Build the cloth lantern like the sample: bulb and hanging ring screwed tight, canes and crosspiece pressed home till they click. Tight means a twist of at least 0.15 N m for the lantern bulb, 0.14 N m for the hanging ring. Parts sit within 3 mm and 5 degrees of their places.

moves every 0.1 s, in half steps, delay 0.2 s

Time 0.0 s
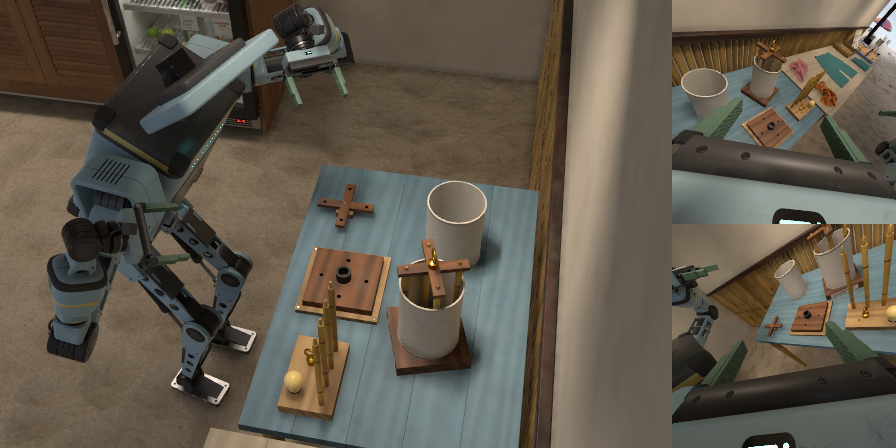C548 R403838548583538541528536411110e335891514 L479817631535544417412486455110e484851722

hold
R500494500 L500494500
R498482501e504486499 L498480501e496478508
R497466502499500498500e507472503 L496464501499500498500e490458514
R497454502e507460503 L495450503e486446515
R498446501499500498500e502448499 L497444502499500498500e485442510
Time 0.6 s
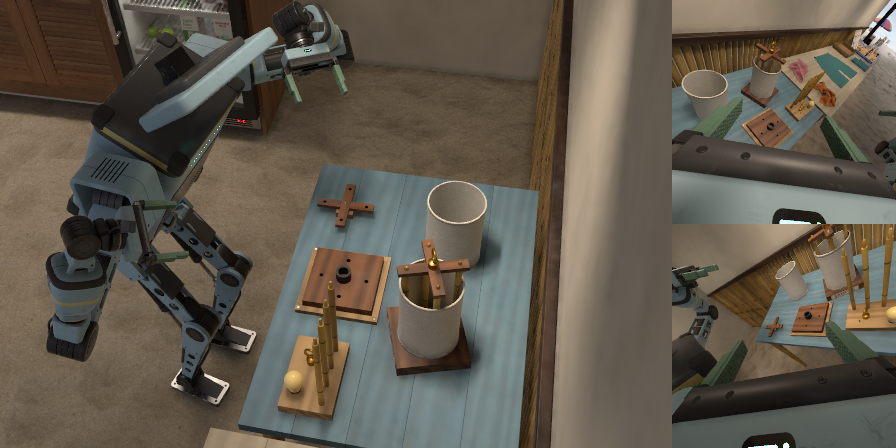C548 R402833548584537541528535411110e336888513 L479811631535543417411487456110e483846723

R498442501e501444497 L498440501e487440509
R498450501e499454503 L498452501e485448510
R498454501e497458507 L497454502e482450512
R498454501500500500500e496456508 L498452501e479448512
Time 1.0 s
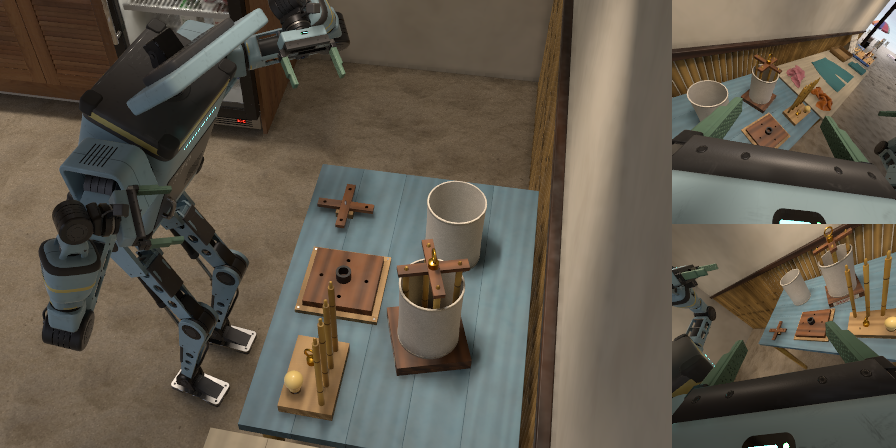C548 R402822548584537540528535410110e336876513 L478800632536542417411487456110e480834725

R500456500e494458509 L500456500e477452513
R500458500e492460510 L500460500e474454515
R502464499e491462511 L502468499e471460515
R504476499501500502500e488470515 L506480498e470468516
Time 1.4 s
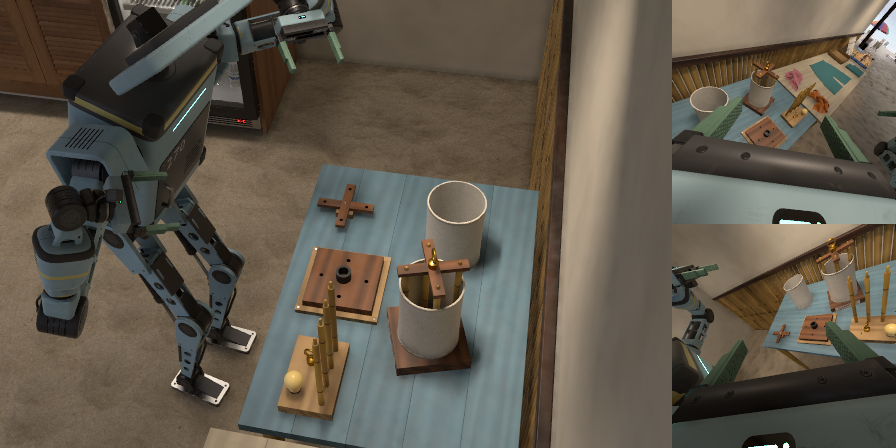C548 R401812548584536541528535411110e335866515 L477790632535542417411487456110e475823728

R508494497501500504500e490484514 L511498495502500503500e478486510
R508504497e494496506 L512510497
hold
hold
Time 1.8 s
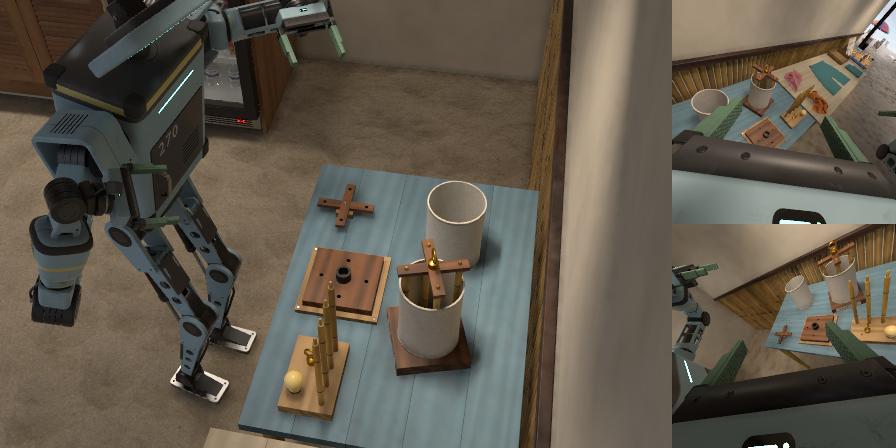C548 R403810548583538541528535411110e333862518 L479789631535544417411486456110e470819730

hold
hold
B502498500
B509492500
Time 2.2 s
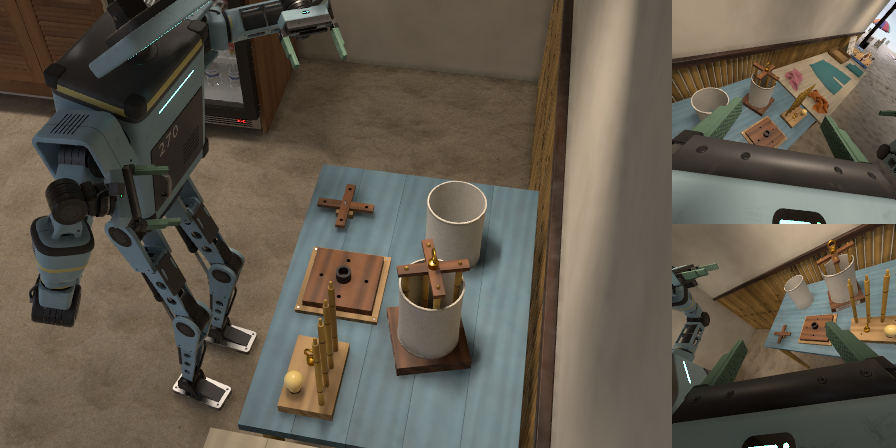C548 R403810548583538541528535411110e333862517 L479789631535544417411486456110e471819730

B519483500
B528476500
B533471499
B533471499
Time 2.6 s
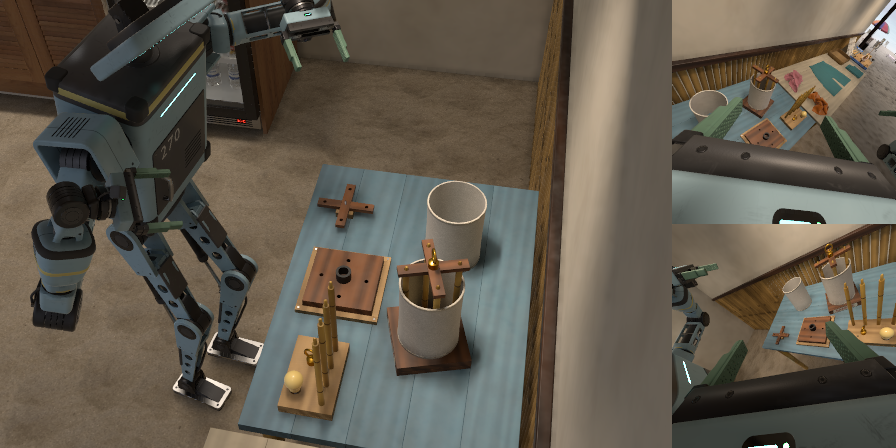C548 R407809540583538540527535410110e337862509 L483788624535543417411486456110e475819722

L498498501 B530473500
B524479500
B514487500
hold
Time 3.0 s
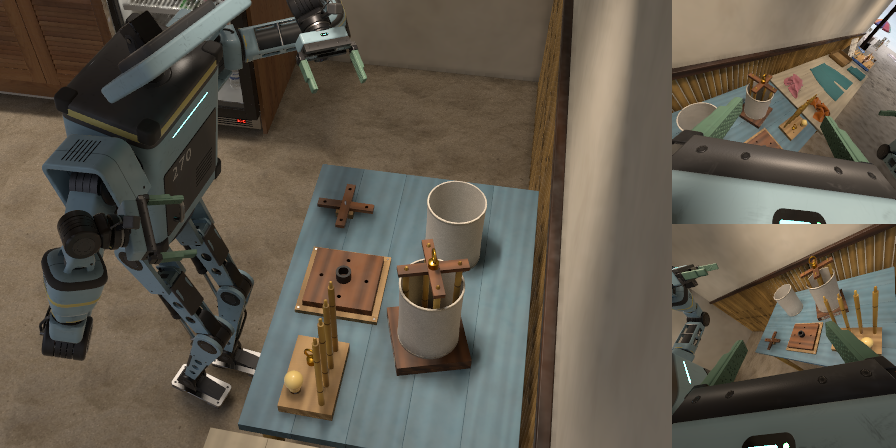C548 R416810522583538541527536411110e345862493 L493789605535544417411486456110e483819706

R496496508500500500500
hold
hold
hold
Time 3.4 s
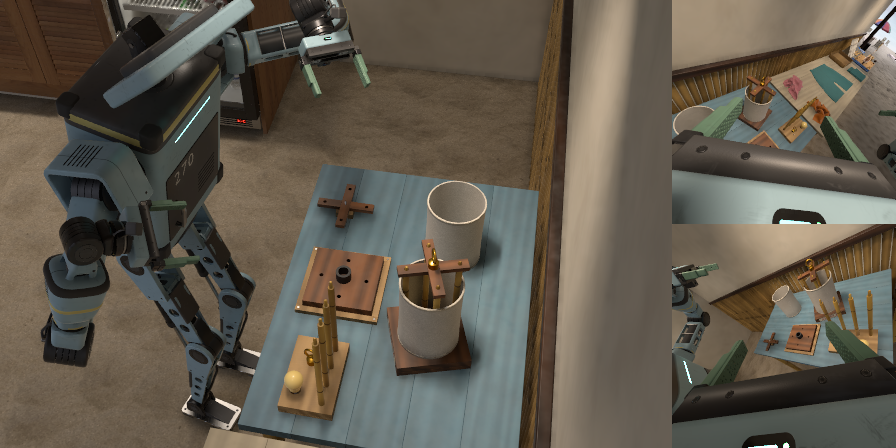C548 R415809523583538541528536411110e346862492 L492788606535543417411486456110e484819705

hold
hold
hold
hold
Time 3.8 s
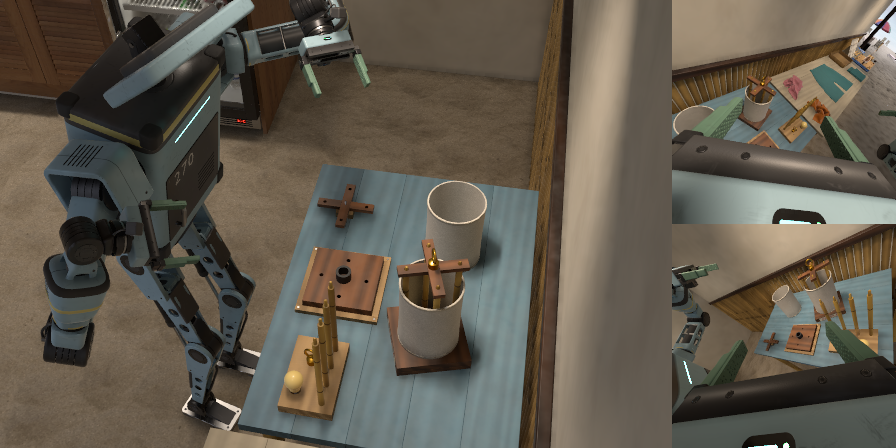C548 R415809523583538541527536411110e346862492 L492789606535544417411486456110e484819705

hold
R511518495490496500466
R523538491477490499500
R539556486463484499500
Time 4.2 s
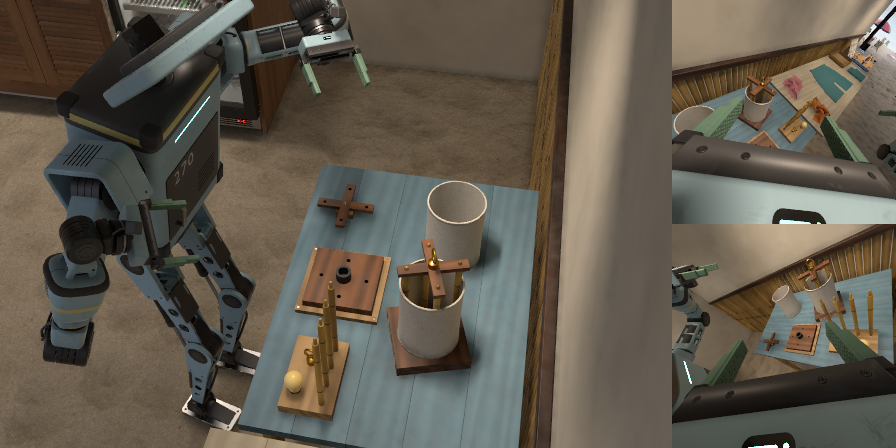C548 R416811522583539540528533410105e346863492 L492789606535544417411486456110e484819705

R550568481450476498500
R553576478440470497500
R552578477437466497500
R548576477437460499500
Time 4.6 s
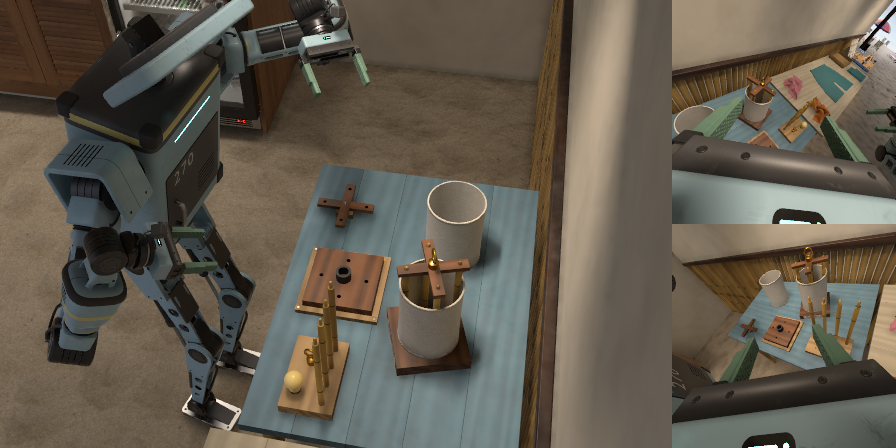C548 R428827517575554537547496412076e347864493 L492789606535544417411486456110e484819705

R543574478437456499500
R541574479440452500500
R540574480441450502500
R535572481442446503500
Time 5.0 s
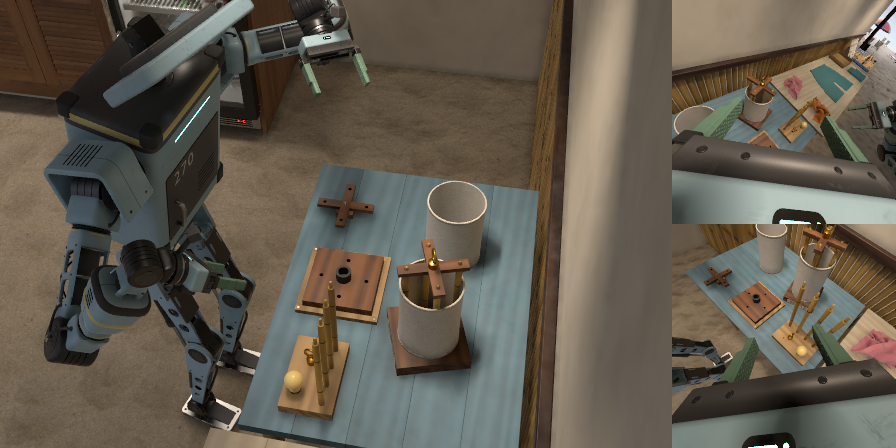C548 R436842513564569533570465437076e348860491 L492789606535544417411486456110e484819705

R534570482445444504500
R532572483447442504500
R530572484451438507500
R529574485455436509500
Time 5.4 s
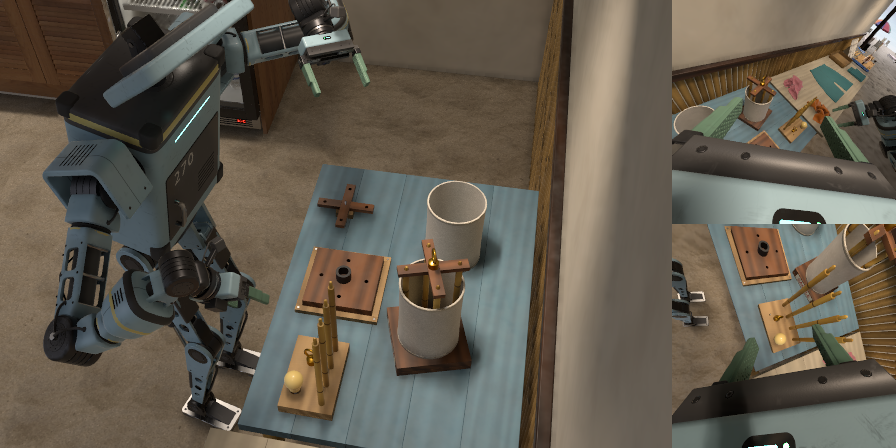C548 R444860508547585523588452496076e353855487 L492789606535544417411486456110e484819705

R529574485458434509500
R526576485462434511500
R524578486464432515500e552516513
R524580486467432515500e552518516
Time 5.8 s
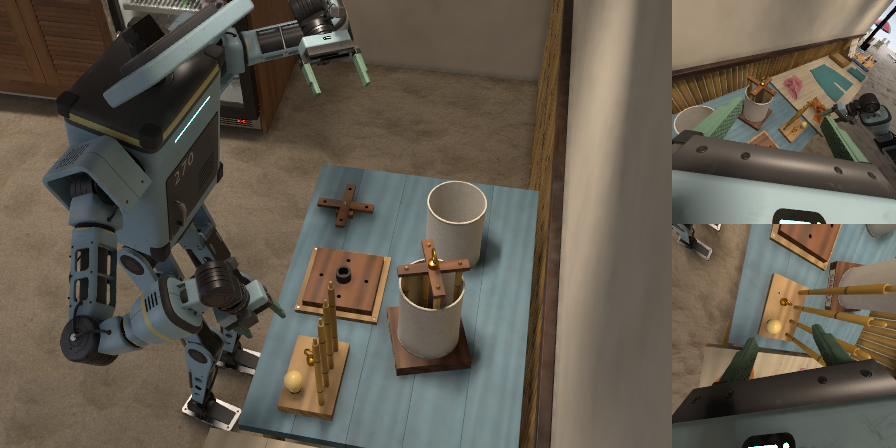C548 R450876504529594515580467551076e364855488 L492789606535544417411486456110e484819705

R524584489472432516500e549516515
R521590488476432519500e547514516
R521590488479434519500e546514517
R518590490482442517500e541516521
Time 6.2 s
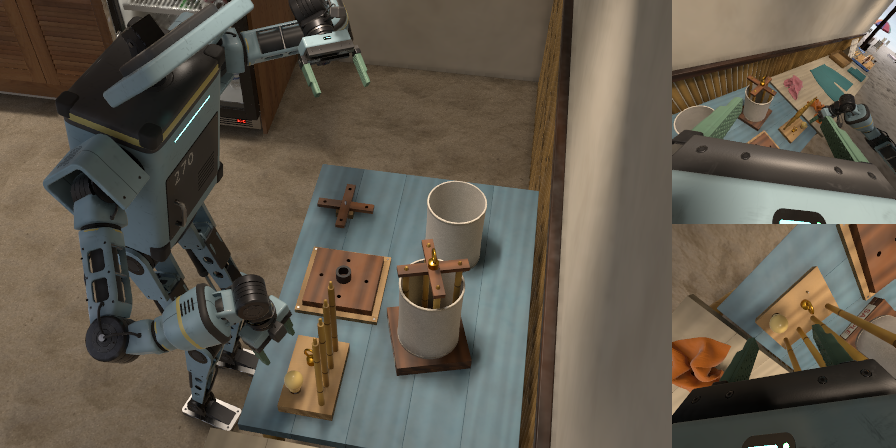C548 R455895502510599506546490588076e375859491 L492789606535544417411486456110e484819705

R515590494488452515500e536510517
R515580497494472509500e524502510
R512572497
R509556496
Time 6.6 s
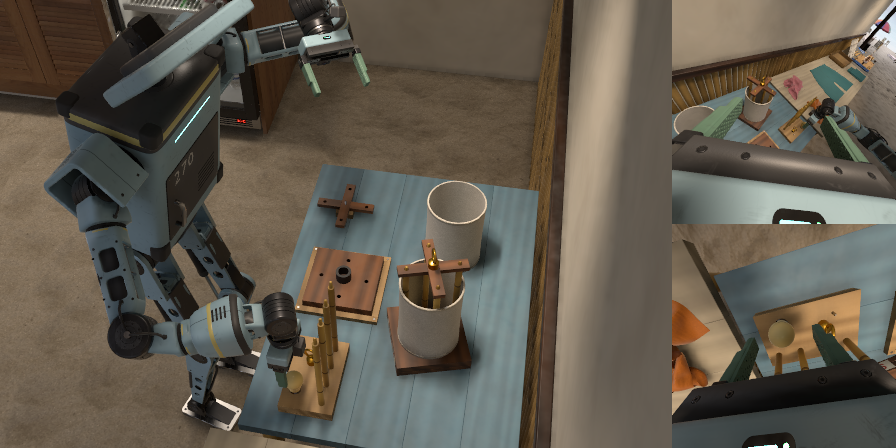C548 R459914500499600500520500598076e383861494 L492789606535544417411486456110e484819705

R507538500
R506518501
hold
hold
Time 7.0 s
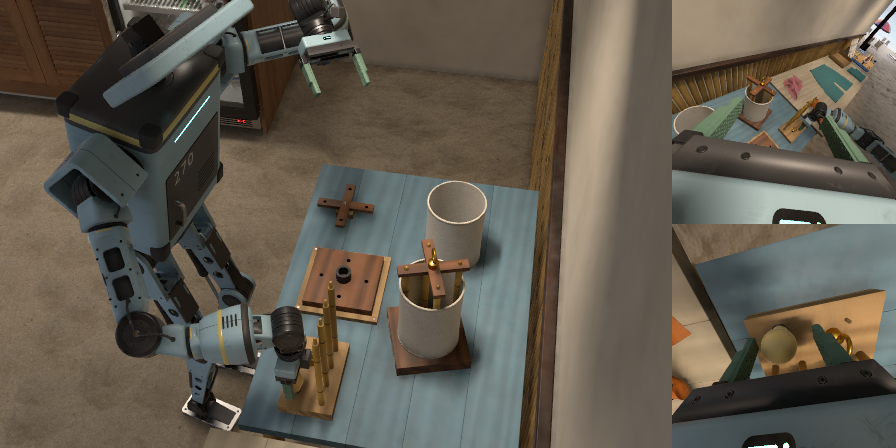C548 R460921500500600500520500598076e384863496 L492789606535544417411486456110e484819705

hold
R500502493499502498497
R501506487499504496463
R500504490
R499502496
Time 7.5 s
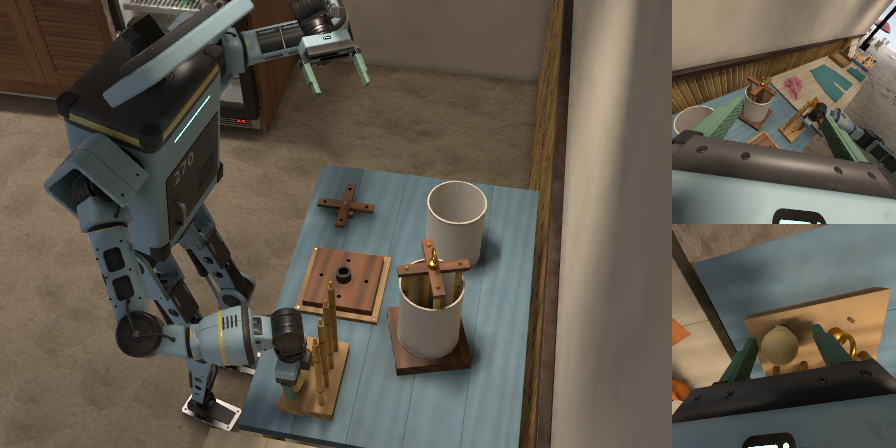C548 R460922498502600500522500598055e383863496 L492789606535544417411486456110e484819705

hold
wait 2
R500496500500500500495
R500480500
R499458503
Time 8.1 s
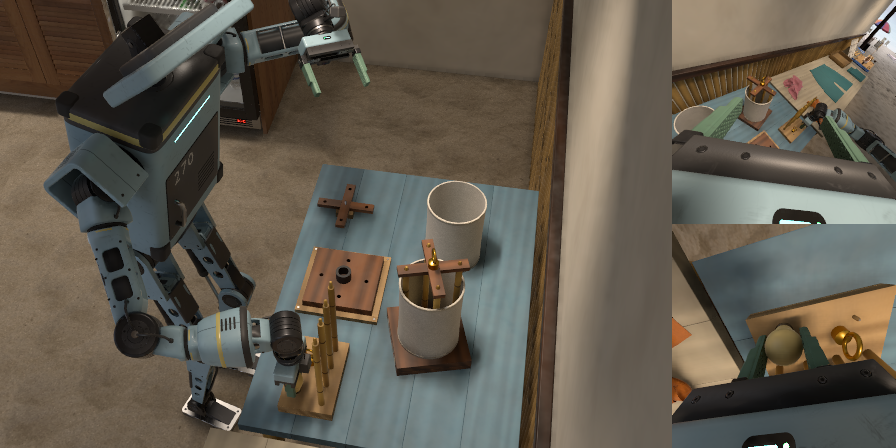C548 R460922498502600500522500598044e383863496 L492789606535544417411486456110e484819705

R496444512500496500500
R490442528500492500500
R484448562500486500500
R485456595501482502500
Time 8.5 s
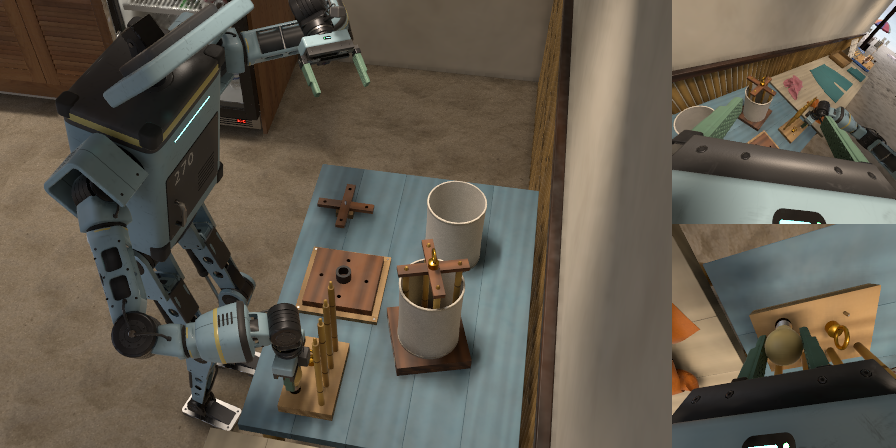C548 R459913500502600500520500598043e382860494 L492789606535544417411486456110e484819705

R496466619501476502500e533494509
R513472626500472500500e555484513
R528480623498472501500e575482524
R540486623500472500500e587484540
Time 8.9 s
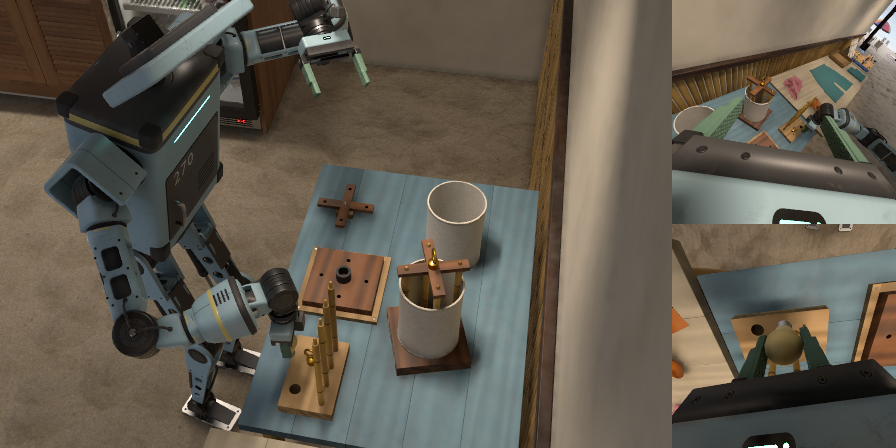C548 R459903525502600500502500600043e388858495 L492789606535544417411486456110e484819705

R552488619500470500500e593482551
R557490616500472500500e594478560
R562494613500476500500e593484572
R565496610500478500500e583492584
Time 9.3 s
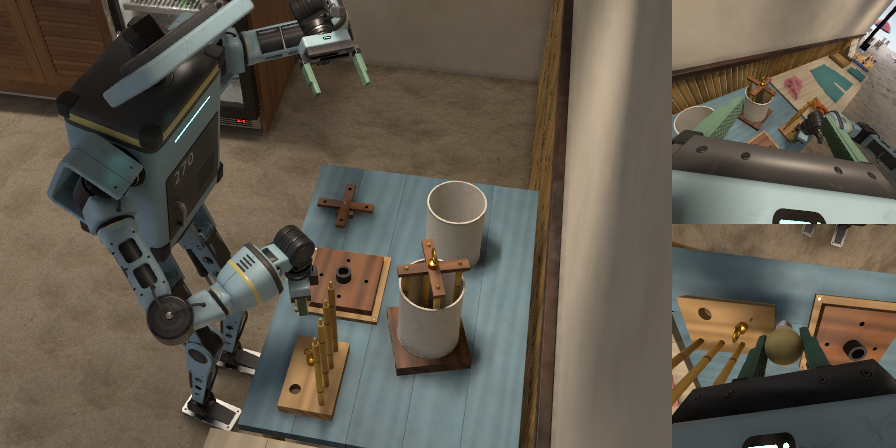C548 R470901551501600500481500598043e409854505 L492789606535544417411486456110e484819705

R564498601500486500500
R558502589501494497500
R546508568501498497500
R533516548
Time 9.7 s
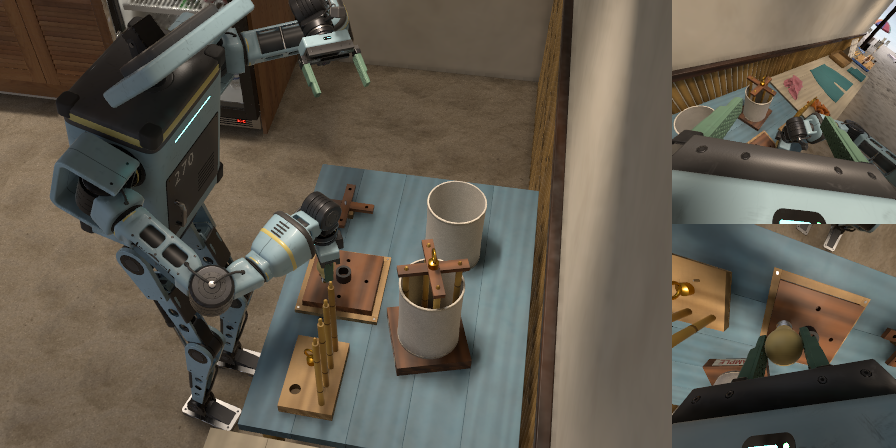C548 R482901570500600500471500596043e425852524 L492789606535544417411486456110e484819705

R519522524
R507526507
R500518500
hold
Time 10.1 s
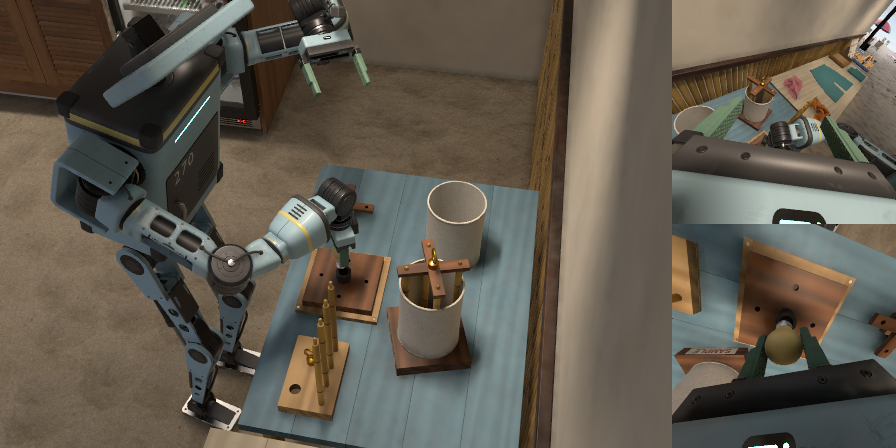C548 R488905579501600500470500595043e429853531 L492789606535544417411486456110e484819705

hold
R500500500
R501504502
R501510502501500502500
R502512503
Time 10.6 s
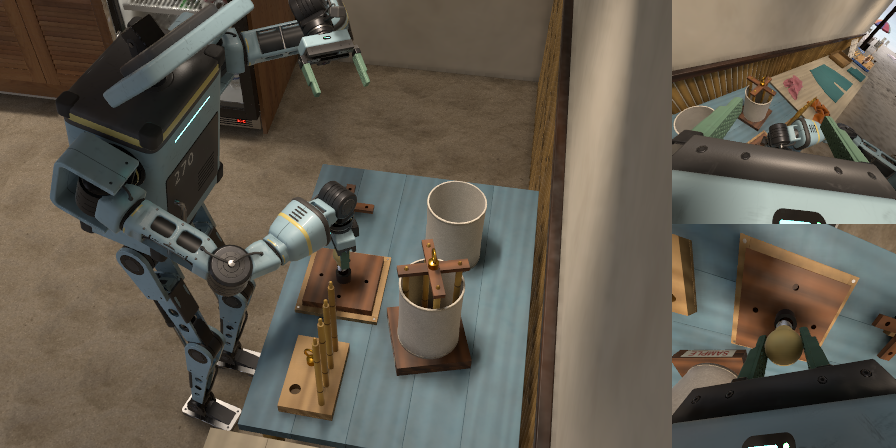C548 R488906579501600500470500595043e428853531 L492789606535544417411486456110e484819705

R502510503
R501510502
R500510500
R500510500
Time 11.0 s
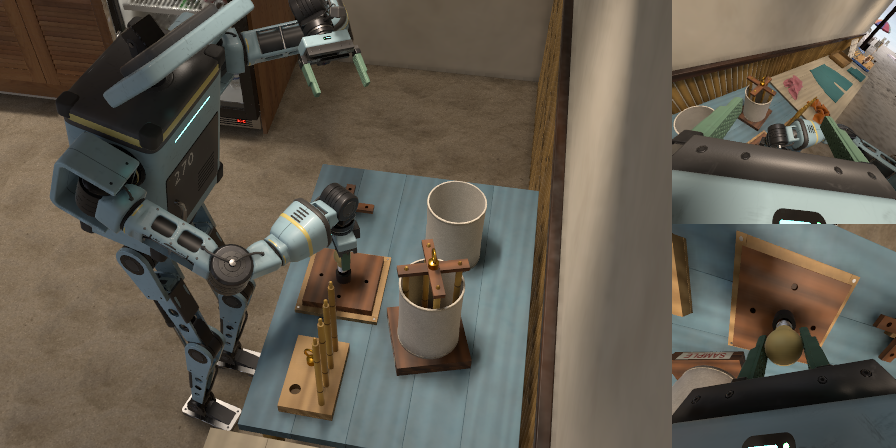C548 R489909580501600501470499595043e428854532 L492789606535544417411486456110e484819705

R500512500
R500512500
R500512500
R498510501
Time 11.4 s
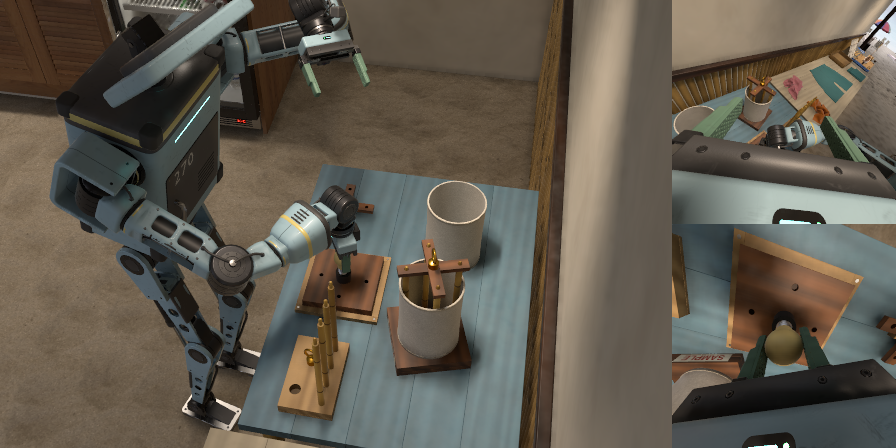C548 R489911580501600501470499595043e428855533 L492789606535544417411486456110e484819705

R498512501
R500512500
R500508500
hold
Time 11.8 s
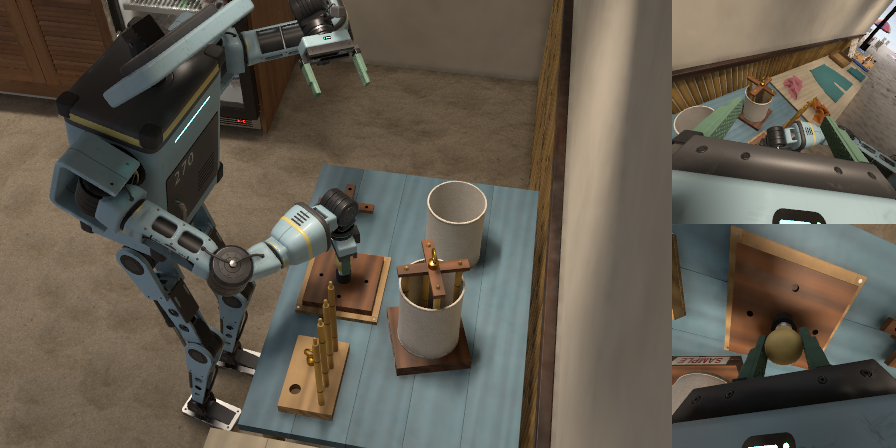C548 R489913580501600501470499595044e428856533 L492789606535544417411486456110e484819705

hold
R500506500503526501500
R500506500503556501500e492520506
R500506500502580499500
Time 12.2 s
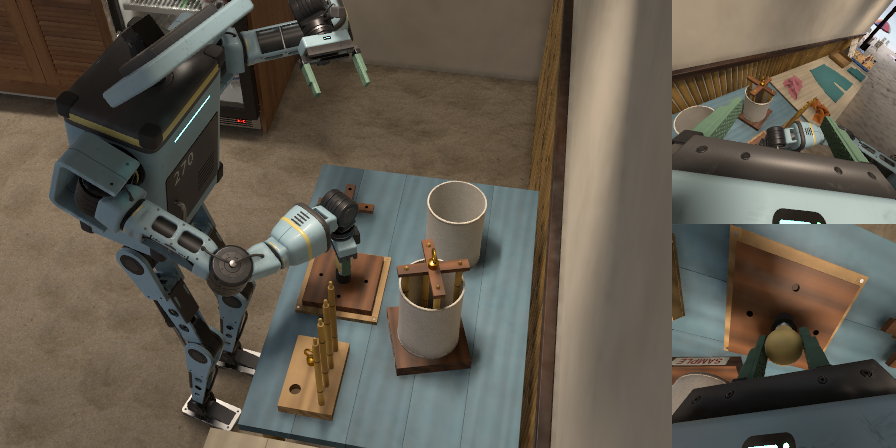C548 R489914580501600501483499599043e428856533 L492789606535544417411486456110e484819705

R499506503503598501500
R499506503503606501500
R499506503504608499500e489528512
R499506503503606498500
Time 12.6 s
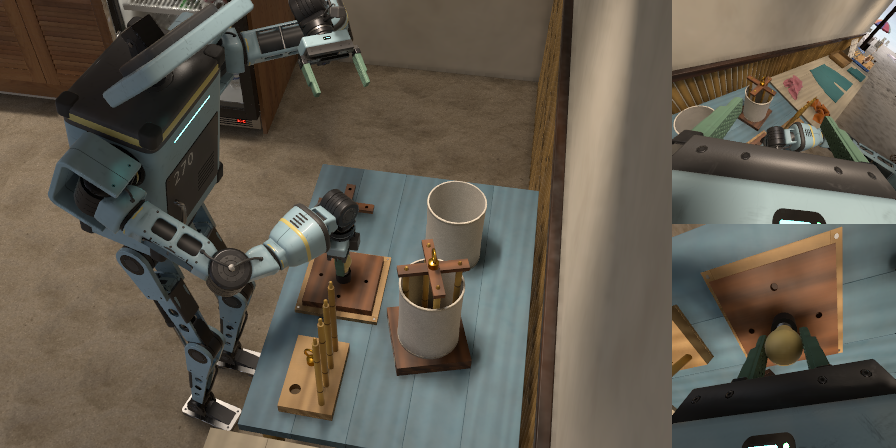C548 R489914579501600501543499590043e426860535 L492789606535544417411486456110e484819705

R501504502503608498500
R502504503503608498500
R502504503505608497500e485530517
R502504503502608496500
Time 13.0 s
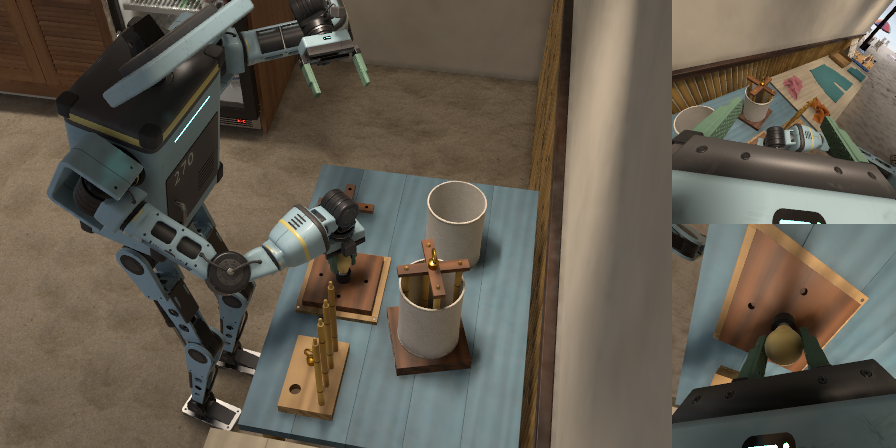C548 R489914579500600500597500524043e425865538 L492789606535544417411486456110e484819705

R502504503502608496500
R502504503502608496500e486528522
R502502503501608497500
R502502503501606497500
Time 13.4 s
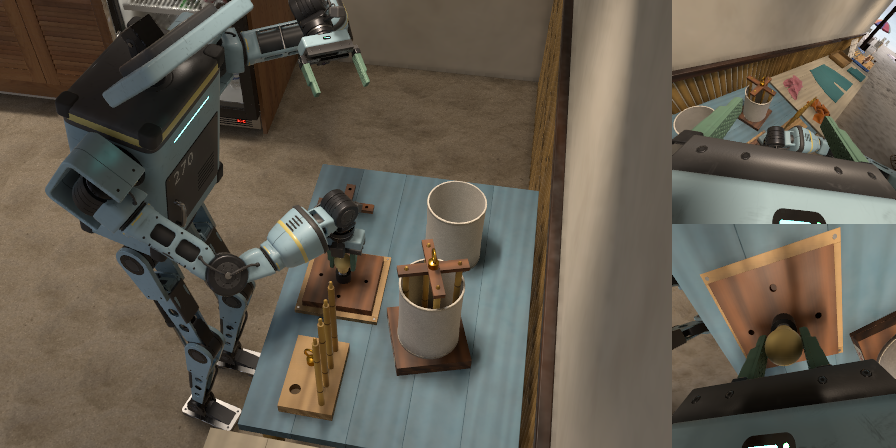C548 R489914579501600501585500447043e422870542 L492789605535544417411486456110e484819705

R502502503501604497500e497510509
R501502502502602499500e502500499
R501502502500602500500e502496496
R499502503500604500500e502496499
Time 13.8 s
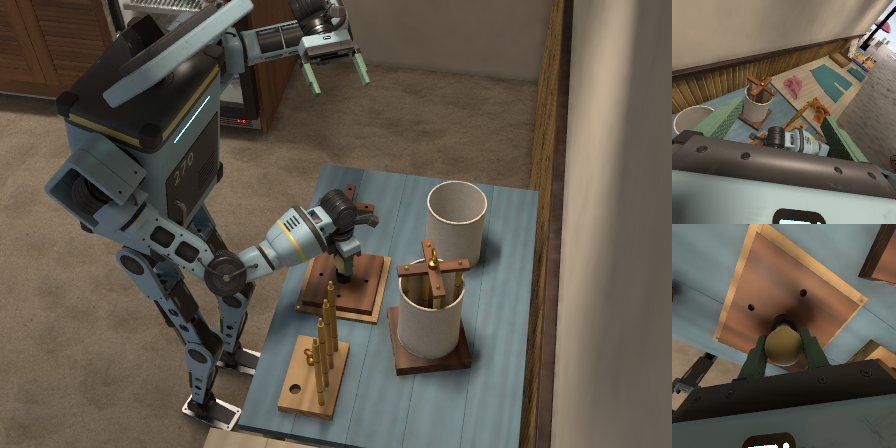C548 R489914579501600501534500406043e421873545 L492789606535544417411486456110e484819705

R499502503502602499500e500498500
R499502503502602499500e500500500
R499502503503602501500e499504503
R499502503503602501500e499502503
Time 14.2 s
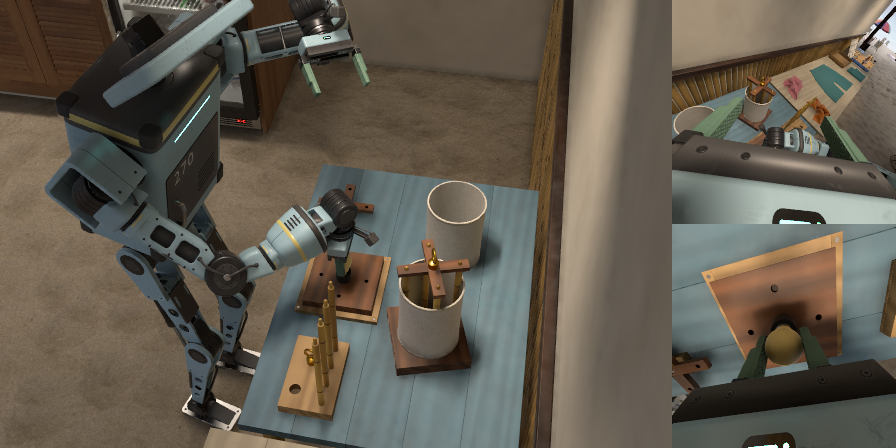C548 R489914579501600500451500413043e422872545 L492789606535544417411486456110e484819705

R499502503503602498500e499500498
R501502502503602498500e497502499
R499502503503602498500e499502498
R499502503502602499500
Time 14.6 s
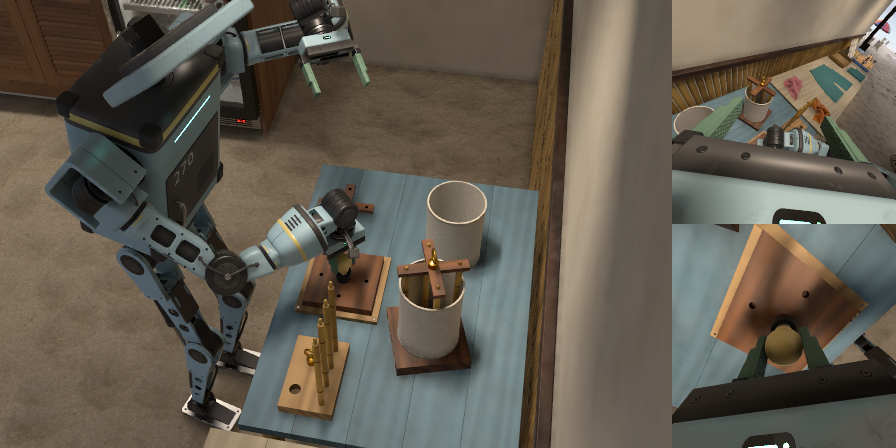C548 R489915579500600500408500461043e422872545 L492788606535544417411486456110e484819705

R501502502502602499500e497504499
R501502502502596499500e499500496
R501502502502578499500e500498493
R501502502502556499511
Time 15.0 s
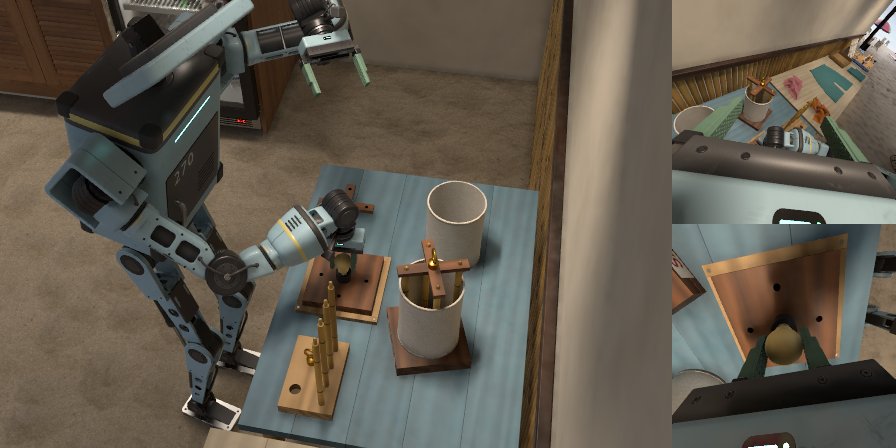C548 R489915579500600501406499534043e422872545 L492789606535544417411486456110e484819705

R501502502501530497500
R501502502499512498500
L500500500
hold
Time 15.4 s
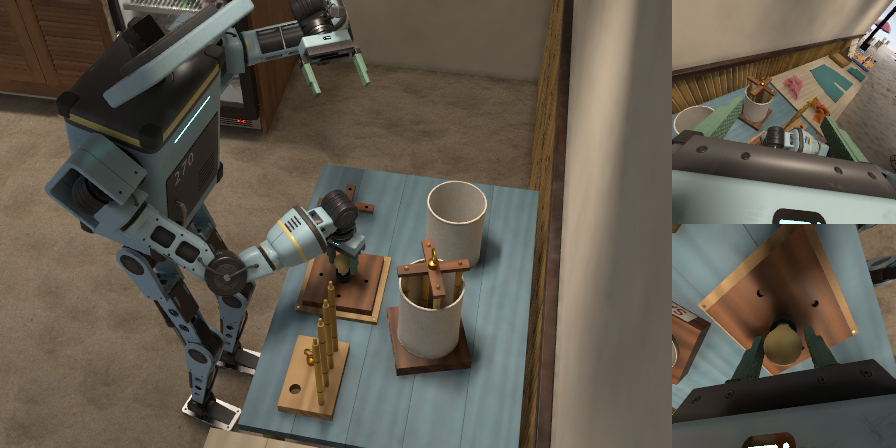C548 R489915580500600501418500558054e422873545 L492789606535544417411486456110e484819705

hold
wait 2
R500500500500472500500
R500502500500442500500e509478474
R499502498500416500500
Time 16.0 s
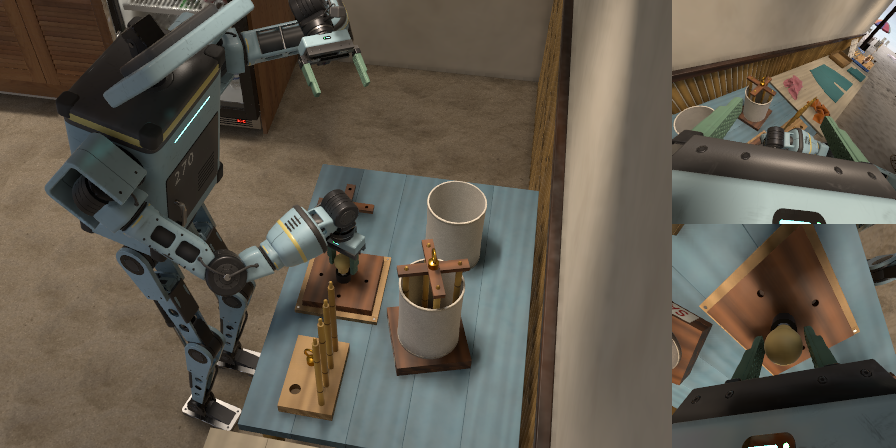C548 R489915580501600501411500546054e422872545 L492789606535544417411486456110e484819705

R498502497498400501500
R499502498498392501500
R500500500498390501500
R500500500498390501500
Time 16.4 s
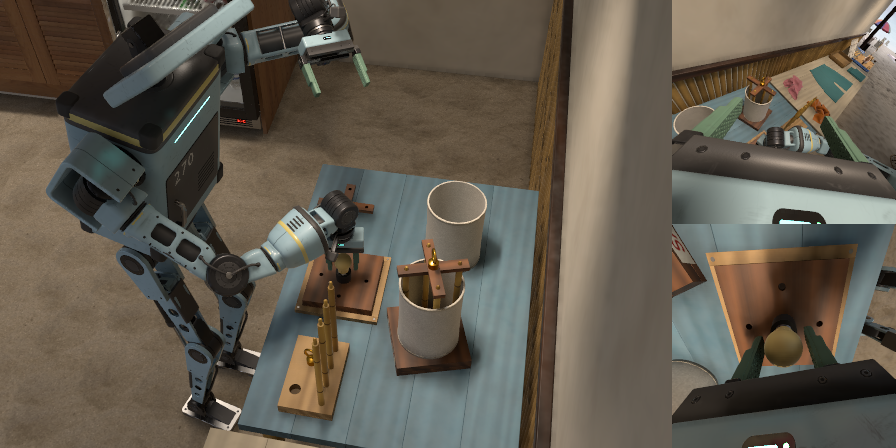C548 R489915580500600501404501473054e424866539 L492789606535544417411486456110e484819705

R500500500500388500500
R500500500500390500500
R500500500498390501500
R501500497498390501500
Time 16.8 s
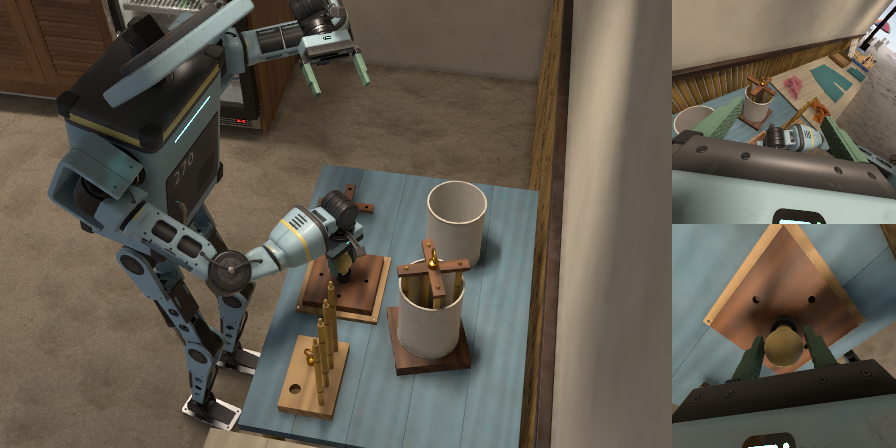C548 R489915580501600500454501411054e426861535 L492789606535544417411486456110e484819705

R501500497498390501500
R500500500500390500500
R500500500500390500500
R500500500498388501500
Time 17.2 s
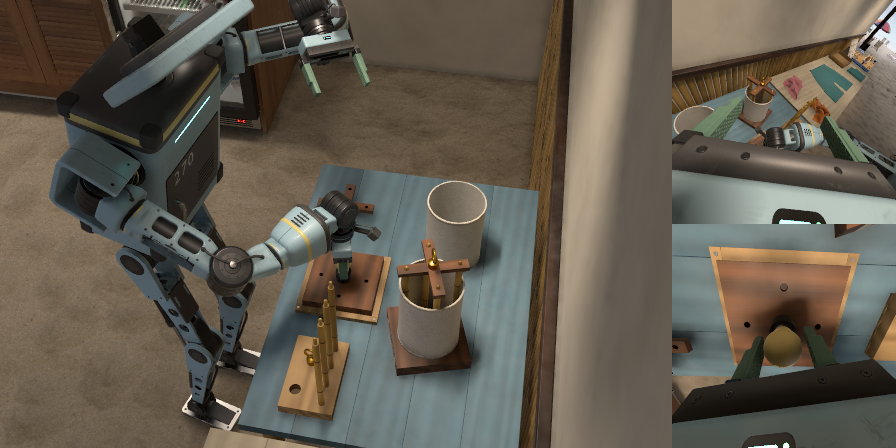C548 R489915580501600501535500406054e428856533 L492789606535544417411486456110e484819705

R500502500498390501500
R500500500498390501500
R499500498498390501500
R500500500498390501500
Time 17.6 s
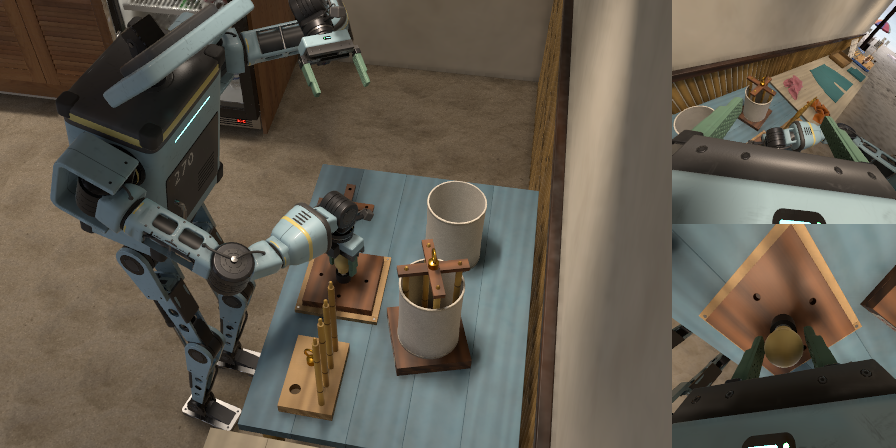C548 R489915580502600501592499462054e429852531 L492789606535544417411486456110e484819705

R500502500500390500500
R500500500498390501500
R499500498498390501500e502492499
R500498500498388501500
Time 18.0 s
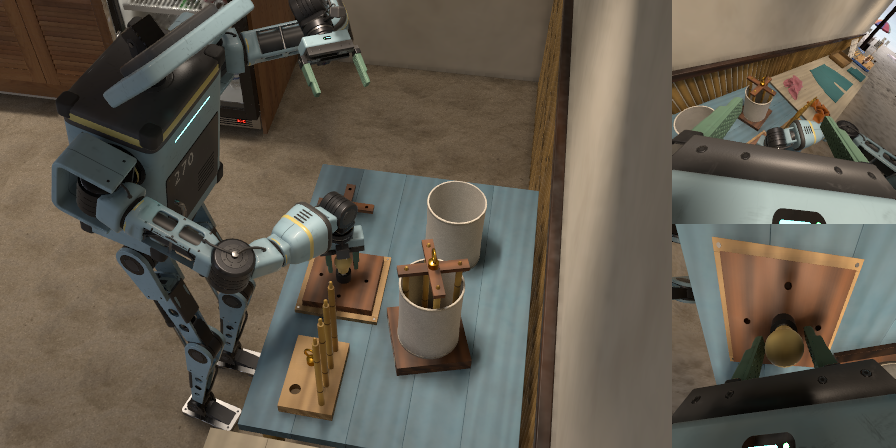C548 R489915580502600501595498532054e430848530 L492789606535544417411486456110e484819705

R500500500499388503500
R500500500499390503500
R500502500498390501500
R500500500498390501500
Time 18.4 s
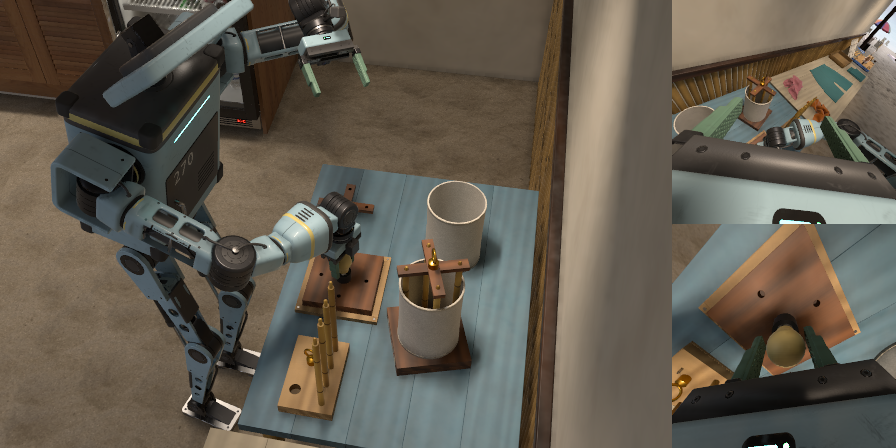C548 R489915580501600502540498592054e431846530 L492789606535544417411486456110e484819705

R500500500498392501500
R499500498500410500500
R500500500500432500485
R502500499500460500500
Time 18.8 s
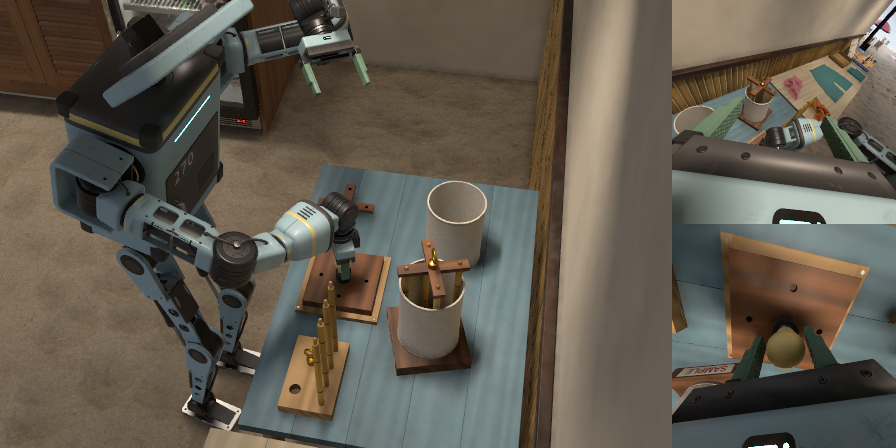C548 R489915580501600502460499592054e432843530 L492789606535544417411486456110e484819705

R500500500500484500500
hold
hold
R501500497500528500495
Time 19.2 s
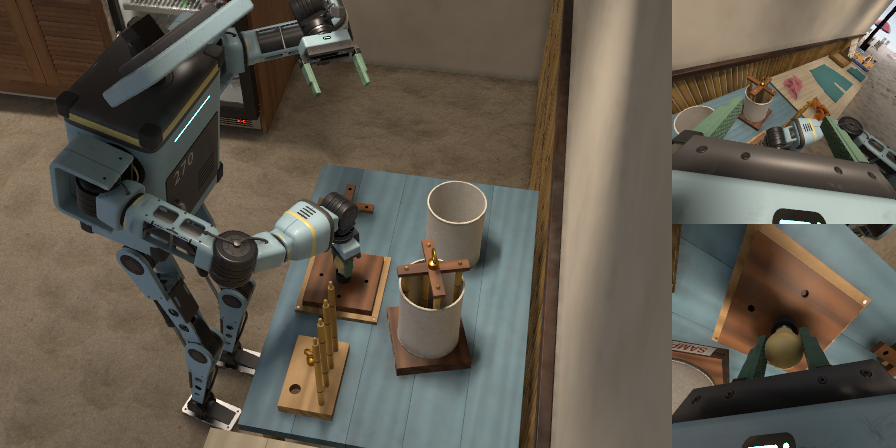C548 R489915580501600502449499586043e432843530 L492789606535544417411486456110e484819705

R502500499500558500500
R502500499500584500500
R502500499502602499500
R502500499502612499500
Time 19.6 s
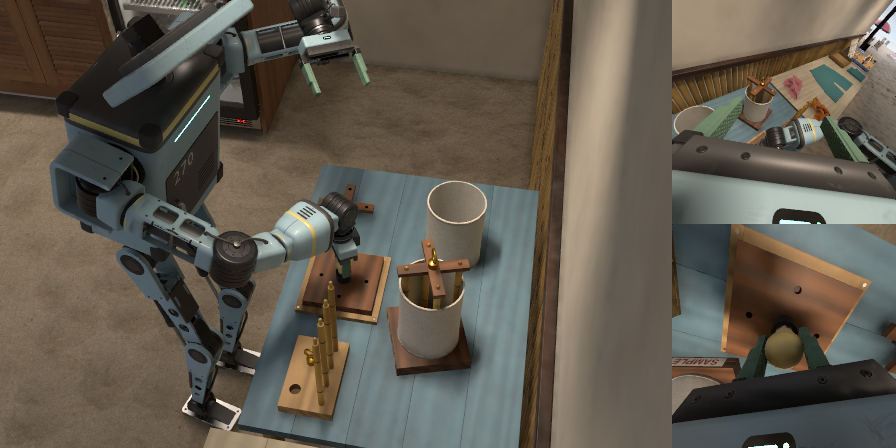C548 R489915580501600502483499599043e432844531 L492789606535544417411486456110e484819705

R502500499502612499500
R502500499502610499500
R502500499503610498500
R502500499503612498500e491522497
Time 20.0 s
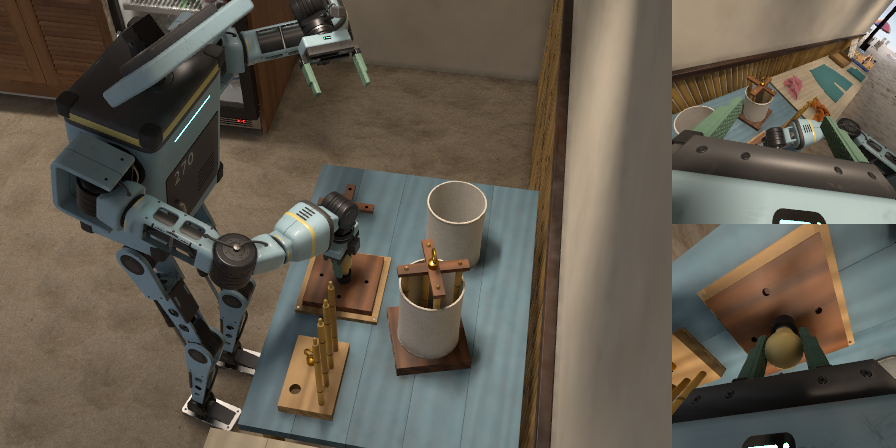C548 R489915580500600501569499572043e431846531 L492789606535544417411486456110e484819705

R502500499502610496500
R499500498502610496500
R499500498502612496500
R499500498501612497500
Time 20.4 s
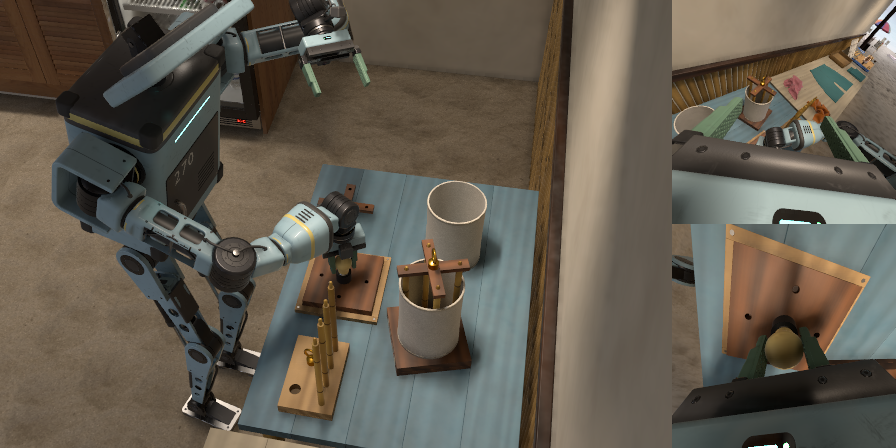C548 R489915580501600501600499509043e430850531 L493789606535544417411486456110e484819705

R499498498501610497500
R499498498501612497500
R499498498501612497500
R500498500499612498500
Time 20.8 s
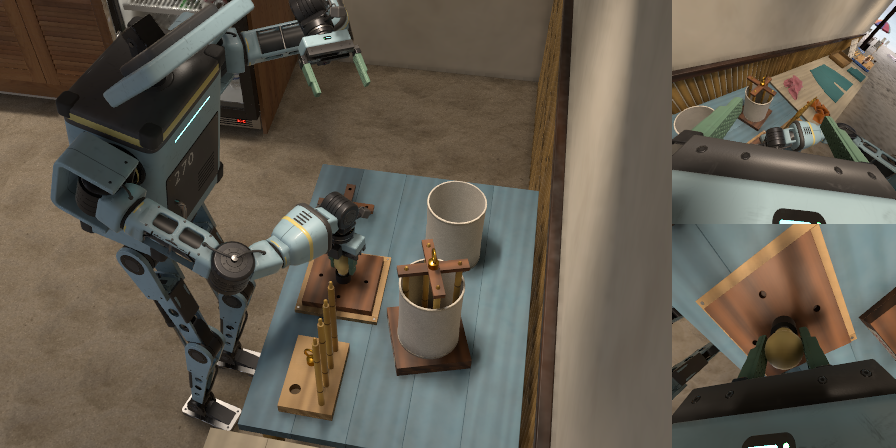C548 R489916580501600501574500433043e429853532 L493789606535544417411486456110e484819705

R500498500500610500500
R498498501502610499500
R498498501502610499500
R499498503502610499500e491526511
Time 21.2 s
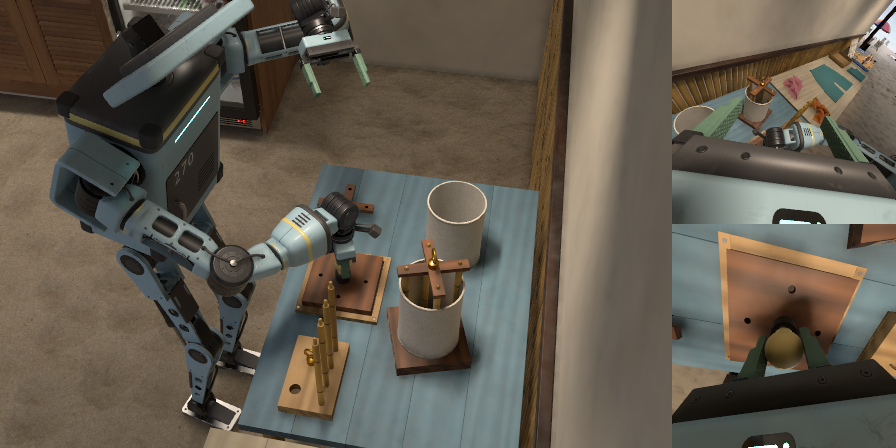C548 R489916579501600500500500400043e428857533 L492789606535544417411486456110e484819705

R498498504502610499500
R499496506503610498500
R499496506503610498500
R499496506503610498500
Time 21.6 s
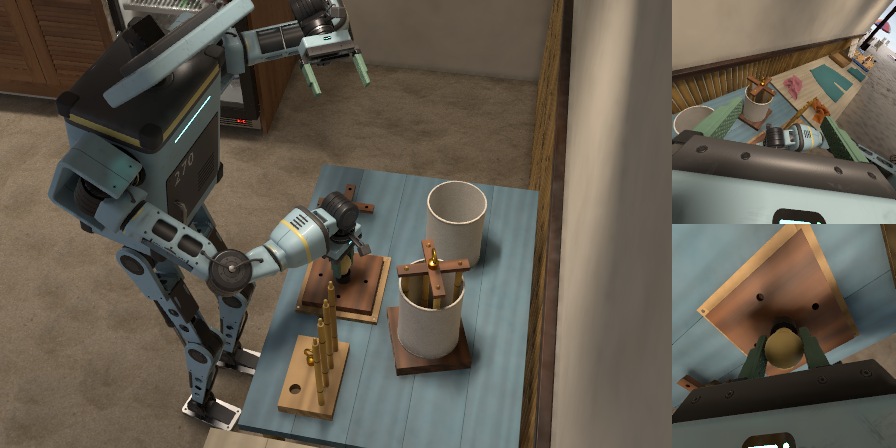C548 R489916579500600500427500432043e426862536 L493789606535544417411486456110e484819705

R501496504503610498500
R501496504503612498500
R502496503502608499500
R502496503502590499500
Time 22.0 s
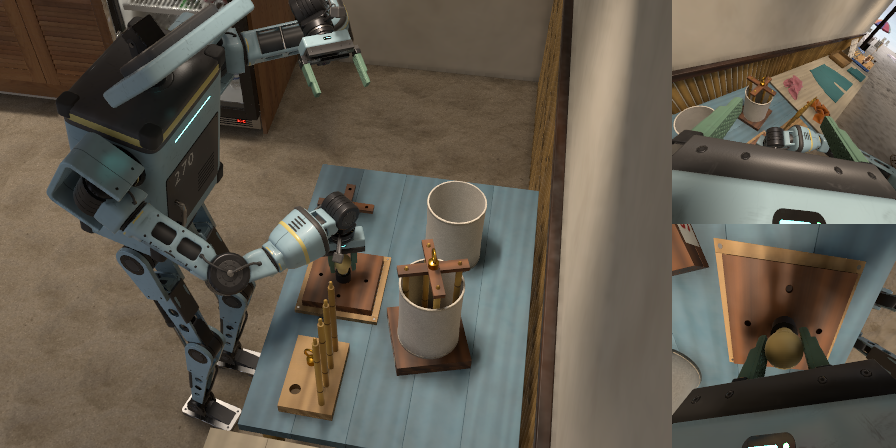C548 R488916579500600501400500508043e424867539 L492789606535544417411486456110e484819705

R501494504501568497511
R501494504501540497500
R499496503502516499500
R500504500500504500500
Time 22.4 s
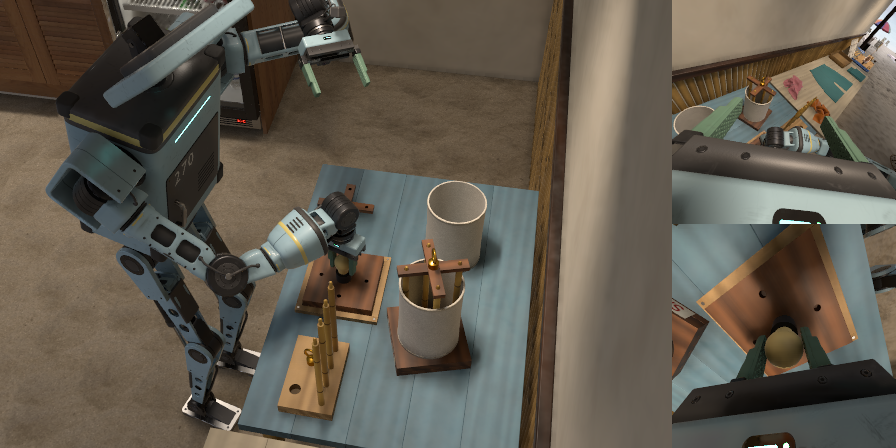C548 R489915580501600501417500556054e423870542 L492788606535544417411486456110e484819705

R502502499
hold
hold
hold
hold
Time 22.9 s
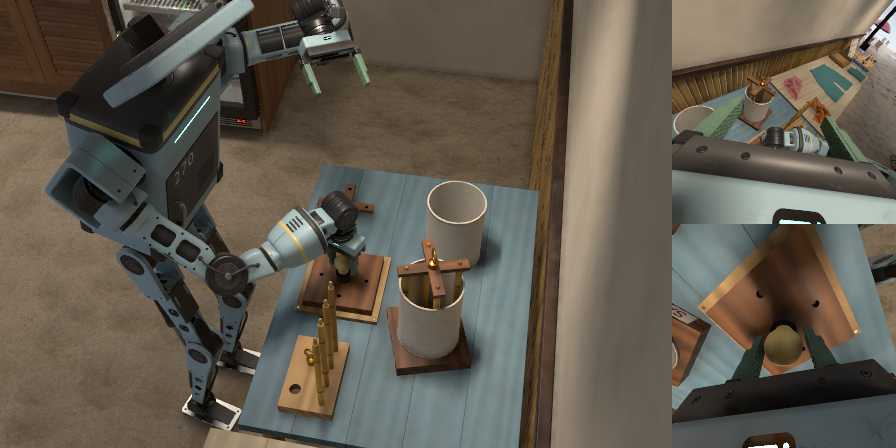C548 R489916580500600501418500558054e423870542 L492789606535544417411486456110e484819705

R500500500500472500500
R499500498500442500500
R499500498498416501500
R500500500498400501500
R500500500498392501500e508482487
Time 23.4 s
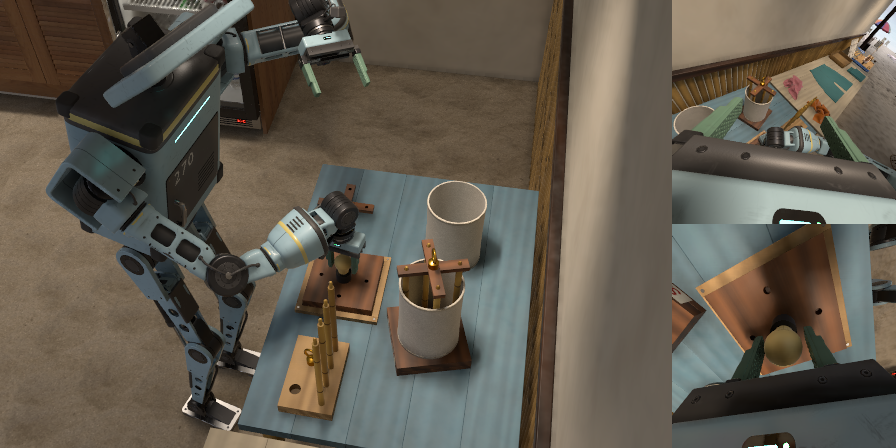C548 R489916580500600501403500523054e424867540 L492789606535544417411486456110e484819705

R501500497500394500500
R500500500500410500500
R500498500499434498485
R500500500500460500500
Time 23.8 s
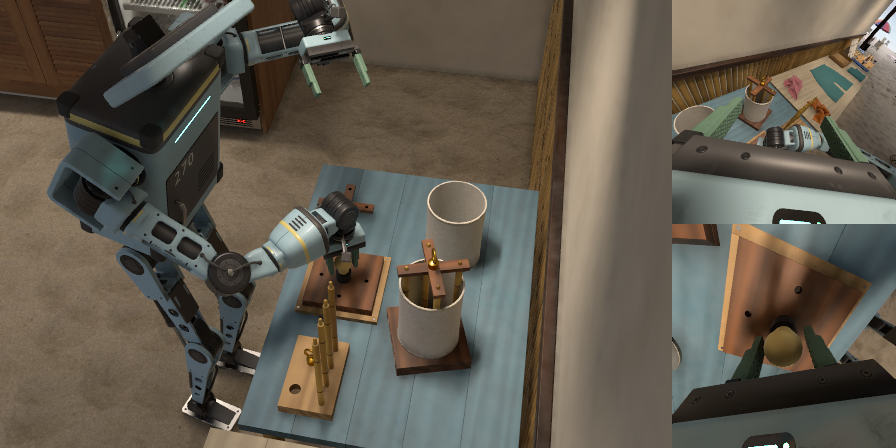C548 R489916580500600501416501445054e425863537 L492789606535544417411486456110e484819705

R500500500500484500500
hold
hold
R502500499500500500495
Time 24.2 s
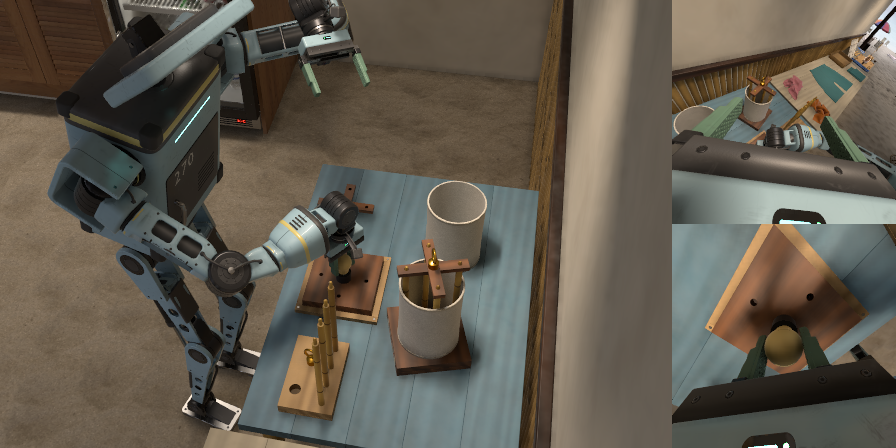C548 R489916580501600501424501435043e426862536 L492789606535544417411486456110e484819705

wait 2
R500500500500518500500
R500500500500538500500
R500500500500556500500
R500500500500568500500
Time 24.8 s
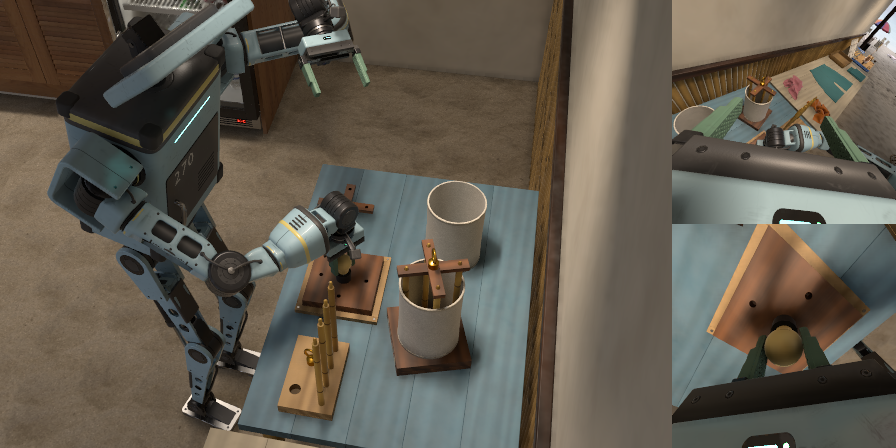C548 R489916580501600501416501446043e425863536 L492789606535544417411486456110e484819705

R500500500502572499500
R500500500503570501500
R500500500502562499500
R500500500500550500500
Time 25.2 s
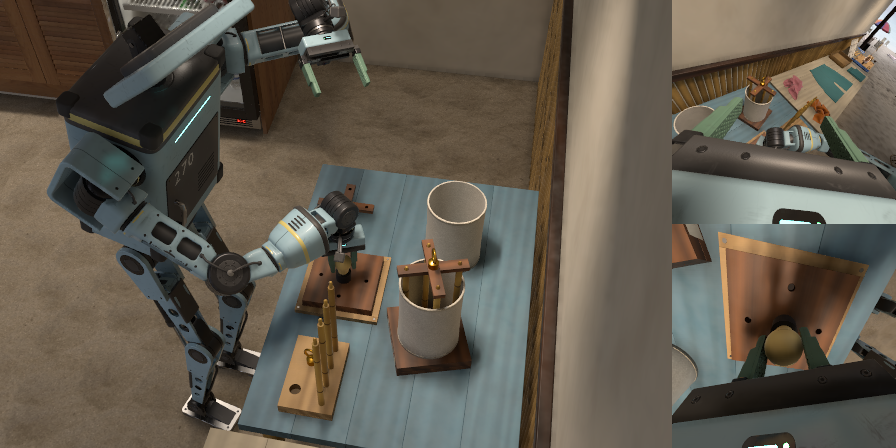C548 R489916580500600501400500501043e424866539 L492789606535544417411486456110e484819705

R500500500500544500500
R500500500500544500500
R500498500500542500500
R500498500502538499500
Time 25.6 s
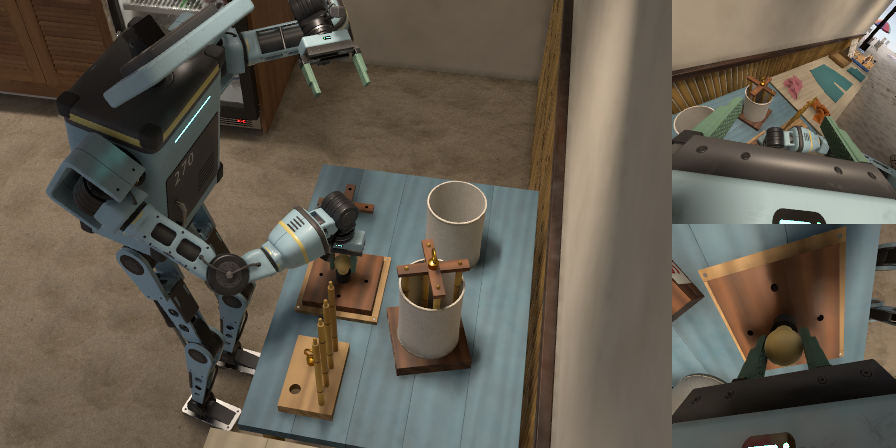C548 R489916580500600501405500530043e424868540 L492789606535544417411486456110e484819705

R501498502502532499500
R501498502500528500500
R500498500500516500500
hold
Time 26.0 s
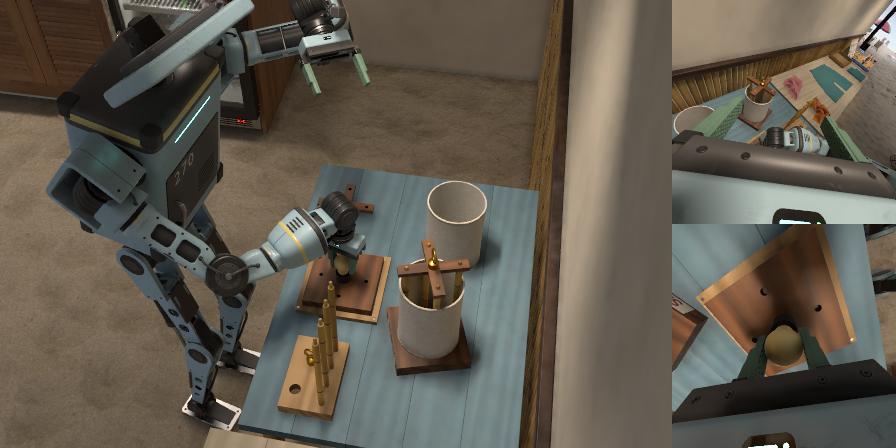C548 R489916579500600501415500553043e423869541 L492789606535544417411486456110e484819705

R500498500500502500500
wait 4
R499496503
hold
hold
R499496503500502500513
hold
hold
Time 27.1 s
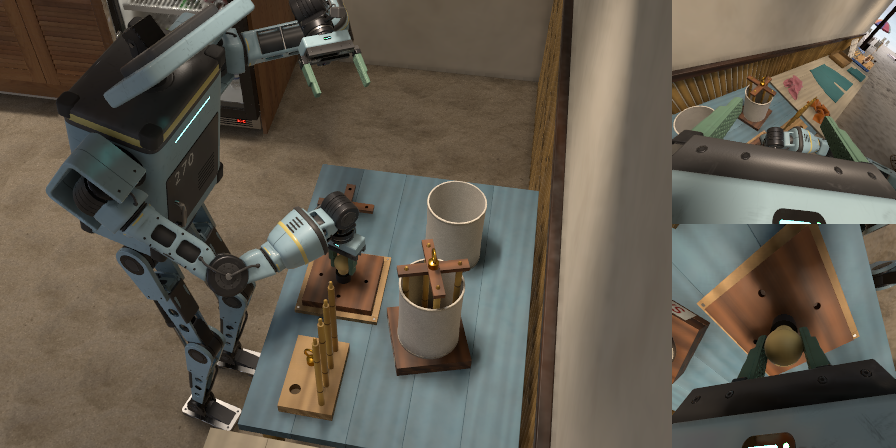C548 R489916579500600501416500554044e423870542 L492789605535544417411486456110e484819705

R499502498
R501490497
R501468497
R499448498500498500482
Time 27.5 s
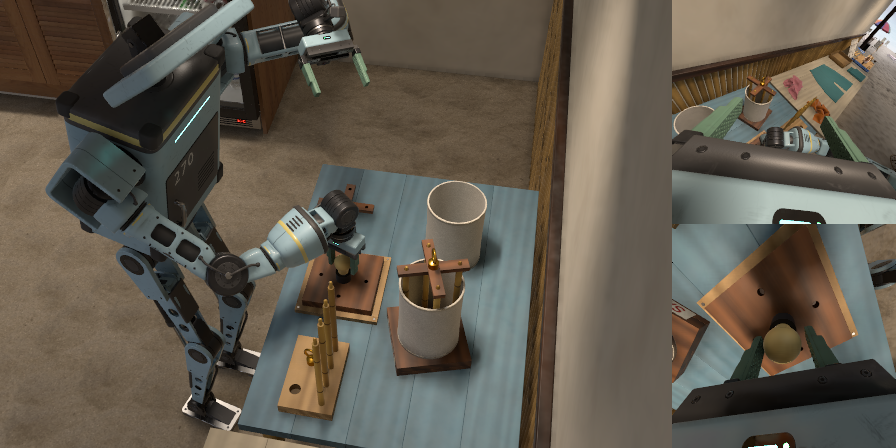C548 R489915580500600501416500554056e423869542 L492789606535544417411486456110e484819705

R498438497499494498500
R494434485498482494500
R487434463495462489500
R481438443492444484500e486460415
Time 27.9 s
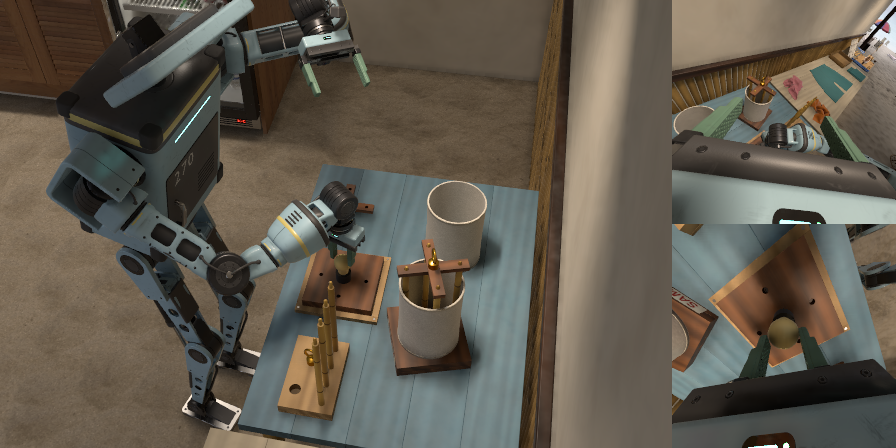C548 R488904579502600501414501551038e425865538 L492789606535544417411486456110e484819705

R476446432489432483500e479442394
R475452428483428482500e467446399
R475458428479426483500
R479456427477426484500
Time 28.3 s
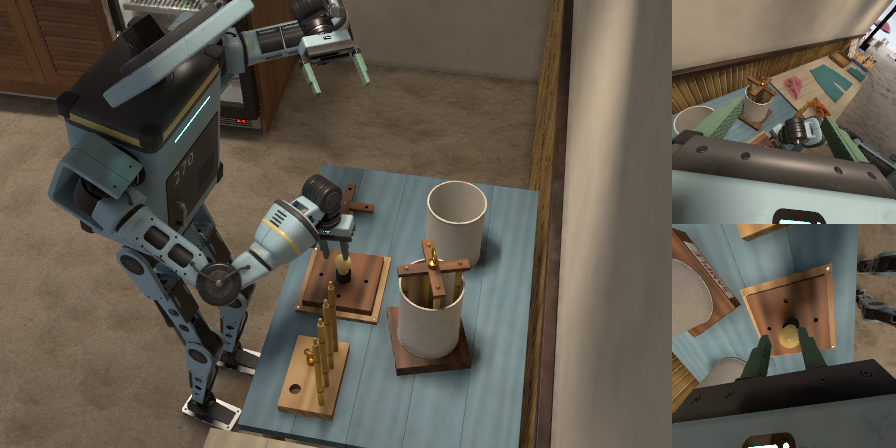C548 R483890565517598496402517503038e420856518 L492789606535544417411486456110e484819705

R481460426473426485500
R485460425470428484500
R490458425468428485500
R498456422465432488500
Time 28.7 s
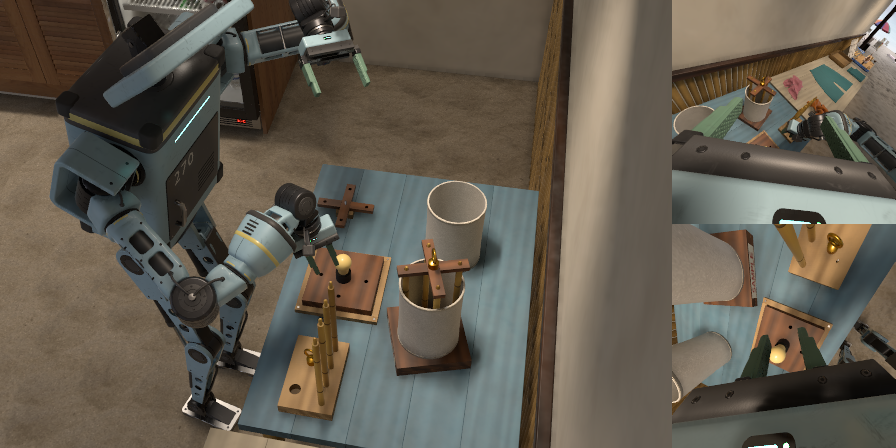C548 R479881551531594490415524454038e409847502 L492789606535544417411486456110e484819705

R505456422462436487500
R514462425463444489500
R523474434470456491500
R531494450479470495500
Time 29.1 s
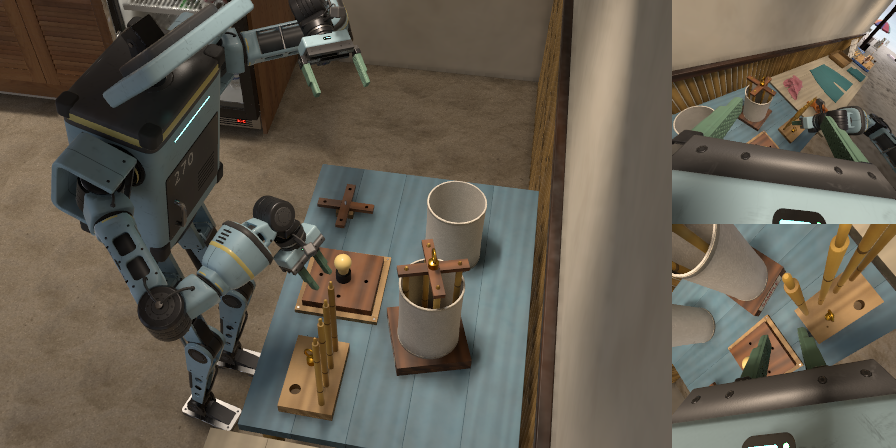C548 R479872534547587485450512414038e397839491 L492789606535544417411486456110e484819705

R533516470486482497500
R530528487492490498500
R524530493
R517522496
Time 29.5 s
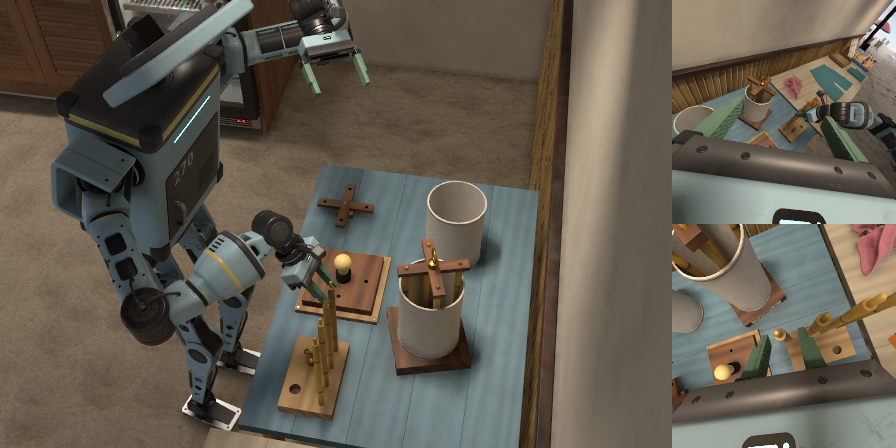C548 R485873525553583483470500405038e395839490 L492789606535544417411486456110e484819705

R506510498
hold
hold
hold
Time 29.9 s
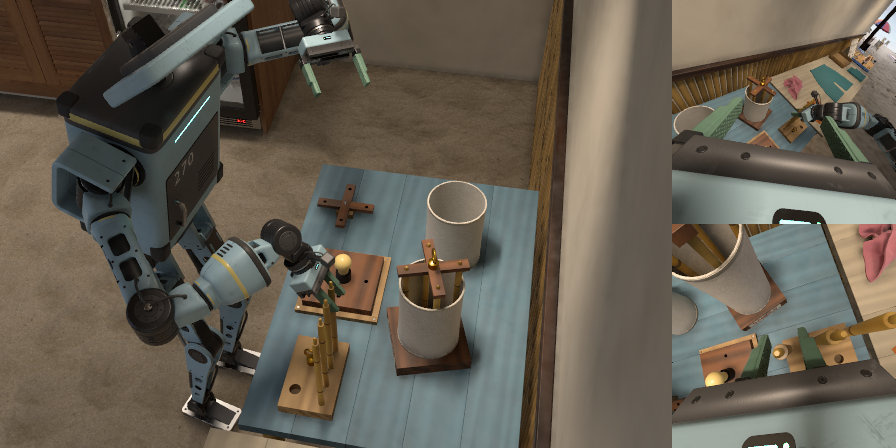C548 R487876524553583483470500405038e396840491 L492789606535544417411486456110e484819705

hold
R500502500
hold
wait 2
R500500500500500500462
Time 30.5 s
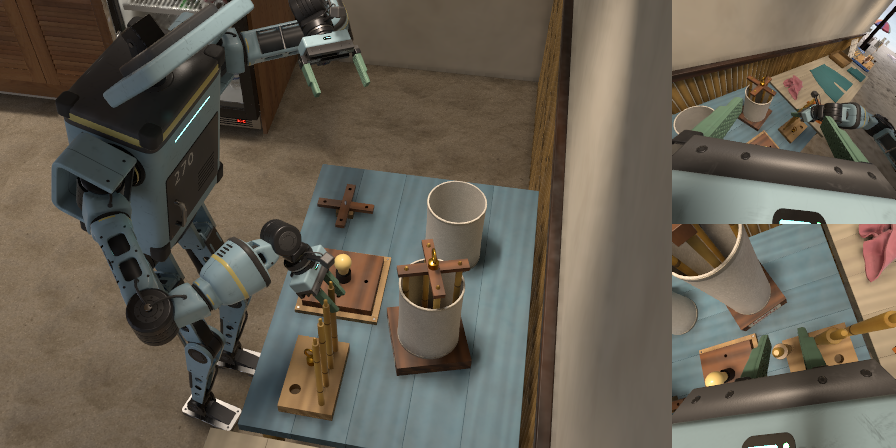C548 R487876524553583483470500405038e396840491 L492789606535544417411486456110e484819705

hold
hold
hold
hold
hold
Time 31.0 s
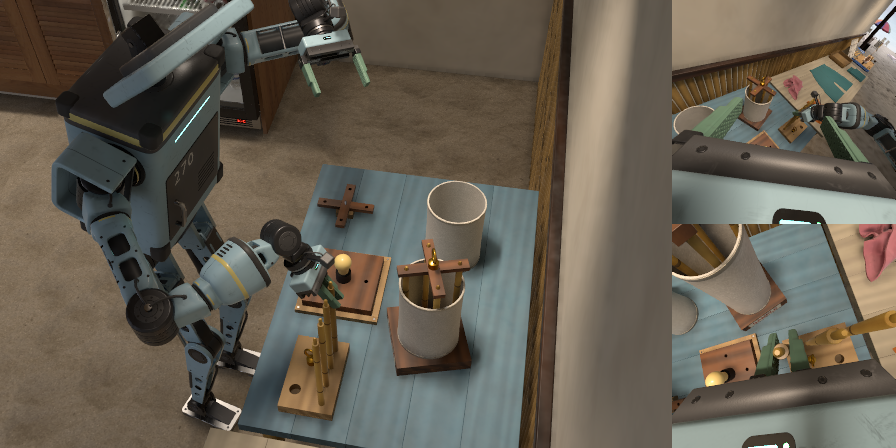C548 R488876524554583483470500405014e396840491 L492789606535544417411486456110e484819705

R499490498
R499472498
R503458505498498501500
R508454519498496501500
R518458544500490500500
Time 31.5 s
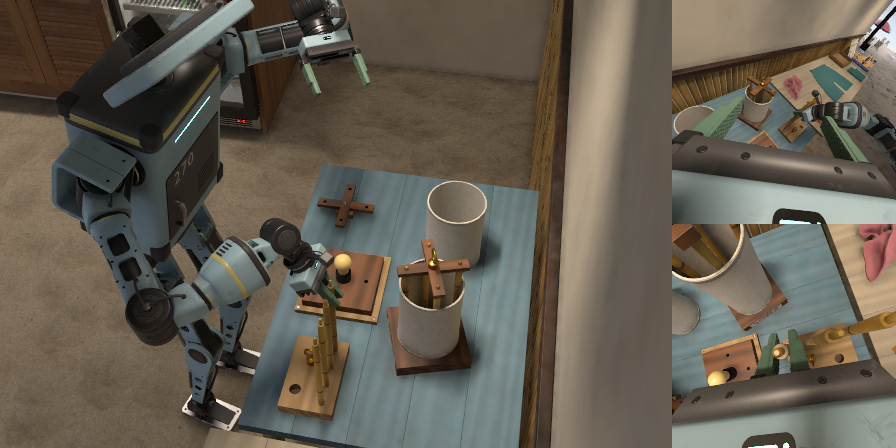C548 R487872524554583483470500405014e396838491 L492789606535544417411486456110e484819705

R528462573500484500500e550480527
R535470595500480500500
R541474607500478500500
R542482612502474499500
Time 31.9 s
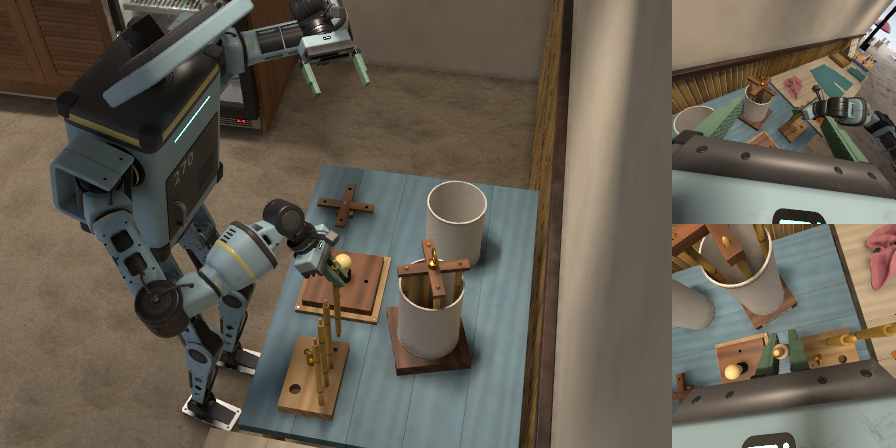C548 R492863536555583488479500402014e407834497 L492789605535544417411486456110e484819705

R542488614502474499500
R537496611502476499500
R532506604502478499500
R526518584502482499500
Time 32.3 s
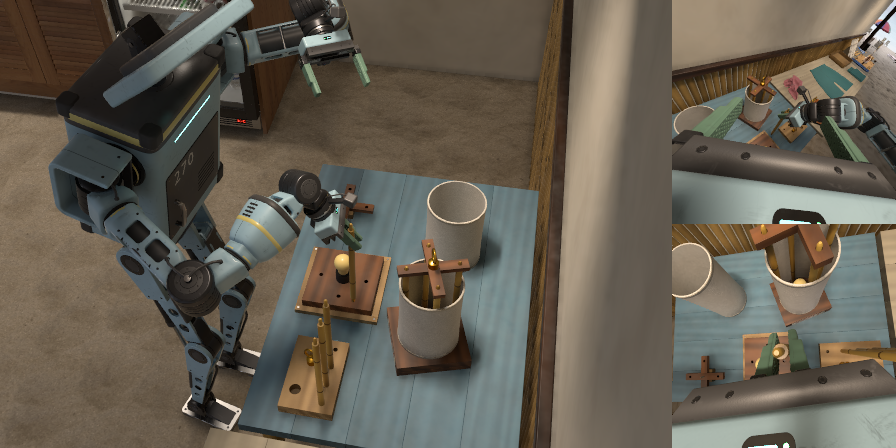C548 R502860560556583499497501400014e421834510 L492789606535544417411486456110e484819705

R519528560500488500500
R511532534500492500500
R505530514
R499524503
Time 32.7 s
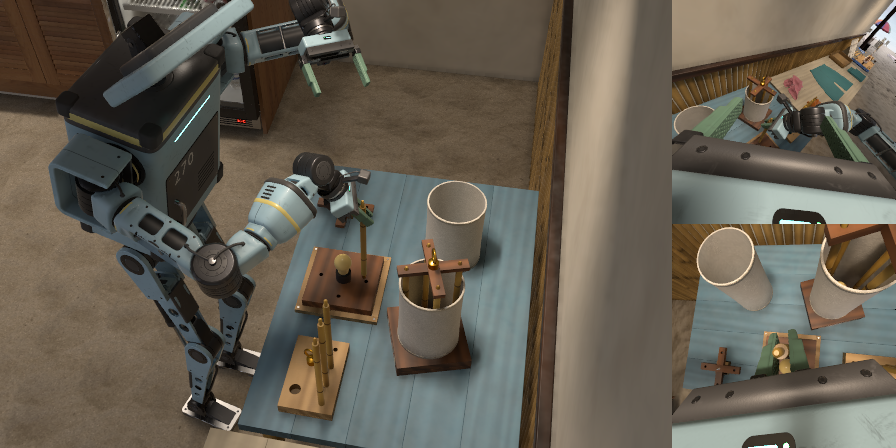C548 R507865576556583506509501400014e427836518 L492789606535544417411486456110e484819705

hold
hold
hold
R500502500
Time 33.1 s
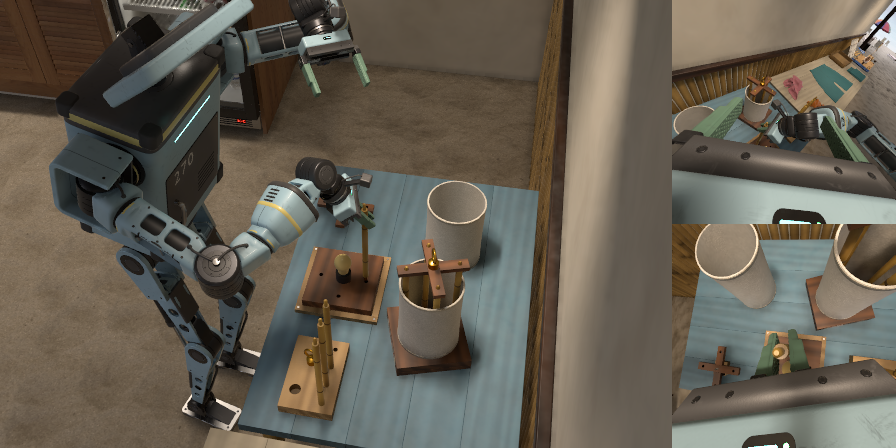C548 R507869577556583506509501400014e427838518 L492789606535544417411486456110e484819705

R502508499
R502512499
R502510499
R500510500
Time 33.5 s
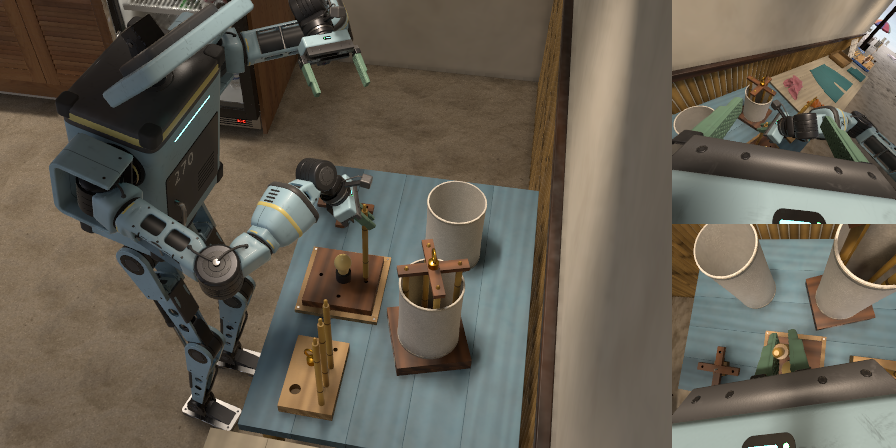C548 R508870577556583506509501400014e426839518 L492789606535544417411486456110e484819705

R500512500
R500512500
R500512500
R500512500
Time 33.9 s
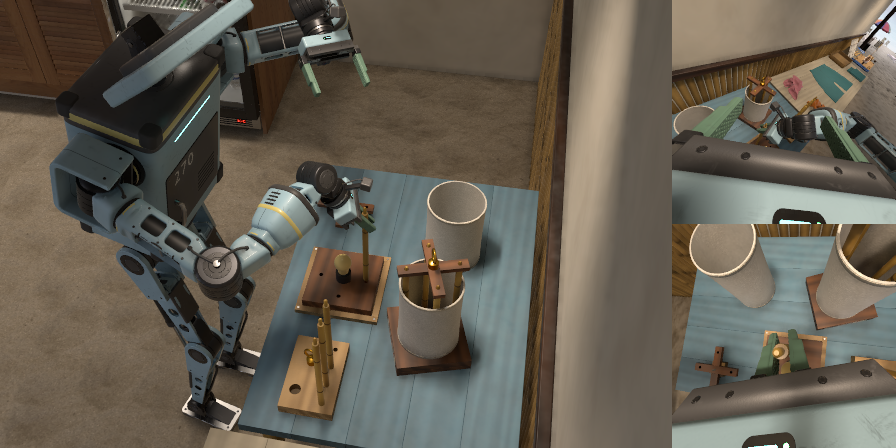C548 R508872577556583506509501400014e426840518 L492789606535544417411486456110e484819705

R500512500
R500510500
R499510498
R499516498
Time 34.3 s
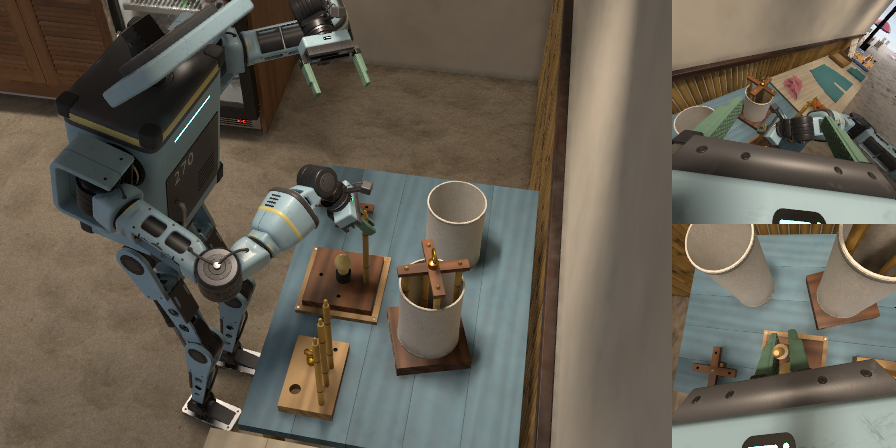C548 R508874577556583506509501400014e426841518 L492788606535544417411486456110e484819705

R500520500500500500500
R500524500
R500528500
R500530500
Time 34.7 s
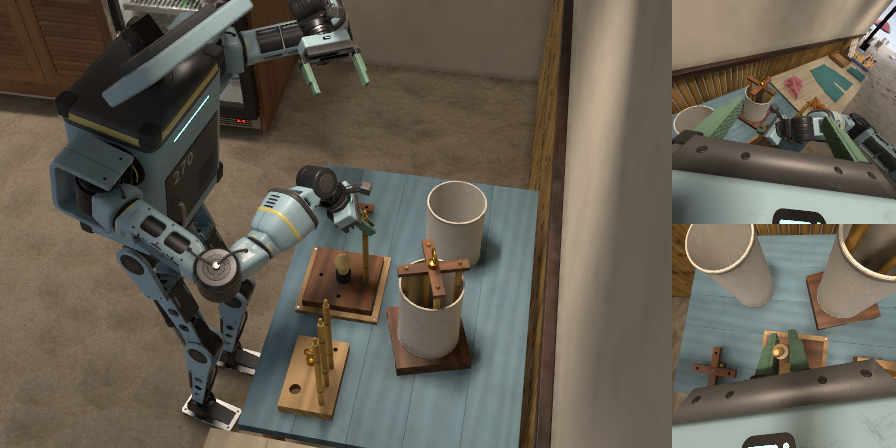C548 R508875577557582507509502400014e426841518 L492789606535544417411486456110e484819705

hold
hold
hold
R499518498e501498497
R499506498501500504520
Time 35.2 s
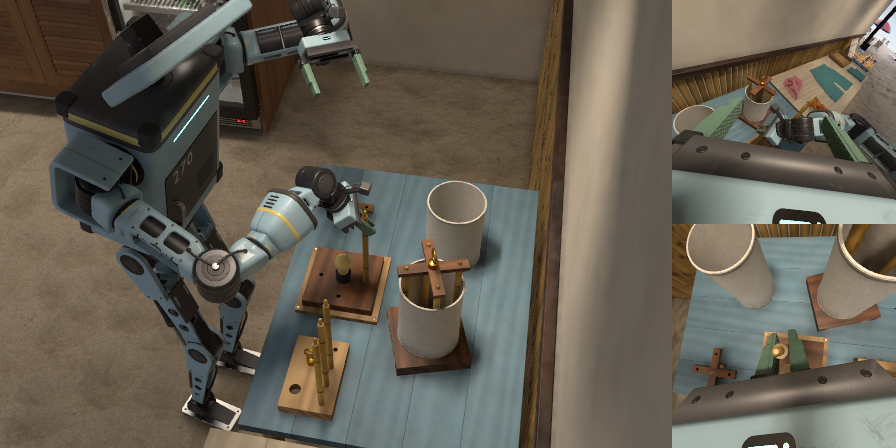C548 R508875577557582507509502400014e425842518 L492789606535544417411486456110e484819705

R500504500
hold
hold
R496496501
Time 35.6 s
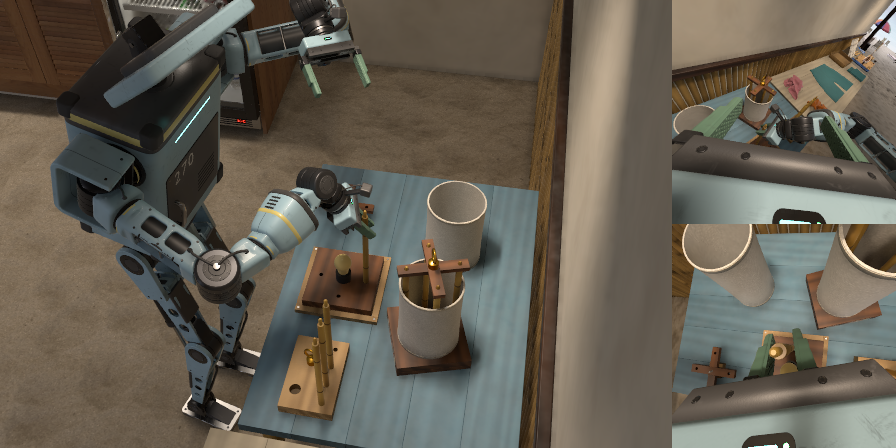C548 R508875577556583507509502400034e426841518 L493789606535544417411486456110e484819705

R486482497
R472466495
R454456485500504500500
R438458472500510500504
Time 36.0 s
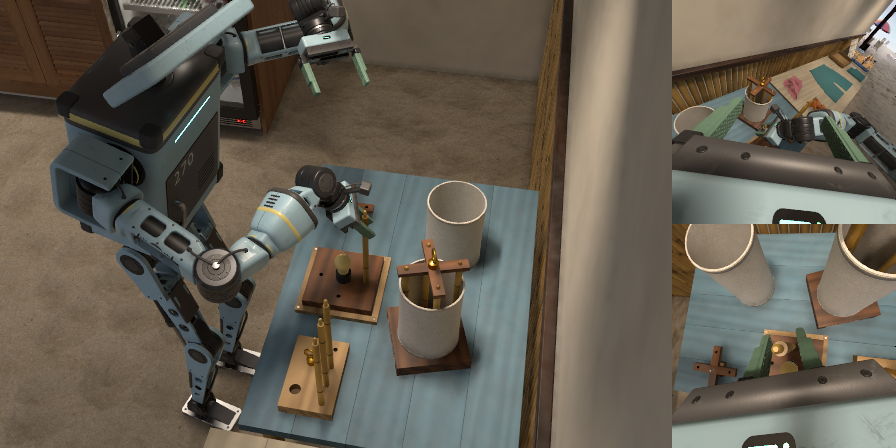C548 R506872576556583507509502400034e425839516 L492788606535544417411486456110e484819705

R422470446498516501500
R417486421499522503500
R424492399501526502500
R437488386501530502500
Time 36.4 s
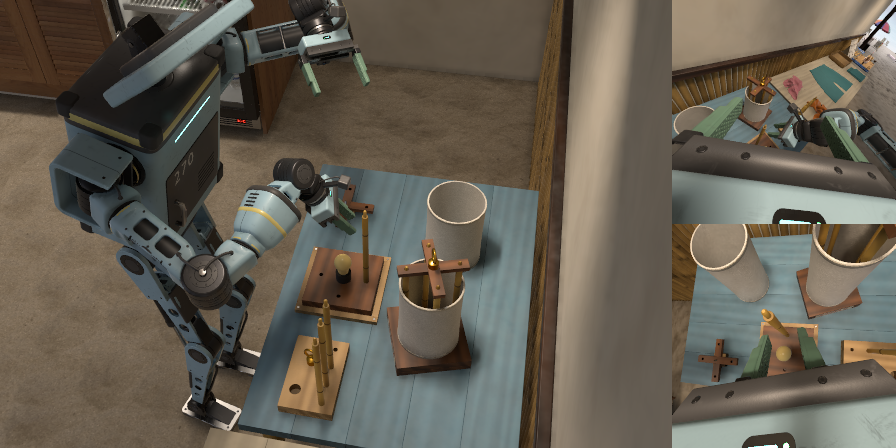C548 R489864566556583500498501400038e416837505 L492788606535543417411486456110e484819705

R450486377499532503500
R463486375498530501500e421482445
R477492373499528498500e421482452
R491502376499526498500
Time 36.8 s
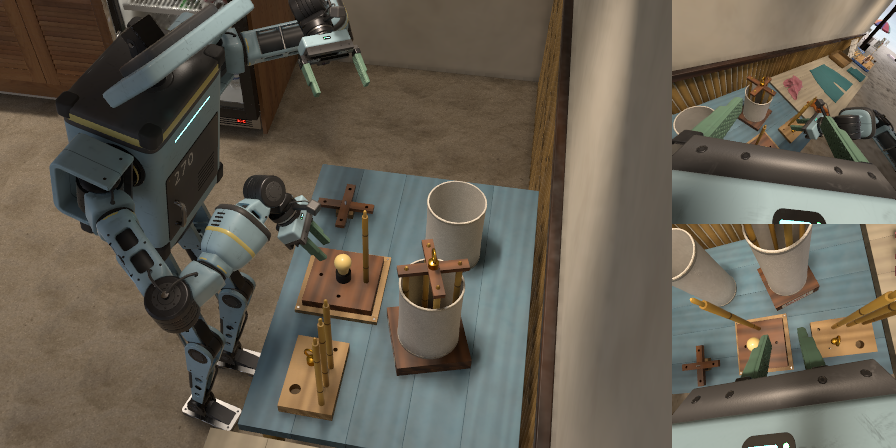C548 R477861541555583488477501403038e399835492 L492788606535543417411486456110e484819705

R508524391500518500500
R525542413500512500500
R537556441
R540560466
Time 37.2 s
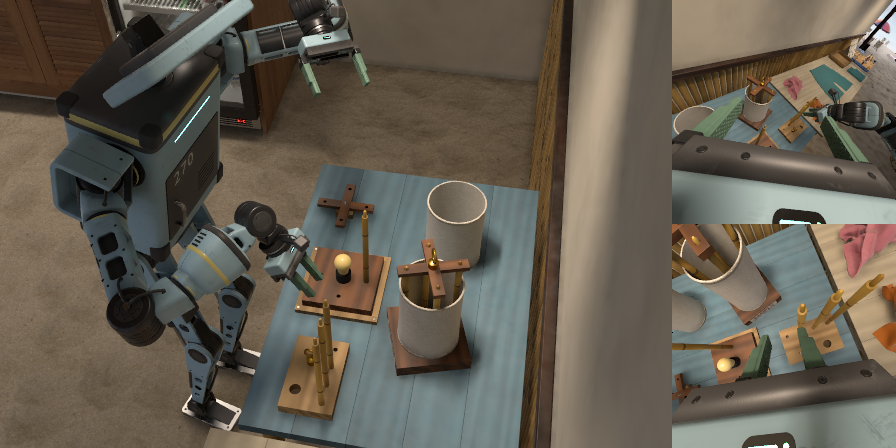C548 R477864519553582481464502407038e387835486 L492788606535544417411486456110e484819705

R532550483
R523534491
R512518497
hold
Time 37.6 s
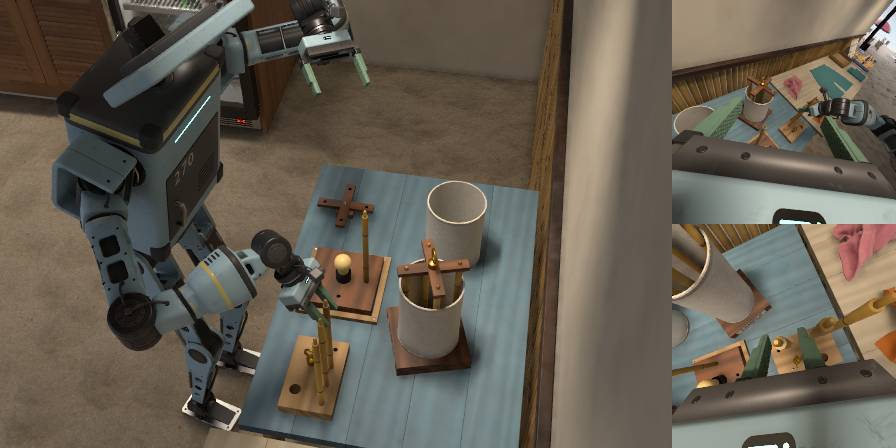C548 R485875512553582479462501407038e389839488 L492789606535544417411486456110e484819705

hold
hold
R500500500500500500462
hold
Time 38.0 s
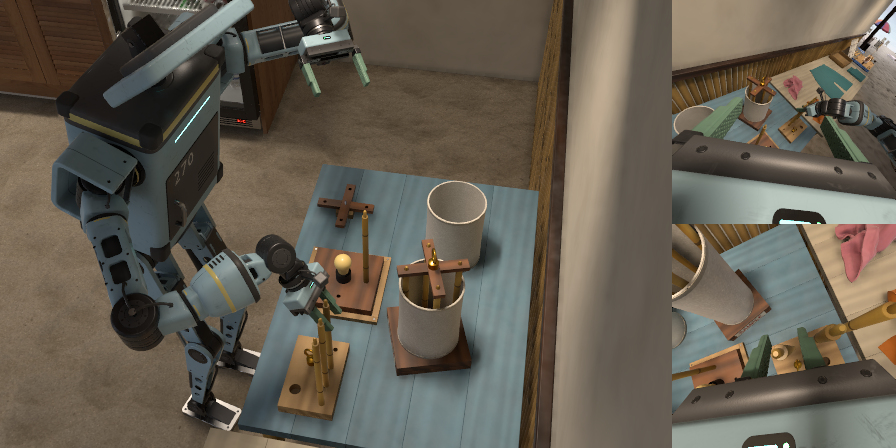C548 R485876511553582479462501408038e389840488 L492789606535544417411486456110e484819705

hold
hold
hold
hold
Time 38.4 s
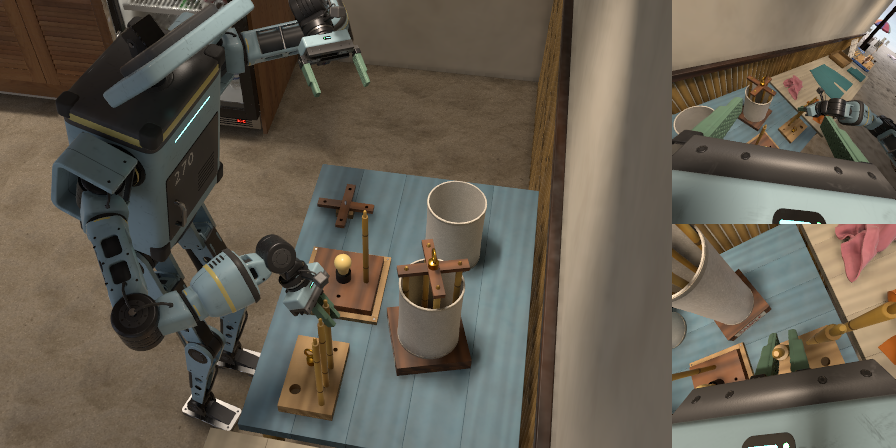C548 R485876511553582479462501408014e389840488 L492789606535544417411486456110e484819705

R500490500
R500472500
R503454508
R505442521500498500500
R512438545500492500500e534472511
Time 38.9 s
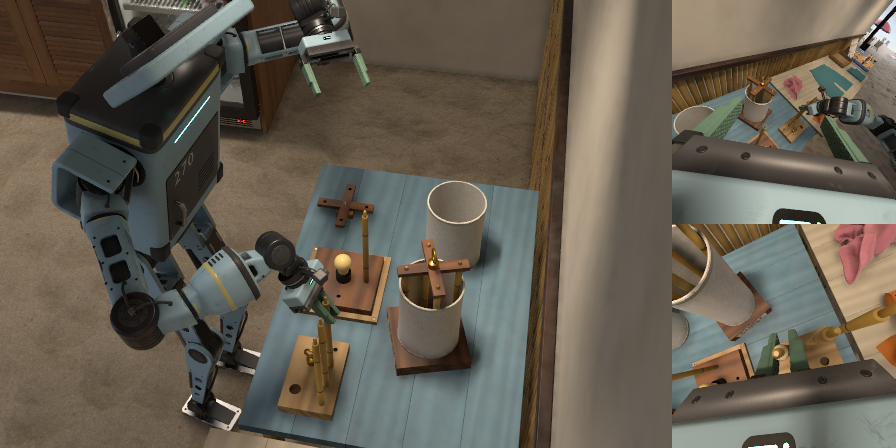C548 R485871512553582479462501408014e390837488 L492789606535544417411486456110e484819705

R521436573500488500500e551470521
R525438594500486500500e565474531
R526446603500484500500
R525454608500480500500
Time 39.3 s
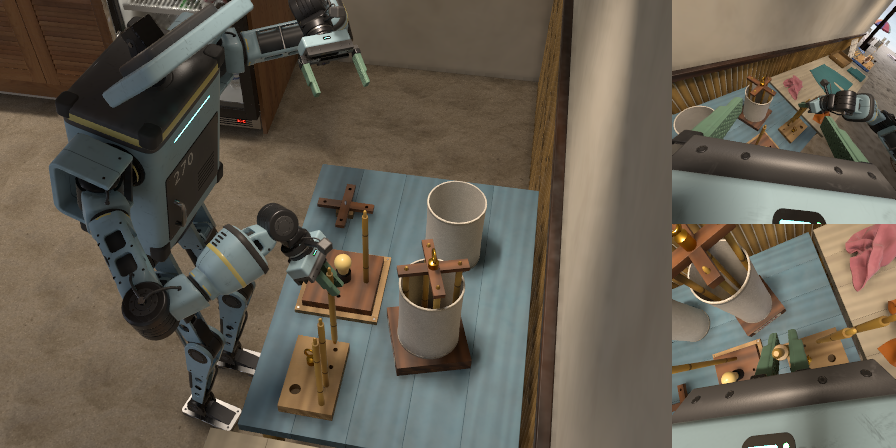C548 R490856529555582484471501404014e400832492 L492789606535544417411486456110e484819705

R526456613500478500500
R523464615500478500500
R518468619500478500500
R513478619500480500500
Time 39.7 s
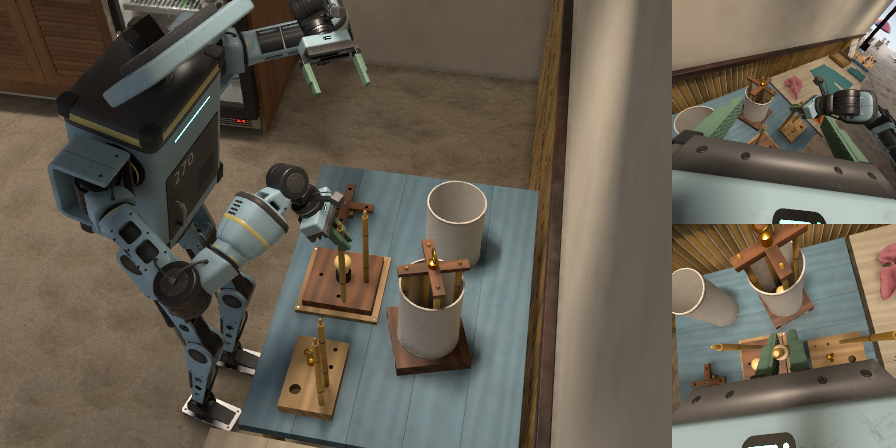C548 R495848551556582492485501401014e415828503 L492789606535544417411486456110e484819705

R507486621500480500500
R502504617500480500500
R497522613502480499500
R494546598503482501500
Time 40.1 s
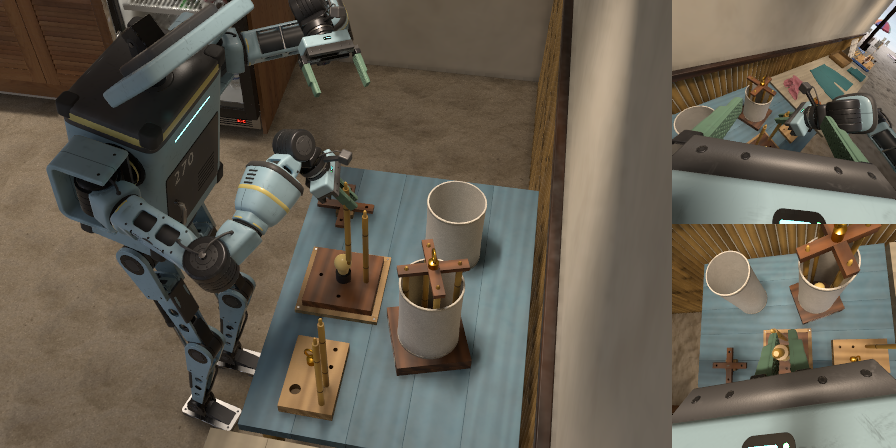C548 R498845576557582501500501400014e427825516 L492789606535544417411486456110e484819705

R492568573501486502500e515530533
R492580549500488500500
R496576527502492499500
R498564511
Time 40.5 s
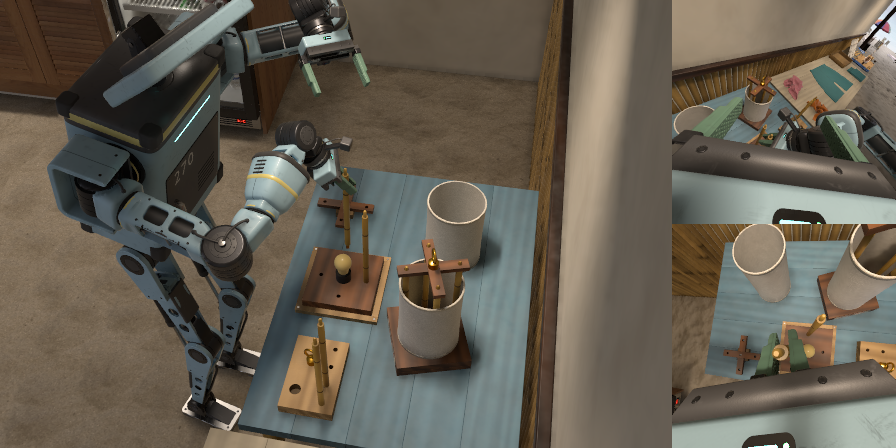C548 R497858594556583508511502401014e431832524 L492789606535544417411486456110e484819705

R498548501
R500528500
R500512500
hold
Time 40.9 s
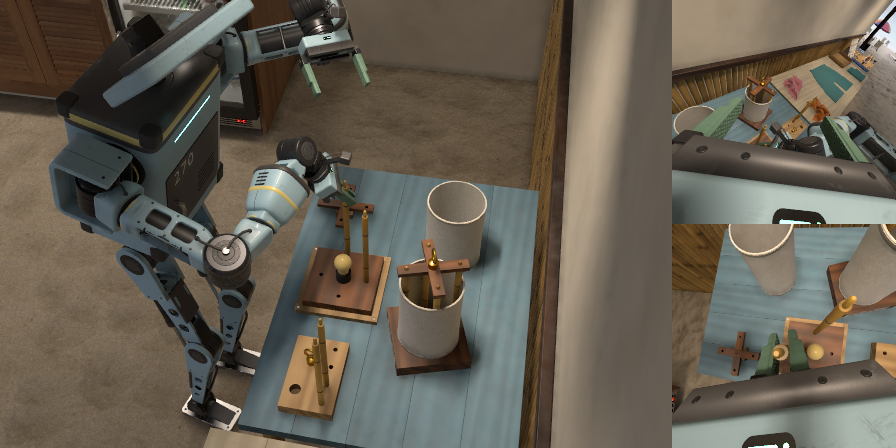C548 R496869595556582509512503401014e430838524 L492789606535544417411486456110e484819705

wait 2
R500500500498500501500
R502502499
R502506499
R500510500499500498500
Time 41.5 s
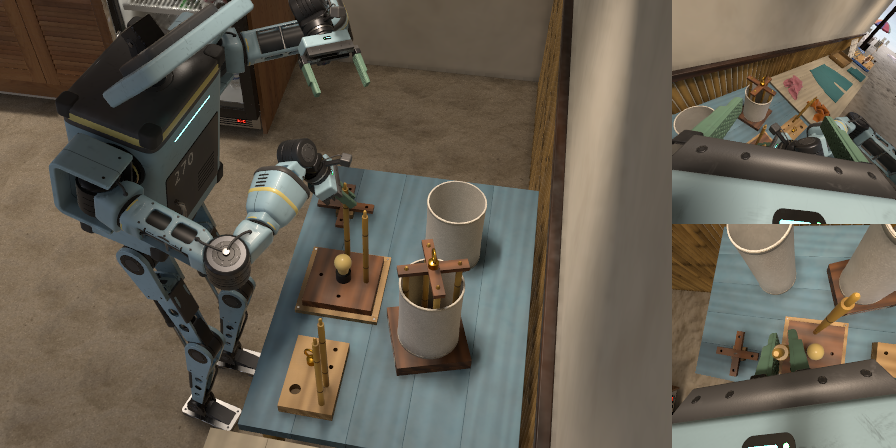C548 R496869595556583508512502401014e430838525 L492789606535544417411486456110e484819705

R500510500
R500510500
R500512500
R500512500
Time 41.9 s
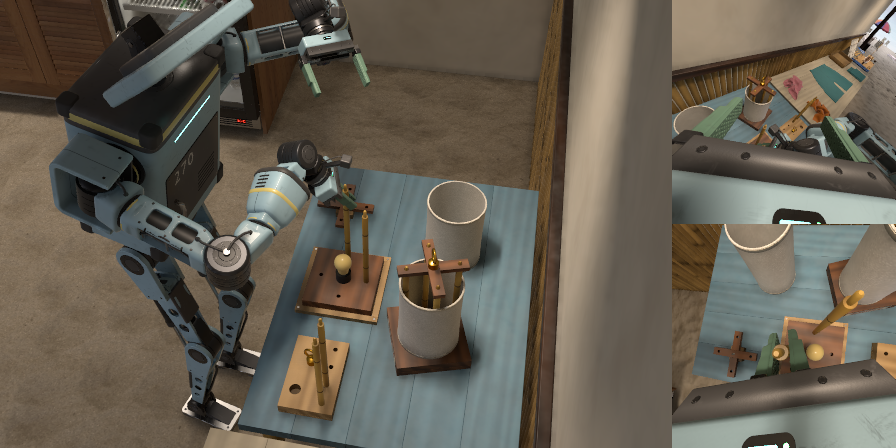C548 R497872595556582508512501401014e430839525 L492789606535544417411486456110e484819705

R500512500
R500512500
R500512500
R500510500
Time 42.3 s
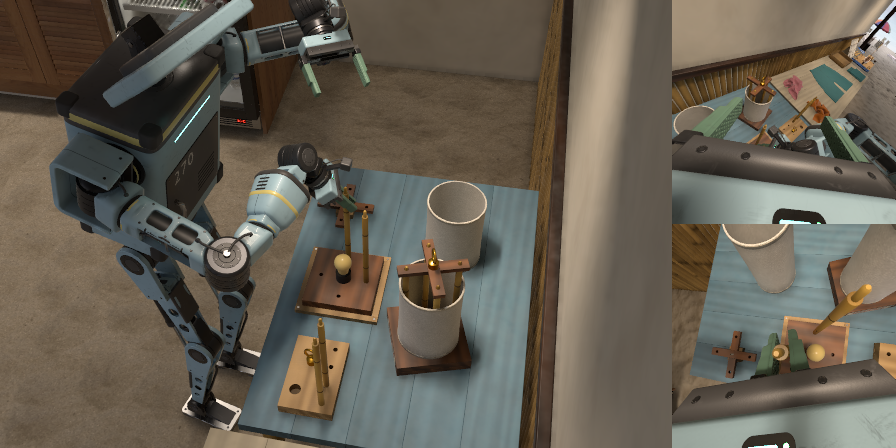C548 R497874595556582508512501401014e430840525 L492789606535544417411486456110e484819705

R500512500
R500518500
R500522500
R502526499
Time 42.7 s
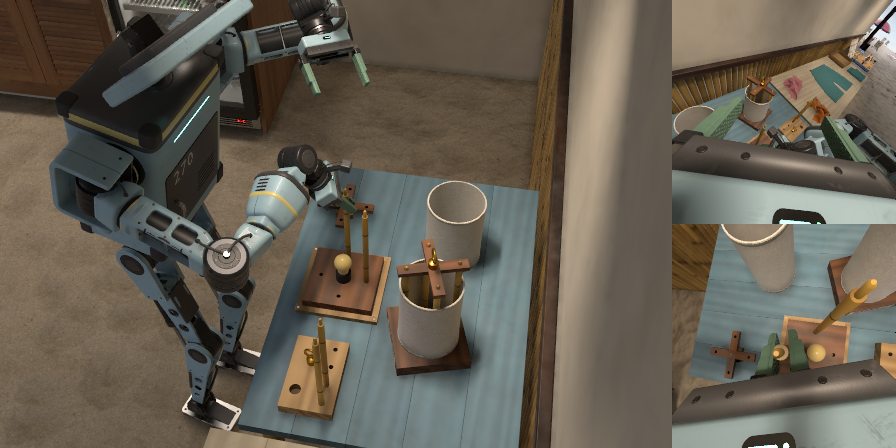C548 R496875595556582508512501401014e430841525 L492789606535544417411486456110e484819705

R500526500
hold
hold
R500514500
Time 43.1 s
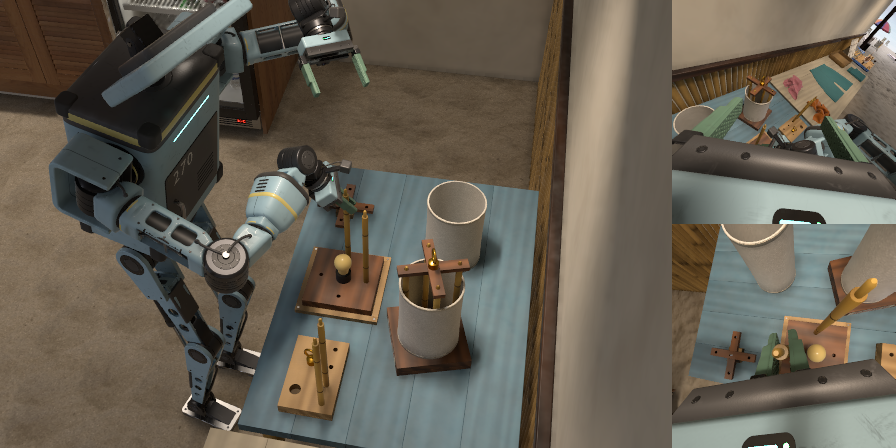C548 R497875595557582508512502401014e429841525 L492789606535544417411486456110e484819705

R500504500498498504520
R500502500
R500494500500500500500
R498496501
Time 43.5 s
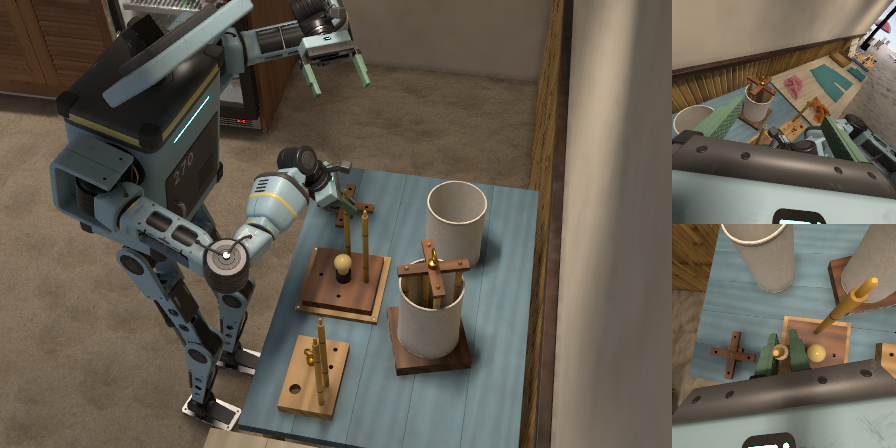C548 R497876595556583508513501401029e430841525 L493789606535544417411486456110e484819705

R497498499
R489484498
R475466495
R461462488
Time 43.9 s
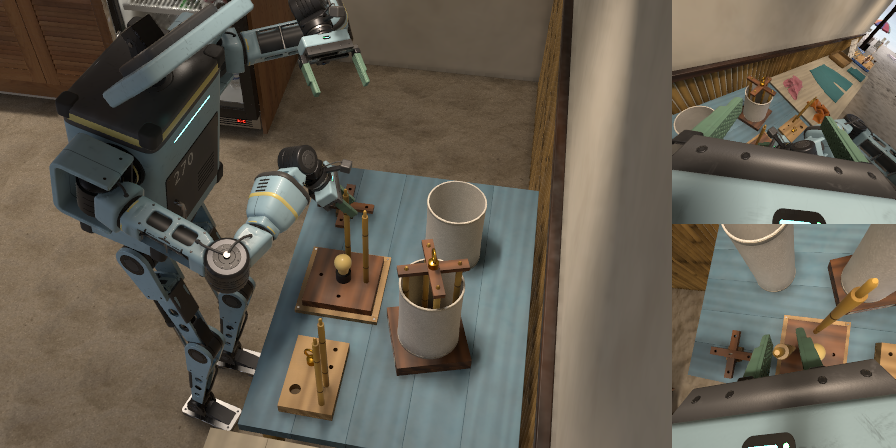C548 R496875595556583508512501401034e430840524 L492788606535544417411486456110e484819705

R449468474500500500504
R442482447
R442496418501502502500
R451502396499510503500e433496415
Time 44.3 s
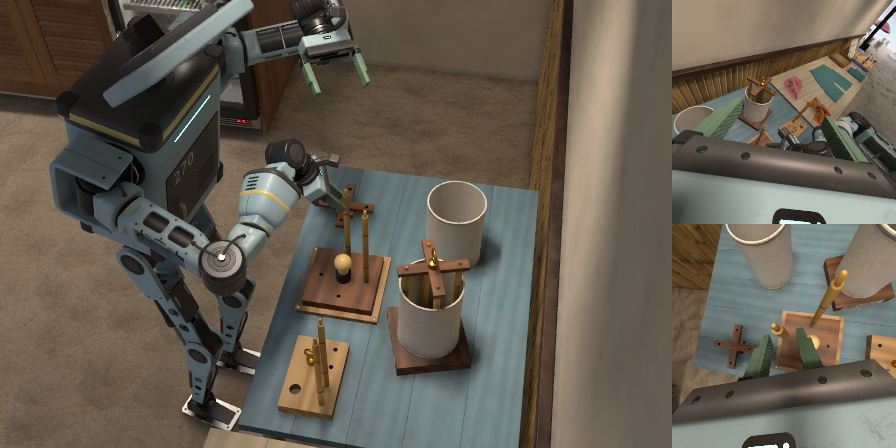C548 R487867591557582508513501401038e425838516 L492788606535544417411486456110e484819705

R462498383499516503500e425490418
R473492378499522503500e423488426
R481488375501528502500e423486436
R487488374501532502500
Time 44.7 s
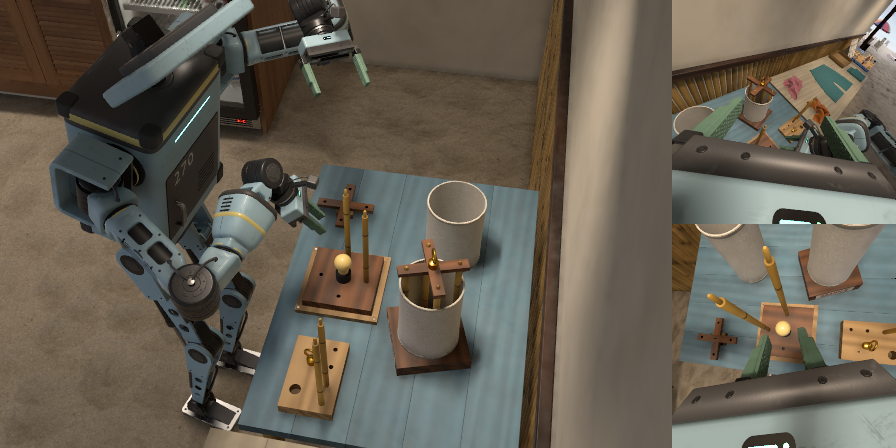C548 R476866565556583502502501400038e409837499 L492788606535544417411486456110e484819705

R489486374500532500500
R493488372497532499500
R498492373499532498500
R504498374499530498500
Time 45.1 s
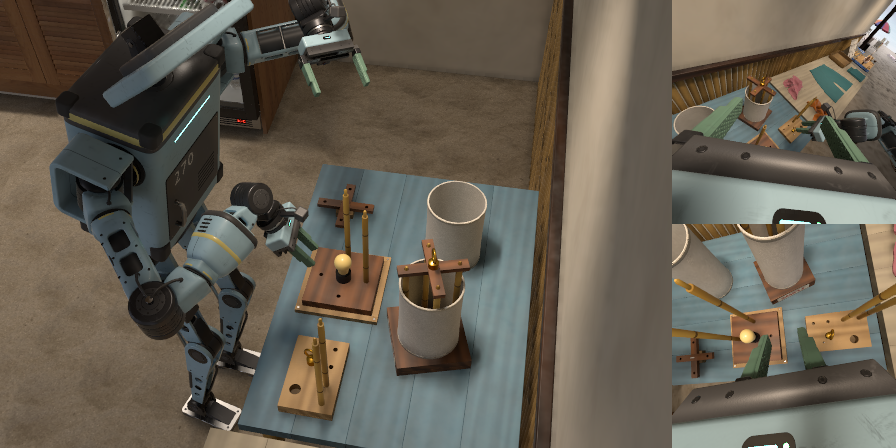C548 R473863541555583491481502402038e393834488 L492789606535544417411486456110e484819705

R511504374499526498500e444488478
R519518386499520498500
R527532402499512498500
R533548431499506498500
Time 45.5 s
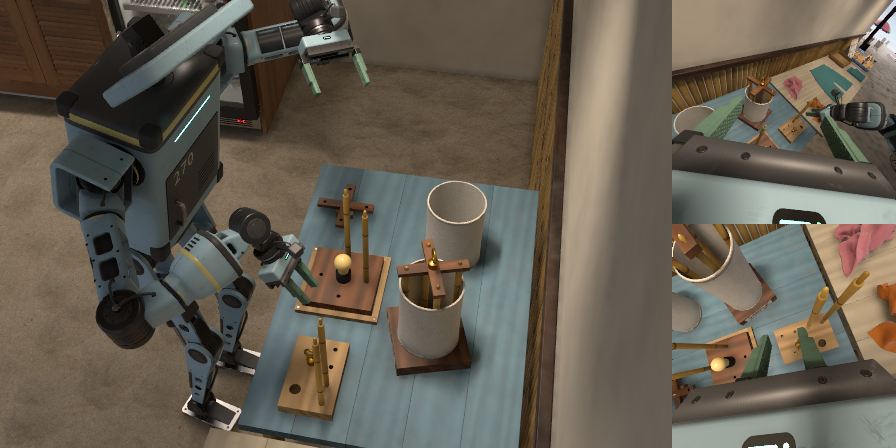C548 R474863514553582479461501408038e381832484 L492788606535544417411486456110e484819705

R537552458
R533544480
R523532491
R511516498
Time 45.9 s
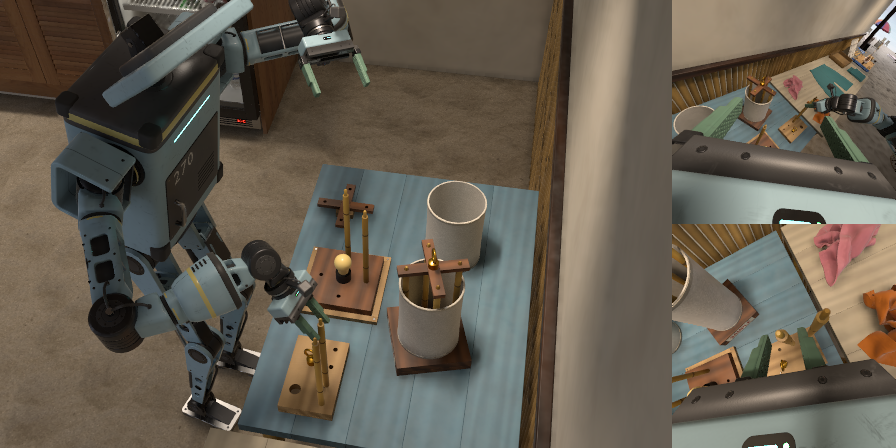C548 R480873500553582476458501409038e382836485 L492789606535544417411486456110e484819705

R503506501
hold
hold
R500500500500500500462
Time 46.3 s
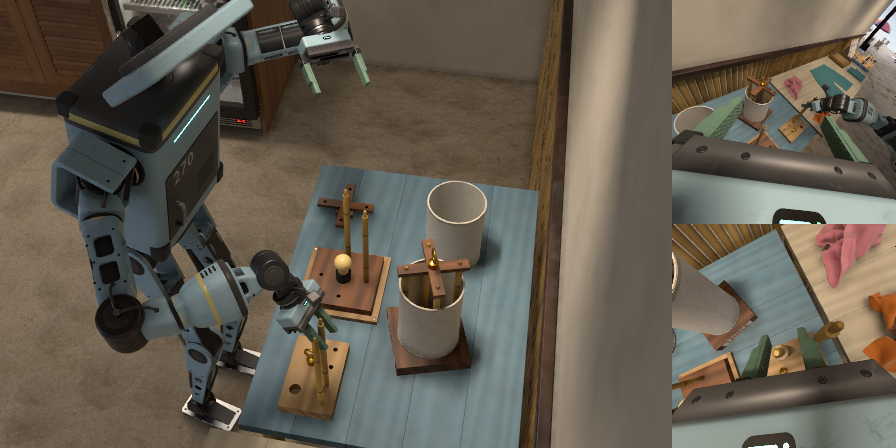C548 R482876499553581476458501409038e382837485 L492789606535544417411486456110e484819705

hold
R500500500
hold
R500496500
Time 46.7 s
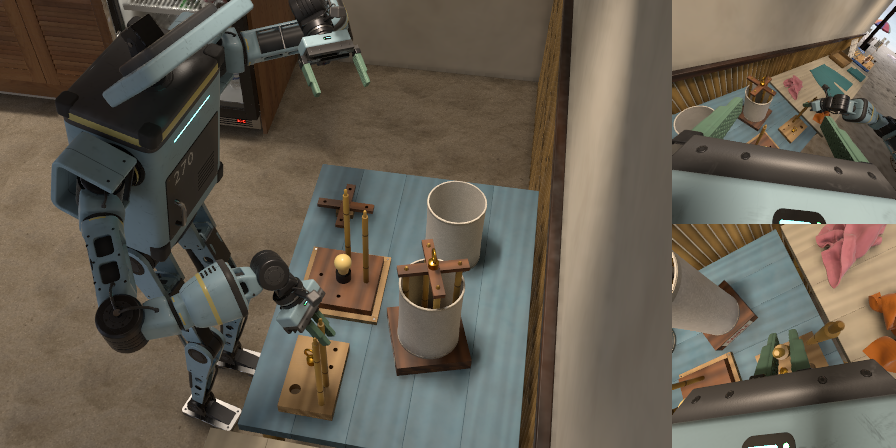C548 R482876499553581476458501409014e382837485 L492789606535544417411486456110e484819705

R500480500
R501460504
R504452519500496500500
R508454540500492500500
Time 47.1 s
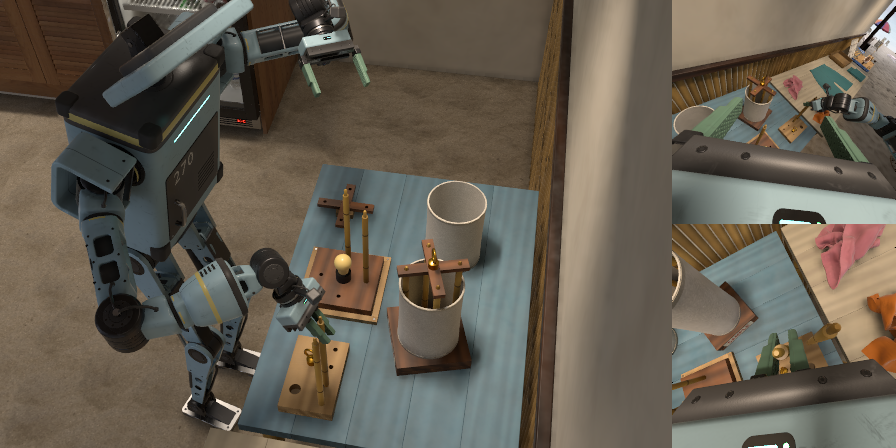C548 R483870500553581476458501409014e383836485 L492789606535544417411486456110e484819705

R515460575500486500500
R517468607501480502500e551488518
R517478624501474502500e559492523
R514484631500472500500e561498529
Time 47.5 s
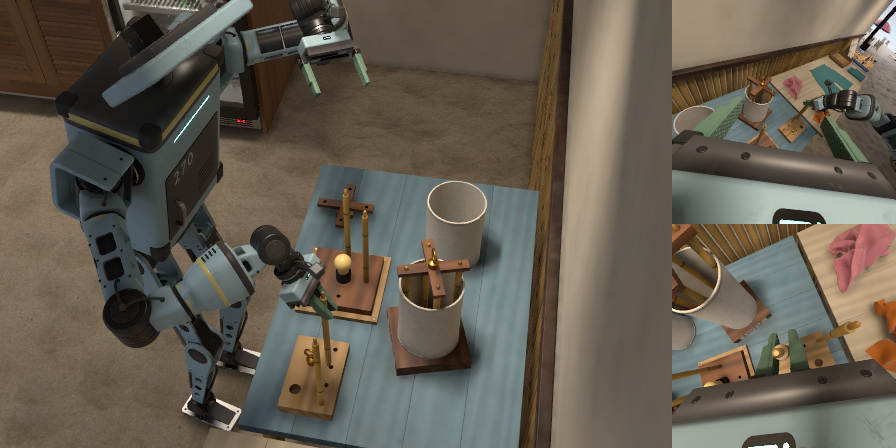C548 R486862518555582483469501405014e391833487 L492789606535544417411486456110e484819705

R511492633500472500500e562502535
R510492631500472500500
R508504625501474502500
R507510616502478499500
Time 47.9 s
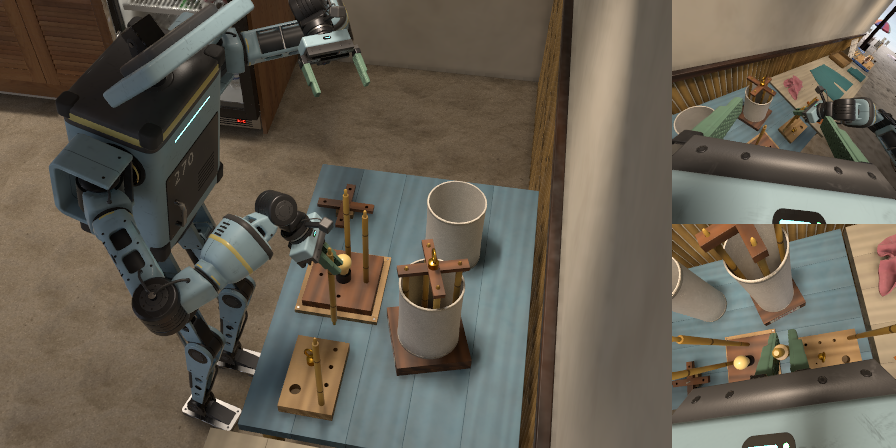C548 R489860543557582494487501401014e404833495 L492788606535544417411486456110e484819705

R505518593502484499500
R502528567500488500500
R499534534
R500532510
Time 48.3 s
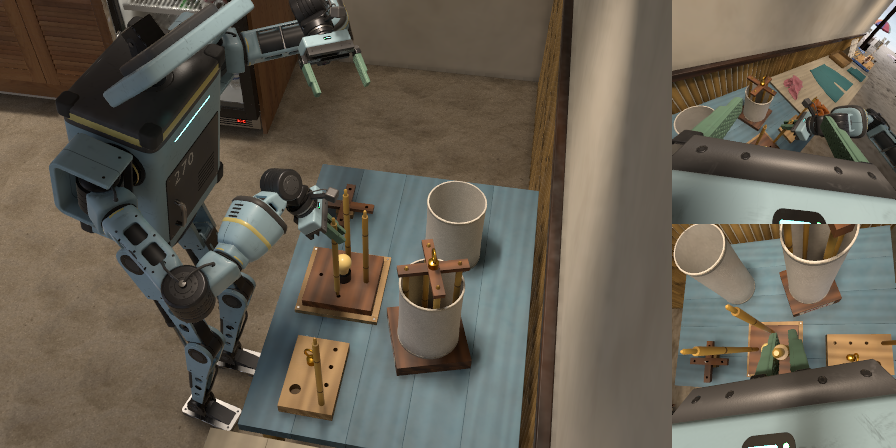C548 R490864564558582502500502400014e414836503 L492789606535544417411486456110e484819705

R500520500
hold
R500500500
hold
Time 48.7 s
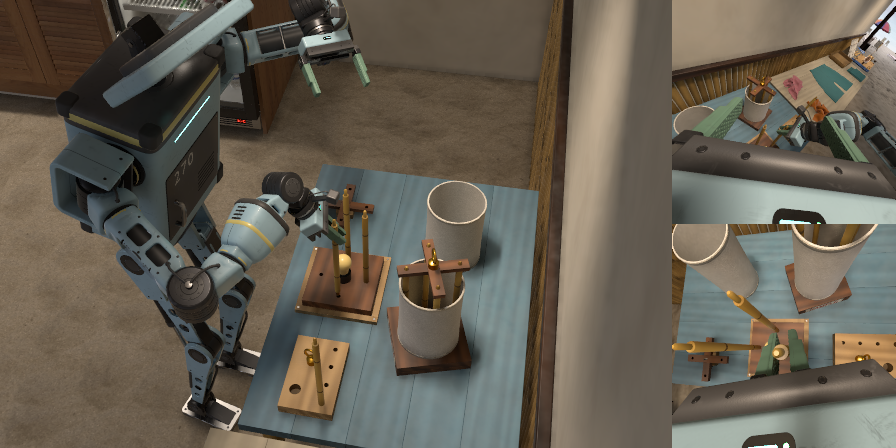C548 R490869565558582502501502400014e414839504 L492789606535544417411486456110e484819705

hold
R500502500
R500504500
R500508500
R500510500
R500510500
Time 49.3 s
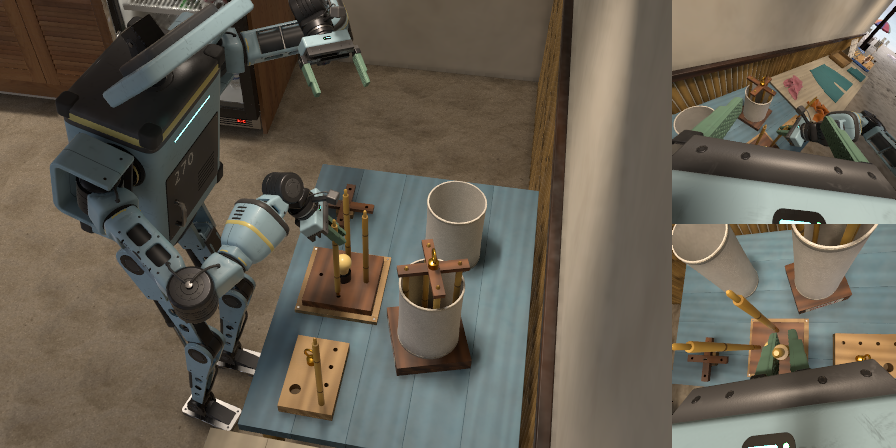C548 R490869565558582502501502400014e414839504 L492789606535544417411486456110e484819705

R500510500
R500512500500498500500
R500512500
R500512500
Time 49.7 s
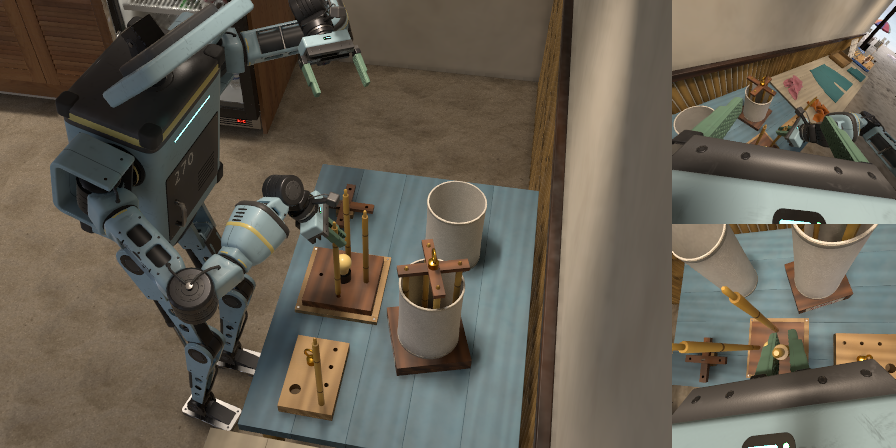C548 R490872565558582502501502400014e414840504 L492789606535544417411486456110e484819705

R500512500
R500512500
R500512500
R500516500
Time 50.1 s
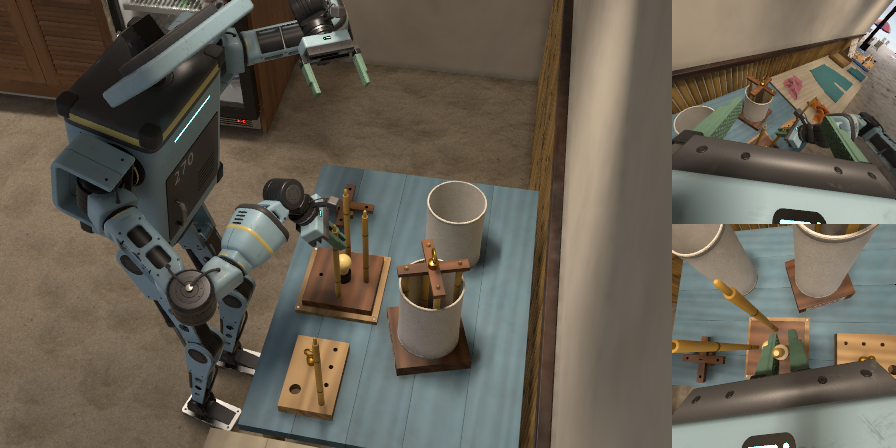C548 R490874565558582502502502400014e413842504 L492789606535544417411486456110e484819705

R500520500
R500524500
R500526500
hold
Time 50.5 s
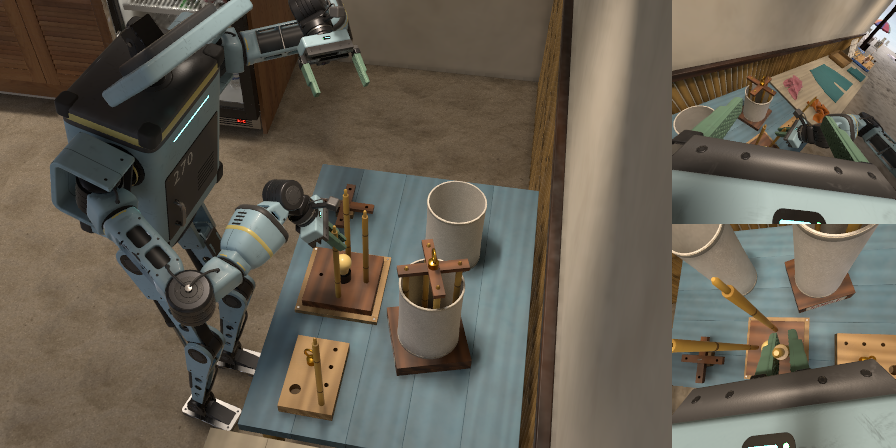C548 R490874565558581502502501400014e413842504 L492789606535544417411486456110e484819705

hold
hold
hold
R500514500e502498499
R500504500499500503520
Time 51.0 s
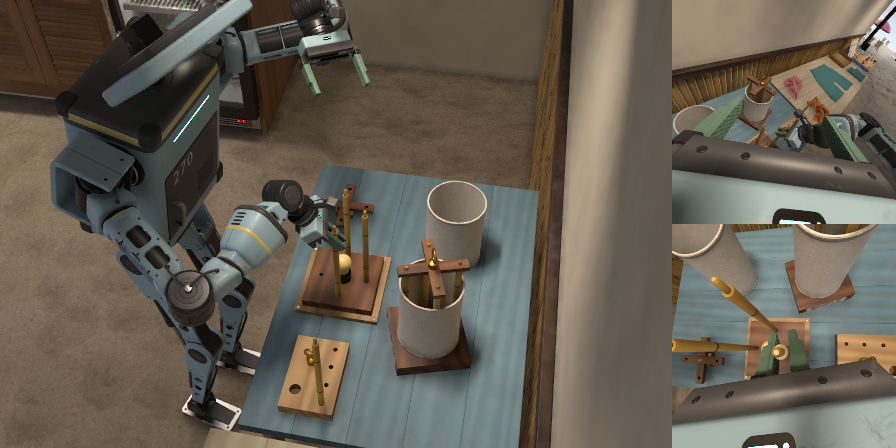C548 R490874565559581502502501400014e413842504 L492789606535544417411486456110e484819705

R500502500
hold
hold
R497496502
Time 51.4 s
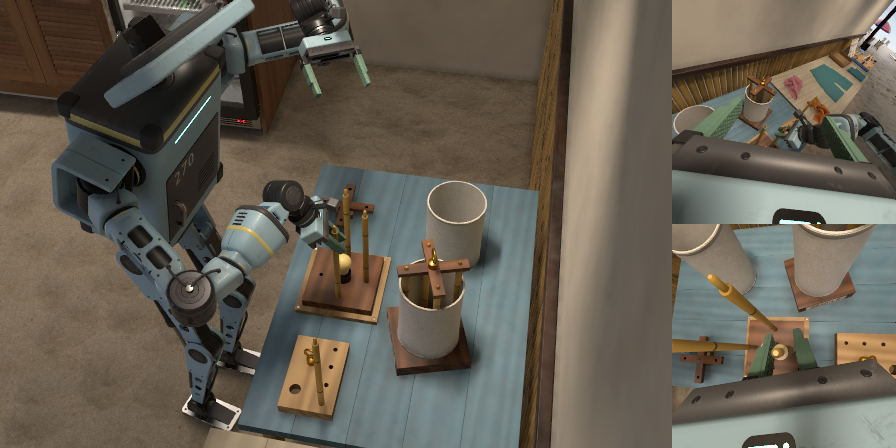C548 R490875565558581502502501400034e414841504 L493789606535544417411486456110e484819705

R488484501
R476468497
R459460489
R445462479500502500504
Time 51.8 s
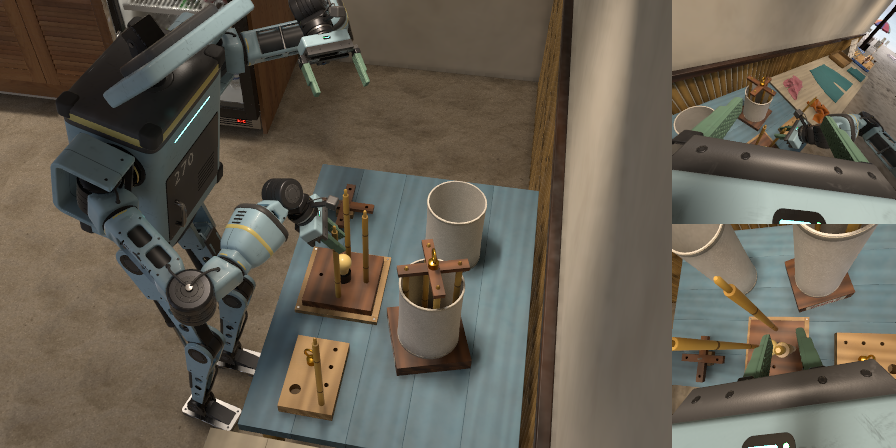C548 R488871565558581502502501400034e413840503 L492788606535544417411486456110e484819705

R441468456
R443476427501504502500
R454482401501512502500
R467486387501518502500e412478449
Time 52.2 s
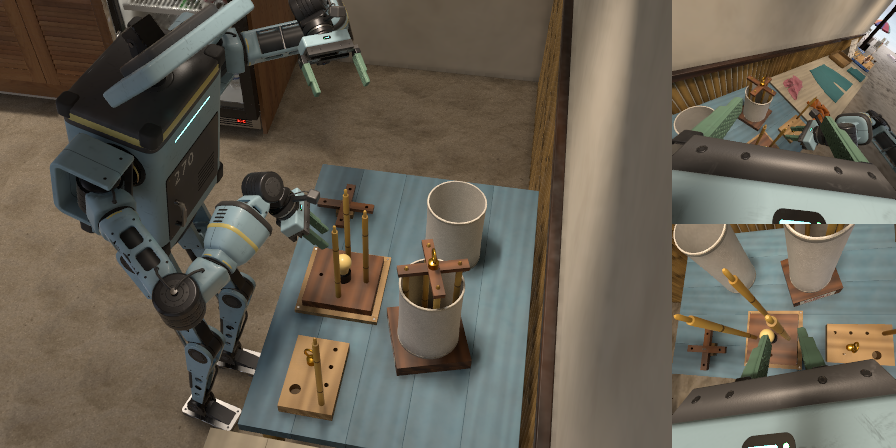C548 R477864558558581501501501400038e402836494 L492788606535543417411486456110e484819705

R478488379501522502500e413476458
R489490377499524503500e423480468
R495494375498526501500
R499500377500528500500
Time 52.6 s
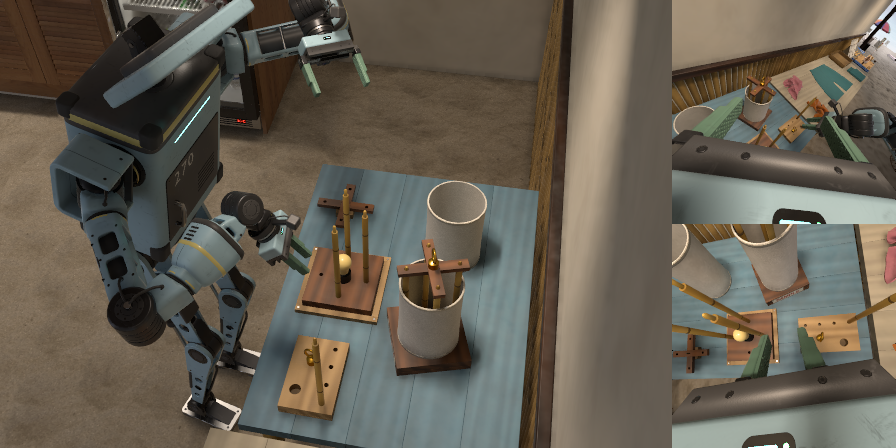C548 R469860530557582492485502401038e383831484 L492788606535543417411486456110e484819705

R506506377499526498500
R514514379499524498500
R524530389499522498500
R532542405499518498500
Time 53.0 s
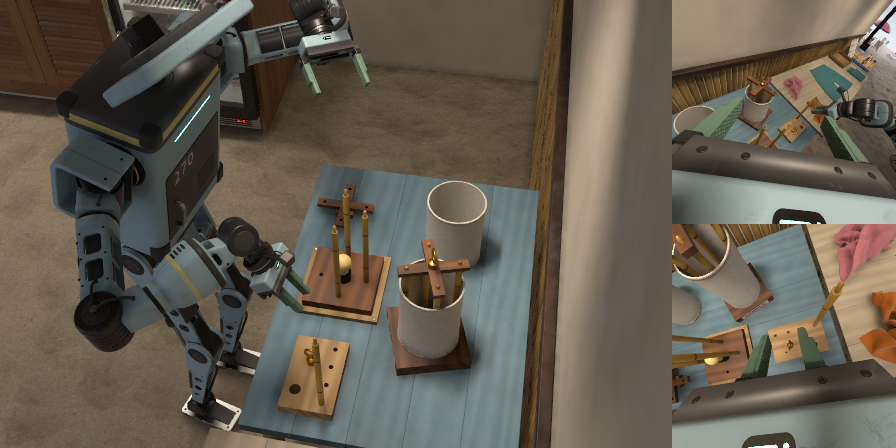C548 R470861507555581483468501405038e372831482 L492789606535544417411486456110e484819705

R537552436499512498500
R539554464e522514507
R532546483
R520528491
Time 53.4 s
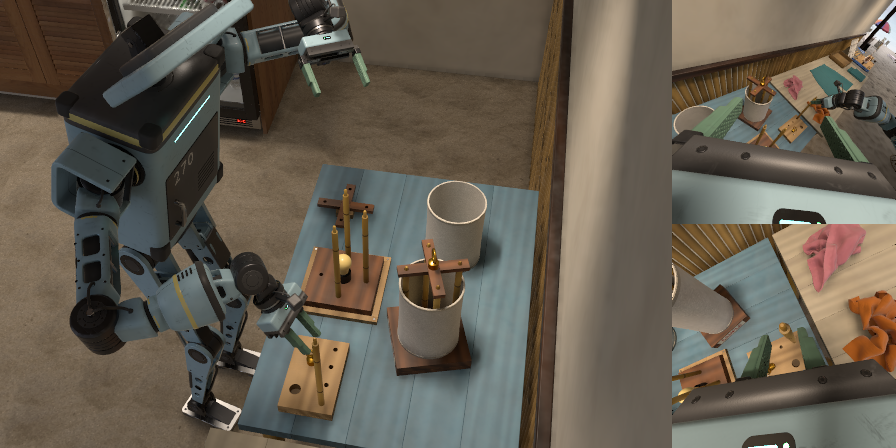C548 R476870489554581476457502410038e374834483 L492789606535544417411486456110e484819705

R509518499
hold
hold
R500500500
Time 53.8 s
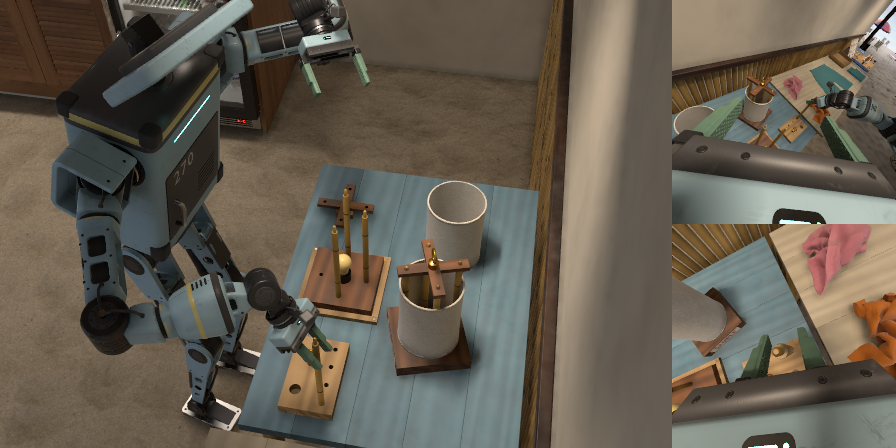C548 R480876487554581476457501410038e376835483 L492789606535544417411486456110e484819705

R500500500500500500462
hold
hold
hold
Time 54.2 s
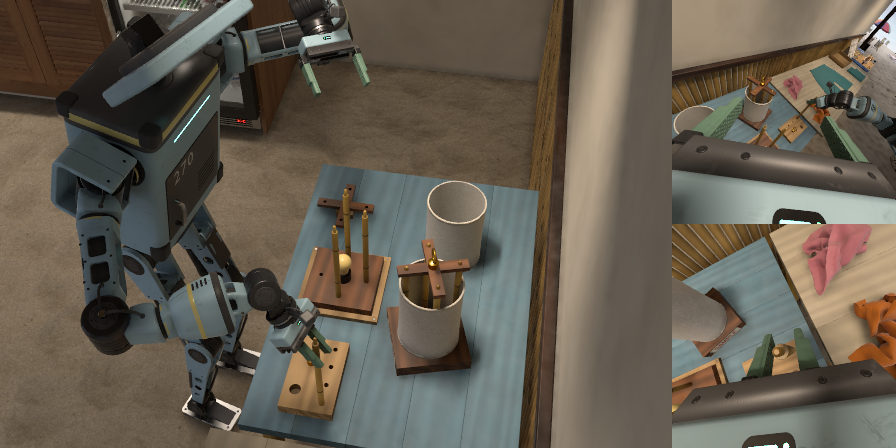C548 R480876487554581476457501410014e376835483 L492789606535544417411486456110e484819705

R500496500
R500482500
R501462502
R502444513500498500500
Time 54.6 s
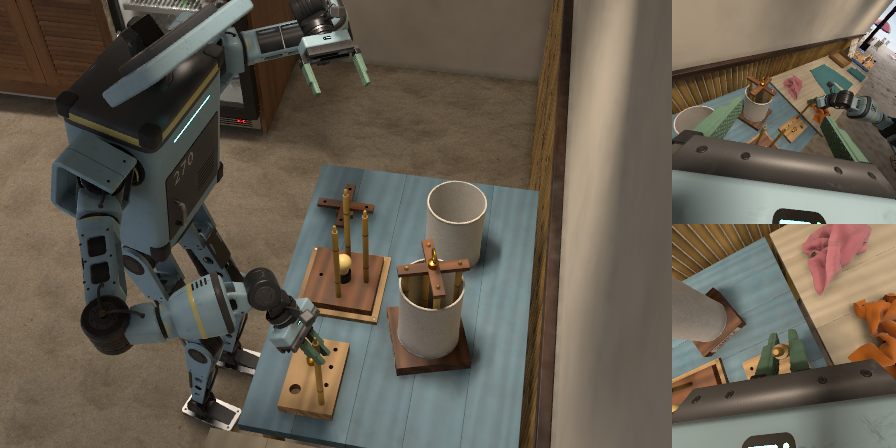C548 R480873487554581476457501410014e376835483 L492789606535544417411486456110e484819705

R500436532500494500500
R501434562500488500500
R501438591500484500500
R501448608498480501500
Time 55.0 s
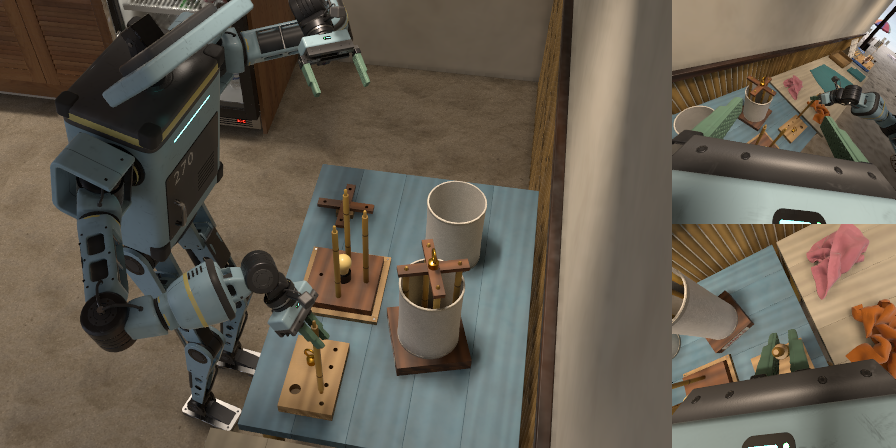C548 R480859497556581479463502407014e379831483 L492789606535544417411486456110e484819705

R501458615501478502500e544484511
R499470616501478502500
R497480620500478500500
R497488623500478500500
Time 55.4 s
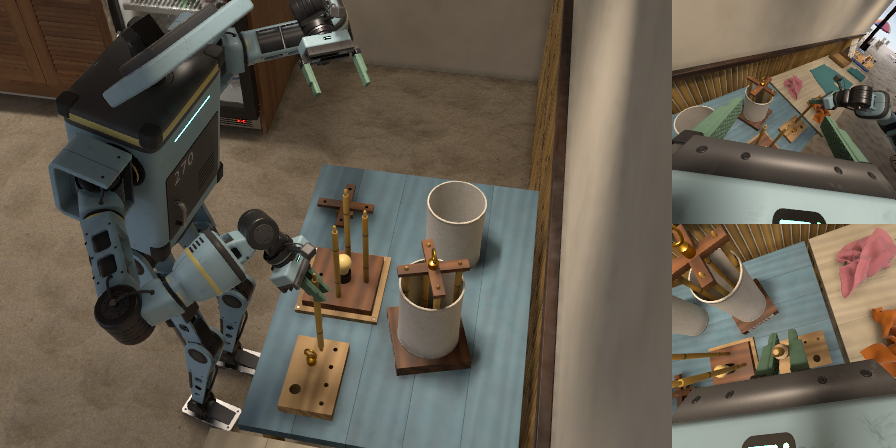C548 R481852518557581487476501403014e388828486 L493789606535544417411486456110e484819705

R497494623501476502500
R496502622501476502500
R494510623500478500500e560500539
R493518621500478500500e561504543
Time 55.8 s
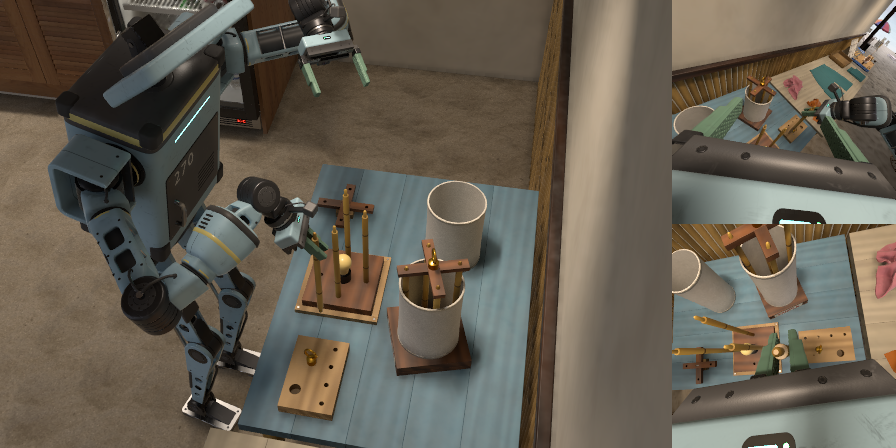C548 R480850545558581497493501400014e401829492 L492789606535544417411486456110e484819705

R493522618500480500500e563510549
R493534614501482502500e560520553
R493540604500486500500e553524553
R494550579502492499500e536528543
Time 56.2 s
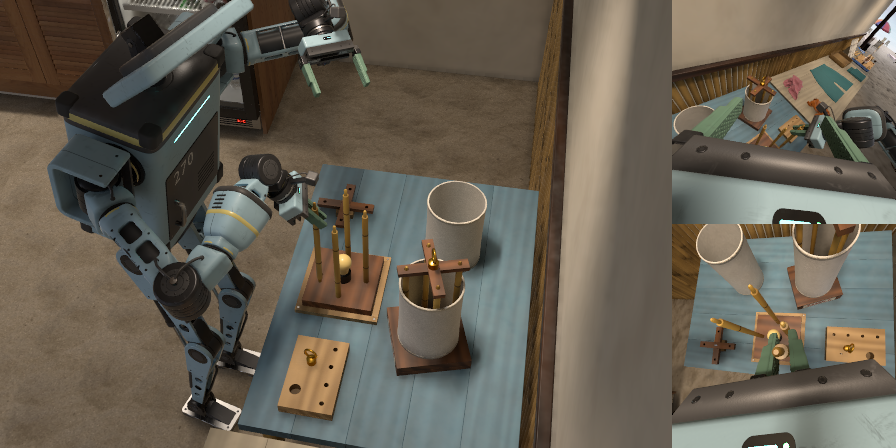C548 R479855571558581506508501400014e415831502 L492789606535544417411486456110e484819705

R494552552502496499500
R498546526
R500534507
R500518500
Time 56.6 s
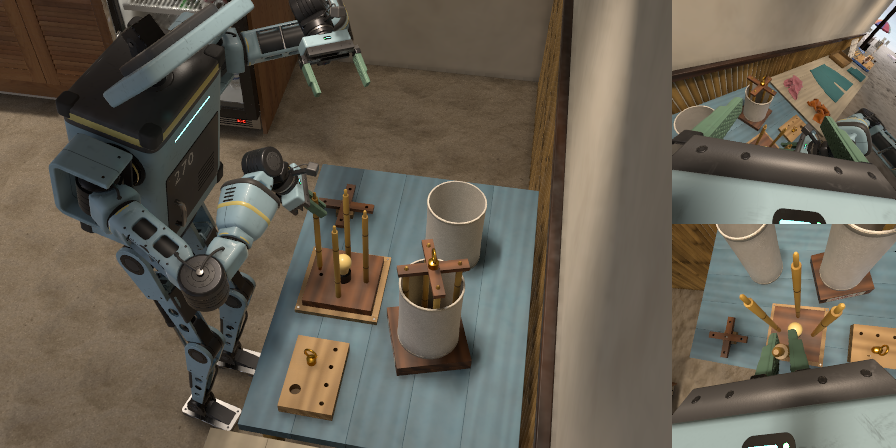C548 R479866583558581508512502401014e420837509 L492789606535544417411486456110e484819705

hold
hold
R500500500
R500504500
R500510500
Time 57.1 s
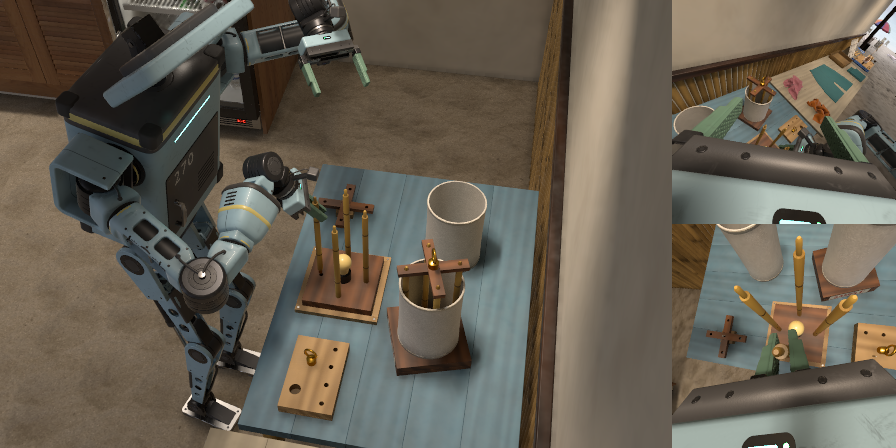C548 R479868584558581509512502401014e420838509 L492789606535544417411486456110e484819705

R500512500499500498500
R502512499
R500512500
R500512500
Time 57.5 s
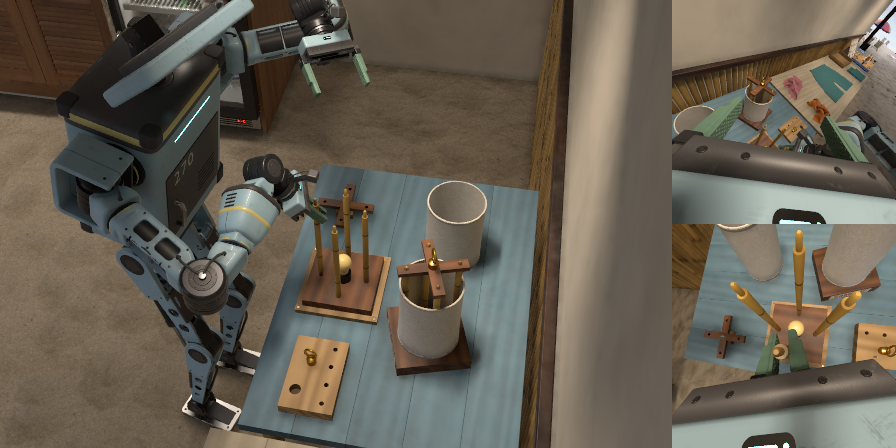C548 R479871584558581508512501401014e419840509 L492789606535544417411486456110e484819705

R500512500
R500510500
R500510500
R500512500
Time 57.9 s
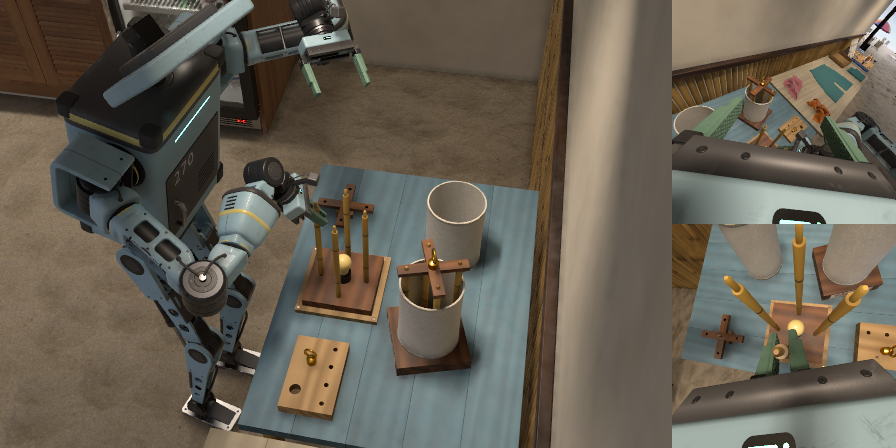C548 R479873584558581508512501401014e419841509 L492789606535544417411486456110e484819705

R500512500
R500512500
R500518500
R500522500
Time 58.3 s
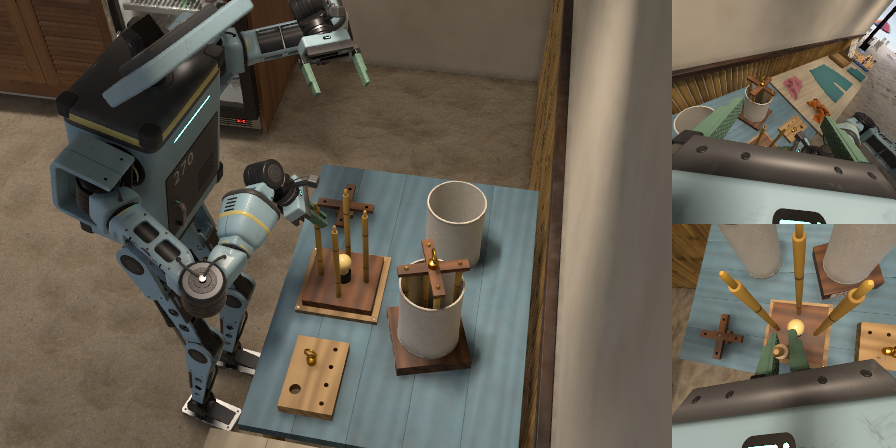C548 R479874584558581508512501401014e419842510 L492788606535544417411486456110e484819705

R500526500
R500528500
hold
R499528498
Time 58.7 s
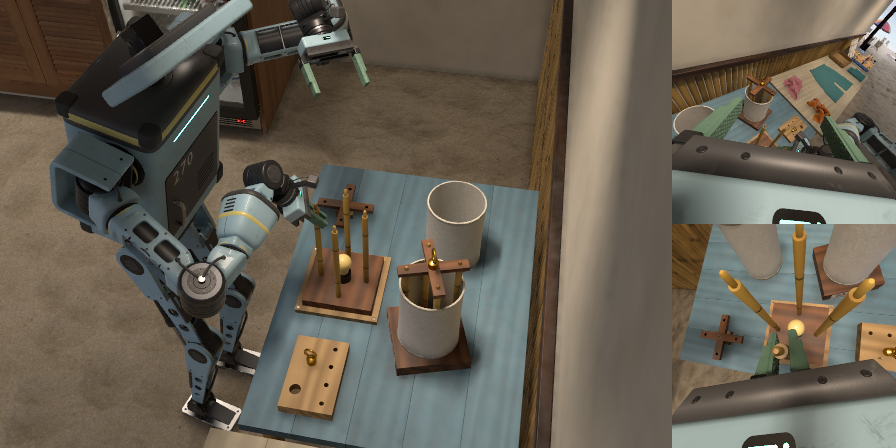C548 R479874584559580508512501401014e418842509 L492789606535544417411486456110e484819705

hold
hold
R499514498
R500504500499500506520
R500500500
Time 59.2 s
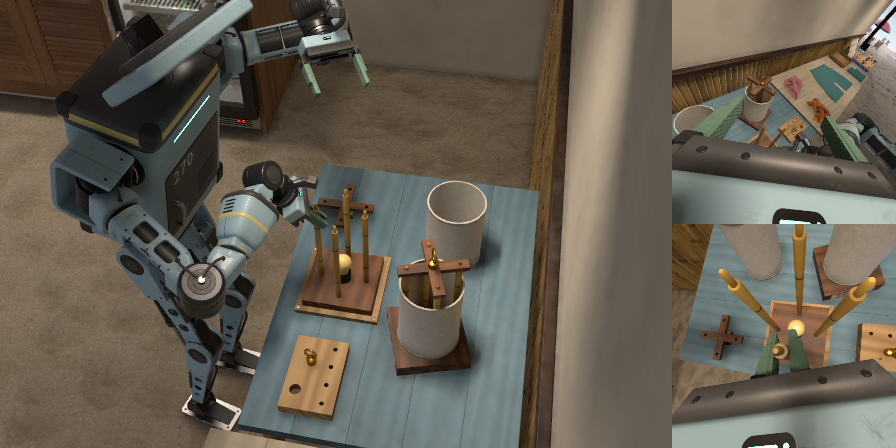C548 R479875584559580508512501401014e418843509 L492789606535544417411486456110e484819705

hold
hold
R497498499 L502504499501500502460
R489486498 L514520500503496508460
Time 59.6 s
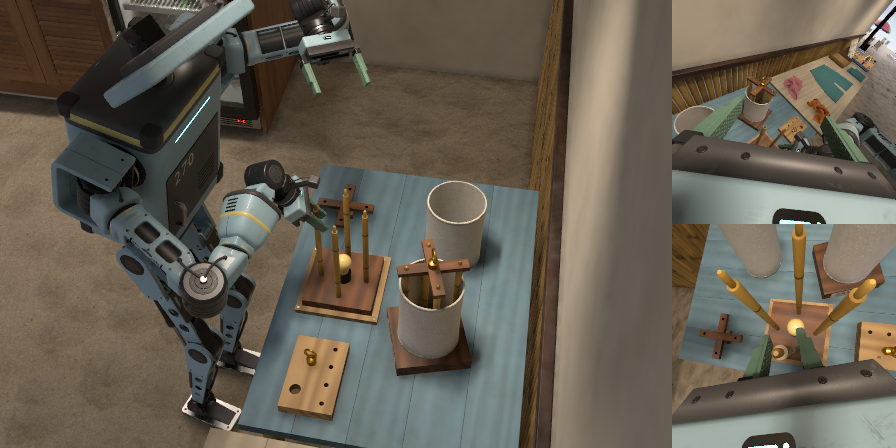C548 R479875584558581508512501401034e419842510 L492788606535544417411486456110e484819705

R478472496 L528542503504492517460
R467472491501502502500 L544566501506486527460
R459484482502504506510 L556582501509482538473
R455506458503508512500 L562590502512476545500
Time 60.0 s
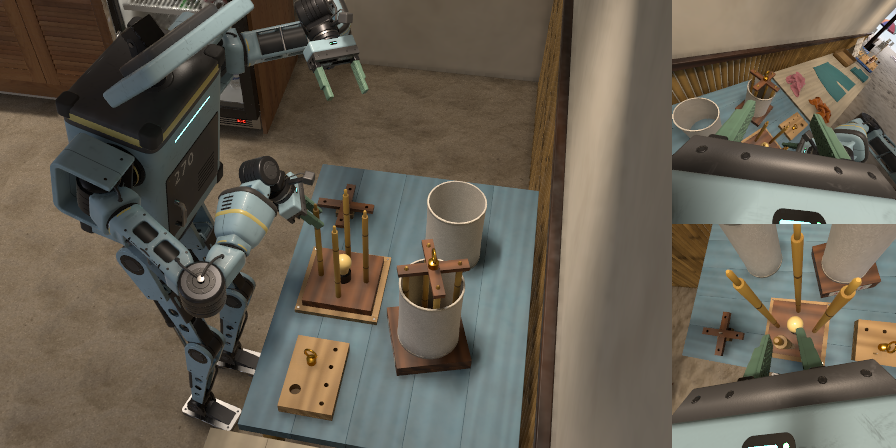C548 R473869582557582508511502401034e418840508 L499799606534552422418475448056e484822705

R453528435507512517500e446502449 L563592503514470549500
R465544413509518523500e432504442 L562590506517466549500
R479548398506522527500 L560590510518462548500
R495546392506524530500 L558586514519458545500
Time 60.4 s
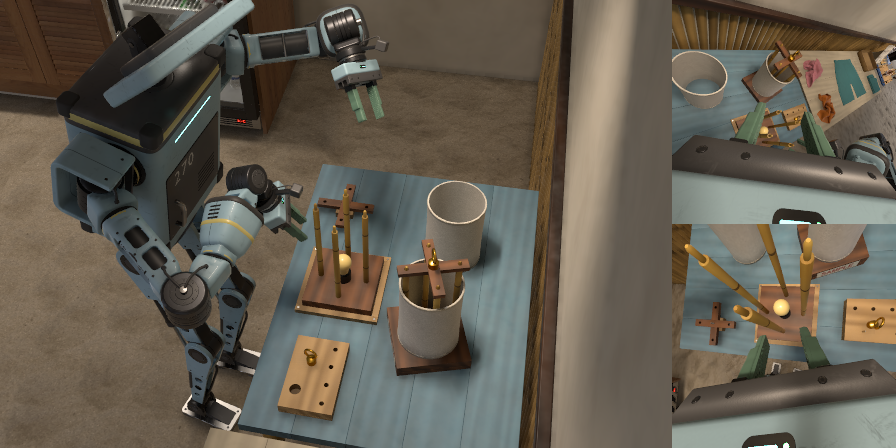C548 R464876567546589507500508400044e407840498 L513818607527571435445456429051e485827702

R505546393507524532500 L556586518520456544500
R511546391504526531500 L555584521521454541500
R513544392501528530500 L555582521521454539500
R515546398500526529500 L553582522522452536500
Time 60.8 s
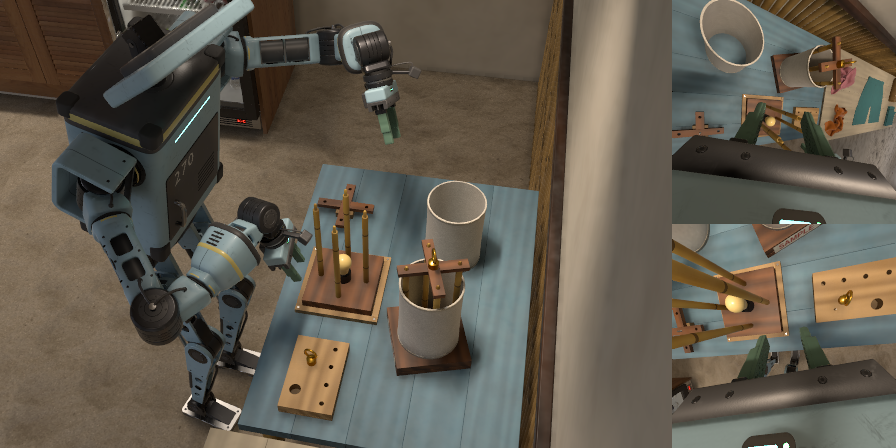C548 R465885544526596504479510403044e395841491 L525837610519587455487457411051e486828696

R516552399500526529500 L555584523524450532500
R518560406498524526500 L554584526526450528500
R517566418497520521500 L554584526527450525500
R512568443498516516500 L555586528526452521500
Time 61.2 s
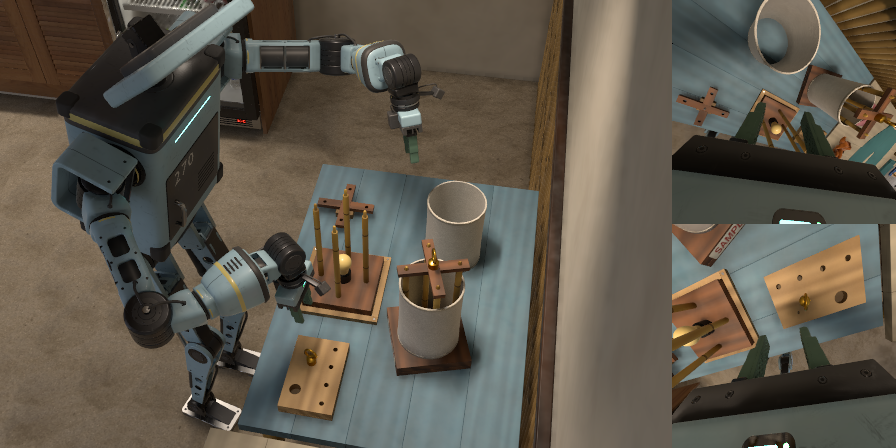C548 R468895525508600502462505408044e395842491 L536853615511596475525473407051e487829686

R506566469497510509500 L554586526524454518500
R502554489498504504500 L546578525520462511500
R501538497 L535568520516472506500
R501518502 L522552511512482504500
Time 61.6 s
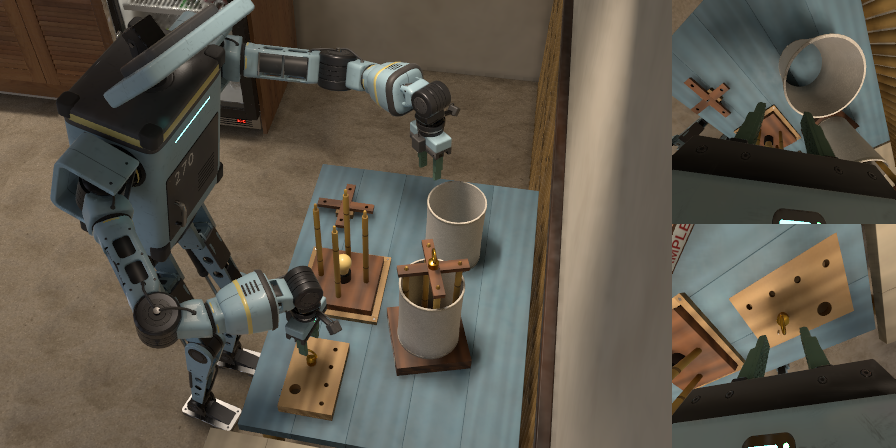C548 R469909516500600501454500411044e397847494 L547871620502600494557494418051e486829671

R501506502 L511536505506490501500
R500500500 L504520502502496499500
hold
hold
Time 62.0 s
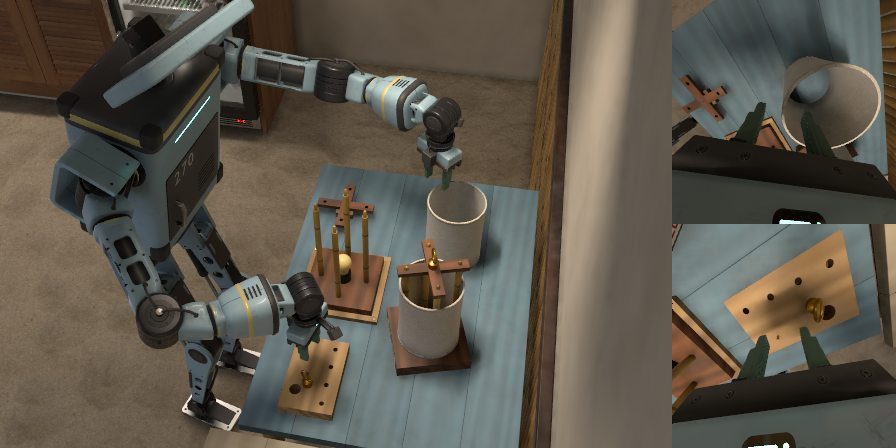C548 R469912516500600501454500411044e397848494 L550879622500600500564500423051e485830664

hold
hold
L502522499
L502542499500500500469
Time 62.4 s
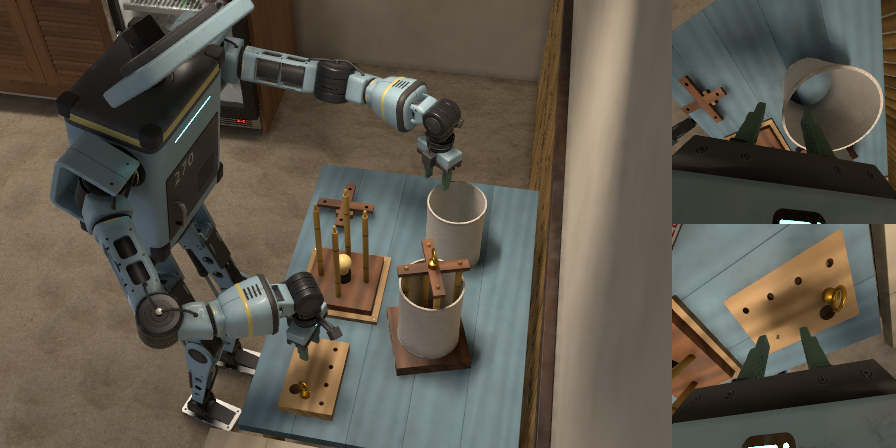C548 R469912516500600501454500411044e397848494 L550880622500600500564500423051e485830664

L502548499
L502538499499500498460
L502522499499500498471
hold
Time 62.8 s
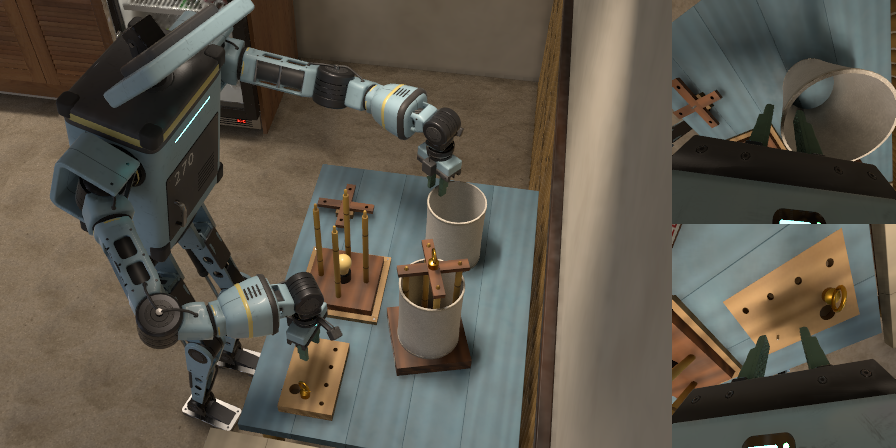C548 R469912516500600501454500411044e397848494 L550889622501600500564499424008e484834663

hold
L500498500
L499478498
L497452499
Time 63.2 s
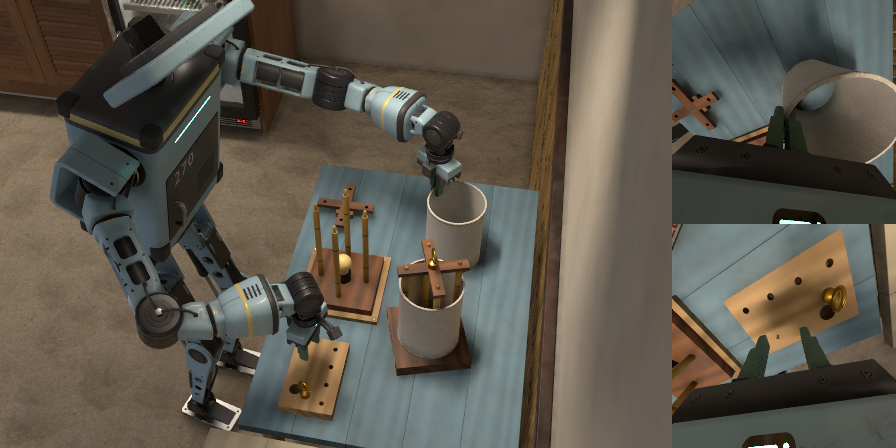C548 R469911516500600501454500411044e397848494 L550889622501600500564499423004e484834662

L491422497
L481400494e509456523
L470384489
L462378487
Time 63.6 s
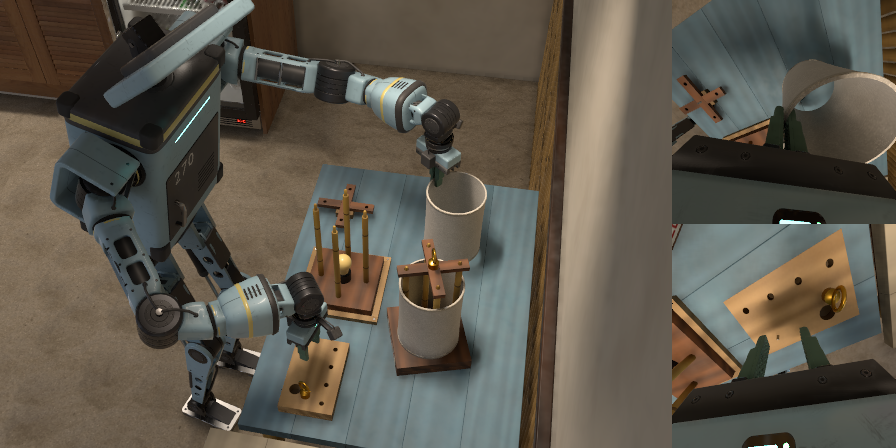C548 R469911516500600501454500411044e397847494 L547870621501600500564499423004e486828666

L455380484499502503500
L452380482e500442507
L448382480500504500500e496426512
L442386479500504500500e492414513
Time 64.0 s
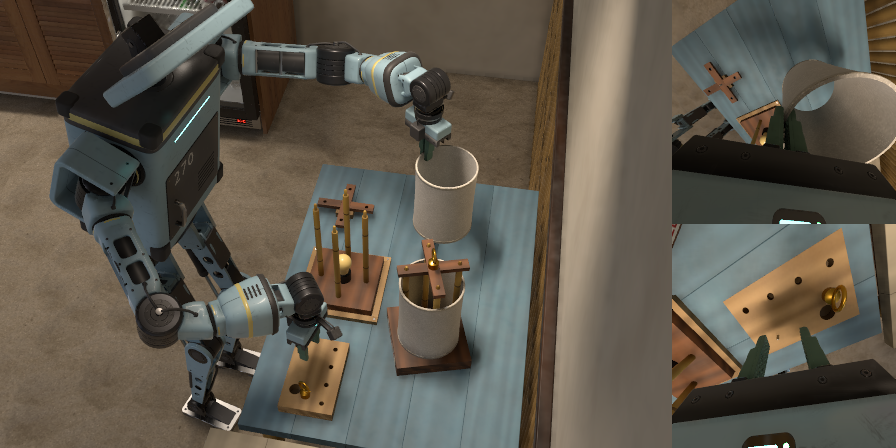C548 R469912516500600501454500411044e397848494 L539847618500600500564499423004e486817669

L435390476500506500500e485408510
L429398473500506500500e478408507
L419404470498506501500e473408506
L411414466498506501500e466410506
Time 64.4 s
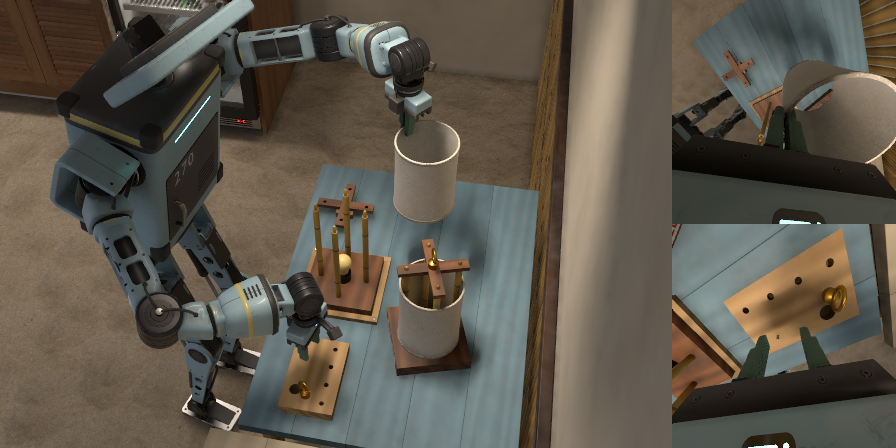C548 R469911516500600501454500411044e397848494 L523821612501600500560499420004e483797672

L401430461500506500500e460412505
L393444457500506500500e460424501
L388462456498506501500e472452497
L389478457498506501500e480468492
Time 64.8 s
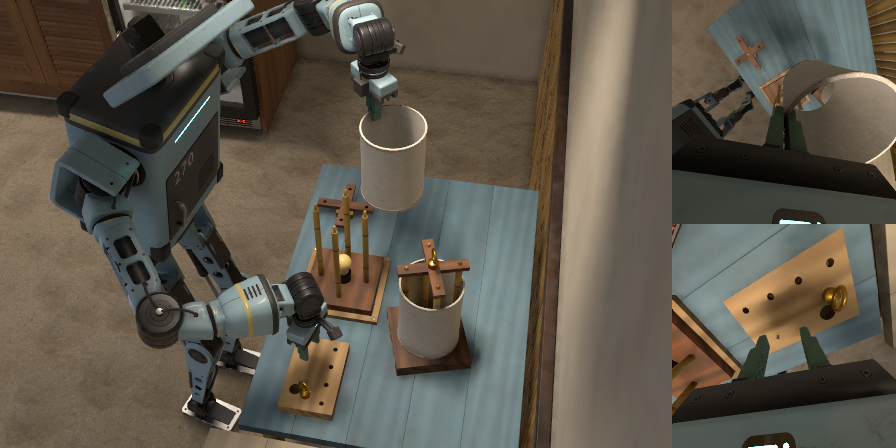C548 R469912516500600501454500411044e397848494 L503808605501600500557499418004e476779672

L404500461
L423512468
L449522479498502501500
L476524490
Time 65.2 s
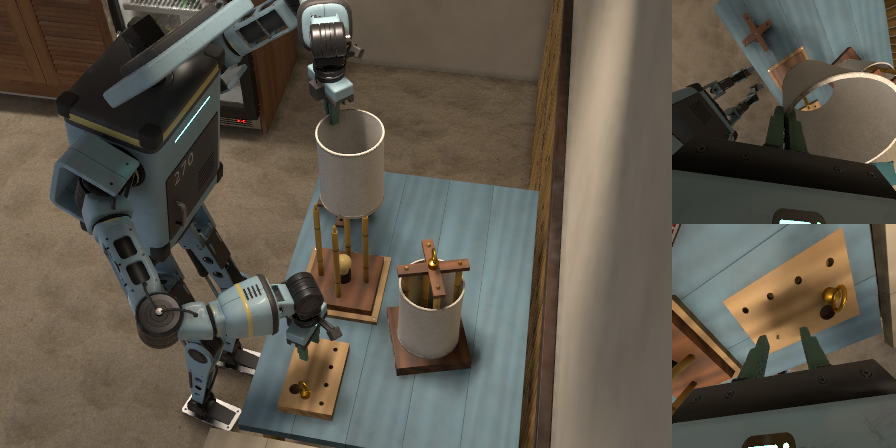C548 R469912516500600501454501411044e397848494 L481807597501600500554499416004e472774671

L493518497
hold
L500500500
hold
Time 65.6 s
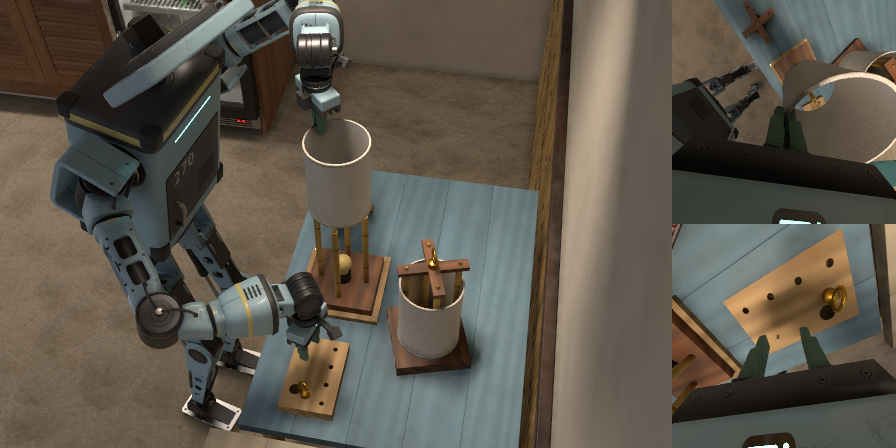C548 R469912516500600501454500411044e397848494 L479810596500600499554499416004e473776671

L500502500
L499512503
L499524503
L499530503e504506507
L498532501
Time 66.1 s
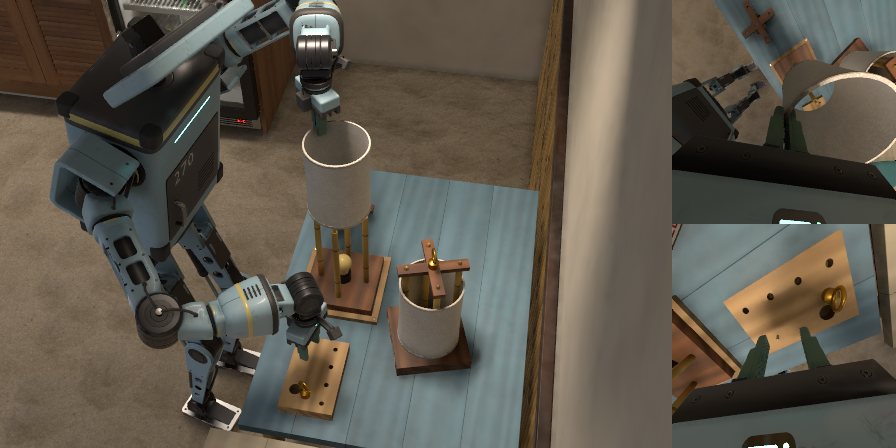C548 R469912516500600501454500411044e397848494 L479814596500600499554499416004e474777671

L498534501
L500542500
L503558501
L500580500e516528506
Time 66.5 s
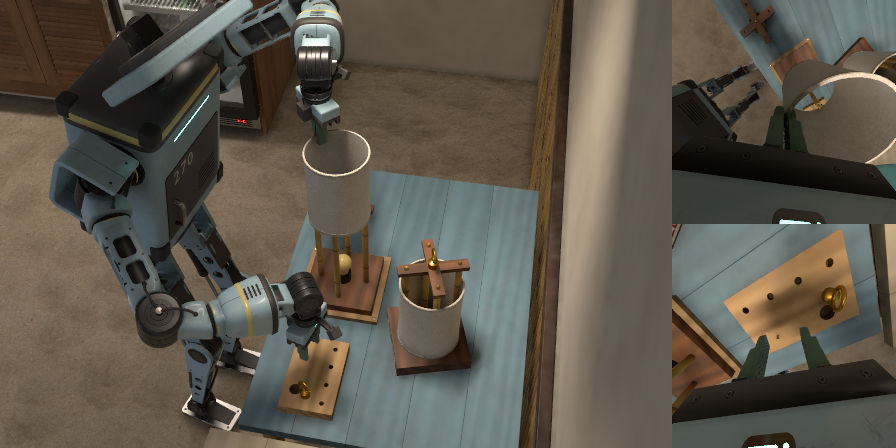C548 R469912516500600501454501411044e397847494 L479821597500600499554499416004e476779673

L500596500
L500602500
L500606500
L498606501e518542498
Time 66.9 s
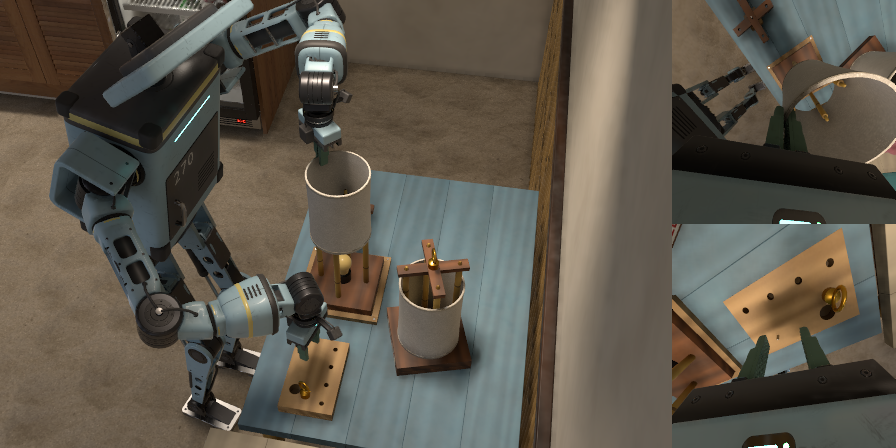C548 R469912516500600501454500411044e397847494 L479843597500600499554499416004e480788674

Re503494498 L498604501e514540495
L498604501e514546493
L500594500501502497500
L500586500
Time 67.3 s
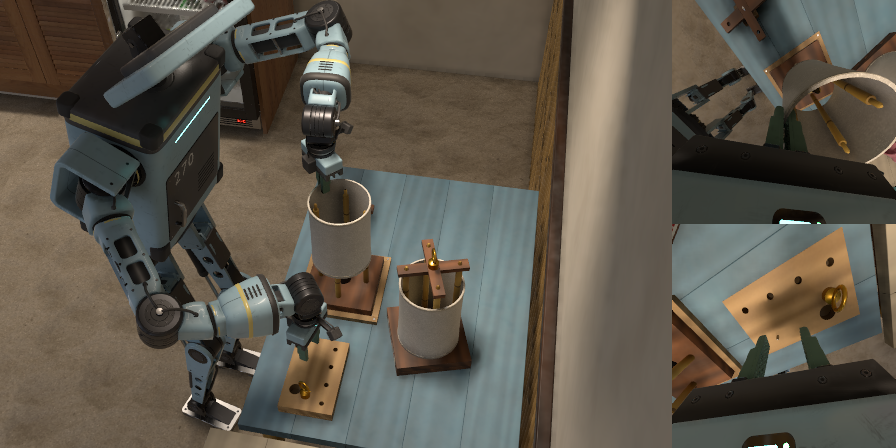C548 R469911516500600501454501411044e397846494 L479866597501600499554499416004e484797673

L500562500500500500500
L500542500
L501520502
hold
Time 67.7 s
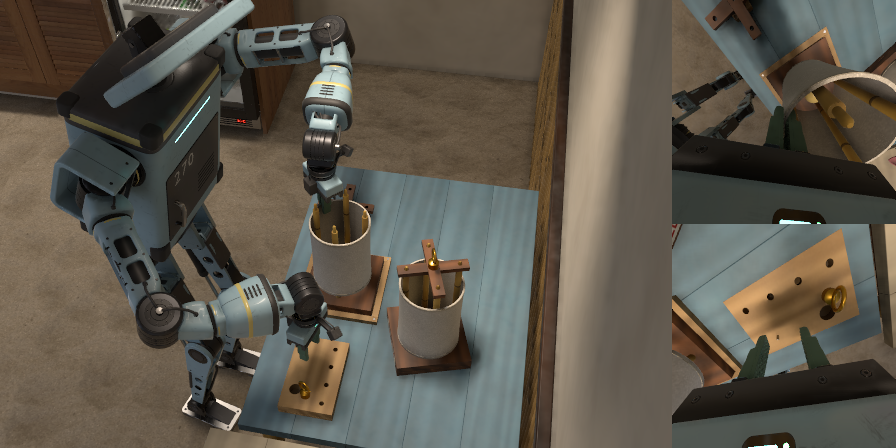C548 R469912516500600501454501411044e397847494 L479878597501600500553499415004e485806671

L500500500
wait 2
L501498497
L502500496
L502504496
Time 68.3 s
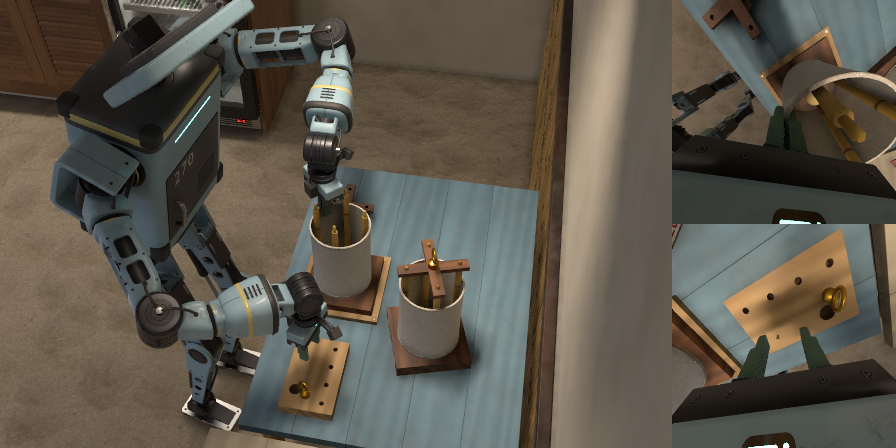C548 R469912516500600501454501411044e397847494 L479879597501600500553499415004e485806671

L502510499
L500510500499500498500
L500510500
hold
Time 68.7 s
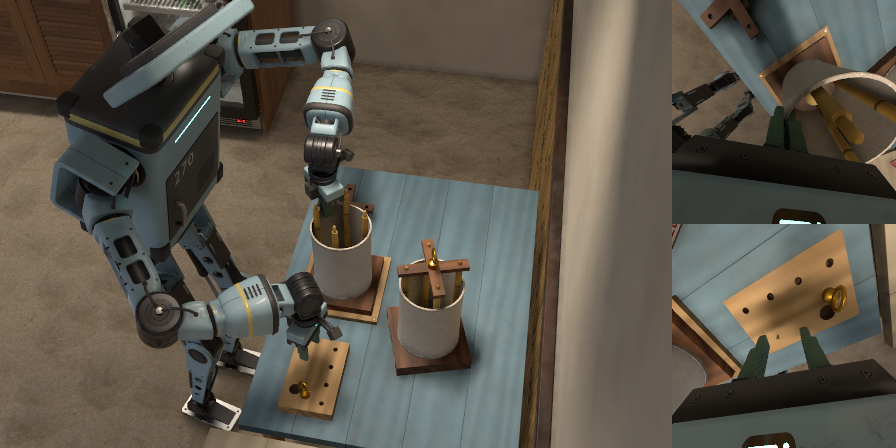C548 R469912516500600501454501411044e397847494 L479881596501600500553499415004e486807671

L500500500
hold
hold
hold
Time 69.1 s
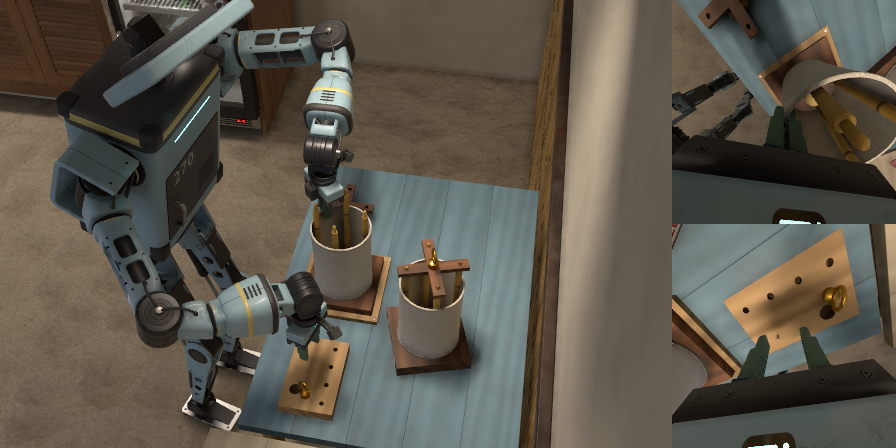C548 R469912516500600501454501411044e397847494 L479881596501600499553499415004e486807671

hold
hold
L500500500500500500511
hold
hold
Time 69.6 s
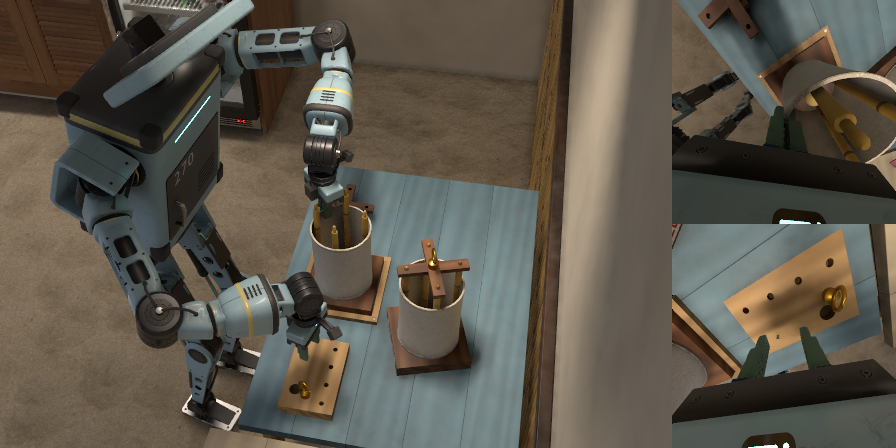C548 R469912516500600501454501411044e397847494 L479881596501600499553499415005e486807671

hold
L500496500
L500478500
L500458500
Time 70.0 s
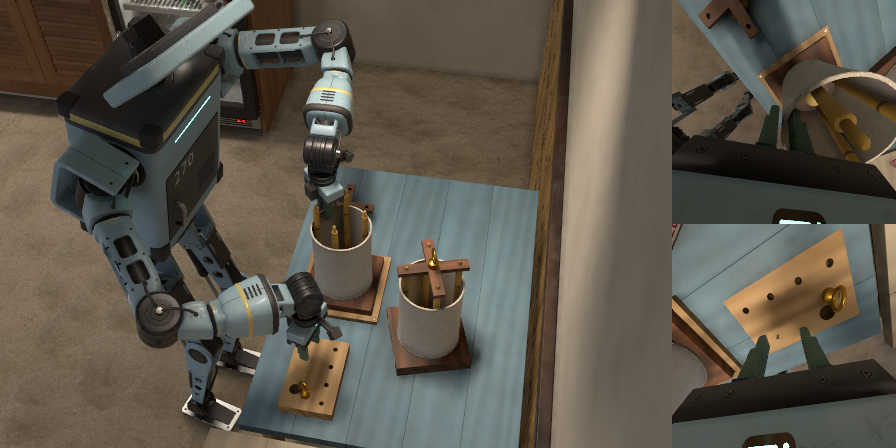C548 R469912516500600501454501411044e397847494 L479880596501600499553499415015e486807671

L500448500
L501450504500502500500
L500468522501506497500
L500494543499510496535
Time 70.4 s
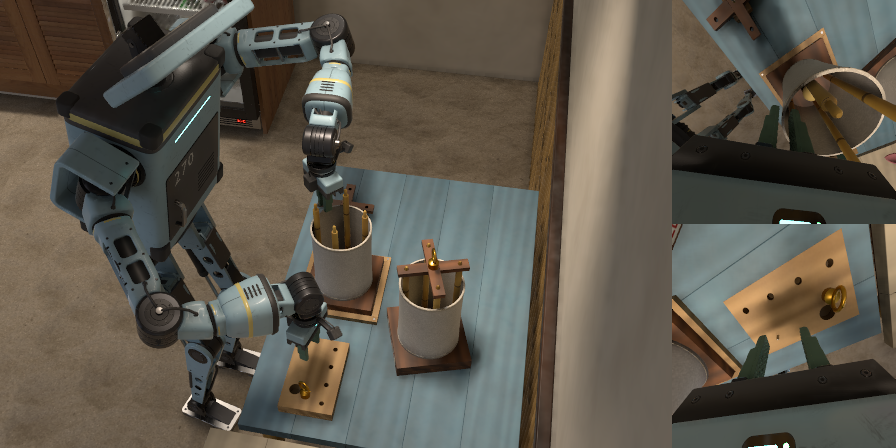C548 R469911516500600501454501411044e397847494 L479869597502600499552498415015e485802673

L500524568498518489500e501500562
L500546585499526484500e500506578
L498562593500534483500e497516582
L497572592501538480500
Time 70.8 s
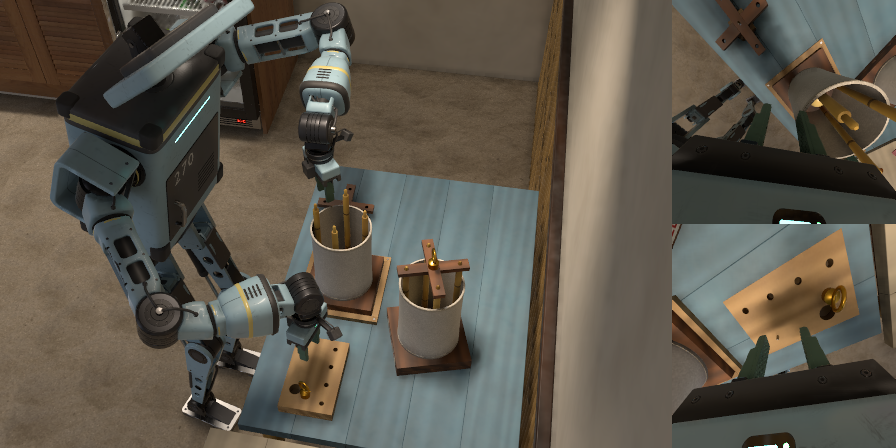C548 R469912516500600501454501411044e397847494 L479874610509600498541494409050e485802685

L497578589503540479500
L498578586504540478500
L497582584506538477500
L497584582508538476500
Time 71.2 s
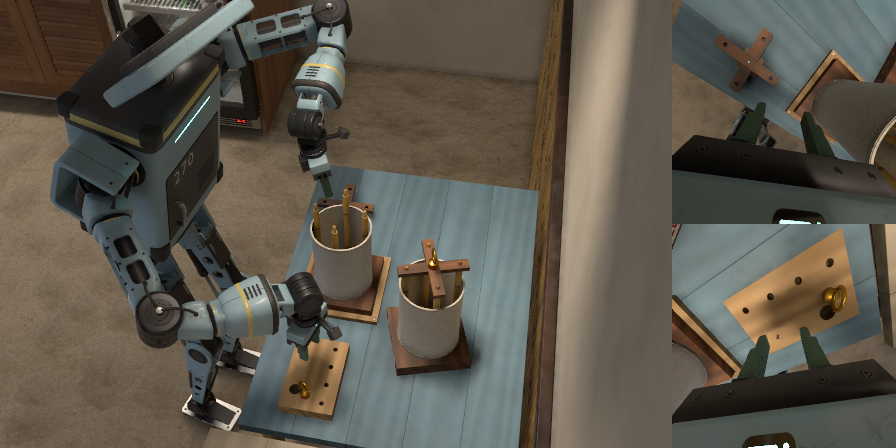C548 R469912516500600501454501411044e397847494 L479890629523597494512491401050e484809702

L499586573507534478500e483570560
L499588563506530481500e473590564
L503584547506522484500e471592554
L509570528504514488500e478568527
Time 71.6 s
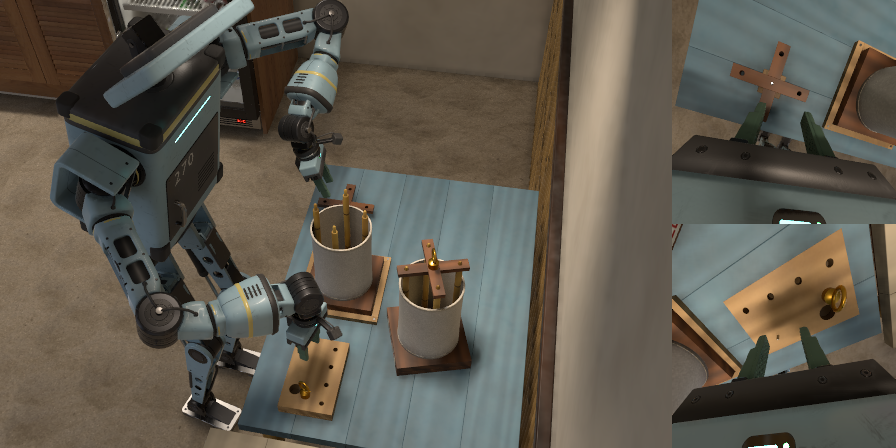C548 R469912516500600501454500411044e397847494 L479912647538592491483497401050e480824715

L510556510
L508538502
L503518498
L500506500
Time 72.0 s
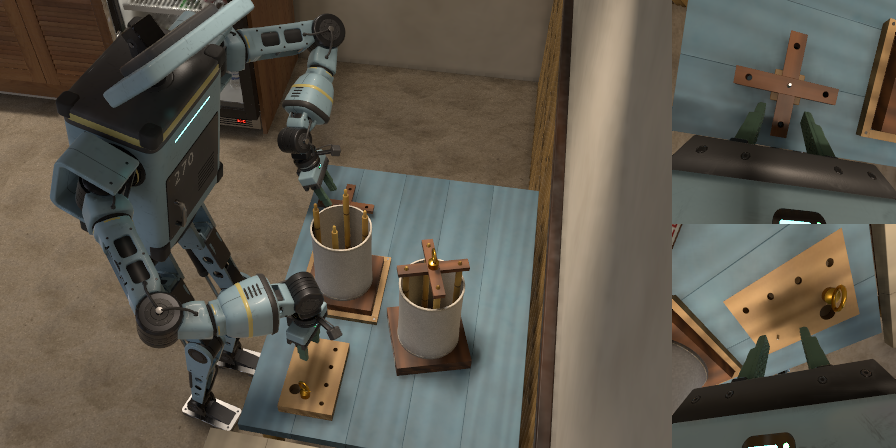C548 R469912516500600501454501411044e397847494 L481922649541591491479499402050e477834718

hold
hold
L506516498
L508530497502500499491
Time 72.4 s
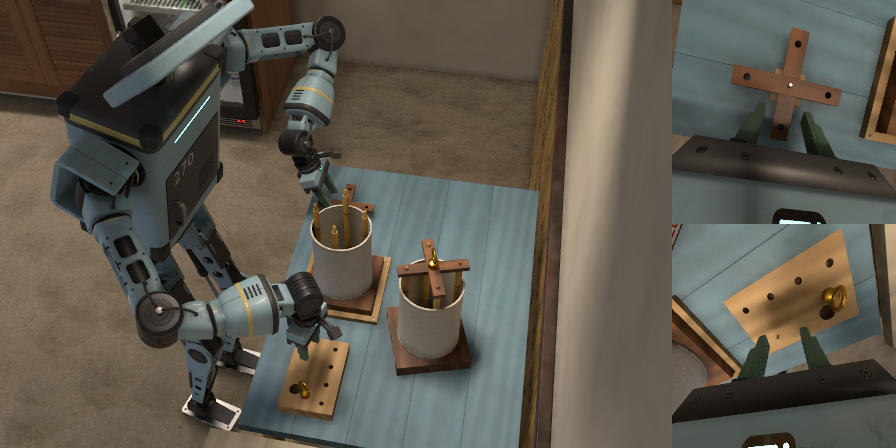C548 R469911516500600501454501411044e397847494 L481923649541591490479499402050e477835718

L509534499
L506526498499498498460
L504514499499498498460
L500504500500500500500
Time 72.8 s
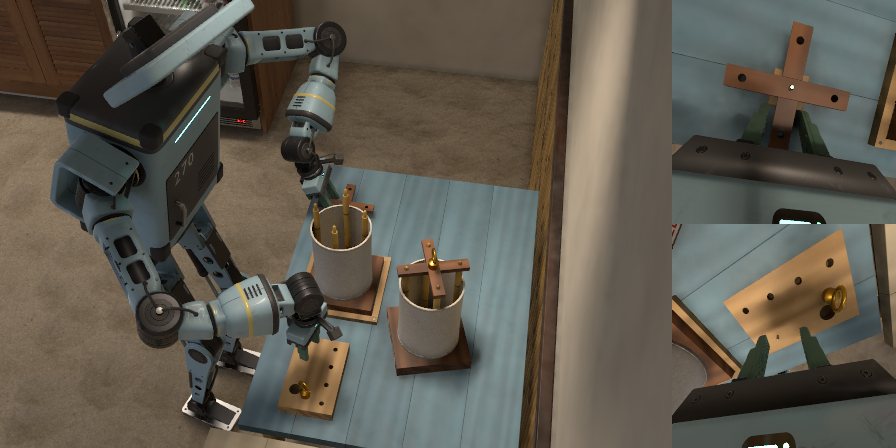C548 R469911516500600501454501411044e397847494 L482929648542590491480499402026e478838716

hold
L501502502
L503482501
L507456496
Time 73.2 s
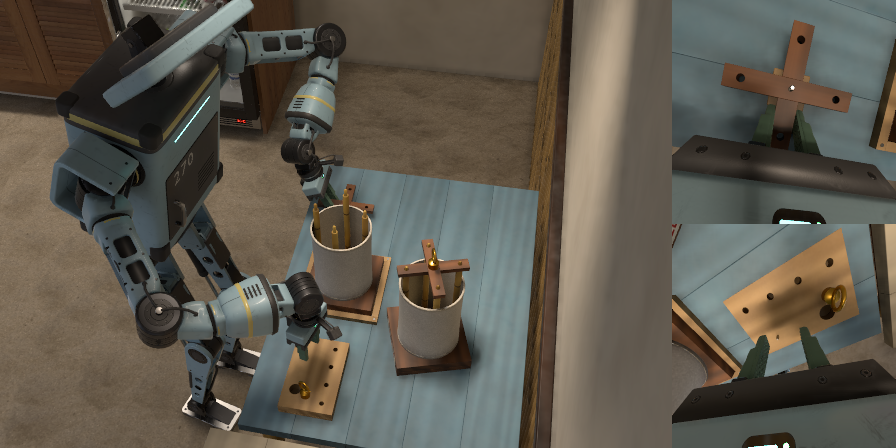C548 R469912516500600501454501411044e397847494 L482929648542590491480500402025e478839716

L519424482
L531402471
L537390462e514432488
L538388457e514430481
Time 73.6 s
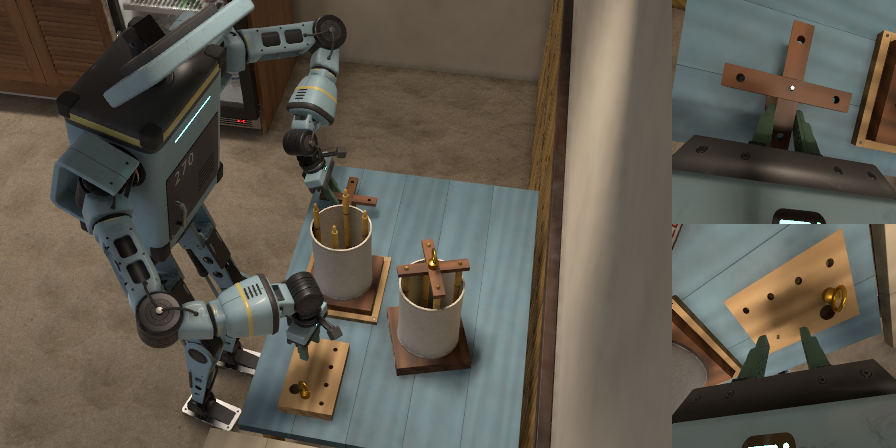C548 R469911516500600501454501411044e397847494 L487911644542590491480500402025e479830717

L537388451e512434475
L536386446e510434469
L532392444e511438463
L529392439e510440457
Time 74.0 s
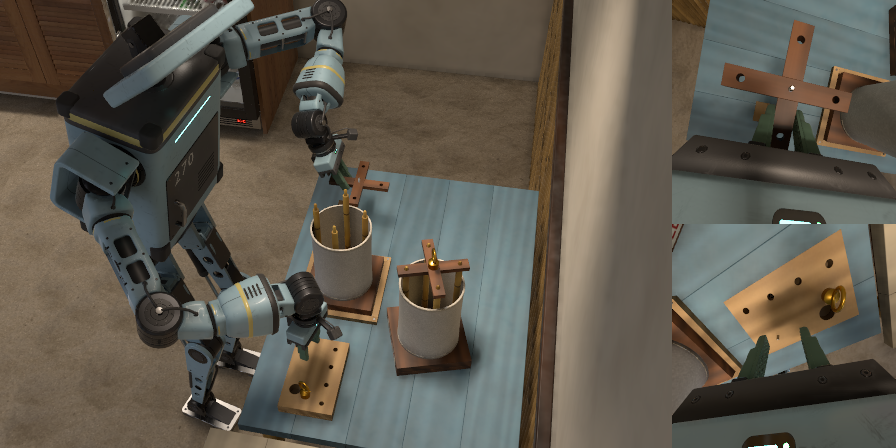C548 R469911516500600501454501411044e397846494 L495887633542590491479500402025e481815712

L522396432e510444447
L514396425e508444437
L500408418500502500500e507450425
L488412407e503450416
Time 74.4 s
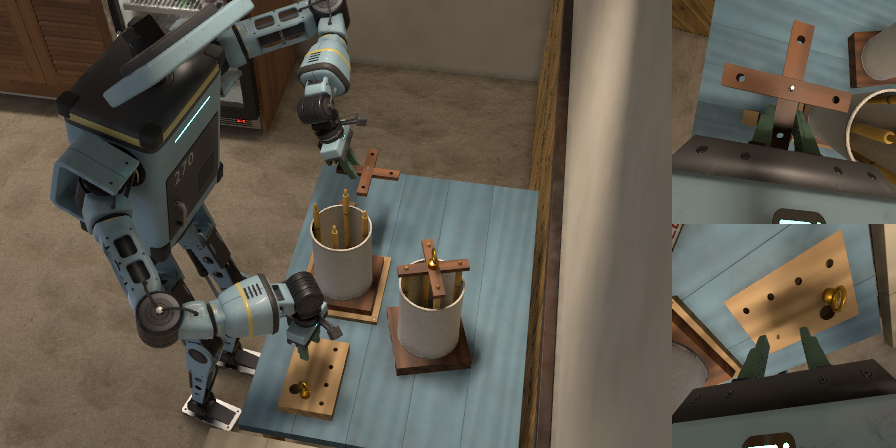C548 R469912516500600501454500411044e397847494 L498867620541591491479500402025e483803700

L471430401e500458401
L458446396e494466395
L447470398e490478393
L444488407e487486400
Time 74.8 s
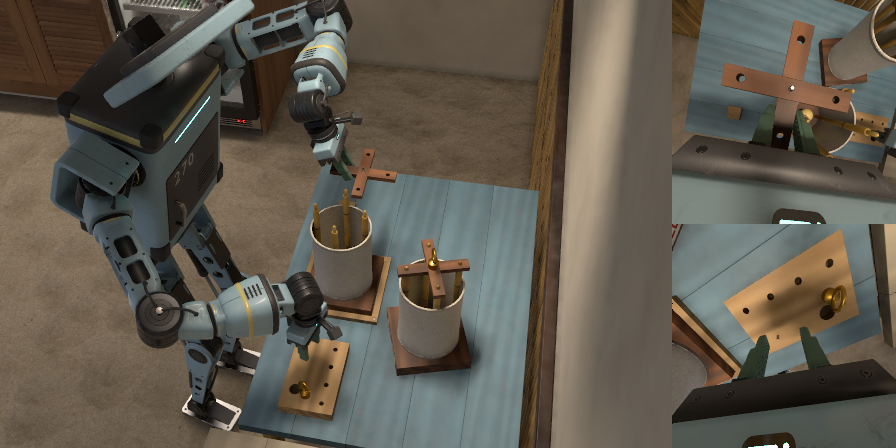C548 R469912516500600501454500411044e397847494 L492851599541591491479500402025e483794680

L452512429e489500420
L465524452
L480528475
L494534492
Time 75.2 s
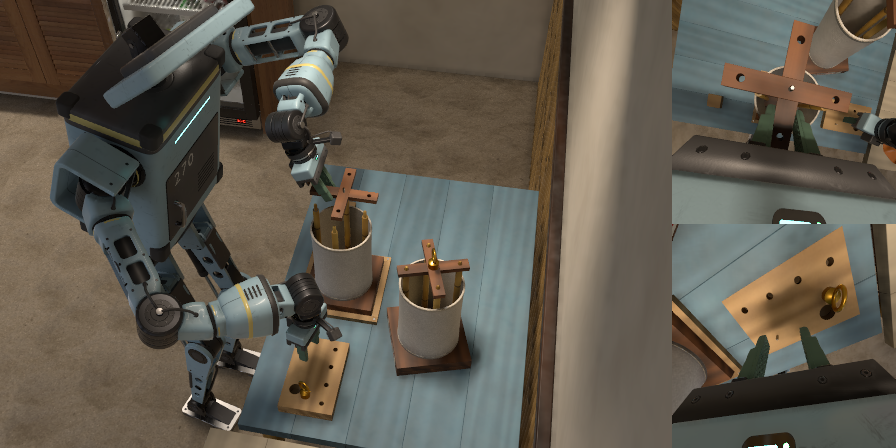C548 R469911516500600501454501411044e397846494 L481853582542590491479500402025e480793662

L500520500
L500506500
hold
hold
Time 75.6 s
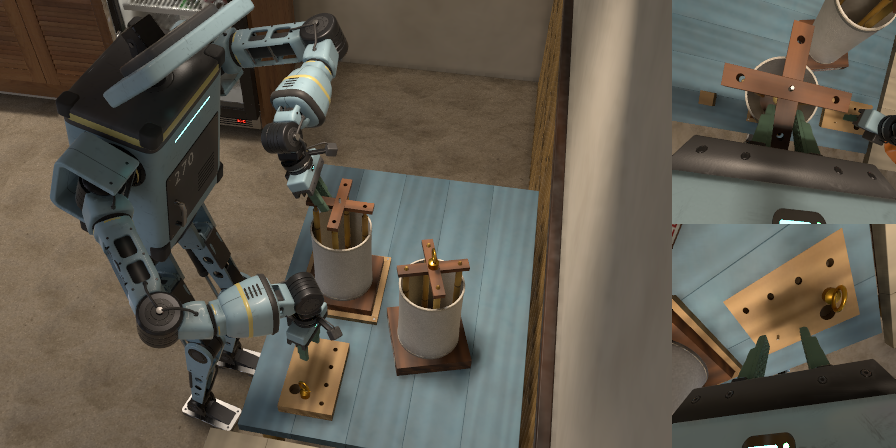C548 R469911516500600501454501411044e397847494 L481856582541591491479500402025e480795660

hold
L498502501
L498506504499500498500
L499510503
L500510500
L500510500
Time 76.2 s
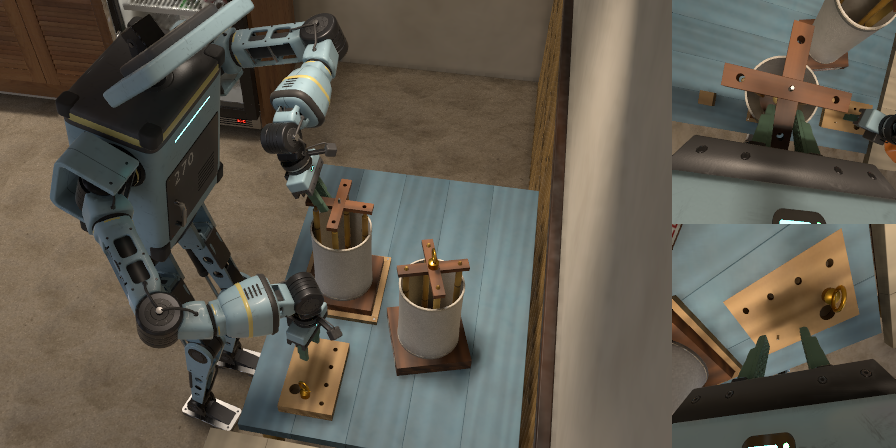C548 R469912516500600501454501411044e397847494 L481858583542590490479499402025e481796661

L500512500
L500512500
L500512500
L498512501
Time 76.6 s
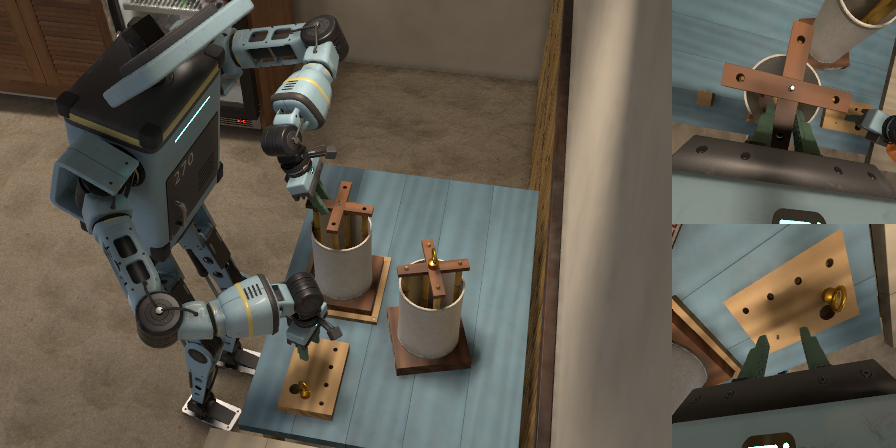C548 R469912516500600501454501411044e397847494 L481860582542590490479499402025e481797660

L498512501
L500510500
L500512500501500497500
L498512501
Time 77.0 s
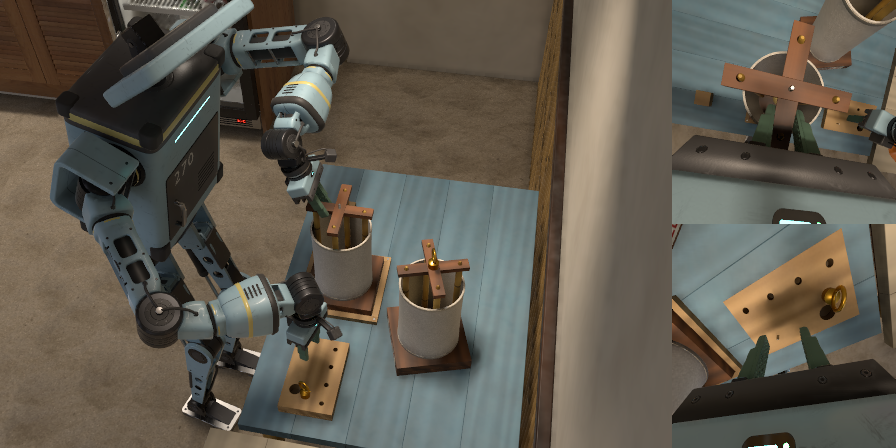C548 R469912516500600501454501411044e397847494 L481862582542590490478499402025e481798660

L500516500499500498500
L500522500
L500526500499500498500
L500530500502500499500
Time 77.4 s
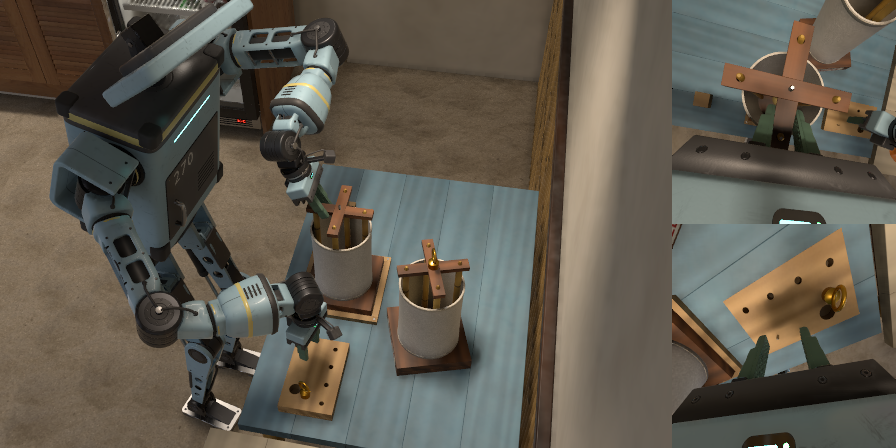C548 R469912516500600501454501411044e397847494 L481862582544589489479499402025e481798659

L498532501
L498530501502500503500
hold
hold
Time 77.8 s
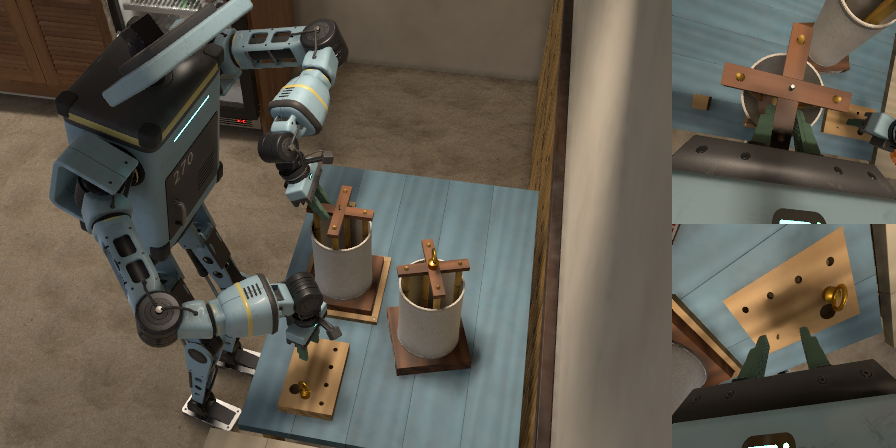C548 R469912516500600501454500411044e397847494 L481863582547588489479499402025e481798659

R501498480500506500500
R499498462500512500500
R497498442502518499500
R496498433501520497500
R494500431499520498500
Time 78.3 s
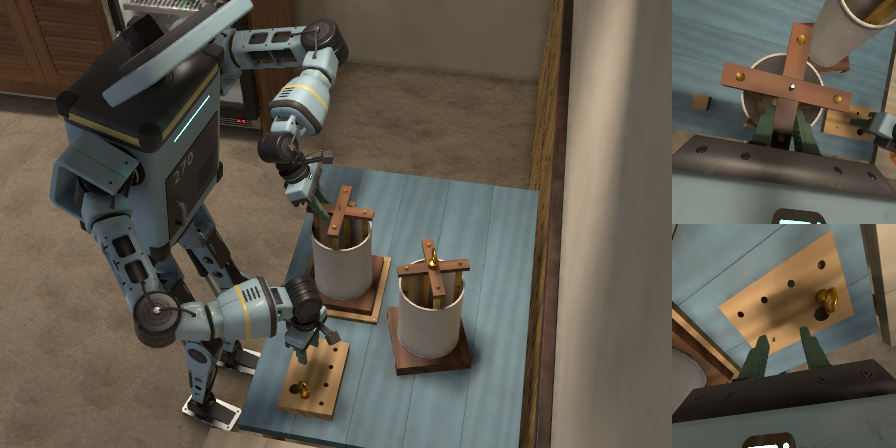C548 R468912511500600501449501414044e395846493 L481863582547588489479499402025e481799659

R496500440500518500500
R499498452500516500500
R500498468500510500500
R500500483
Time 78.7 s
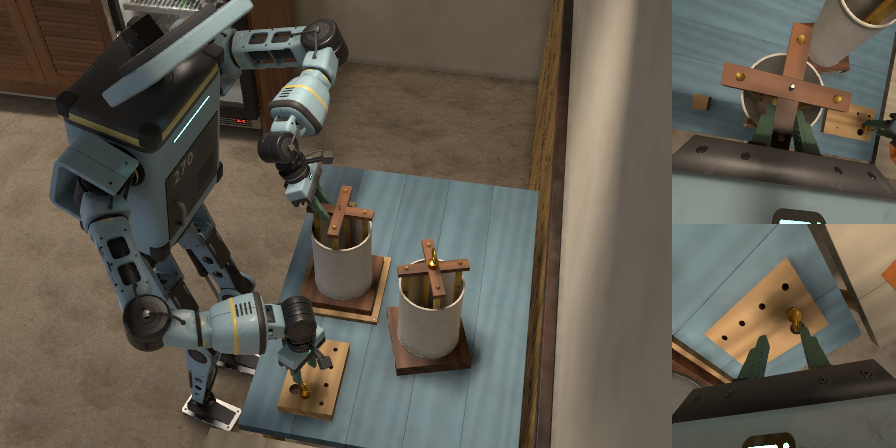C548 R466912497501600501436501423044e391845491 L481863582547588489479499402025e481799659

R500500493500502500500
hold
hold
hold
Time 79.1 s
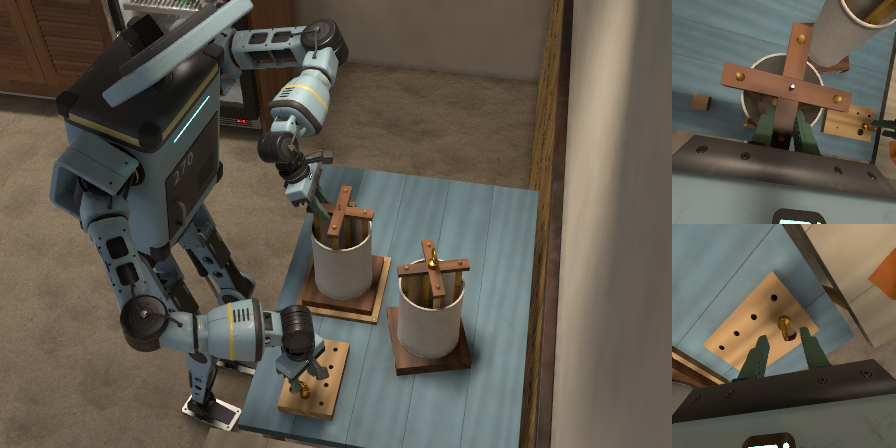C548 R466912495501600501434501425044e391845490 L481863582547588489479499402025e481799659

hold
R503500498
R505500497
hold
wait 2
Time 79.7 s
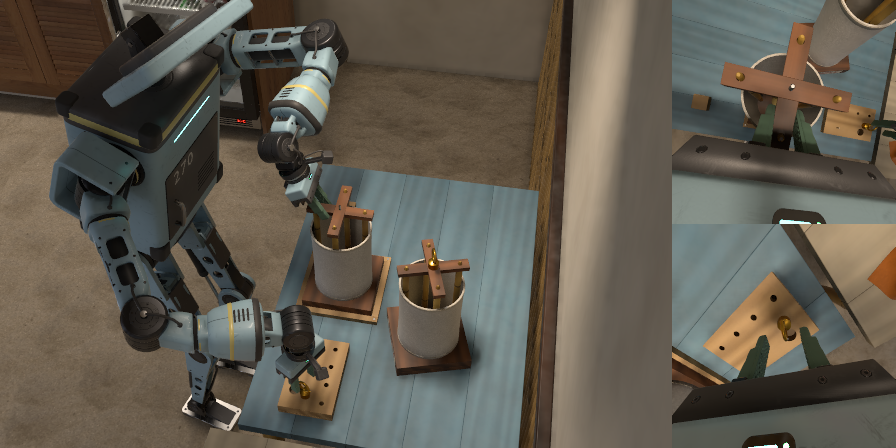C548 R466911494501600501434501425044e391845490 L481863582547588489479499402025e481799659

R502502499 L498514501503500508500
L497502502502500511517
R502500499 L498500501502500511500
hold
L498500501
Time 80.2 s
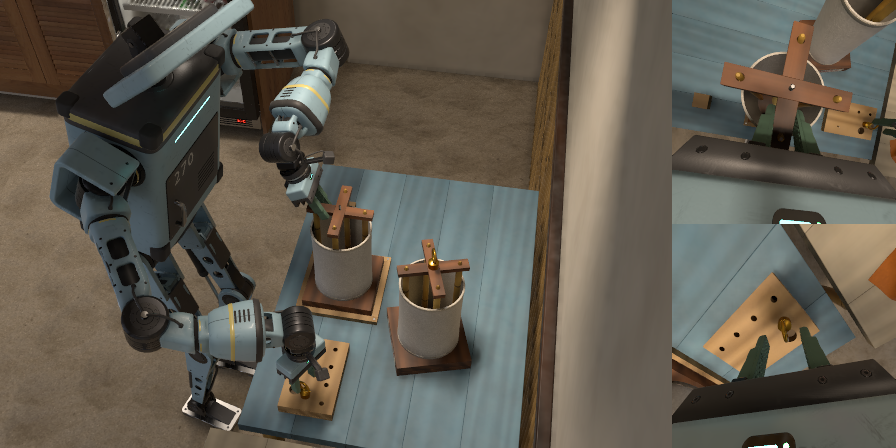C548 R467912494501600501434501425044e391845490 L481863582543589490479499402033e482799659

R498506501 L497498502
R498526501 L489482502e496482501
R498544501500498500478 L483464504500500500500e492472503
R497548502 L487454513e493470514
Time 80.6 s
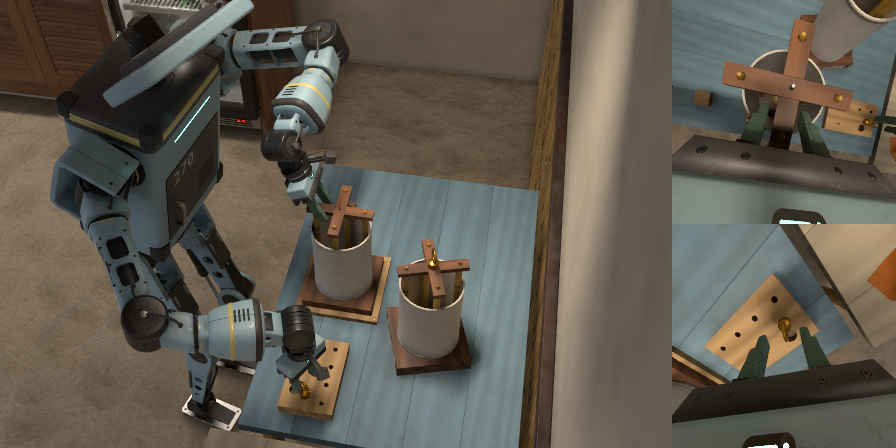C548 R467912494501600501434501425044e391846491 L480862583542590490479499402042e481797660

R498540501500498500465 L502450528499502498500
R499526503 L529456553499504498500
L556462578501506497500
L572474596499506496500
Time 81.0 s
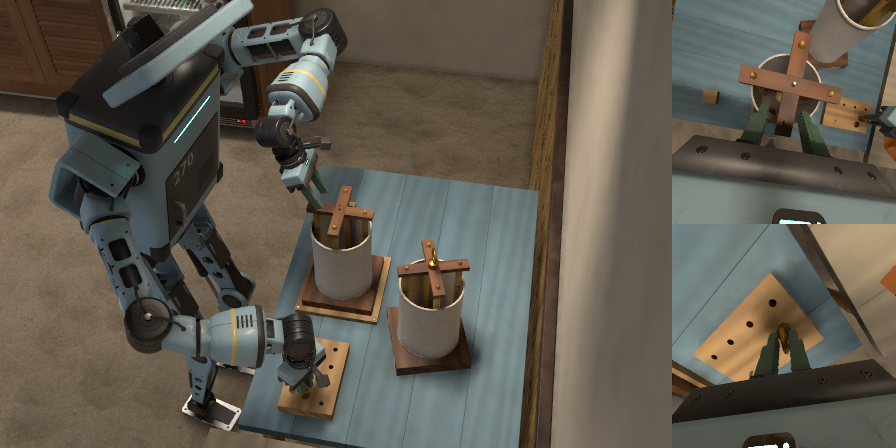C548 R467920494501600501435501424006e392848492 L480851589543589489477499403042e481791668

L579486601498508494500
L577498602498508494500e493516625
L577506602498508494500e484522622
L574508602498508494500e476528618
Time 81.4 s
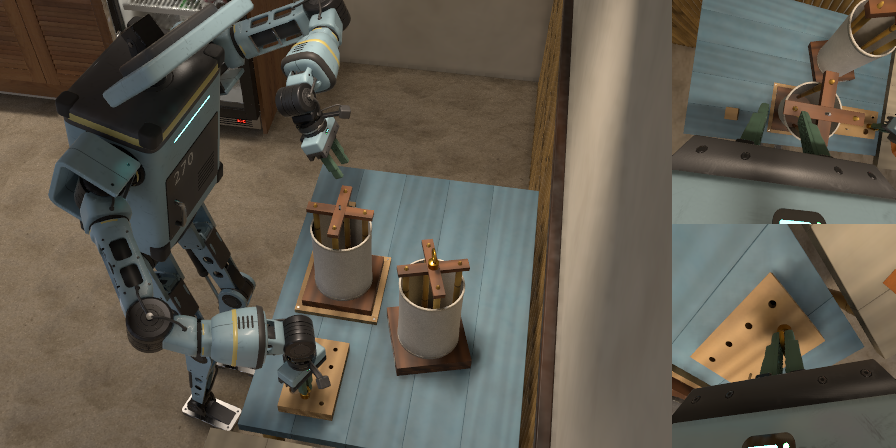C548 R467920494501600500435501424006e392848492 L495846607546588486472499404042e481793694

R498504501 L572508599500508493500
R498486501 L561510587
R501462504500496500500 L550508570501504497500
R513432513500484500500 L538502552
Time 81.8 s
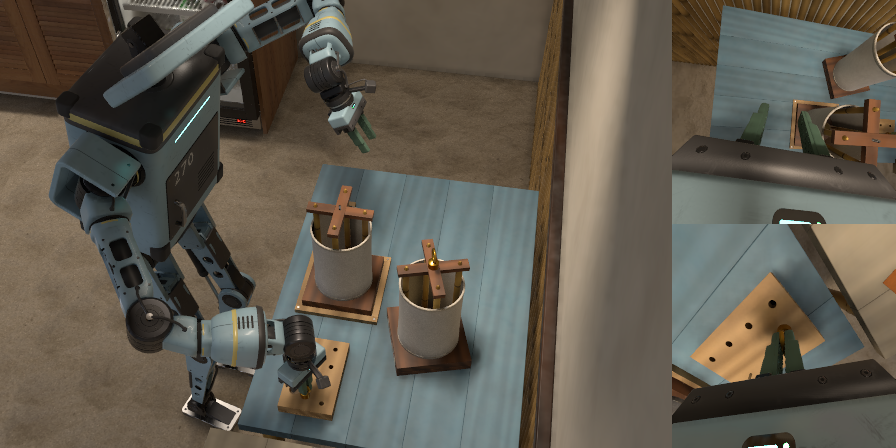C548 R466920494501600501435501424005e392848492 L512848631549585482467499406042e476800717

R524416528501470502500 L524500535
R536406546501458502500 L512500518
R542404558500450500500
R546406568500442500500
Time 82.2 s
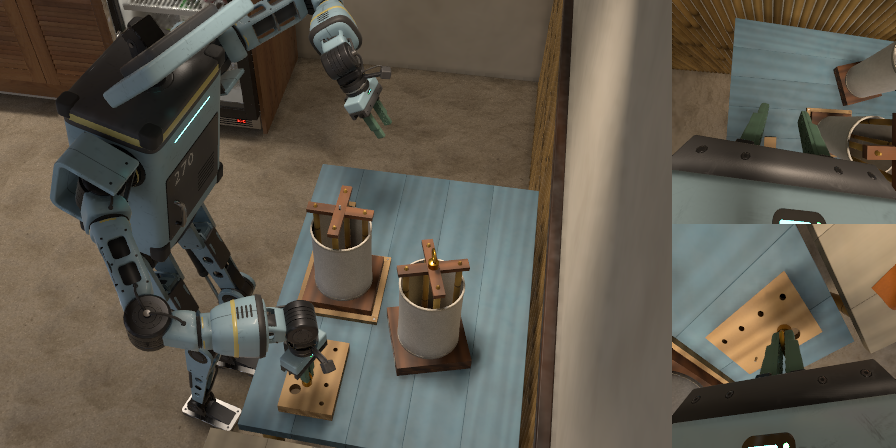C548 R470905498501600501448501415005e396842491 L518848639550585481465500406042e473803725

R546412571501438502500
R546414575501434502500
R543418577501434502500
R538420581501432502500
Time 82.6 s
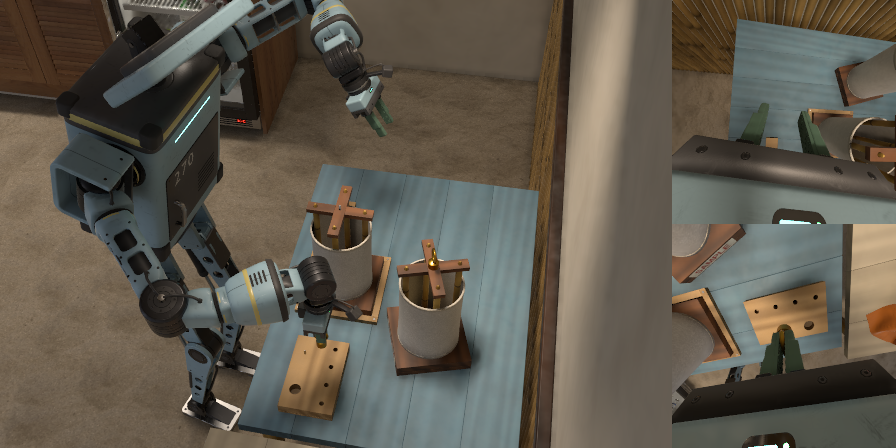C548 R480885513500600502490502401005e408834497 L518848639550585482465500406042e473803724

R533422584500430500500
R529426589500430500500
R522430594501432502500e548446549
R516432598501434502500e542438551
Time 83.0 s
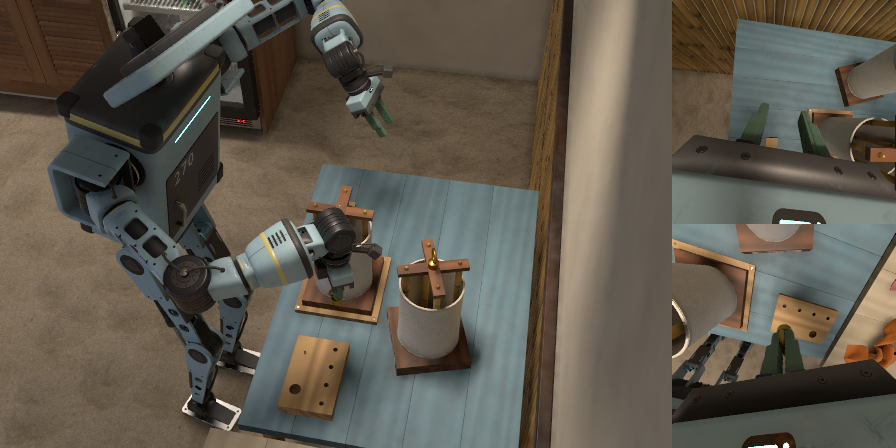C548 R489867531500600502541502409005e420825507 L518848639550585482465500406042e473803724

R508436601500434500500e536432553
R502442605500438500500e533442555
R495448607501442502500e529444557
R489460602499450503500e525456555
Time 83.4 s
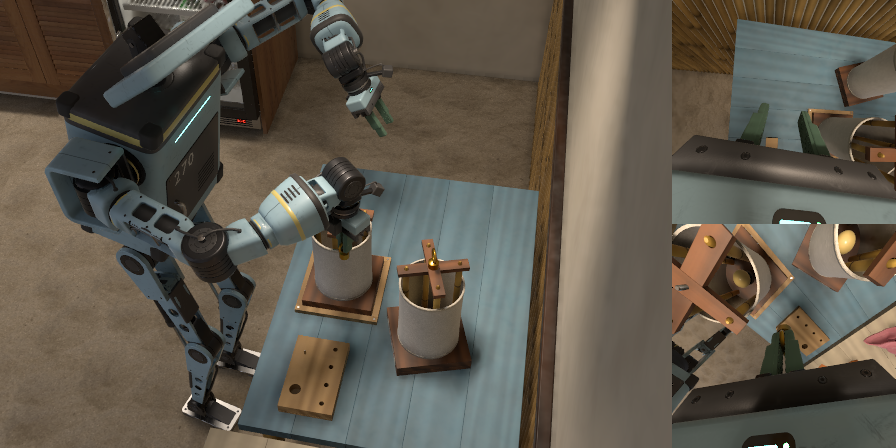C548 R492851556499600501583502444005e428811518 L518848639550585482465500406042e473802724

R486468594500458500500e520472551
R486490575501470502500e516492538
R487506552501480502500
R492524524
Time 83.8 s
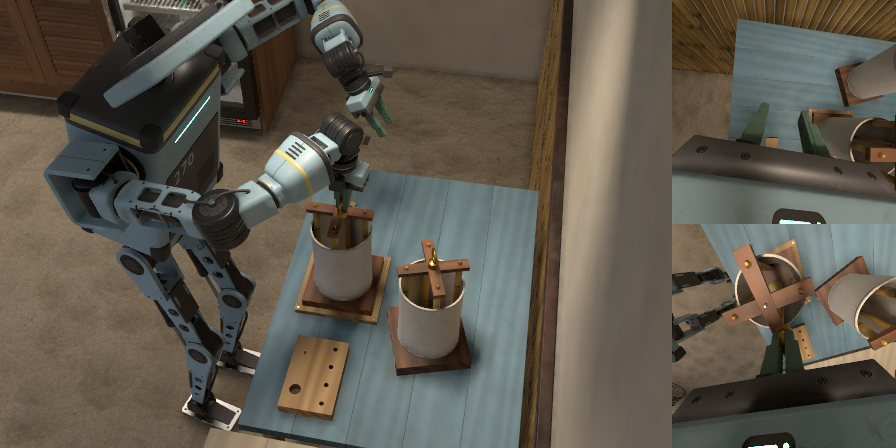C548 R490844576498600501596502474005e433805529 L518848639550585482465500406042e473802724

R498524508500496500500
R500518500
hold
hold
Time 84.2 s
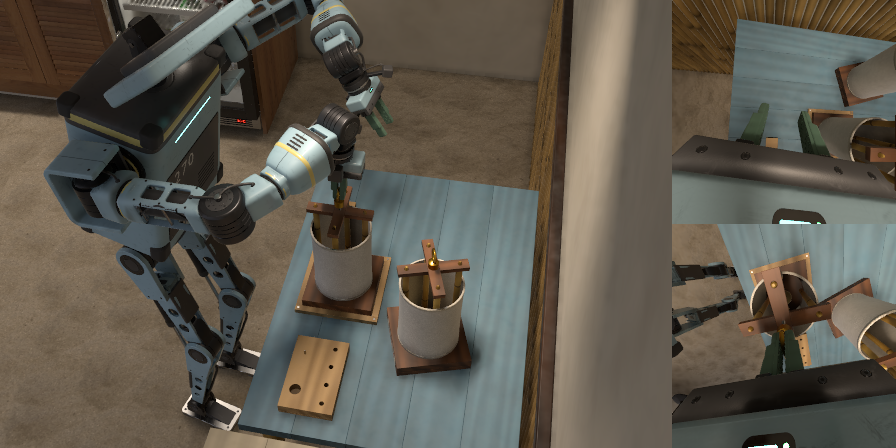C548 R489849580497600500598503478005e434807530 L518848639550585482465500406042e473803724

hold
hold
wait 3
R498494501
R498488501502500499500
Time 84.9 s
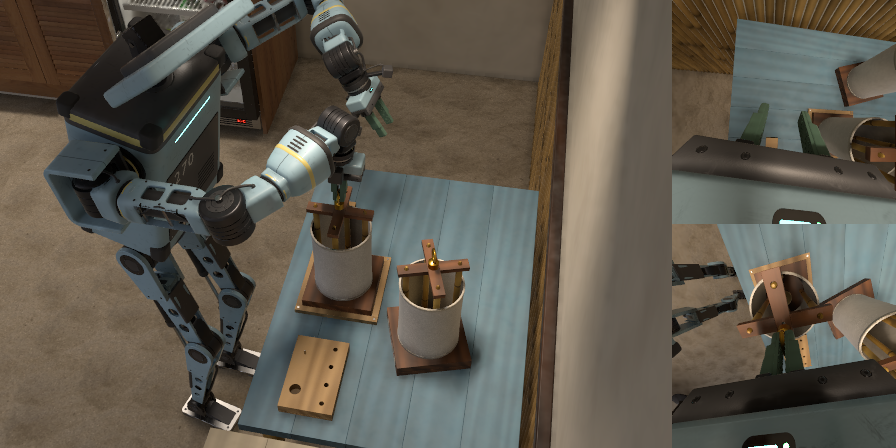C548 R489849580497600501598503478005e434807530 L518848639550585482465500406042e473803724

R501494504502500496500
R500502507504500495500
R500506507
R499502503502500499500
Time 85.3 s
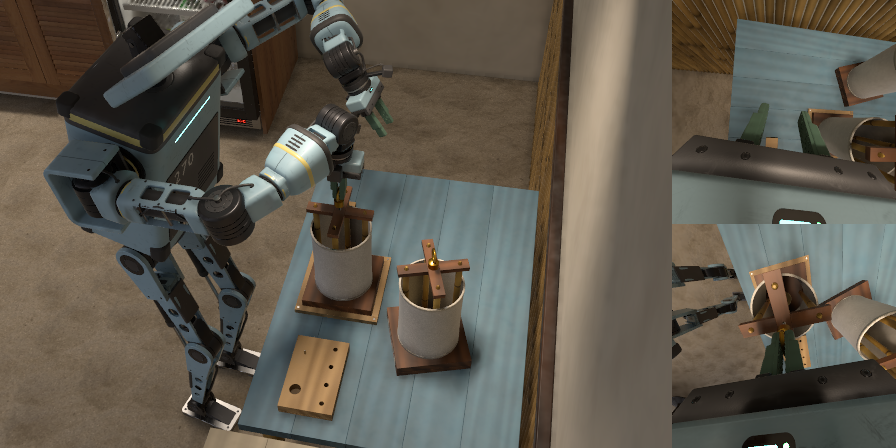C548 R489848580500600502598501478005e434807529 L518848639550585482465500406042e473803724

hold
hold
hold
R503504501
R503508501
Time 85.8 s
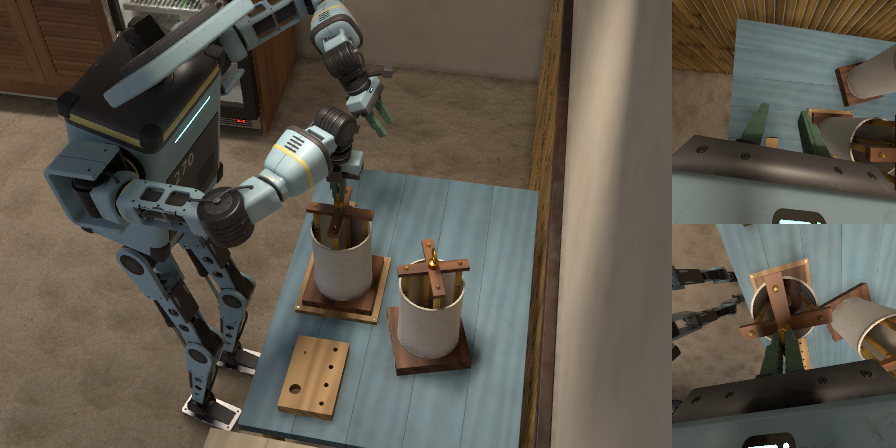C548 R489848581500600503598500478005e433807529 L518848639550585482465500406042e473803724

R501512502502500499500
R500512500
R499512498
R500512500
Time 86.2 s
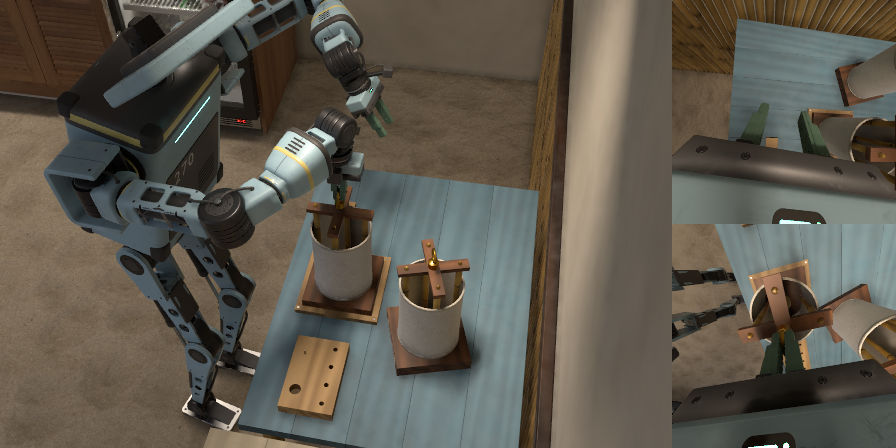C548 R489850581501600503598500478006e433808528 L518848639550585482465500406042e473803724

R500510500
R500508500
R500506500
hold
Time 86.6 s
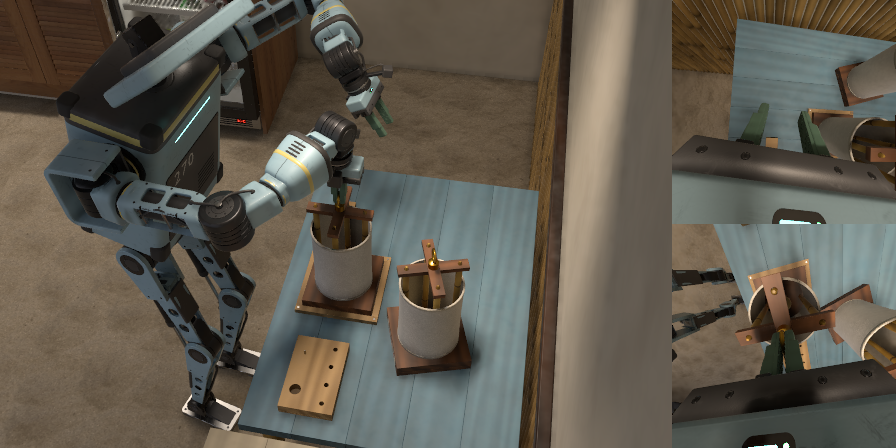C548 R489852581501600503598500478006e434809528 L518848639550585482465500406042e473803724

hold
R500500500
hold
hold
hold
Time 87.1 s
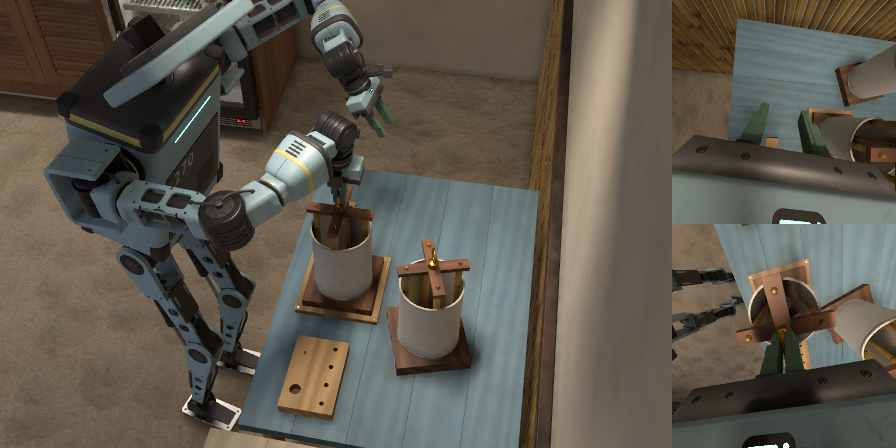C548 R489852581501600503598500478005e434809528 L518849639550585482465500406042e473803724

hold
hold
R502500499500524500500
R502500499500552500500
R502500499500576500500
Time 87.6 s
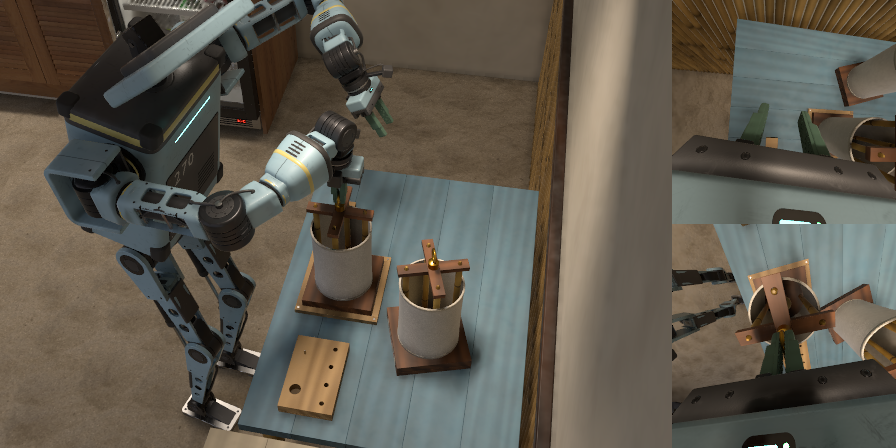C548 R489852581500600503596501471005e434809528 L518848639550585482465500406042e473803724

R502500499500592500500
R501500497500598500500
R501500497501598502500
R501500497501598502500
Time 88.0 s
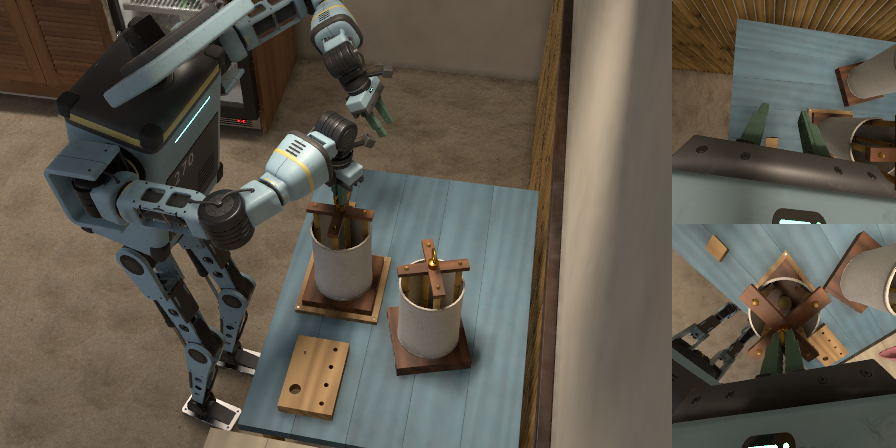C548 R489852581501600503560502420005e433808528 L518848639550585482465500406042e473803724

R501500497501600502500
R499500496501602502500
R499500496501600502500
R499500496501600502500
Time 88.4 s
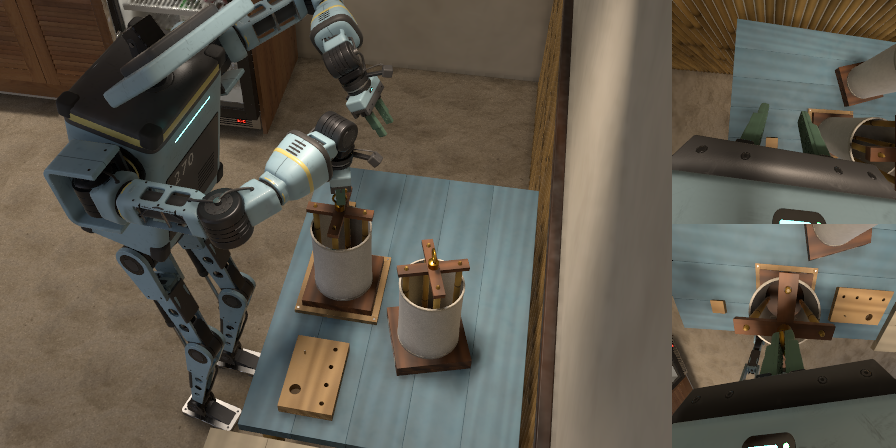C548 R489852580501600503490503401006e433807528 L518848639550585482465500406042e473803724

R499500496501600502500
R498500497501600502500
R498502497501600502500
R498502497503600501500e495488496
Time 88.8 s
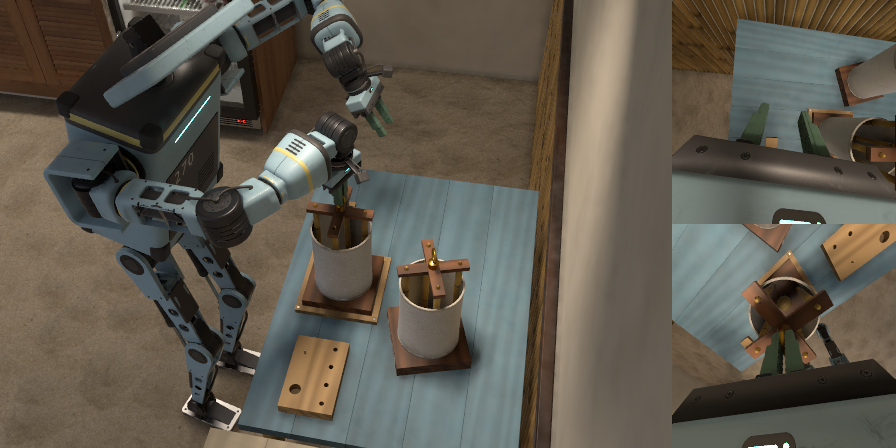C548 R489852580501600502419502441006e433806528 L518848639550585482465500406042e473803724

R498502497503600501500
R498502497503600501500
R497502499503596501500
R497502499503582501500
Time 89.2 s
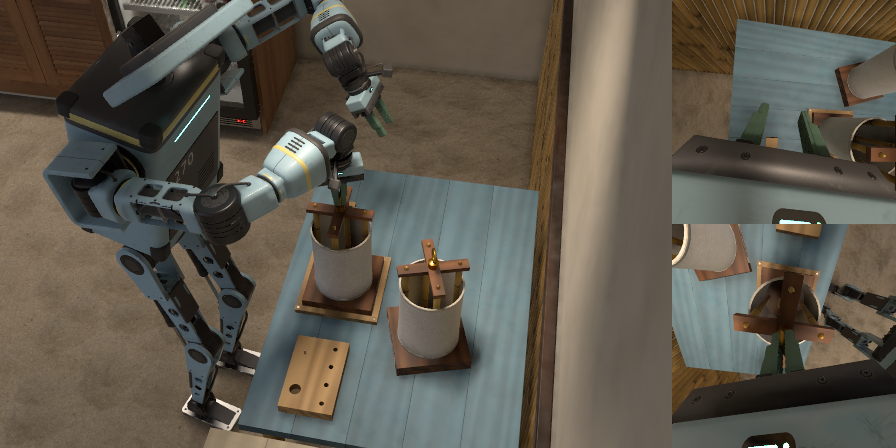C548 R489852580501600502401500511006e432803528 L518848639550585482465500406042e473803724

R499502498503562501540
R499502498503536501540
R500502500502514499537
R499500503502504499500
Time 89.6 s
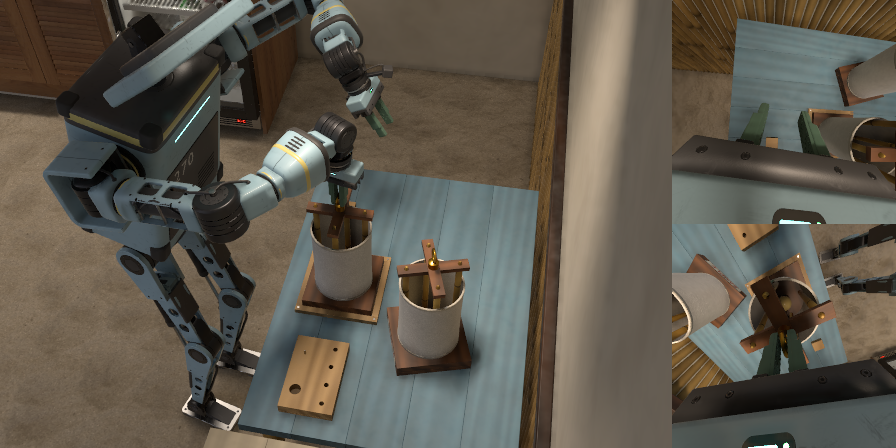C548 R488852579500600503412499547025e432802527 L518848639550585482465500406042e473803724

hold
hold
hold
hold
hold
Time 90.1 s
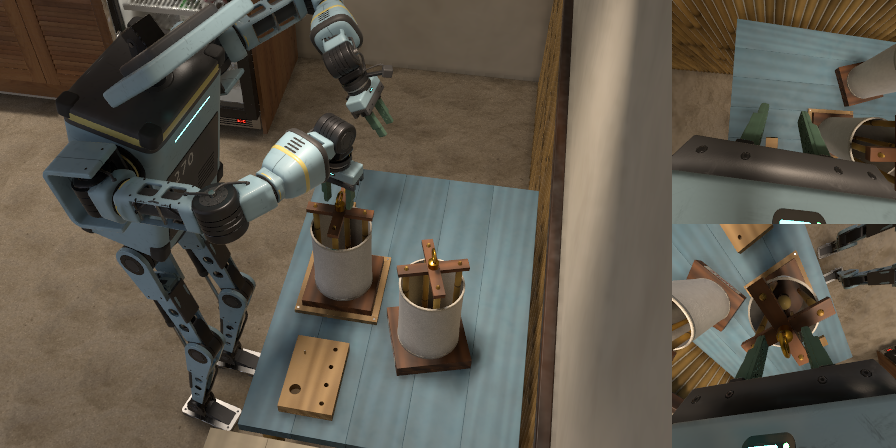C548 R488852580501600504413499549048e431802527 L518848639550585482465500406042e473803724

R502500499500472500500
R502500499500442500500
R502500499500416500500
R503500501499398498500
R503500501499390498500
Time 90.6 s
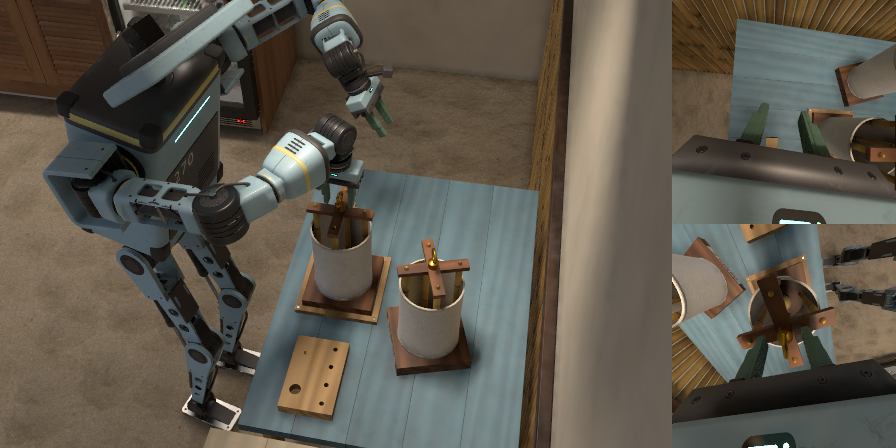C548 R489852579500600504400500503048e432804527 L518848639550585482465500406042e473803724

R501500502499388498500
R502500503500388500500
R502500503500390500500
R501500502499388498500
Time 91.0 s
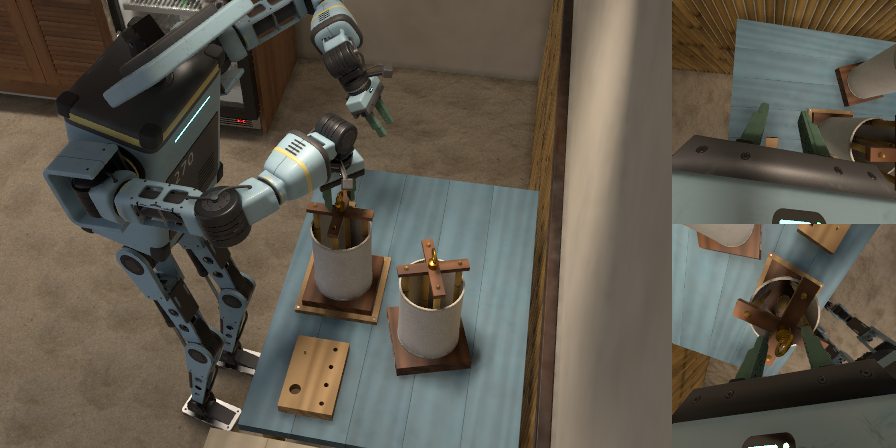C548 R489852580500600503423502436048e433806528 L518848639550585482465500406042e473803724

R501500502499388498500
R501500502500390500500
R501500502500390500500
R499500503499388498500
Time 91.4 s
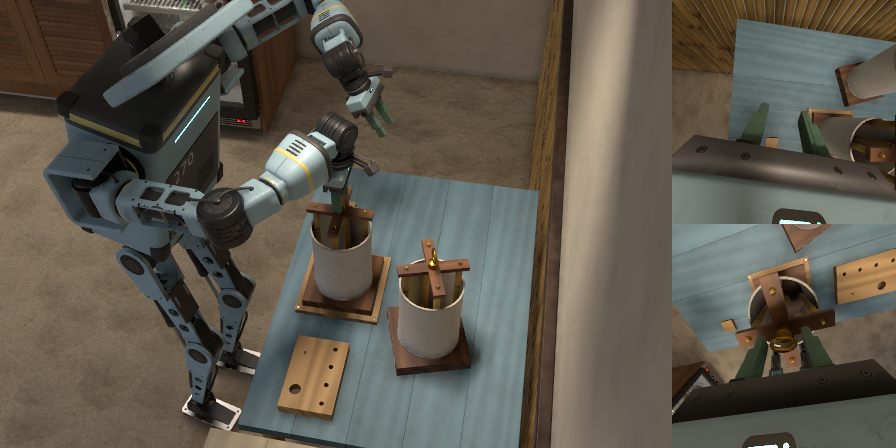C548 R489852580500600503506503400048e433808528 L518848639550585482465500406042e473803724

R498500504501388497500
R498500504500390500500
R498500501500390500500
R498500501500388500500
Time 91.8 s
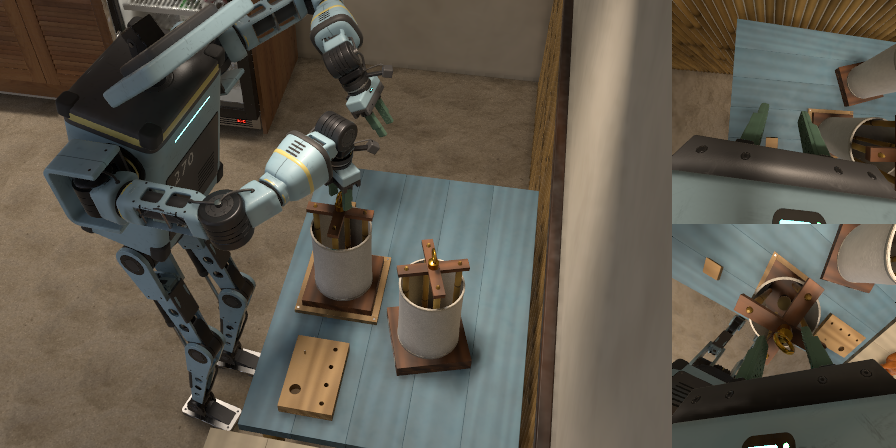C548 R489852581501600503571502429048e433809528 L518848639550585482465500406042e473803724

R498500501499388498500
R498500501499390498500
R497500499500388500500
R497502499500388500500
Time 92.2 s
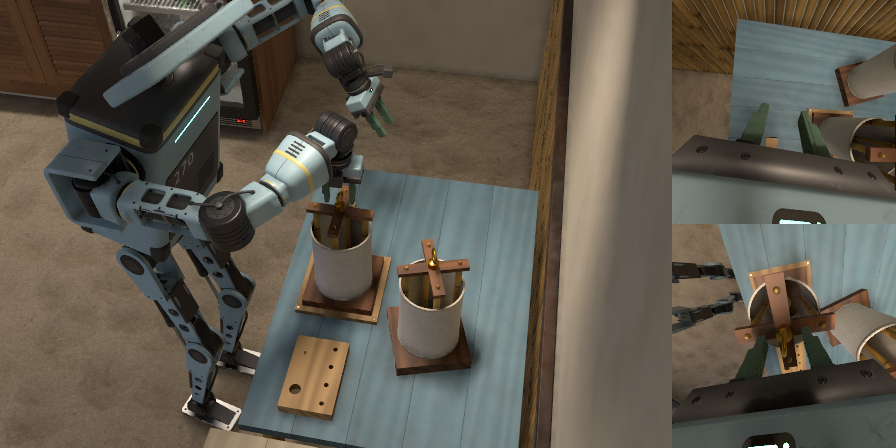C548 R489852581501600503600499504048e434810528 L518848639550585482465500406042e473803724

R497502499500390500500
R499500498499390498500
R498498497499388498500
R498500497500388500500
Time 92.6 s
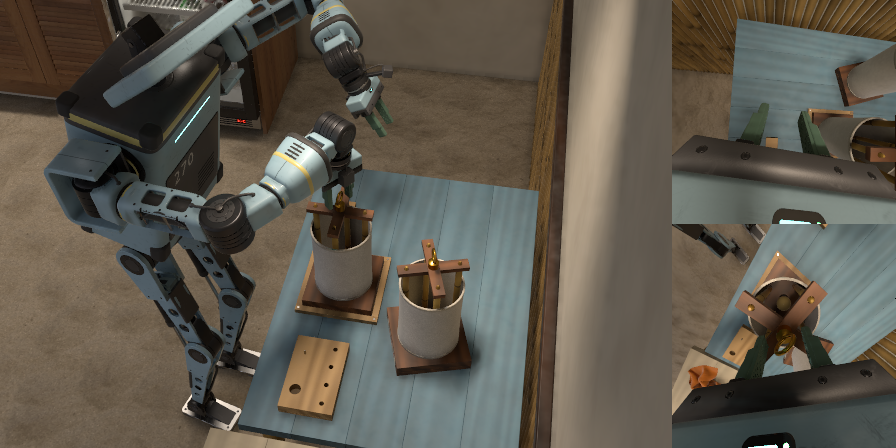C548 R488852581501600503564497576048e434811528 L518848639550585482465500406042e473803724

R501500497500392500500
R501500497500410500500
R499500498500432500460
R500500500500460500460
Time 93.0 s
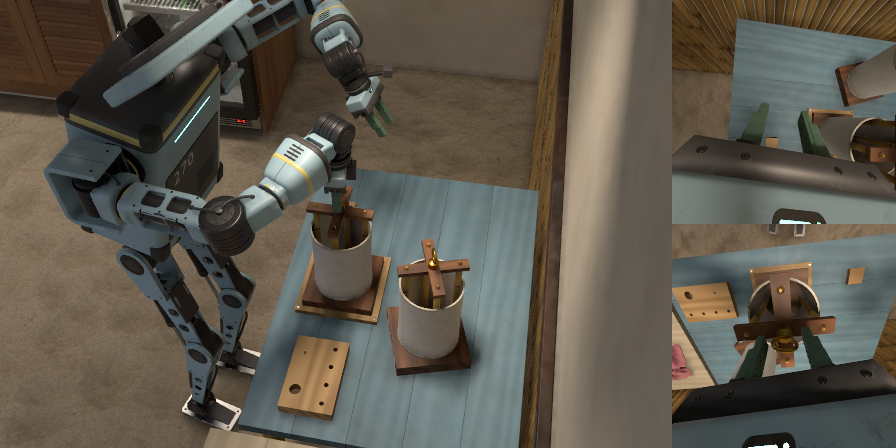C548 R488852580501600503493497600048e433812527 L518848639550585482465500406042e473803724

R500500500500482500460
R500500500500496500466
hold
hold
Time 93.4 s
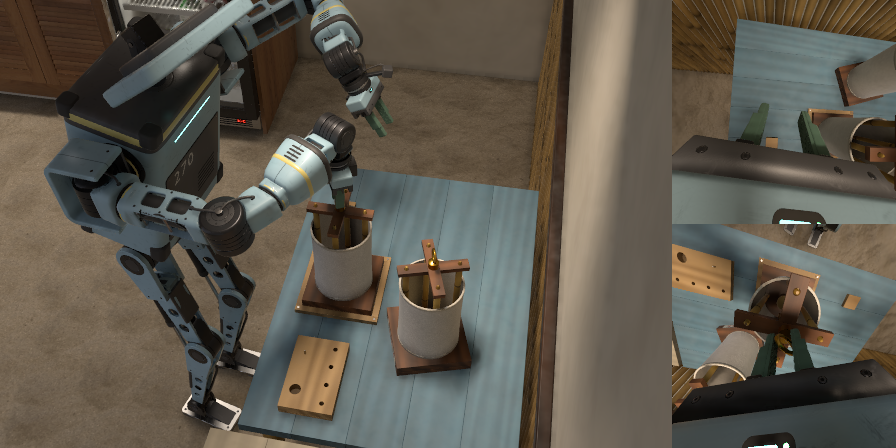C548 R488852580500600504474497596006e433813527 L518848639550585482465500406042e473803724

hold
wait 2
R501500502500528500500
R501500502500558500500
R501500502500584500500
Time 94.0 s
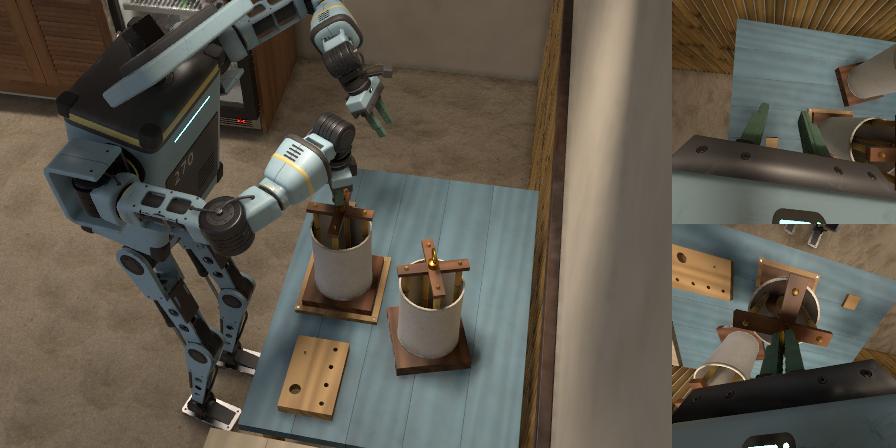C548 R488852580500600503477497597005e433812527 L518848639550585482465500406042e473803724

R501500502501602502500
R503500501501610502500
R503500501503612501500
R503500501503612501500
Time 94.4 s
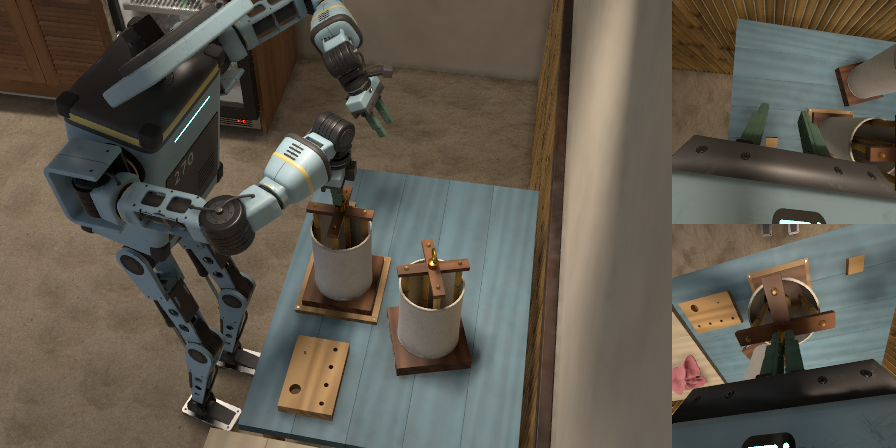C548 R488852581501600503550497586005e434812528 L518848639550585482465500406042e473803724

R503500501503610501500e500490500
R504500499501612502500
R503500498503612501500
R503500498503612501500
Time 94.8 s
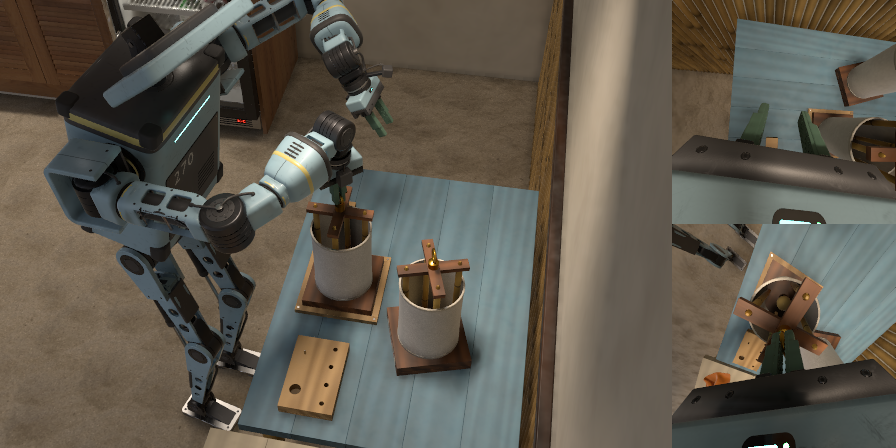C548 R489852581501600502595498531005e434810528 L518848639550585482465500406042e473803724

R503502498503612501500
R502502499502612499500
R502502499502610499500
R501502497502612499500
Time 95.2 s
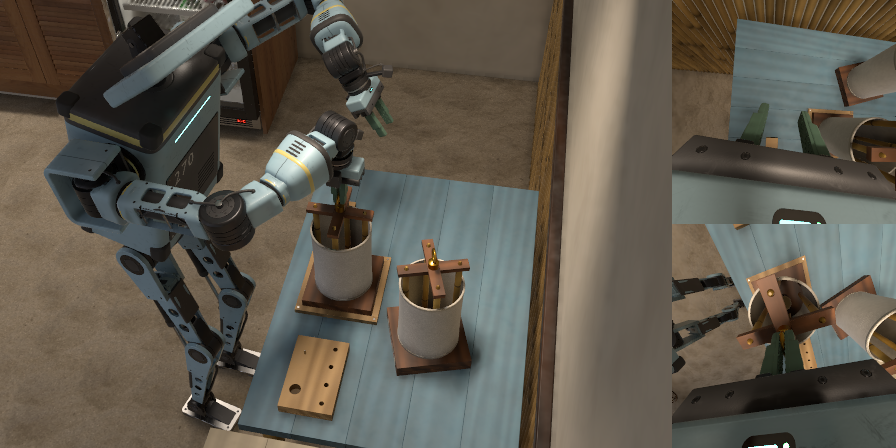C548 R489852581500600503587501451005e434809529 L518848639550585482465500406042e473803724

R499502496502612499500
R499502496502610499500
R499502496500610500500
R498502497500612500500e497488495
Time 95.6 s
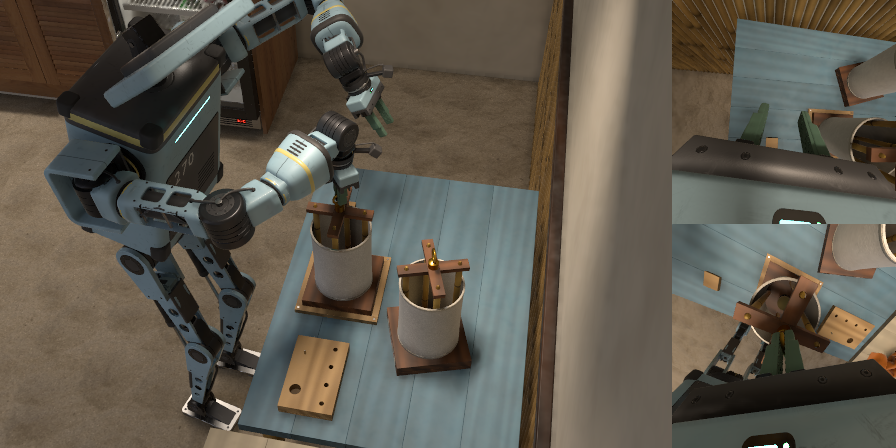C548 R490852580500600503513503401005e433808528 L518848639550585482465500406042e473803724

R496502498500610500500
R496502498500610500500
R496502498501612502500
R494502499501612502500
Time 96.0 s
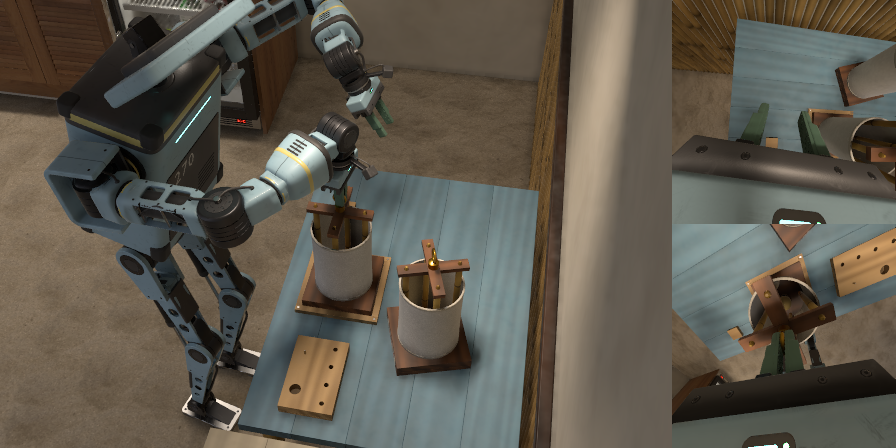C548 R490852580500600503435502424005e433806528 L518848639550585482465500406042e473803724

R494502499500612500500
R496502501501612502500
R496502501501608502500
R496502501501590502500
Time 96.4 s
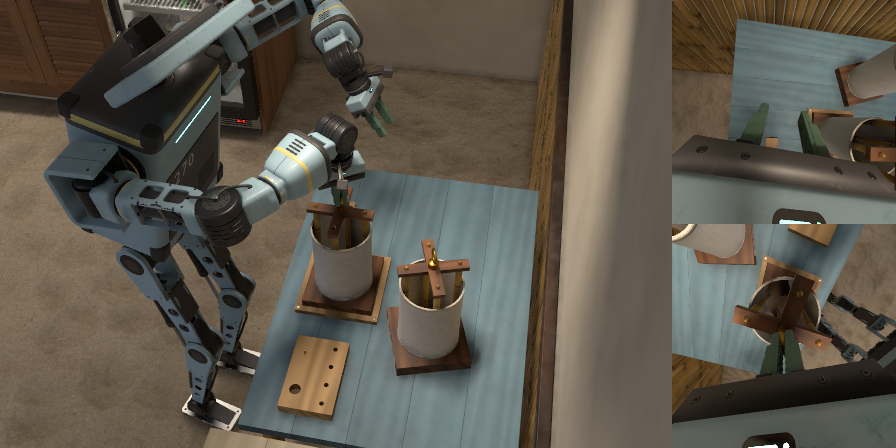C548 R489852579500600503400500497005e432804527 L518848639550585482465500406042e473803724

R498502501503568501540
R498502501502540499540
R500502500500516500540
R500498500
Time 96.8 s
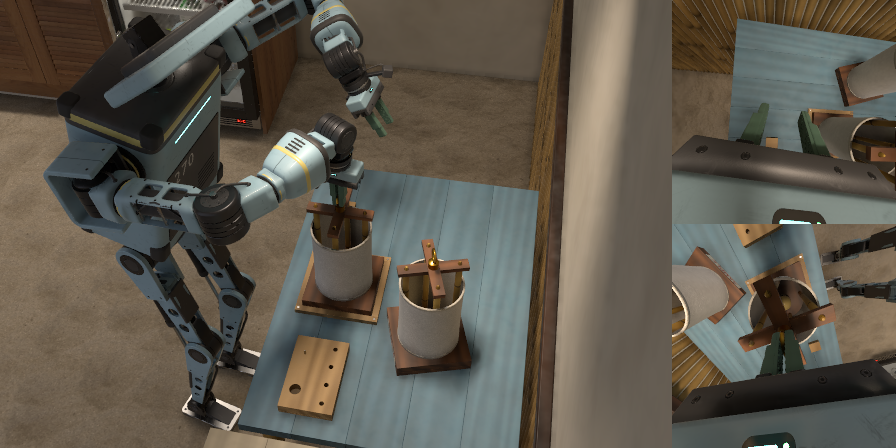C548 R488853580501600503412499547022e432803527 L518848639550585482465500406042e473803724

hold
hold
hold
hold
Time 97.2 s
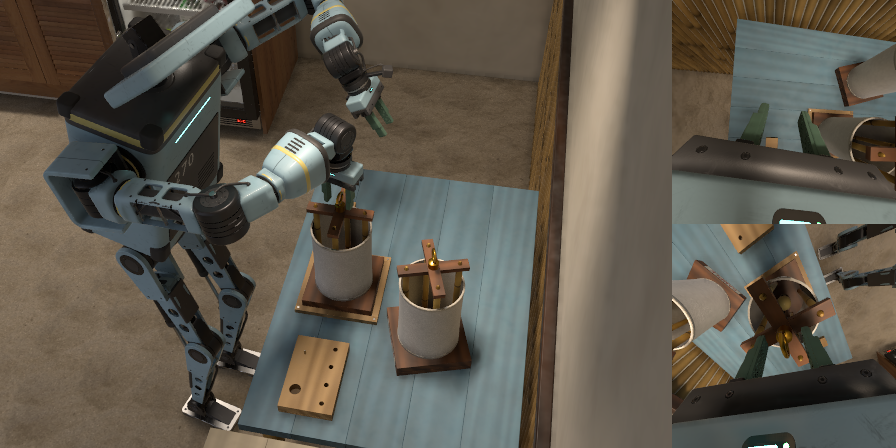C548 R488852580501600503412499548048e432803527 L518848639550585482465500406042e473803724

hold
R502500499500474500500
R502500499500442500500
R503500501500416500500
R503500501500398500500
R503502501500390500500
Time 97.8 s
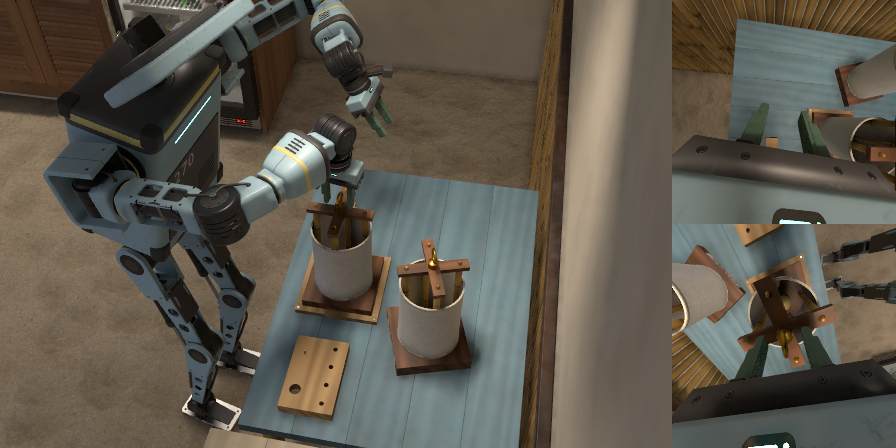C548 R489852579500600503402500522048e432804527 L518848639550585482465500406042e473803724

R501500502500388500500
R501500502501388497500
R503500501501390497500
R501500502499388498500
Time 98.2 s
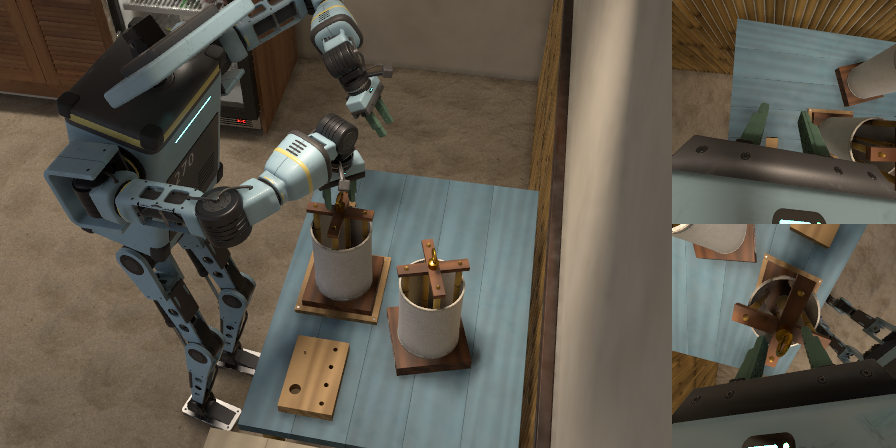C548 R489852580500600503423502436048e433806527 L518848639550585482465500406042e473803724

R501500504499388498500
R502500503500390500500
R501500502500390500500
R499500503499388498500
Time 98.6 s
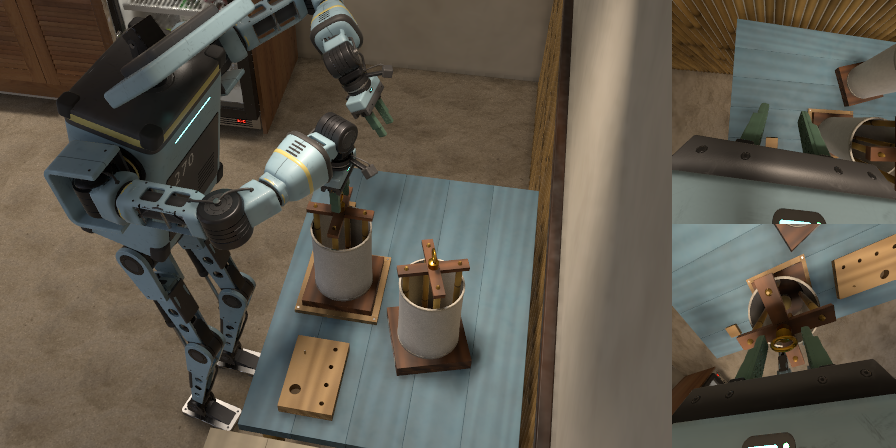C548 R489853580501600503485503401048e433808528 L518848639550585482465500406042e473803724

R497500502499388498500
R497500502500390500500
R498500501500390500500
R499500503499388498500
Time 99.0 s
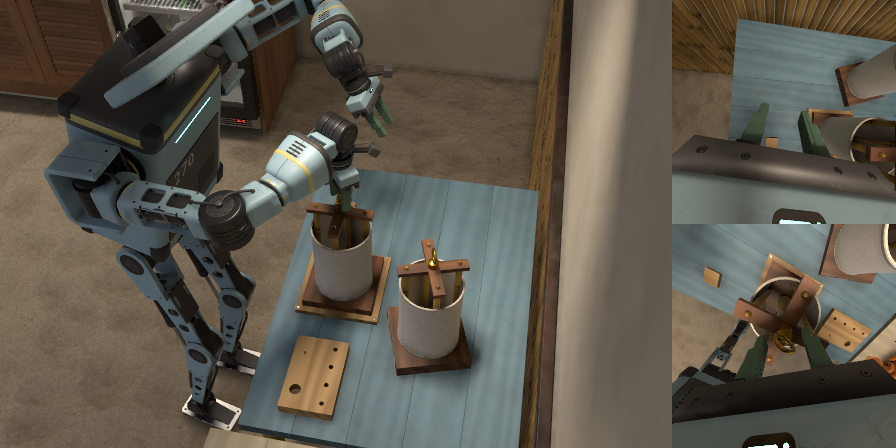C548 R489852581500600503571502429048e434810528 L518848639550585482465500406042e473803724

R498500501499388498500
R498500501500390500500
R497502499500390500500
R497502499500388500500
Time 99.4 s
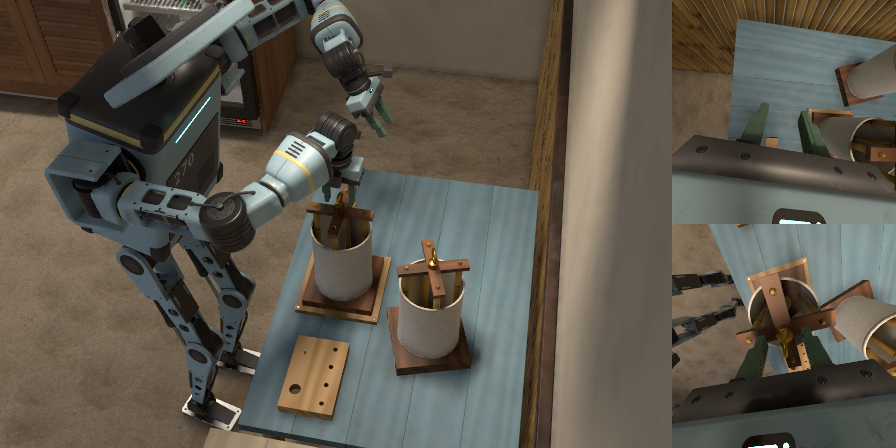C548 R489852581501600503600499494048e434811528 L518848639550585482465500406042e473803724

R497500499500388500500
R499498498499390498500
R499500498499388498500
R498500497500388500500
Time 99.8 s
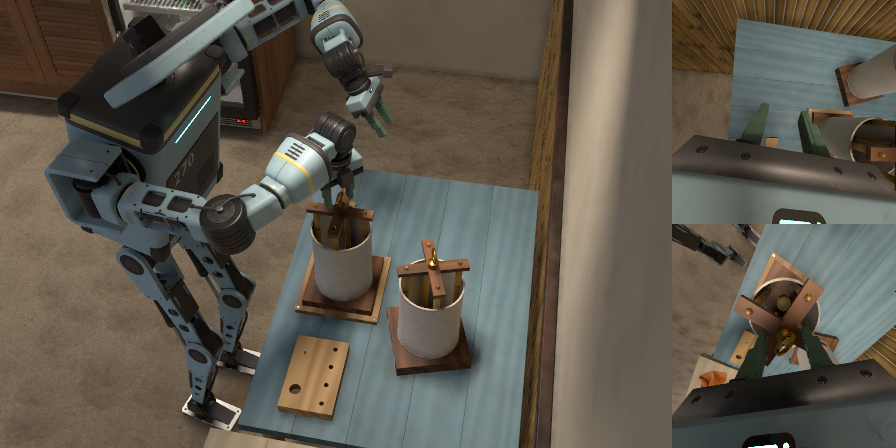C548 R488852581500600503572497570048e434812528 L518848639550585482465500406042e473803724

R499500496500392500500
R501500497500410500500
R500500500500432500460
R500500500500460500460
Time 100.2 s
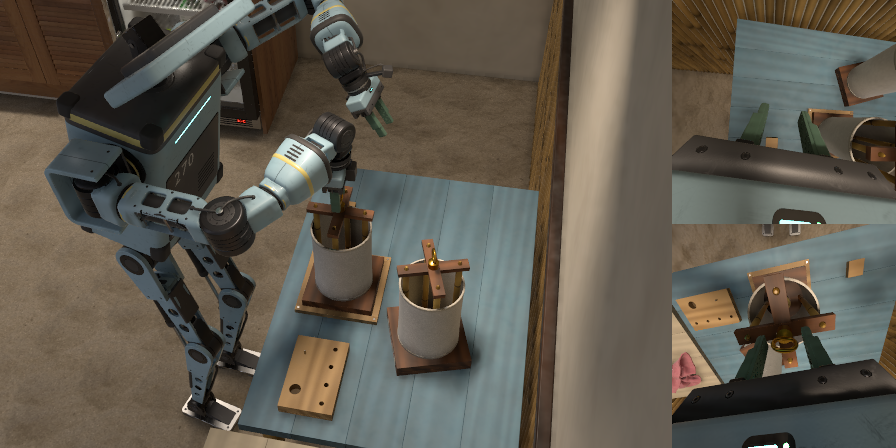C548 R488852580500600503493497600048e434813527 L518848639550585482465500406042e473803724

R500500500500482500460
R500500500500496500470
hold
hold
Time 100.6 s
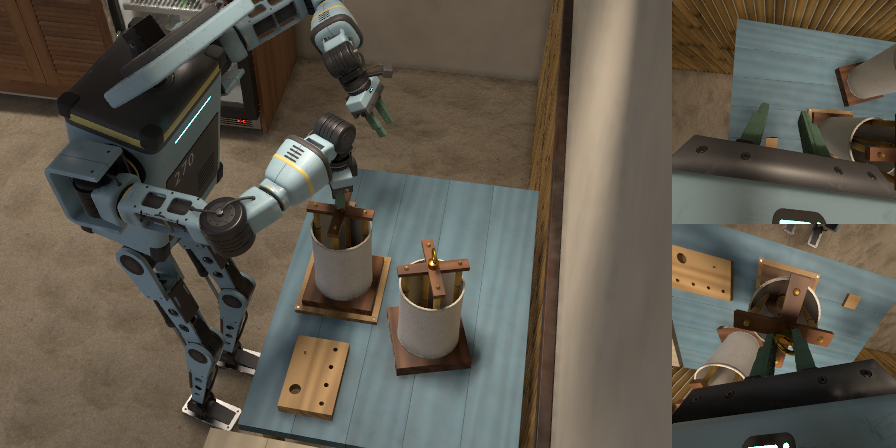C548 R488852580500600504474497596008e434813527 L518848639550585482465500406042e473803724

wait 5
R499500503
hold
hold
R499500503500526500500
R501500504500558500500
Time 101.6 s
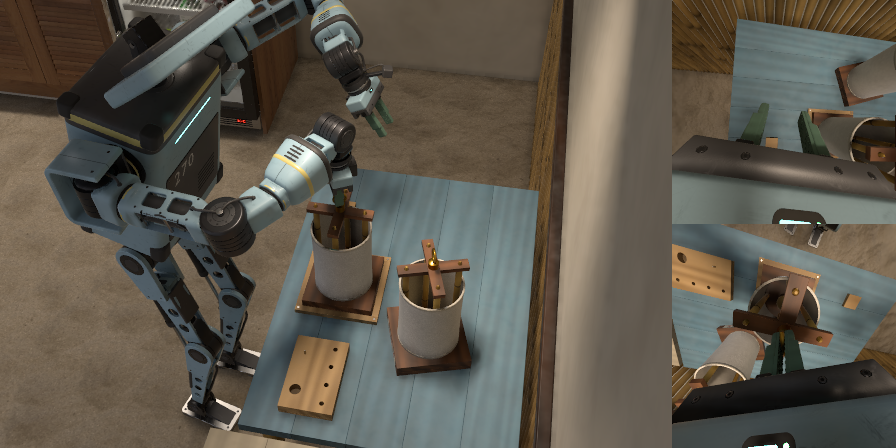C548 R488852580500600503477497597005e434813527 L518848639550585482465500406042e473803724

R501500504503584501500
R501500504503602501500e498490501
R501500504501610502500
R501500504501610502500
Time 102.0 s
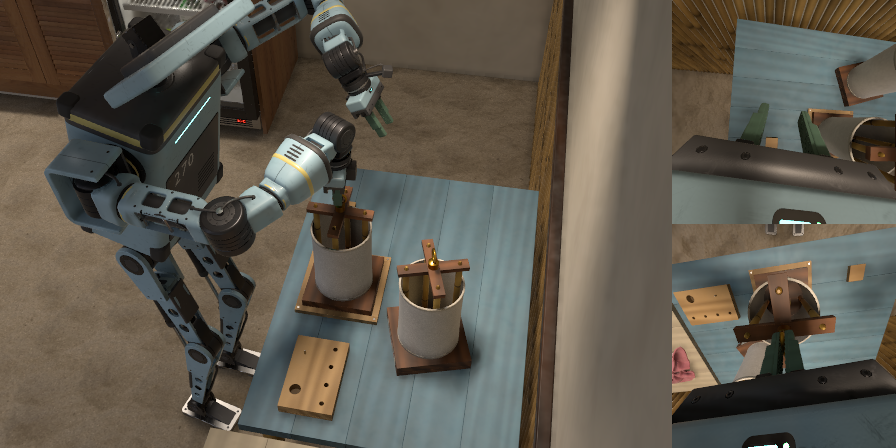C548 R488852580501600503532497595005e434812528 L518848639550585482465500406042e473803724

R502500503503612501500
R502500503503612501500
R502500503503612501500
R501500502503610501500
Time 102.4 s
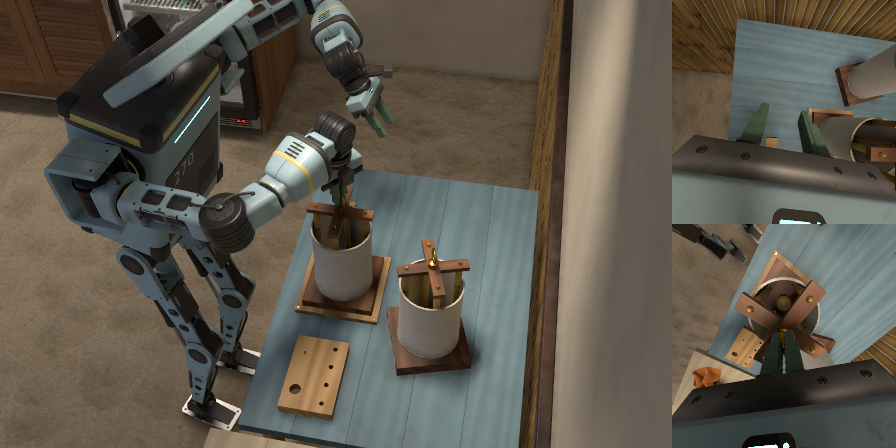C548 R489852581501600502591498541005e434810528 L518848639550585482465500406042e473803724

R503500501503610501500
R503500501503610501500
R502500499503612501500
R502500499502612499500
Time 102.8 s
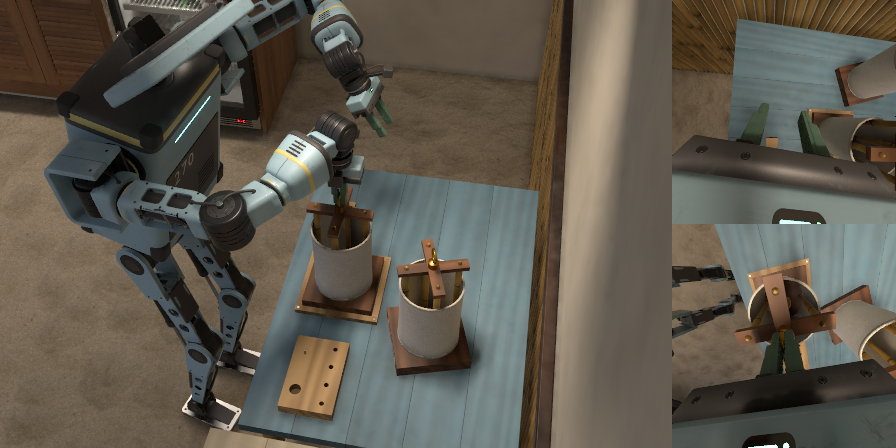C548 R489852581500600502587501451005e434809529 L518848639550585482465500406042e473803724

R499500498502612499500
R499500498502612499500
R499500498502612499500
R499502498503610501500
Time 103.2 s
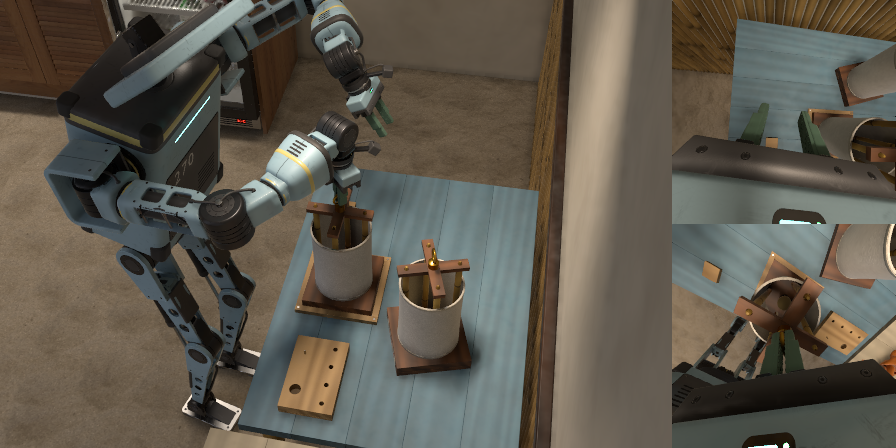C548 R490852581500600503532502405005e434809529 L518848639550585482465500406042e473803724

R499502498501612502500
R499502498501610502500e496486498
R497500499500610500500
R496500501500612500500
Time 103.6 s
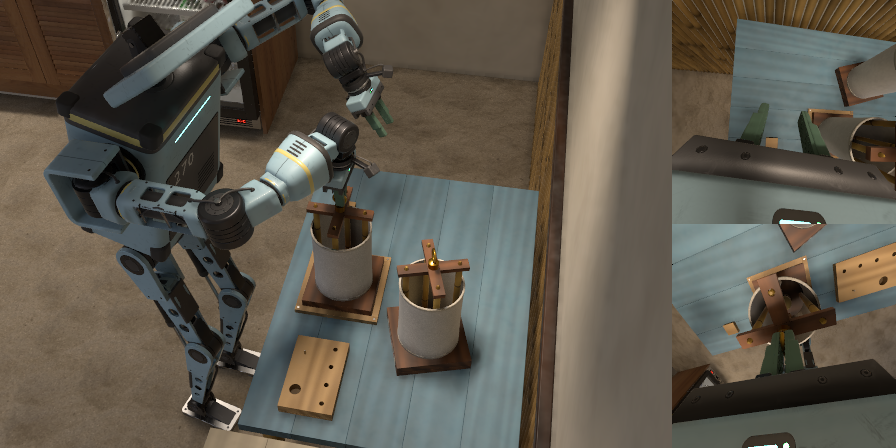C548 R490853580500600503452503412005e433807528 L518848639550585482465500406042e473803724

R496502501501612502500
R496502501501612502500
R496502501501612502500
R497502502501608502500
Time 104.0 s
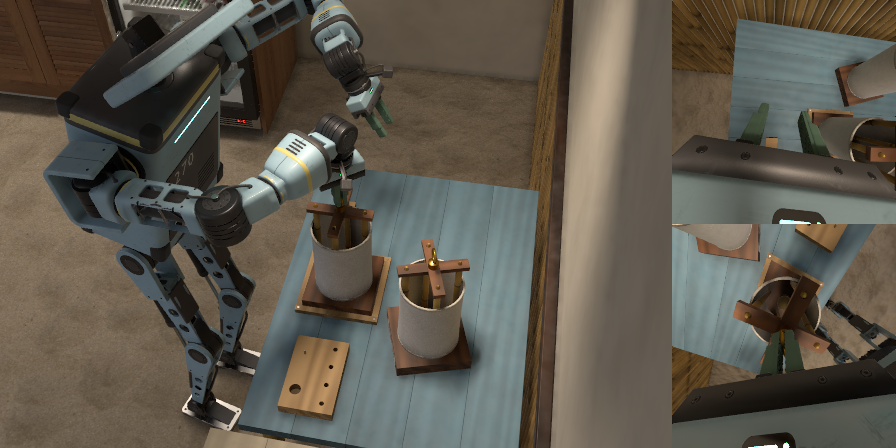C548 R489853580501600503403501476005e432804528 L518848639550585482465500406042e473803724

R497502502501590502500
R497502502503568501540
R498502501503540501540
R500500500500518500536
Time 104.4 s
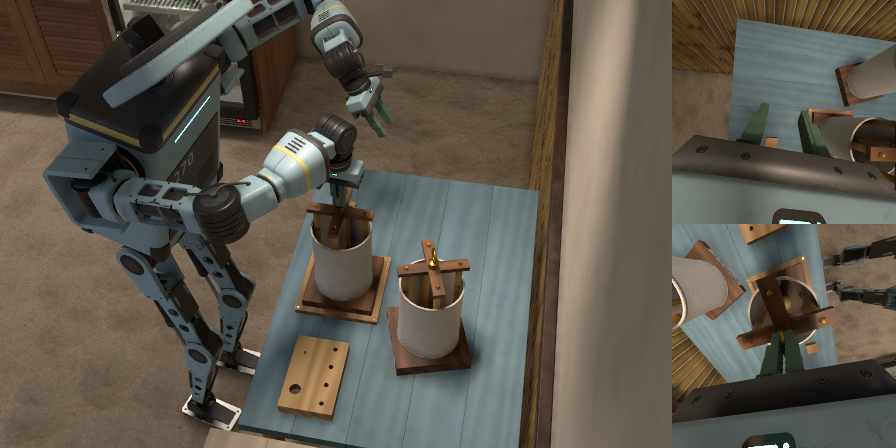C548 R488853580500600503411499545019e432803527 L518848639550585482465500406042e473803724

hold
hold
R500500500
hold
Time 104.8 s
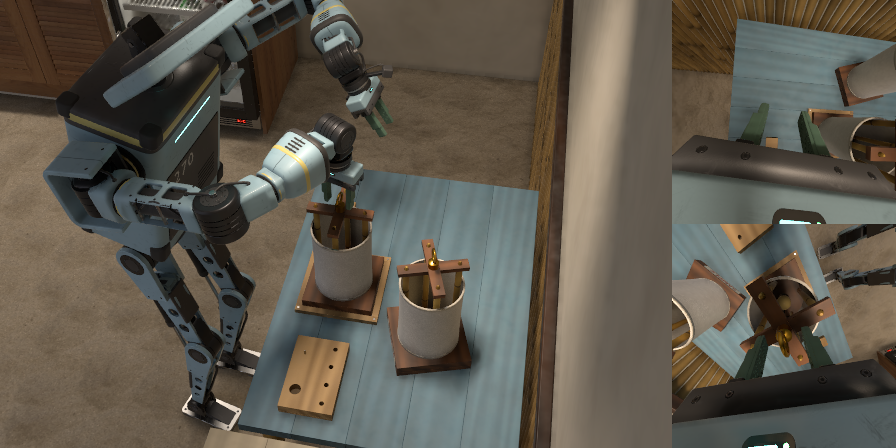C548 R488853580501600503413499549048e432803527 L518848639550585482465500406042e473803724

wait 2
R500500500500472500500
R502500499500442500500
R503500501500416500500
R503500501500398500500
R503500501499392498500
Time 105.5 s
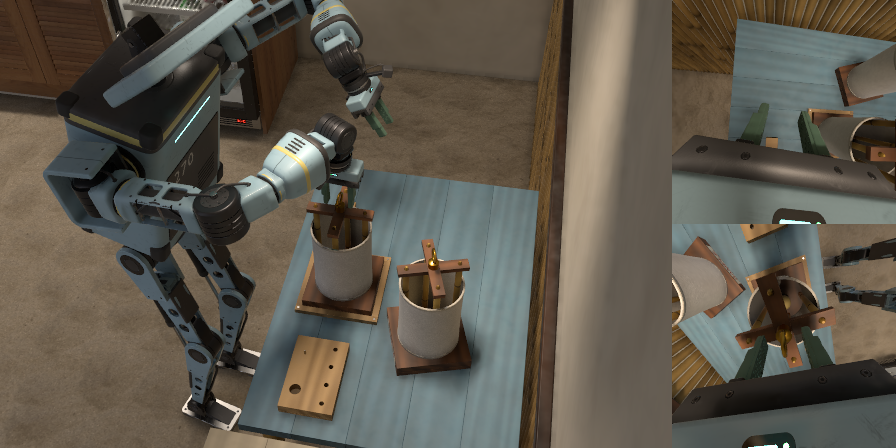C548 R489853580500600503401500512048e432804528 L518848639550585482465500406042e473803724

R503500501499390498500
R501500502500388500500
R501500502500388500500
R501500502500388500500
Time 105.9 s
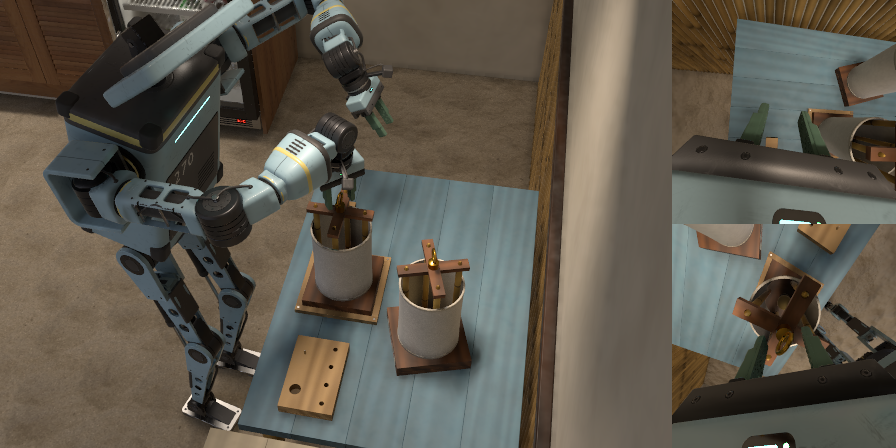C548 R489853580500600503423502436048e433806528 L518848639550585482465500406042e473803724

R502500503502390499500
R502500503501390497500
R499500503499388498500
R499500503499388498500
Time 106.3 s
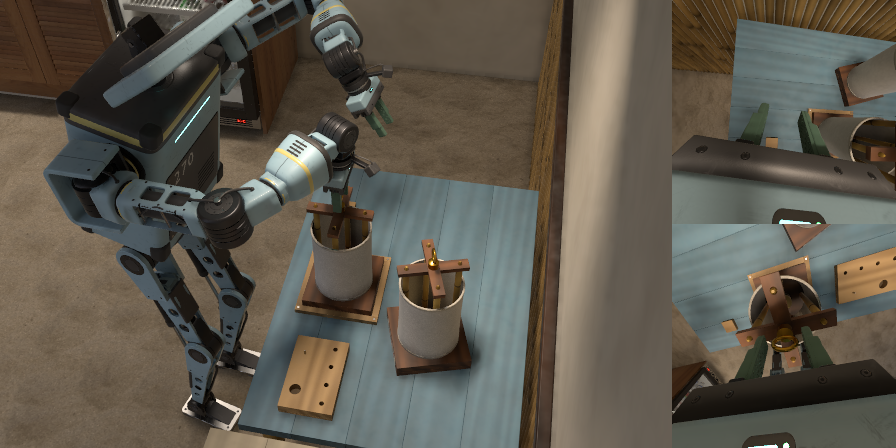C548 R490853580501600503506503400048e433808528 L518848639550585482465500406042e473803724

R499500503500388500500
R498500501500390500500
R498500501499388498500
R498500501499388498500
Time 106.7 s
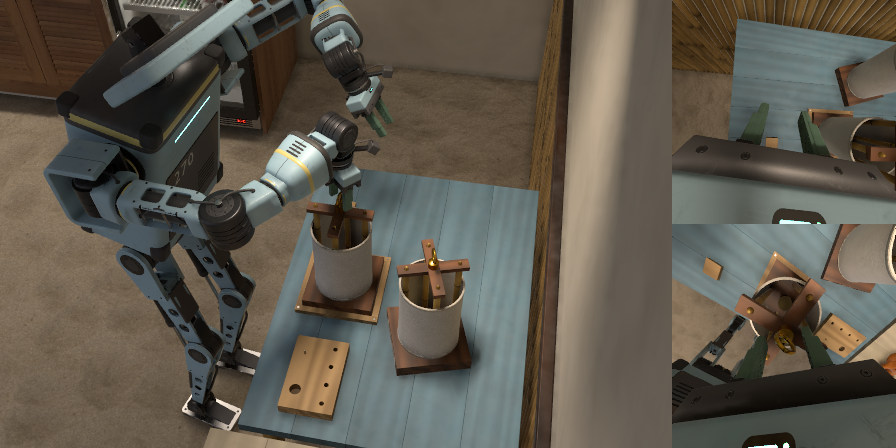C548 R489853581500600503578502437048e434809529 L518848639550585482465500406042e473803724

R497500502500390500500
R497500502500390500500
R497502499500390500500
R499502498500388500500
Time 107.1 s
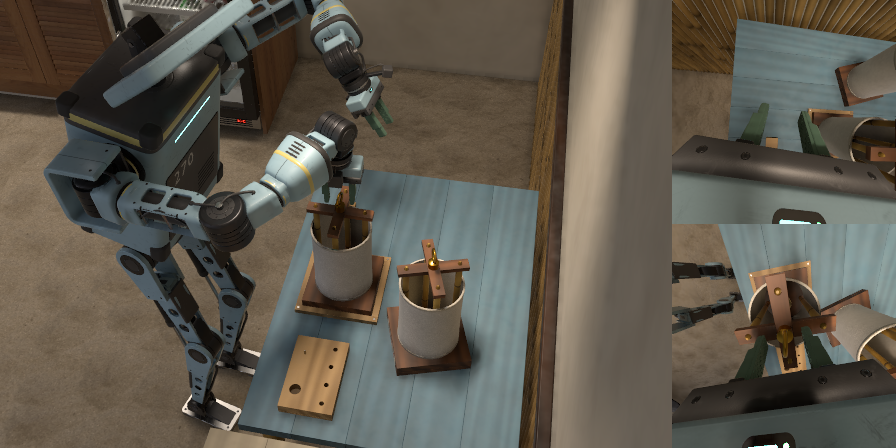C548 R489853581501600503599499514048e434811528 L518848639550585482465500406042e473803724

R499500498499388498500
R497498499499388498500
R497500499500388500500
R499500498500388500500
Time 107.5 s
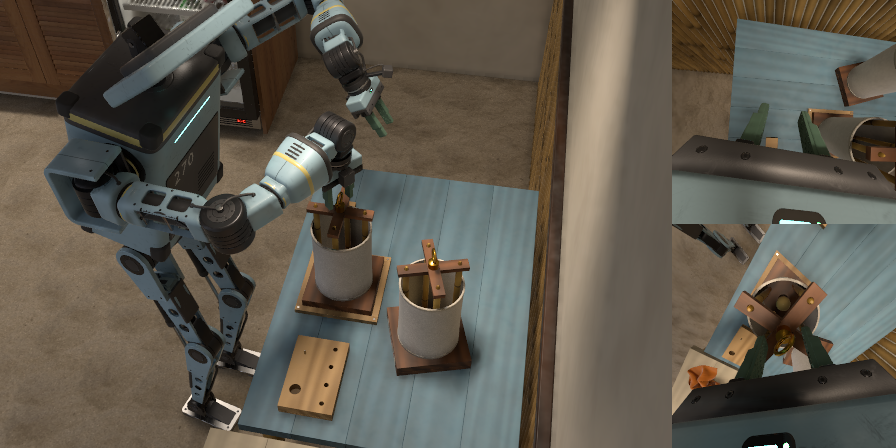C548 R488853581501600503564497577048e434812528 L518848639550585482465500406042e473803724

R499500496500392500500
R501500497500410500500
R501500497500432500460
R500500500499460498460
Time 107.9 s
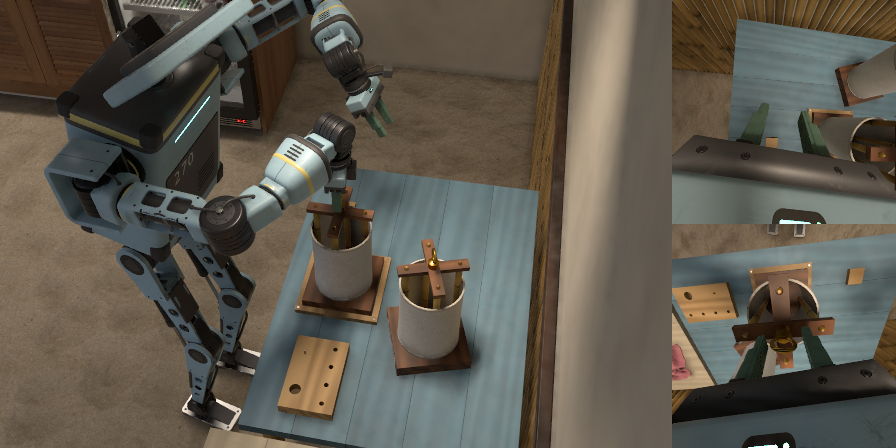C548 R488853580500600503486497599048e434813528 L518848639550585482465500406042e473803724

R500500500499484498460
R500500500500496500468
hold
hold
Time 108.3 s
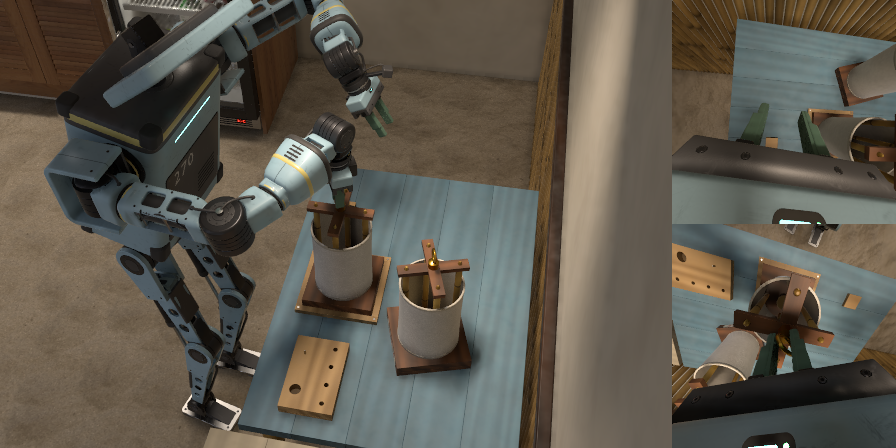C548 R488853580501600503474497597006e433813527 L518848639550585482465500406042e473803724

hold
hold
R502500503502528499500
R501500504503558501500
R501500504501586502500
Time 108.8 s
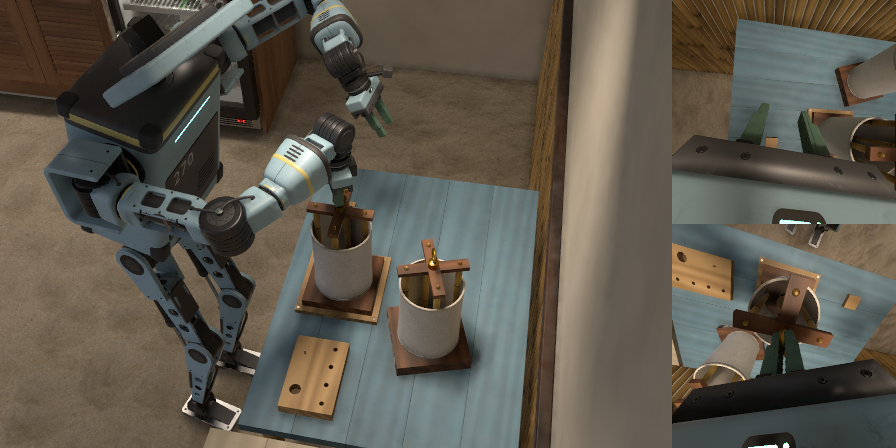C548 R488853580501600503476497597005e433813527 L518848639550585482465500406042e473803724

R502500506501604502500
R503500505501612502500
R502500503503612501500
R502500503503614501500
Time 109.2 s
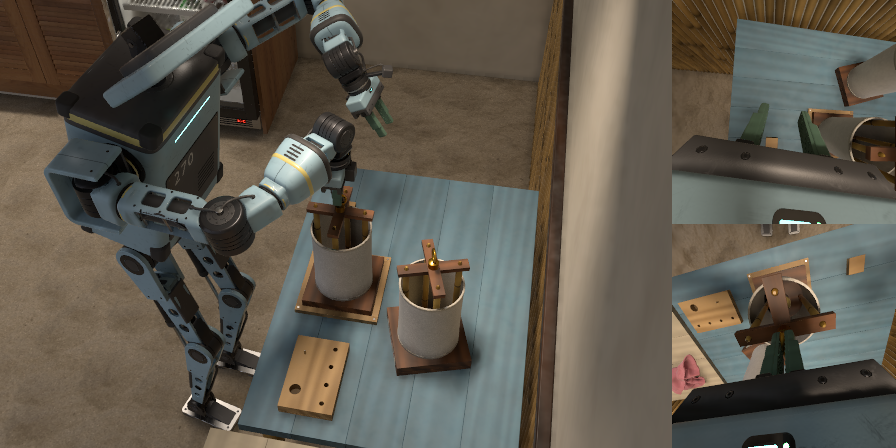C548 R488853581501600503549497587005e434812528 L518848639550585482465500406042e473803724

R504500502503612501500
R503500501503612501500e500490500
R503500501503612501500
R503500501503612501500
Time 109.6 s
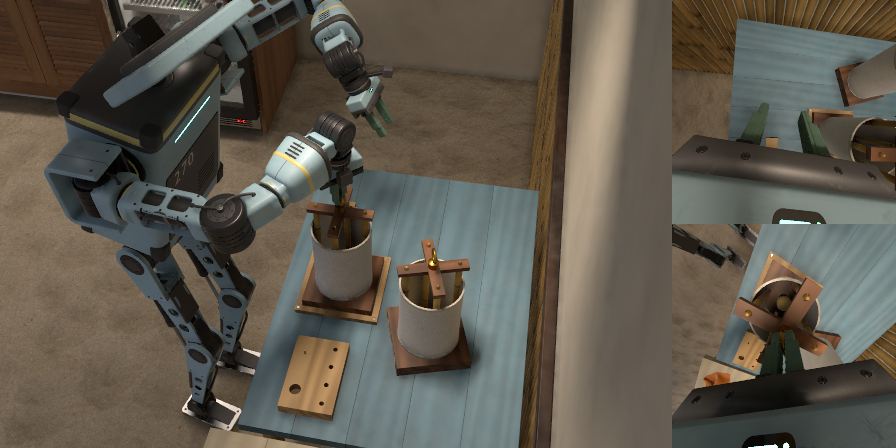C548 R489853581501600502598499521005e434811528 L518848639550585482465500406042e473803724

R502500499503612501500
R502500499503610501500
R501500497502612499500
R501500497502612499500
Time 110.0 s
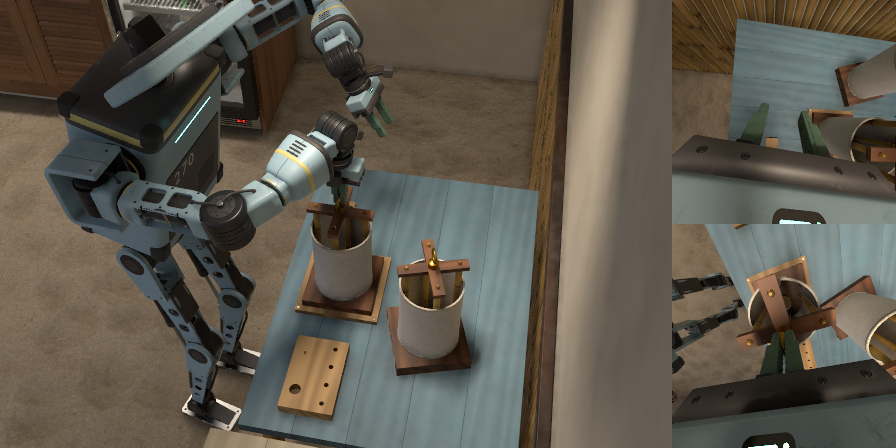C548 R489853581500600502582501442005e434809529 L518848639550585482465500406042e473803724

R501500497502610499500
R499500498502612499500
R498500497502612499500
R498500497500610500500
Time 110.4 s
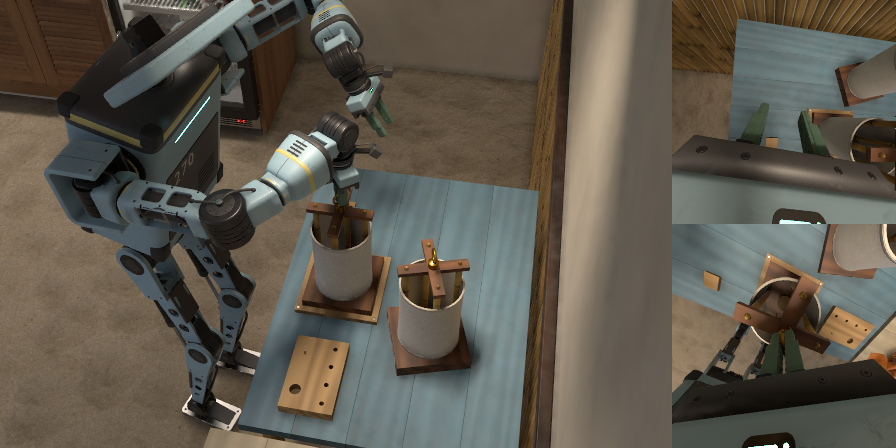C548 R490853581500600503523502403005e434808529 L518848639550585482465500406042e473803724

R497502499501610502500
R497502499501612502500e495488496
R496502501501610502500
R496500501501610502500
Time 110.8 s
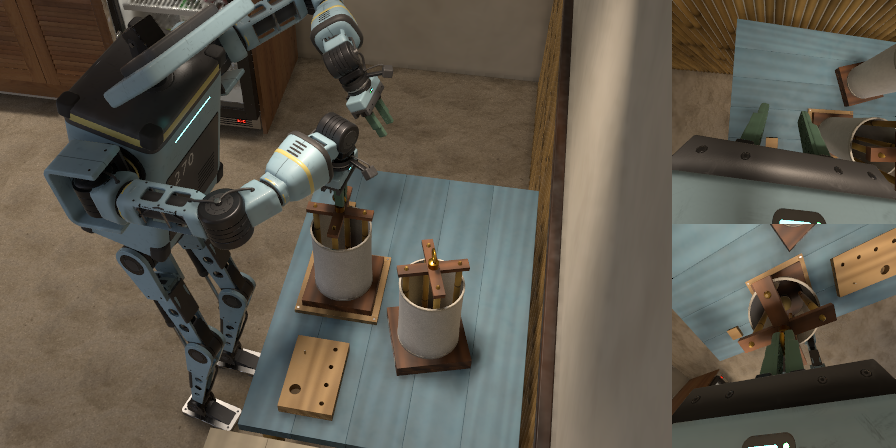C548 R490853580500600503443503418005e433807528 L518848639550585482465500406042e473803724

R494500502501612502500
R495502503501612502500
R495502503501608502500
R497502502503590501500
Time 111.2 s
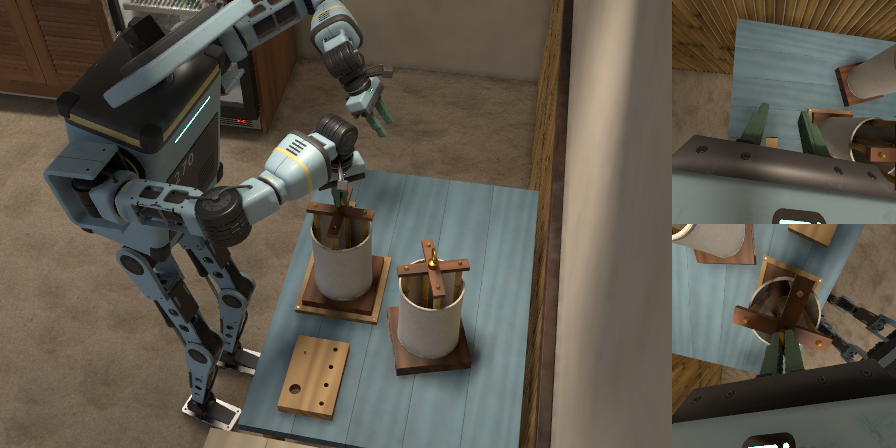C548 R489853579500600503400500497005e432805527 L518848639550585482465500406042e473803724

R498502504503568501540
R499502503501540502540
R500500500500516500533
hold
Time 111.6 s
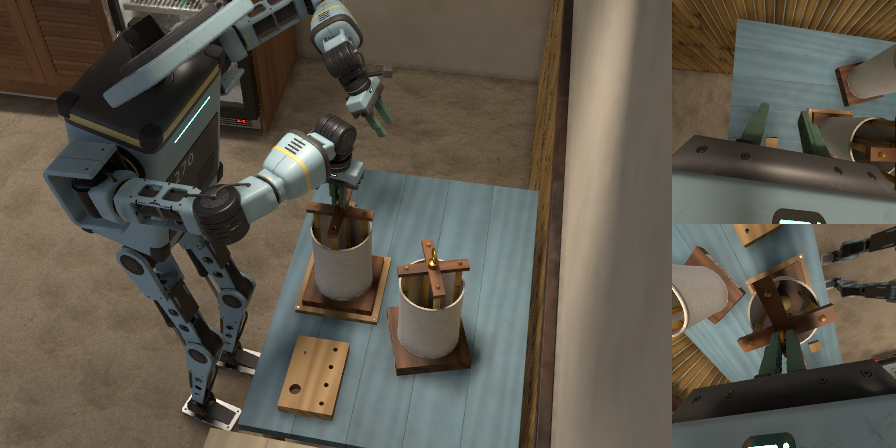C548 R489853580500600503412499547030e432803527 L518848639550585482465500406042e473803724

hold
hold
hold
R500500500500476500500
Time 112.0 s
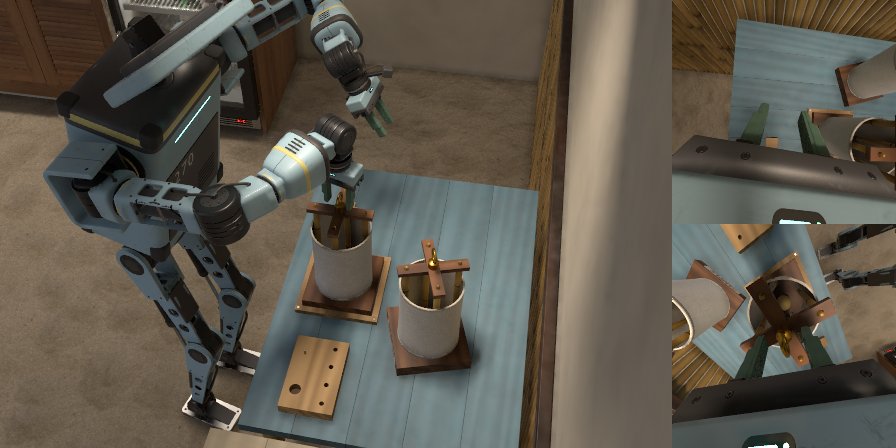C548 R488853580500600503412499548048e432803527 L518848639550585482465500406042e473803724

R500500500500448500500
R503500501500422500500
R503500501500408500500
R503500501500402500500
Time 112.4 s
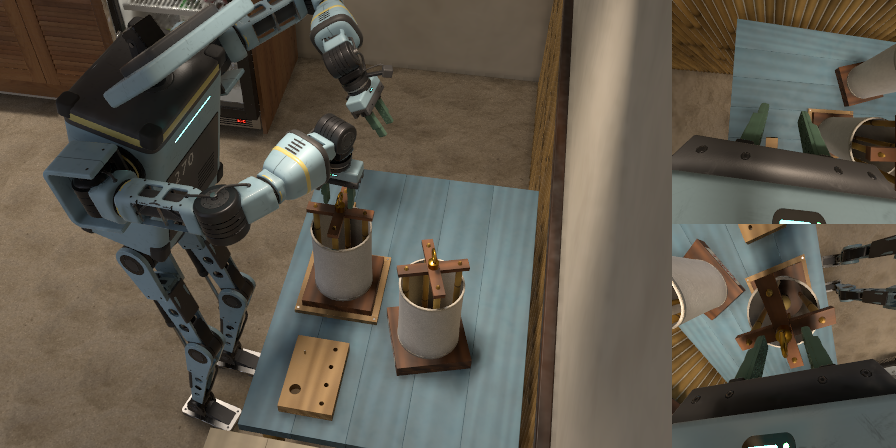C548 R489853580500600503401500516048e432804527 L518848639550585482465500406042e473803724

R503500501499400498500
R501500502501398497500
R501500502500398500500
R501500502500400500500
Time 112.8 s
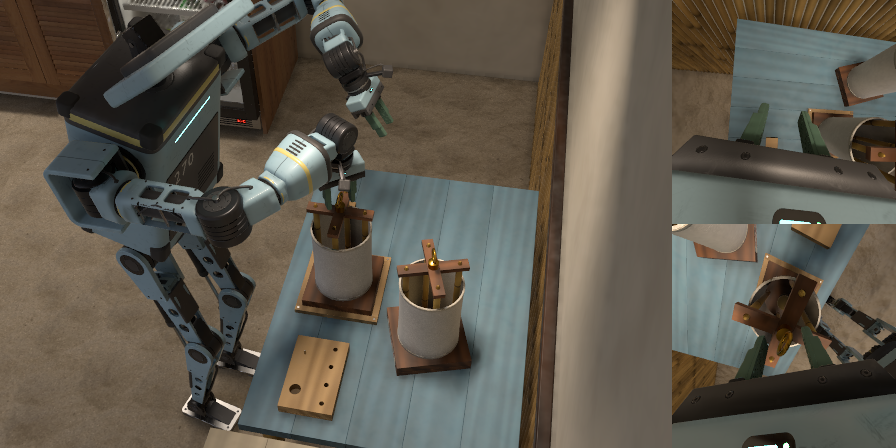C548 R489853580501600503417502444048e433806528 L518848639550585482465500406042e473803724

R502500503500400500500
R501500502499400498500
R501500502499402498500
R499500503500418500500
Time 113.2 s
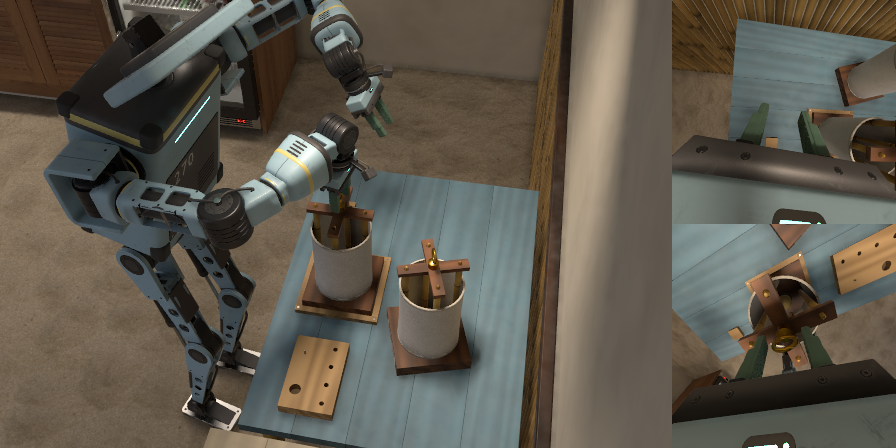C548 R490853580500600503477503403048e433808528 L518848639550585482465500406042e473803724

R499500503500440500460
R500500500500464500460
R500500500500484500460
R500500500500496500469
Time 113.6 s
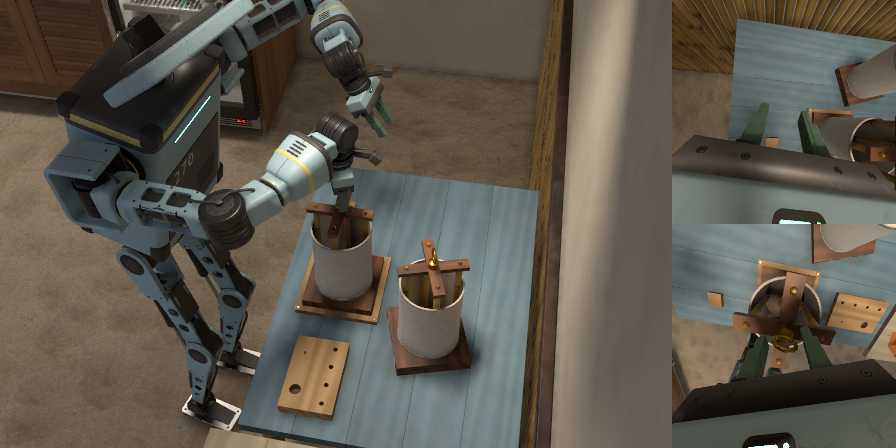C548 R490853581500600503525503403025e434809529 L518848639550585482465500406042e473803724

R499500498500500500500
hold
hold
hold
hold
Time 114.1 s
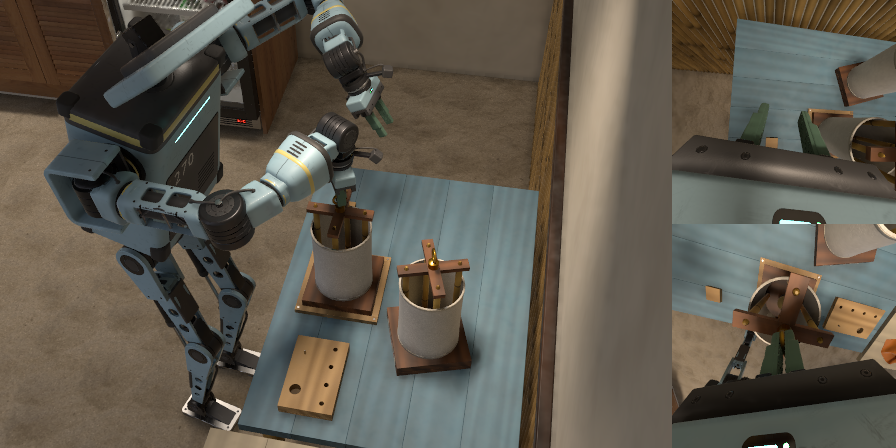C548 R490853580500600503526503403005e434809528 L518848639550585482465500406042e473803724

R498500501500520500500
R500500500500544500500
R500500500501566502500
R499500498502578499500
R497500499500584500500
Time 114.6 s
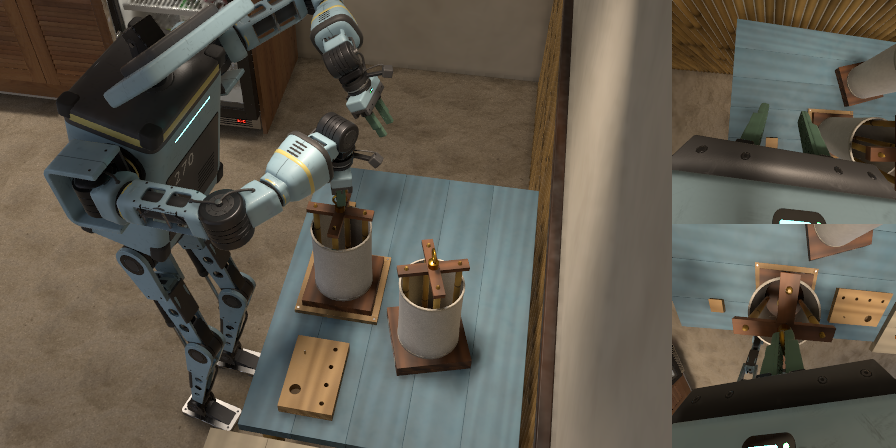C548 R490853580500600503497503400005e433808528 L518848639550585482465500406042e473803724

R499500498501584502500
R497500499501586502500
R497500499501586502500
R497500499501584502500
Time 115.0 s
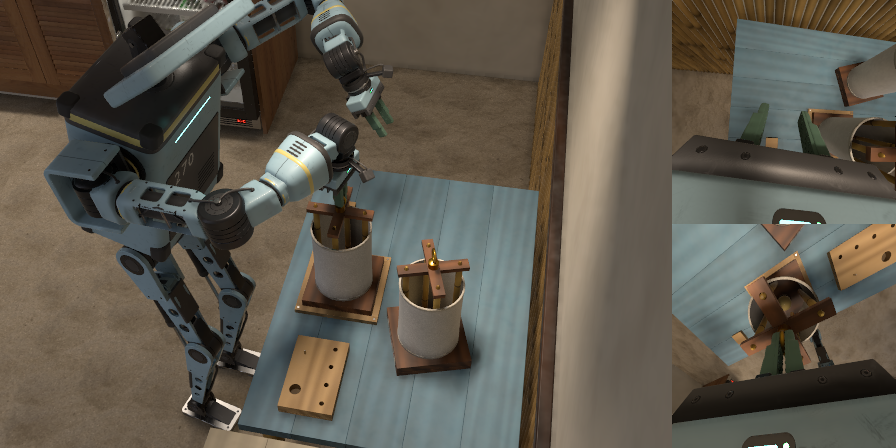C548 R489853580500600503438502421005e433807528 L518848639550585482465500406042e473803724

R497500499501582502500e496488498
R497500499503570501500
R498500501503558501500
R498500501501550502500
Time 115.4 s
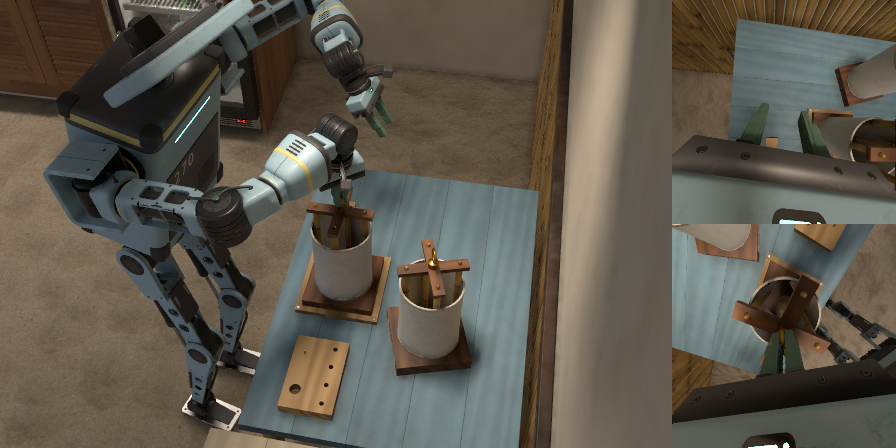C548 R489853580501600503405501469005e432805528 L518848639550585482465500406042e473803724

R498500501503546501500
R498500501503542501500
R498500501503538501500
R498500501502532499500
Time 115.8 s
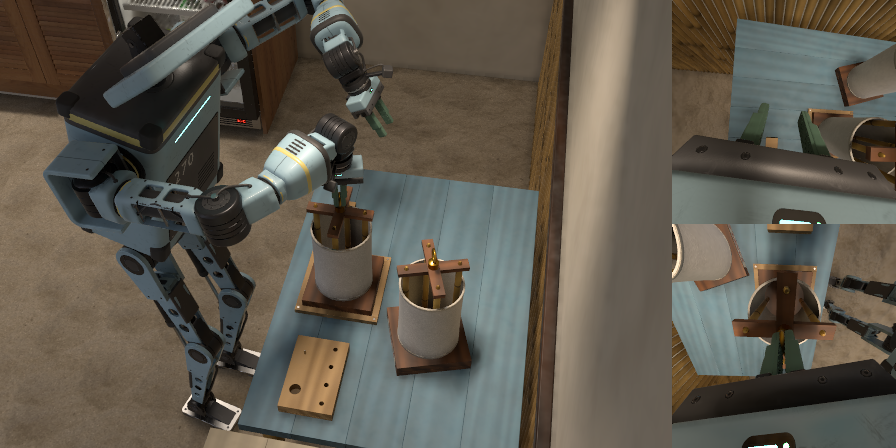C548 R489853580500600503400500503005e432804528 L518848639550585482465500406042e473803724

R498500501500526500500
R498500501501516502500
hold
hold
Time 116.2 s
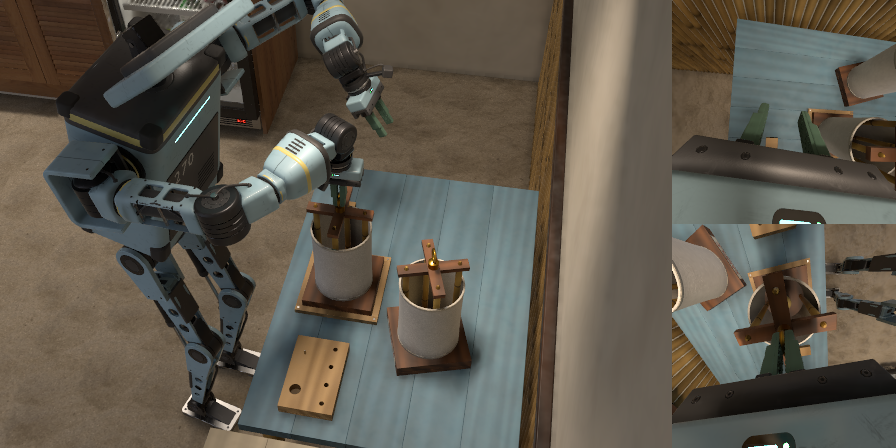C548 R489853580500600503402500521005e432804528 L518848639550585482465500406042e473803724

R498500501502502499520
hold
hold
hold
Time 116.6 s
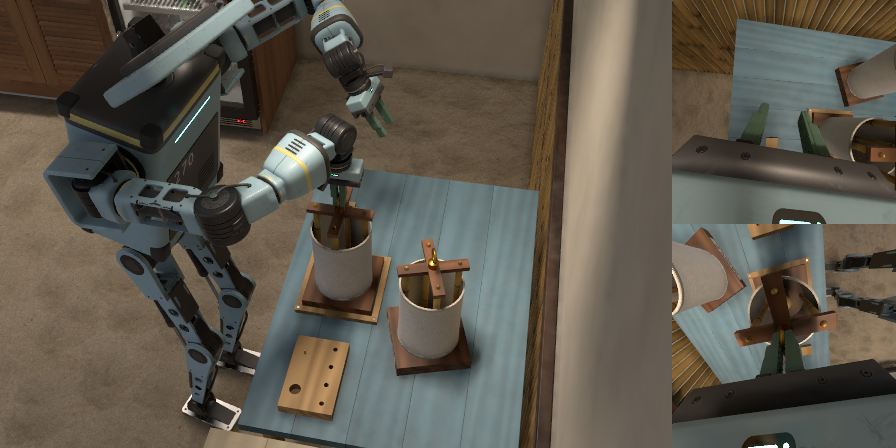C548 R489853580501600503402500522019e432804527 L518848639550585482465500406042e473803724

R502496499
R502478499
R502456499
R501446494499500498500
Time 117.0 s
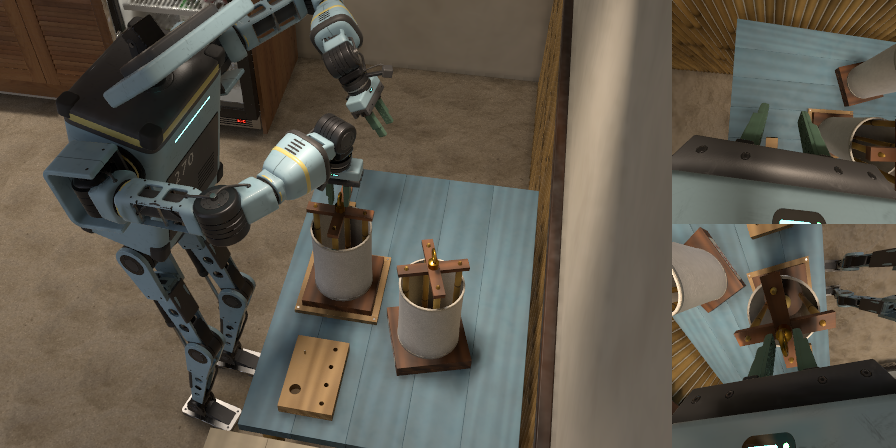C548 R489851580501600504402500522025e432803527 L518848639550585482465500406042e473803724

R502446482498500494500
R506460448495500486500
R510474416494500477500
R513490394493500468500
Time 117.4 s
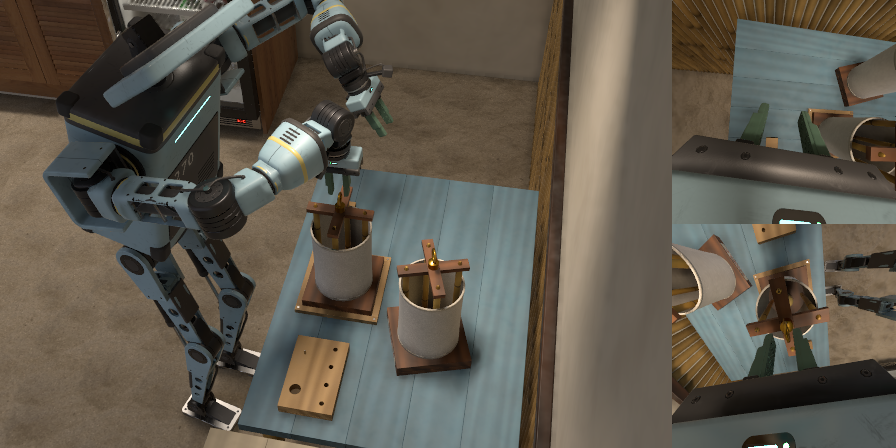C548 R490840572508600501403508522025e429798525 L518848640550585482465500406042e473803724

R515498386491498465500
R514504386490498463500
R515508391491500465500
R513510402494500470500
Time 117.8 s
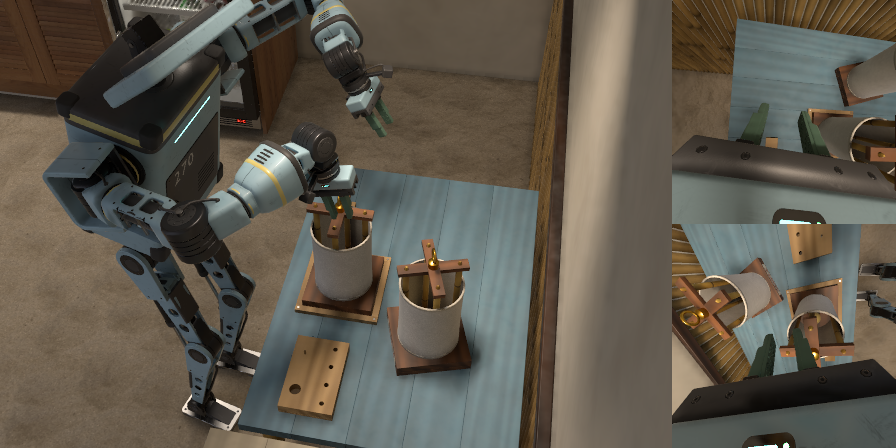C548 R492839548534594494408535520025e416799507 L518848639550585482465500406042e473803724

R510508416494500477500
R508504437494500485500
R505500461498500489500
R504498481
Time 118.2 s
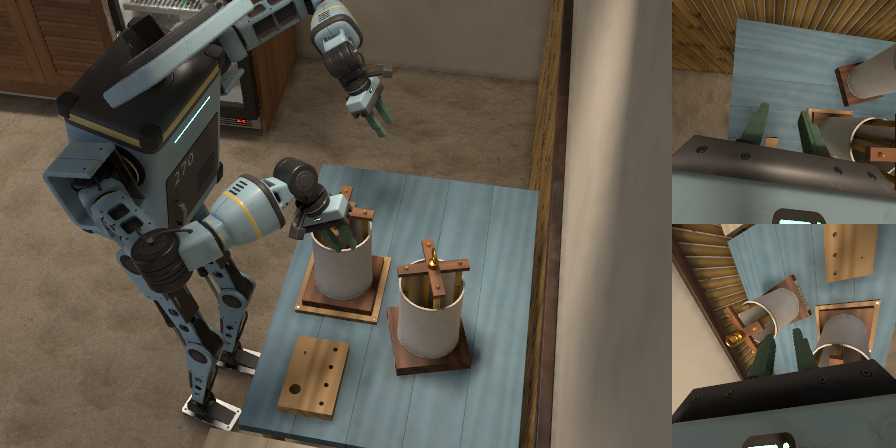C548 R494841531548587490415549519025e405803496 L518848639550585482465500406042e473803724

R501500494
hold
hold
hold
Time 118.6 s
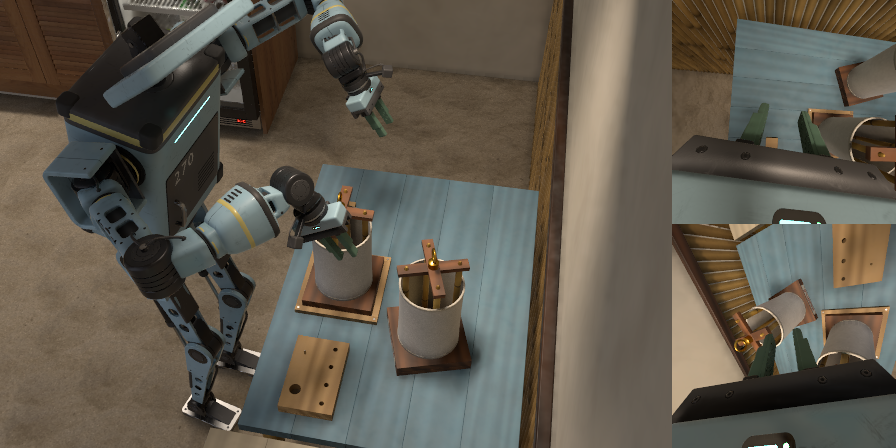C548 R494841530549586490416550519025e403804495 L518848639550585482465500406042e473803724

hold
hold
hold
hold
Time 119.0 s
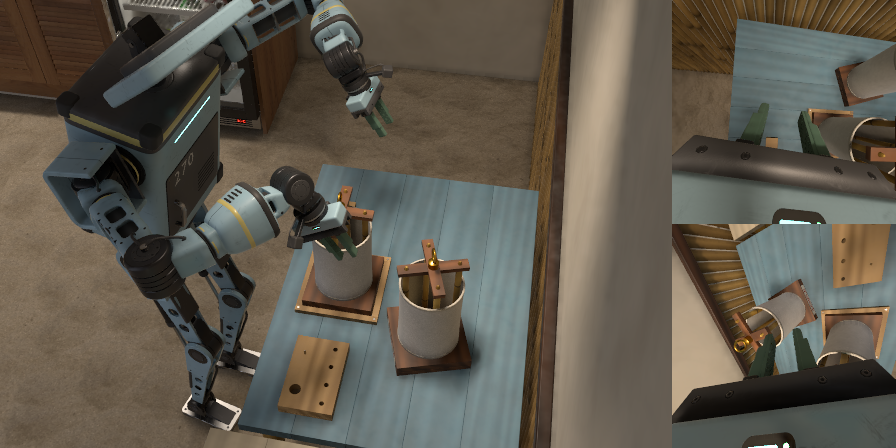C548 R494841530549586490416550519025e403804495 L518848639550585482465500406042e473803724

hold
hold
hold
hold
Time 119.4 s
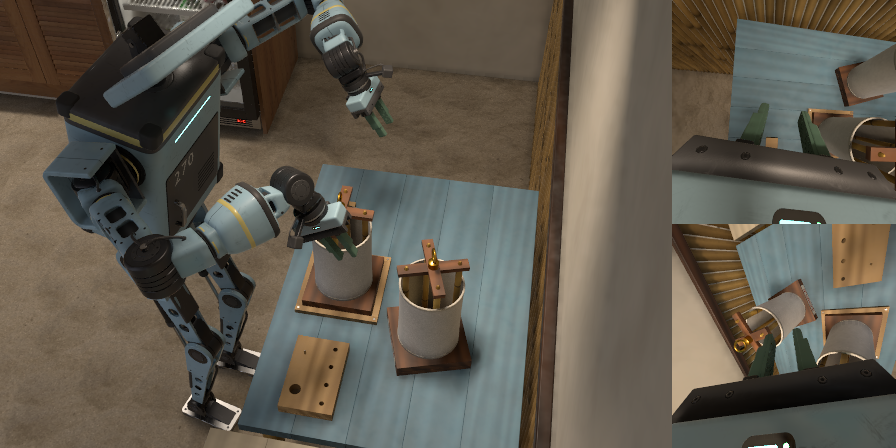C548 R494841530549587490416550519025e403804495 L518848639550585482465500406042e473803724

done
